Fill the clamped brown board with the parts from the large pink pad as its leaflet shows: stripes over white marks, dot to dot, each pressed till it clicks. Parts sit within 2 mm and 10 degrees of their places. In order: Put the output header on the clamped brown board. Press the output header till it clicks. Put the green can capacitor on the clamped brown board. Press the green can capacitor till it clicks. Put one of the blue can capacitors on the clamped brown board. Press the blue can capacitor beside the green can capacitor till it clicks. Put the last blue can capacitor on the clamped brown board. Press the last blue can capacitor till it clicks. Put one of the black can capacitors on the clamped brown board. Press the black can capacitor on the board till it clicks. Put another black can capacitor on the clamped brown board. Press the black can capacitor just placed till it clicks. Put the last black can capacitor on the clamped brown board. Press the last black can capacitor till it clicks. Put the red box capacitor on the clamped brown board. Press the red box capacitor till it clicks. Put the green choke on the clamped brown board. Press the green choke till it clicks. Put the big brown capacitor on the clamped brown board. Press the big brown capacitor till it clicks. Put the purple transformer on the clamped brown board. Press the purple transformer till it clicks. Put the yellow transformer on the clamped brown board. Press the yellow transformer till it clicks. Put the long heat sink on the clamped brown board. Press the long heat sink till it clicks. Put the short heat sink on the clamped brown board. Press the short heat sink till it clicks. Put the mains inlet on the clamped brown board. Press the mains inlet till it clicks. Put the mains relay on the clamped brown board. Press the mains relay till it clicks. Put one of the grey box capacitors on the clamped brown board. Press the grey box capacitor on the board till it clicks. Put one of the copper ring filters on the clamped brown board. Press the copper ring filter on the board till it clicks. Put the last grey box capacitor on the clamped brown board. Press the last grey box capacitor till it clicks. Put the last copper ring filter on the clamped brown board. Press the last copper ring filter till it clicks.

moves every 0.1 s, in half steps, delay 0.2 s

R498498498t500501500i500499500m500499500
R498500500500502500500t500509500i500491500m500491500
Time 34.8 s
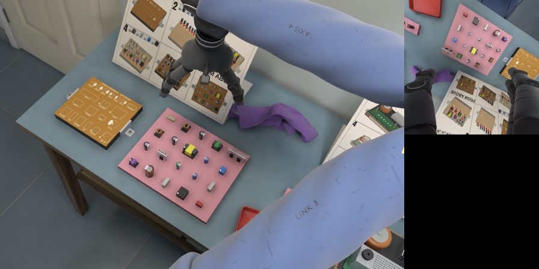C559 R517704400500600500401500513152t500408677i515590678m485590678e586595319

R496502502500508500500t500512500i500488500m500488500
R496510508500520500500t500511499i500489499m500489499
R494524516500534500500t500508499i500490499m500490499
R494532522500544500500t500506500i500489500m500489500
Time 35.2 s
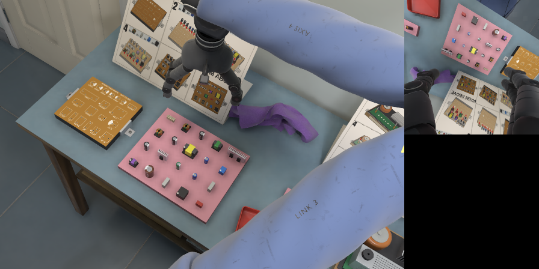C559 R517705401500600500401500517138t500419677i515579679m485579679e586596319

R494534522502546500500t500506500i500488500m500488500e502522526
R496526516502538500500t500506500i500488500m500488500
R496512508502522500500t500507500i500488500m500488500
R496504502502510500500t500508500i500488500m500488500
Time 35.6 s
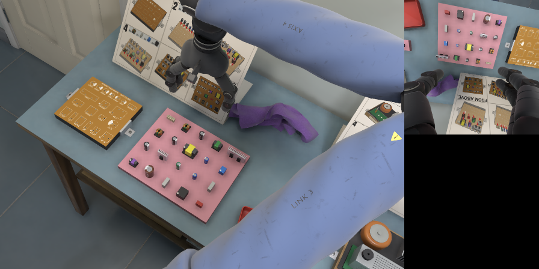C559 R516712406500600500412500547115t500428677i515565678m485565678e586599325

Rt500509500i500488500m500488500
Rt500509500i500488500m500488500
Rt500509500i500488500m500488500
Rt500510500i500488500m500488500
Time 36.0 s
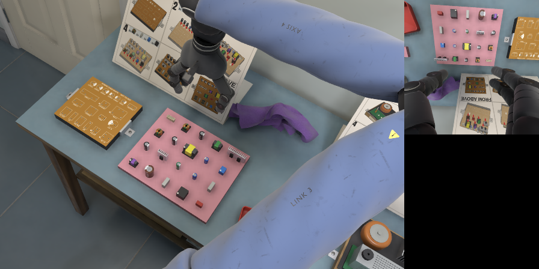C559 R516714406500600500415500553090t500438677i515550678m485550678e586601326

Rt500510500i500488500m500488500
Rt500511500i500488500m500488500
R496494498t500512500i500488500m500488500
Rt500512500i500495500m500495500
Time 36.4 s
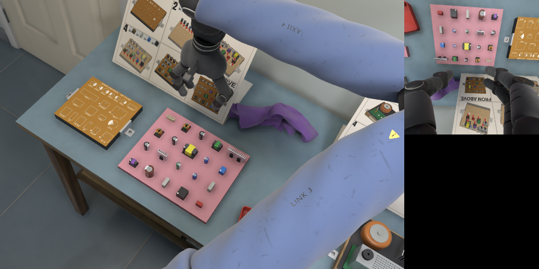C559 R516714407500600500415500553063t500450677i515536678m485536678e586601326

Rt500512500i500495500m500495500
Rt500512500
Rt500502499
Rt500508497i500492498m500492498
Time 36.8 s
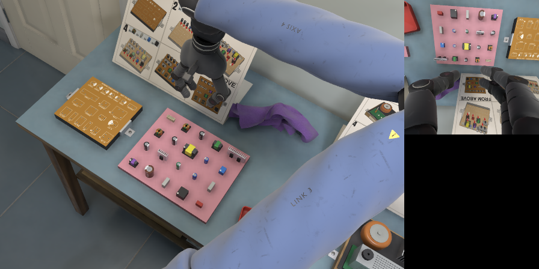C559 R516713407500600500415500553040t500465677i515527678m485527678e586601326

Rt500503500i500498500m500498500
R498496500t500509499i500495499m500495499 B499500500
R498496504t500500502i500504501m500504501 B497500500
R498496508t500500501 B495500500
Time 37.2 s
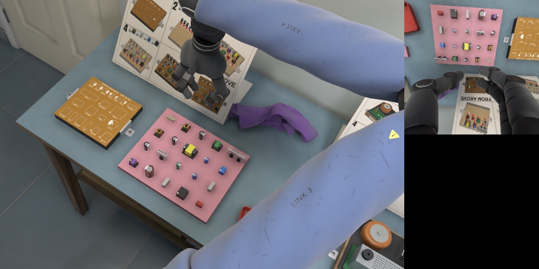C559 R516713407500600500415500553028t500472676i515522677m485522677e586601326

R498496512 B493500500
R500498516 B491500500
R500498518 B489500500
R502498522500500500500 B487500500
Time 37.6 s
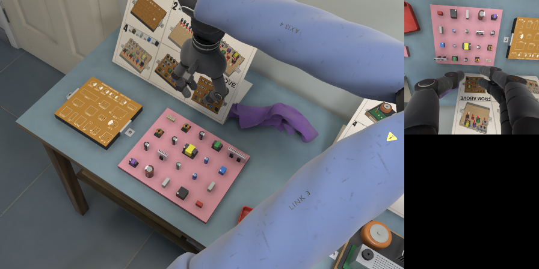C559 R515713407500600500415500553030t500473677i515525678m485525678e585600325

R502496526e488500516 B486500500
R502496528e488500516 B485500501
R499496530e488502518 B485500501
R502498528e490504518 B484500500
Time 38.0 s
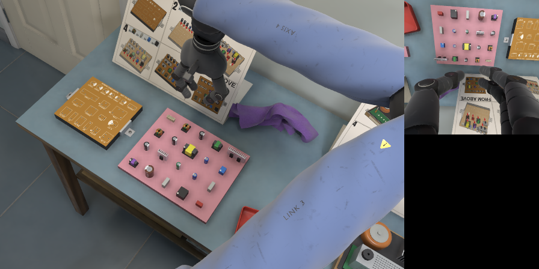C559 R516713407500600500415500553030t500473677i515525678m485525678e582600323

R501498530 B484500500
R502496528 B484500500
R501498530 B484500500
R502498526 B485500500
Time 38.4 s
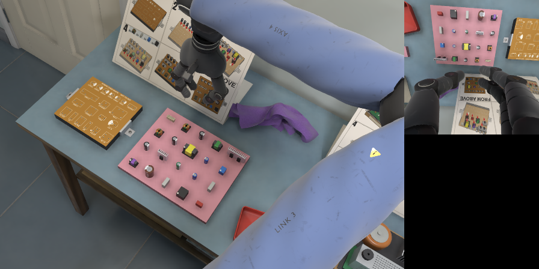C559 R515713407500600500415500553030t500473677i515525678m485525678e578600320

R500496524 B487500500
R500496524 B488500500
R500498520 B489500500
R502498514 B491500501
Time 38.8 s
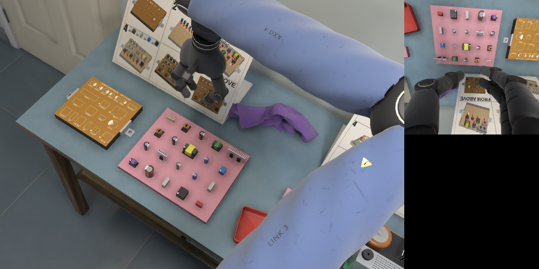C559 R515713407500600500415500553030t500473677i515525678m485525678e575601318

R500496510e494500506 B493500501
R498498508 B495500500
R498496504
hold
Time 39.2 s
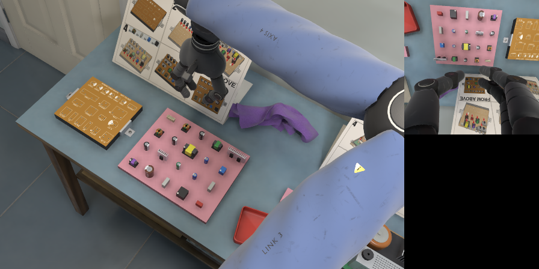C559 R515713407500600500415500553030t500473677i515525678m485525678e573601316

hold
hold
hold
R496496498500496500500
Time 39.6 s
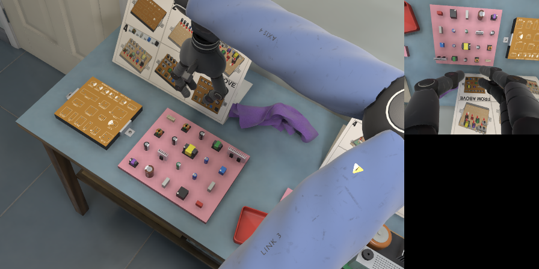C559 R515713407500600500415500553030t500473677i515525678m485525678e572601316

R494498500500488500500t500504500i500496500m500496500
R488498506500472500500t500505500i500495500m500495500
R480498510500454500500t500505500i500495500m500495500
R472496516500434498500t500501500i500499500m500499500e470484517
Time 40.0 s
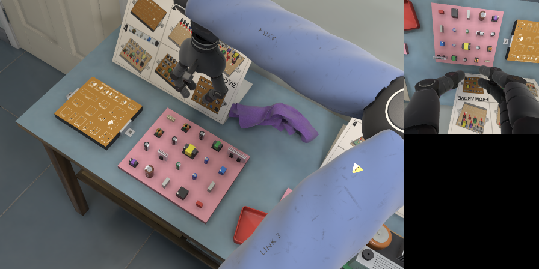C559 R514713408500600500410500544024t500476677i515523678m485523678e571600316

R468496517502420498500t500505499i500496499m500496499e462480519
R466496519502416500500t500502500i500498500m500498500e476502526
R468498519500414500500t500504499i500497499m500497499e484514528
R470506519500414500500t500499500i500501500m500501500e474506528
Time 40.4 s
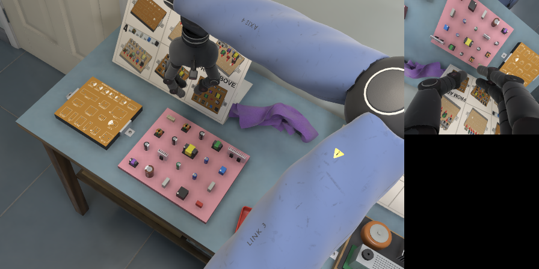C559 R508713412500600500400500490016t500480676i515519678m485519678e565597320

R466518517502416500500t500499500i500500501m500500501e477512530
R466546517502418500500i500500501m500500501e489536540
R472574516502426500500e501564552
R482598512500446500500e513580552
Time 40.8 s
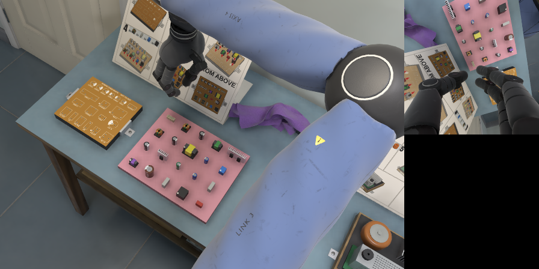C559 R502716416500600500421500439016t500480676i515519678m485519678e561598325

R488604508502466500500e511574544
R492600502502482500500
R492588498502492500500e517576532
R496564498e524572524
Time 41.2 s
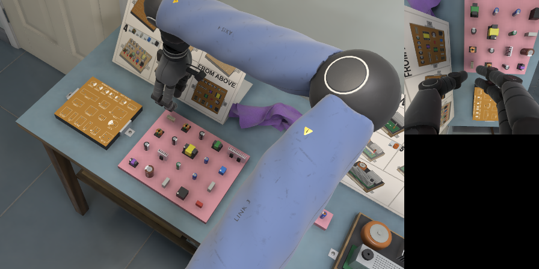C559 R499740418500600499448500414016t500480676i515518678m485518678e561615337

R500538498
R498514500
hold
hold
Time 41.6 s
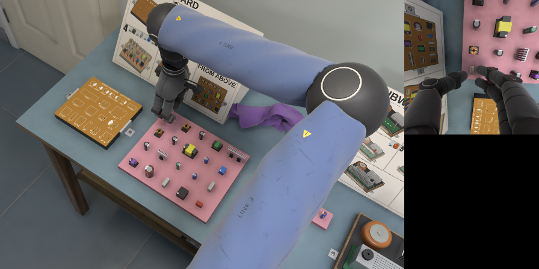C559 R499750418500600500449500414016t500480676i515518678m485518678e564624340

hold
hold
R498502498500502500500
R496510498
R496524498500502500500
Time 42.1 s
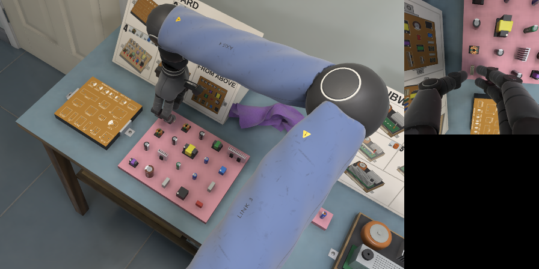C559 R499751418500600500449500414016t500480676i515518678m485518678e564624340

R496534498500502500500t500503501i500495500m500495500
R498530498t500504501i500494500m500494500
R498516498t500505500i500494499m500494499
R498506498t500506500i500494500m500494500
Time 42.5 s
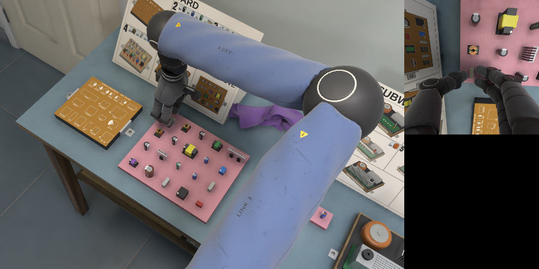C559 R498757418500600500448500415012t500481677i515516679m485516679e564627341

Rt500503500i500495500m500495500
Rt500502499i500498499m500498499
R498500498t500505497i500496497m500496497
Rt500506497
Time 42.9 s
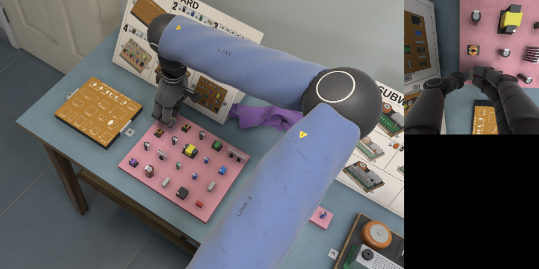C559 R498758418500600500448500415005t500484677i515512679m485512679e564629342

Rt500507497i500495498m500495498
Rt500506498
hold
R498496498
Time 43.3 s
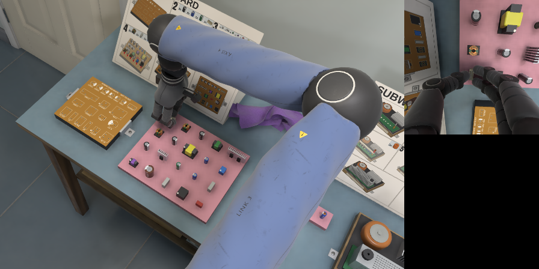C559 R498758418500600500448500415004t500485676i515512678m485512678e564629342

R498490498
R498480498
R492466500
R482458502
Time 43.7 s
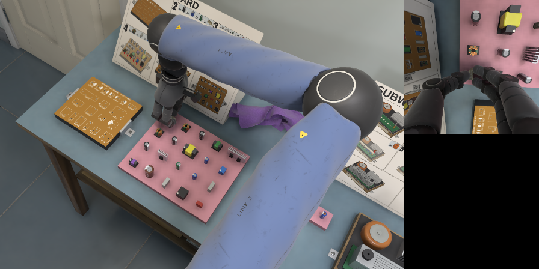C559 R498757418500600500448500415004t500485677i515512678m485512678e564628342

R460468509e470484513
R438484517e453494529
R416494521e439502541
R404498522e431506545
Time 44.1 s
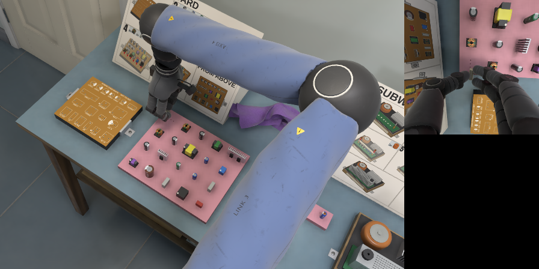C559 R492751420500600500448500415004t500485677i515512678m485512678e562625342

R408496522502500500500e431506543
R426496517
R452498509
R476502504
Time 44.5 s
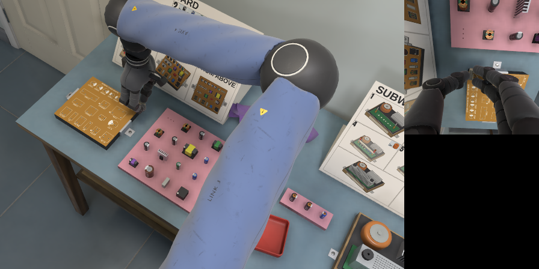C559 R472751425500600500448500415004t500485677i515512678m485512678e545625352

R490504502
R496506500
R498506498
R498504498
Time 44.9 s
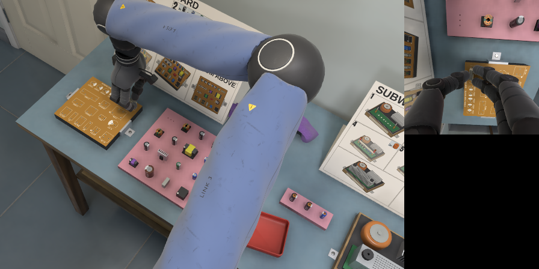C559 R469752426500600500448500415004t500485677i515512678m485512678e543626354

R498502498
hold
R500498498
hold
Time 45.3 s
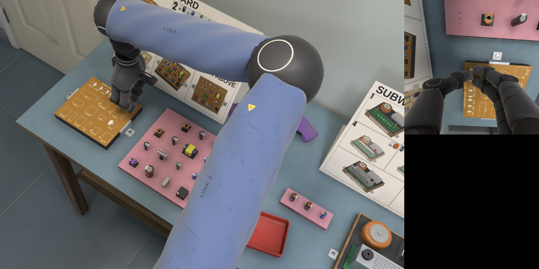C559 R469753426500600501448500415004t500485677i515512678m485512678e543627354

hold
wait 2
R496498498502500498500
R496498496504500496500
R494500496504500496500
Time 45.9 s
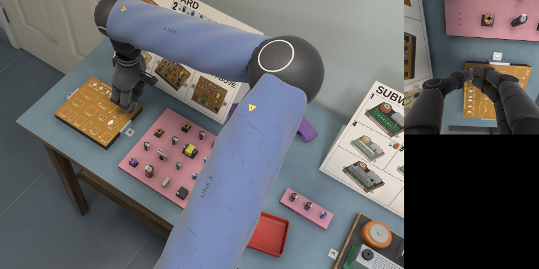C559 R469753426500600501448501415004t500485677i515512678m485512678e543627354

R496504496504502496500
R498508496
R498508498502500498500
R498506500
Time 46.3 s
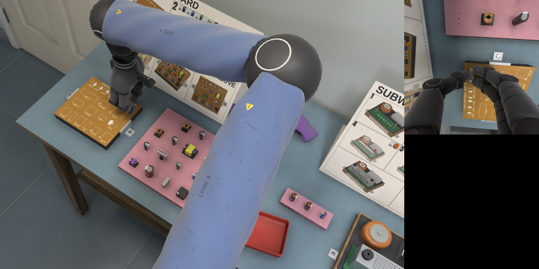C559 R469754426503600503447504415004t500485677i515512678m485512678e542626355

hold
R498500498
hold
hold
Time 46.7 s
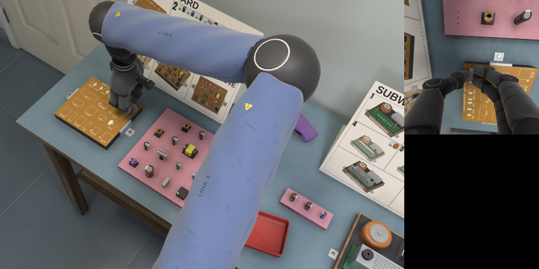C559 R469756426503600504447505415004t500485677i515512678m485512678e542627355

R498496498
R498494498
R500492500
R500490500
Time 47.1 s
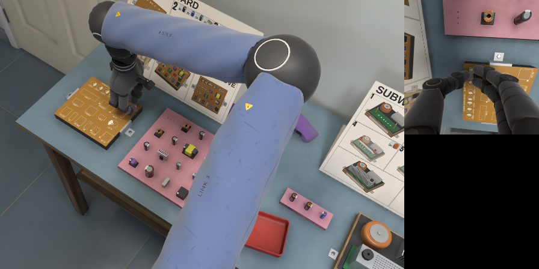C559 R469755426503600504447505415004t500485677i515512678m485512678e542627355

hold
hold
hold
R498500498
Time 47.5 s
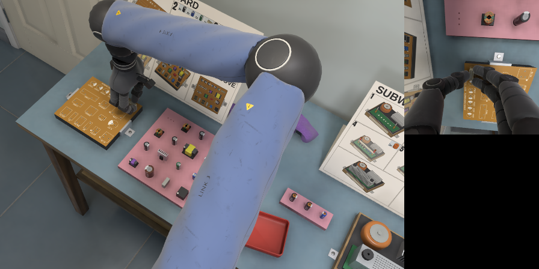C559 R469754426503600504447505415004t500485677i515512678m485512678e542627355

R498504498
R498506498
hold
R500502500
hold
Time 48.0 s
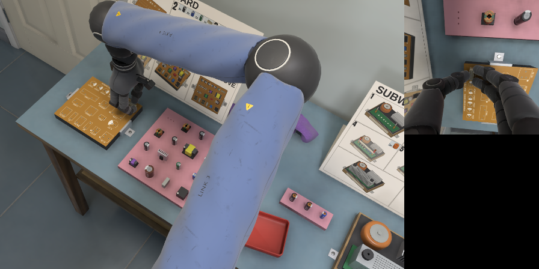C559 R469755426503600504447505415004t500485677i515512678m485512678e542627355

hold
R500496498
R500494498
R500492500
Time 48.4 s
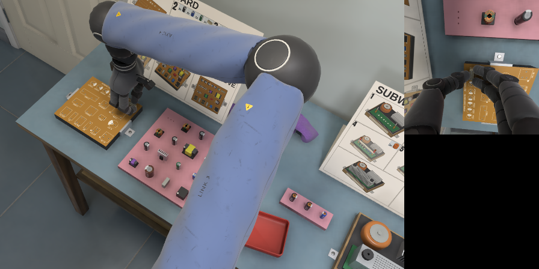C559 R469756426503600504447505415004t500486676i515512678m485512678e542627355

R500490500
hold
hold
R498498500
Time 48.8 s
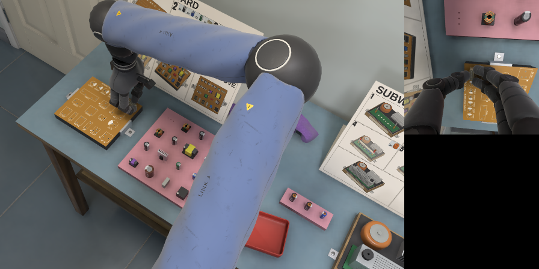C559 R469755426503600504447505415004t500485677i515512678m485512678e542627355

R498500500
R498504498
R498506498
R498506498
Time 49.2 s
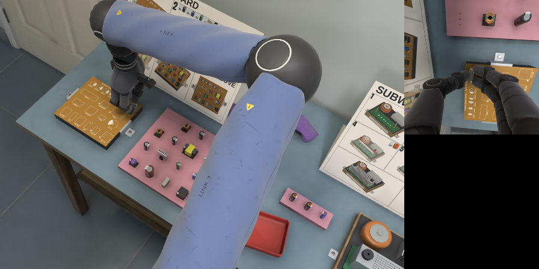C559 R469755426503600504447505415004t500485677i515512678m485512678e542627355

hold
R498506498
hold
hold
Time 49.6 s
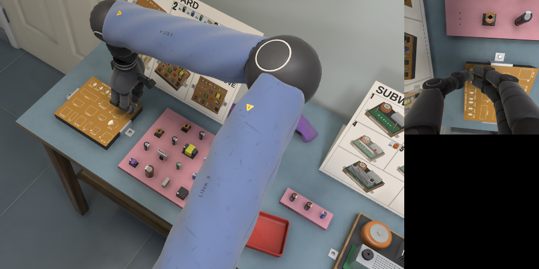C559 R469755426503600504447505415004t500485677i515512678m485512678e542627355

R498502496
R498500496
R496496496
R496494496e498498500
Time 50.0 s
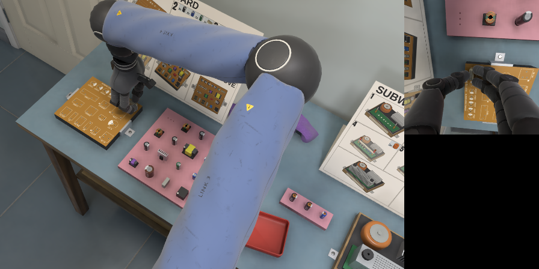C559 R469755426503600504447505415004t500485677i515511678m485511678e542627355

R496496496e496500502
R496496496e498502502
R496498496e498502502
R498500498e498506504
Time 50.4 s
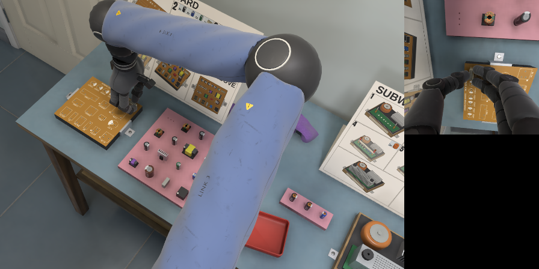C559 R469755426503600504447505415004t500485677i515512678m485512678e542626355

R498502498
R498506498
Rt500507497i500497499m500496499
R498506498
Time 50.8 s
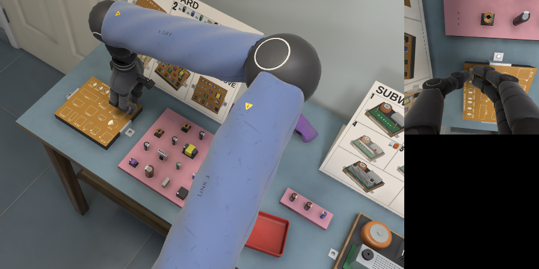C559 R469755426503600504447505415004t500485677i515512678m485512678e542626355

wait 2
R498502498
R498498498
R498496498
R498494498
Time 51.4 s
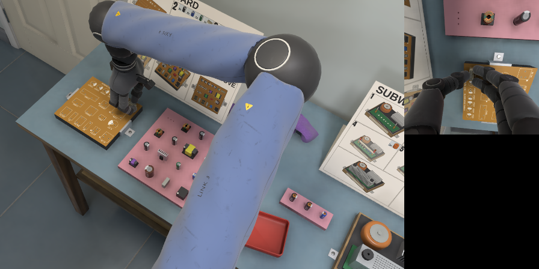C559 R469755426503600504447505415004t500485676i515512678m485512678e542626355

hold
hold
R498498498
R498500500
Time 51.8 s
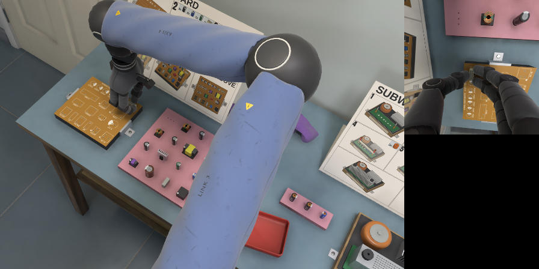C559 R469754426503600504447505415004t500485676i515512678m485512678e542626355

R498504500
R498506498
hold
R498500498
hold
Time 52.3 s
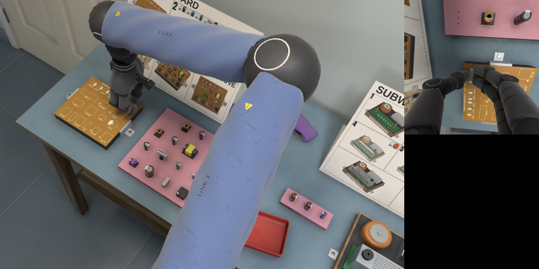C559 R469755426503600504447505415004t500486676i515512678m485512678e542627355

hold
Rt500504499m500496499
Rt500501500i500499500m500499500
Rt500499500i500501500m500501500
Rt500498500i500502500m500502500
Rt500497500i500503500m500503500
hold
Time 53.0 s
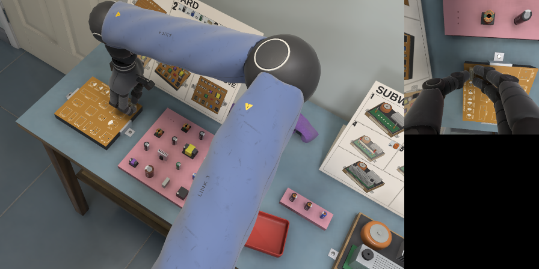C559 R469756426503600504447505415006t500485677i515513678m485513679e542627355

hold
R498498498t500501500m500502500
Ri500501500m500502500
Rm500502500
R498496498
R498488498i500501500
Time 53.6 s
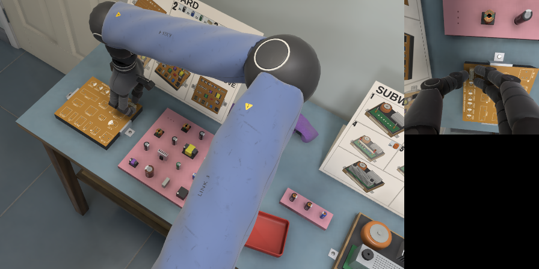C559 R469756426503600504447505415010t500483677i515515678m485516678e542627355

R496478496i500501500m500502500
R490476484496500504500t500499500m500501500
R486484476492500506500
R488492478m500499500
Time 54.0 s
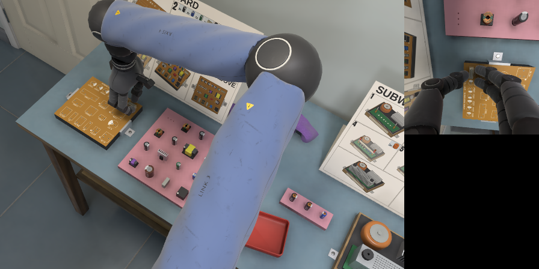C559 R468753425503600504447505415011t500483677i515516678m485517678e542626355

R490498488496500502500t500499500
R494500496
R498502498
R498508500
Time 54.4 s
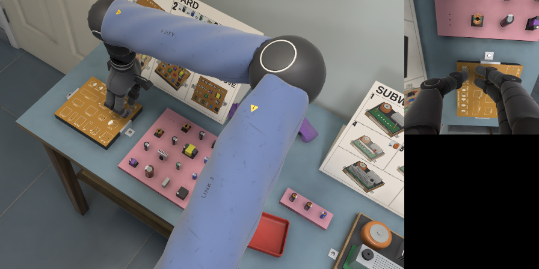C559 R466752422500600500447500415012t500482677i515517678m485517678e543626354

R500514500
R500518500
R500522498e496512506
R498520498t500497502e496512506
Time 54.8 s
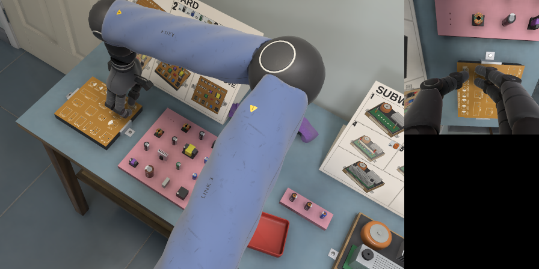C559 R467753422500600500447500415010t500484675i515517678m485517678e543627354

hold
Rt500495503
Rt500494504
hold
R498508496t500493505
R498498496t500492505
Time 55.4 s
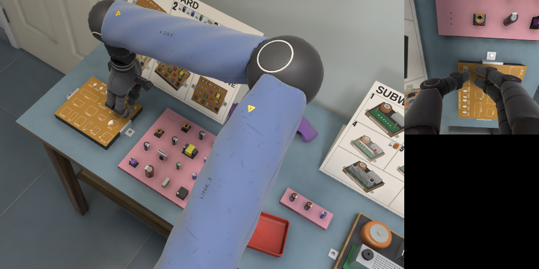C559 R467753423501600501447501415009t500485674i515517678m485517678e542627354

R498486496t500492504
R500474496t500491503i500502500m500501500
R506476488t500496500
R516486476500498500500t500502498i500501500
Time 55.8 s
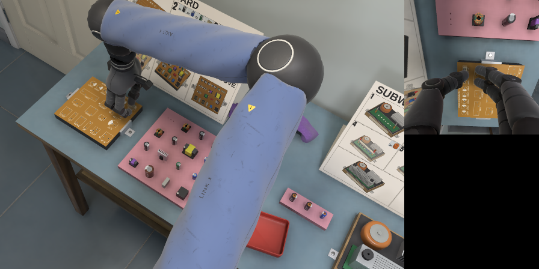C559 R467752422500600500447500415016t500478679i515517678m485517678e543625353

R535496455498494500500t500504497m500501500
R555498435496492500500e557492465
R571498417494490500500t500502499
R580496407494488500500
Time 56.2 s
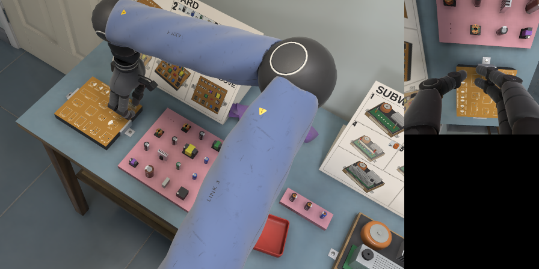C559 R471749417500600499449500414016t500479677i515518678m485518678e548624350

R584498401492488500500
R584498403492488498500e583498433
R578498409494488498500e571496435
R567498419494490498500e563500441
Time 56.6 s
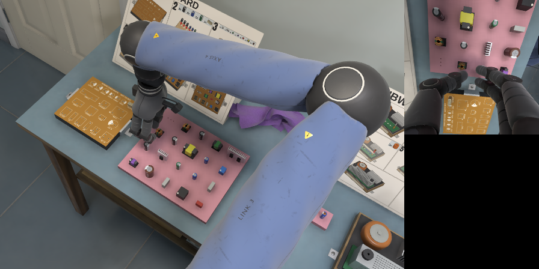C559 R490749396500600495457496410015t500481676i515518678m485518678e570622334

R547498443494494500500e543504459
R529500464494496500500
R512502484
R502502494
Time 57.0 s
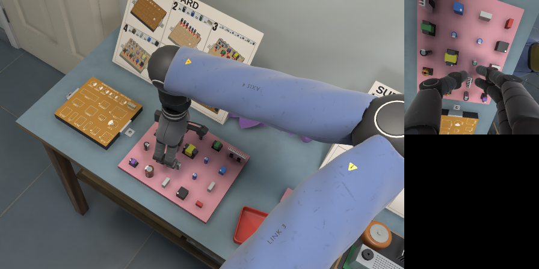C559 R502749381501600493462494408015t500481676i515518678m485518678e580622324

R498500498500500498500
R498498498
hold
hold
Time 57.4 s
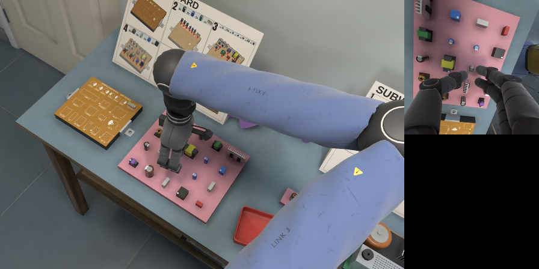C559 R504750380501600491463492407015t500481676i515518678m485518678e581622323

hold
hold
R498498498
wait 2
R498502498500498500500
R498508498
R498520500
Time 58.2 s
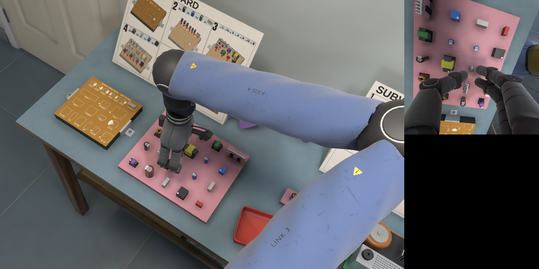C559 R504750379501600492463493407015t500481676i515518678m485518678e581622323

R496528500500498500500t500504500i500496500m500496500
R496524498i500495500m500495500
R498514498t500505500i500495500m500495500
Rt500505500i500495500m500495500
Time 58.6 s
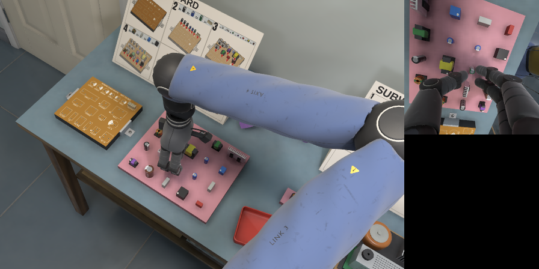C559 R504755380501600491465492407013t500482676i515517678m485517678e581624325

R498498498t500499500i500499500m500495500
Rt500499500m500495500
Rt500503499i500497499m500499499
Rt500507498i500495498m500498498
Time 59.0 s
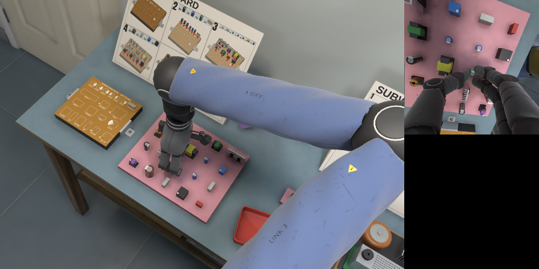C559 R504757379501600491465492407004t500485677i515514679m485511678e581626325

Rt500507498i500494498
hold
hold
R498488498
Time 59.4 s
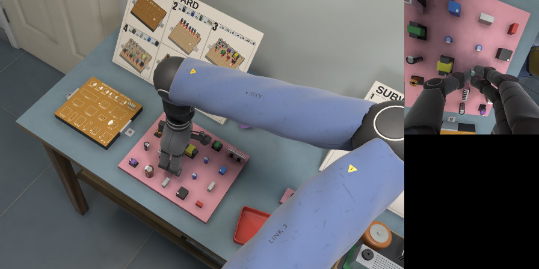C559 R504757379501600491465492407001t500487676i515514679m485508677e581626325

R498478498
R496462500
R494450502e494474490
R484456514
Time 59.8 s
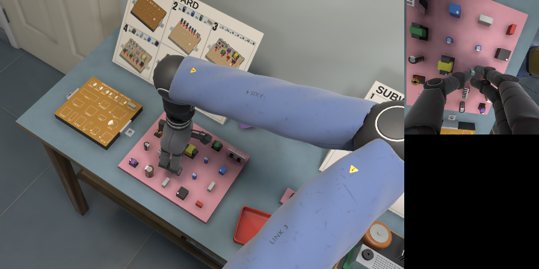C559 R504755379501600491465492407001t500487676i515514679m485508676e581625325

R469472531500502498500
R451490553
R437496573498504500500
R425498587500504500500e421504571
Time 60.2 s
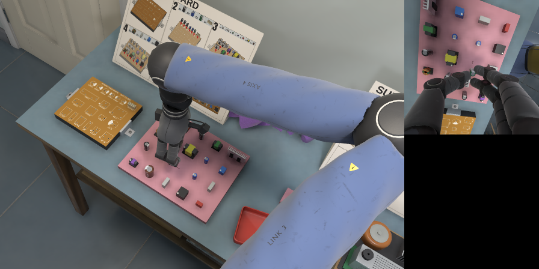C559 R499746384502600492464493407001t500487676i515514679m485508676e574620329

R418498593502504500500e411504572
R414496595e407508570
R416496595502504500500e405514566
R416498595502504500500e403516562
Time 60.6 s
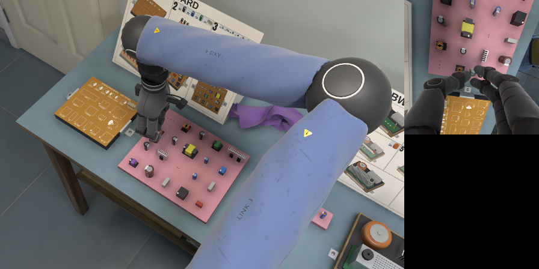C559 R484747404501600490461492408001t500487676i515514679m485508676e555620344

R420498591502504500500e403518556
R433496577e417518547
R447496559504502500500e435516533
R465498535e460512521
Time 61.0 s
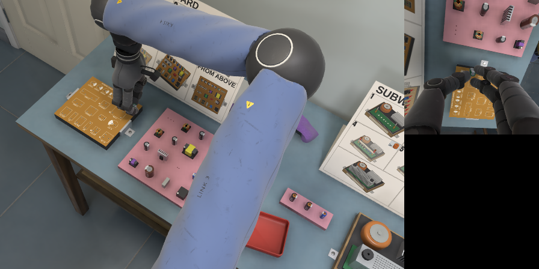C559 R469747421501599490459491409001t500487676i515514679m485508676e538622354

R482504516
R494508506
R498514500
R498514500
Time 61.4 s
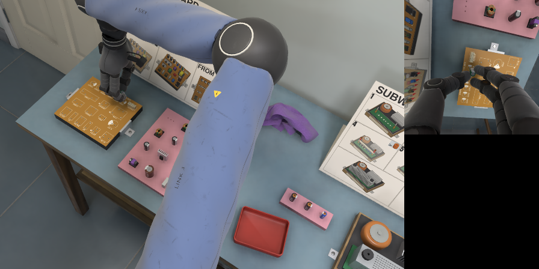C559 R461747431501600491458492409001t500487676i515514679m485508676e528624359

R498514498
R498508498
R498504498
hold
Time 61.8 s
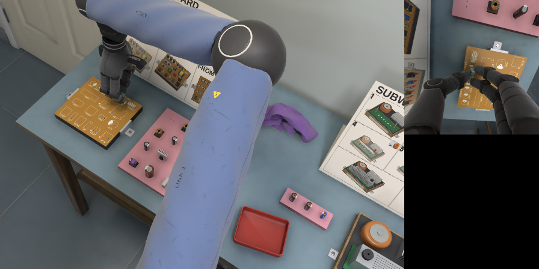C559 R461751431501600491459493409001t500487676i515514679m485508676e528626360

hold
hold
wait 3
R498498498500498500500
R498500498500496500500
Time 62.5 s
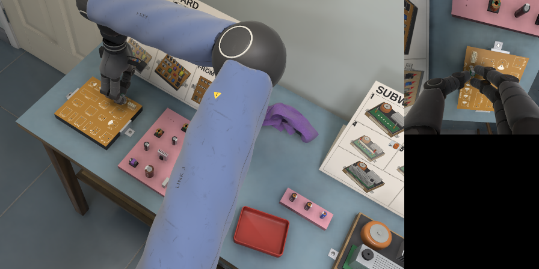C559 R461752431501600491459493409001t500487676i515514679m485508676e529627360

R498504498500496500500
R498508498
R498508498
R498504498
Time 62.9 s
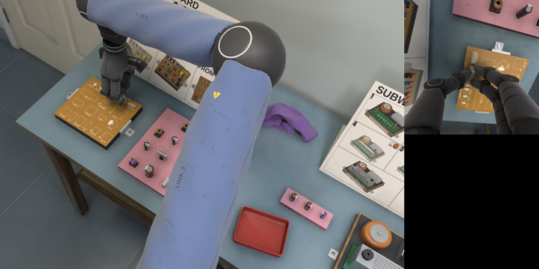C559 R461753431501600491461492408001t500487676i515514679m485508676e528627360

R498502498
Rt500504498i500493497
hold
hold
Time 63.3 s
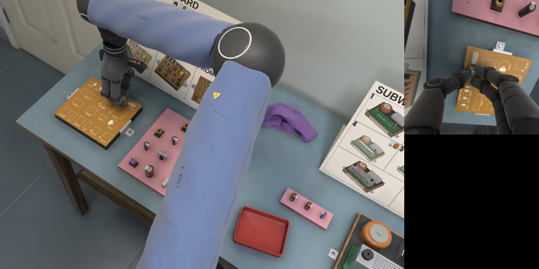C559 R461754431501600491461492408001t500487676i515514679m485508676e528628361

Rt500503499i500495498
Rt500501500i500498500
Rt500499500i500501500m500501500
Rt500498500i500502500m500503500
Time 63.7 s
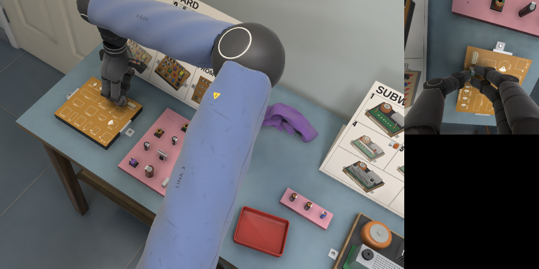C559 R461754431501600491461492408001t500487676i515513678m485508676e528628361

Rt500497500i500504500m500504500
Rt500497500m500504500
Ri500502500
Rm500503501
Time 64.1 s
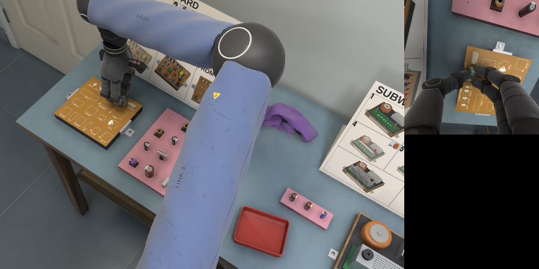C559 R461754431501600491461492408008t500483677i515517679m485511676e528628361

Rm500504501
R498496498i500499499
R498494498m500503501
R498486498t500499500
R496476498
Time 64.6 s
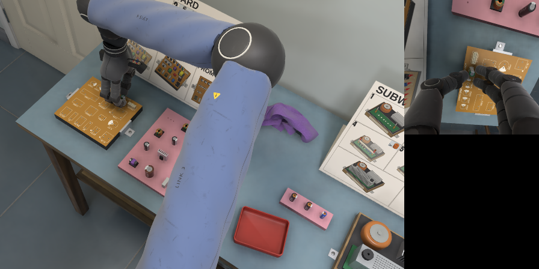C559 R461754431501600491461492408011t500482677i515517678m485515677e529628361

R496472498
R498476500502500500500
R498486512508500500500
R496494522514500502500
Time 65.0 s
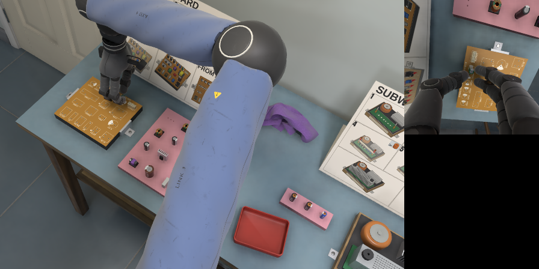C559 R460750431501600492461493408012t500482677i515516678m485516678e529626360

R496498518512500502500
R498500506506500500500
R498500500
R498502498
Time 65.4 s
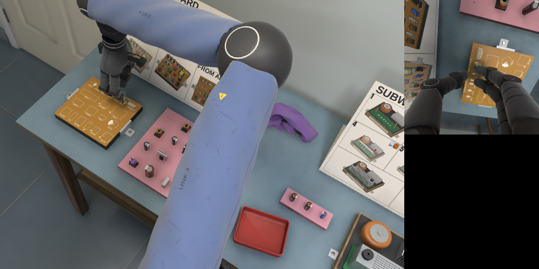C559 R460749434500600498461499408012t500482677i515516678m485516678e531625359

R498514496e498508504
R496526494
R496530494
R498530496i500505504
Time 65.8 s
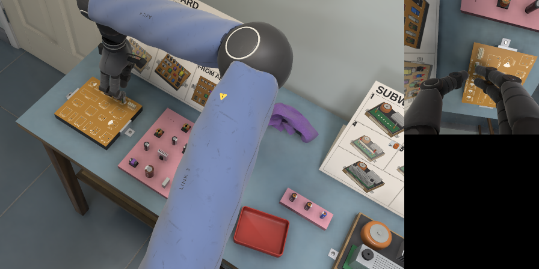C559 R460750434500600499461499408011t500482677i515513676m485516678e530626359

R500528498i500508506
hold
Ri500510508
Ri500511509
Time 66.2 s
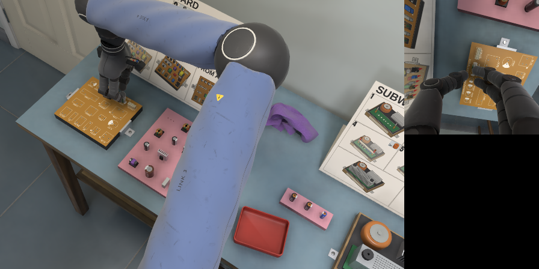C559 R459751433501600499461499408009t500482677i515510672m485516678e530626360

R500524500i500513509
R500514500i500514510
R500502500i500517511
R500490498i500518510
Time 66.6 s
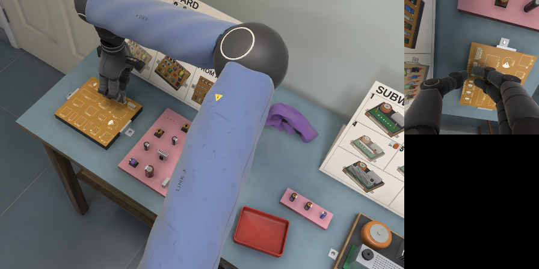C559 R459751433501600498461499408009t500482677i515510673m485516678e529626360

R502482494t500499500i500520508m500502500
R510486482502502502500i500518506
R523490466502506502500i500508501
R547494443500512500500i500493496
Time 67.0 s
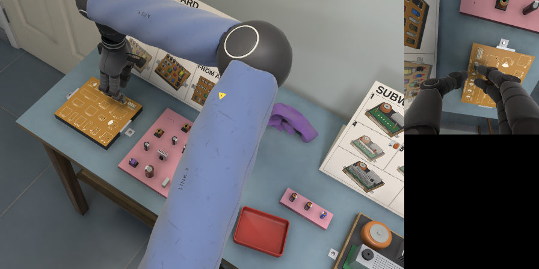C559 R461749433500600499460499408020t500481677i515529684m485518678e532624358

R571496421496518500500i500489494e587496457
R588498405494522502500i500491496e603498446
R594498398494524500500e611502436
R596498396494524500500e611508430
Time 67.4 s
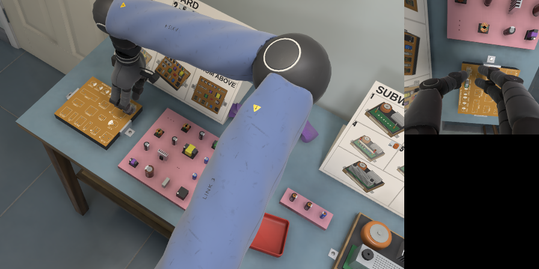C559 R475748418500600498450498414016t500481677i515520679m485518678e550623349

R596498396494524500500e607510424
R598498396492524500500e605512420
R596498396492524500500e601514414
R592498400494524500500e594518412
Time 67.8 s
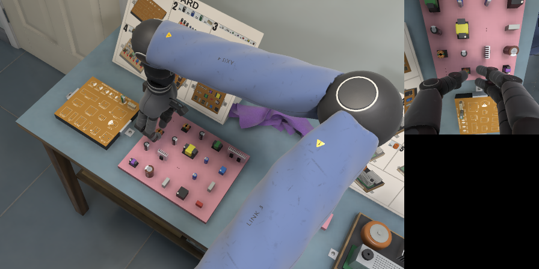C559 R493748398499600496437496423015t500481677i515518678m485518678e568624336

R586498407494522500500e586520411
R565498427494518500500
R543500451494512498500
R520504476
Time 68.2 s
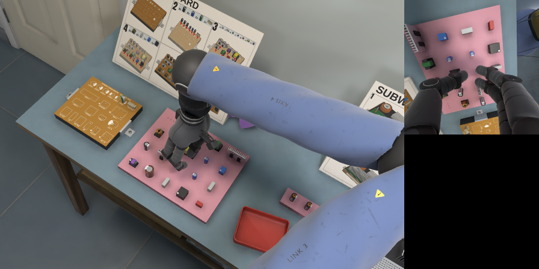C559 R512748378497600494425493434015t500481677i515518678m485518678e589626316

R506508492
R500508498
hold
R498500498
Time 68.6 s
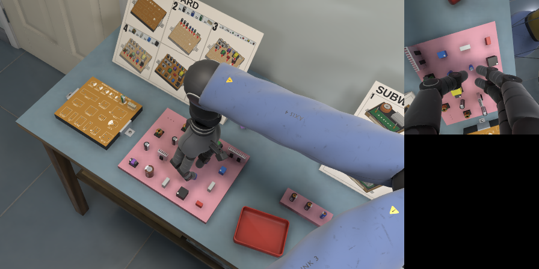C559 R516749373497600492423493437015t500481677i515518678m485518678e594629310

R498498498
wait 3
R498502498500502500500
R498510498
R498524498500502500500
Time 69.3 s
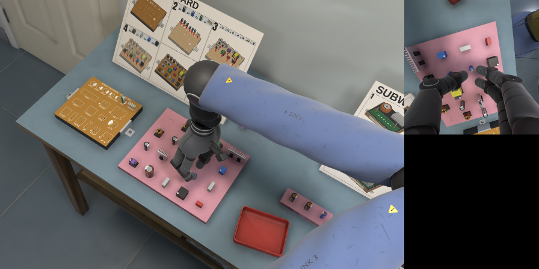C559 R516750373497600492423493437015t500481677i515518678m485518678e594629311

R496534498502502500500t500504500i500495500m500496500
R496530498t500505500i500494499
R498518498t500505500i500494499m500495500e502510502
R498506498500500500500t500505500i500494500m500495500
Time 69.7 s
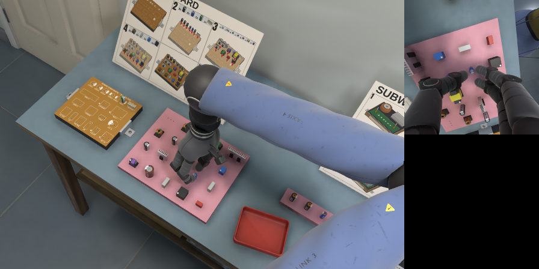C559 R516756373497600492422493438011t500483677i515516679m485517678e595633312

Rt500499500i500499500m500495500
Rt500499500i500501500m500495500
Rm500495500
Rt500505499i500496499m500499500
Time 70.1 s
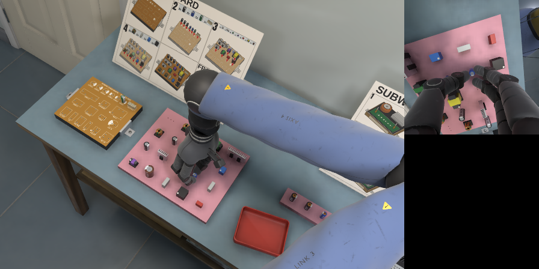C559 R516758373497600492422493438004t500485677i515513679m485511678e594633313

Rt500507498i500493498m500499499
Ri500493498
Ri500492498m500499499
R498496498
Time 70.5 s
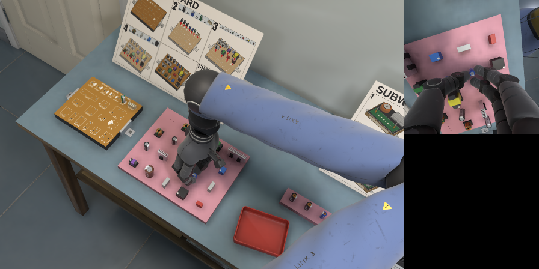C559 R516758373497600492422492438001t500487677i515513679m485508678e594633313

R498490498
R498478500
R496458502
R490444506
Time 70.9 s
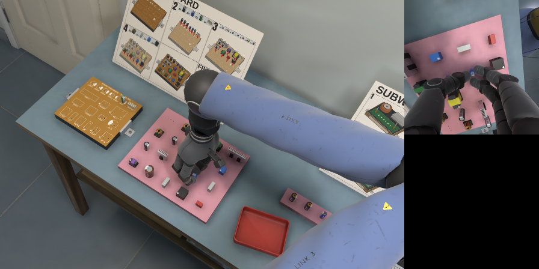C559 R516757373497600492422492438001t500487677i515513679m485507677e594633312

R474450522e480474514
R455464541e461476539
R437482563500502500500e443484563
R423494577e431494579
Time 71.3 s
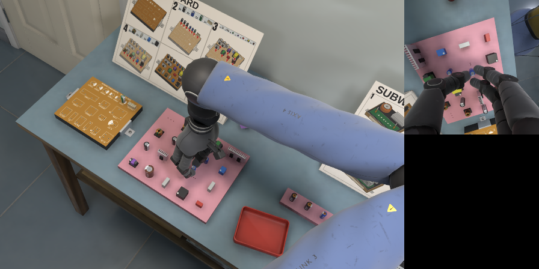C559 R512747377497600492422493438001t500487677i515513679m485507677e590626315

R415498585500502500500e419498587
R411496586500502500500e413498585
R408496588e411502580
R408496588502502500500e409506576
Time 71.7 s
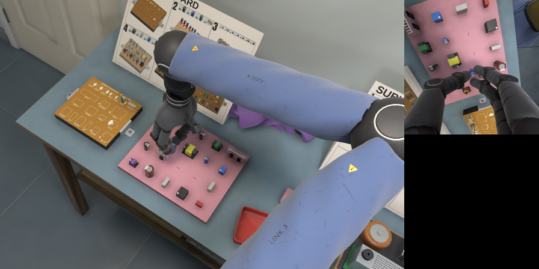C559 R499746391497600491421492439001t500487677i515513679m485507677e577625329

R408496588e407510572
R408498588502504500500e405512566
R410498588e401514562
R415498585e401514556
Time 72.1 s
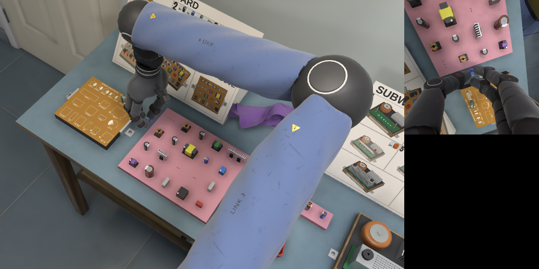C559 R477746413497600491420492441001t500487677i515513679m485507677e551625349

R427496571504502500500e415514545
R443496555e433514533
R463500533
R482506518
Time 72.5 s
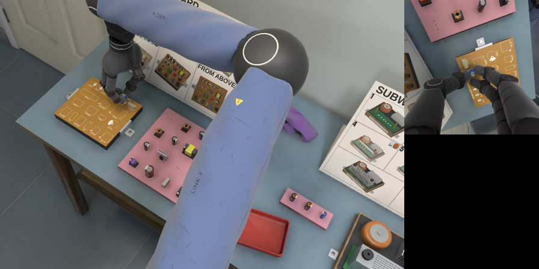C559 R462746429497600491419492442001t500487677i515513679m485507677e535626358

R494514506
R498518500
R498520498
R498520498
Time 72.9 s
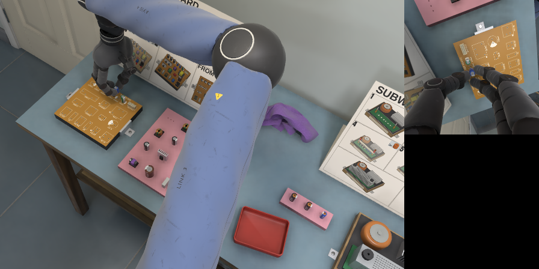C559 R457748434497600492419492442001t500487677i515513679m485507677e529629361

R498514498
R498506498
hold
hold
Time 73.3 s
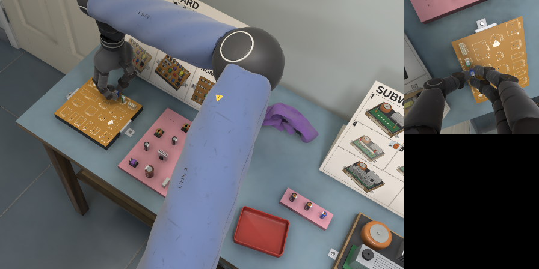C559 R457752434497600492419493442001t500487677i515513679m485507677e529631362

hold
hold
Ri500492496
hold
hold
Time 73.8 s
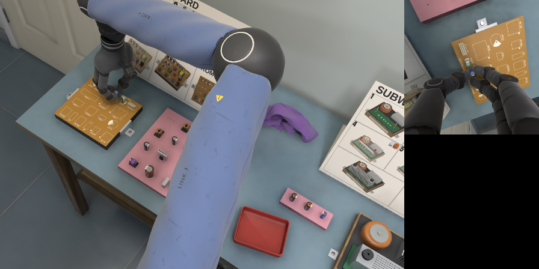C559 R457753434496600492419493442001t500487677i515513679m485507677e529632362

R498498500500496500500
R498498500500492500500
R498500500500490500500
R498504500500490500500
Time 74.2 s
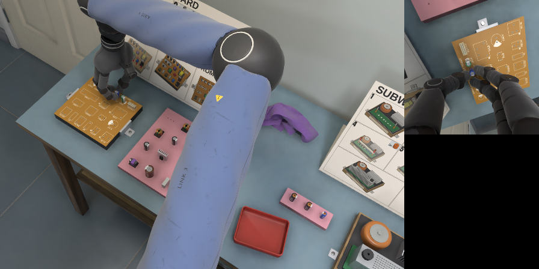C559 R457753434497600492420492441001t500487677i515513678m485507677e529632362

R498508498
R496510498500498500500
R498506498
R498502498
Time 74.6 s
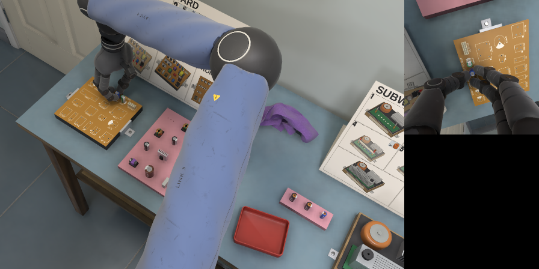C559 R457754434497600492423492437001t500487677i515513678m485507677e528632362

hold
hold
hold
Rt500502499i500496499
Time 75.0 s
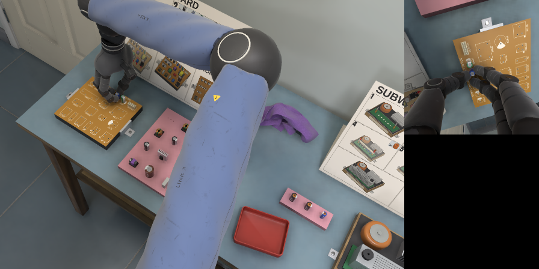C559 R457755434497600492423492436001t500487677i515513678m485507677e528633363

Rt500499500i500499500
Rt500499500i500501500m500502500
Rt500498500i500503500m500503500
Rt500497500i500504500m500505500
Rt500496500
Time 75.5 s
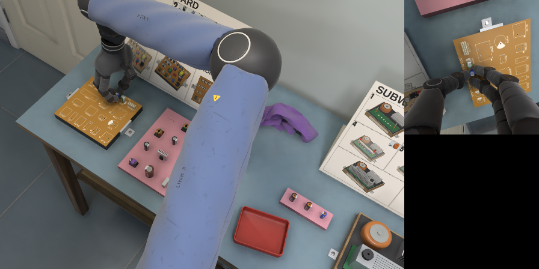C559 R457755434497600492423492436003t500485677i515514679m485507677e528633363

Rt500498500m500505501
Rm500504501
Ri500500499m500504501
hold
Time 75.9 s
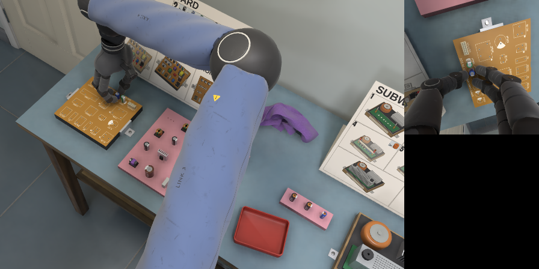C559 R457755434497600492423492436011t500482677i515517679m485513677e528633363

R498490500
R498480500
R498474498
R498474498e492486498
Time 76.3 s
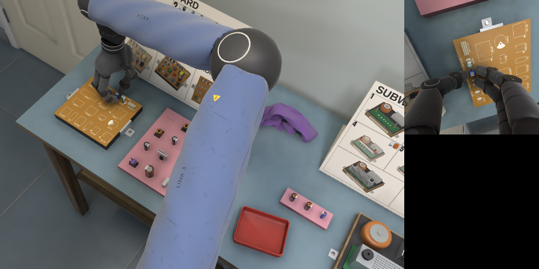C559 R457755435497600492423492436012t500482677i515517678m485516678e528633363

R502480504506500498500m500501500
R506490516512500494500
R506496518514500494500
R502498510
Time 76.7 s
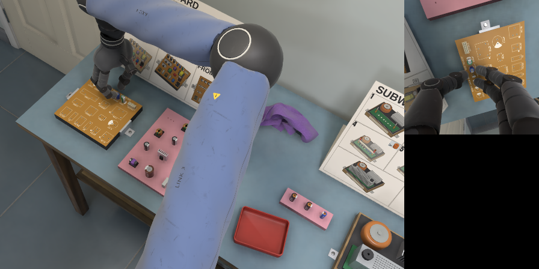C559 R457750435497600493423494436012t500482677i515517678m485516678e528629361

R500500500
hold
R496506498
R494518496
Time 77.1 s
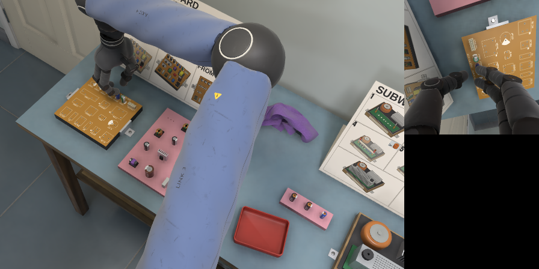C559 R458750438500600499423499436013t500482677i515517678m485517678e529628361

R494526494i500500501
R496530496
R498530498i500505504
Ri500507506
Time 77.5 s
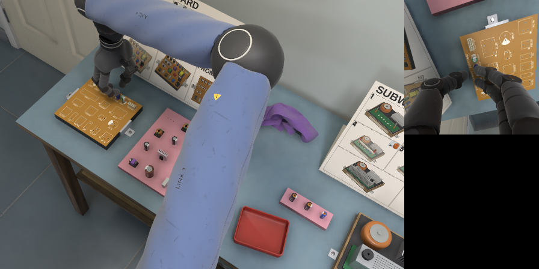C559 R457752437500600499423499436010t500482677i515513675m485517678e528630362

Ri500509507
Ri500510508
Ri500511509
R502520500i500512509
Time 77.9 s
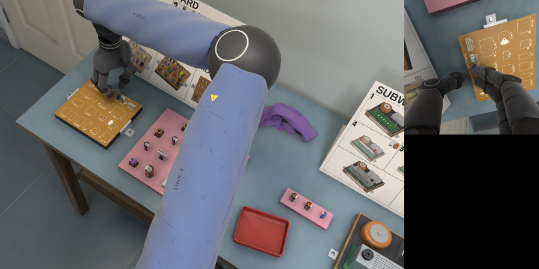C559 R457753437500600498423499436010t500482677i515511673m485517678e527630362

R502510500i500514510
R502496498i500515509
R500480496i500516508
R506476488504498500500t500499500i500516506m500501500
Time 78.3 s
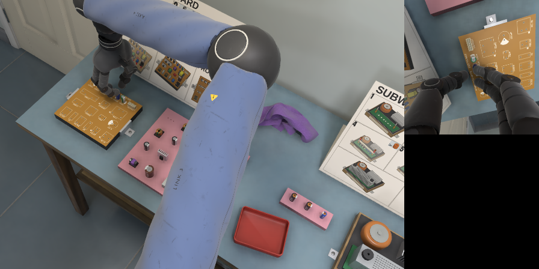C559 R457751437500600498423499436010t500482677i515513677m485517678e528629362

R518480476502496500500i500510502e524482484
R547488459500492500500i500495496
R573494439498488500500i500490495
R595496426496486500500i500492496
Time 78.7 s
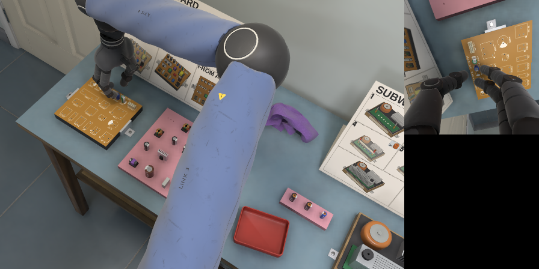C559 R459748436500600499424499435019t500481677i515528684m485517678e531626359

R605498418496486500500i500496498e603490442
R609500414494484500500e601490436
R612498412494484500500e601494430
R610498412494484500500e599498426
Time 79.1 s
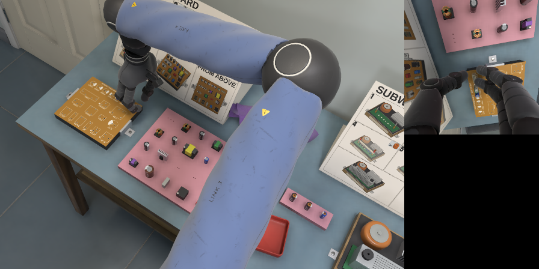C559 R481748418500600498432498427015t500481677i515519679m485518678e556622344

R610498412494484500500e591498424
R607498414494484500500e585502421
R603498420494484500500e579506421
R589498432494486500500e565508433
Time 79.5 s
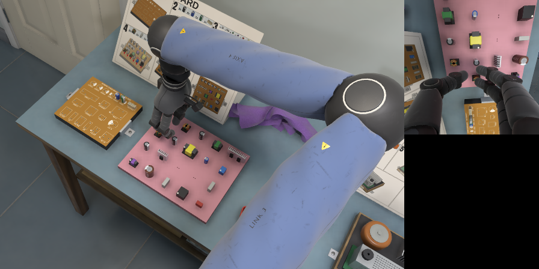C559 R502748402500600495440496420015t500481677i515519678m485518678e572621331

R563498449494490500500e545506453
R537502471
R514506488498498498500
R504508496
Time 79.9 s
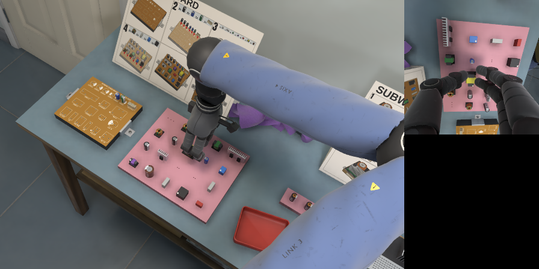C559 R521748387499600492448493415015t500481677i515519678m485518678e587622316

R500506498
hold
hold
R498498498
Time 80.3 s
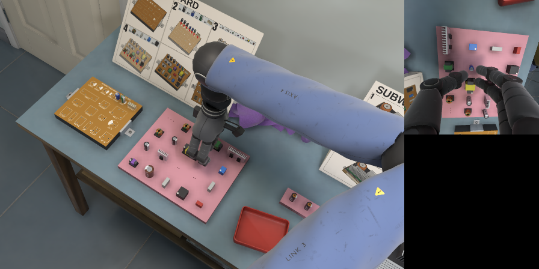C559 R524750386500600491449492414015t500481677i515519678m485518678e589623315

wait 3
R496502498
R496510498
R496524498
R498534498t500505500i500495500m500496500
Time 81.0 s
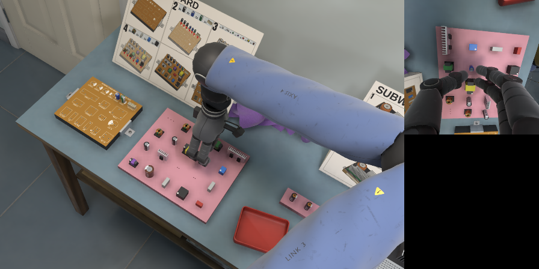C559 R523750385500600491449492414015t500481677i515519678m485518678e588623315

R498530498t500506500i500494500m500495500
R498518498t500506500i500494500
R498504498t500506500i500494500m500495500
Rt500500499i500499499m500495500
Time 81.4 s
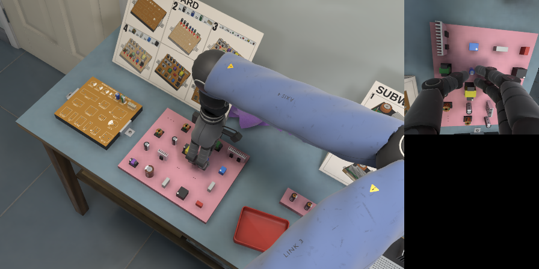C559 R523757385500600491449492414006t500485677i515515679m485514678e589627317

Rt500499499m500495500
Rt500504499i500496499m500500499
Rt500507498i500494498m500499499
Rt500508498i500492498m500498499
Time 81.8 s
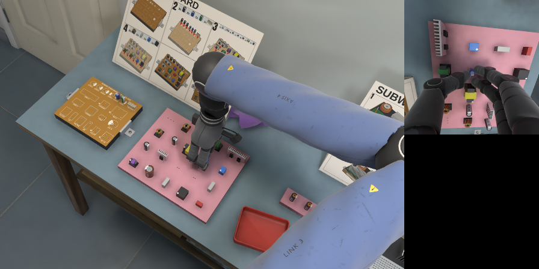C559 R523758385500600491449492414003t500486677i515514679m485509678e589628317

Rm500498499
hold
hold
R498490498
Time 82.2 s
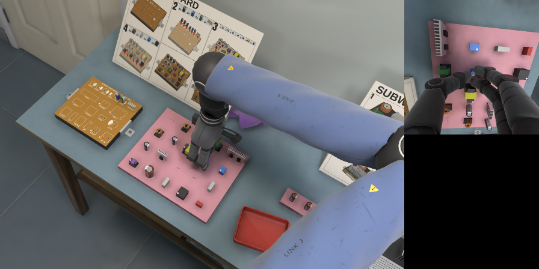C559 R523758385500600491449492414000t500488677i515514679m485508677e589628317

R496478498e494488498
R494458502
R486442506
R470448519
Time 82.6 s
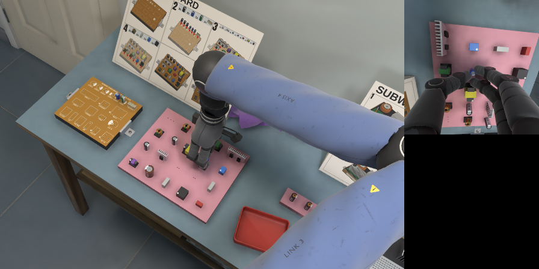C559 R523756385500600491449492414000t500489677i515514679m485507676e588626317

R449464533
R423484553498502498500e435488567
R405494564e421490579
R397496570500502500500e415500583
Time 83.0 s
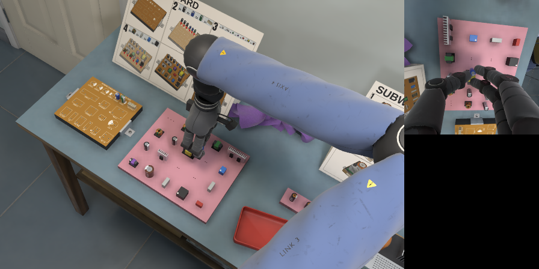C559 R517746390500600492449493414000t500489677i515514679m485507676e584621319

R395496570502504500500e413506579
R395496572502504500500e409508574
R393498572e405512572
R393498574502502502500e403514568
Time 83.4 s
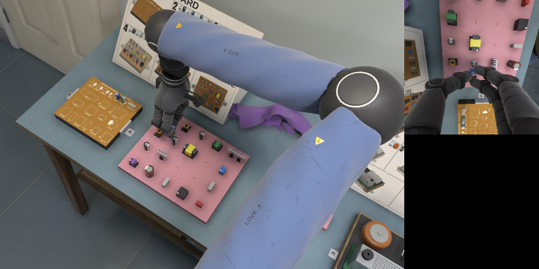C559 R497746405500600490447492416000t500489677i515514679m485507676e565619337

R391498574502504502500
R393496572502504500500
R397498570
R413496561502502500500
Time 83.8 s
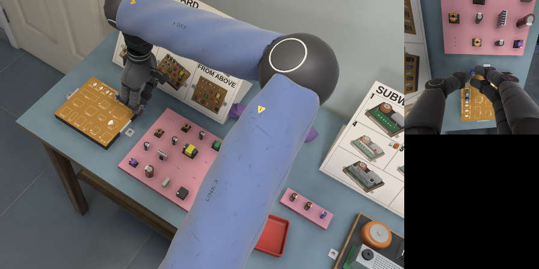C559 R471746423500600490445492417000t500489677i515514679m485507676e537622355

R429498547e425516531
R455500529504502500500e452510519
R476504514
R492512506
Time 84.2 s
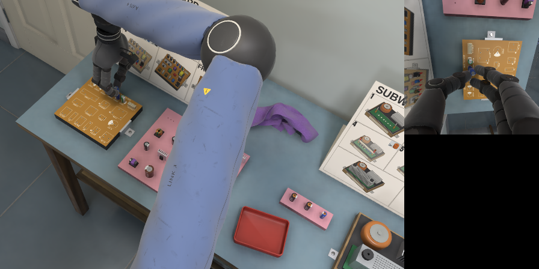C559 R455746435500599490444491418000t500489677i515514679m485507676e522625361

R496520500
R498522498
R498520498
R498512498
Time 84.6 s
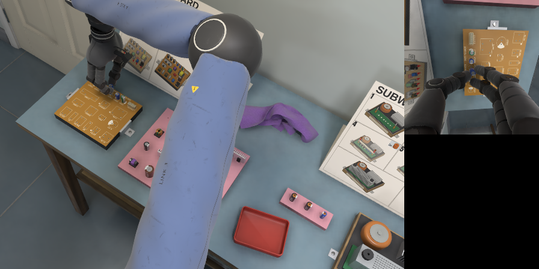C559 R452749437500600491443493418000t500489677i515514679m485507676e519627363

R498504498
R498500498
hold
hold
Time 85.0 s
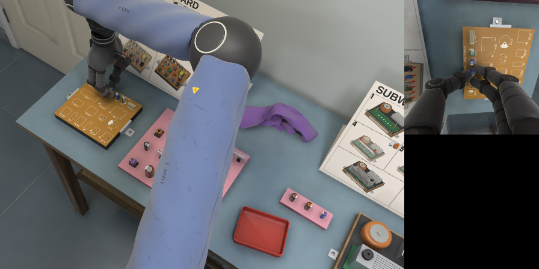C559 R452752437500600491443493418000t500489677i515514679m485507676e519629364

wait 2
R498498498500504500500
R498498500500510502500
R498500500500512502500
R498504500500510500500
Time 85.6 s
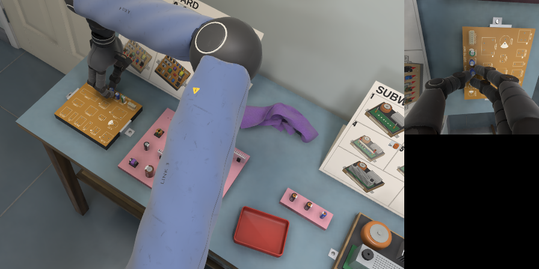C559 R452753437500600491442493419000t500489677i515514679m485507676e520629364

R498508498
R498508498500502500500t500505498i500491496
R498506498
hold
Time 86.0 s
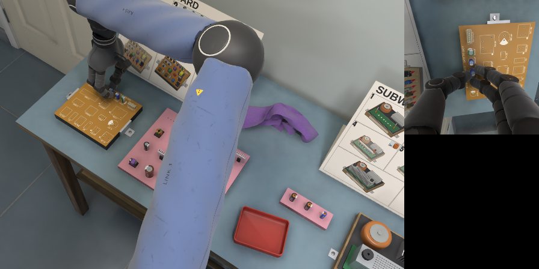C559 R452754437498600491437492423000t500489677i515514679m485507676e521632365

hold
R498498498
hold
hold
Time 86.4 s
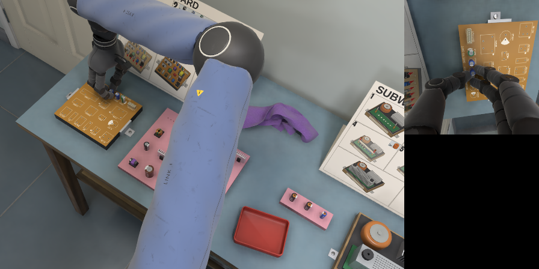C559 R452755437498600491437492423000t500488677i515514679m485507676e521632365

Rt500504499i500493498
Rt500501499i500498499
Rt500499500i500501500m500501500
Rt500498500i500502500m500503500
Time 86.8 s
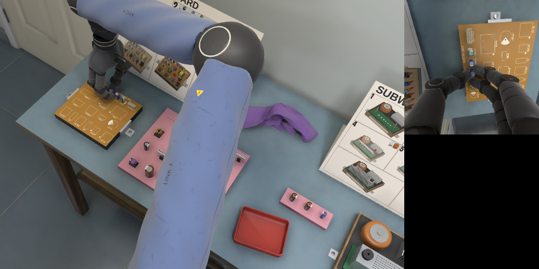C559 R452755437498600491437492423000t500488677i515514679m485507676e521632365

Rt500497500i500503500m500504500
Rt500496500i500504500m500505500
Rt500495499i500503499m500505501
Rt500497499i500500499m500505501
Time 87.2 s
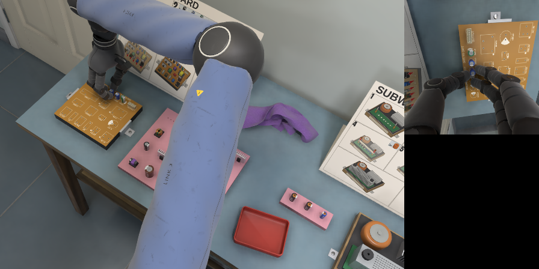C559 R452755437498600491437492423005t500486677i515516679m485509676e521632365

Rt500499500
R498496496i500498500m500503501
R496496496
R496488498
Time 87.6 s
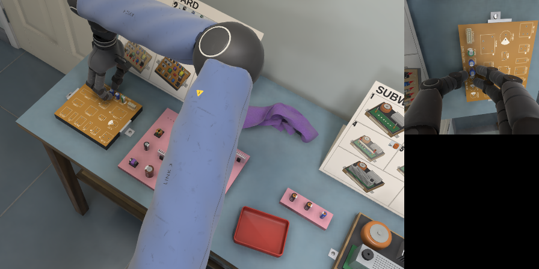C559 R452755437498600491437492423012t500482677i515518678m485515677e521632365

R498480498
R498472498
R498474498
R500482504504500498500
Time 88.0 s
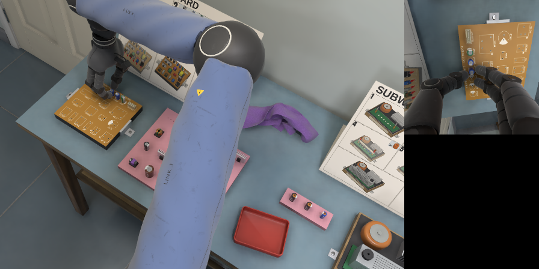C559 R452753437498600491437492423012t500482677i515517678m485516678e521631364

R502492512508500498500
R502498516510500498500e498496498
R502500514512500496500e500496498
R500498508
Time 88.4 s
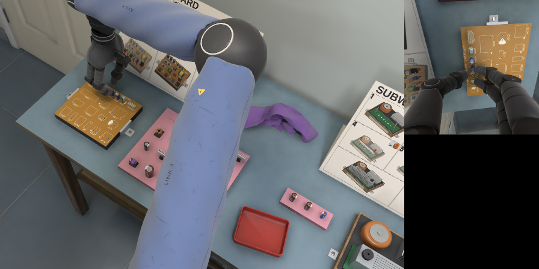C559 R452750438499600494437495423012t500482677i515517678m485516678e522629363

R500498502
R498502498
R498506496
R496516496
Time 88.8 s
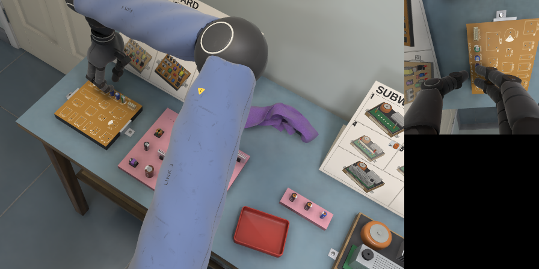C559 R452750441500600499437500422012t500482677i515517678m485516678e522628363

R496526494
R496530494i500503502
R498532496i500506504
Ri500509506
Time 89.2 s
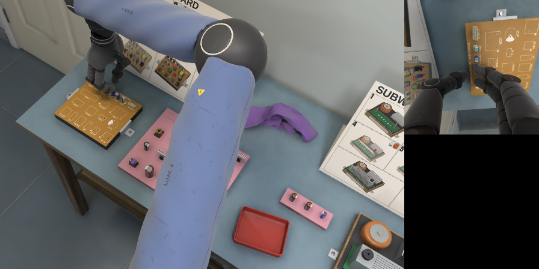C559 R452752440500600499437500423009t500482677i515511674m485516678e521629364

R500528500i500511507
Ri500513508
R502526500i500514509
R502526500i500515510
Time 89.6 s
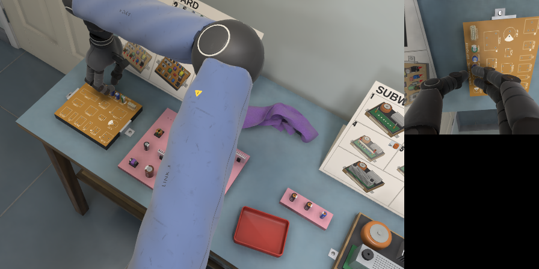C559 R451753440501600499437499423008t500482677i515509672m485516678e521630364

R502528500i500517511
R502530500i500518511
R502534498i500520512
R500536498i500522512
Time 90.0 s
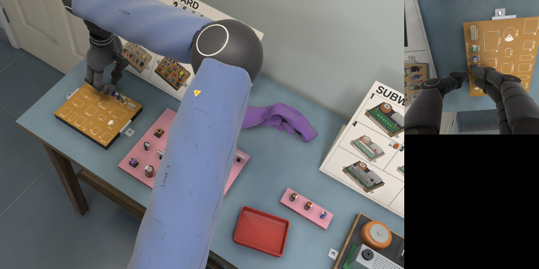C559 R452753440501600498437499423009t500482677i515510673m485516678e520630364

Ri500524513
R502538500i500525513
hold
Ri500525511
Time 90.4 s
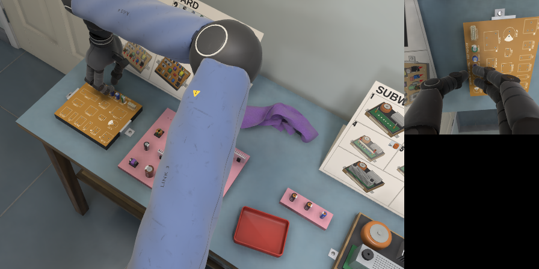C559 R452752440501600498437499423009t500482677i515511675m485516678e520630364

R500538498i500526511
R500528498i500527511
R500516498
R500496496i500528510
R498480492i500527508e516486490
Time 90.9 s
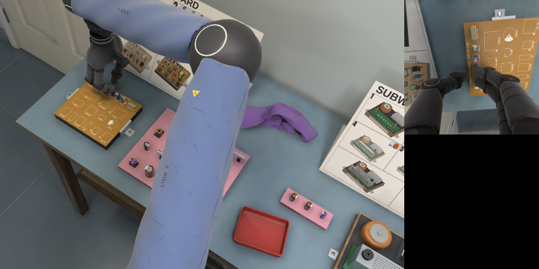C559 R452752440501600498437499423010t500482677i515512676m485516678e520630364

R496478488504500502500i500526506e514486490
R502482486504502502500t500498500i500505499m500503500
R517490470500508502500t500496500i500490496m500504501
R531496451498516502500i500485494m500503500
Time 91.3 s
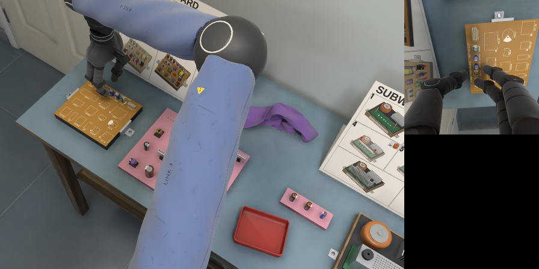C559 R452749440500600499437500423022t500482677i515537685m485516678e522627362

R549500423496524502500i500488495
R564498401496532502500i500493497e603504460
R572498389494536502500e611504450
R574496387494536502500e613510444
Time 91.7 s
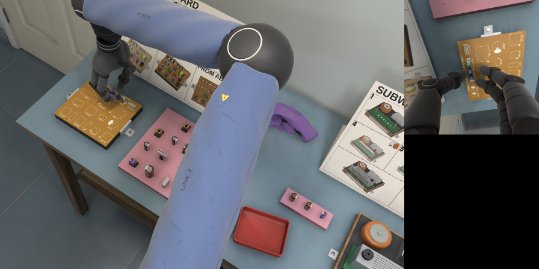C559 R459748430499600499429498430021t500478677i515524679m485520678e534626358

R570498391492534502500e607514442
R564500401492532502500e595516444
R549500425494524502500e571514455
R531502451494516502500
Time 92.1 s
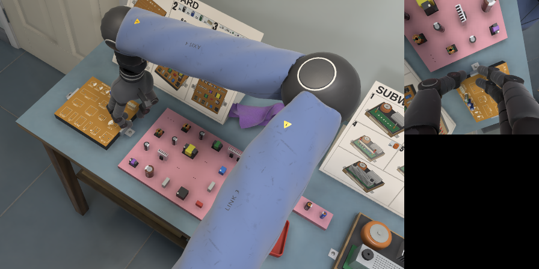C559 R474748406497600497413496451020t500478677i515521678m485520678e558627345

R512506474496508500500
R502508490
R498506498
R498504498
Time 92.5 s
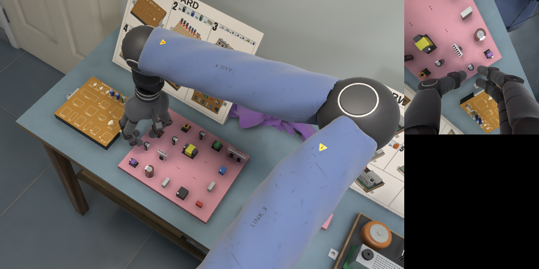C559 R482749394495600495407493463020t500478677i515521678m485520678e570629338

hold
hold
R498498500
hold
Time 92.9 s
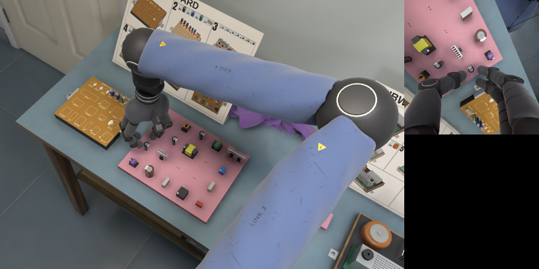C559 R482750394495600494407493463020t500478677i515521678m485520678e570630338

hold
hold
R498502498
R498508498
R498520500
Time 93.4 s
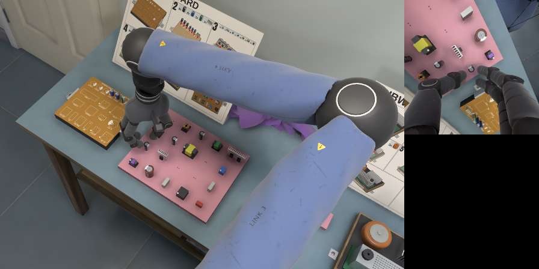C559 R482750395495600494407493463020t500478677i515521678m485520678e570630338

R498528500t500505500i500495500m500496500
R498524498t500506500i500494500
R498514498t500506500i500494500m500496500
R498506498t500504500i500495500m500495500
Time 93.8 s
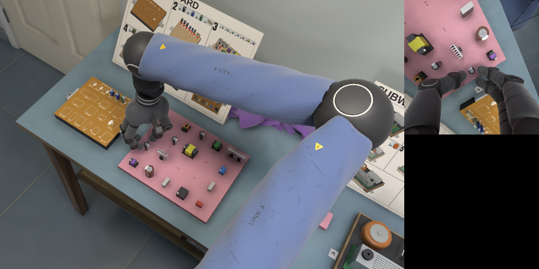C559 R482754395495600494407493463018t500479677i515520678m485519678e570632339

Rt500502499i500498499m500499500
Rt500504498i500496498m500498499
Rt500505498
Rt500506498i500494498m500497499
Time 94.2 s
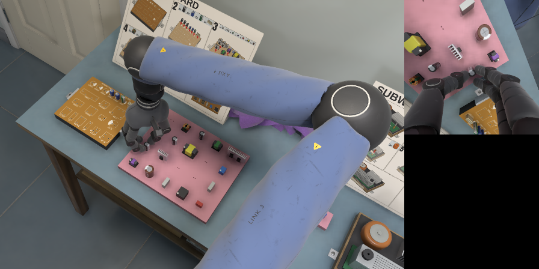C559 R482757395495600494407493463008t500484677i515516679m485514678e570634340

Rt500505498
hold
hold
R498488498
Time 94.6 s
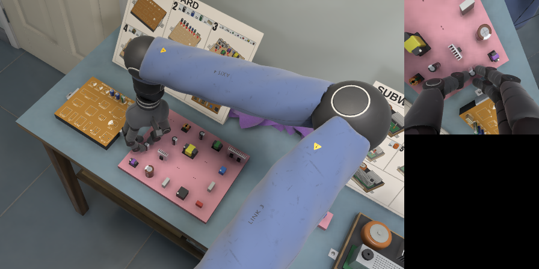C559 R482757395495600494407493463006t500486676i515516678m485512677e570634340

R498478500
R496458502e496476492
R492446508
R478448524
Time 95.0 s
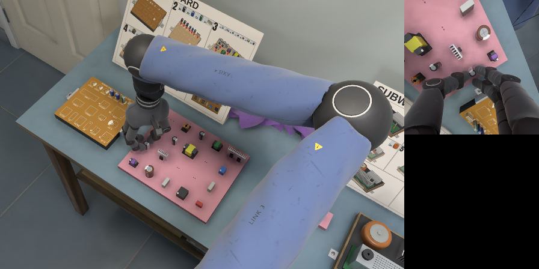C559 R482754395495600494407493463005t500486676i515516678m485511677e569631339

R461464543
R445482569500502500500
R433494587500504500500e415502559
R424498595500504500500e403504562
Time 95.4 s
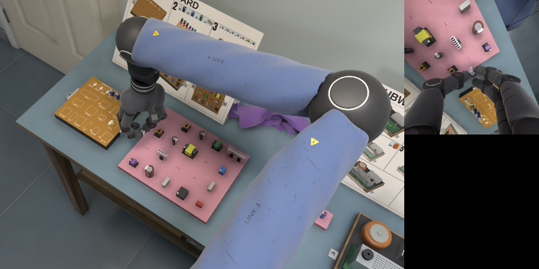C559 R476745402495600494407493463005t500486676i515516678m485511677e561627344

R420496597e395508562
R422496597502504500500
R424498593
R437498581
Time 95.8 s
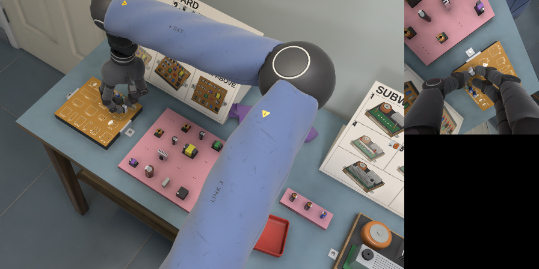C559 R463745420495600493407493465005t500486676i515516678m485511677e544627354

R449498563504502498500
R469502539
R484506518
R494512506
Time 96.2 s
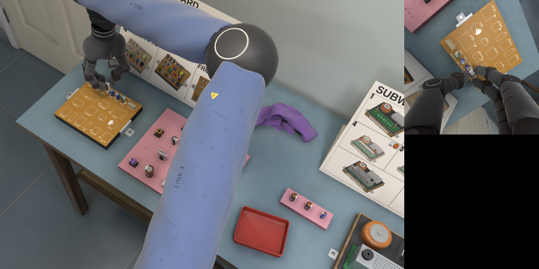C559 R449745438495600493406493467005t500486676i515516678m485511677e525630363

R496518500
R498522498e498516506
R498520498e498516506
R498514498e498512504
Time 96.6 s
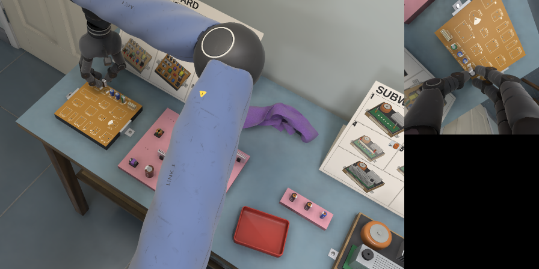C559 R447748441495600494406494467005t500486676i515516678m485511677e521633365

R498506498
hold
Rt500503499i500493497
hold
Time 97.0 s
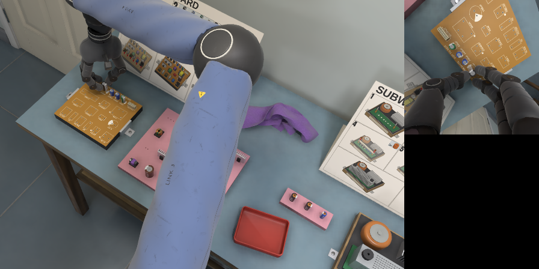C559 R447751441495600495406494467005t500486676i515516678m485511677e521634365

hold
hold
hold
R498498500
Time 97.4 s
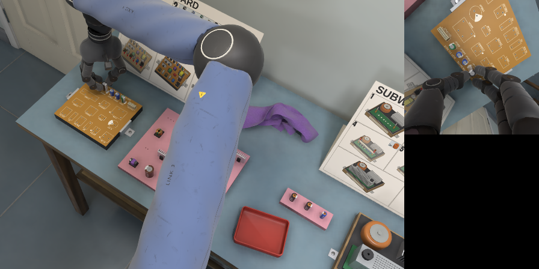C559 R447751441495600495406494467005t500485676i515515678m485511677e521634365

R498502500500500502500
R498506500
R500508498
R498508498
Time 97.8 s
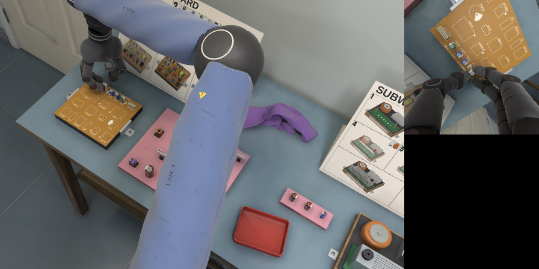C559 R447752441494600495406493467005t500485676i515515678m485511677e522634365

R498504498
R498502498
hold
hold
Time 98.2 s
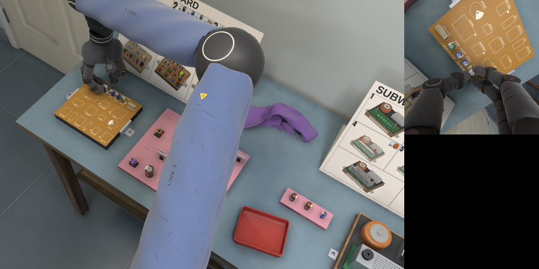C559 R447754441494600495406493467005t500485676i515515678m485511677e522636366

hold
Rt500503499i500495499
Rt500501500i500498500
Rt500499500i500501500m500501500
Rt500498500i500502500m500503500
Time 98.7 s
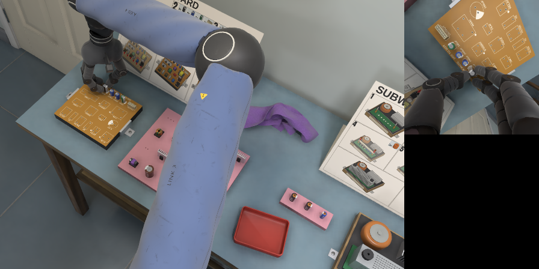C559 R447754441494600495406493467006t500485676i515515678m485511677e522636366

Rt500497500i500502499
hold
hold
Rt500499500m500502501
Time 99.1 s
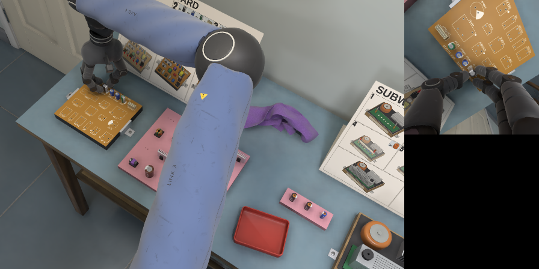C559 R447754441494600495406493467010t500483677i515518678m485514677e522636366

R498494498m500503501
R498486498
R498478500
R500474502502500498500
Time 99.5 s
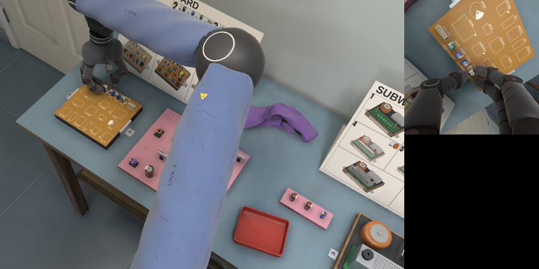C559 R447754441494600495406493467013t500481677i515518678m485516677e522636366

R504474504502500494500
R508482508506500492500
R510492512508500490500
R510500508
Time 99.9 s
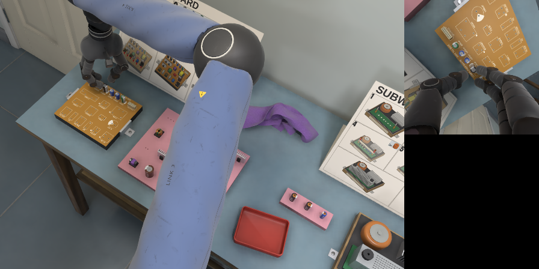C559 R448749442497600496406496467014t500481677i515518678m485517678e521633365

hold
R498502498
R496502498502500500500
R494514498
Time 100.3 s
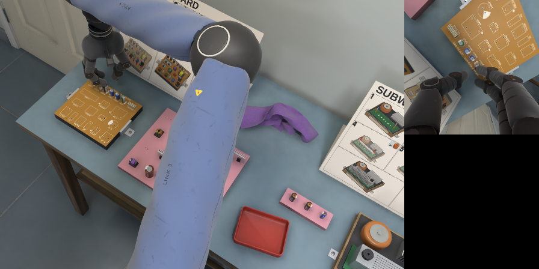C559 R450749444500600499406500467014t500481677i515518678m485517678e520632365

R494524496i500500501
R494528498
R498528498i500505504
R500528498
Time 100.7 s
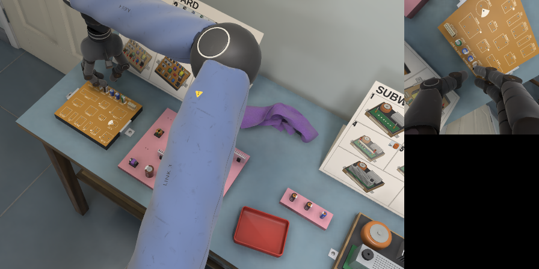C559 R449751443500600500406499467011t500481677i515513674m485517678e520633365

Ri500509507
Ri500511508
Ri500513509
R504524500i500514510
R504514500i500516510
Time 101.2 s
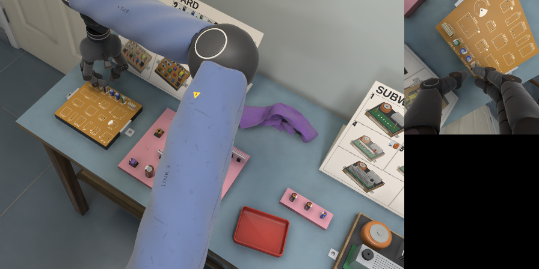C559 R448751443499600499406499467010t500481677i515511673m485517678e519634366

R502504498i500517510e498496500
R500492498i500518509
R502484494t500497500i500519507m500503501
R510486484i500519504
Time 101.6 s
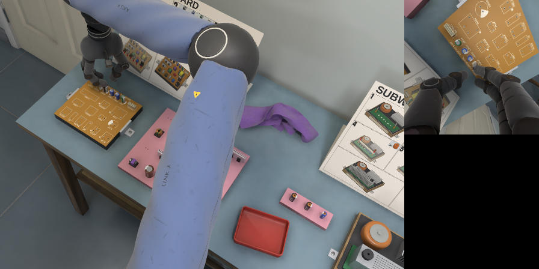C559 R449750443499600499406499467012t500481677i515514678m485517678e519633365

R527492470500496500500i500511500m500503500
R557494449500492500500i500494496
R581496431498490502500i500489495
R597496418496488504500i500490496e613490450
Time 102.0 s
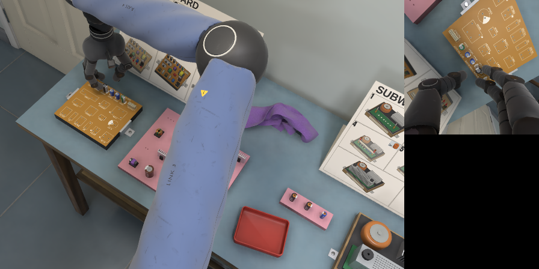C559 R454748440500600499406500465025t500478677i515532683m485520678e529629361

R604498412496488504500e613488442
R606498410496488502500e611492436
R606498410494486502500e607496432
R603498414494486502500i500499500
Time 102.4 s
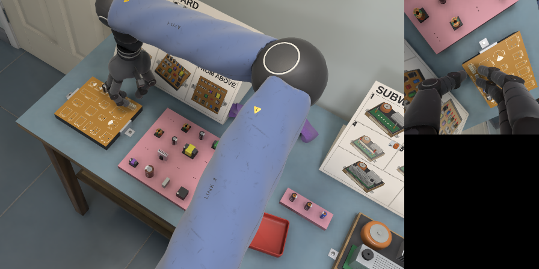C559 R472748424498600498409497458020t500478677i515522678m485520678e548627352

R595498420494488502500
R573498437494492502500
R549500459496494500500
R524504480
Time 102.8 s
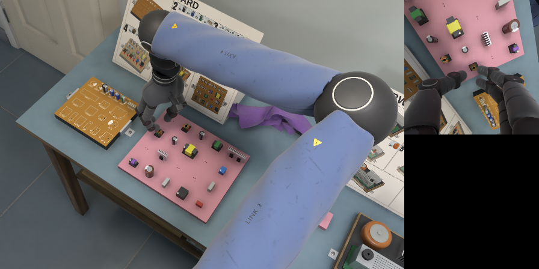C559 R496748404496600495414494449019t500478677i515521678m485520678e574627333

R508508492
R500508498
R498504498
hold
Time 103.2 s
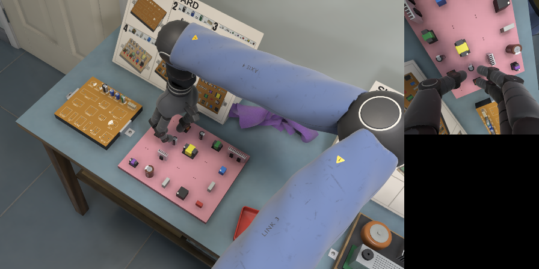C559 R501749400496600494415493448019t500478677i515520678m485520678e576628331

hold
hold
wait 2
R498502498e498500502
R498510498500498500500
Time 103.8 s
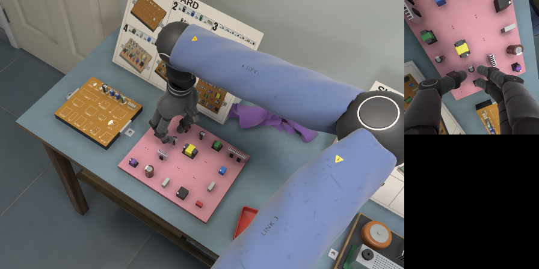C559 R501750400496600494415493448019t500478677i515520678m485520678e576628331

R498520500
R498528500t500504500i500495500m500496500
R498524498t500505500
R498514498500500500500t500505500i500494500m500496500
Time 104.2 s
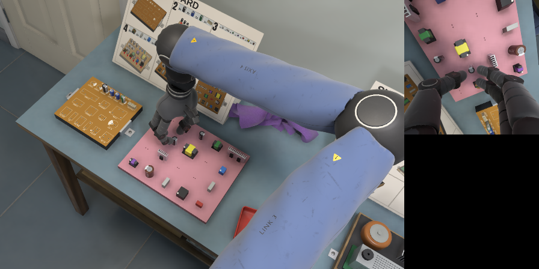C559 R501753400496600493416493447019t500478677i515520678m485520678e576629332

Rt500505500i500495500m500495500
Rt500501499i500499499m500499500
Rt500503498i500497498m500499499
Rt500505498i500495498m500499499
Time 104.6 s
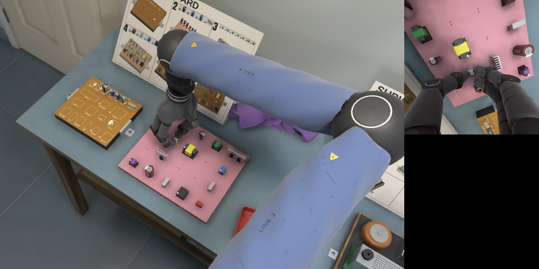C559 R501756400496600493416493447009t500484677i515516679m485515678e576631333

hold
Rm500498500
Ri500494498
hold
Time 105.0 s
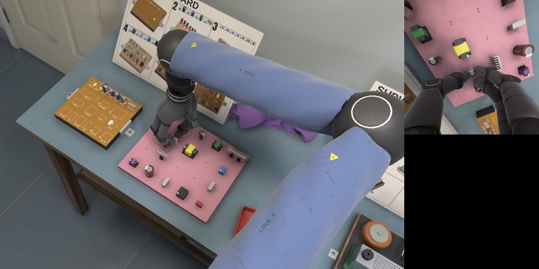C559 R501757400496600493416493447008t500485676i515516678m485514677e576631333

Ri500493498
R498490498
R496478498
R494458502
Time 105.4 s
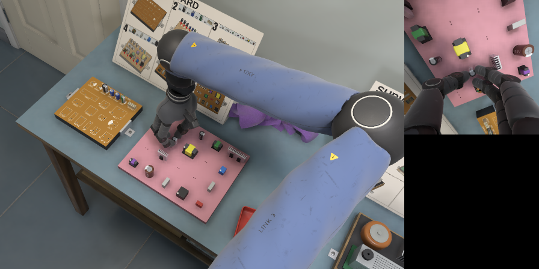C559 R501757400496600493416493447007t500485676i515516678m485513677e576631333

R488442506e488472496
R470446517e472472512
R449464533e453484533
R425482553500502500500e431496555
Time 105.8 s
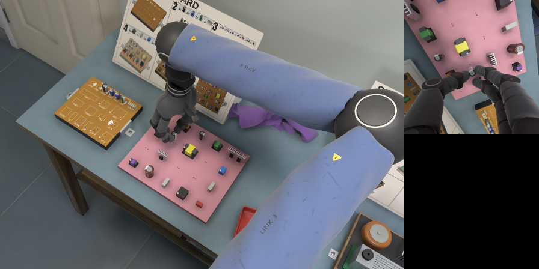C559 R500749401496600493416493447007t500485676i515515678m485512677e575627332

R407496564500504500500e415504567
R397498572e403508572
R395496572500502500500e399512570
R393496572502504500500e397514564
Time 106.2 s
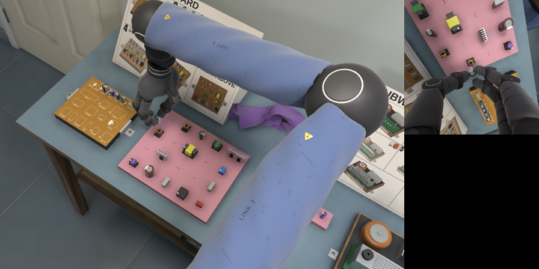C559 R486745412496600493415493448007t500485676i515515678m485512677e561624342

R395498574e393516560
R395498572502502500500e387518556
R399496570502502500500e387520550
R411498560e403522538
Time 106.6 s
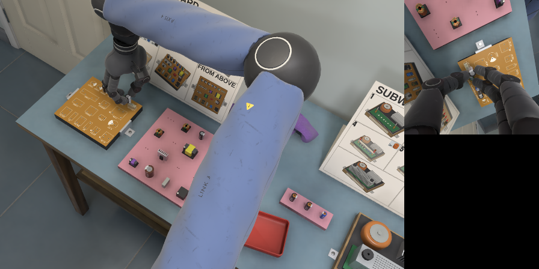C559 R463745428496600493414493450007t500485676i515515678m485512677e538626356

R429498549504502500500e421520529
R455500529e450514517
R476504516502502500500
R492512506
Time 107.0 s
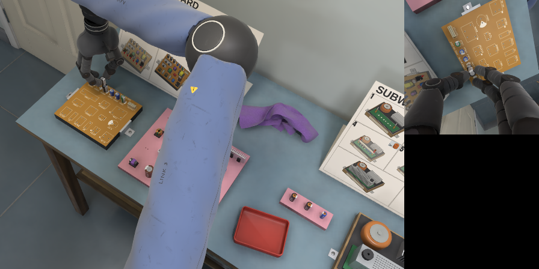C559 R445745442496600493413493451007t500485676i515515678m485512677e516629365

R498520500
R500522498
R498520498
R498512498
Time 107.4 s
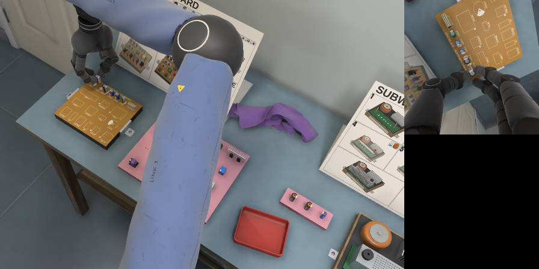C559 R442748444496600493413493452007t500485676i515515678m485512677e513631367

R498506498
hold
hold
hold
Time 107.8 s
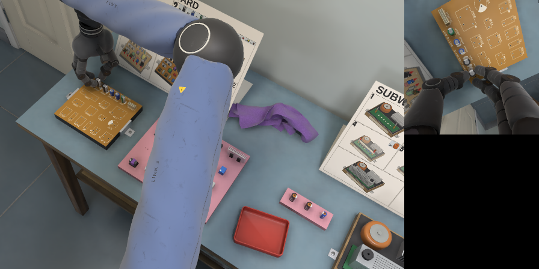C559 R442751444496600493413493452007t500485676i515515678m485512677e513633367

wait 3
R498498498
R496502498
R496504498
R498508498
R500508498502500502500
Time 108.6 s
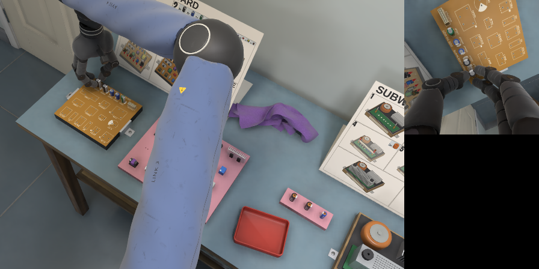C559 R442752444496600493413493452007t500485676i515515678m485512677e513634367

R498506498
R498500498
R496498498
hold
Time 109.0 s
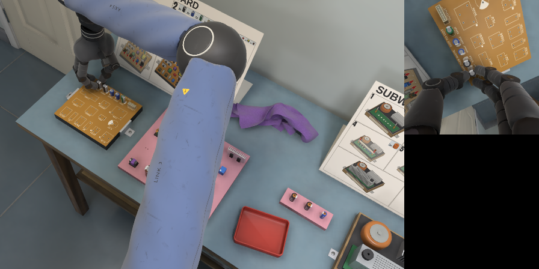C559 R442754444495600494413493452007t500485676i515515678m485512677e514635367

hold
Rt500502500i500497499
Rt500501500i500500501
Rt500499500i500502500m500502500
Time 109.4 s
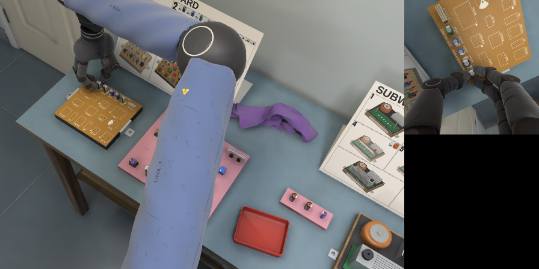C559 R442754444495600494413493452007t500484677i515515678m485512677e514635367

Rt500497499i500503499m500503500
Ri500502499m500503500
Rt500498500
Rm500502500
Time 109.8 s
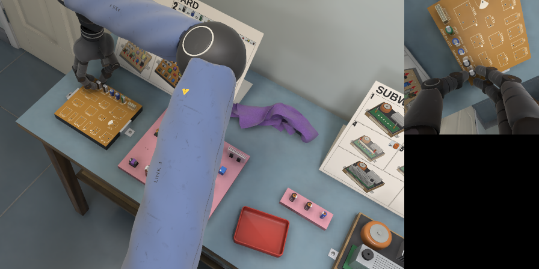C559 R442754444495600494413493452011t500482676i515518678m485514677e514635367

hold
Rm500502501
hold
R496492498
R496482498m500501500
R498476500500500498500
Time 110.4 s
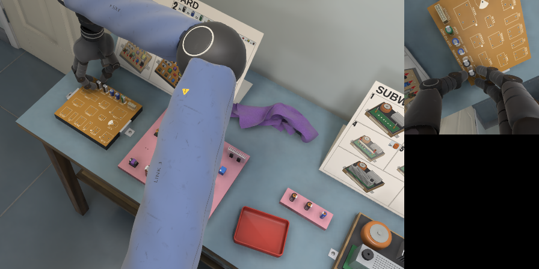C559 R442754444495600494413493452015t500481676i515518678m485518678e514635367

R502474502502500496500
R508480508506500494500
R512488514508500492500
R512496514508500494500
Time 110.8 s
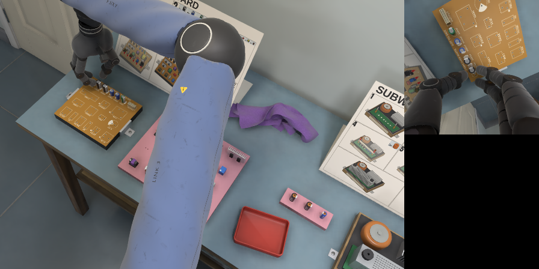C559 R442749445497600496413496451015t500481676i515518678m485518678e513632367

R504500508
hold
R498500498
R496508496
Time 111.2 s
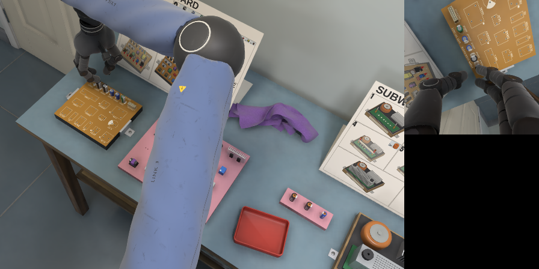C559 R444749447500600500413500451015t500481676i515518678m485518678e513631366

R494520496
R494528496e492518508
R496530498
R500528498i500506504
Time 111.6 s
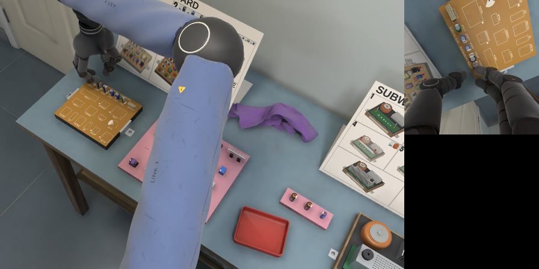C559 R443751447499600499413499451013t500481676i515514675m485518678e512632367

Ri500508506
R502526500502500498500i500509507
Ri500510508
Ri500511508
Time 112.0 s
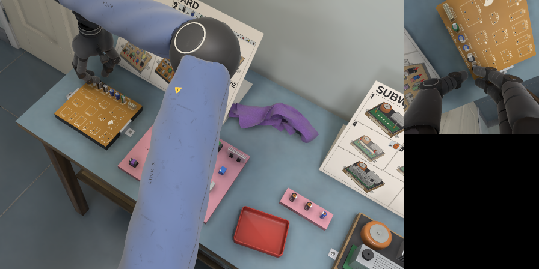C559 R443751447499600499413499452012t500481676i515513673m485518678e512633367

R502520500i500513509
R502510500i500514510
R502498498i500515509
R500486496i500516508
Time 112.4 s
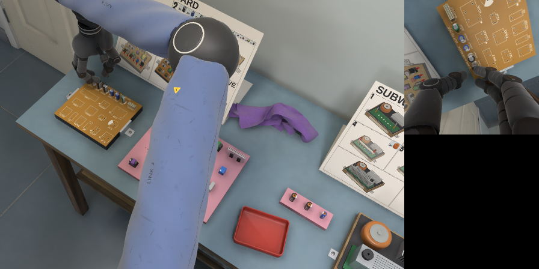C559 R443751447500600499412499452012t500481676i515513675m485518678e511633367

R504484492t500497500i500517506m500502500
R512486486i500515503
R536492477500502500500t500498500i500499497
R565496463500504502500i500491495
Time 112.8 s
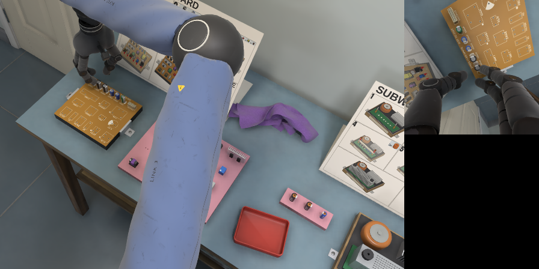C559 R445748446500600500413500451024t500479677i515531684m485520678e514630366

R591498452498504502500i500490496e595494470
R607496442496504502500e605490460
R613496438496504502500i500497499e611494454
R615498438496506502500e611498448
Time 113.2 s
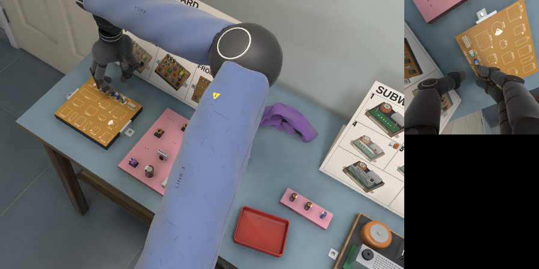C559 R460748438499600499411499454020t500478677i515522679m485520678e528629361

R617500438496506502500
R615498438496504502500
R615496438496504502500e599504436
R615498438496506500500e591504434
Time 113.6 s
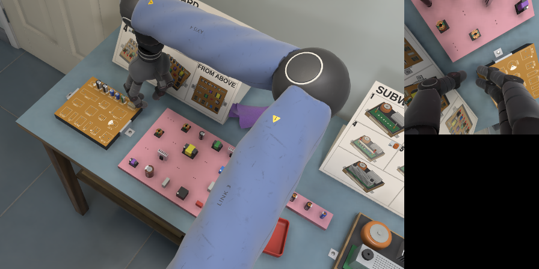C559 R488748423497600497410496457019t500478677i515520678m485520678e558627345

R611498440496506500500e583506433
R605496446496504502500e577510435
R583498455e559510449
R555500469496502500500e537508467
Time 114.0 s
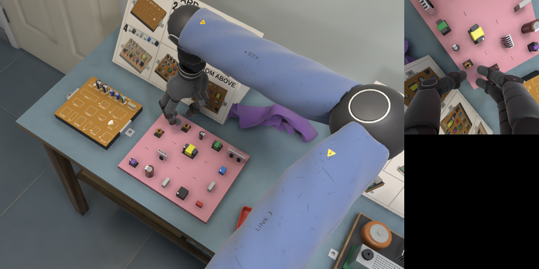C559 R510748412496600496408494461019t500478677i515520678m485520678e574627333

R528502482
R510506492
R500508498
R498506500
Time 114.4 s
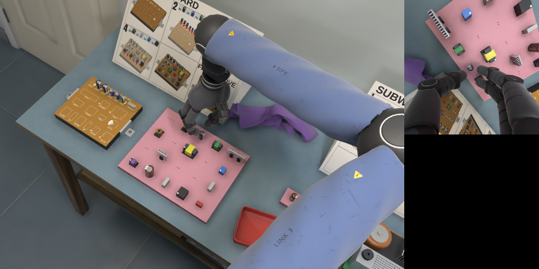C559 R521749406495600494408493462019t500478677i515520678m485520678e583629324

hold
hold
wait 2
R498498498
hold
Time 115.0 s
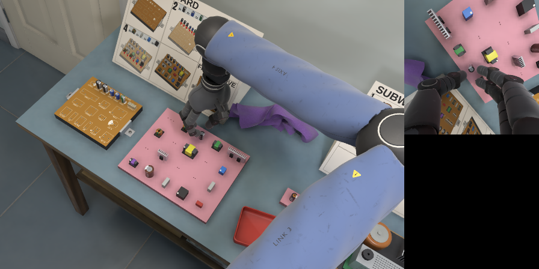C559 R521750406495600494408493462019t500478677i515520678m485520678e583629325

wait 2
R498502498
R498508498502502500500
R498520498
R498528498500502500500t500504500i500495500m500496500
R498524498t500505500i500494500m500495500
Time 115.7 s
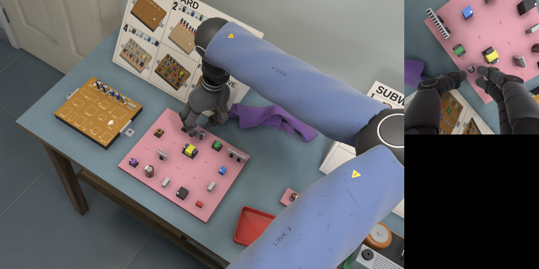C559 R521751406495600494408493462019t500478677i515520678m485520678e584630325

R498514498t500505500i500494500m500495500
Rt500505500i500496500m500495500
R498498498t500502499i500497499m500499499
Rt500504498i500495498m500498499
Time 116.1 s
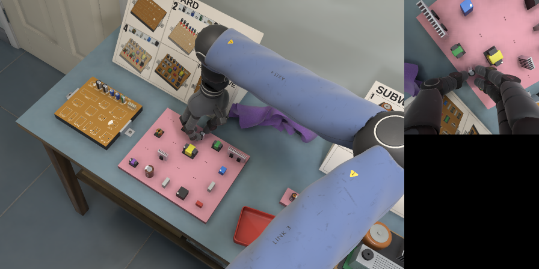C559 R521757406495600494407493463010t500483677i515516679m485516678e584633326

hold
Rt500505498i500494498m500497499
hold
hold
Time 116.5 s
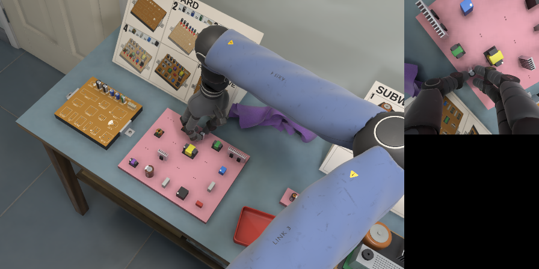C559 R521757406495600494407493463007t500484676i515515678m485513677e584633326

R498488498
R498476498
R494454500e494478496
R484442504e486470500
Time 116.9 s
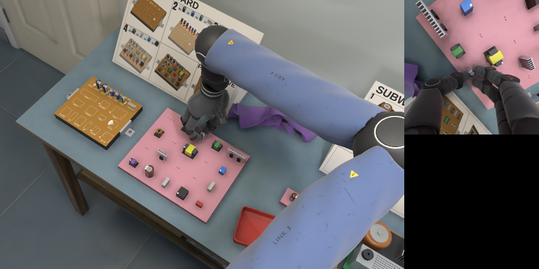C559 R521756406495600494407493463006t500484676i515515678m485511676e584633326

R460448515e472476518
R435468529500502498500e453484539
R411486542
R391494550500502500500
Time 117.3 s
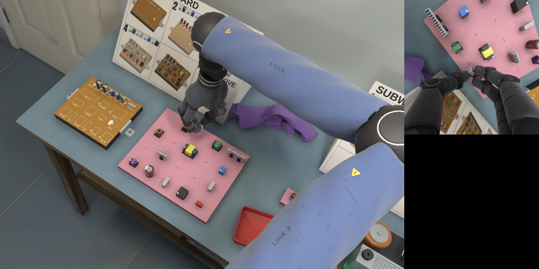C559 R517746407495600495407493463006t500484676i515515678m485511676e581627326

R381496554e413506575
R379496556500502500500e405502572
R379496556e403508570
R377496556502502500500e401514566
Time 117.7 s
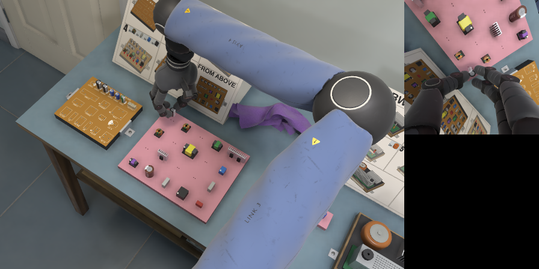C559 R496745418495600494407493465006t500484676i515515678m485511676e565626340

R379498554e397514560
R379498556502502502500e393516556
R377496556e387518554
R381498554502502500500e383520548
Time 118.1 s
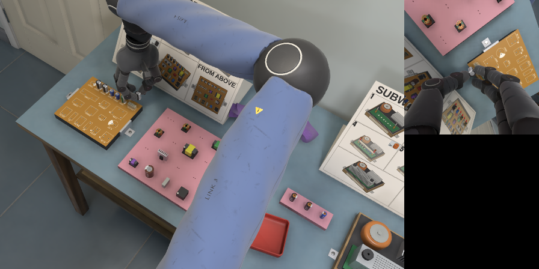C559 R470745431496600494406494466006t500484676i515515678m485511676e542627355

R395498548e393520538
R411498540502502500500e410520528
R442498525
R468504511
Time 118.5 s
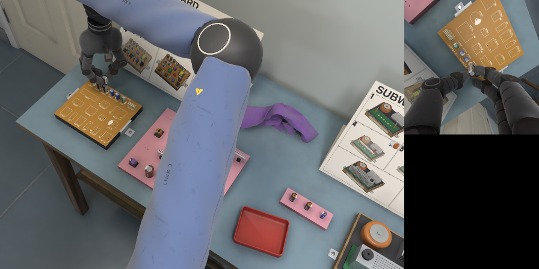C559 R445745443495600494406493467006t500484676i515515678m485511676e517630365

R488512504
R496518502
R500522500
R498522498
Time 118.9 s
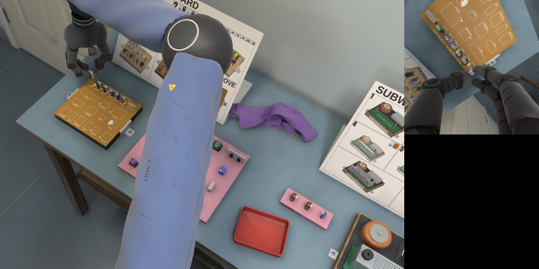C559 R437746447495600494406493468006t500484676i515515678m485511676e508632368

R498516498
R498506498
hold
hold
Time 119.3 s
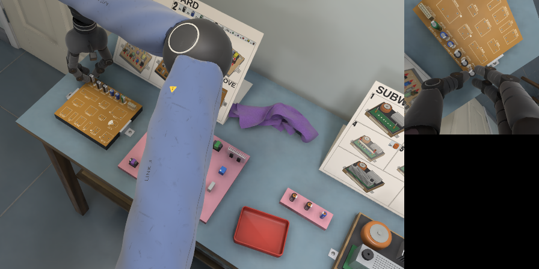C559 R437751447495600494406493468006t500484676i515515678m485511676e509635369

hold
hold
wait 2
R498498498500498500500
R498502498500496500500
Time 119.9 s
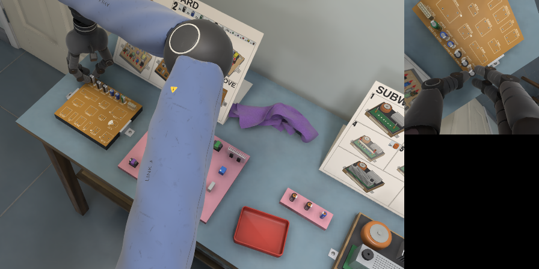C559 R437751447495600495406493468006t500484676i515515678m485511676e509636369

R498504500502496500500
R498508500
R498508498
R498506496
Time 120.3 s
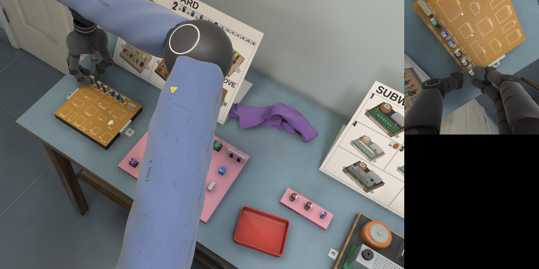C559 R437752447495600495406493465006t500484676i515515678m485511676e509636369

hold
R498502498t500503499i500493497
hold
hold
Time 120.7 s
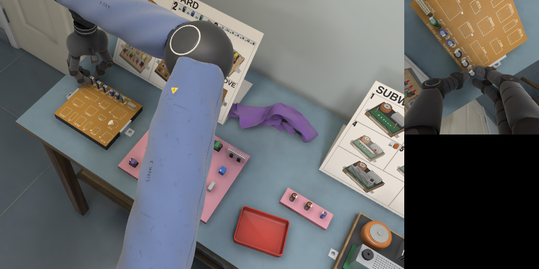C559 R437753447495600495406494465005t500485676i515515678m485511676e509637369

hold
R500498496
R500496496
R498492496
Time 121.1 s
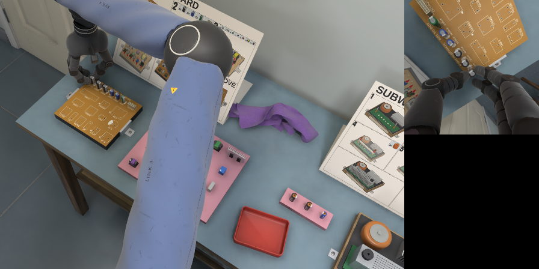C559 R437753447495600495406494465005t500485676i515515678m485511676e509637369

R498490496
R498492496
hold
R498500498
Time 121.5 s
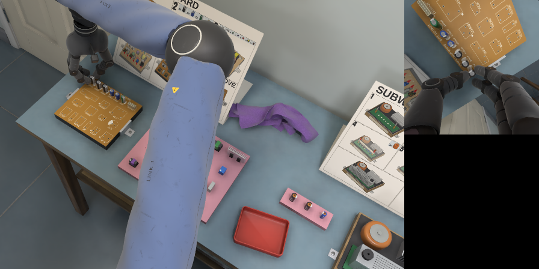C559 R437752447495600495406493465006t500484676i515515678m485511676e510636369

R498502498
R498504498
R498504498
R498504498
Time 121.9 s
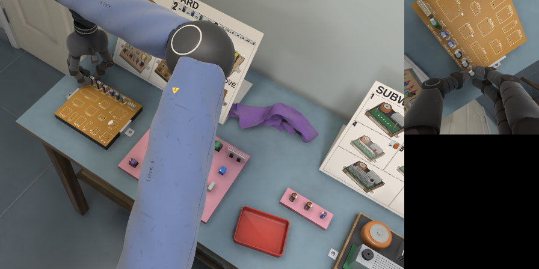C559 R437753447495600495406493465006t500484676i515515678m485511676e510636369

hold
hold
hold
Rt500502500i500497499
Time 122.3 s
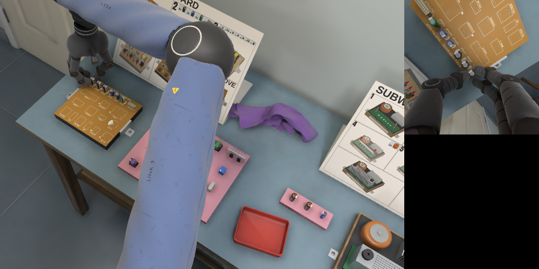C559 R437754447495600495406493465006t500484676i515515678m485511676e510637369

Rt500501500i500499500
Rt500499500i500502500m500502500
Rt500497500i500503500m500503500
Rm500503500
hold
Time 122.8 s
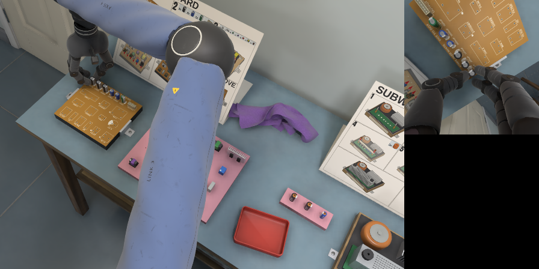C559 R437754447495600495406493465007t500484676i515516678m485511676e510637369

R498498498i500501500m500503501
Rt500499500m500504501
hold
hold
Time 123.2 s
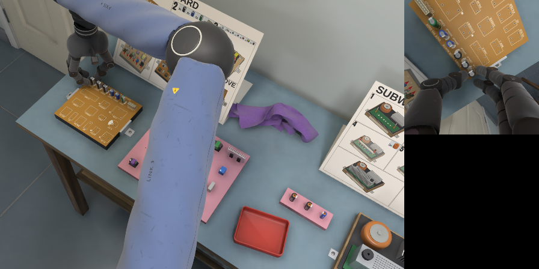C559 R437754447495600495406493465013t500481676i515518678m485515677e510637369

R498492498m500502501
R498482498
R498474498
R500472500
R506478506504500496500
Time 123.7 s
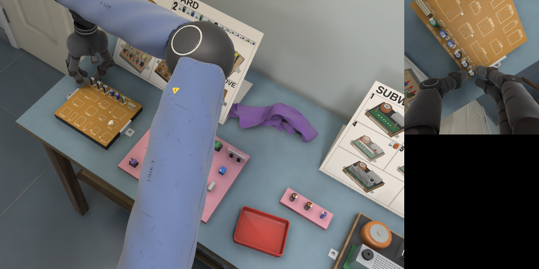C559 R437753447495600495406493465015t500480676i515518678m485518678e510636369

R514488516508500490500e480486500
R514498516508500490500e478492502
R506500508
R502500502
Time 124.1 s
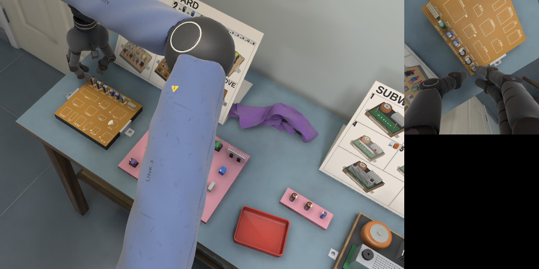C559 R439749449498600498406497465016t500480676i515518678m485519678e509633368

R500500500
R496508498
R494520496
R494528496
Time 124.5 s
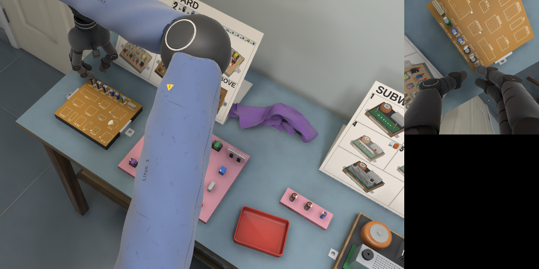C559 R440749450500600500406500465015t500480676i515518678m485519678e508632368

R494530496i500505502
R498530498i500508504
Ri500510506
R502524498
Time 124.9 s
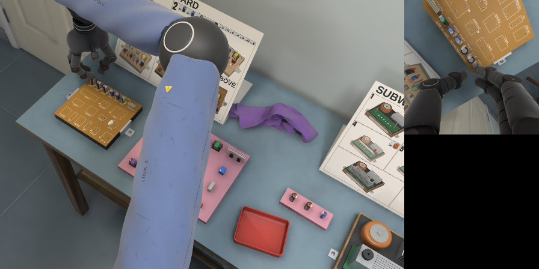C559 R439751450499600499406499465012t500480676i515512673m485519678e507634369

Ri500512508
Ri500513509
R502518498i500515510
R502508498i500516510
R500494498i500519511
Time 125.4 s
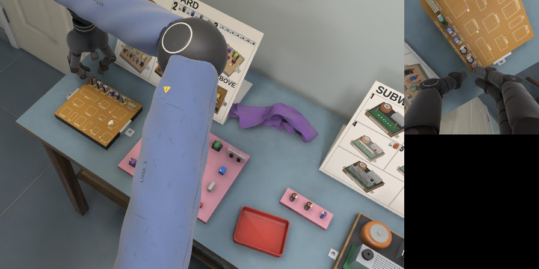C559 R439751450499600499406499465012t500480676i515512672m485519678e506635369

R498482496i500519509
R504480484t500502499i500505502m500498499
R517486468502498500500t500501500i500501500m500498500
R539490449502498502500i500492496m500499500e568484481
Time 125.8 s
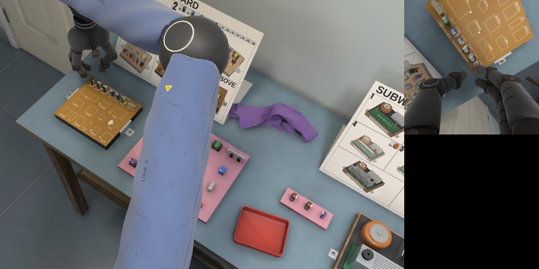C559 R440749450500600499406499465017t500480676i515521681m485519678e507633368

R561494425502498504500i500494497e603484470
R580496407500498506500e629490458
R586498397500496508500e639498448
R588498395500496506500e635500440
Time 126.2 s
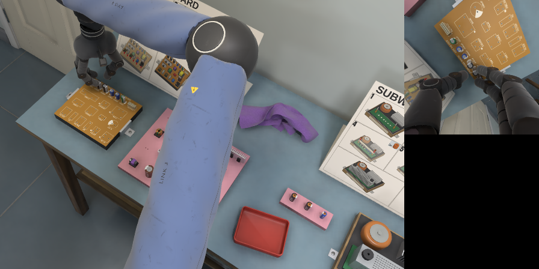C559 R447747440499600501407499464014t500481676i515519679m485517678e522629363

R588498391498496506500e631504434
R588498391498496506500e627508428
R588498393498496506500e623508420
R590498396498496506500e617510414
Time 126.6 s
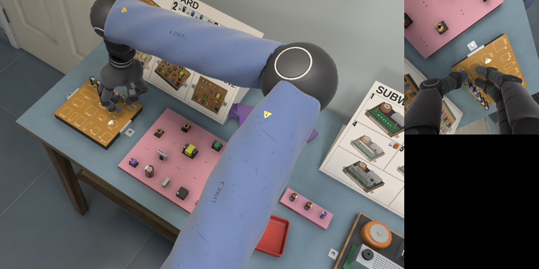C559 R466748418494600502408495461013t500481676i515517678m485517678e552627350

R590498396498496506500e614516408
R590498394498496506500e614520398
R590498392498496506500e606524392
R590498394498498506500e600528386
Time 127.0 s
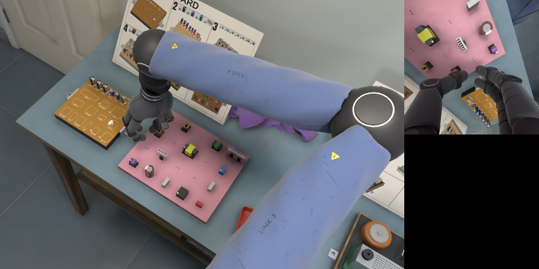C559 R485747395489599502409491459013t500481676i515517678m485517678e577629330

R588498395498498506500e594534380
R584500401498496504500e586540379
R582500405498496504500e578542375
R569500417496496504500
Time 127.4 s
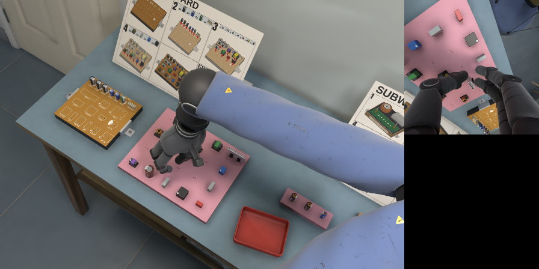C559 R504747372484599503411487457013t500481676i515517678m485517678e600634305

R551500439496498502500
R529502464
R512506484498500500500
R502508496
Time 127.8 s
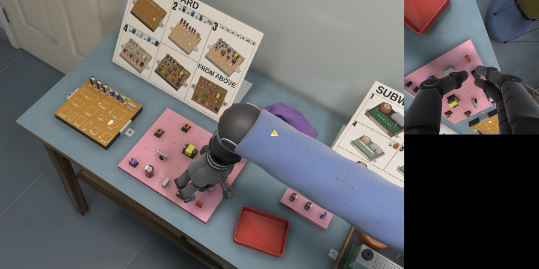C559 R519748355481598502412483455013t500481676i515517678m485517678e613642282

R500506500
hold
R498498498
R498498498
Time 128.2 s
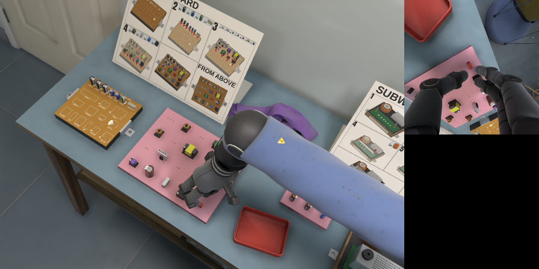C559 R520749353480598501412483455013t500481676i515517678m485517678e615644279

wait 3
R498500498
R496504498500498500500
R496516498
R498524498500498498500
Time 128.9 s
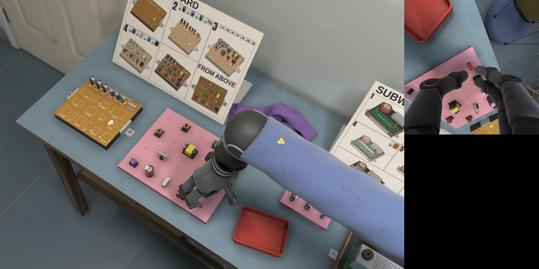C559 R521750353480598501412483455013t500481676i515517678m485517678e615644279

R498530498
R498528498t500504500i500496500m500496500
R498518498i500495500e504510498
R498508498t500505500i500495500m500495500e504502494
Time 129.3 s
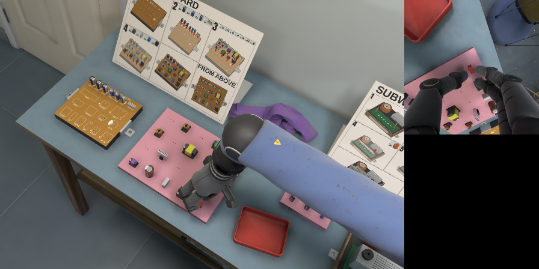C559 R520756353481598500413483454013t500481676i515517678m485517678e614646282

Rt500504500i500495500m500495500
Rt500504500i500495500m500495500
Rt500499500i500500499m500495500
Rt500501500i500497499m500500499
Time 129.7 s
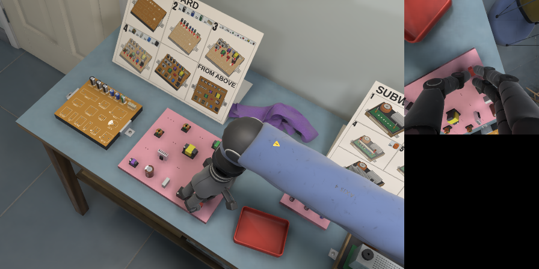C559 R520758353481598501413484454002t500487676i515513679m485511678e614646282

Rt500504499i500495498m500499499
Rt500505498i500494498m500499499
Rm500498499
Ri500494498
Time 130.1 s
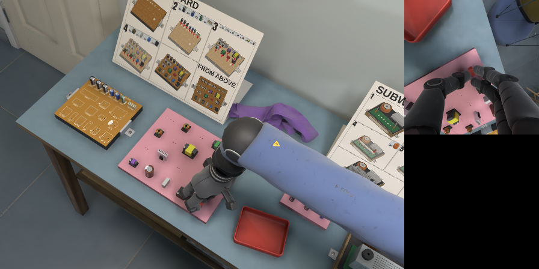C559 R521758353481598501413484454000t500488676i515512678m485509677e614647282

hold
R498492498
R498480498
R496460500
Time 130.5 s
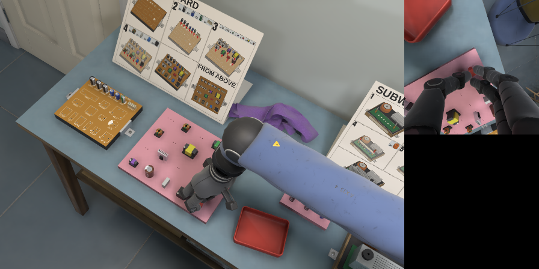C559 R520758353481598501413483454000t500488676i515512678m485507676e614647282

R494446502
R482452510
R468470523
R445486545500500500500e467472563
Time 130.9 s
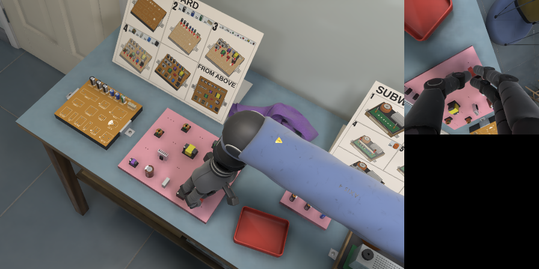C559 R520750354481598501413484454000t500488676i515512678m485507676e614644281

R427494563e453468587
R411496574500502500500e440470603
R403498578e432476607
R401496580e428482605
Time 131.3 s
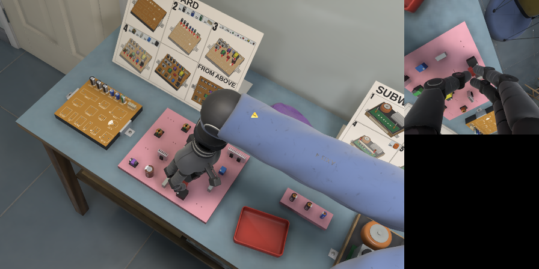C559 R508747365481598500413484454000t500488676i515512678m485507676e607638294

R401496582502502502500e422486601
R401496582e422492593
R401498582e418496591
R401498584502502502500e415500587
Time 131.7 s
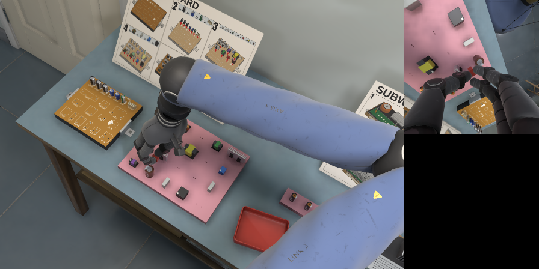C559 R487747383481598500412483456000t500488676i515512678m485507676e590632318

R401496584e409500582
R403496580502502500500
R405496578
R417496569504502500500
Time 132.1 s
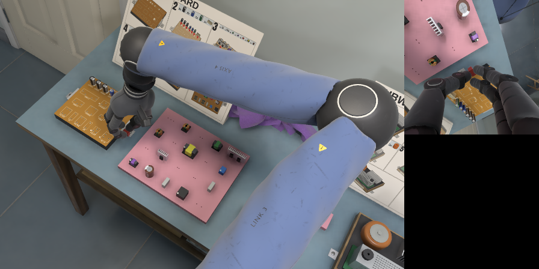C559 R466747401481598500412483456000t500488676i515512678m485507676e570630338

R435498555e439506541
R459498535502502502500e462506525
R478502518502502502500
R492510506
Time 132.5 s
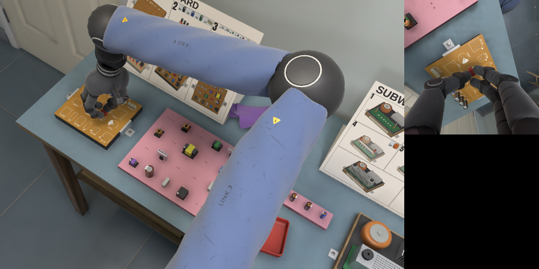C559 R450747415481598501411483457000t500488676i515512678m485507676e552631351

R498516502
R498518498
R498516498
R498510498
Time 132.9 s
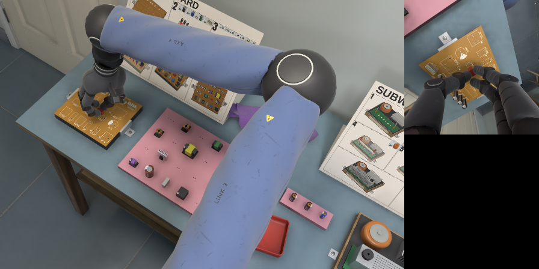C559 R448750417480598501411483458000t500488676i515512678m485507676e550632353

hold
R500500498
hold
hold
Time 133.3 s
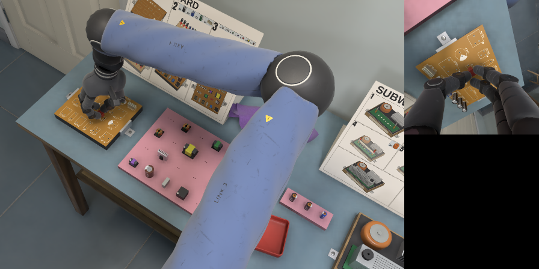C559 R448752416480598502411483458000t500488676i515512678m485507676e550634354

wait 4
R498500500t500503499i500493497
R498504500502502498500
R498508498
R498508498500500500500
R498506498
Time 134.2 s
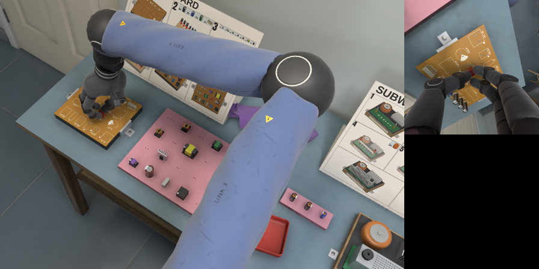C559 R448753417481598502411484458000t500488676i515512678m485507676e550635354

R498504498
hold
hold
hold
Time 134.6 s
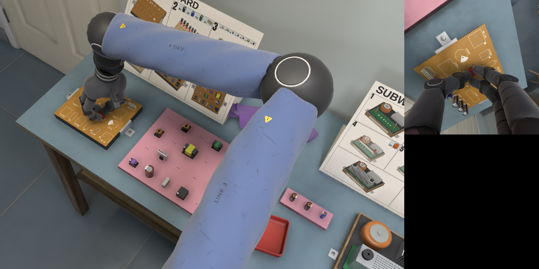C559 R448755416481598502411483458000t500488676i515512678m485507676e550636354

Rt500502499i500497499
Rt500501500i500499500
Rt500498500i500502500m500502500
Rt500497500i500503500m500503500
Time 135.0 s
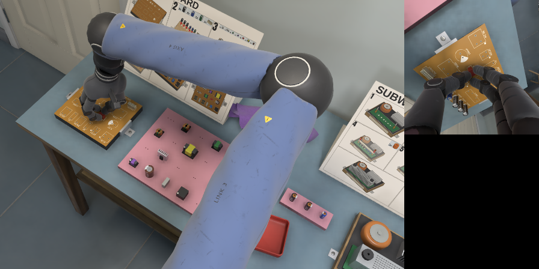C559 R448755416481598502411483458000t500488676i515512678m485507676e550636354

Rt500496500i500504500m500505500
Ri500503500
Rt500498500m500505501
Rm500504501
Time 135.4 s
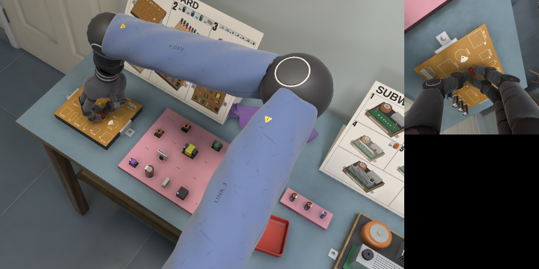C559 R448755416481598502411483458006t500484676i515516678m485511676e550636354

R496496498t500499500m500504501
hold
R496492498m500502501
R498482498
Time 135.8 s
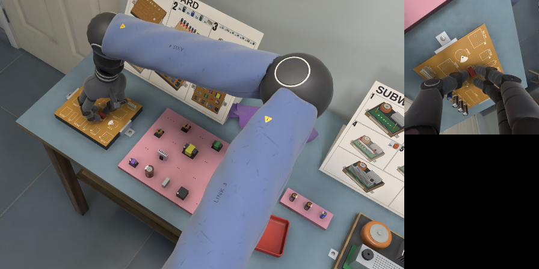C559 R448755416481598502411483458010t500483676i515517678m485515677e550636354

R500476504500500492500
R504480512498500478500e434460519
R504488514496500472500
R502496512496500474500
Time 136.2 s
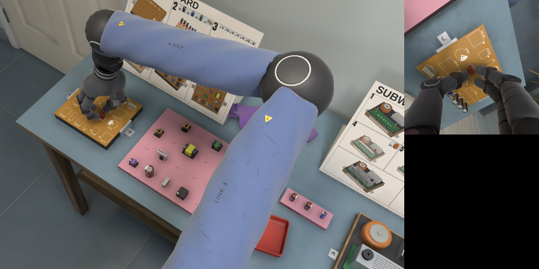C559 R448752417483598502411485458012t500482676i515517678m485517678e548634354

R504500508498500482500
R502500502
R498504498
R496512496
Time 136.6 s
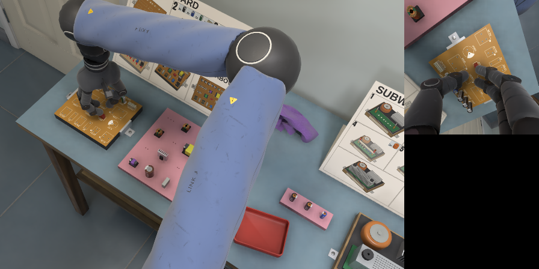C559 R450752420499600500409499458012t500482676i515517678m485517678e534627358

R494516498
R496520498
R498518498i500504502
Ri500506504
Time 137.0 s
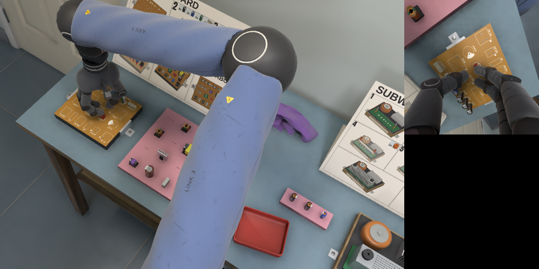C559 R449753419500600500409500458010t500482676i515513676m485517678e532628360

R500514500i500507505
Ri500509505
Ri500510506
R500508500
R500496498i500511507
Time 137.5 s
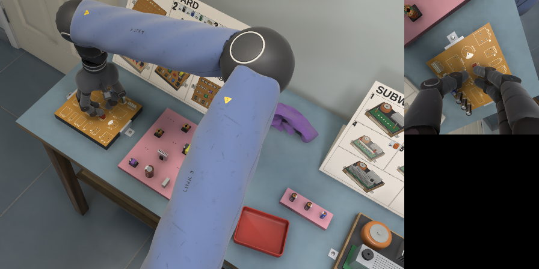C559 R449753419500600499409499458009t500482676i515512675m485517678e532628360

R500484498i500512507
R500470496
R510468492t500492500i500516502m500508500e510480488
R530478489500498500500i500504497e526484482
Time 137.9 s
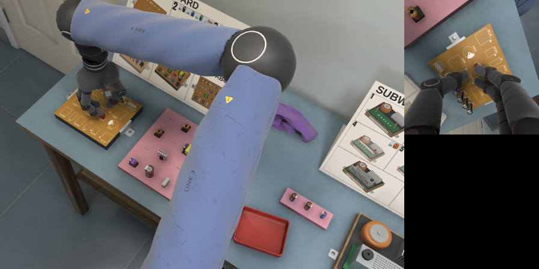C559 R450752420500600499409500458012t500482676i515518680m485517678e533627359

R562492483500494500500i500499496m500506500e552496475
R596498476498492500500i500496497e579500463
R621498470498490502500e597500450
R631498466498490502500i500499500e605504442
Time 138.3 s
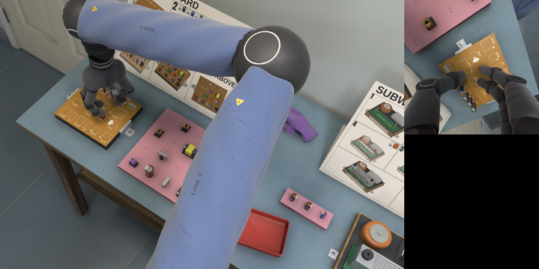C559 R457748418500600500410500456028t500475676i515527679m485524678e539624355

R635498464498490502500e601504436
R635496464496490502500e595502434
R633498464496490500500e587506433
R633498466498490500500e583508431
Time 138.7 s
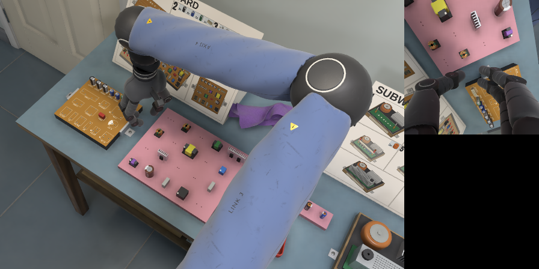C559 R484748411498600499414498450027t500474676i515525678m485524678e561623342

R631498466498490500500e575510431
R627496468496490500500e567508433
R606498472496492500500e553510445
R574498481498494500500
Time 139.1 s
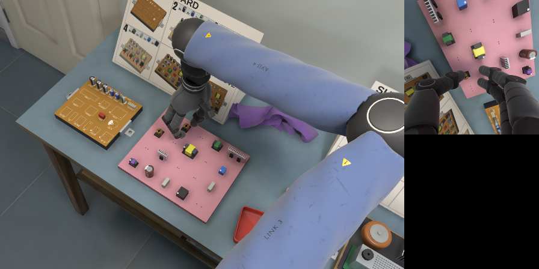C559 R513748403497600497418495443027t500474676i515525678m485524678e580624325

R542502489
R516506494500498498500
R502506498
R498504498
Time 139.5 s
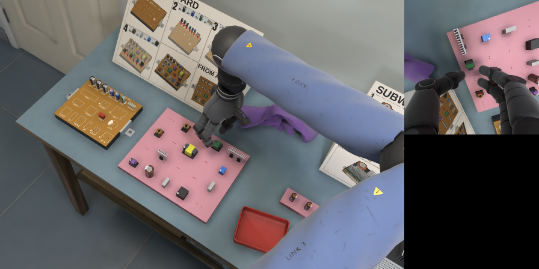C559 R531748399496600495421494440027t500474676i515525678m485524678e589626315

R498502498
hold
hold
hold
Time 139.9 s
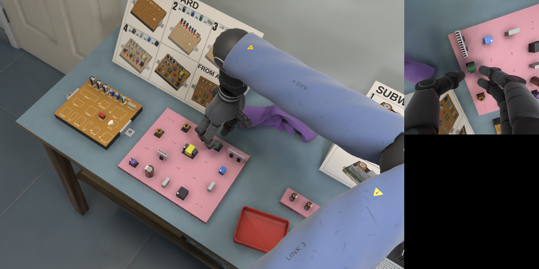C559 R532750398496600495421494439027t500474676i515525678m485524678e589626315

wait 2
R498502500
R498510500
R498524498498502498500
R498534498t500504500i500495500m500496500
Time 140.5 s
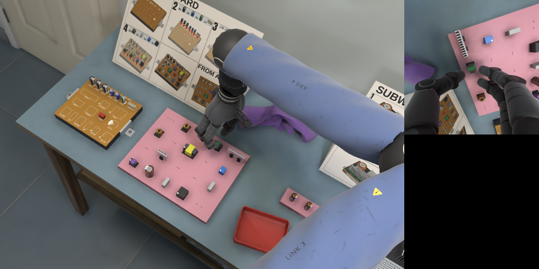C559 R532751399497600495421494439027t500474676i515525678m485524678e589627316

R498528500m500495500
R498516498t500504500i500494500m500495500
R498504498t500504500i500495500m500495500
Rt500501499i500498499m500499499
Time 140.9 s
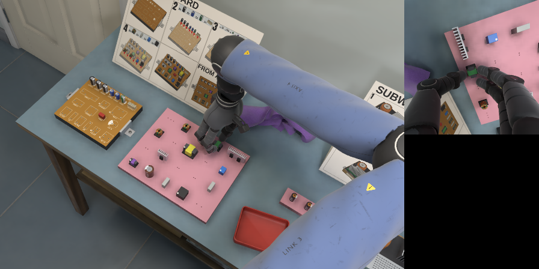C559 R532757399497600494420494440020t500478676i515521678m485521678e589630318

Rt500503499i500497499m500498499
Rt500501499i500498498m500500499
Rt500503500i500497499m500498500
hold
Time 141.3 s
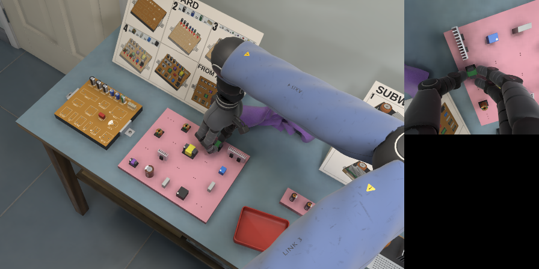C559 R532758399497600494420494440016t500480676i515519678m485518677e589630318

hold
Rt500503499i500495499m500499500
R498496498m500499500
R498488498e498494500
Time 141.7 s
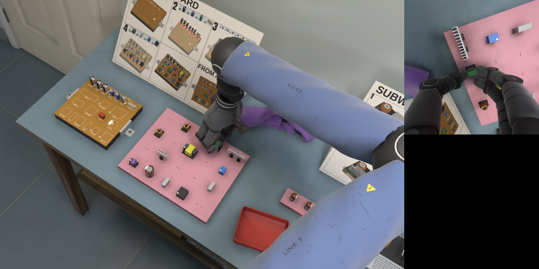C559 R532758399497600494420494440014t500481676i515519678m485516677e589630318

R496476498t500503499m500499500e498488496
R490454500e496480494
R482440502e492476496
R458448507500500500500e480478512
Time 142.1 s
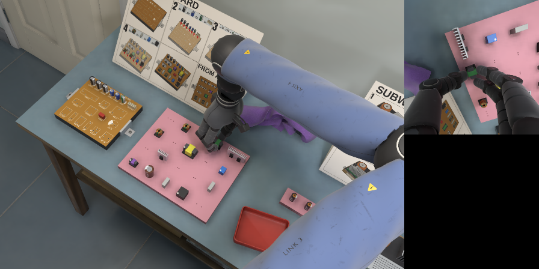C559 R532755399497600494420494440014t500481676i515519678m485515677e589629318

R432468515e463484533
R402484522e447492555
R380492528500502500500e435498569
R369498530e427500573
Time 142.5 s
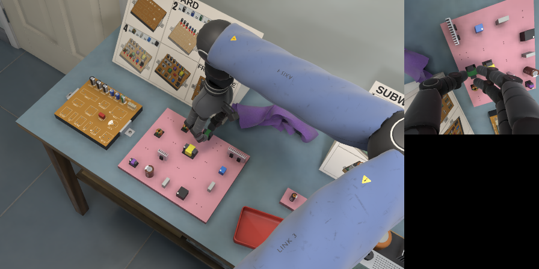C559 R521746401497600494420494440013t500481676i515519678m485515677e584623320

R369496530t500504499i500494499m500499500e421500573
R365496530e417504571
R365496530500502502500t500505498i500494498e415506567
R367498530i500493498m500499500e409508564
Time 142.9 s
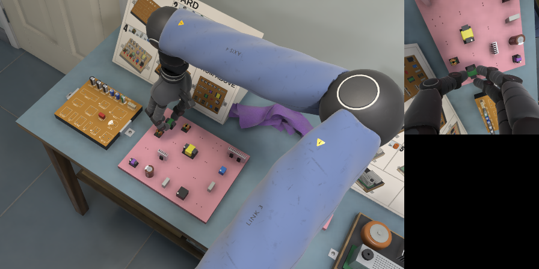C559 R494746408498600494420495441013t500481676i515519679m485514677e568622335

R367496530502502500500t500504499i500494498e407508560
R367498530e405512558
R370498528e401514554
R384498526e409514544
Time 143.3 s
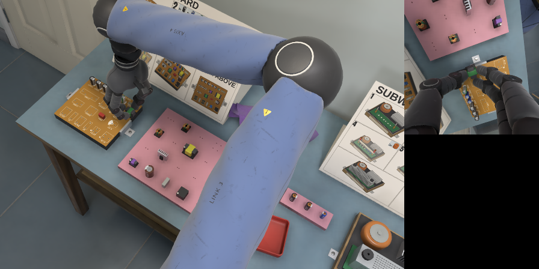C559 R465746415498600494419495442012t500481676i515519679m485513677e547622350

R404498520502502502500t500503499i500495498m500501500e423514535
R434498513t500502499e450512523
R462502507e470508513
R484510504i500496499m500501500e488514510
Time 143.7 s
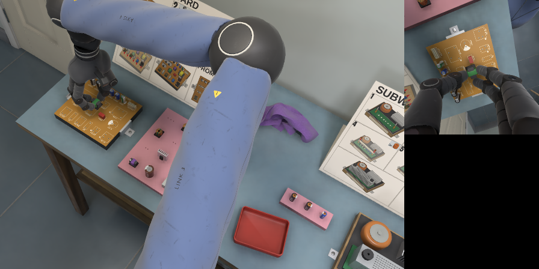C559 R441746421497600494418495443013t500481676i515519679m485514677e525624360

R494518500t500504499i500495499
R496522498t500505499m500499500
R498522498i500494498
R498516498
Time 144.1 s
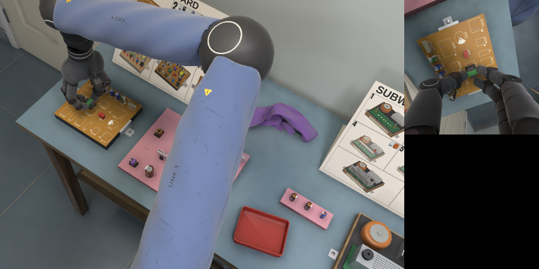C559 R439750422497600495418495443013t500481677i515519679m485514677e523626362

R498506498t500503499i500495498
Rt500502499m500501500
Rt500501499m500502500
Ri500496499
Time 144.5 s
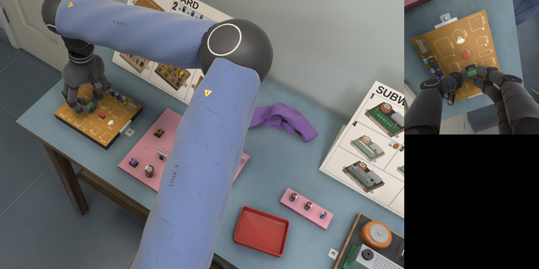C559 R439752422497600495418494443012t500481677i515519679m485514677e524628362

hold
Rt500504499i500495499m500499500
Rt500506499i500493498m500498500
Rt500506498
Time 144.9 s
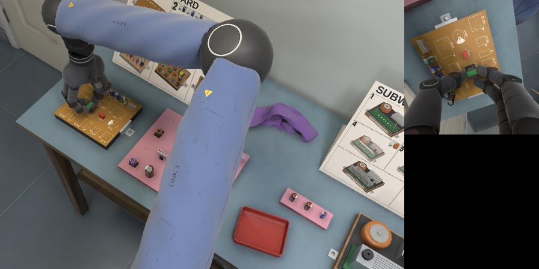C559 R439752422497600495418494443014t500480677i515519679m485515677e524628362

Ri500494498
Rt500502499i500495498m500501500
R498498498i500496498
Rt500501499m500502500
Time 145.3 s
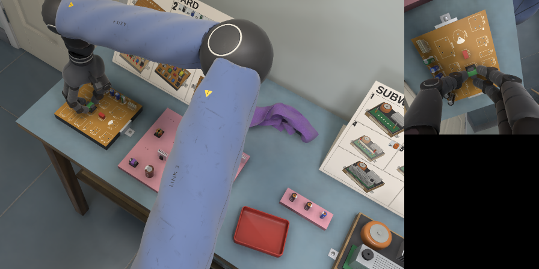C559 R439752422497600495418494443012t500482676i515519679m485513677e524628362

R498502498500498500500
R496506498t500504499i500495499m500499500
R496508498t500506498i500494498m500498499
R498508498i500493498
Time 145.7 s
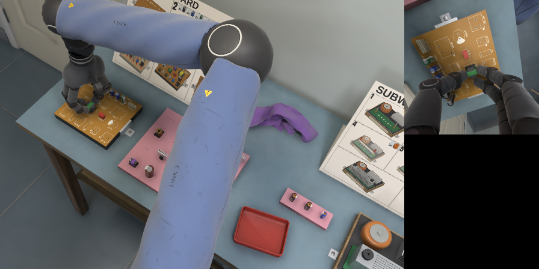C559 R439753422497600495419494442014t500480676i515519679m485515677e524629363

R500506498
Rm500499500
R498500498
hold
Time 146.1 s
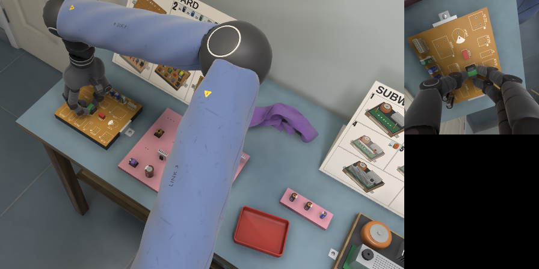C559 R439755422497600495419494442012t500482676i515519679m485513676e524630363

hold
hold
Rt500502499i500497499
R496498498t500499500i500499500
Rt500498500i500502500m500502500
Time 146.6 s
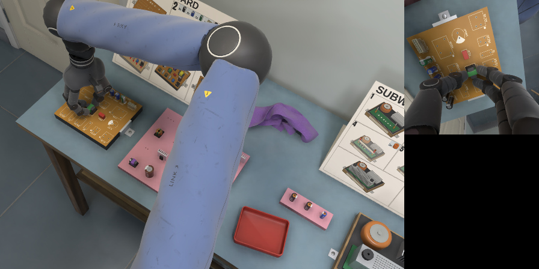C559 R439755422497600495419494442012t500481676i515519679m485513677e524630363

Rt500498500i500503500m500503500
Rt500498500i500504500m500504500
Rt500498500
Rm500503500
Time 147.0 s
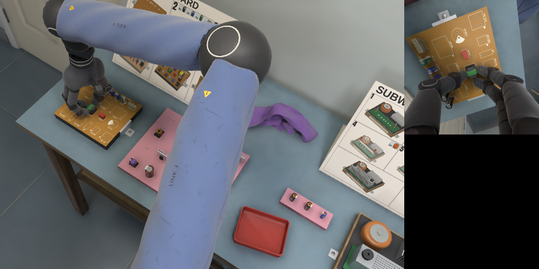C559 R439755422497600495419494442016t500479676i515521679m485515677e524630363

Ri500500499m500504501
Rm500504501
hold
R498492498i500499500m500502501
R498482498
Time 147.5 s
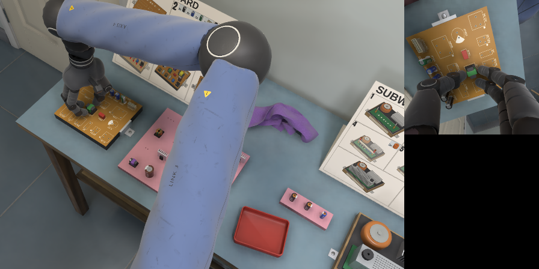C559 R439755422497600495419494442021t500477676i515523678m485519677e524630363

R498476500
R502474504502500498500
R506480512504500496500
R512488520508500494500
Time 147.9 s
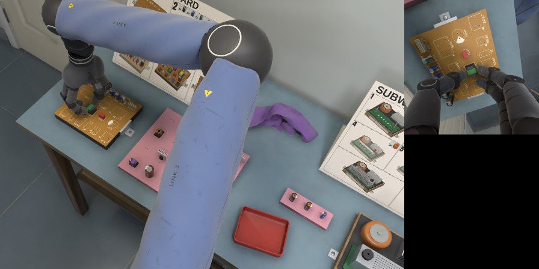C559 R439752422497600495419494442022t500477676i515522678m485521678e524628363

R512496518508500494500
R506500508
hold
R498502498
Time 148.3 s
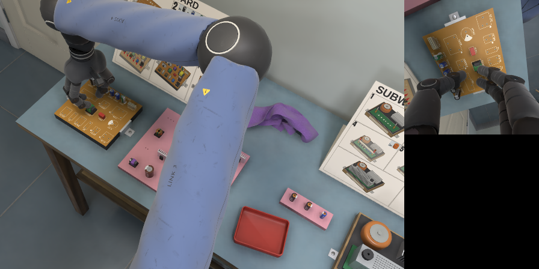C559 R441750426500600499419499442022t500477676i515522678m485521678e523626362

R498506498
R496512498e494506504
R496516496
R496520498
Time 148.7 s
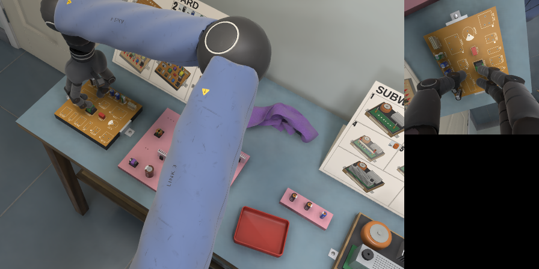C559 R441751426500600500419500442021t500477676i515521677m485521678e522626362

Ri500504503
R502516500i500505504
Ri500506505
Ri500507505
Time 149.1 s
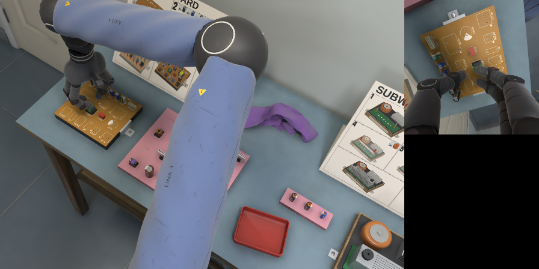C559 R441752425500600499419499442020t500477676i515518675m485521678e521627363

Ri500508506
R500510500i500509506
R500498500
R500488498i500510506
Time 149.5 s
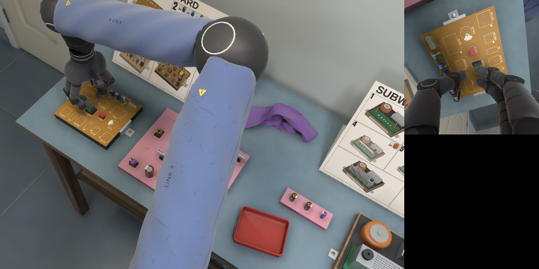C559 R441752426500600499419499442020t500477676i515519676m485521678e522627362

R500480494
R510478480502508500500t500498500i500510502m500502500
R527484462502522500500i500500498
R549492441502538500500i500496497
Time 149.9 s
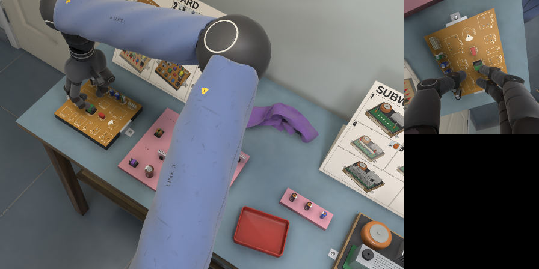C559 R442749424500600500417500444026t500477676i515528682m485522678e524625361

R569496419500550500500i500495497e593508468
R584498403498560500500e607508456
R588498395498564500500i500498499e609512450
R588498393498566500500e613516442
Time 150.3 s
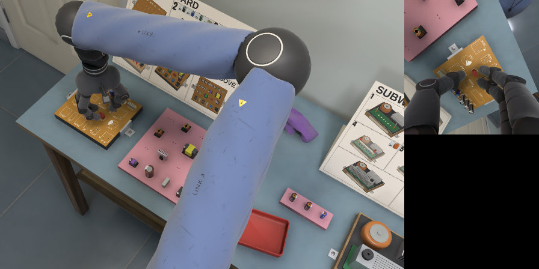C559 R454748411500600501405500470026t500475676i515525679m485523678e537625356

R590498394498566500500e607518438
R588498397496564500500e603518434
R582498401496562500500e595518432
R567500419496552498500e573508441
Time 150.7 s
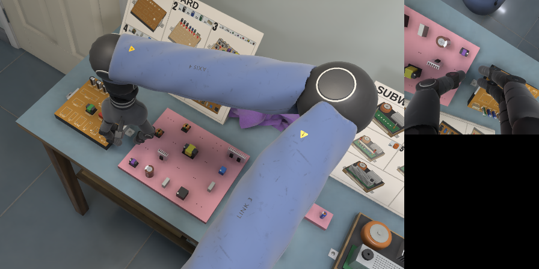C559 R473748389500600501402500518025t500475676i515524678m485523678e562627343

R547500443496536498500e543484453
R527502466498520500500e519476468
R510504484498510500500
R502506494
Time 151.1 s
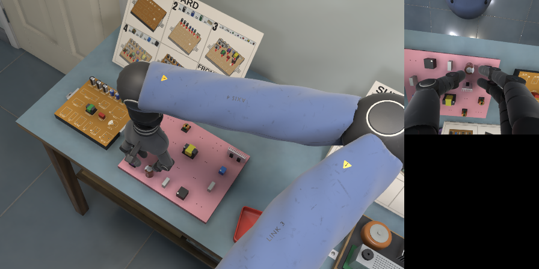C559 R486748374500600501413500549025t500475676i515524678m485523678e577627330

R500506498
hold
hold
hold
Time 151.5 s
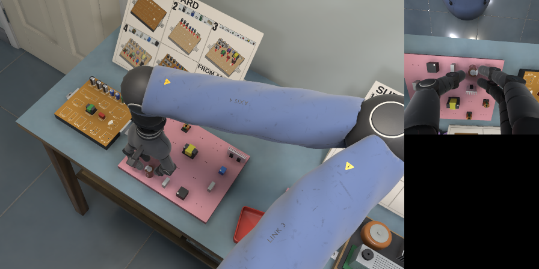C559 R487750372500600500414500552025t500475676i515524678m485523678e578626328

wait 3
R498502498
R498508498500500498500
R498518498
R496522498t500504500i500496500m500496500
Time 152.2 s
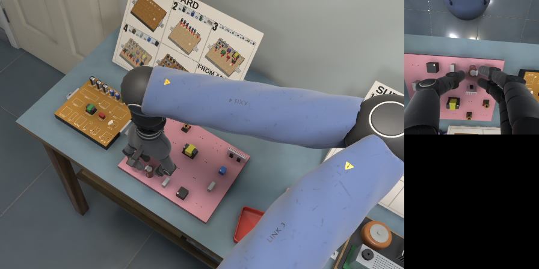C559 R487750372500600500414500551025t500475676i515524678m485523678e578626328

R498518498i500495500m500495500
R498510498t500504500i500495500m500495500
R498504498t500504500i500495500m500495500
Rt500502499i500499499m500498499
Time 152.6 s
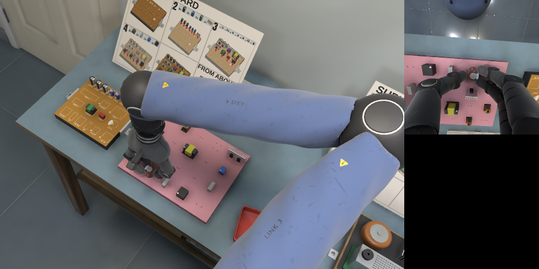C559 R487755372501600500414501551018t500479676i515520678m485520678e578628330

Rt500504498i500497498m500496498
Rt500507497i500495498m500494498
hold
Rt500507498m500494498
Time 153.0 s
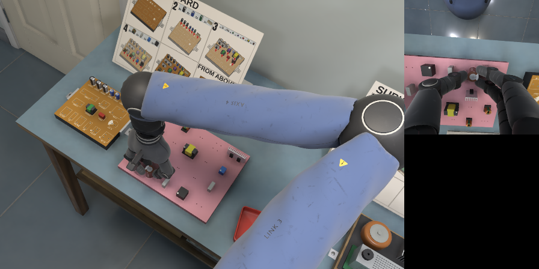C559 R487755372501600500414501551015t500480676i515518677m485518678e578629331

Rt500507498i500495499
hold
Ri500494498m500494498
R498490498
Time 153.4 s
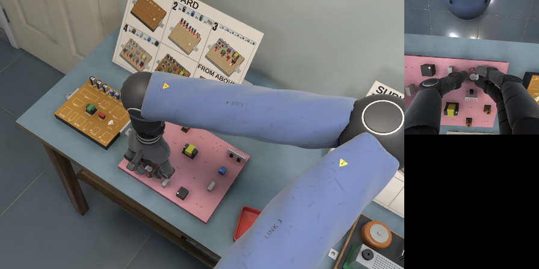C559 R487755372501600500414501551014t500481676i515518678m485517678e578629330

R496478500
R492460504e498478490
R486450514e490470494
R469456533e474476514
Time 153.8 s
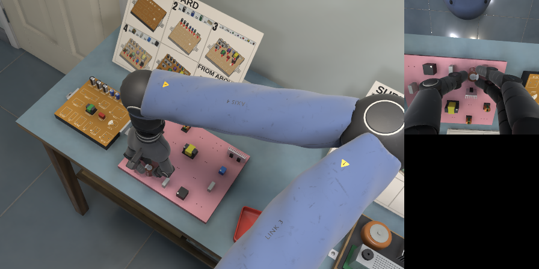C559 R487751373500600500414501551014t500481676i515517678m485517678e577627329

R453474555e455486535
R437488577500502500500e435496553
R426494589e423502563
R422496593e417506565
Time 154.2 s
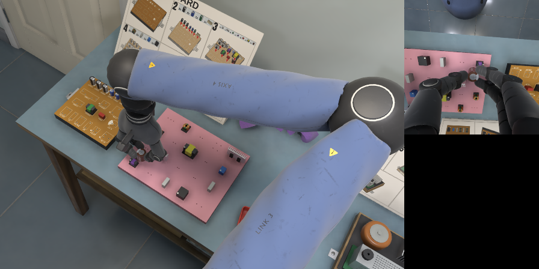C559 R480745382501600500414501552014t500481676i515517678m485517678e571622333

R422496591e417506559
R433498577
R449498559
R469500539
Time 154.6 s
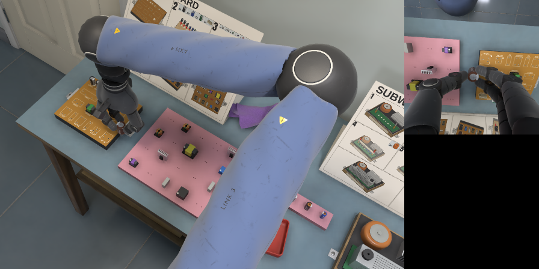C559 R462745403501600499415501552014t500481676i515517678m485517678e549623349

R484502520
R492508506
R496514500
R498516498502500500500
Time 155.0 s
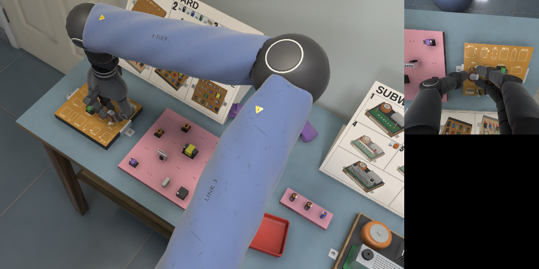C559 R458746409501600499415501552014t500481676i515517678m485517678e544624352

R498514498
R498508498
R498504498
hold
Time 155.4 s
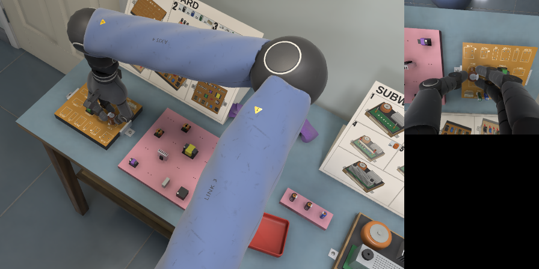C559 R458749409500600500415500552014t500481676i515517678m485517678e544626353

hold
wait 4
R500498498500498500500
R500500498
R498504498
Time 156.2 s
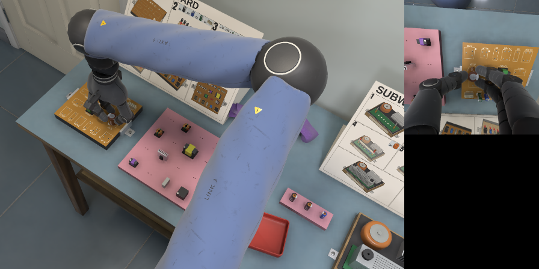C559 R458750409500600500415500552014t500481676i515517678m485517678e544627354

R498506498e498504504
R498508498e498504504
R498506498
hold
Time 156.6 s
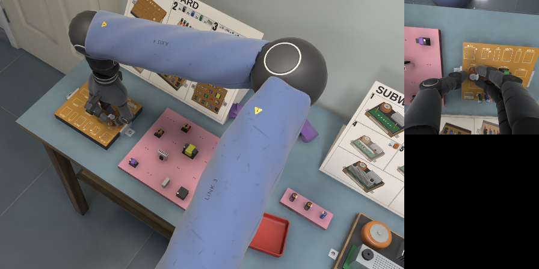C559 R458751409500600500414500552014t500481676i515517678m485517678e544627354

hold
Rt500505498i500497499m500496498
hold
hold
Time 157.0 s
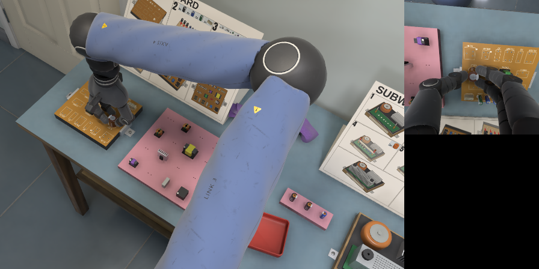C559 R458752409500600500414500551014t500481676i515517678m485517678e544627354

Rt500502499i500498499m500497499
Rt500499500i500499500m500499500
Rt500499500i500501500m500501500
Rt500498500i500503500m500503500
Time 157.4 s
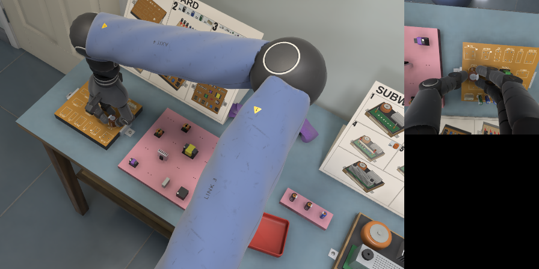C559 R458752409500600500414500551015t500480676i515518678m485518678e544627354

Ri500502500m500502500
hold
hold
hold
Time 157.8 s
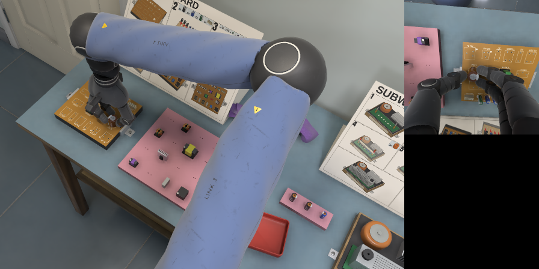C559 R458752409500600500414500552019t500478676i515520678m485520678e544627354

R498492500i500501500m500501500
R498482498
R498476498t500499500m500501500
R498476498i500501500
R508482500
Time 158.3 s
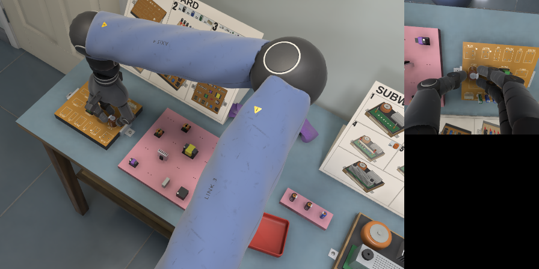C559 R458751409500600500414500552020t500478676i515521678m485521678e544626354

R524490504
R528496506
R518500502
R506500500
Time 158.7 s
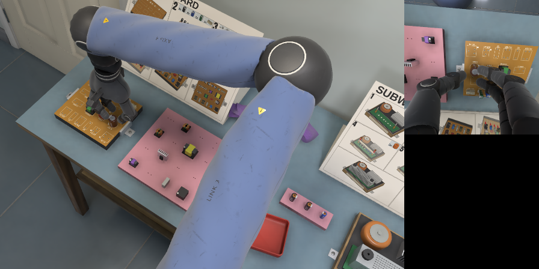C559 R460748410500600500414500551021t500477676i515522678m485521678e546625352

hold
R498502500
R496512500
R496516500e494508506
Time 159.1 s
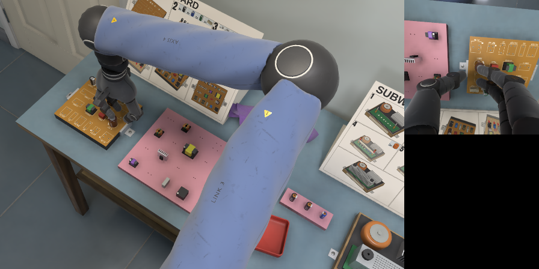C559 R463748410500600500414500551021t500477676i515522678m485521678e548626351

R496518498
R498516498i500504503
R500516498
Ri500505504
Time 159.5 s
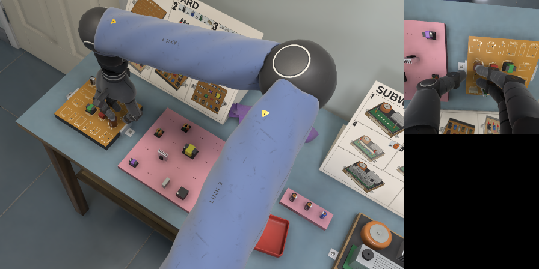C559 R463749411500600500414499552020t500477676i515519675m485521678e547626352

Ri500506505
Ri500507505
R500508496i500508506
R500498496i500509506
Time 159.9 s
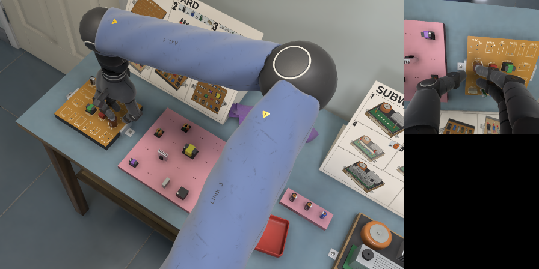C559 R462749411499600500414499552020t500477676i515518675m485521678e547626352

R500488496500498496500i500509506
R498480496500496498500i500509505
R498480492502486500500t500498500i500509503m500502500
R502486486502470504500i500500498
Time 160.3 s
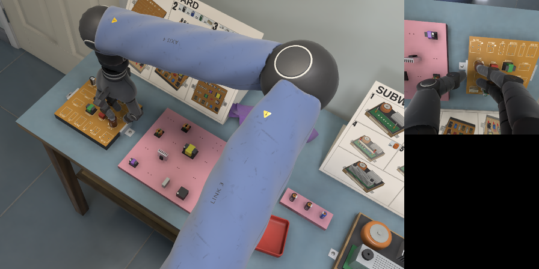C559 R463748411500600500414500551023t500477676i515524681m485521678e548625351

R506494478502452508500i500496496m500502500e530496481
R508496472502434512500e538496475
R511496468502422514500e545498471
R513498466502420514500e544502473
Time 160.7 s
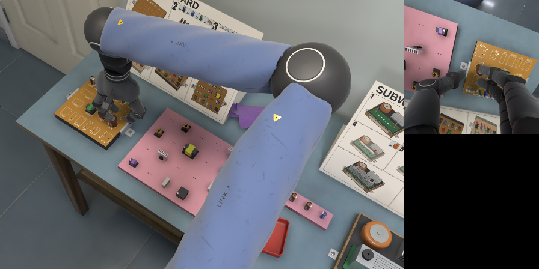C559 R464746407495600500403495526026t500475676i515525679m485523678e551623348

R511500466502418514500e540502475
R511498468502418516500e534500477
R511498466502416516500e528498478
R511496466504416514500e520496482
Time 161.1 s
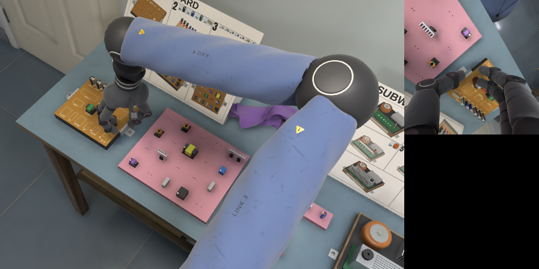C559 R466746401486599496407485466026t500475676i515524678m485523678e560622342

R509498466502418514500e510494488
R509498468502418514500e502490492
R511498470502418514500e494484496
R509498468502416516500e488480498
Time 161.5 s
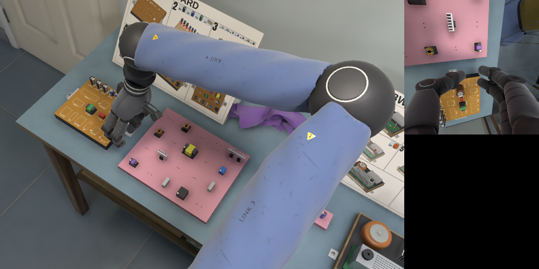C559 R468746393480597487446478419026t500475676i515524678m485524678e564620338

R509498466502416516500
R509498468502418514500e488500510
R509498468502420514500e488504512
R507500470502424512500e488508514
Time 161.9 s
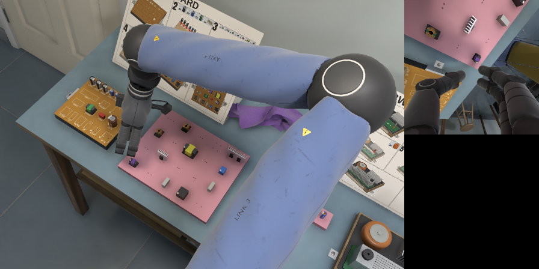C559 R471746386481595476506476403026t500475676i515524678m485524678e562615337

R506498474502434510500e490510514
R502500480502452508500
R500504488500472504500
R498512494500488500500
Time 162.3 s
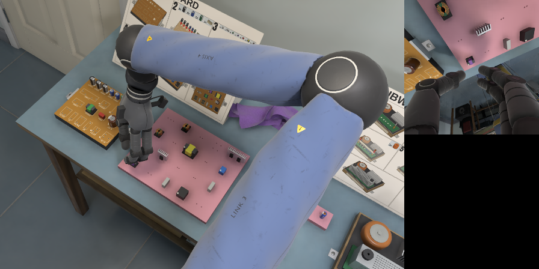C559 R473746381487594468555481419026t500475676i515524678m485524678e560617339

R498514498
R498510498500500500500
R500504498
hold
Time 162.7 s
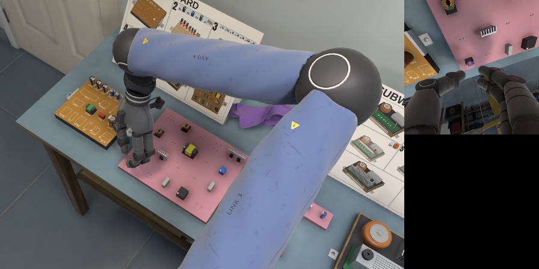C559 R473749380488594467562481424026t500475676i515524678m485524678e558617340

R498498498
R496498498
hold
hold
hold
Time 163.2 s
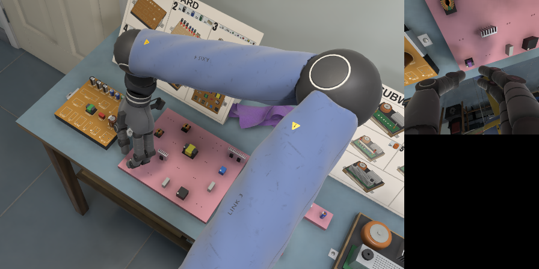C559 R473749380488594467562481424026t500475676i515524678m485524678e558618340

R498500498
R498506498
R498516498
R498524498500502500500
R498528500
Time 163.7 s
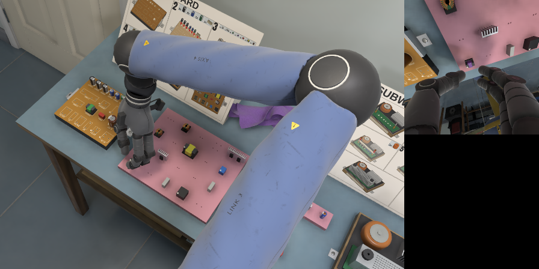C559 R473750379488594467562481424026t500475676i515524678m485524678e558618341

R498528500t500503500i500496500m500496500
R498520498t500504500i500495500m500495500
R498508498i500495500
R498502498t500504501i500495500m500495500
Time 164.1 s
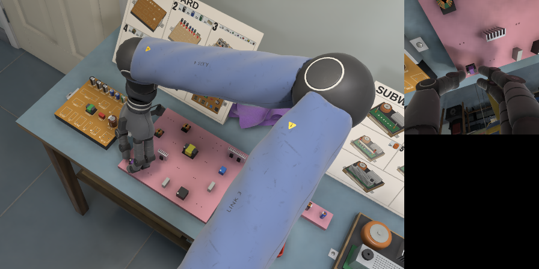C559 R473757380488594467562481424022t500477676i515522678m485522678e559622343

Ri500499500
Rt500499500i500498499m500499500
Rt500501498i500496498m500499499
Rt500503498i500494498m500498499
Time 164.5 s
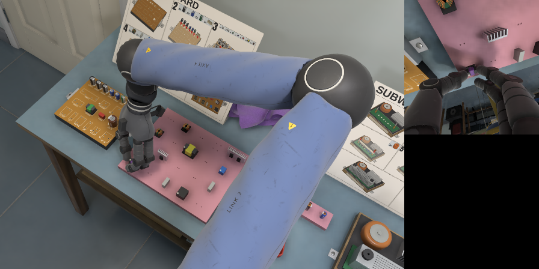C559 R473757380488594468562482423015t500480677i515520679m485516678e559623343

Ri500495499
hold
hold
R498492498
R498480498
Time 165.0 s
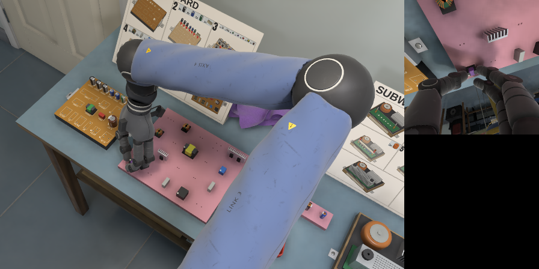C559 R473758380488594467562481423013t500481675i515519678m485515677e559623343

R496458500
R494442504t500501500i500497499m500501500e494466486
R486442518
R475454538
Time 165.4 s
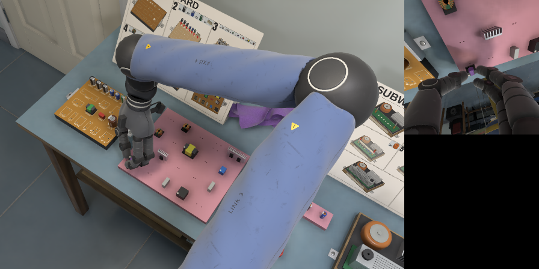C559 R473752380488594468562482423014t500481675i515519678m485515677e559621342

R461474563500502498500
R451490585
R442498599500502500500
R438498607e401514556
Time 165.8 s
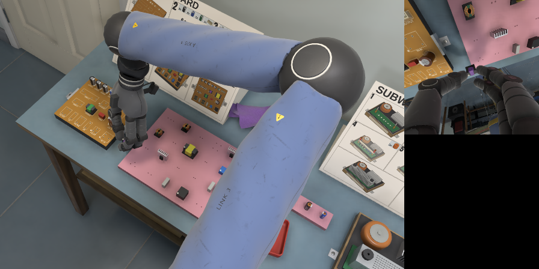C559 R466744393488594468561481423015t500480676i515519678m485516677e547616347

R438498605502504500500t500503500i500496499e395514552
R440498601t500503499m500499500
R451498585t500504499i500495499
R461498565502502500500t500505498i500494498m500498499
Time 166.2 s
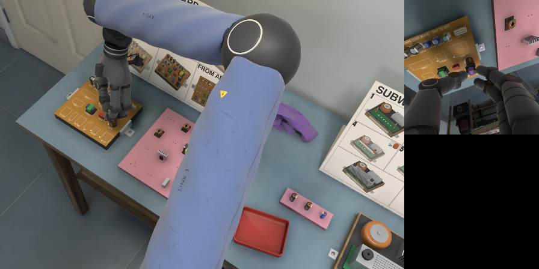C559 R455744413487594467559481422014t500480676i515519678m485516677e531618355

R475502540t500504499
R488506520
R496516506t500503499i500495498
R498524500t500502500i500496499m500501501
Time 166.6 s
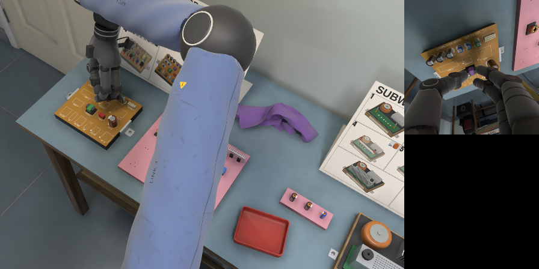C559 R448745426487594467559481421013t500481676i515518678m485514676e516621362

R498526498
R498524498
R498516498t500502499
R498506498
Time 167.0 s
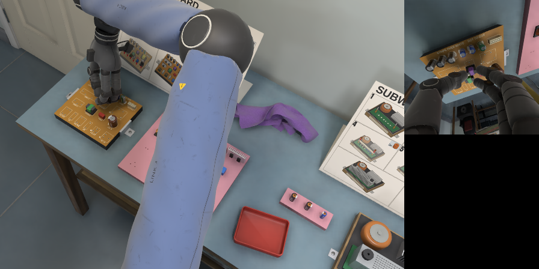C559 R448750427487594468559481421014t500480677i515519679m485515677e515624363

hold
hold
R498498498
hold
hold
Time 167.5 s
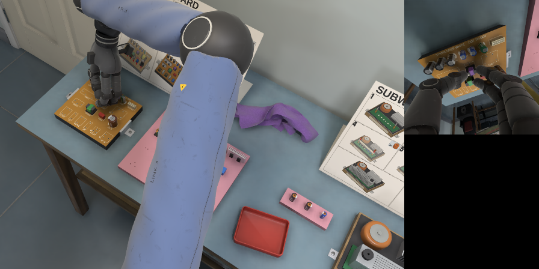C559 R448752426487594468559481421014t500480676i515518679m485515677e515626364

hold
R498498496
R498500496
R498504496
R498508498
R498508498
R498504498
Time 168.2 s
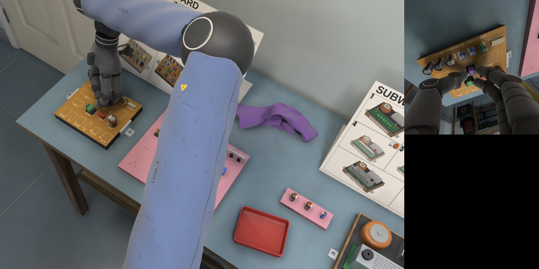C559 R448753426487594468559481421014t500480676i515518679m485515677e516627364

R498502498
hold
hold
hold
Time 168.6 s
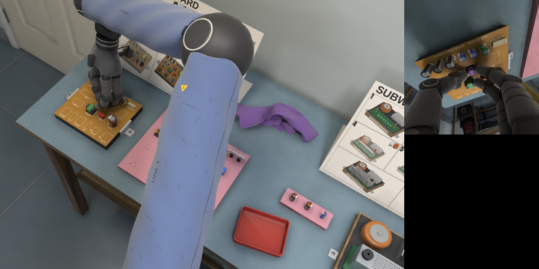C559 R448754426487594468559481421014t500480676i515518679m485515677e516627364

Rt500501499i500498499
Rt500501500i500499500
Rt500498500i500502500m500502500
Rt500497500i500503500m500503500
Rt500497500i500503500m500504500
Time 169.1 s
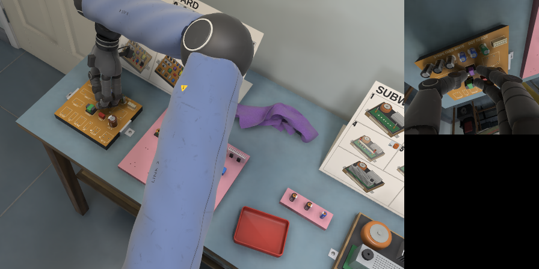C559 R448754426487594468559481421015t500479676i515519679m485515677e516628364

Ri500503500m500504500
hold
Ri500500499m500503500
Rm500502501
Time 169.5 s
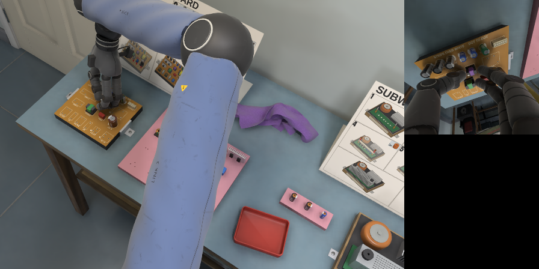C559 R448755426487594468559481421022t500477676i515522679m485519677e516628364

hold
R498492498
R498482498
R498476498
R498476496502500498500
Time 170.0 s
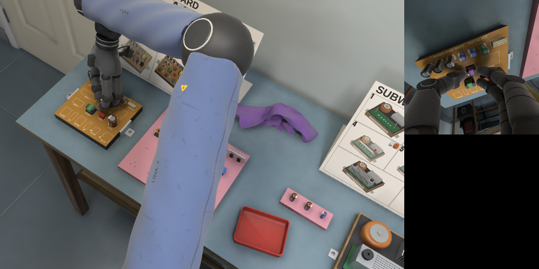C559 R448754426487594468559481421023t500477676i515522678m485522678e516627364

R504482490510498490500
R512488482522498478500
R514494478526498472500
R512498478526498472500
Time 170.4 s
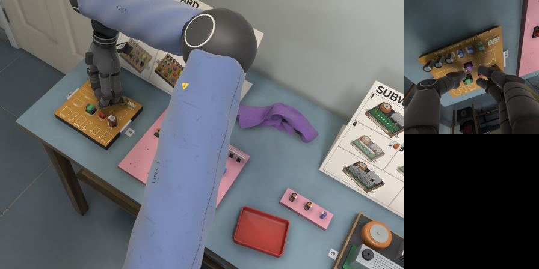C559 R449750425492596473558483421023t500477676i515522678m485522678e516623363

R508500484518498480500
R504500492508498490500
R500506498
R496514502
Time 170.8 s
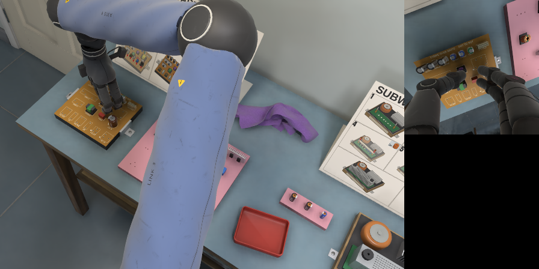C559 R452750422508599488557486419023t500477676i515522678m485522678e515615359

R496518500
R498520498
R498518498t500495503
hold
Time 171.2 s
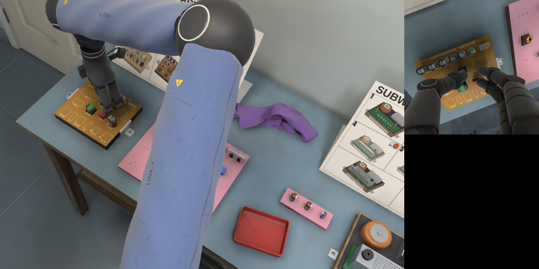C559 R451751423508599489557487419019t500480674i515522678m485522678e514616360

R500516494498500498500t500492504
Rt500490505
Rt500489505
R500510494t500488505
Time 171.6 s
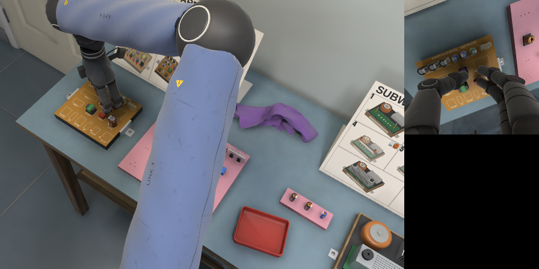C559 R451751423508599490557488419017t500482674i515522678m485522678e514616360

R500500494t500488505
R500486496t500488505e488492500
R500470496498502498500t500488504e490482494
R506466492498512498500t500485501i500508500m500508500e504486492
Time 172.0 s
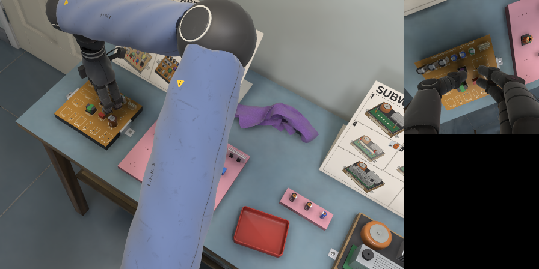C559 R452751423508599490557487419021t500478677i515522678m485522678e514616359

R518478486500528498500t500495498i500509500m500509500e528502494
R536492481502546498500t500500497e552512493
R552498473502564496500t500504498
R561496467504576496500
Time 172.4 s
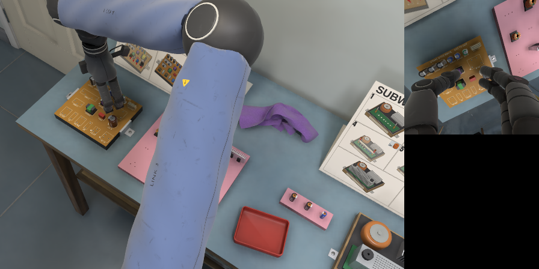C559 R456746420507599489540487409042t500465678i515530678m485530678e520613357

R563496465504582496500m500501500
R565498465504584496500
R567500465502584496500e590528472
R565498465502584496500e587524465
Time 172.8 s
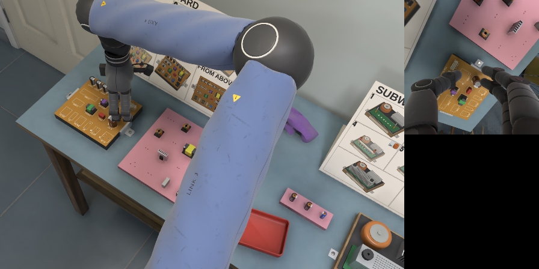C559 R470746413503599489482490402041t500467677i515531678m485531678e541618351

R563496465504582496500e585526463
R565496465504582496500e583528459
R567498465502584496500e579526457
R565498465502584496500
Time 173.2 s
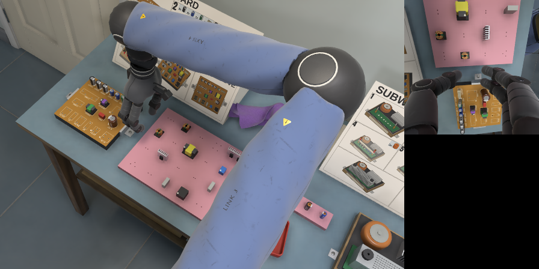C559 R482746407500600492434494425041t500467677i515531678m485531678e555622345

R563498465504584496500
R565498463504584494500e569526451
R565498465504584496500e561520451
R561496467502580496500e555512451
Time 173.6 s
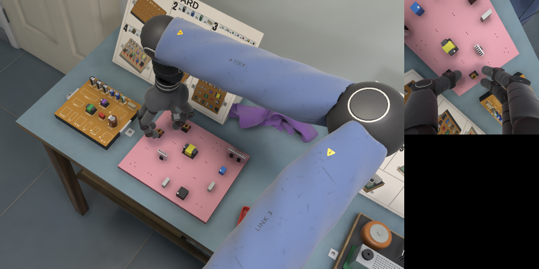C559 R497746400498600496402497479041t500467677i515531678m485531678e573627334

R559496467502576496500e543492451
R548498473502564496500e531488459
R534500481502546496500e524500472
R520508486500528498500e516512486
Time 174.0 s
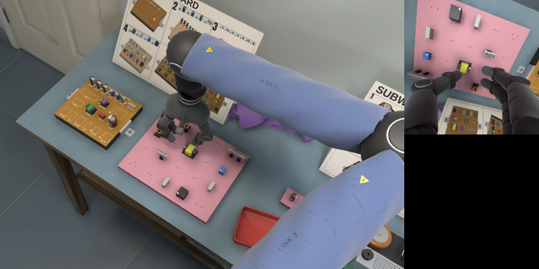C559 R510746393499600499407500536041t500467677i515531678m485531678e584628323

R506514494500512500500
R500516498
R498512500
hold
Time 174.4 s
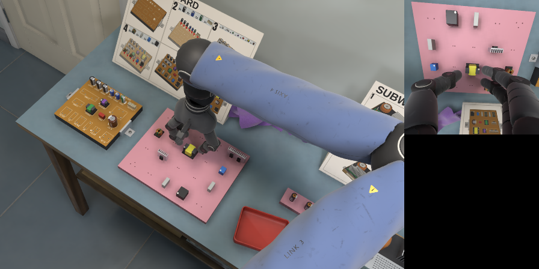C559 R514748391500600500415500552041t500467677i515531678m485531678e588629319

R498500498
hold
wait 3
R496502498
R496510498500502498500
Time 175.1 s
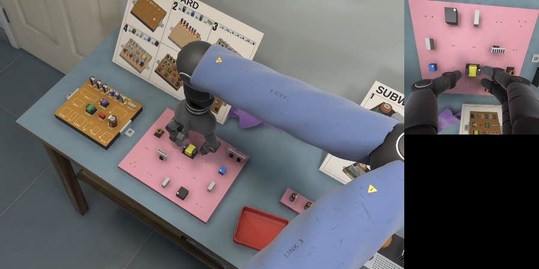C559 R514750391500600500414500552041t500467677i515531678m485531678e588630319

R498520498
R498528498t500505500i500496500m500495500
R500524498t500506500
R500514498502500500500t500506500i500496500m500495500
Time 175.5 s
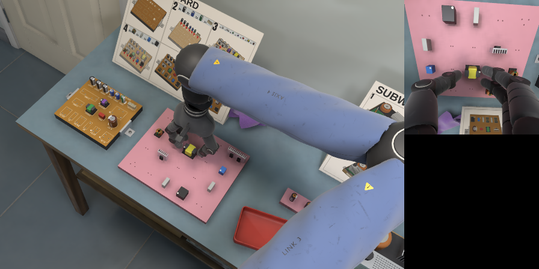C559 R514754391501600499415501553041t500467677i515531678m485531678e588631321

R498504498t500504500i500496500m500495500
Rt500503499i500498500m500498499
Rt500506498i500496499m500496499
Rt500508497i500495498m500495498
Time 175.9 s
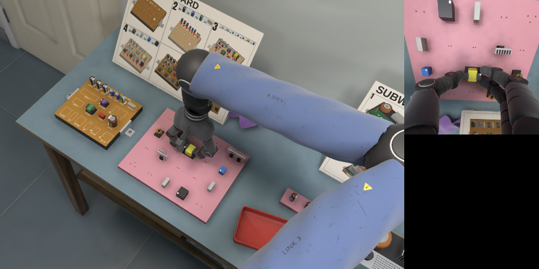C559 R514756391501600500415500553032t500472677i515527678m485526678e588634321

Rt500506498i500496499m500496499
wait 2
R498490498
R498478498e498488496
R494454500e496476492
R488436502e492472494
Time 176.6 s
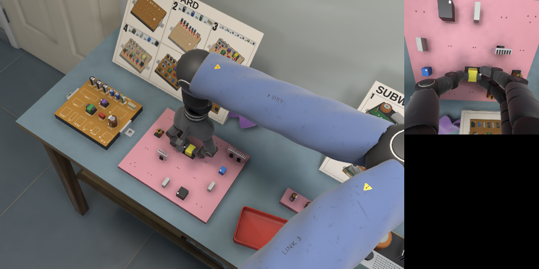C559 R514756391501600500415500553031t500473677i515527678m485526678e588634321

R472440512e478472510
R450458523t500507498i500495499m500495499e461478531
R421478541i500494498m500494498e441486557
R401492550t500508497e425492573
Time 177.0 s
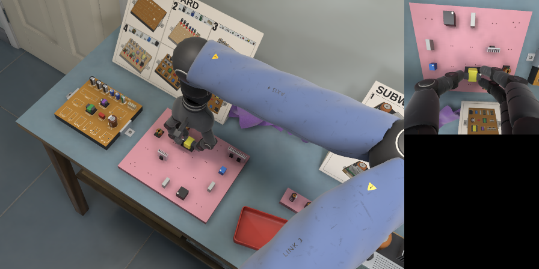C559 R510745393501600500415500553031t500473677i515527678m485526678e583626323

R387496556t500509497i500493498m500493498e413498581
R383496558e407500578
R383496558e403502574
R385496556e403506568
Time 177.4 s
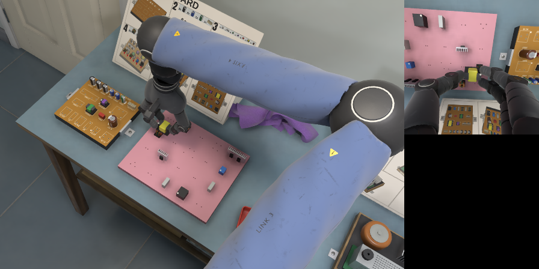C559 R492743403501600500415501553030t500474676i515527678m485526678e570624335

R399498548e415510557
R415498541e427510545
R444500527e453510529
R470504513e476512518
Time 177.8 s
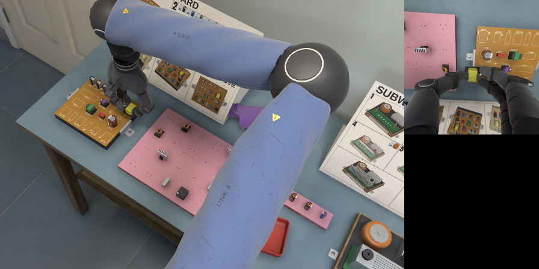C559 R466743416501600500415501553030t500474676i515527678m485526678e545624352

R488514504e494516510
R496522500e502520508
R498526500e502520508
R498524500
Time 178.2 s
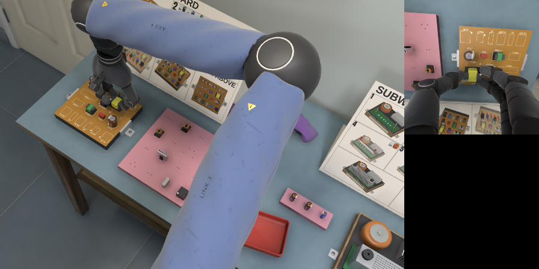C559 R460745419501600500415501553030t500474676i515527678m485526678e541625354

R498518498
R498508498
hold
hold
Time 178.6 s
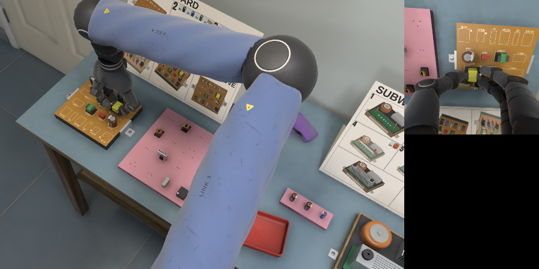C559 R460751419501600500415501553030t500474676i515527678m485526678e541629356

hold
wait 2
R500498498500498500500
hold
R498500498
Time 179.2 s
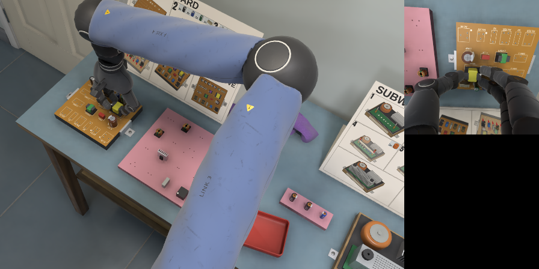C559 R460751419501600500415500552030t500474676i515527678m485526678e541629356

R498504498
R498506498
R498506498
R498504498
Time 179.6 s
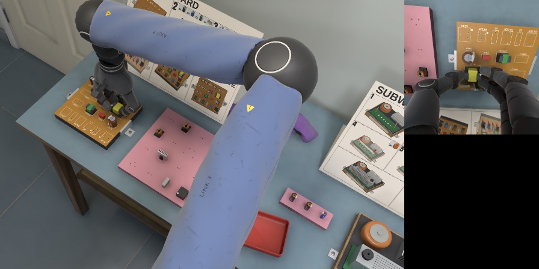C559 R460752419501600500414500552030t500474676i515527678m485526678e542629356

R498502498
hold
hold
hold
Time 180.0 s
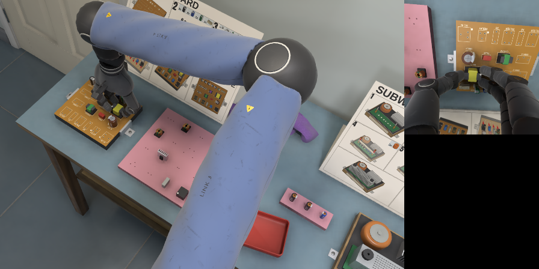C559 R460754419501600500414500552030t500474676i515527678m485526678e542630356

R498498498t500504499i500496499m500497499
Rt500499500i500499500m500499500
Rt500498500i500502500m500502500
Rt500498500i500503500m500503500
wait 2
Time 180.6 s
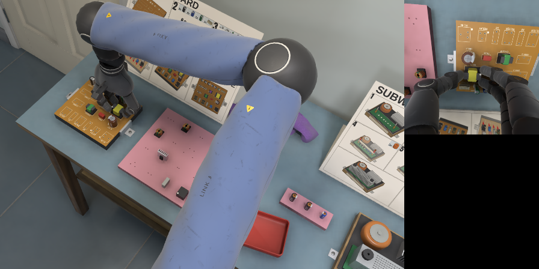C559 R460754419501600500414500552033t500472677i515528678m485527678e542631356

R496498500i500499500
Rt500499500i500499500
R498492500
R498480498
R498474498
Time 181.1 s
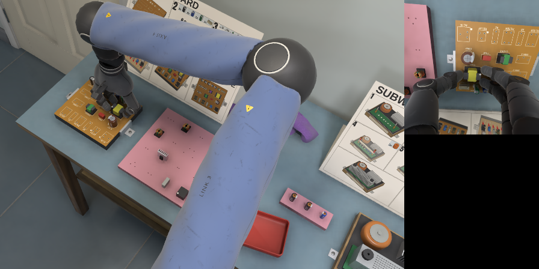C559 R460754420501600500414500552036t500471677i515529678m485529678e541631357

R498476498
R508482496500510500500
R522490492500526500500t500499500
R530498489500532500500e528508488
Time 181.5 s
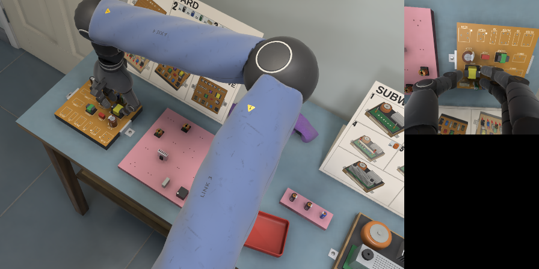C559 R460750419501600500414500552036t500470677i515529678m485529678e542629356

R530500489500532500500i500501500e526508490
R520498492500524500500
R506500496
R498506498
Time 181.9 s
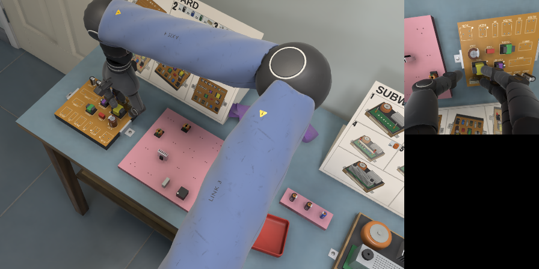C559 R466749418500600500427500569037t500469677i515529678m485529678e547629353

R496512500
R496516500
R498518500
R500518498498500498500i500502503
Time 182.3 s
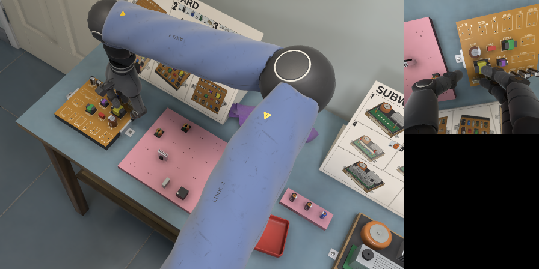C559 R467750418500600501430500572037t500469677i515528677m485529678e548630353

hold
R500516496i500504504
R500516496
Ri500505505
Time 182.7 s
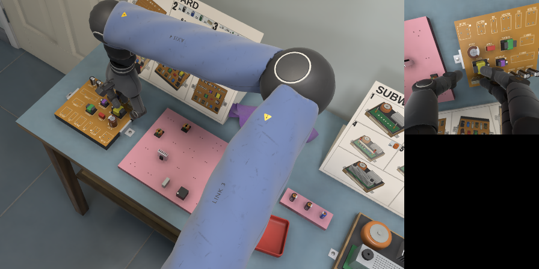C559 R466751418499600501431499572036t500469677i515527676m485529678e549632353

R500510496i500506505
R500498496i500507505
R500488496i500508504
R500478496i500508503
R508476492500492498500t500505500i500492499m500495500e500482492
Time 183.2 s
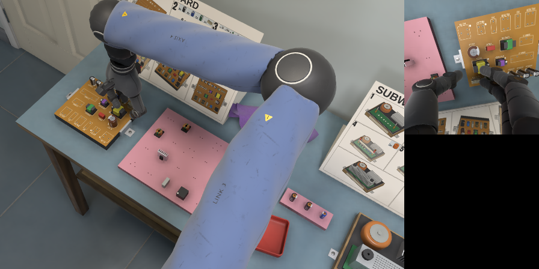C559 R467750418499600500431499572036t500469677i515527678m485529678e549631353

R526484486500480498500i500488498
R556492477500460498500t500505500i500489498m500495500
R591498468500440500500t500505500m500495500
R613498460500426500500t500505500i500497499m500495500e581482437
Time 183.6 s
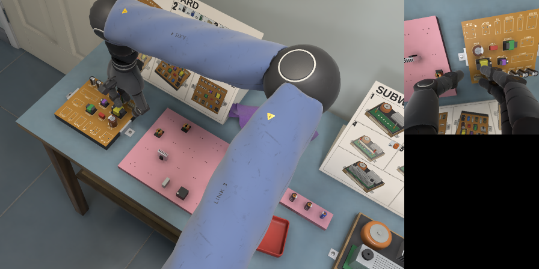C559 R470747417500600500426500567030t500473677i515525680m485526678e550628351

R621498458500420500500t500503499i500496498m500498499e581480431
R617496458500418498500t500501500i500498500m500499500e577484429
R619496458500418498500t500501500i500501500m500499500e575492427
R617496458498418498500i500501500e571494427
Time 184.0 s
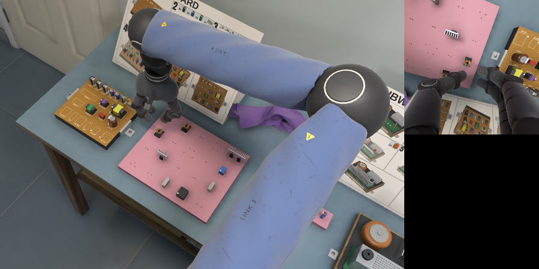C559 R492747409500600500402500522019t500478676i515519678m485521678e567624338

R613496460498420498500i500501500e565494429
R613498460500422498500e559496429
R611498460500424498500e557500427
R609496460500426498500e555504427
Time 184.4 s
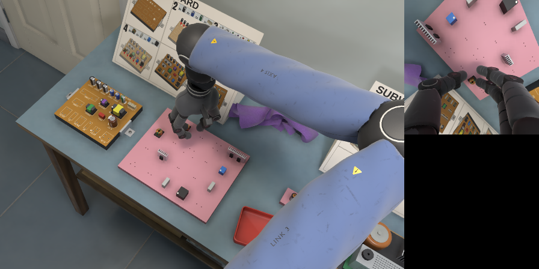C559 R517747400500600500407500462018t500479676i515519678m485520678e583622321

R589498468500438498500e549518443
R562500477500456498500e541534463
R532506489498474498500e524532484
R512512496
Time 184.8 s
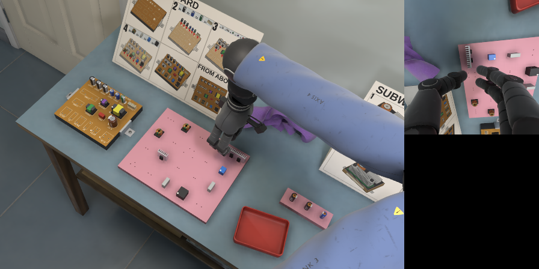C559 R540747392500600500439500421018t500479676i515520678m485520678e595623305

R500512500500498498500
R496508498
hold
hold
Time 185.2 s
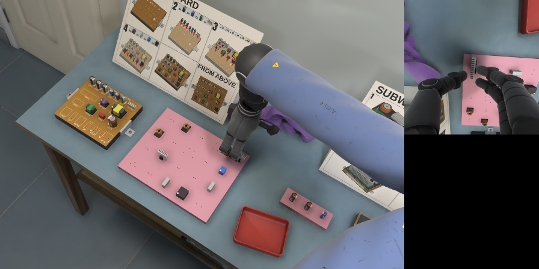C559 R545749391500600499448500414018t500479676i515520678m485520678e598627303

R498498498
hold
hold
hold
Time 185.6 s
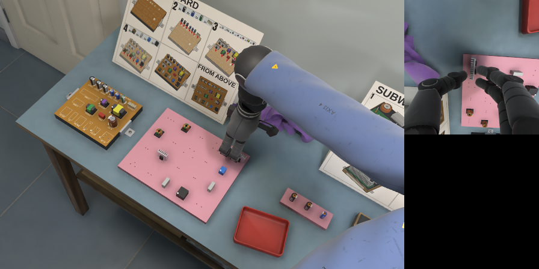C559 R545750391500600500448500414018t500479676i515520678m485520678e598627303

R498500498
R498504498
R496514498
R496518498t500504500i500496500m500497500
R498516498t500505500i500495500m500496500
R498508498t500505500i500495500m500496500
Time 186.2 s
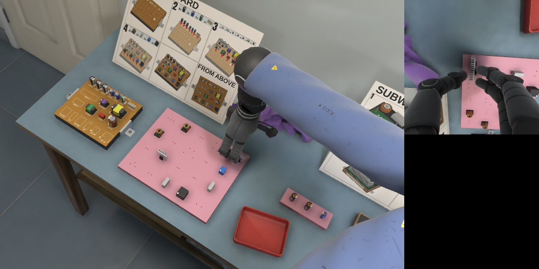C559 R545753391500600500448500414018t500479676i515520678m485520678e598629304

R498502498t500505500i500495500m500496500
Rt500505500i500495500m500496500
Rt500499500i500500499m500499500
Rt500503498i500497498m500498499
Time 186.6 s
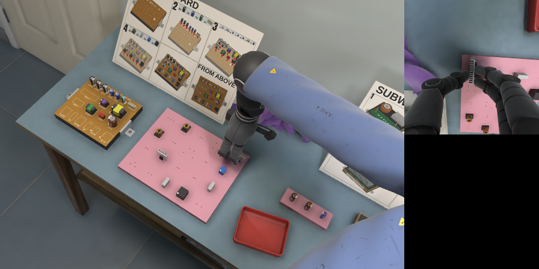C559 R545755391500600500448500414008t500484677i515515678m485516678e598630304

Rt500507497i500494498m500496498
Rt500510496i500493497m500494497
hold
Rt500508497i500493497m500494498
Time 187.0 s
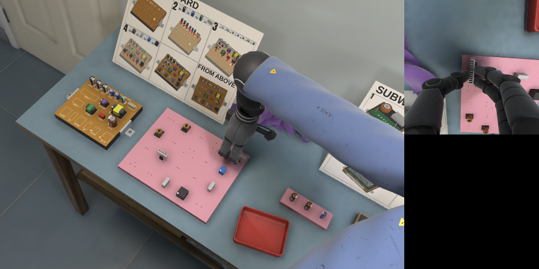C559 R545755391500600500448500414007t500485676i515514678m485515678e598630304

R498496498i500493498
R498488498
R498476498
R494454500e496480494
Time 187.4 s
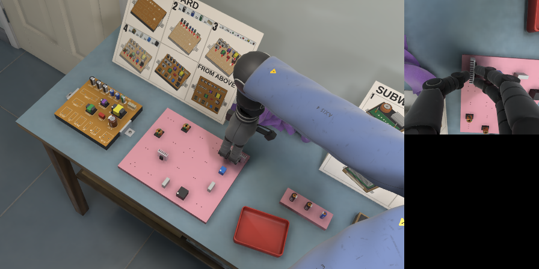C559 R545755390500600500448500414006t500486676i515514678m485515678e598630304

R488438502e490472496
R468442509e480472512
R446460519
R419478533
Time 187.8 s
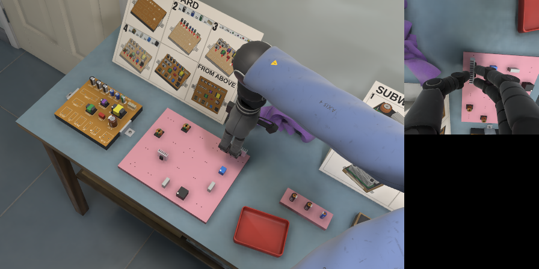C559 R543745391500600500448500414006t500486676i515514678m485515678e598625303

R397492542e439486575
R381496546e427486585
R375496548e423490585
R375496546e421496583
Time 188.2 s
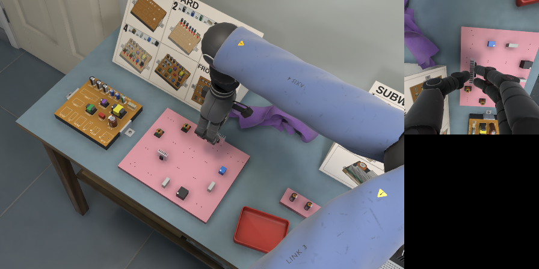C559 R525742399501600499448500414006t500486676i515514678m485515678e588621314

R375498546e417502581
R375496548e413504579
R375498548e411506574
R375498548e407508570
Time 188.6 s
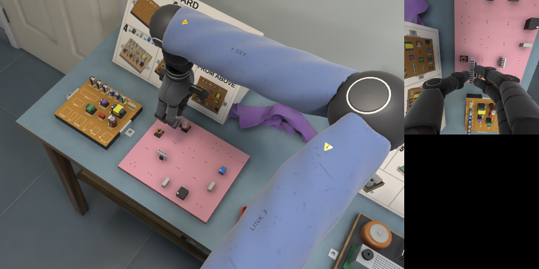C559 R495742411501600499448500414006t500486676i515514678m485515678e565618336

R377498548e403510566
R375496548502502500500e399512562
R375496548e395514558
R377498548e393516552
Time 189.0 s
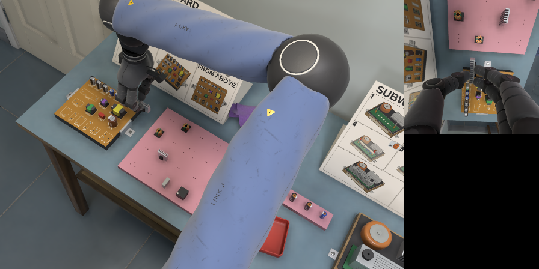C559 R472742421501600499448500414006t500486676i515514678m485515678e548618347

R381496546e393516546
R395498538e403516538
R411498532
R442500521
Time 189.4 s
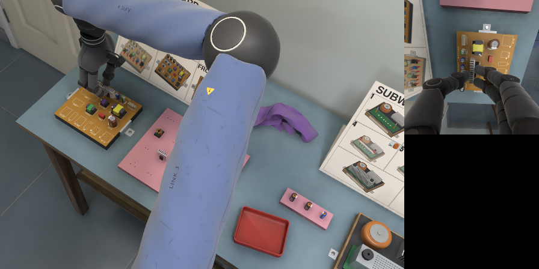C559 R444742432501600499447500415006t500486676i515514678m485515678e519621361

R468504511
R488514504
R496522500
R498528498
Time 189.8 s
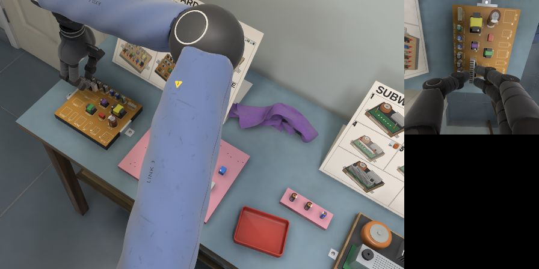C559 R435743436501600500447500415006t500486676i515514678m485515678e512623363

R498526500
R498518498
R498506498
R498500498
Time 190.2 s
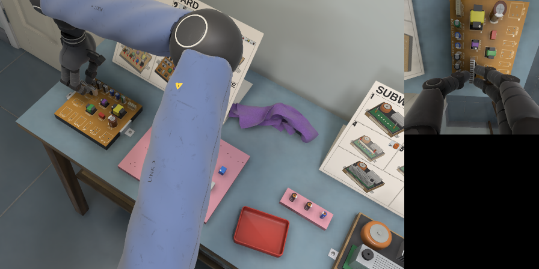C559 R435749436501600500448500415006t500486676i515514678m485515678e511627365

hold
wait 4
R498498496
R498500496500502500500
R498504496
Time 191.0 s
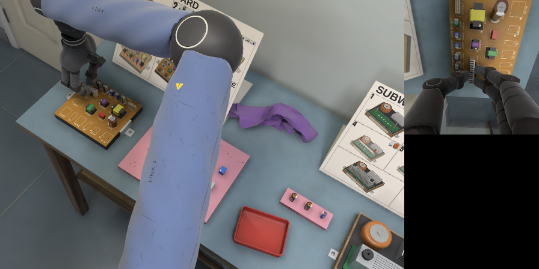C559 R435750436501600500448500415006t500486676i515514678m485515678e512627365

R498506498
R498508498
R498506498
hold
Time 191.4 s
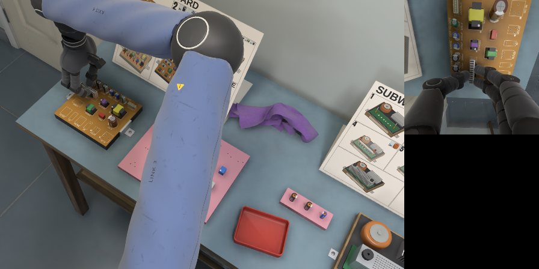C559 R435751436501600500447500415006t500486676i515514678m485515678e512628366

hold
hold
R498498498t500504499i500496499m500497499
Rt500500501i500499500m500499500
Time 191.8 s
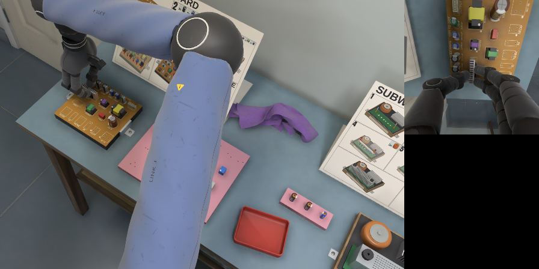C559 R435752436501600500447500415006t500486676i515514678m485515678e512629366

Rt500499500i500502500m500502500
Rt500498499i500503500m500503500
hold
Rm500501500
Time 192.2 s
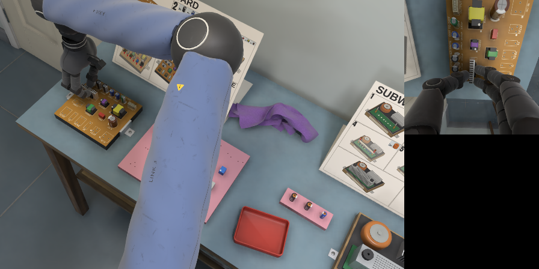C559 R435752436501600500447500415009t500484677i515515678m485516678e512629366

Rm500499500
R496498496t500499500
R496492496
R498482496
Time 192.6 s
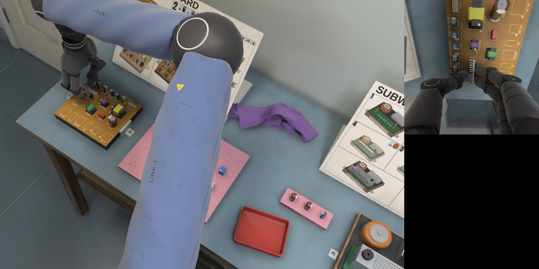C559 R435752436501600500447500415012t500483676i515517678m485517678e512629366

R496476488
R492480472m500501500e506488494
R491488468t500499500e506490494
R492494476
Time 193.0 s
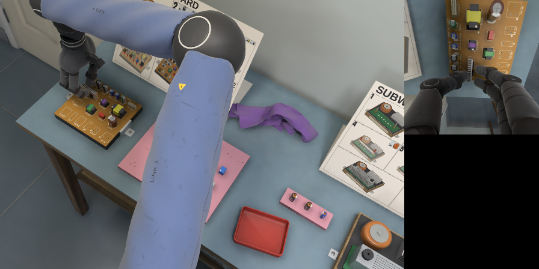C559 R435749434500600500447500415012t500482676i515517678m485516678e513627365

R494500486
hold
R498506496
R500512498
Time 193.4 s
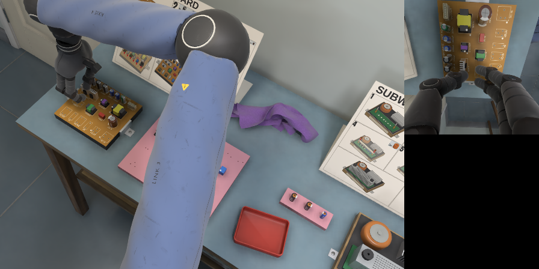C559 R433748430501600500447501415013t500481676i515517678m485517678e514625364

R500516500t500500501
R500520500
R500520498t500498502
hold
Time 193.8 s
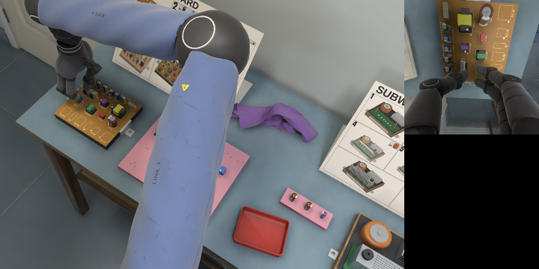C559 R434749430501600501447501415011t500484675i515517678m485517678e514626364

R498520496t500496503
Rt500495503
Rt500494504
R498514494t500493504
R498504494t500492504
R498494496t500492504
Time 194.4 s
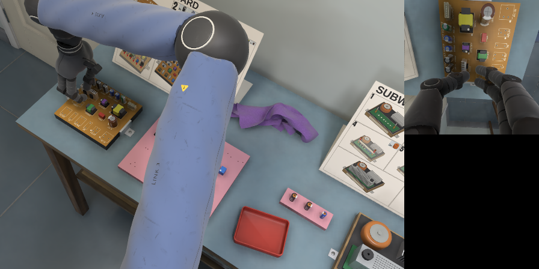C559 R434749430501600502447502415010t500484675i515517678m485517678e514626364

R500484496
R508482490498494502500t500485502i500508500m500508500
R520486480498486500500t500490499i500511500m500511501
R543494465498474500500t500496498e538482483
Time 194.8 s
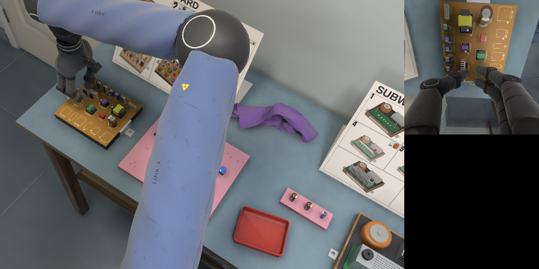C559 R434748430501600500447501415018t500477679i515518678m485518678e514626364

R567496447498458500500t500501498m500504500
R585496433498446500500
R597498426498440498500
R601498422496438498500e585468449
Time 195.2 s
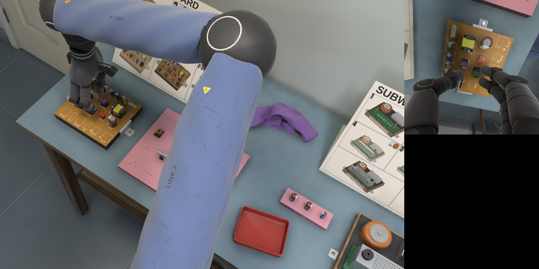C559 R445747421501600499469500405035t500470677i515528678m485527678e523621359

R601498420496436498500e583468445
R599496420496436498500e581472443
R601498422496436498500e581476439
R597498426496440498500e587500443
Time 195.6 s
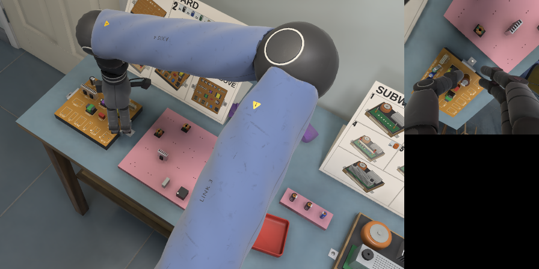C559 R467747404502600499516498401034t500471677i515528678m485527678e543613348

R589498430496444498500e591520448
R571498443496454498500e569518457
R547500463496470498500
R524506478496484498500
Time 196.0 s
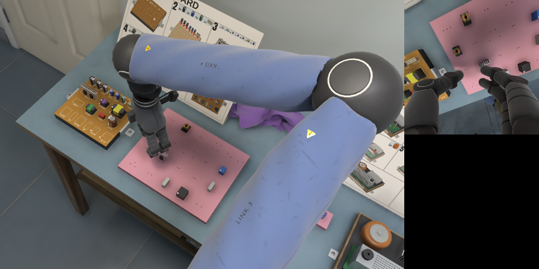C559 R488747389503600498556496417034t500471677i515528678m485527678e562612334

R508512492498494498500
R500514498
R498510498e506522510
R498504498e510524506
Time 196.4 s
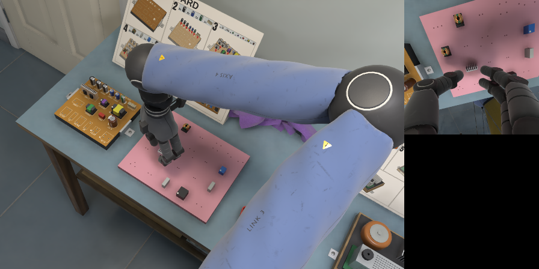C559 R493749385505600497565495424034t500471677i515528679m485527678e568613330

Re506516504
hold
hold
hold
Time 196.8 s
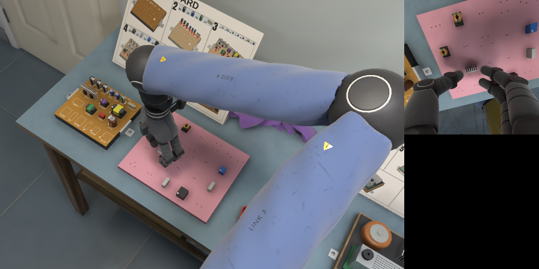C559 R493750385505600497565495424034t500471677i515528679m485527678e569616331

hold
R498502498
R498508498
R498516498
R498522498t500505500i500495500m500496500
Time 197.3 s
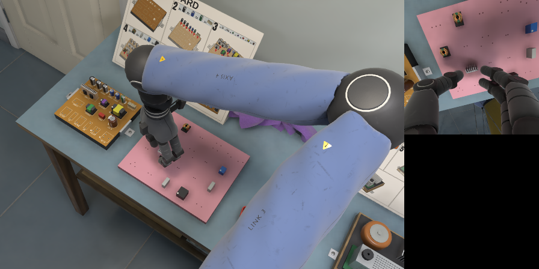C559 R493750385505600497565494424034t500471677i515528679m485527678e569616331

R498520498t500506500i500494500m500495500
R498512498t500506500i500494500m500495500
Rt500501500i500498500m500499500
Rt500504498i500496498m500498499
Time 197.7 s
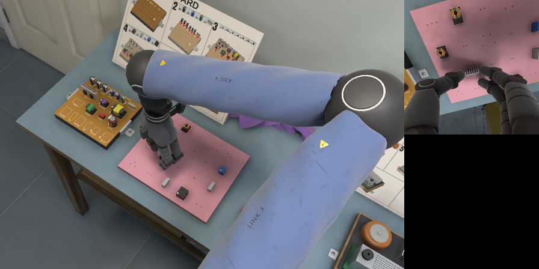C559 R493755385505600497565494424027t500475677i515525679m485525678e569619333

Rt500507497i500494497m500496498
Rt500509497i500493497m500495498
Rt500507498
Ri500492498m500497500
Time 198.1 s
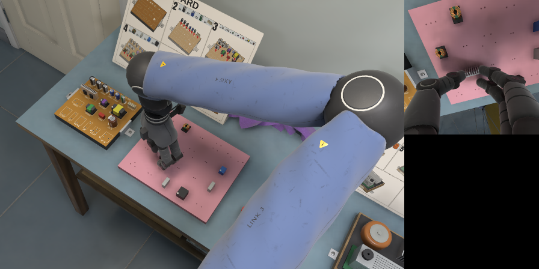C559 R493756385505600497565494424022t500477676i515523678m485521677e569619333

Ri500491498
Rt500506498
hold
R498490500
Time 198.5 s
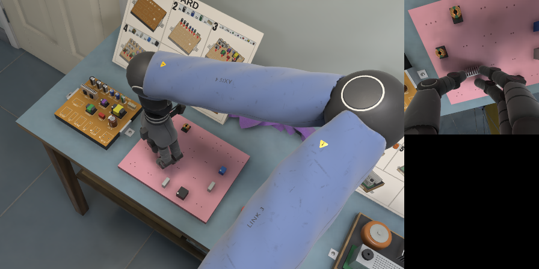C559 R493756385505600497565495424019t500478676i515524678m485517676e569619333

R496478500
R494454500
R490438504500500498500t500507498i500490497e490466486
R472444514e472468504
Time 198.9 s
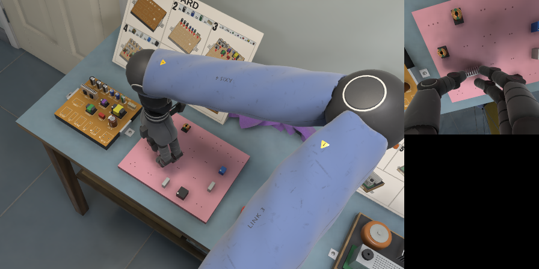C559 R492753385505600497565495424019t500478676i515524678m485517676e569619333

R447460529e456480525
R421480549500502500500e433494549
R403494558e413504563
R391498566e401508568
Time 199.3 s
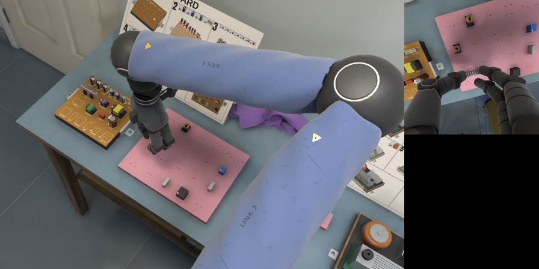C559 R485743390505600497564494424019t500479676i515524678m485517676e563612333

R385496568502502500500e395510566
R385496568t500505498e393514562
R385496568502502500500e389518558
R387498568e391520552
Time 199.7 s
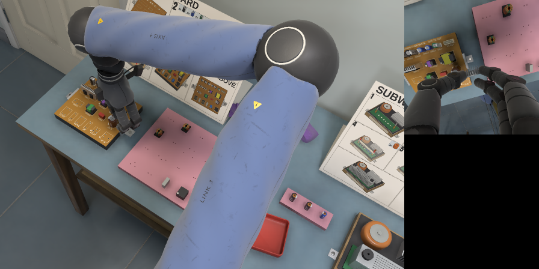C559 R462743405506600497563494423019t500479676i515524678m485517676e542612347

R389498568502502502500t500506498e391522546
R401498560m500499500e401522536
R417498549
R445500531
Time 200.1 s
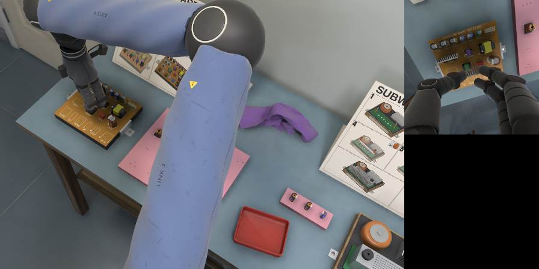C559 R438743420505600496562493422019t500478676i515524678m485516676e518615359

R470504515502502500500
R488514506
R496524502
R500528500
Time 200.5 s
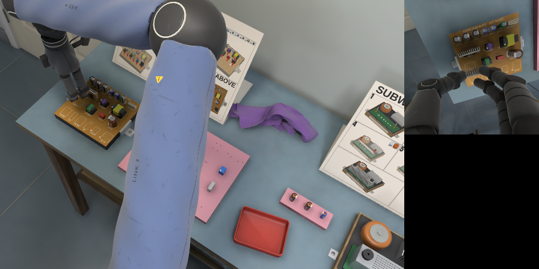C559 R428744426505600496561494421019t500478676i515524678m485516676e503619363

R498526498
R498518498
R498508498
R498500498
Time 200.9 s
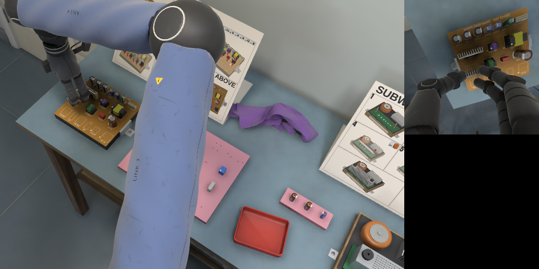C559 R428750426505600497561494421019t500478676i515524678m485516676e504623365

hold
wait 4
R498498498500498500500
R498500500
R498502500500498500500
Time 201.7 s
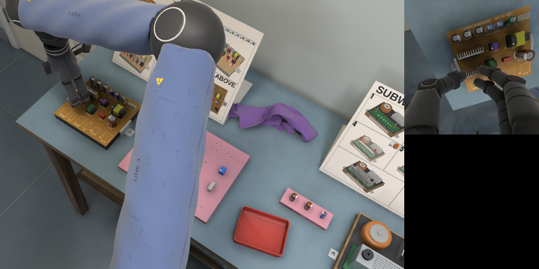C559 R428751426505600497561494421019t500478676i515524678m485516676e504623365

R498506498
R498506498
R500504498
R498502498
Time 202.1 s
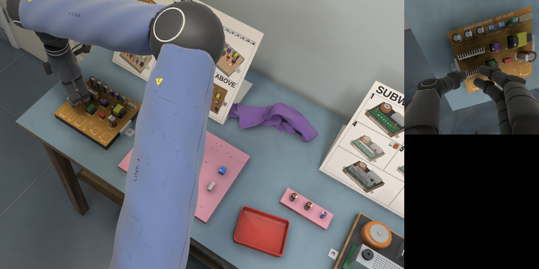C559 R428752427505600497563494422019t500478676i515524678m485516676e504623365

R498500498
Rt500505499m500501500
hold
hold
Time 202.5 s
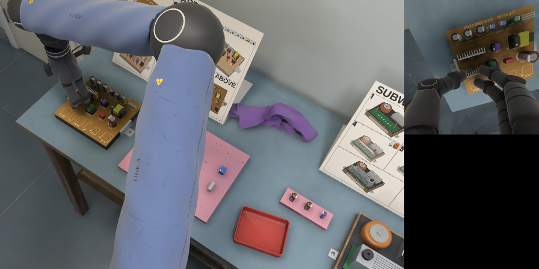C559 R428753427505600497563494422019t500478676i515524678m485516676e504624365

Rt500503499i500495499
Rt500500499i500501500m500499500
R500498496t500499500i500502500m500501500
Rt500498500i500503500m500503500
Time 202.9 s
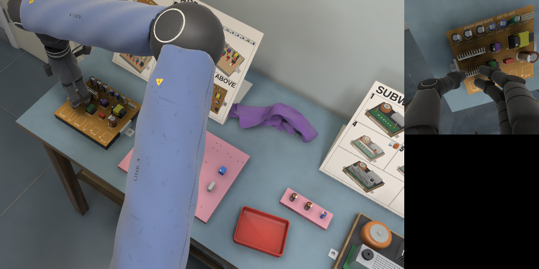C559 R428753427505600497563494422020t500478676i515524678m485516676e504624365

Rt500497500i500503500m500504500
Ri500501500
hold
hold
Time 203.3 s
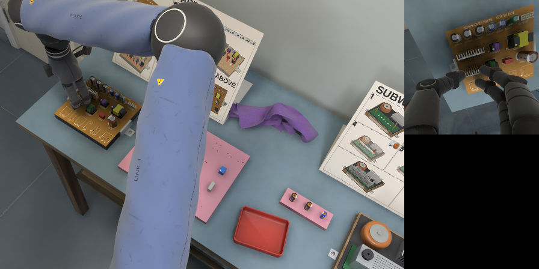C559 R428753426505600497563494422025t500475676i515526678m485519676e504624365

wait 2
R498492498i500499500
R498482498
R498476498m500503501
R494476500502500500500m500504501
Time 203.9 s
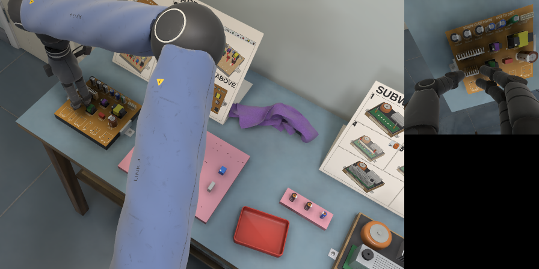C559 R428752426505600497563494422027t500474676i515526678m485520676e504624365

R484482504502500504500t500499500m500504501
R470492509504500506500m500503501
R470498509504500506500
R480500506504500504500
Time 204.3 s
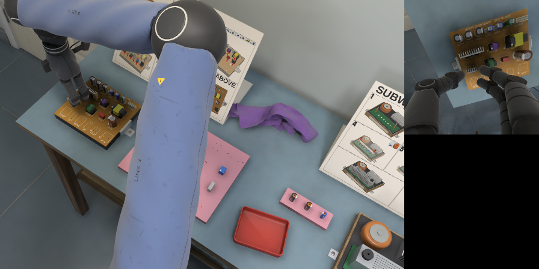C559 R427748427504600498563496422028t500474676i515526678m485523677e504622364

R490500502m500501500
R496500498
R498504496
R500514496e500508504
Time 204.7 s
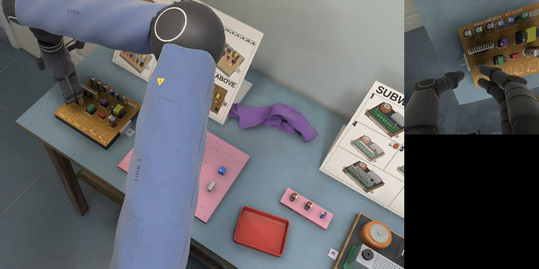C559 R423749429501600500563500422030t500473676i515526678m485525678e504623365

R500518496i500501500
R498520496
R498520498i500504502
Ri500504503
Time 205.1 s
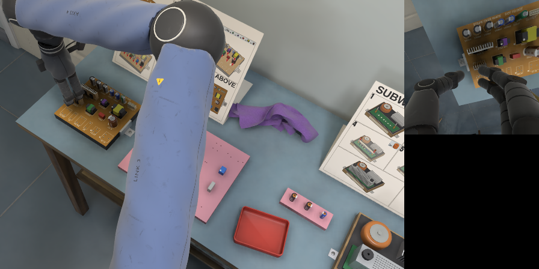C559 R423749428501600500563499422028t500473676i515523676m485525678e503623365

Ri500505504
Ri500505505
R498516498i500506505
R498510498i500506506
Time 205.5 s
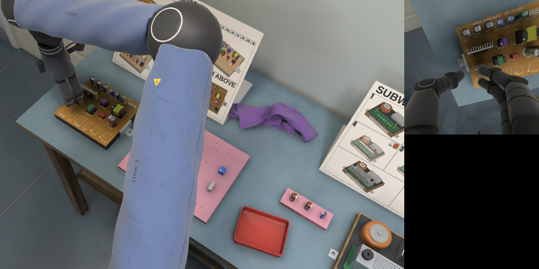C559 R423750428502600500562499422029t500473676i515523675m485525678e503623365

R498500498i500507506
R498492498i500508505
R500484496i500508504
R510482486t500501500i500503501m500499500
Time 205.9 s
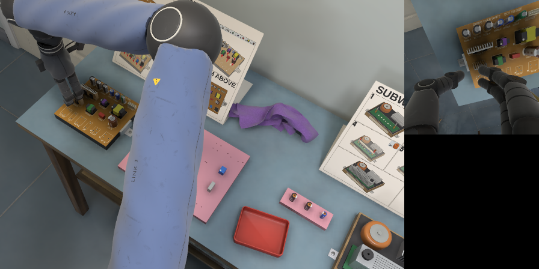C559 R423749428502600500562499422029t500473676i515523678m485525678e503623365

R524486474i500498498
R547494457i500496497
R571498439498500500500i500497498
R589498426498500498500e595484468
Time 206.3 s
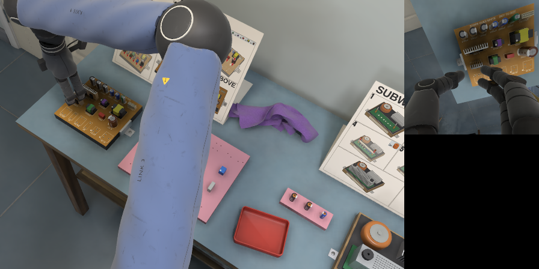C559 R426747426501600500563500422030t500474676i515528680m485525678e508621363

R599498416e601482460
R604496412498500498500
R606498410496502498500
R606500412496502496500
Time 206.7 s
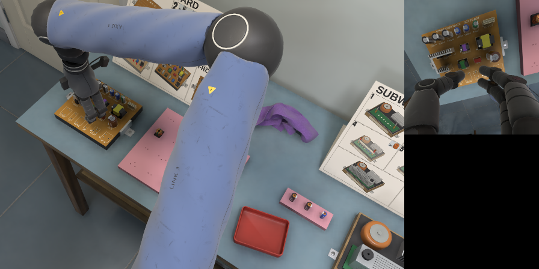C559 R444747411501600501563500422028t500474676i515525678m485525678e528617356

R604500412496500496500e595492444
R604498412496500496500e593492438
R604496412e595498432
R606498412496500496500e599502426
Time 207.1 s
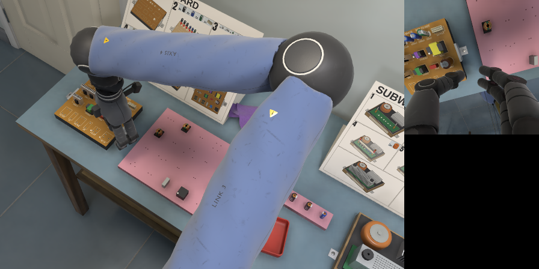C559 R466747392503600500562498422028t500474676i515525678m485525678e551615344

R605498414e595506422
R601500414496500496500e591510420
R595498420e583512417
R579498433
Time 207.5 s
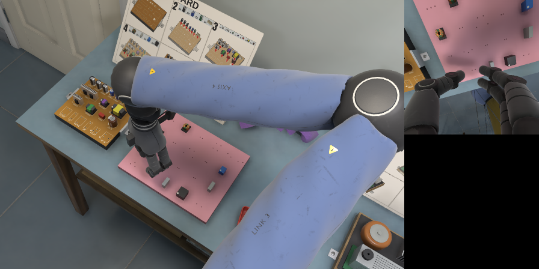C559 R489747373504600499562497422028t500474676i515525678m485525678e572615327

R555500453
R530506475496502496500
R510512490
R500514498
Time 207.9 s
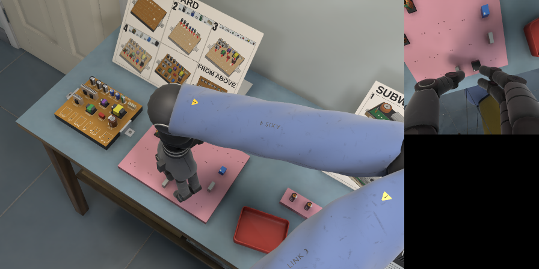C559 R506747359504600498562496422028t500474676i515525678m485525678e588617311

R500510500
R500504498
hold
hold
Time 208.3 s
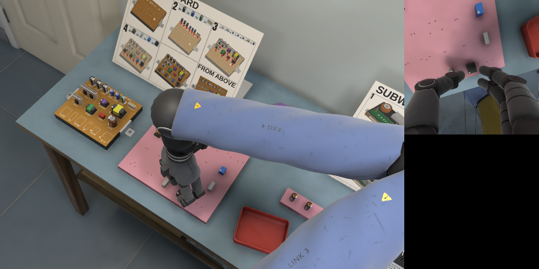C559 R508750358506600496561494421028t500474676i515525678m485525678e588619312

hold
hold
hold
R498502498
R498510498
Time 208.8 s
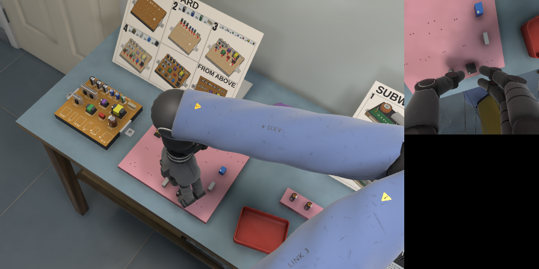C559 R508750358506600496561494421028t500474676i515525678m485525678e588619312

R496524498
R496534500502500500500t500503500i500496500m500496500e502520512
R498528500t500504500i500495500
R498516498t500504500i500495500m500495500
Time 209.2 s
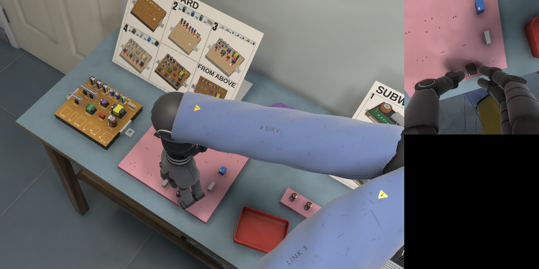C559 R507754358506600496561494421028t500474676i515525678m485524678e588621313

Rt500504500i500495500m500495500
Rt500501500i500499500m500499500
Rt500502499i500498499m500499499
Rt500504498i500496498m500498499
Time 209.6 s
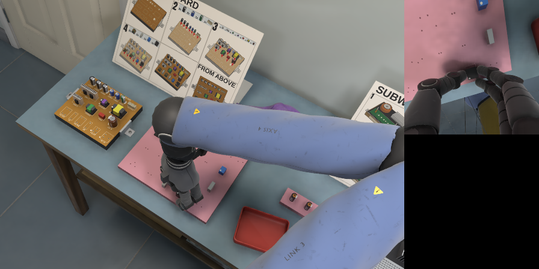C559 R507758358506600497561494421018t500479676i515520679m485519678e588623315

hold
Rt500504499i500495499
hold
Rm500499500
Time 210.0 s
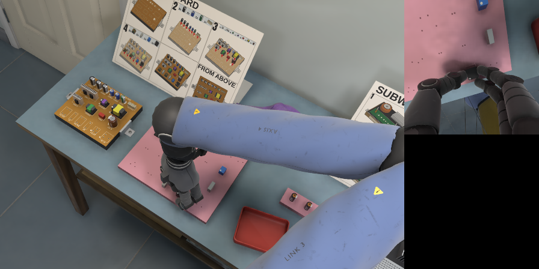C559 R507758358506600497561494421016t500480676i515520678m485517677e588623315

Ri500494498
R498490498m500499500
R498480498
R496460500
R490442504
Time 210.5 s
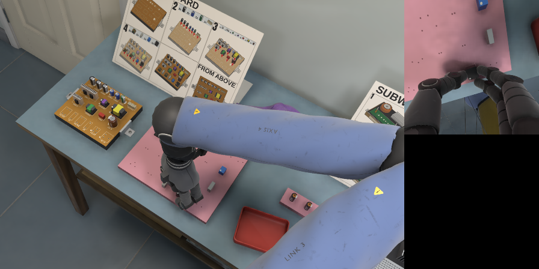C559 R507757358506600497561494421015t500480676i515520678m485516677e588623315

R476442514e482466498
R460456525e466470521
R435476545498502500500e445480551
R415492559e427488573
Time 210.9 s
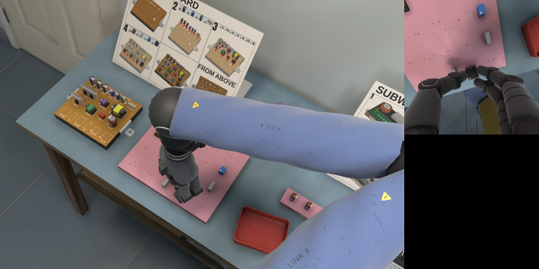C559 R505747359505600498561495421015t500480676i515520678m485516677e587617313

R403498568500502500500e415492581
R397496568502502500500e411498580
R395496568502504500500e411502576
R395496570e409504572
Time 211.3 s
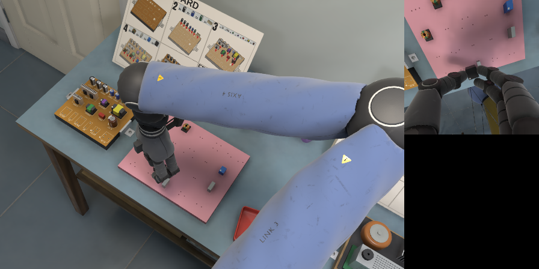C559 R489745371506600496560493421015t500480676i515520678m485516677e570612327

R397498570e409506564
R403498568502502502500e411510558
R417498557e427510545
R435496543502502502500
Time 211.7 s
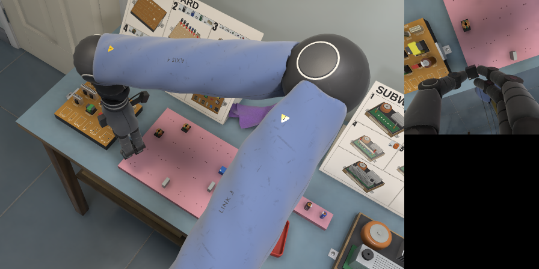C559 R467745387506600496559493419015t500480676i515520678m485516677e549612343

R460502525
R480506514
R492516504502500500500
R496524500
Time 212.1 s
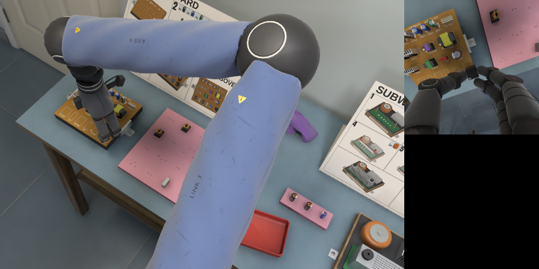C559 R453745397506600496558494419015t500480676i515520678m485516677e536614351

R498528498
R498524498
R498514498
R498506498
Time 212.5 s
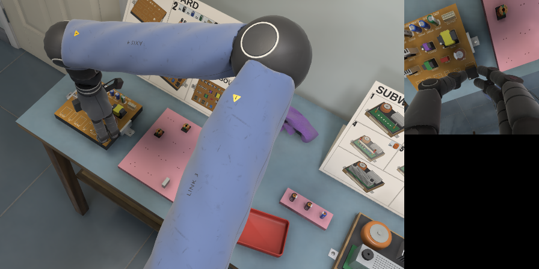C559 R452750398506600496558494419015t500480676i515520678m485516677e535617353

hold
hold
hold
hold
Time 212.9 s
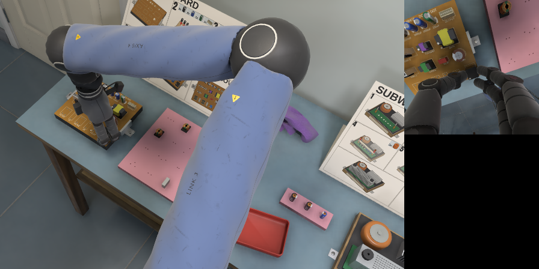C559 R452752398505600497558494419015t500480676i515520678m485516677e535618354

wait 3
R498502500
R498506500500502500500
R496508498
R498508498
R498506498
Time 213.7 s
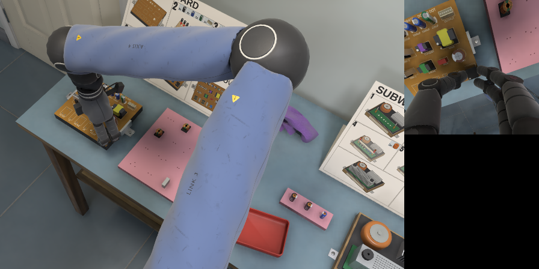C559 R452754398505600497557494418015t500480676i515520678m485516677e535619354

hold
hold
hold
Rt500502500i500497499
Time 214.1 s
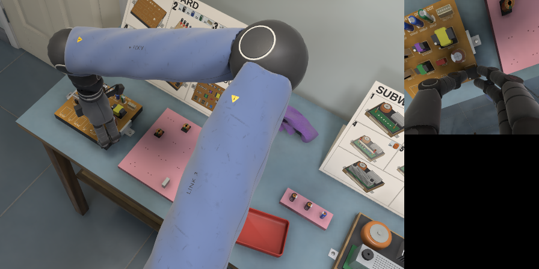C559 R452755398505600497557494418015t500480676i515520678m485516677e535620355

Rt500500499i500499500
Rt500499500i500502500m500502500
Rt500497500i500503500m500503500
Rm500503500
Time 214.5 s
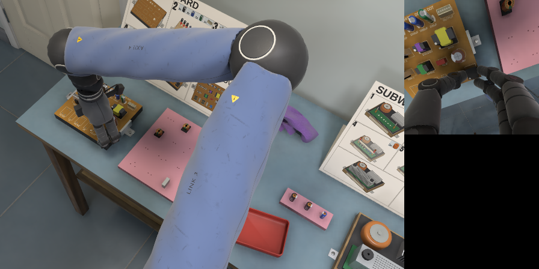C559 R452755398505600497557494418016t500479676i515520678m485516677e535620355

hold
Rm500504501
hold
R498494498m500503501
R498484498t500499500
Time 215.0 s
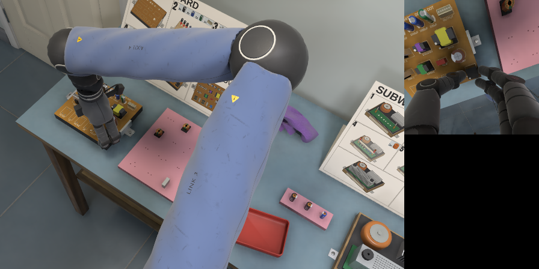C559 R452755398505600497557494418022t500476676i515523678m485519677e535620355

R496478500m500501500
R490476502502500502500m500501500
R484482508504500504500
R478492512506500508500e502504500
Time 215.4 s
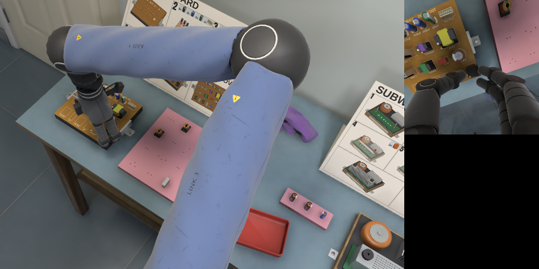C559 R452752398505600497557495418024t500476676i515523678m485522678e535618354

R480498512
R488500506502500504500
hold
R498500498
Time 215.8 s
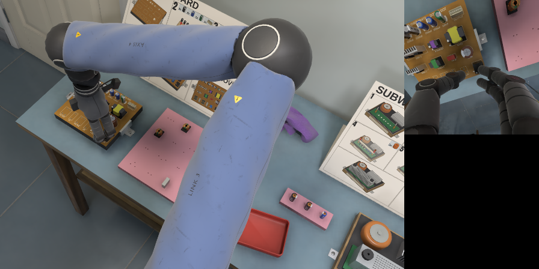C559 R448751400501600500557499418025t500476676i515523678m485523678e535618354

R498506496
R500514496
R500518496
R500520496
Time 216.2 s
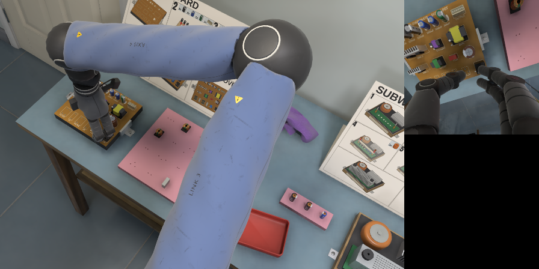C559 R448751400500600500557500418024t500476676i515522678m485523678e536619354

R498518498i500503502
Ri500504503
Ri500505504
R498516498i500505505
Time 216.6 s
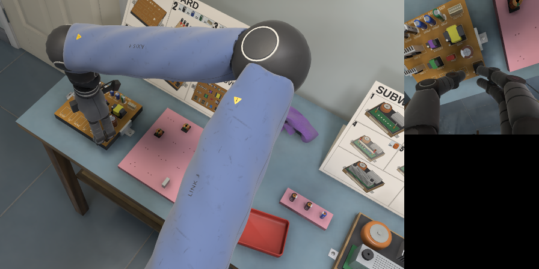C559 R448752400501600500557499418023t500476676i515520675m485523678e535620355

hold
R498510498i500506506
R498502498i500507506
R498488498
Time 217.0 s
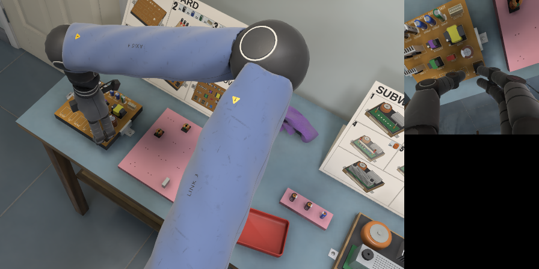C559 R448752400502600500557499418023t500476676i515520676m485523678e535620355

R500472496i500507504
R508466494502504502500t500501500i500501500m500499500
R520476490502512500500i500496497
R546490487500524500500
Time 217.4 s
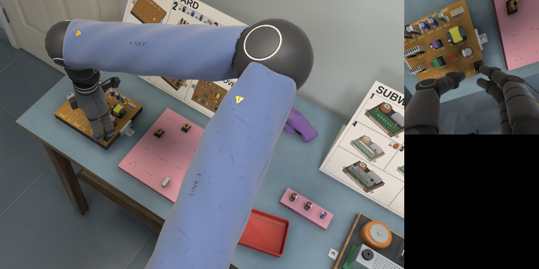C559 R449748400501600500556500417026t500476676i515526681m485523678e537617352

R578498481500540500500e571510469
R604498474500554500500e595512454
R619496468500562500500e607516442
R627498468498566500500e611522436
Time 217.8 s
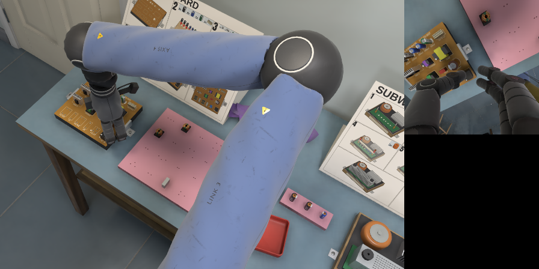C559 R462747397501600501537500407023t500476676i515522678m485522678e546618348

R627498468498568500500e607524430
R627498468500568500500e601524424
R627498468500566498500e595526422
R629498468498566498500e591528418
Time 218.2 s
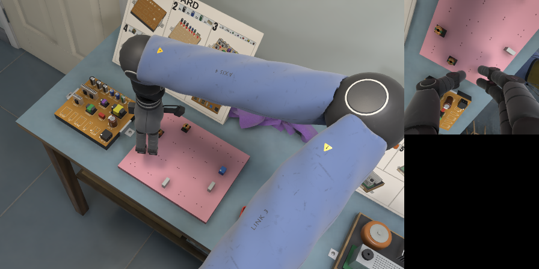C559 R489747390500600500488500401023t500476676i515522678m485522678e570621334

R627498470498566498500e585530415
R623498470498564498500e577532417
R614496472498560498500e567530421
R592498478500550498500e551526435
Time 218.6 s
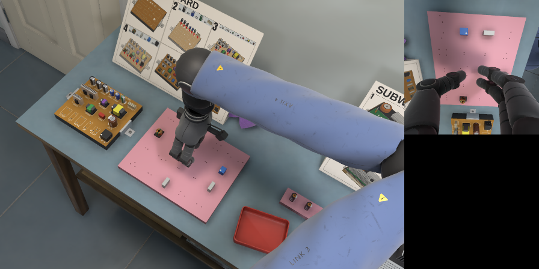C559 R516747383499600500442500418023t500476676i515522678m485522678e590627315

R560500485500532498500e533520459
R530504493500518498500e514512482
R512512496
R502514498
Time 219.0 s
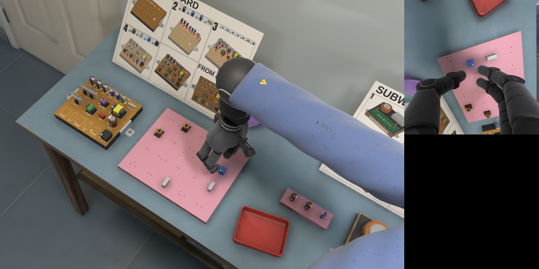C559 R534747379499600500420500441023t500476676i515522678m485522678e602632300

R498508498500500498500
R498502498
hold
hold
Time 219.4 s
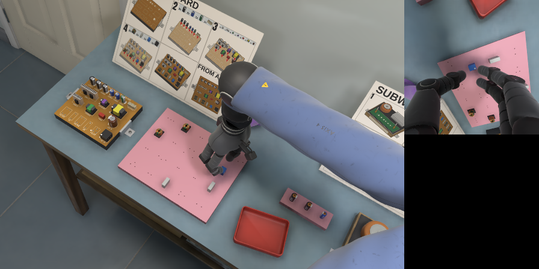C559 R535750379500600500418500442023t500476676i515522678m485522678e603633300

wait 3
R496500500
R496504500500502500500
R498514498
R498524498500502500500
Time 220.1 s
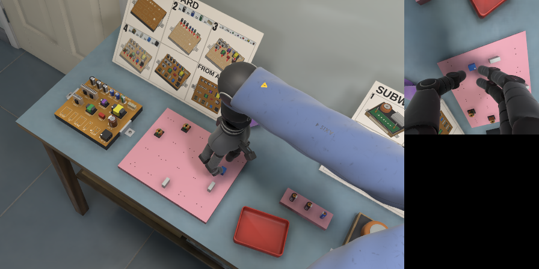C559 R535751379500600500418500443023t500476676i515522678m485522678e602634300

R498528498500502500500
R498526500t500503500i500496500m500496500
R498518498t500504500i500495500m500495500
R496508498t500504500i500495500m500495500
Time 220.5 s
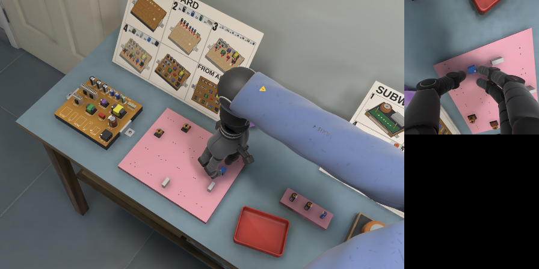C559 R535756379500600500417500444023t500477676i515522678m485522678e603636301

R498500498t500504500i500495500m500495500
Rt500504500i500499500
Rt500501500i500499500m500499500
Rt500502499i500496498m500499499
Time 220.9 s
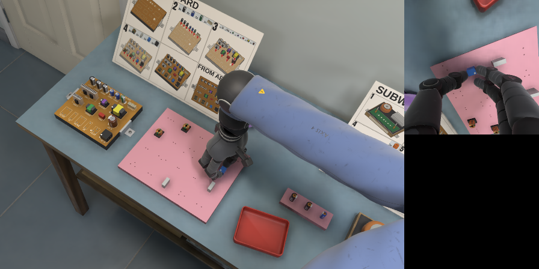C559 R535758379500600500417500444013t500481676i515517678m485515678e603638302

Rt500503498i500495498m500498499
Rt500505498i500494498m500497499
hold
Rt500504499
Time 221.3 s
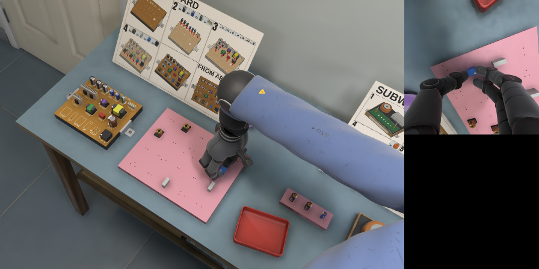C559 R535758379500600500417500444010t500482676i515517678m485514677e603638302

hold
R498488500i500494498
R496476500
R494454500e498480492
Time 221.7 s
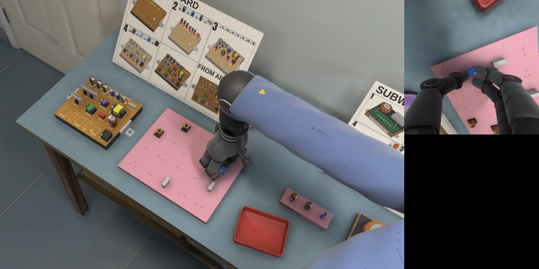C559 R535758379500600500417500444009t500483676i515517678m485512677e603638302

R486438500e492470494
R464442507e482470512
R438460515e467474537
R410480524498502500500e451478565
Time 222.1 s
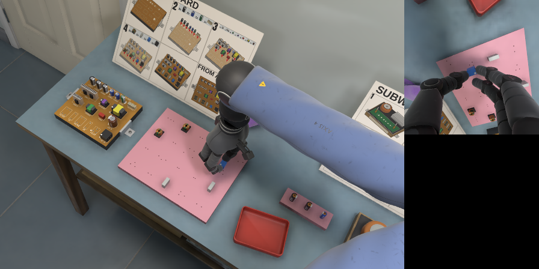C559 R533748380500600500417500444009t500483676i515517678m485512677e602633301

R385492530e437484583
R371498534e426486591
R367498536e418488591
R367496534e412490589
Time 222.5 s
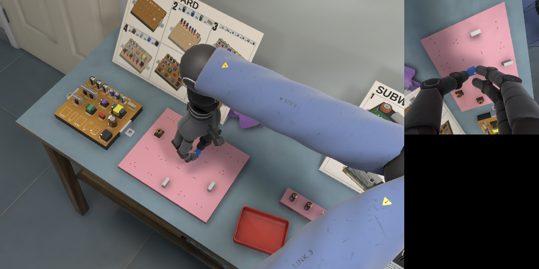C559 R513745385501600499417500445009t500483676i515517678m485512677e591627314

R367496534502502502500e413496583
R367496534e409498578
R367498534e403502576
R367498536e399504572
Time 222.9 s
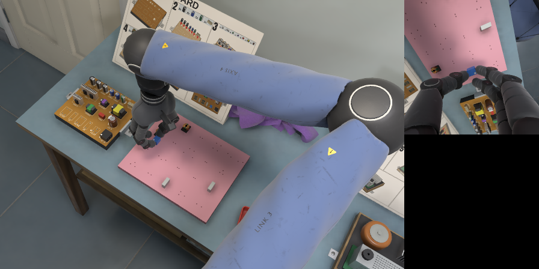C559 R485745394501600500416500445009t500483676i515517678m485512677e572624333

R371498536500502500500e399504566
R385498530e407506556
R400496524e419508545
R432500517502500502500e450510527
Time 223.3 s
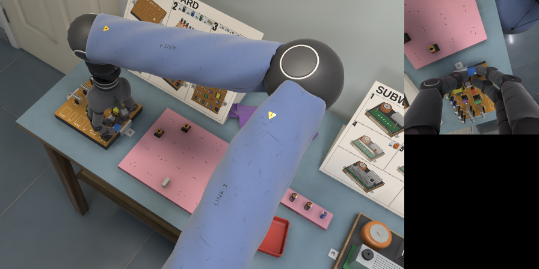C559 R457745402501600499416500446009t500483676i515517678m485512677e549623350

R460504509
R484512504
R494522500
R498528498
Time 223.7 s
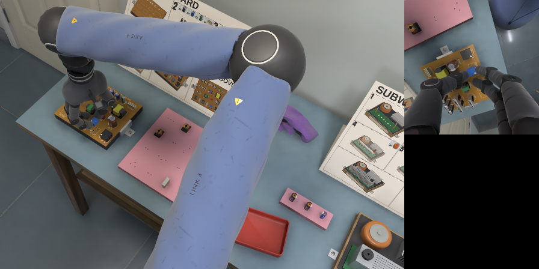C559 R444746405501600499416500446009t500483676i515517678m485512677e535624356

R498528498
R498518498
R498508498
hold
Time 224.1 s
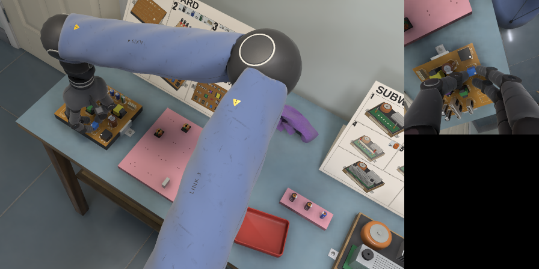C559 R444752405500600499416500446009t500483676i515517678m485512677e535628358

hold
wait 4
R498498500
R498502500502498500500
R498506498
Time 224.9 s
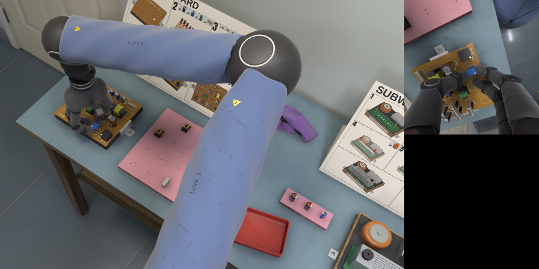C559 R444753405500600500416500446009t500483676i515517678m485512677e535629359

R498508498500498500500
R498508498
R498506498
R498504498
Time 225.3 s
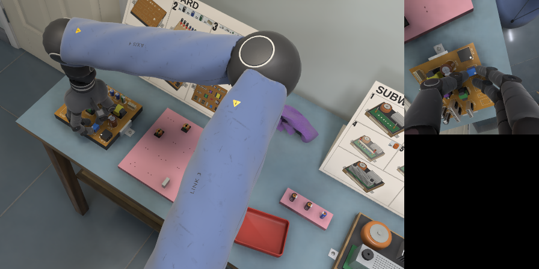C559 R444755406500600500416500445009t500483676i515517678m485512677e535630359

hold
hold
hold
Rt500502499i500497499
Rt500501500i500499500
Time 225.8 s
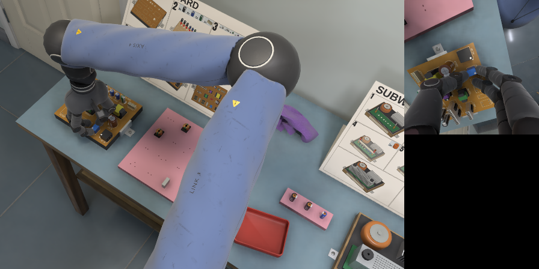C559 R444756406500600500416500445009t500483676i515517678m485512677e535631359

R496498498t500498500i500502500m500502500
Rt500497500i500503500m500503500
hold
Ri500501500
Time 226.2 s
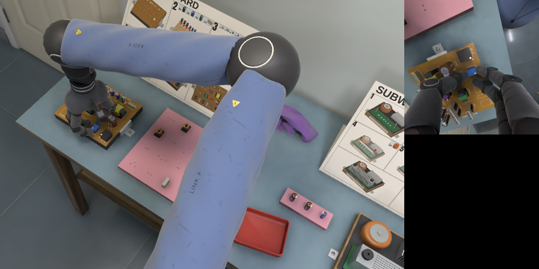C559 R444756405500600500417500445012t500481676i515519678m485513677e535631359

Rm500504501
Rm500504501
R498492498m500504501
R498484498t500499501
R494478492
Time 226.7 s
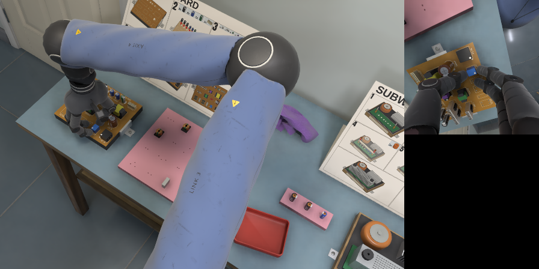C559 R444756405500600500416500445016t500480676i515520678m485517678e535630359

R490476486m500501500e494484496
R486480480
R482488476m500501500
R484498478
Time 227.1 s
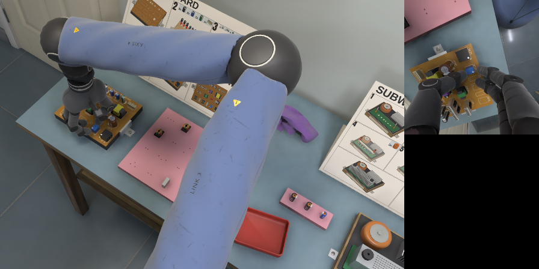C559 R443752404500600500417500445018t500479677i515520678m485519678e534627358

hold
R496500496
R498500498
R500506500
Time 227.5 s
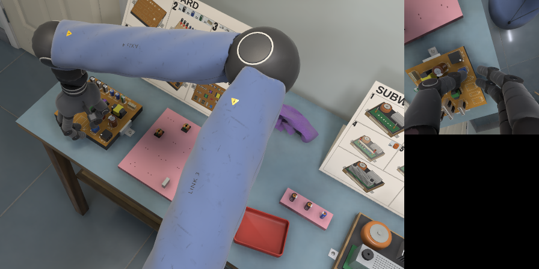C559 R441751400500600500417500445019t500479677i515520678m485520678e534627358

R500514500
R500518500t500499500
R500520500
R500520500
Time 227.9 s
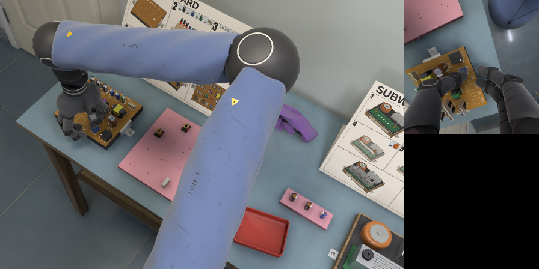C559 R441752401500600501416501445017t500480676i515520678m485520678e534628359

Rt500497502
Rt500495503
hold
Rt500494504
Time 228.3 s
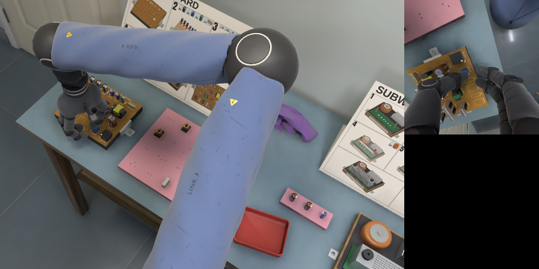C559 R442753401501600501416502445015t500482674i515520678m485520678e533628359

R496512498t500493505
R496502498
R498488498t500492504
R500470498
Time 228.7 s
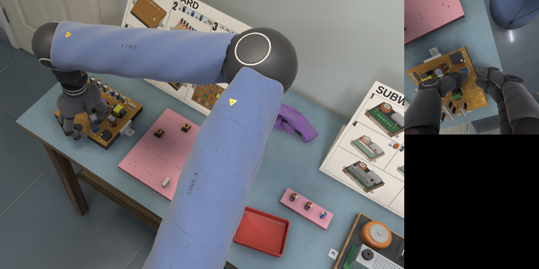C559 R441752401501600501416502445016t500481676i515520678m485520678e533628359

R512462490t500491500i500505500m500506500
R528474478498498500500t500497498e532484481
R553490465498496500500t500500498e554492473
R579496451498496502500i500502500e583500459
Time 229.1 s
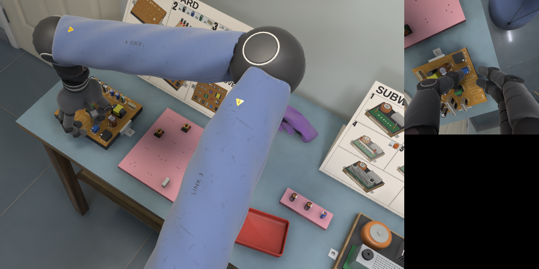C559 R443747400500600500417500445028t500471678i515522678m485523678e536625357

R599498440496496502500e605504446
R609498432496496502500e611506436
R613498430496494502500e611510428
R613498430496494500500e611508420
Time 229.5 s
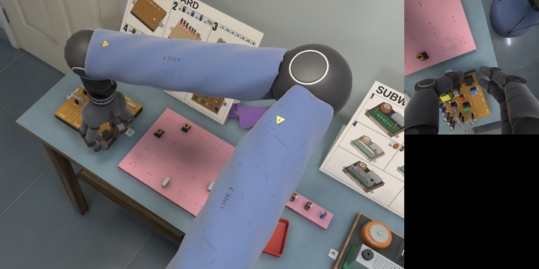C559 R461747389499600499418498442030t500472677i515525678m485526678e552624348

R611498432496494500500e601512418
R601498438496494500500e595516418
R583500449496496500500e573516431
R557502463496498500500
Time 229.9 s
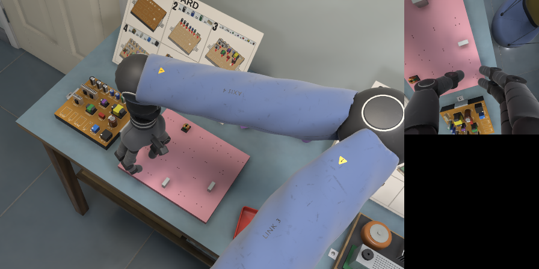C559 R488746373497600497421496438030t500472677i515525678m485526678e581626326

R530504479
R512512492
R502514498
R498510500
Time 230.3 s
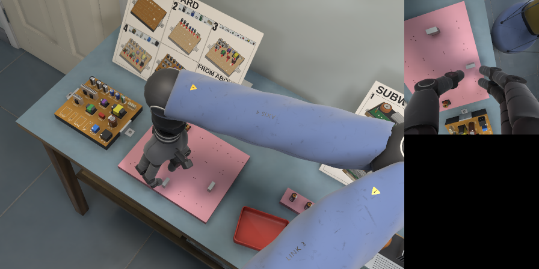C559 R496748367497600495422494438030t500472677i515525678m485526678e588628319

hold
R498500498
R498498498
hold
hold
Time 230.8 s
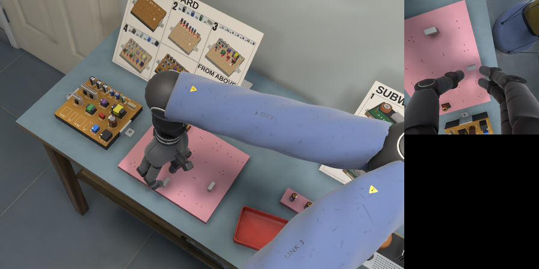C559 R497750367497600495422495438030t500472677i515525678m485526678e588630320

hold
R498504498
R498512498
R498524498
R498532498t500505500i500495500m500496500
R498528498t500506500i500494500m500495500e500516508
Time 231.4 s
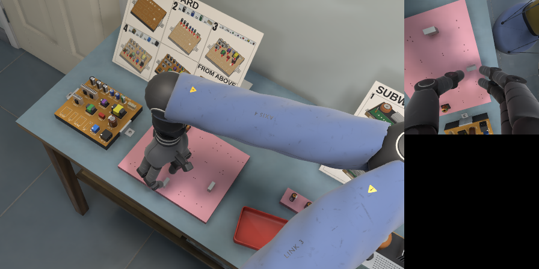C559 R497751367497600495422495438030t500472677i515525678m485526678e588631320

R498518498t500506500i500494500m500495500
Rt500504500i500496500m500495500
Rt500503499i500497499m500499500
Rt500504498i500496498m500499499
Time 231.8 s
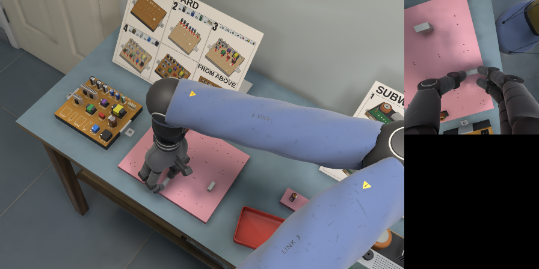C559 R497757367497600495422495438021t500478677i515521679m485521678e587633322

hold
Rt500506498i500493498m500497499
hold
hold
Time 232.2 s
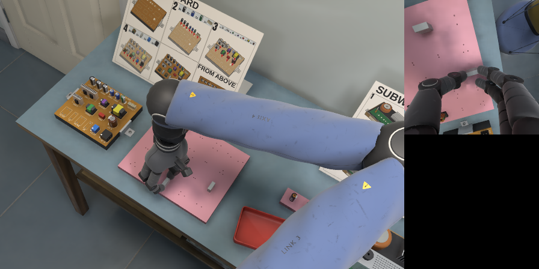C559 R497758367497600495422495438018t500479676i515521678m485519677e587633322

hold
R498490498i500492498m500499500
R498478498
R496456500
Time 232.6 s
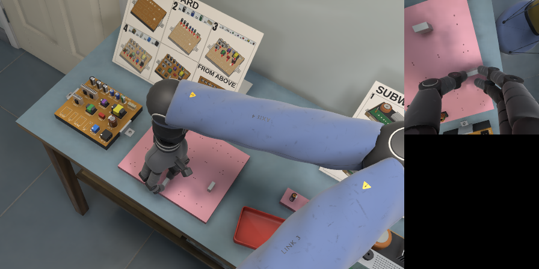C559 R497758367497600495422495438016t500480676i515521679m485517677e587633322

R490442504
R476444516e478468506
R458458527
R431476545
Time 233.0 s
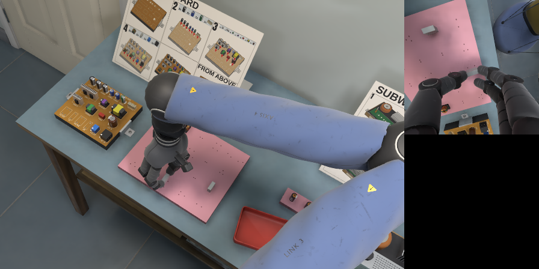C559 R496750368497600495422495438016t500480676i515521679m485516677e587630320

R411490560500502500500
R399498568e407492580
R395498570500502500500
R391496572
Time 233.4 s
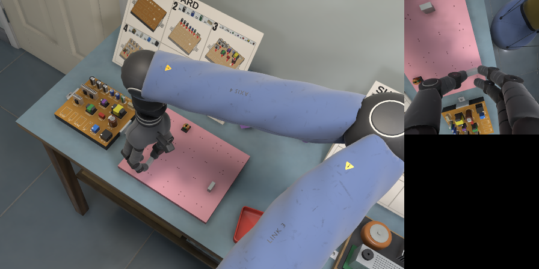C559 R483744377497600495421495438016t500480676i515521679m485516677e575625331

R393498572502502500500e399506570
R395498572502504500500e399504562
R397496570e401508556
R409498560e415508545
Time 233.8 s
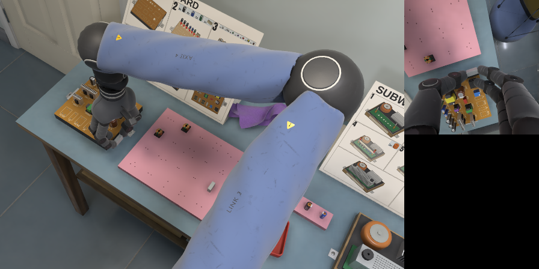C559 R461745393498600494421495439016t500480676i515521679m485516677e553624347

R427498549
R453500531
R476506516
R490516504
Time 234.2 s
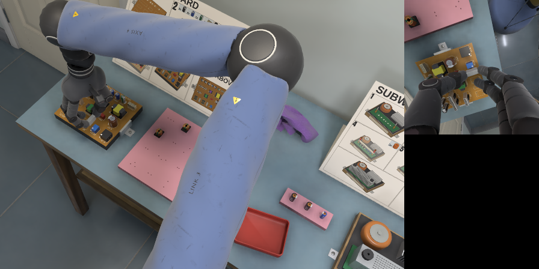C559 R442745407498600494420495440016t500480676i515521679m485516677e533624358

R496524500
R498526498
R498524498
R498516498
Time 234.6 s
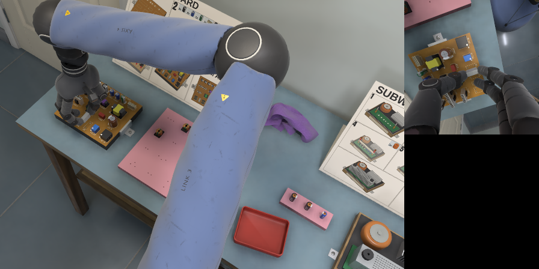C559 R438748409498600495420495440016t500480676i515521679m485516677e530627360

R498508498
hold
hold
R498498500500502500500
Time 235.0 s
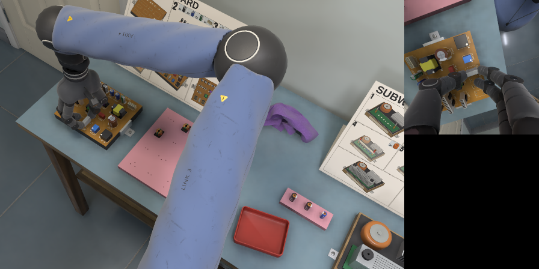C559 R438752409497600495420495440016t500480676i515521679m485516677e530630361

hold
hold
hold
hold
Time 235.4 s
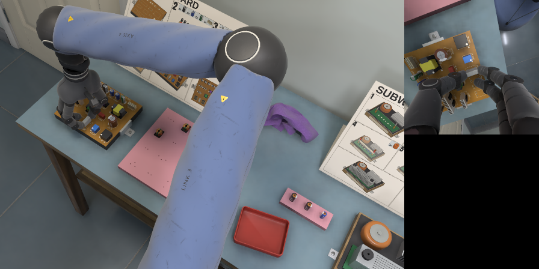C559 R438752409497600495419495441016t500480676i515521679m485516677e530630361

R500498498
R500502498502498500500
R498506498
R498508498
R498508498
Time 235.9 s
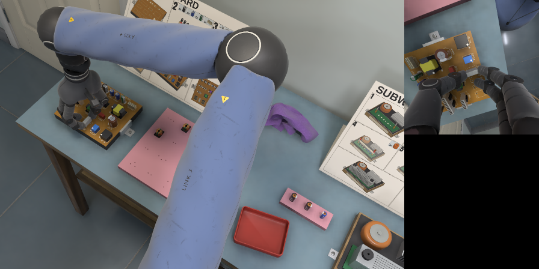C559 R439753409497600496420495440016t500480676i515521679m485516677e530630361

R498506498t500504499i500491497
R498502498
R498500498
hold
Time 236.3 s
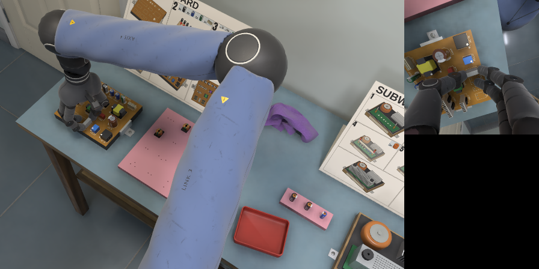C559 R439755409497600496420495440016t500480677i515521679m485516677e530631362

hold
hold
Rt500502499i500496499
Rt500499500i500501500
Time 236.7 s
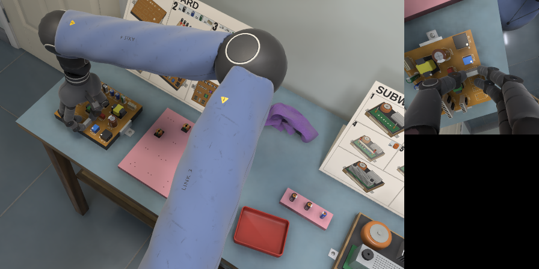C559 R438755409497600496420495440016t500479677i515520678m485516677e530632362

R498498498t500498500i500502500m500502500
Rt500498500i500502500m500503500
Rt500497500i500502500m500504500
Rt500498500
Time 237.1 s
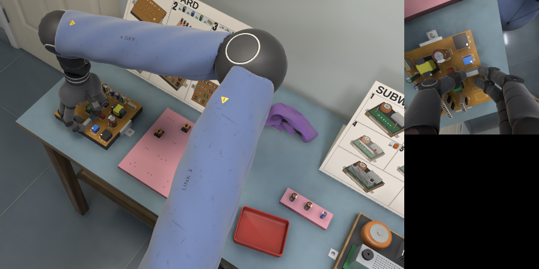C559 R439755409497600496420495440019t500477677i515522679m485517677e530632362

Rm500503501
Rm500503501
hold
R496496498
R496492498i500499499m500501500
R498484498
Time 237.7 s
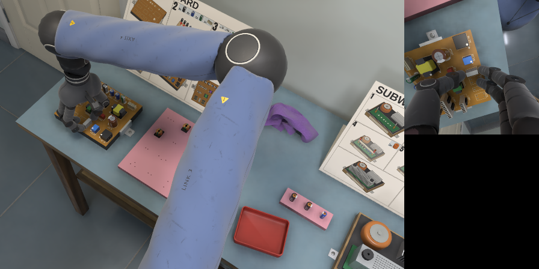C559 R438755409497600496420495440025t500475677i515524679m485522678e530632362

R496478496
R492476490e496484496
R484482482504500498500
R476490472506500494500
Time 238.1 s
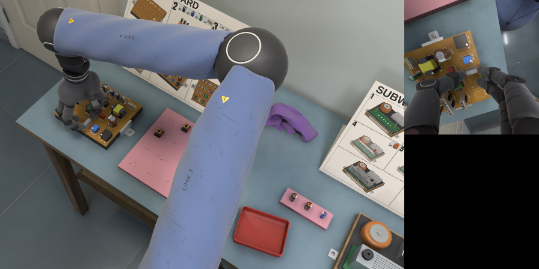C559 R438752409497600496420495440025t500475677i515523678m485523678e530629361

R479498470506500494500
R484500482
R494500492
R498500498
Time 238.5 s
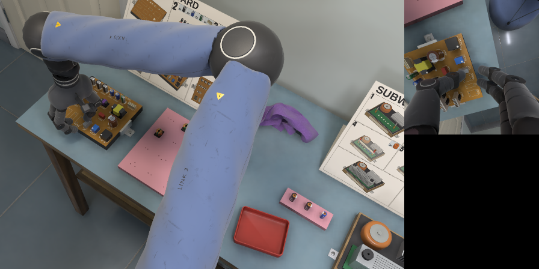C559 R434751404500600500420500440025t500475677i515523678m485523678e527627361

R500504500
R500512500
R500518500
R500520498500500500500
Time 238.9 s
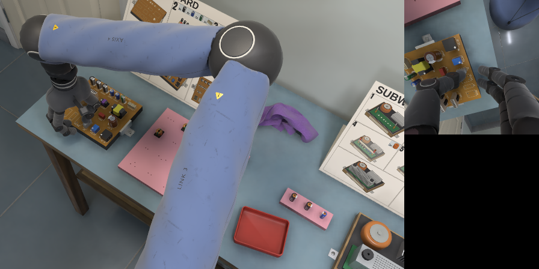C559 R434751404500600500420500440024t500476676i515523678m485523678e527627361

R498520498t500497501
Rt500496502
hold
Rt500495503
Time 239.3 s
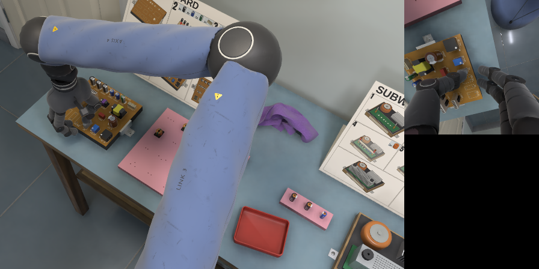C559 R435752404501600501420502441022t500478675i515523678m485523678e527628361

Rt500494503
R498512498t500494504
R498502498t500493504
R498486498t500493504
R502470498t500493503
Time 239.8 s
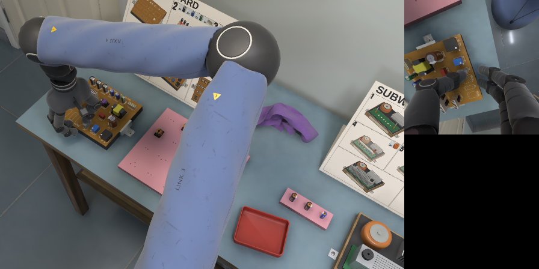C559 R435752404502600501420502441022t500478675i515523678m485523678e526627361

R516464498498494502500t500501500i500499500e520480484
R540476499498486500500t500504498e532482481
R572492501498478500500t500504498e554494477
R602498506496468502500e577496467
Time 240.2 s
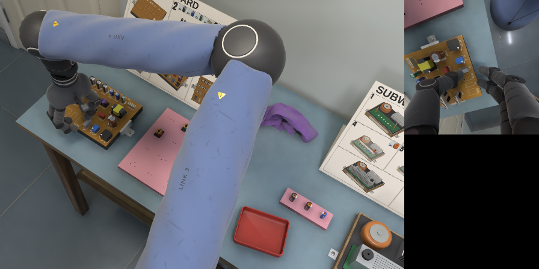C559 R437747404500600500422500438027t500473678i515523678m485523678e531624358

R624498508494460502500e587494457
R632498506494458502500e585494453
R630498506496460500500e575494455
R624496506496460500500e565492457
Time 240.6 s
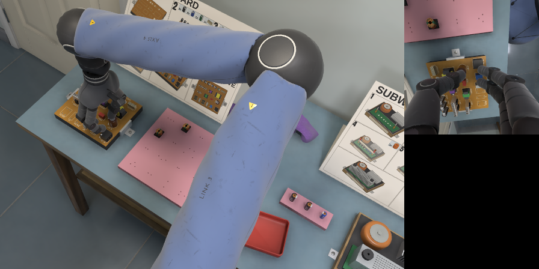C559 R457747405500600497436497423024t500476677i515522678m485523678e544622352

R602498504496466498500
R570500503498476498500
R538504501498488498500
R516512498500494498500
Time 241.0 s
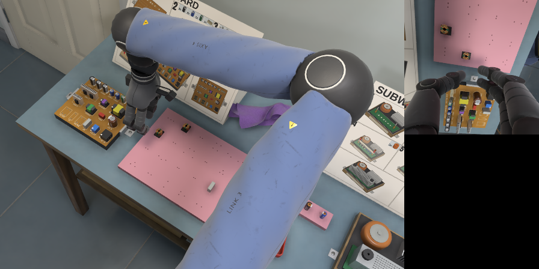C559 R485747406500600493463494407024t500476677i515522678m485523678e560620341

R502514498
R498510498
R498504500
hold
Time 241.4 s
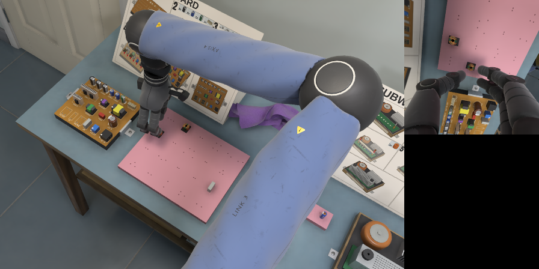C559 R489749406501600493467494406024t500476677i515522678m485523678e561622341

hold
hold
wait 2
R498504498
R498512498
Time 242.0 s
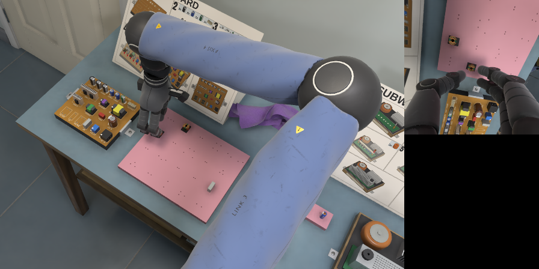C559 R489750406501600493467494406024t500476677i515522678m485523678e561622341

R498524498
R498532498498502500500t500504500i500497500m500497500
R498528498t500505500i500496500m500496500
R498518498500500500500t500505500i500496500m500496500
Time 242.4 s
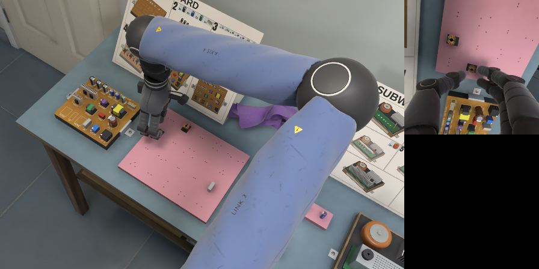C559 R489754406501600493466494406024t500476677i515522678m485523678e561624342

Rt500505500i500496500m500496500
Ri500496500m500496500
Rt500501500i500499500m500501500
Rt500503499i500497499m500499500
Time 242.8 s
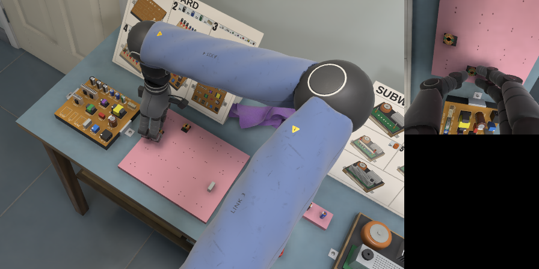C559 R489758406501600492466493406014t500482677i515518678m485518678e561627344

Rt500505498i500496498m500498499
hold
Rt500506498i500495498m500497499
Rt500505498
hold
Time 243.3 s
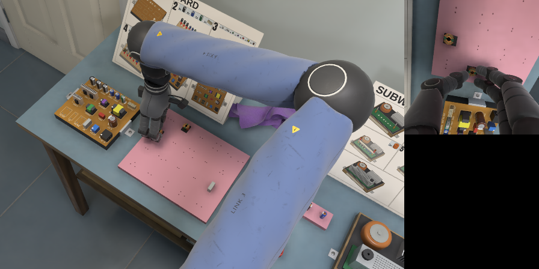C559 R489758406501600492466493406011t500483676i515518678m485516677e561627344

R498490498i500494498e496494500
R496480498
R494456498
R490440498
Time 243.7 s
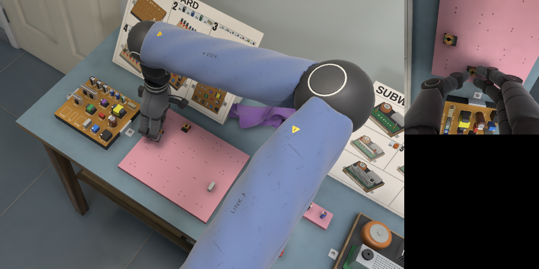C559 R489757406501600492466493406010t500484676i515518678m485514677e560625343

R472442500
R450456503
R420476507500502500500e445488529
R394490508e427496543
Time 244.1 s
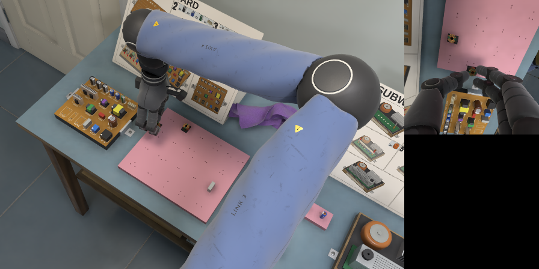C559 R486747406501600493466493406010t500484676i515518678m485514677e559621342

R376496510500502500500e415506551
R372498510500504500500e409508550
R372498508
R376496508502502500500
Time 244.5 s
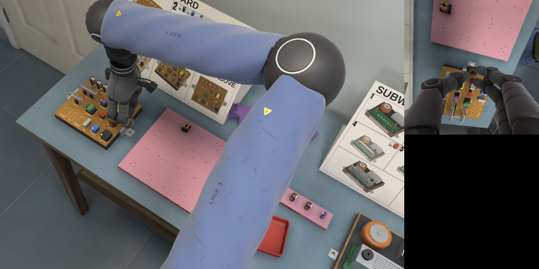C559 R465744409501600493465493407010t500484676i515518678m485514677e544619350

R392498506502502500500
R414498505
R446502503500502502500
R470508501e478508510
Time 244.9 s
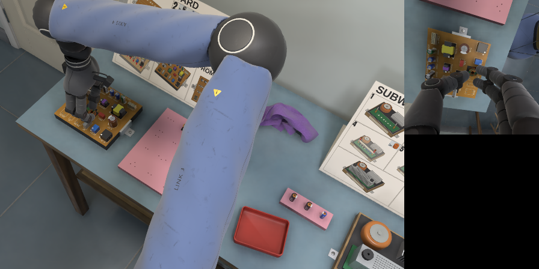C559 R440744411501600493463494407010t500484676i515518678m485514677e525620359

R488516500e492512508
R494522498
R498528498
R500526500
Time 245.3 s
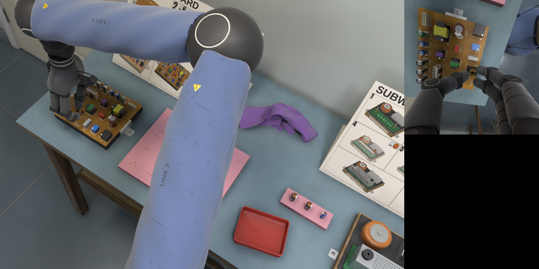C559 R432746412500600493462493408010t500484676i515518678m485514677e518622361

R500518498
R498508498
R498500498502500500500
hold
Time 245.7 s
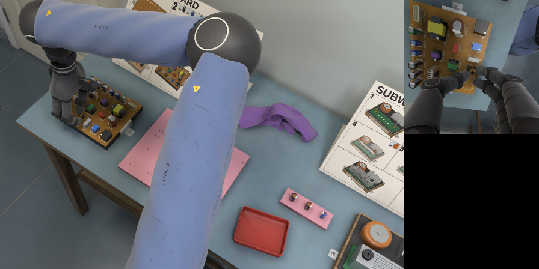C559 R432752412500600493462493408010t500484676i515518678m485514677e519626363

hold
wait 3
R498500500
R498502500500498500500
R498504500
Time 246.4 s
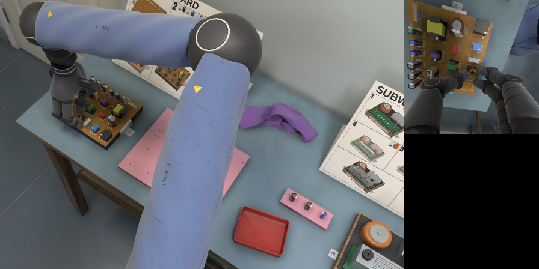C559 R432752412500600493462494408010t500484676i515518678m485514677e519626363

R496506500
R496508498
R498506498
hold
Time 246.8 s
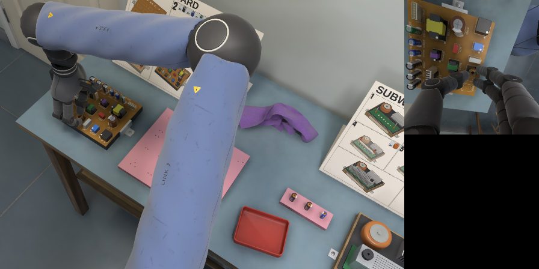C559 R432754412500600493463494407010t500484676i515518678m485514677e519627363

R498498498
hold
hold
Rt500502500i500496499
R496498496t500501500i500499500
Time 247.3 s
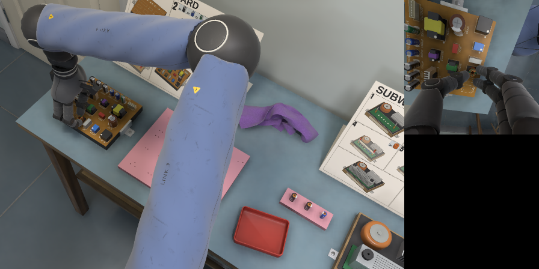C559 R432755412500600493463494407010t500484676i515518678m485514677e519627364

R496498494t500499500i500502500m500502500
R496496494t500497499i500503500m500503500
R498488494t500498499
R498480492i500501500
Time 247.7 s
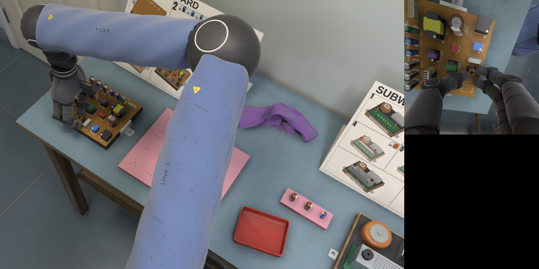C559 R432755412500600493463494407013t500481677i515519678m485515677e519627364

R496478478506500500500i500499500
R497486466510500500500i500499500m500501500
R499494470510500500500t500499501m500502501e514492492
R498498482m500502501
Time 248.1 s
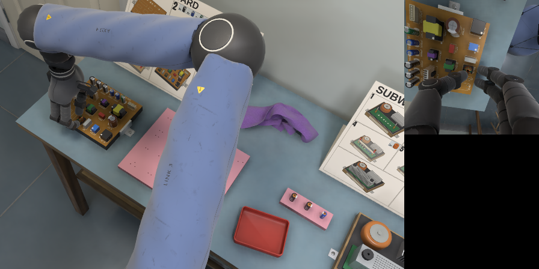C559 R431751409500600496463497407016t500480676i515520678m485517677e520625362

R498500492502500500500m500502501
R498502498t500499500
R498508500
R500514500m500501500
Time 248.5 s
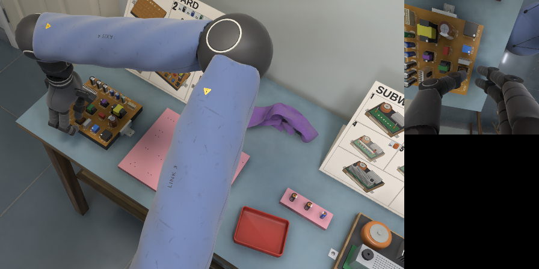C559 R431752405500600500463500407018t500479677i515520678m485519678e523624361

R500518500
R500522500t500497501
Rt500496502
Rt500494503
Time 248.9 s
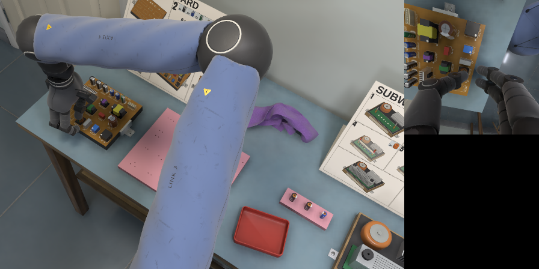C559 R432753406500600501463501407016t500482675i515520678m485520678e523624361

Rt500493504
R498518494496500500500
R498516494t500492505
R498508496t500491505
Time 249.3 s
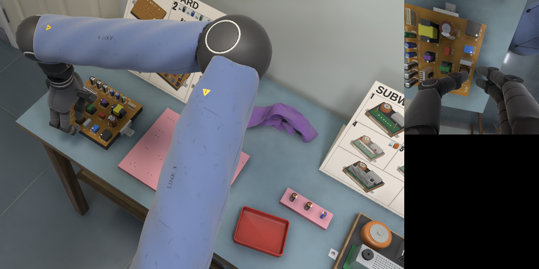C559 R432753406501600502463502407015t500482674i515520678m485520678e522625361

R498496496t500491505
R500478496t500490504
R502460496t500488502i500503500m500504500
R514464490500502502500t500495499i500506500m500506500e522480484
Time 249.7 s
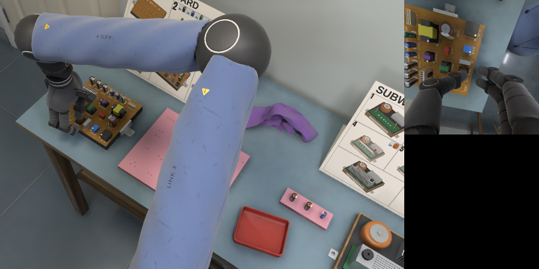C559 R432752406501600500463501407020t500477678i515520678m485520678e522624361

R534480483500506502500t500501498i500505500
R565494471498510504500t500503498
R591496462498514506500
R611498454500516506500e625512448
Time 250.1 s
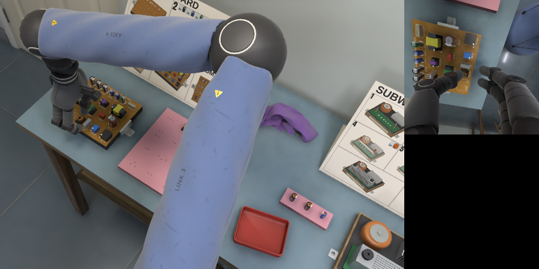C559 R439746403499600500459500409031t500472677i515525678m485525678e532621356

R619498450500518506500e627510436
R621496446498518506500e629514426
R621498448498518506500e629520418
R621500448498518506500e626524410
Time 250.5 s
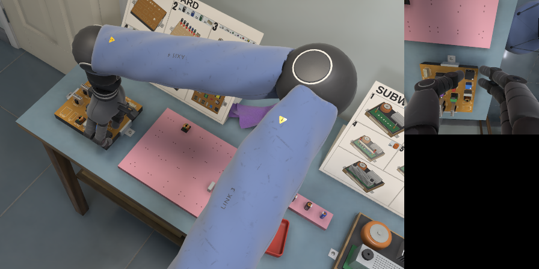C559 R461746394494600501449498414030t500473677i515525678m485526678e553622347

R623498448498518506500e620526402
R621496448498518506500e614530396
R621498448498518506500e608532388
R621498450500518504500
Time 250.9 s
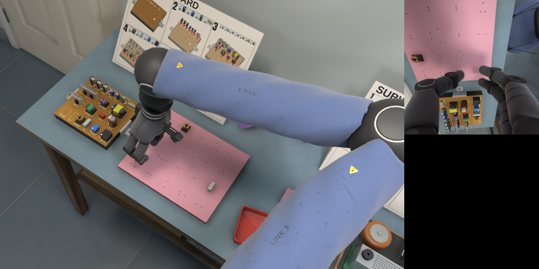C559 R488746383489599501438494422030t500473677i515525678m485526678e580626327

R619498450500518504500
R611498452498516504500e580546385
R599498458498514504500e564540395
R571500469498512502500e543530423
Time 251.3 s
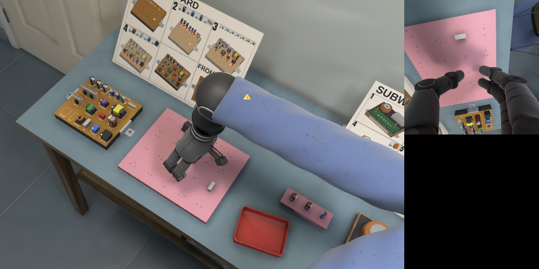C559 R513746372484599503429491431030t500473677i515525678m485526678e602634300

R542502481498508500500
R520508492
R506514498
R498512498
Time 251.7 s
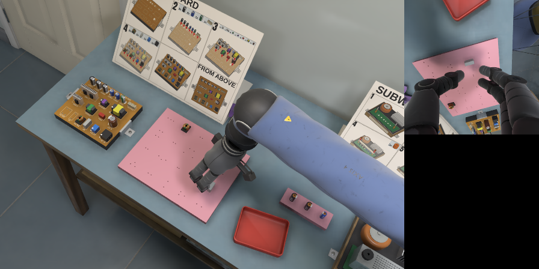C559 R528747366482598503424488436030t500473677i515525678m485526678e613642283

R498506498
R498500498502500500500
hold
hold
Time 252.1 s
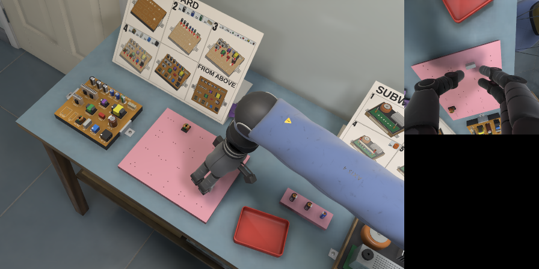C559 R528750365483598503424489436030t500473677i515525678m485526678e613642283

hold
hold
R498504500
R498512498500502500500
R498524498
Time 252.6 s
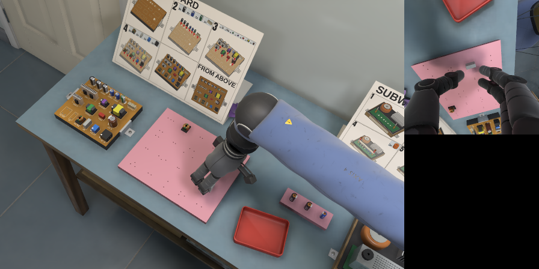C559 R528750366482598504424489436030t500473677i515525678m485526678e613643283

R498534498500502500500t500505500i500496500m500496500
R498528498500502500500t500506500i500495500
R496516498t500506500i500495500m500496500
Rt500504500i500495500m500495500
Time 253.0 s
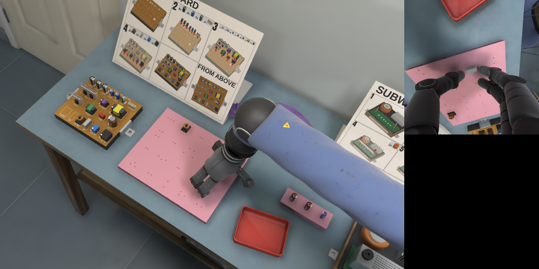C559 R528756366482598504423489437026t500475677i515524678m485524678e613645284

R498500500t500502499i500499499m500499500
Rt500504498i500497498m500499499
Rt500506498i500495498m500499499
Rt500505498
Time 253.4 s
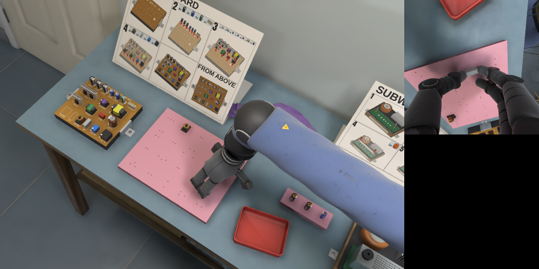C559 R528757366482598504423489437020t500479677i515522678m485520678e613646284

Rt500504499m500498500
Ri500494499
hold
R498496498t500504499
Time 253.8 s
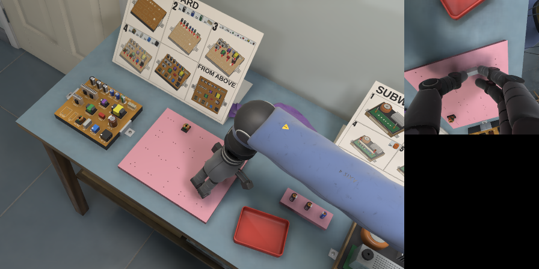C559 R528757366482598504423489437017t500480676i515522678m485519677e613646284

R498490498e500494496
R498478498
R494456500
R490442502
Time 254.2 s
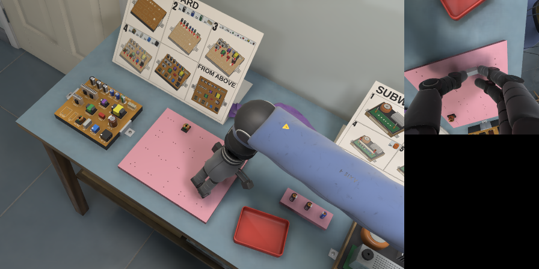C559 R528756366482598504423489437017t500480676i515521679m485518677e613646284

R472444512
R452458519e475468538
R425476535e461462565
R403490546e448468589
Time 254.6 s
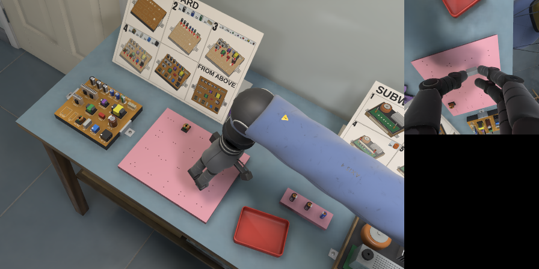C559 R522745368482598504423489438017t500480676i515521679m485518677e610639287

R389496552500502500500e438476601
R385498552e432480601
R383496554e426482601
R383498554i500493498m500499500e422486597
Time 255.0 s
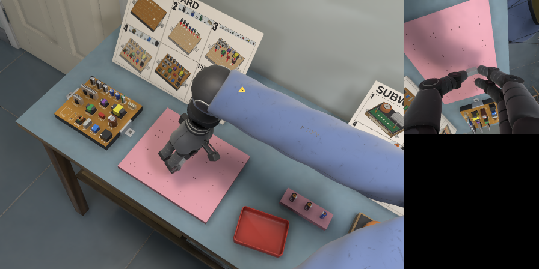C559 R504744378483598504422489438016t500480676i515521678m485518677e600633303

R381498556502502502500e418492593
R383498554e417496587
R383496556e411498584
R383498554e407500580
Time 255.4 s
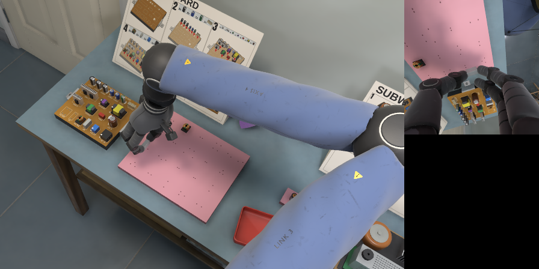C559 R476744392483598504422489439016t500480676i515521678m485517677e577628330

R381498556e403502576
R383496556502502502500e403506570
R385498554e403508564
R389496552502502500500e405508556
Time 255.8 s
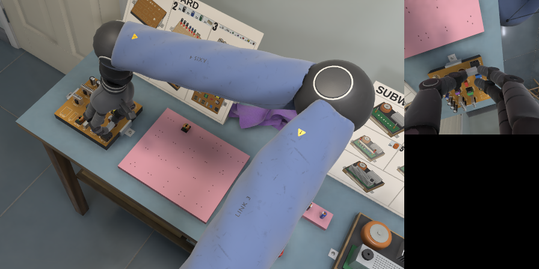C559 R451744404483598504421489439016t500480676i515521678m485517677e555627347

R403496544e413510547
R423498535e433510535
R454500523e460510521
R476506512e482512512
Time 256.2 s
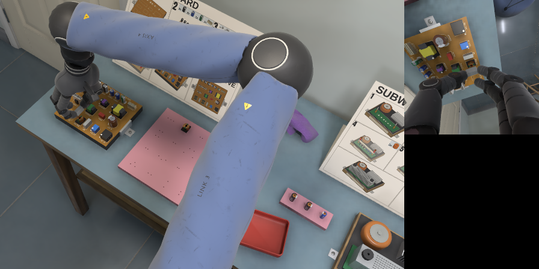C559 R432744413483599504421489440016t500480676i515521678m485517677e539628356

R490516502e496518508
R496524500e500520508
R498528500
R498526498
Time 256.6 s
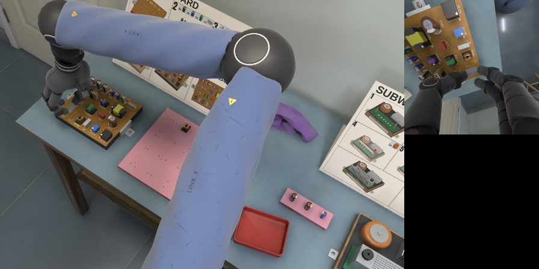C559 R427747416483598504421489440016t500480676i515521678m485517677e533629360

R498516498
R500506498
hold
hold
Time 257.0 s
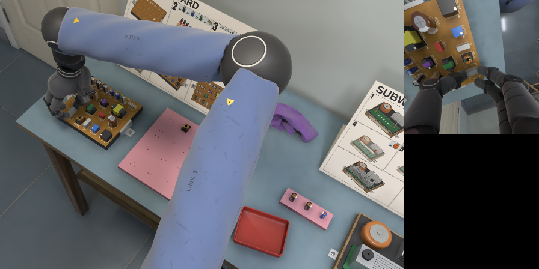C559 R427752416483598504421489440016t500480676i515520678m485517677e533633361

hold
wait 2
R496498498500502500500
hold
R496502498
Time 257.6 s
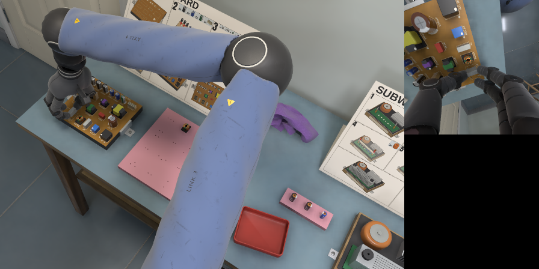C559 R427752416483598505421489440015t500480676i515520678m485517677e533633361

R498506496
R498508496
R498508498
R498506498
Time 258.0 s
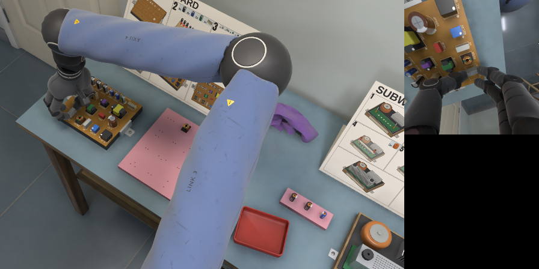C559 R427753416483598505420489441015t500481676i515520678m485517677e533633361

R498504498
hold
hold
hold
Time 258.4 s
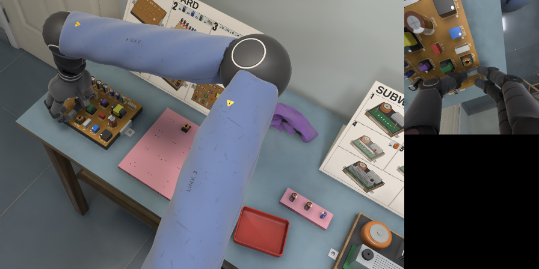C559 R427755416483598505420489441015t500480676i515520678m485517677e533635362

Rt500502499i500496499
R496498498t500501500i500499500
R494498496t500499500i500501500m500502500
R494496496t500498500i500503500m500503500
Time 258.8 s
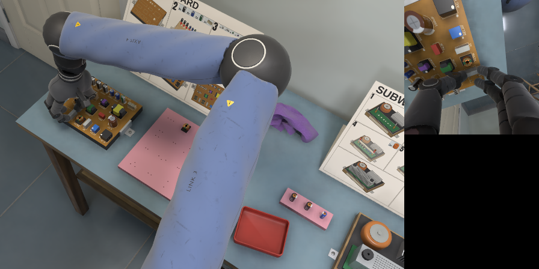C559 R427755416483598505420489441017t500479677i515521678m485517677e533635362

R496488496t500498499m500504500
R496482496
R492476492498502494500
R486476486496502486500
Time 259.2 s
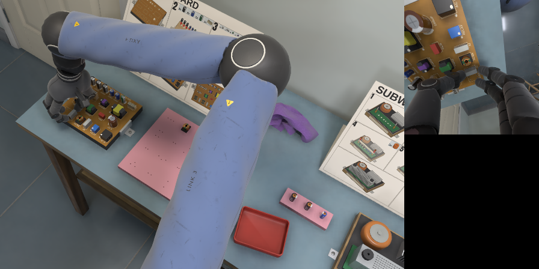C559 R427754415483598505420489441023t500476677i515523679m485519677e533634362

R476484478494500478500e416464515
R474496476494500474500m500501500
R480502482494500480500
R492502492m500502501
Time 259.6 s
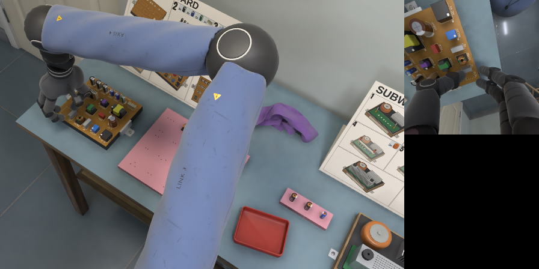C559 R424750412494600502419496441024t500476676i515524679m485521677e518627364

R500500498
R500502498
R498510500i500499499
R498516500
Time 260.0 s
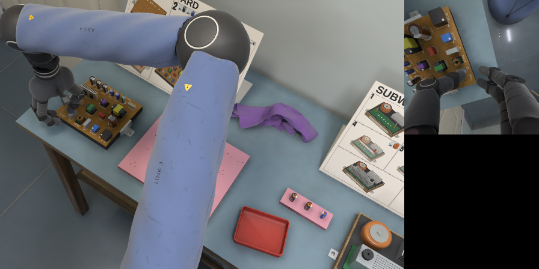C559 R423751411500600500419500441025t500476676i515524679m485523678e515626364

R498518500t500498501
R498520500
Rt500497502
Rt500496503
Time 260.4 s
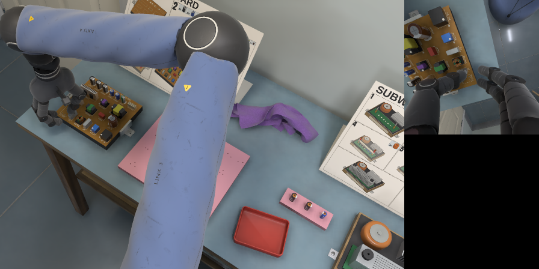C559 R423752411501600500419501442023t500477675i515523678m485523678e514627365

Rt500495503
Rt500494504
R496516498
R498508498t500493504
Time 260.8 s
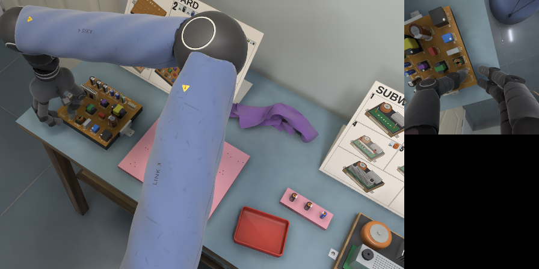C559 R423752411502600501419502442022t500478675i515523678m485523678e513627365

R498498498t500493504
R498480498
R502466498m500499500
R512468498500502502500t500501499e518482488
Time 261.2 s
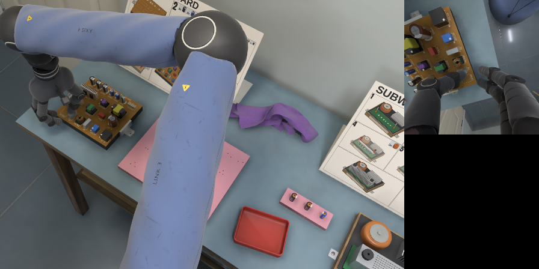C559 R423751411501600500419501442025t500475678i515523678m485523678e513627365

R528484498500504502500t500504498
R560494499498508500500t500504498
R590498502498514500500
R612498502498518502500e596508472
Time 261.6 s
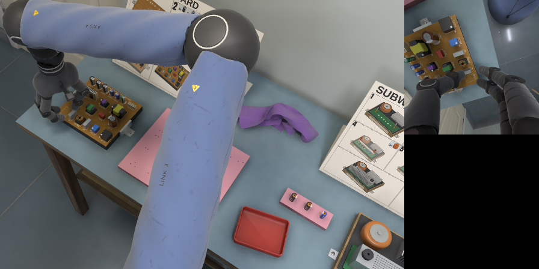C559 R428746411500600500418500443025t500475677i515523678m485522678e518623362

R624498502498518502500e603508464
R630498502498518502500e603512460
R628498502498520502500e599512456
R628498504496520502500e593510454
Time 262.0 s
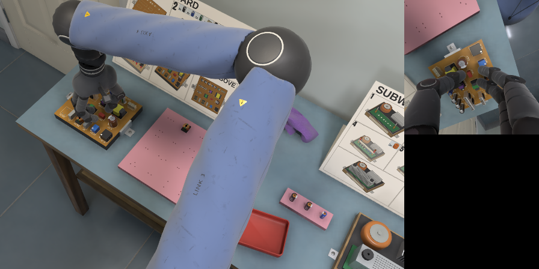C559 R453747411498600499411498454024t500476677i515523678m485522678e537624356

R628498502496520500500e587512453
R630498502498520500500e585518451
R628498502498518500500e579516449
R618498502498518500500e567514453
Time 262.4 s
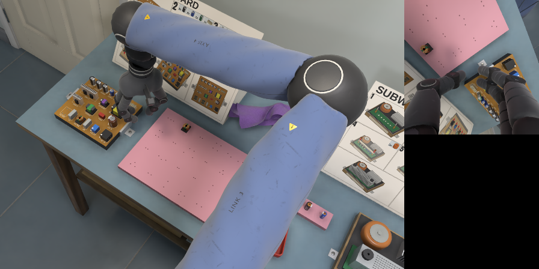C559 R481747412496600497405495468024t500476677i515523678m485522678e558626345

R604496502498516500500e555512459
R574498503498512500500e536510473
R544502501
R520510500500504498500
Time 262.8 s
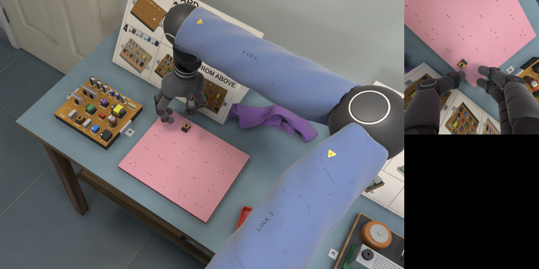C559 R506747413494600496402494480024t500476677i515523678m485522678e574629334

R506514498
R498510498
R496506498
hold
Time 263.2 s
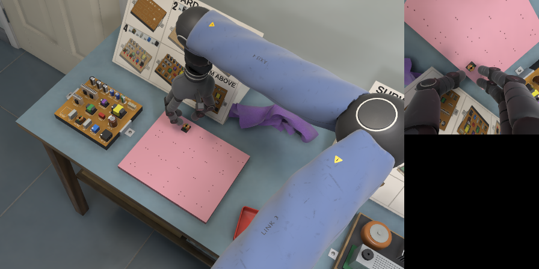C559 R510749413494600496402494483024t500476677i515523678m485522678e577630332

hold
hold
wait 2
R498502500
R498510500
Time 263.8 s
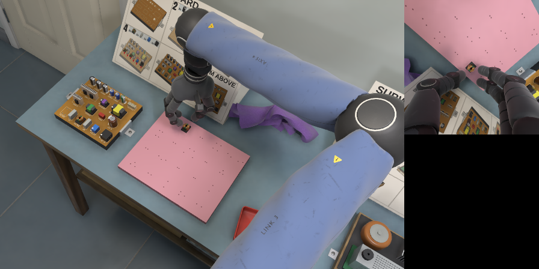C559 R510750413495600496402494483024t500476677i515523678m485522678e577631332

R498524500
R498534500t500505500i500497500m500496500
R498530498t500506500i500496500m500495500
R498516498t500506500i500496500m500495500
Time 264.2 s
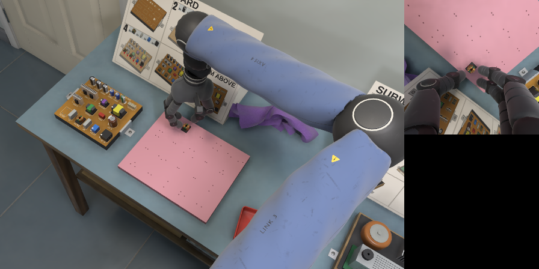C559 R510754413495600496402494483024t500476677i515523678m485522678e577633333

R498504498t500504500i500496500m500495500
Ri500496500
Rt500502499i500499500m500499500
Rt500505498i500498499m500499499
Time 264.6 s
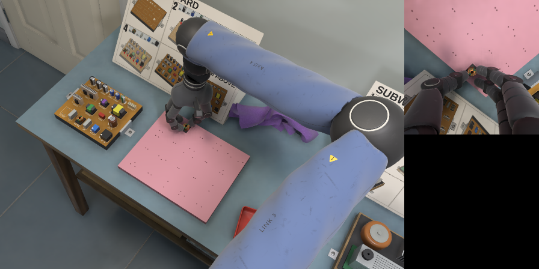C559 R510758413495600496402494483012t500482677i515519678m485516678e577635334

Rt500506498i500497499m500498499
Rt500506498i500495498m500497499
hold
hold
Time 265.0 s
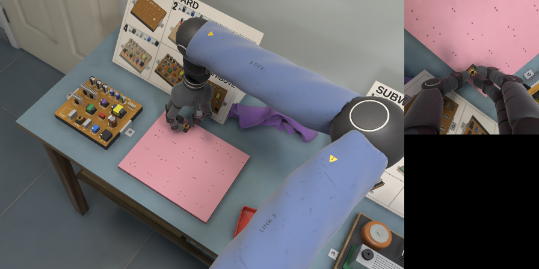C559 R510758413495600496402494483010t500484676i515519678m485514677e577636334

R498490498
R498478498e498486496
R496454498
R488436498
R470440499
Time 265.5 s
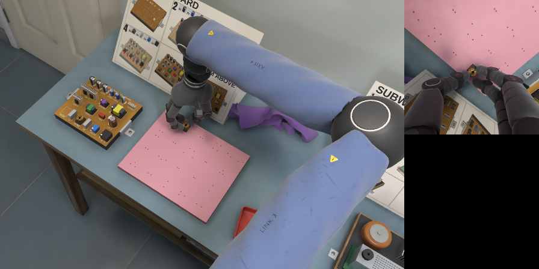C559 R510756413495600496402494483008t500485676i515519678m485512677e577634334

R446458503
R416478505498502500500e451490537
R390490506e437494549
R374496508e429502557
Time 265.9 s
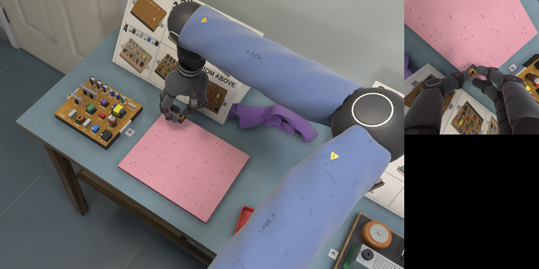C559 R504745414495600497402494483008t500485676i515519678m485512677e574628334

R368496508500502500500e423504559
R368496506e419506557
R368498506e417508553
R368498508500502502500e411508550
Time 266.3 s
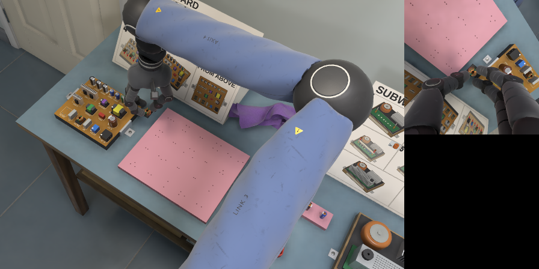C559 R478744416495600496401494484008t500485676i515519678m485512677e558627346

R368498508e407508548
R368498506e403510546
R372498506502502500500t500504499i500493498e405512540
R386496506e415512533
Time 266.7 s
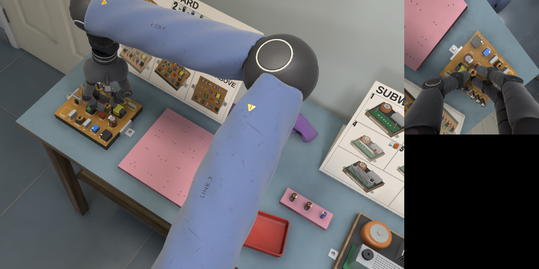C559 R450744418494600495401494485008t500485676i515519678m485512677e538627357

R408498504502502502500e430510525
R438500501e456512517
R468506499
R488516500
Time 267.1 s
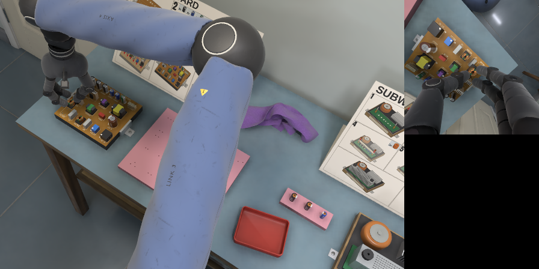C559 R425744420494600496401494487008t500485677i515519678m485512677e517629365

R496524500
R498526498
R498526498
R498518498t500503499
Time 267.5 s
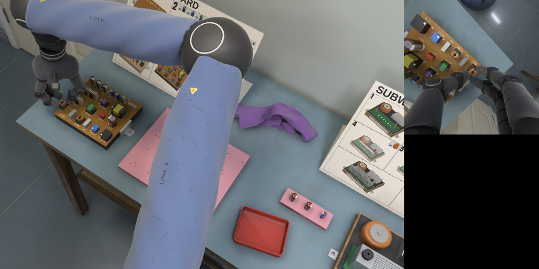C559 R422748420494600496401493487008t500485677i515519678m485512677e516631366

R498508498
R498500498i500494498
hold
hold
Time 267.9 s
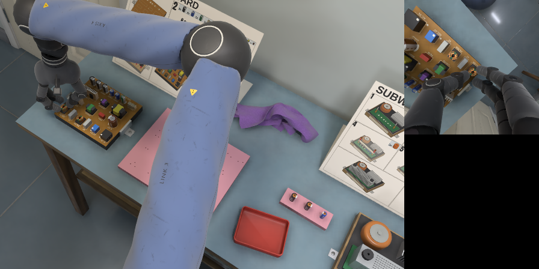C559 R422752420494600496401493487008t500484677i515519678m485512677e516634367

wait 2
R498498500
hold
R498502500500498498500
R498504500
R498508498
R498508498
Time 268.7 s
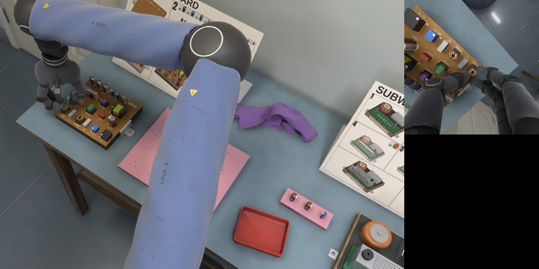C559 R422753420494600496401494486008t500484677i515519678m485512677e516634367

R498506498
hold
R498502498
hold
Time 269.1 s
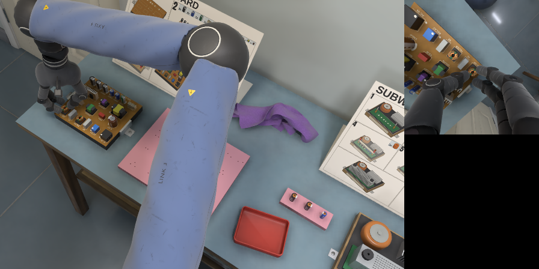C559 R422754420494600496401494486008t500484677i515519678m485512677e516635367

hold
hold
R496498498t500503499i500495499
R494498498t500501500i500498500
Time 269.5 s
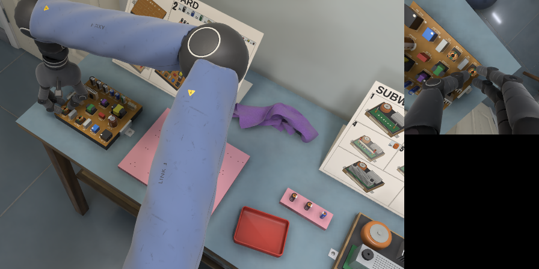C559 R422755420495600496401494486009t500484677i515519678m485512677e516636367

Rt500499500i500501500m500501500
R494496496t500498500i500503500m500503500
R494490496t500497500i500504500m500504500
R494482496t500497500m500504500
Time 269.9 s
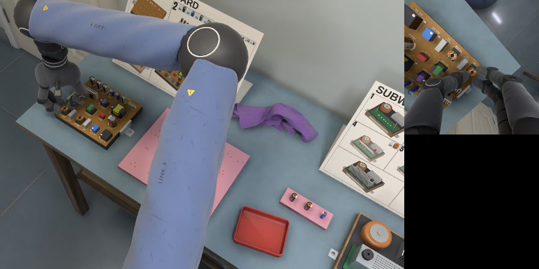C559 R422755420495600496401494486010t500483677i515519678m485512677e515636367

R490480494502500498500t500498499i500500499m500503500
R484482490502500494500i500498500e476484500
R474490486504500492500t500498500m500503501e462482501
R470496483506500492500t500499500i500499500m500503501e460488503
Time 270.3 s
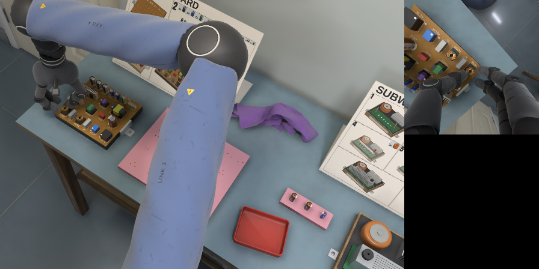C559 R421752420495600497401494486018t500479677i515522678m485516677e515634367

R480500488504500494500m500503501e474498504
Re488504504
R500500498
R500502498
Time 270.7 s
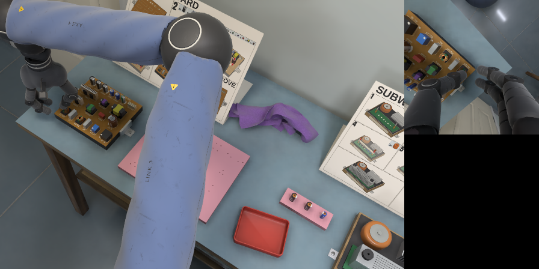C559 R416751417500600500401500486019t500478677i515520678m485519678e508631367

R500510498
R500516498
R500520498
R498522500
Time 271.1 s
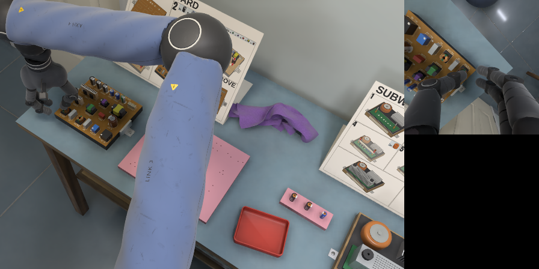C559 R417752417500600500401500486019t500479676i515520678m485520678e508631367

R498520498
Rt500497502
Rt500496503
Rt500495503
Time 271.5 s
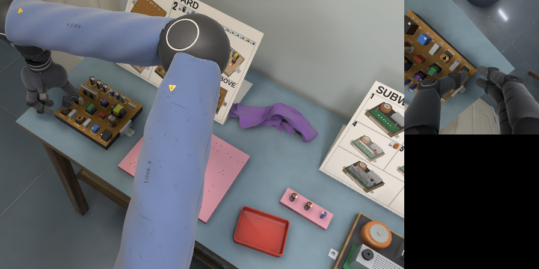C559 R417753417501600500401501486017t500480675i515520678m485520678e507632368

R496518498
R496516498t500494503
R496512498t500494504
R498498498t500494504
R498480498t500489503i500505500m500506500
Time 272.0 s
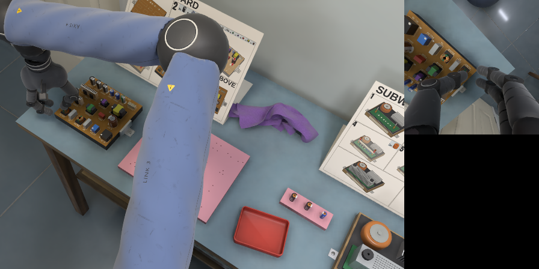C559 R417752417502600500401502486018t500479675i515520678m485520678e506632368

R500452498t500479502i500514500m500514500
R500426496t500478499i500521500m500521500e498440478
R504412500t500487498i500517500m500517500e489418468
R508412504t500496498i500510500e495432470
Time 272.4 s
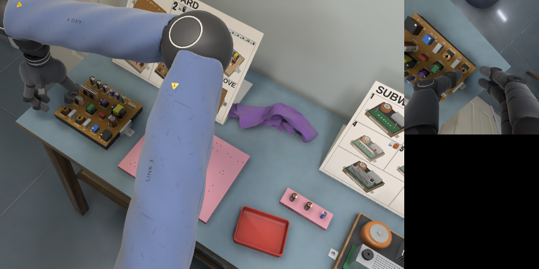C559 R417744417500600500401500486050t500460679i515533678m485533678e508625365

R524422514e508456478
R540434527
R553452535i500501500
R561468539
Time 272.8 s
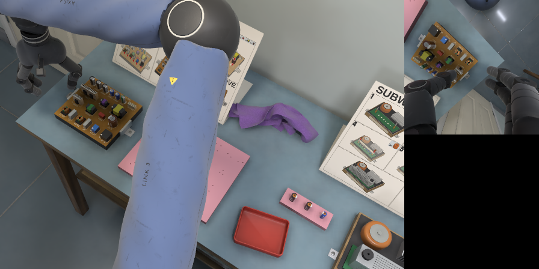C559 R421729420500600500401500486064t500456677i515542678m485542678e508614360

R563482541
R559492539
R547498531e512502498
R536498523
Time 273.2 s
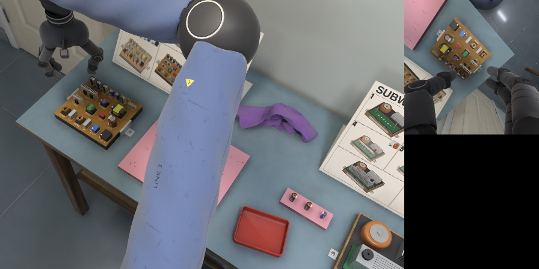C559 R434723428500600500401500486064t500456677i515543678m485543678e515611357

R520496512
R508496504
R502498500
hold
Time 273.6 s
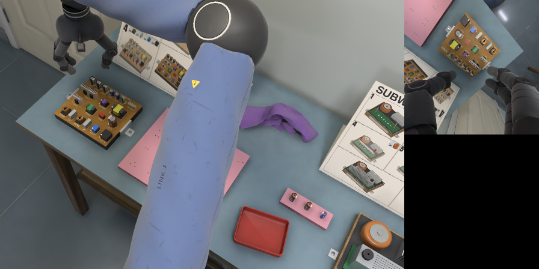C559 R441723433500600500401500486064t500456677i515543678m485543678e517611356

hold
hold
hold
hold
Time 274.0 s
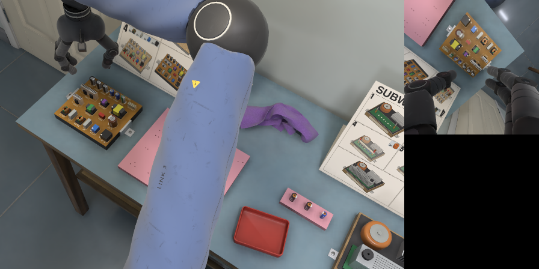C559 R442723433500600500401500486064t500456677i515543678m485543678e518611356

hold
hold
hold
hold
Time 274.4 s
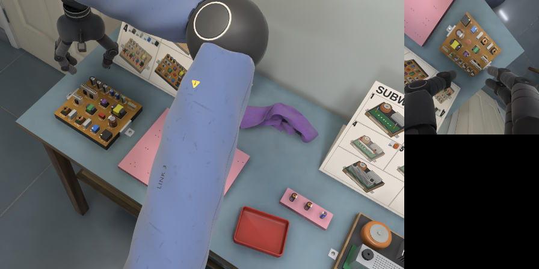C559 R442723433500600500401500486064t500456677i515543678m485543678e518611356

done
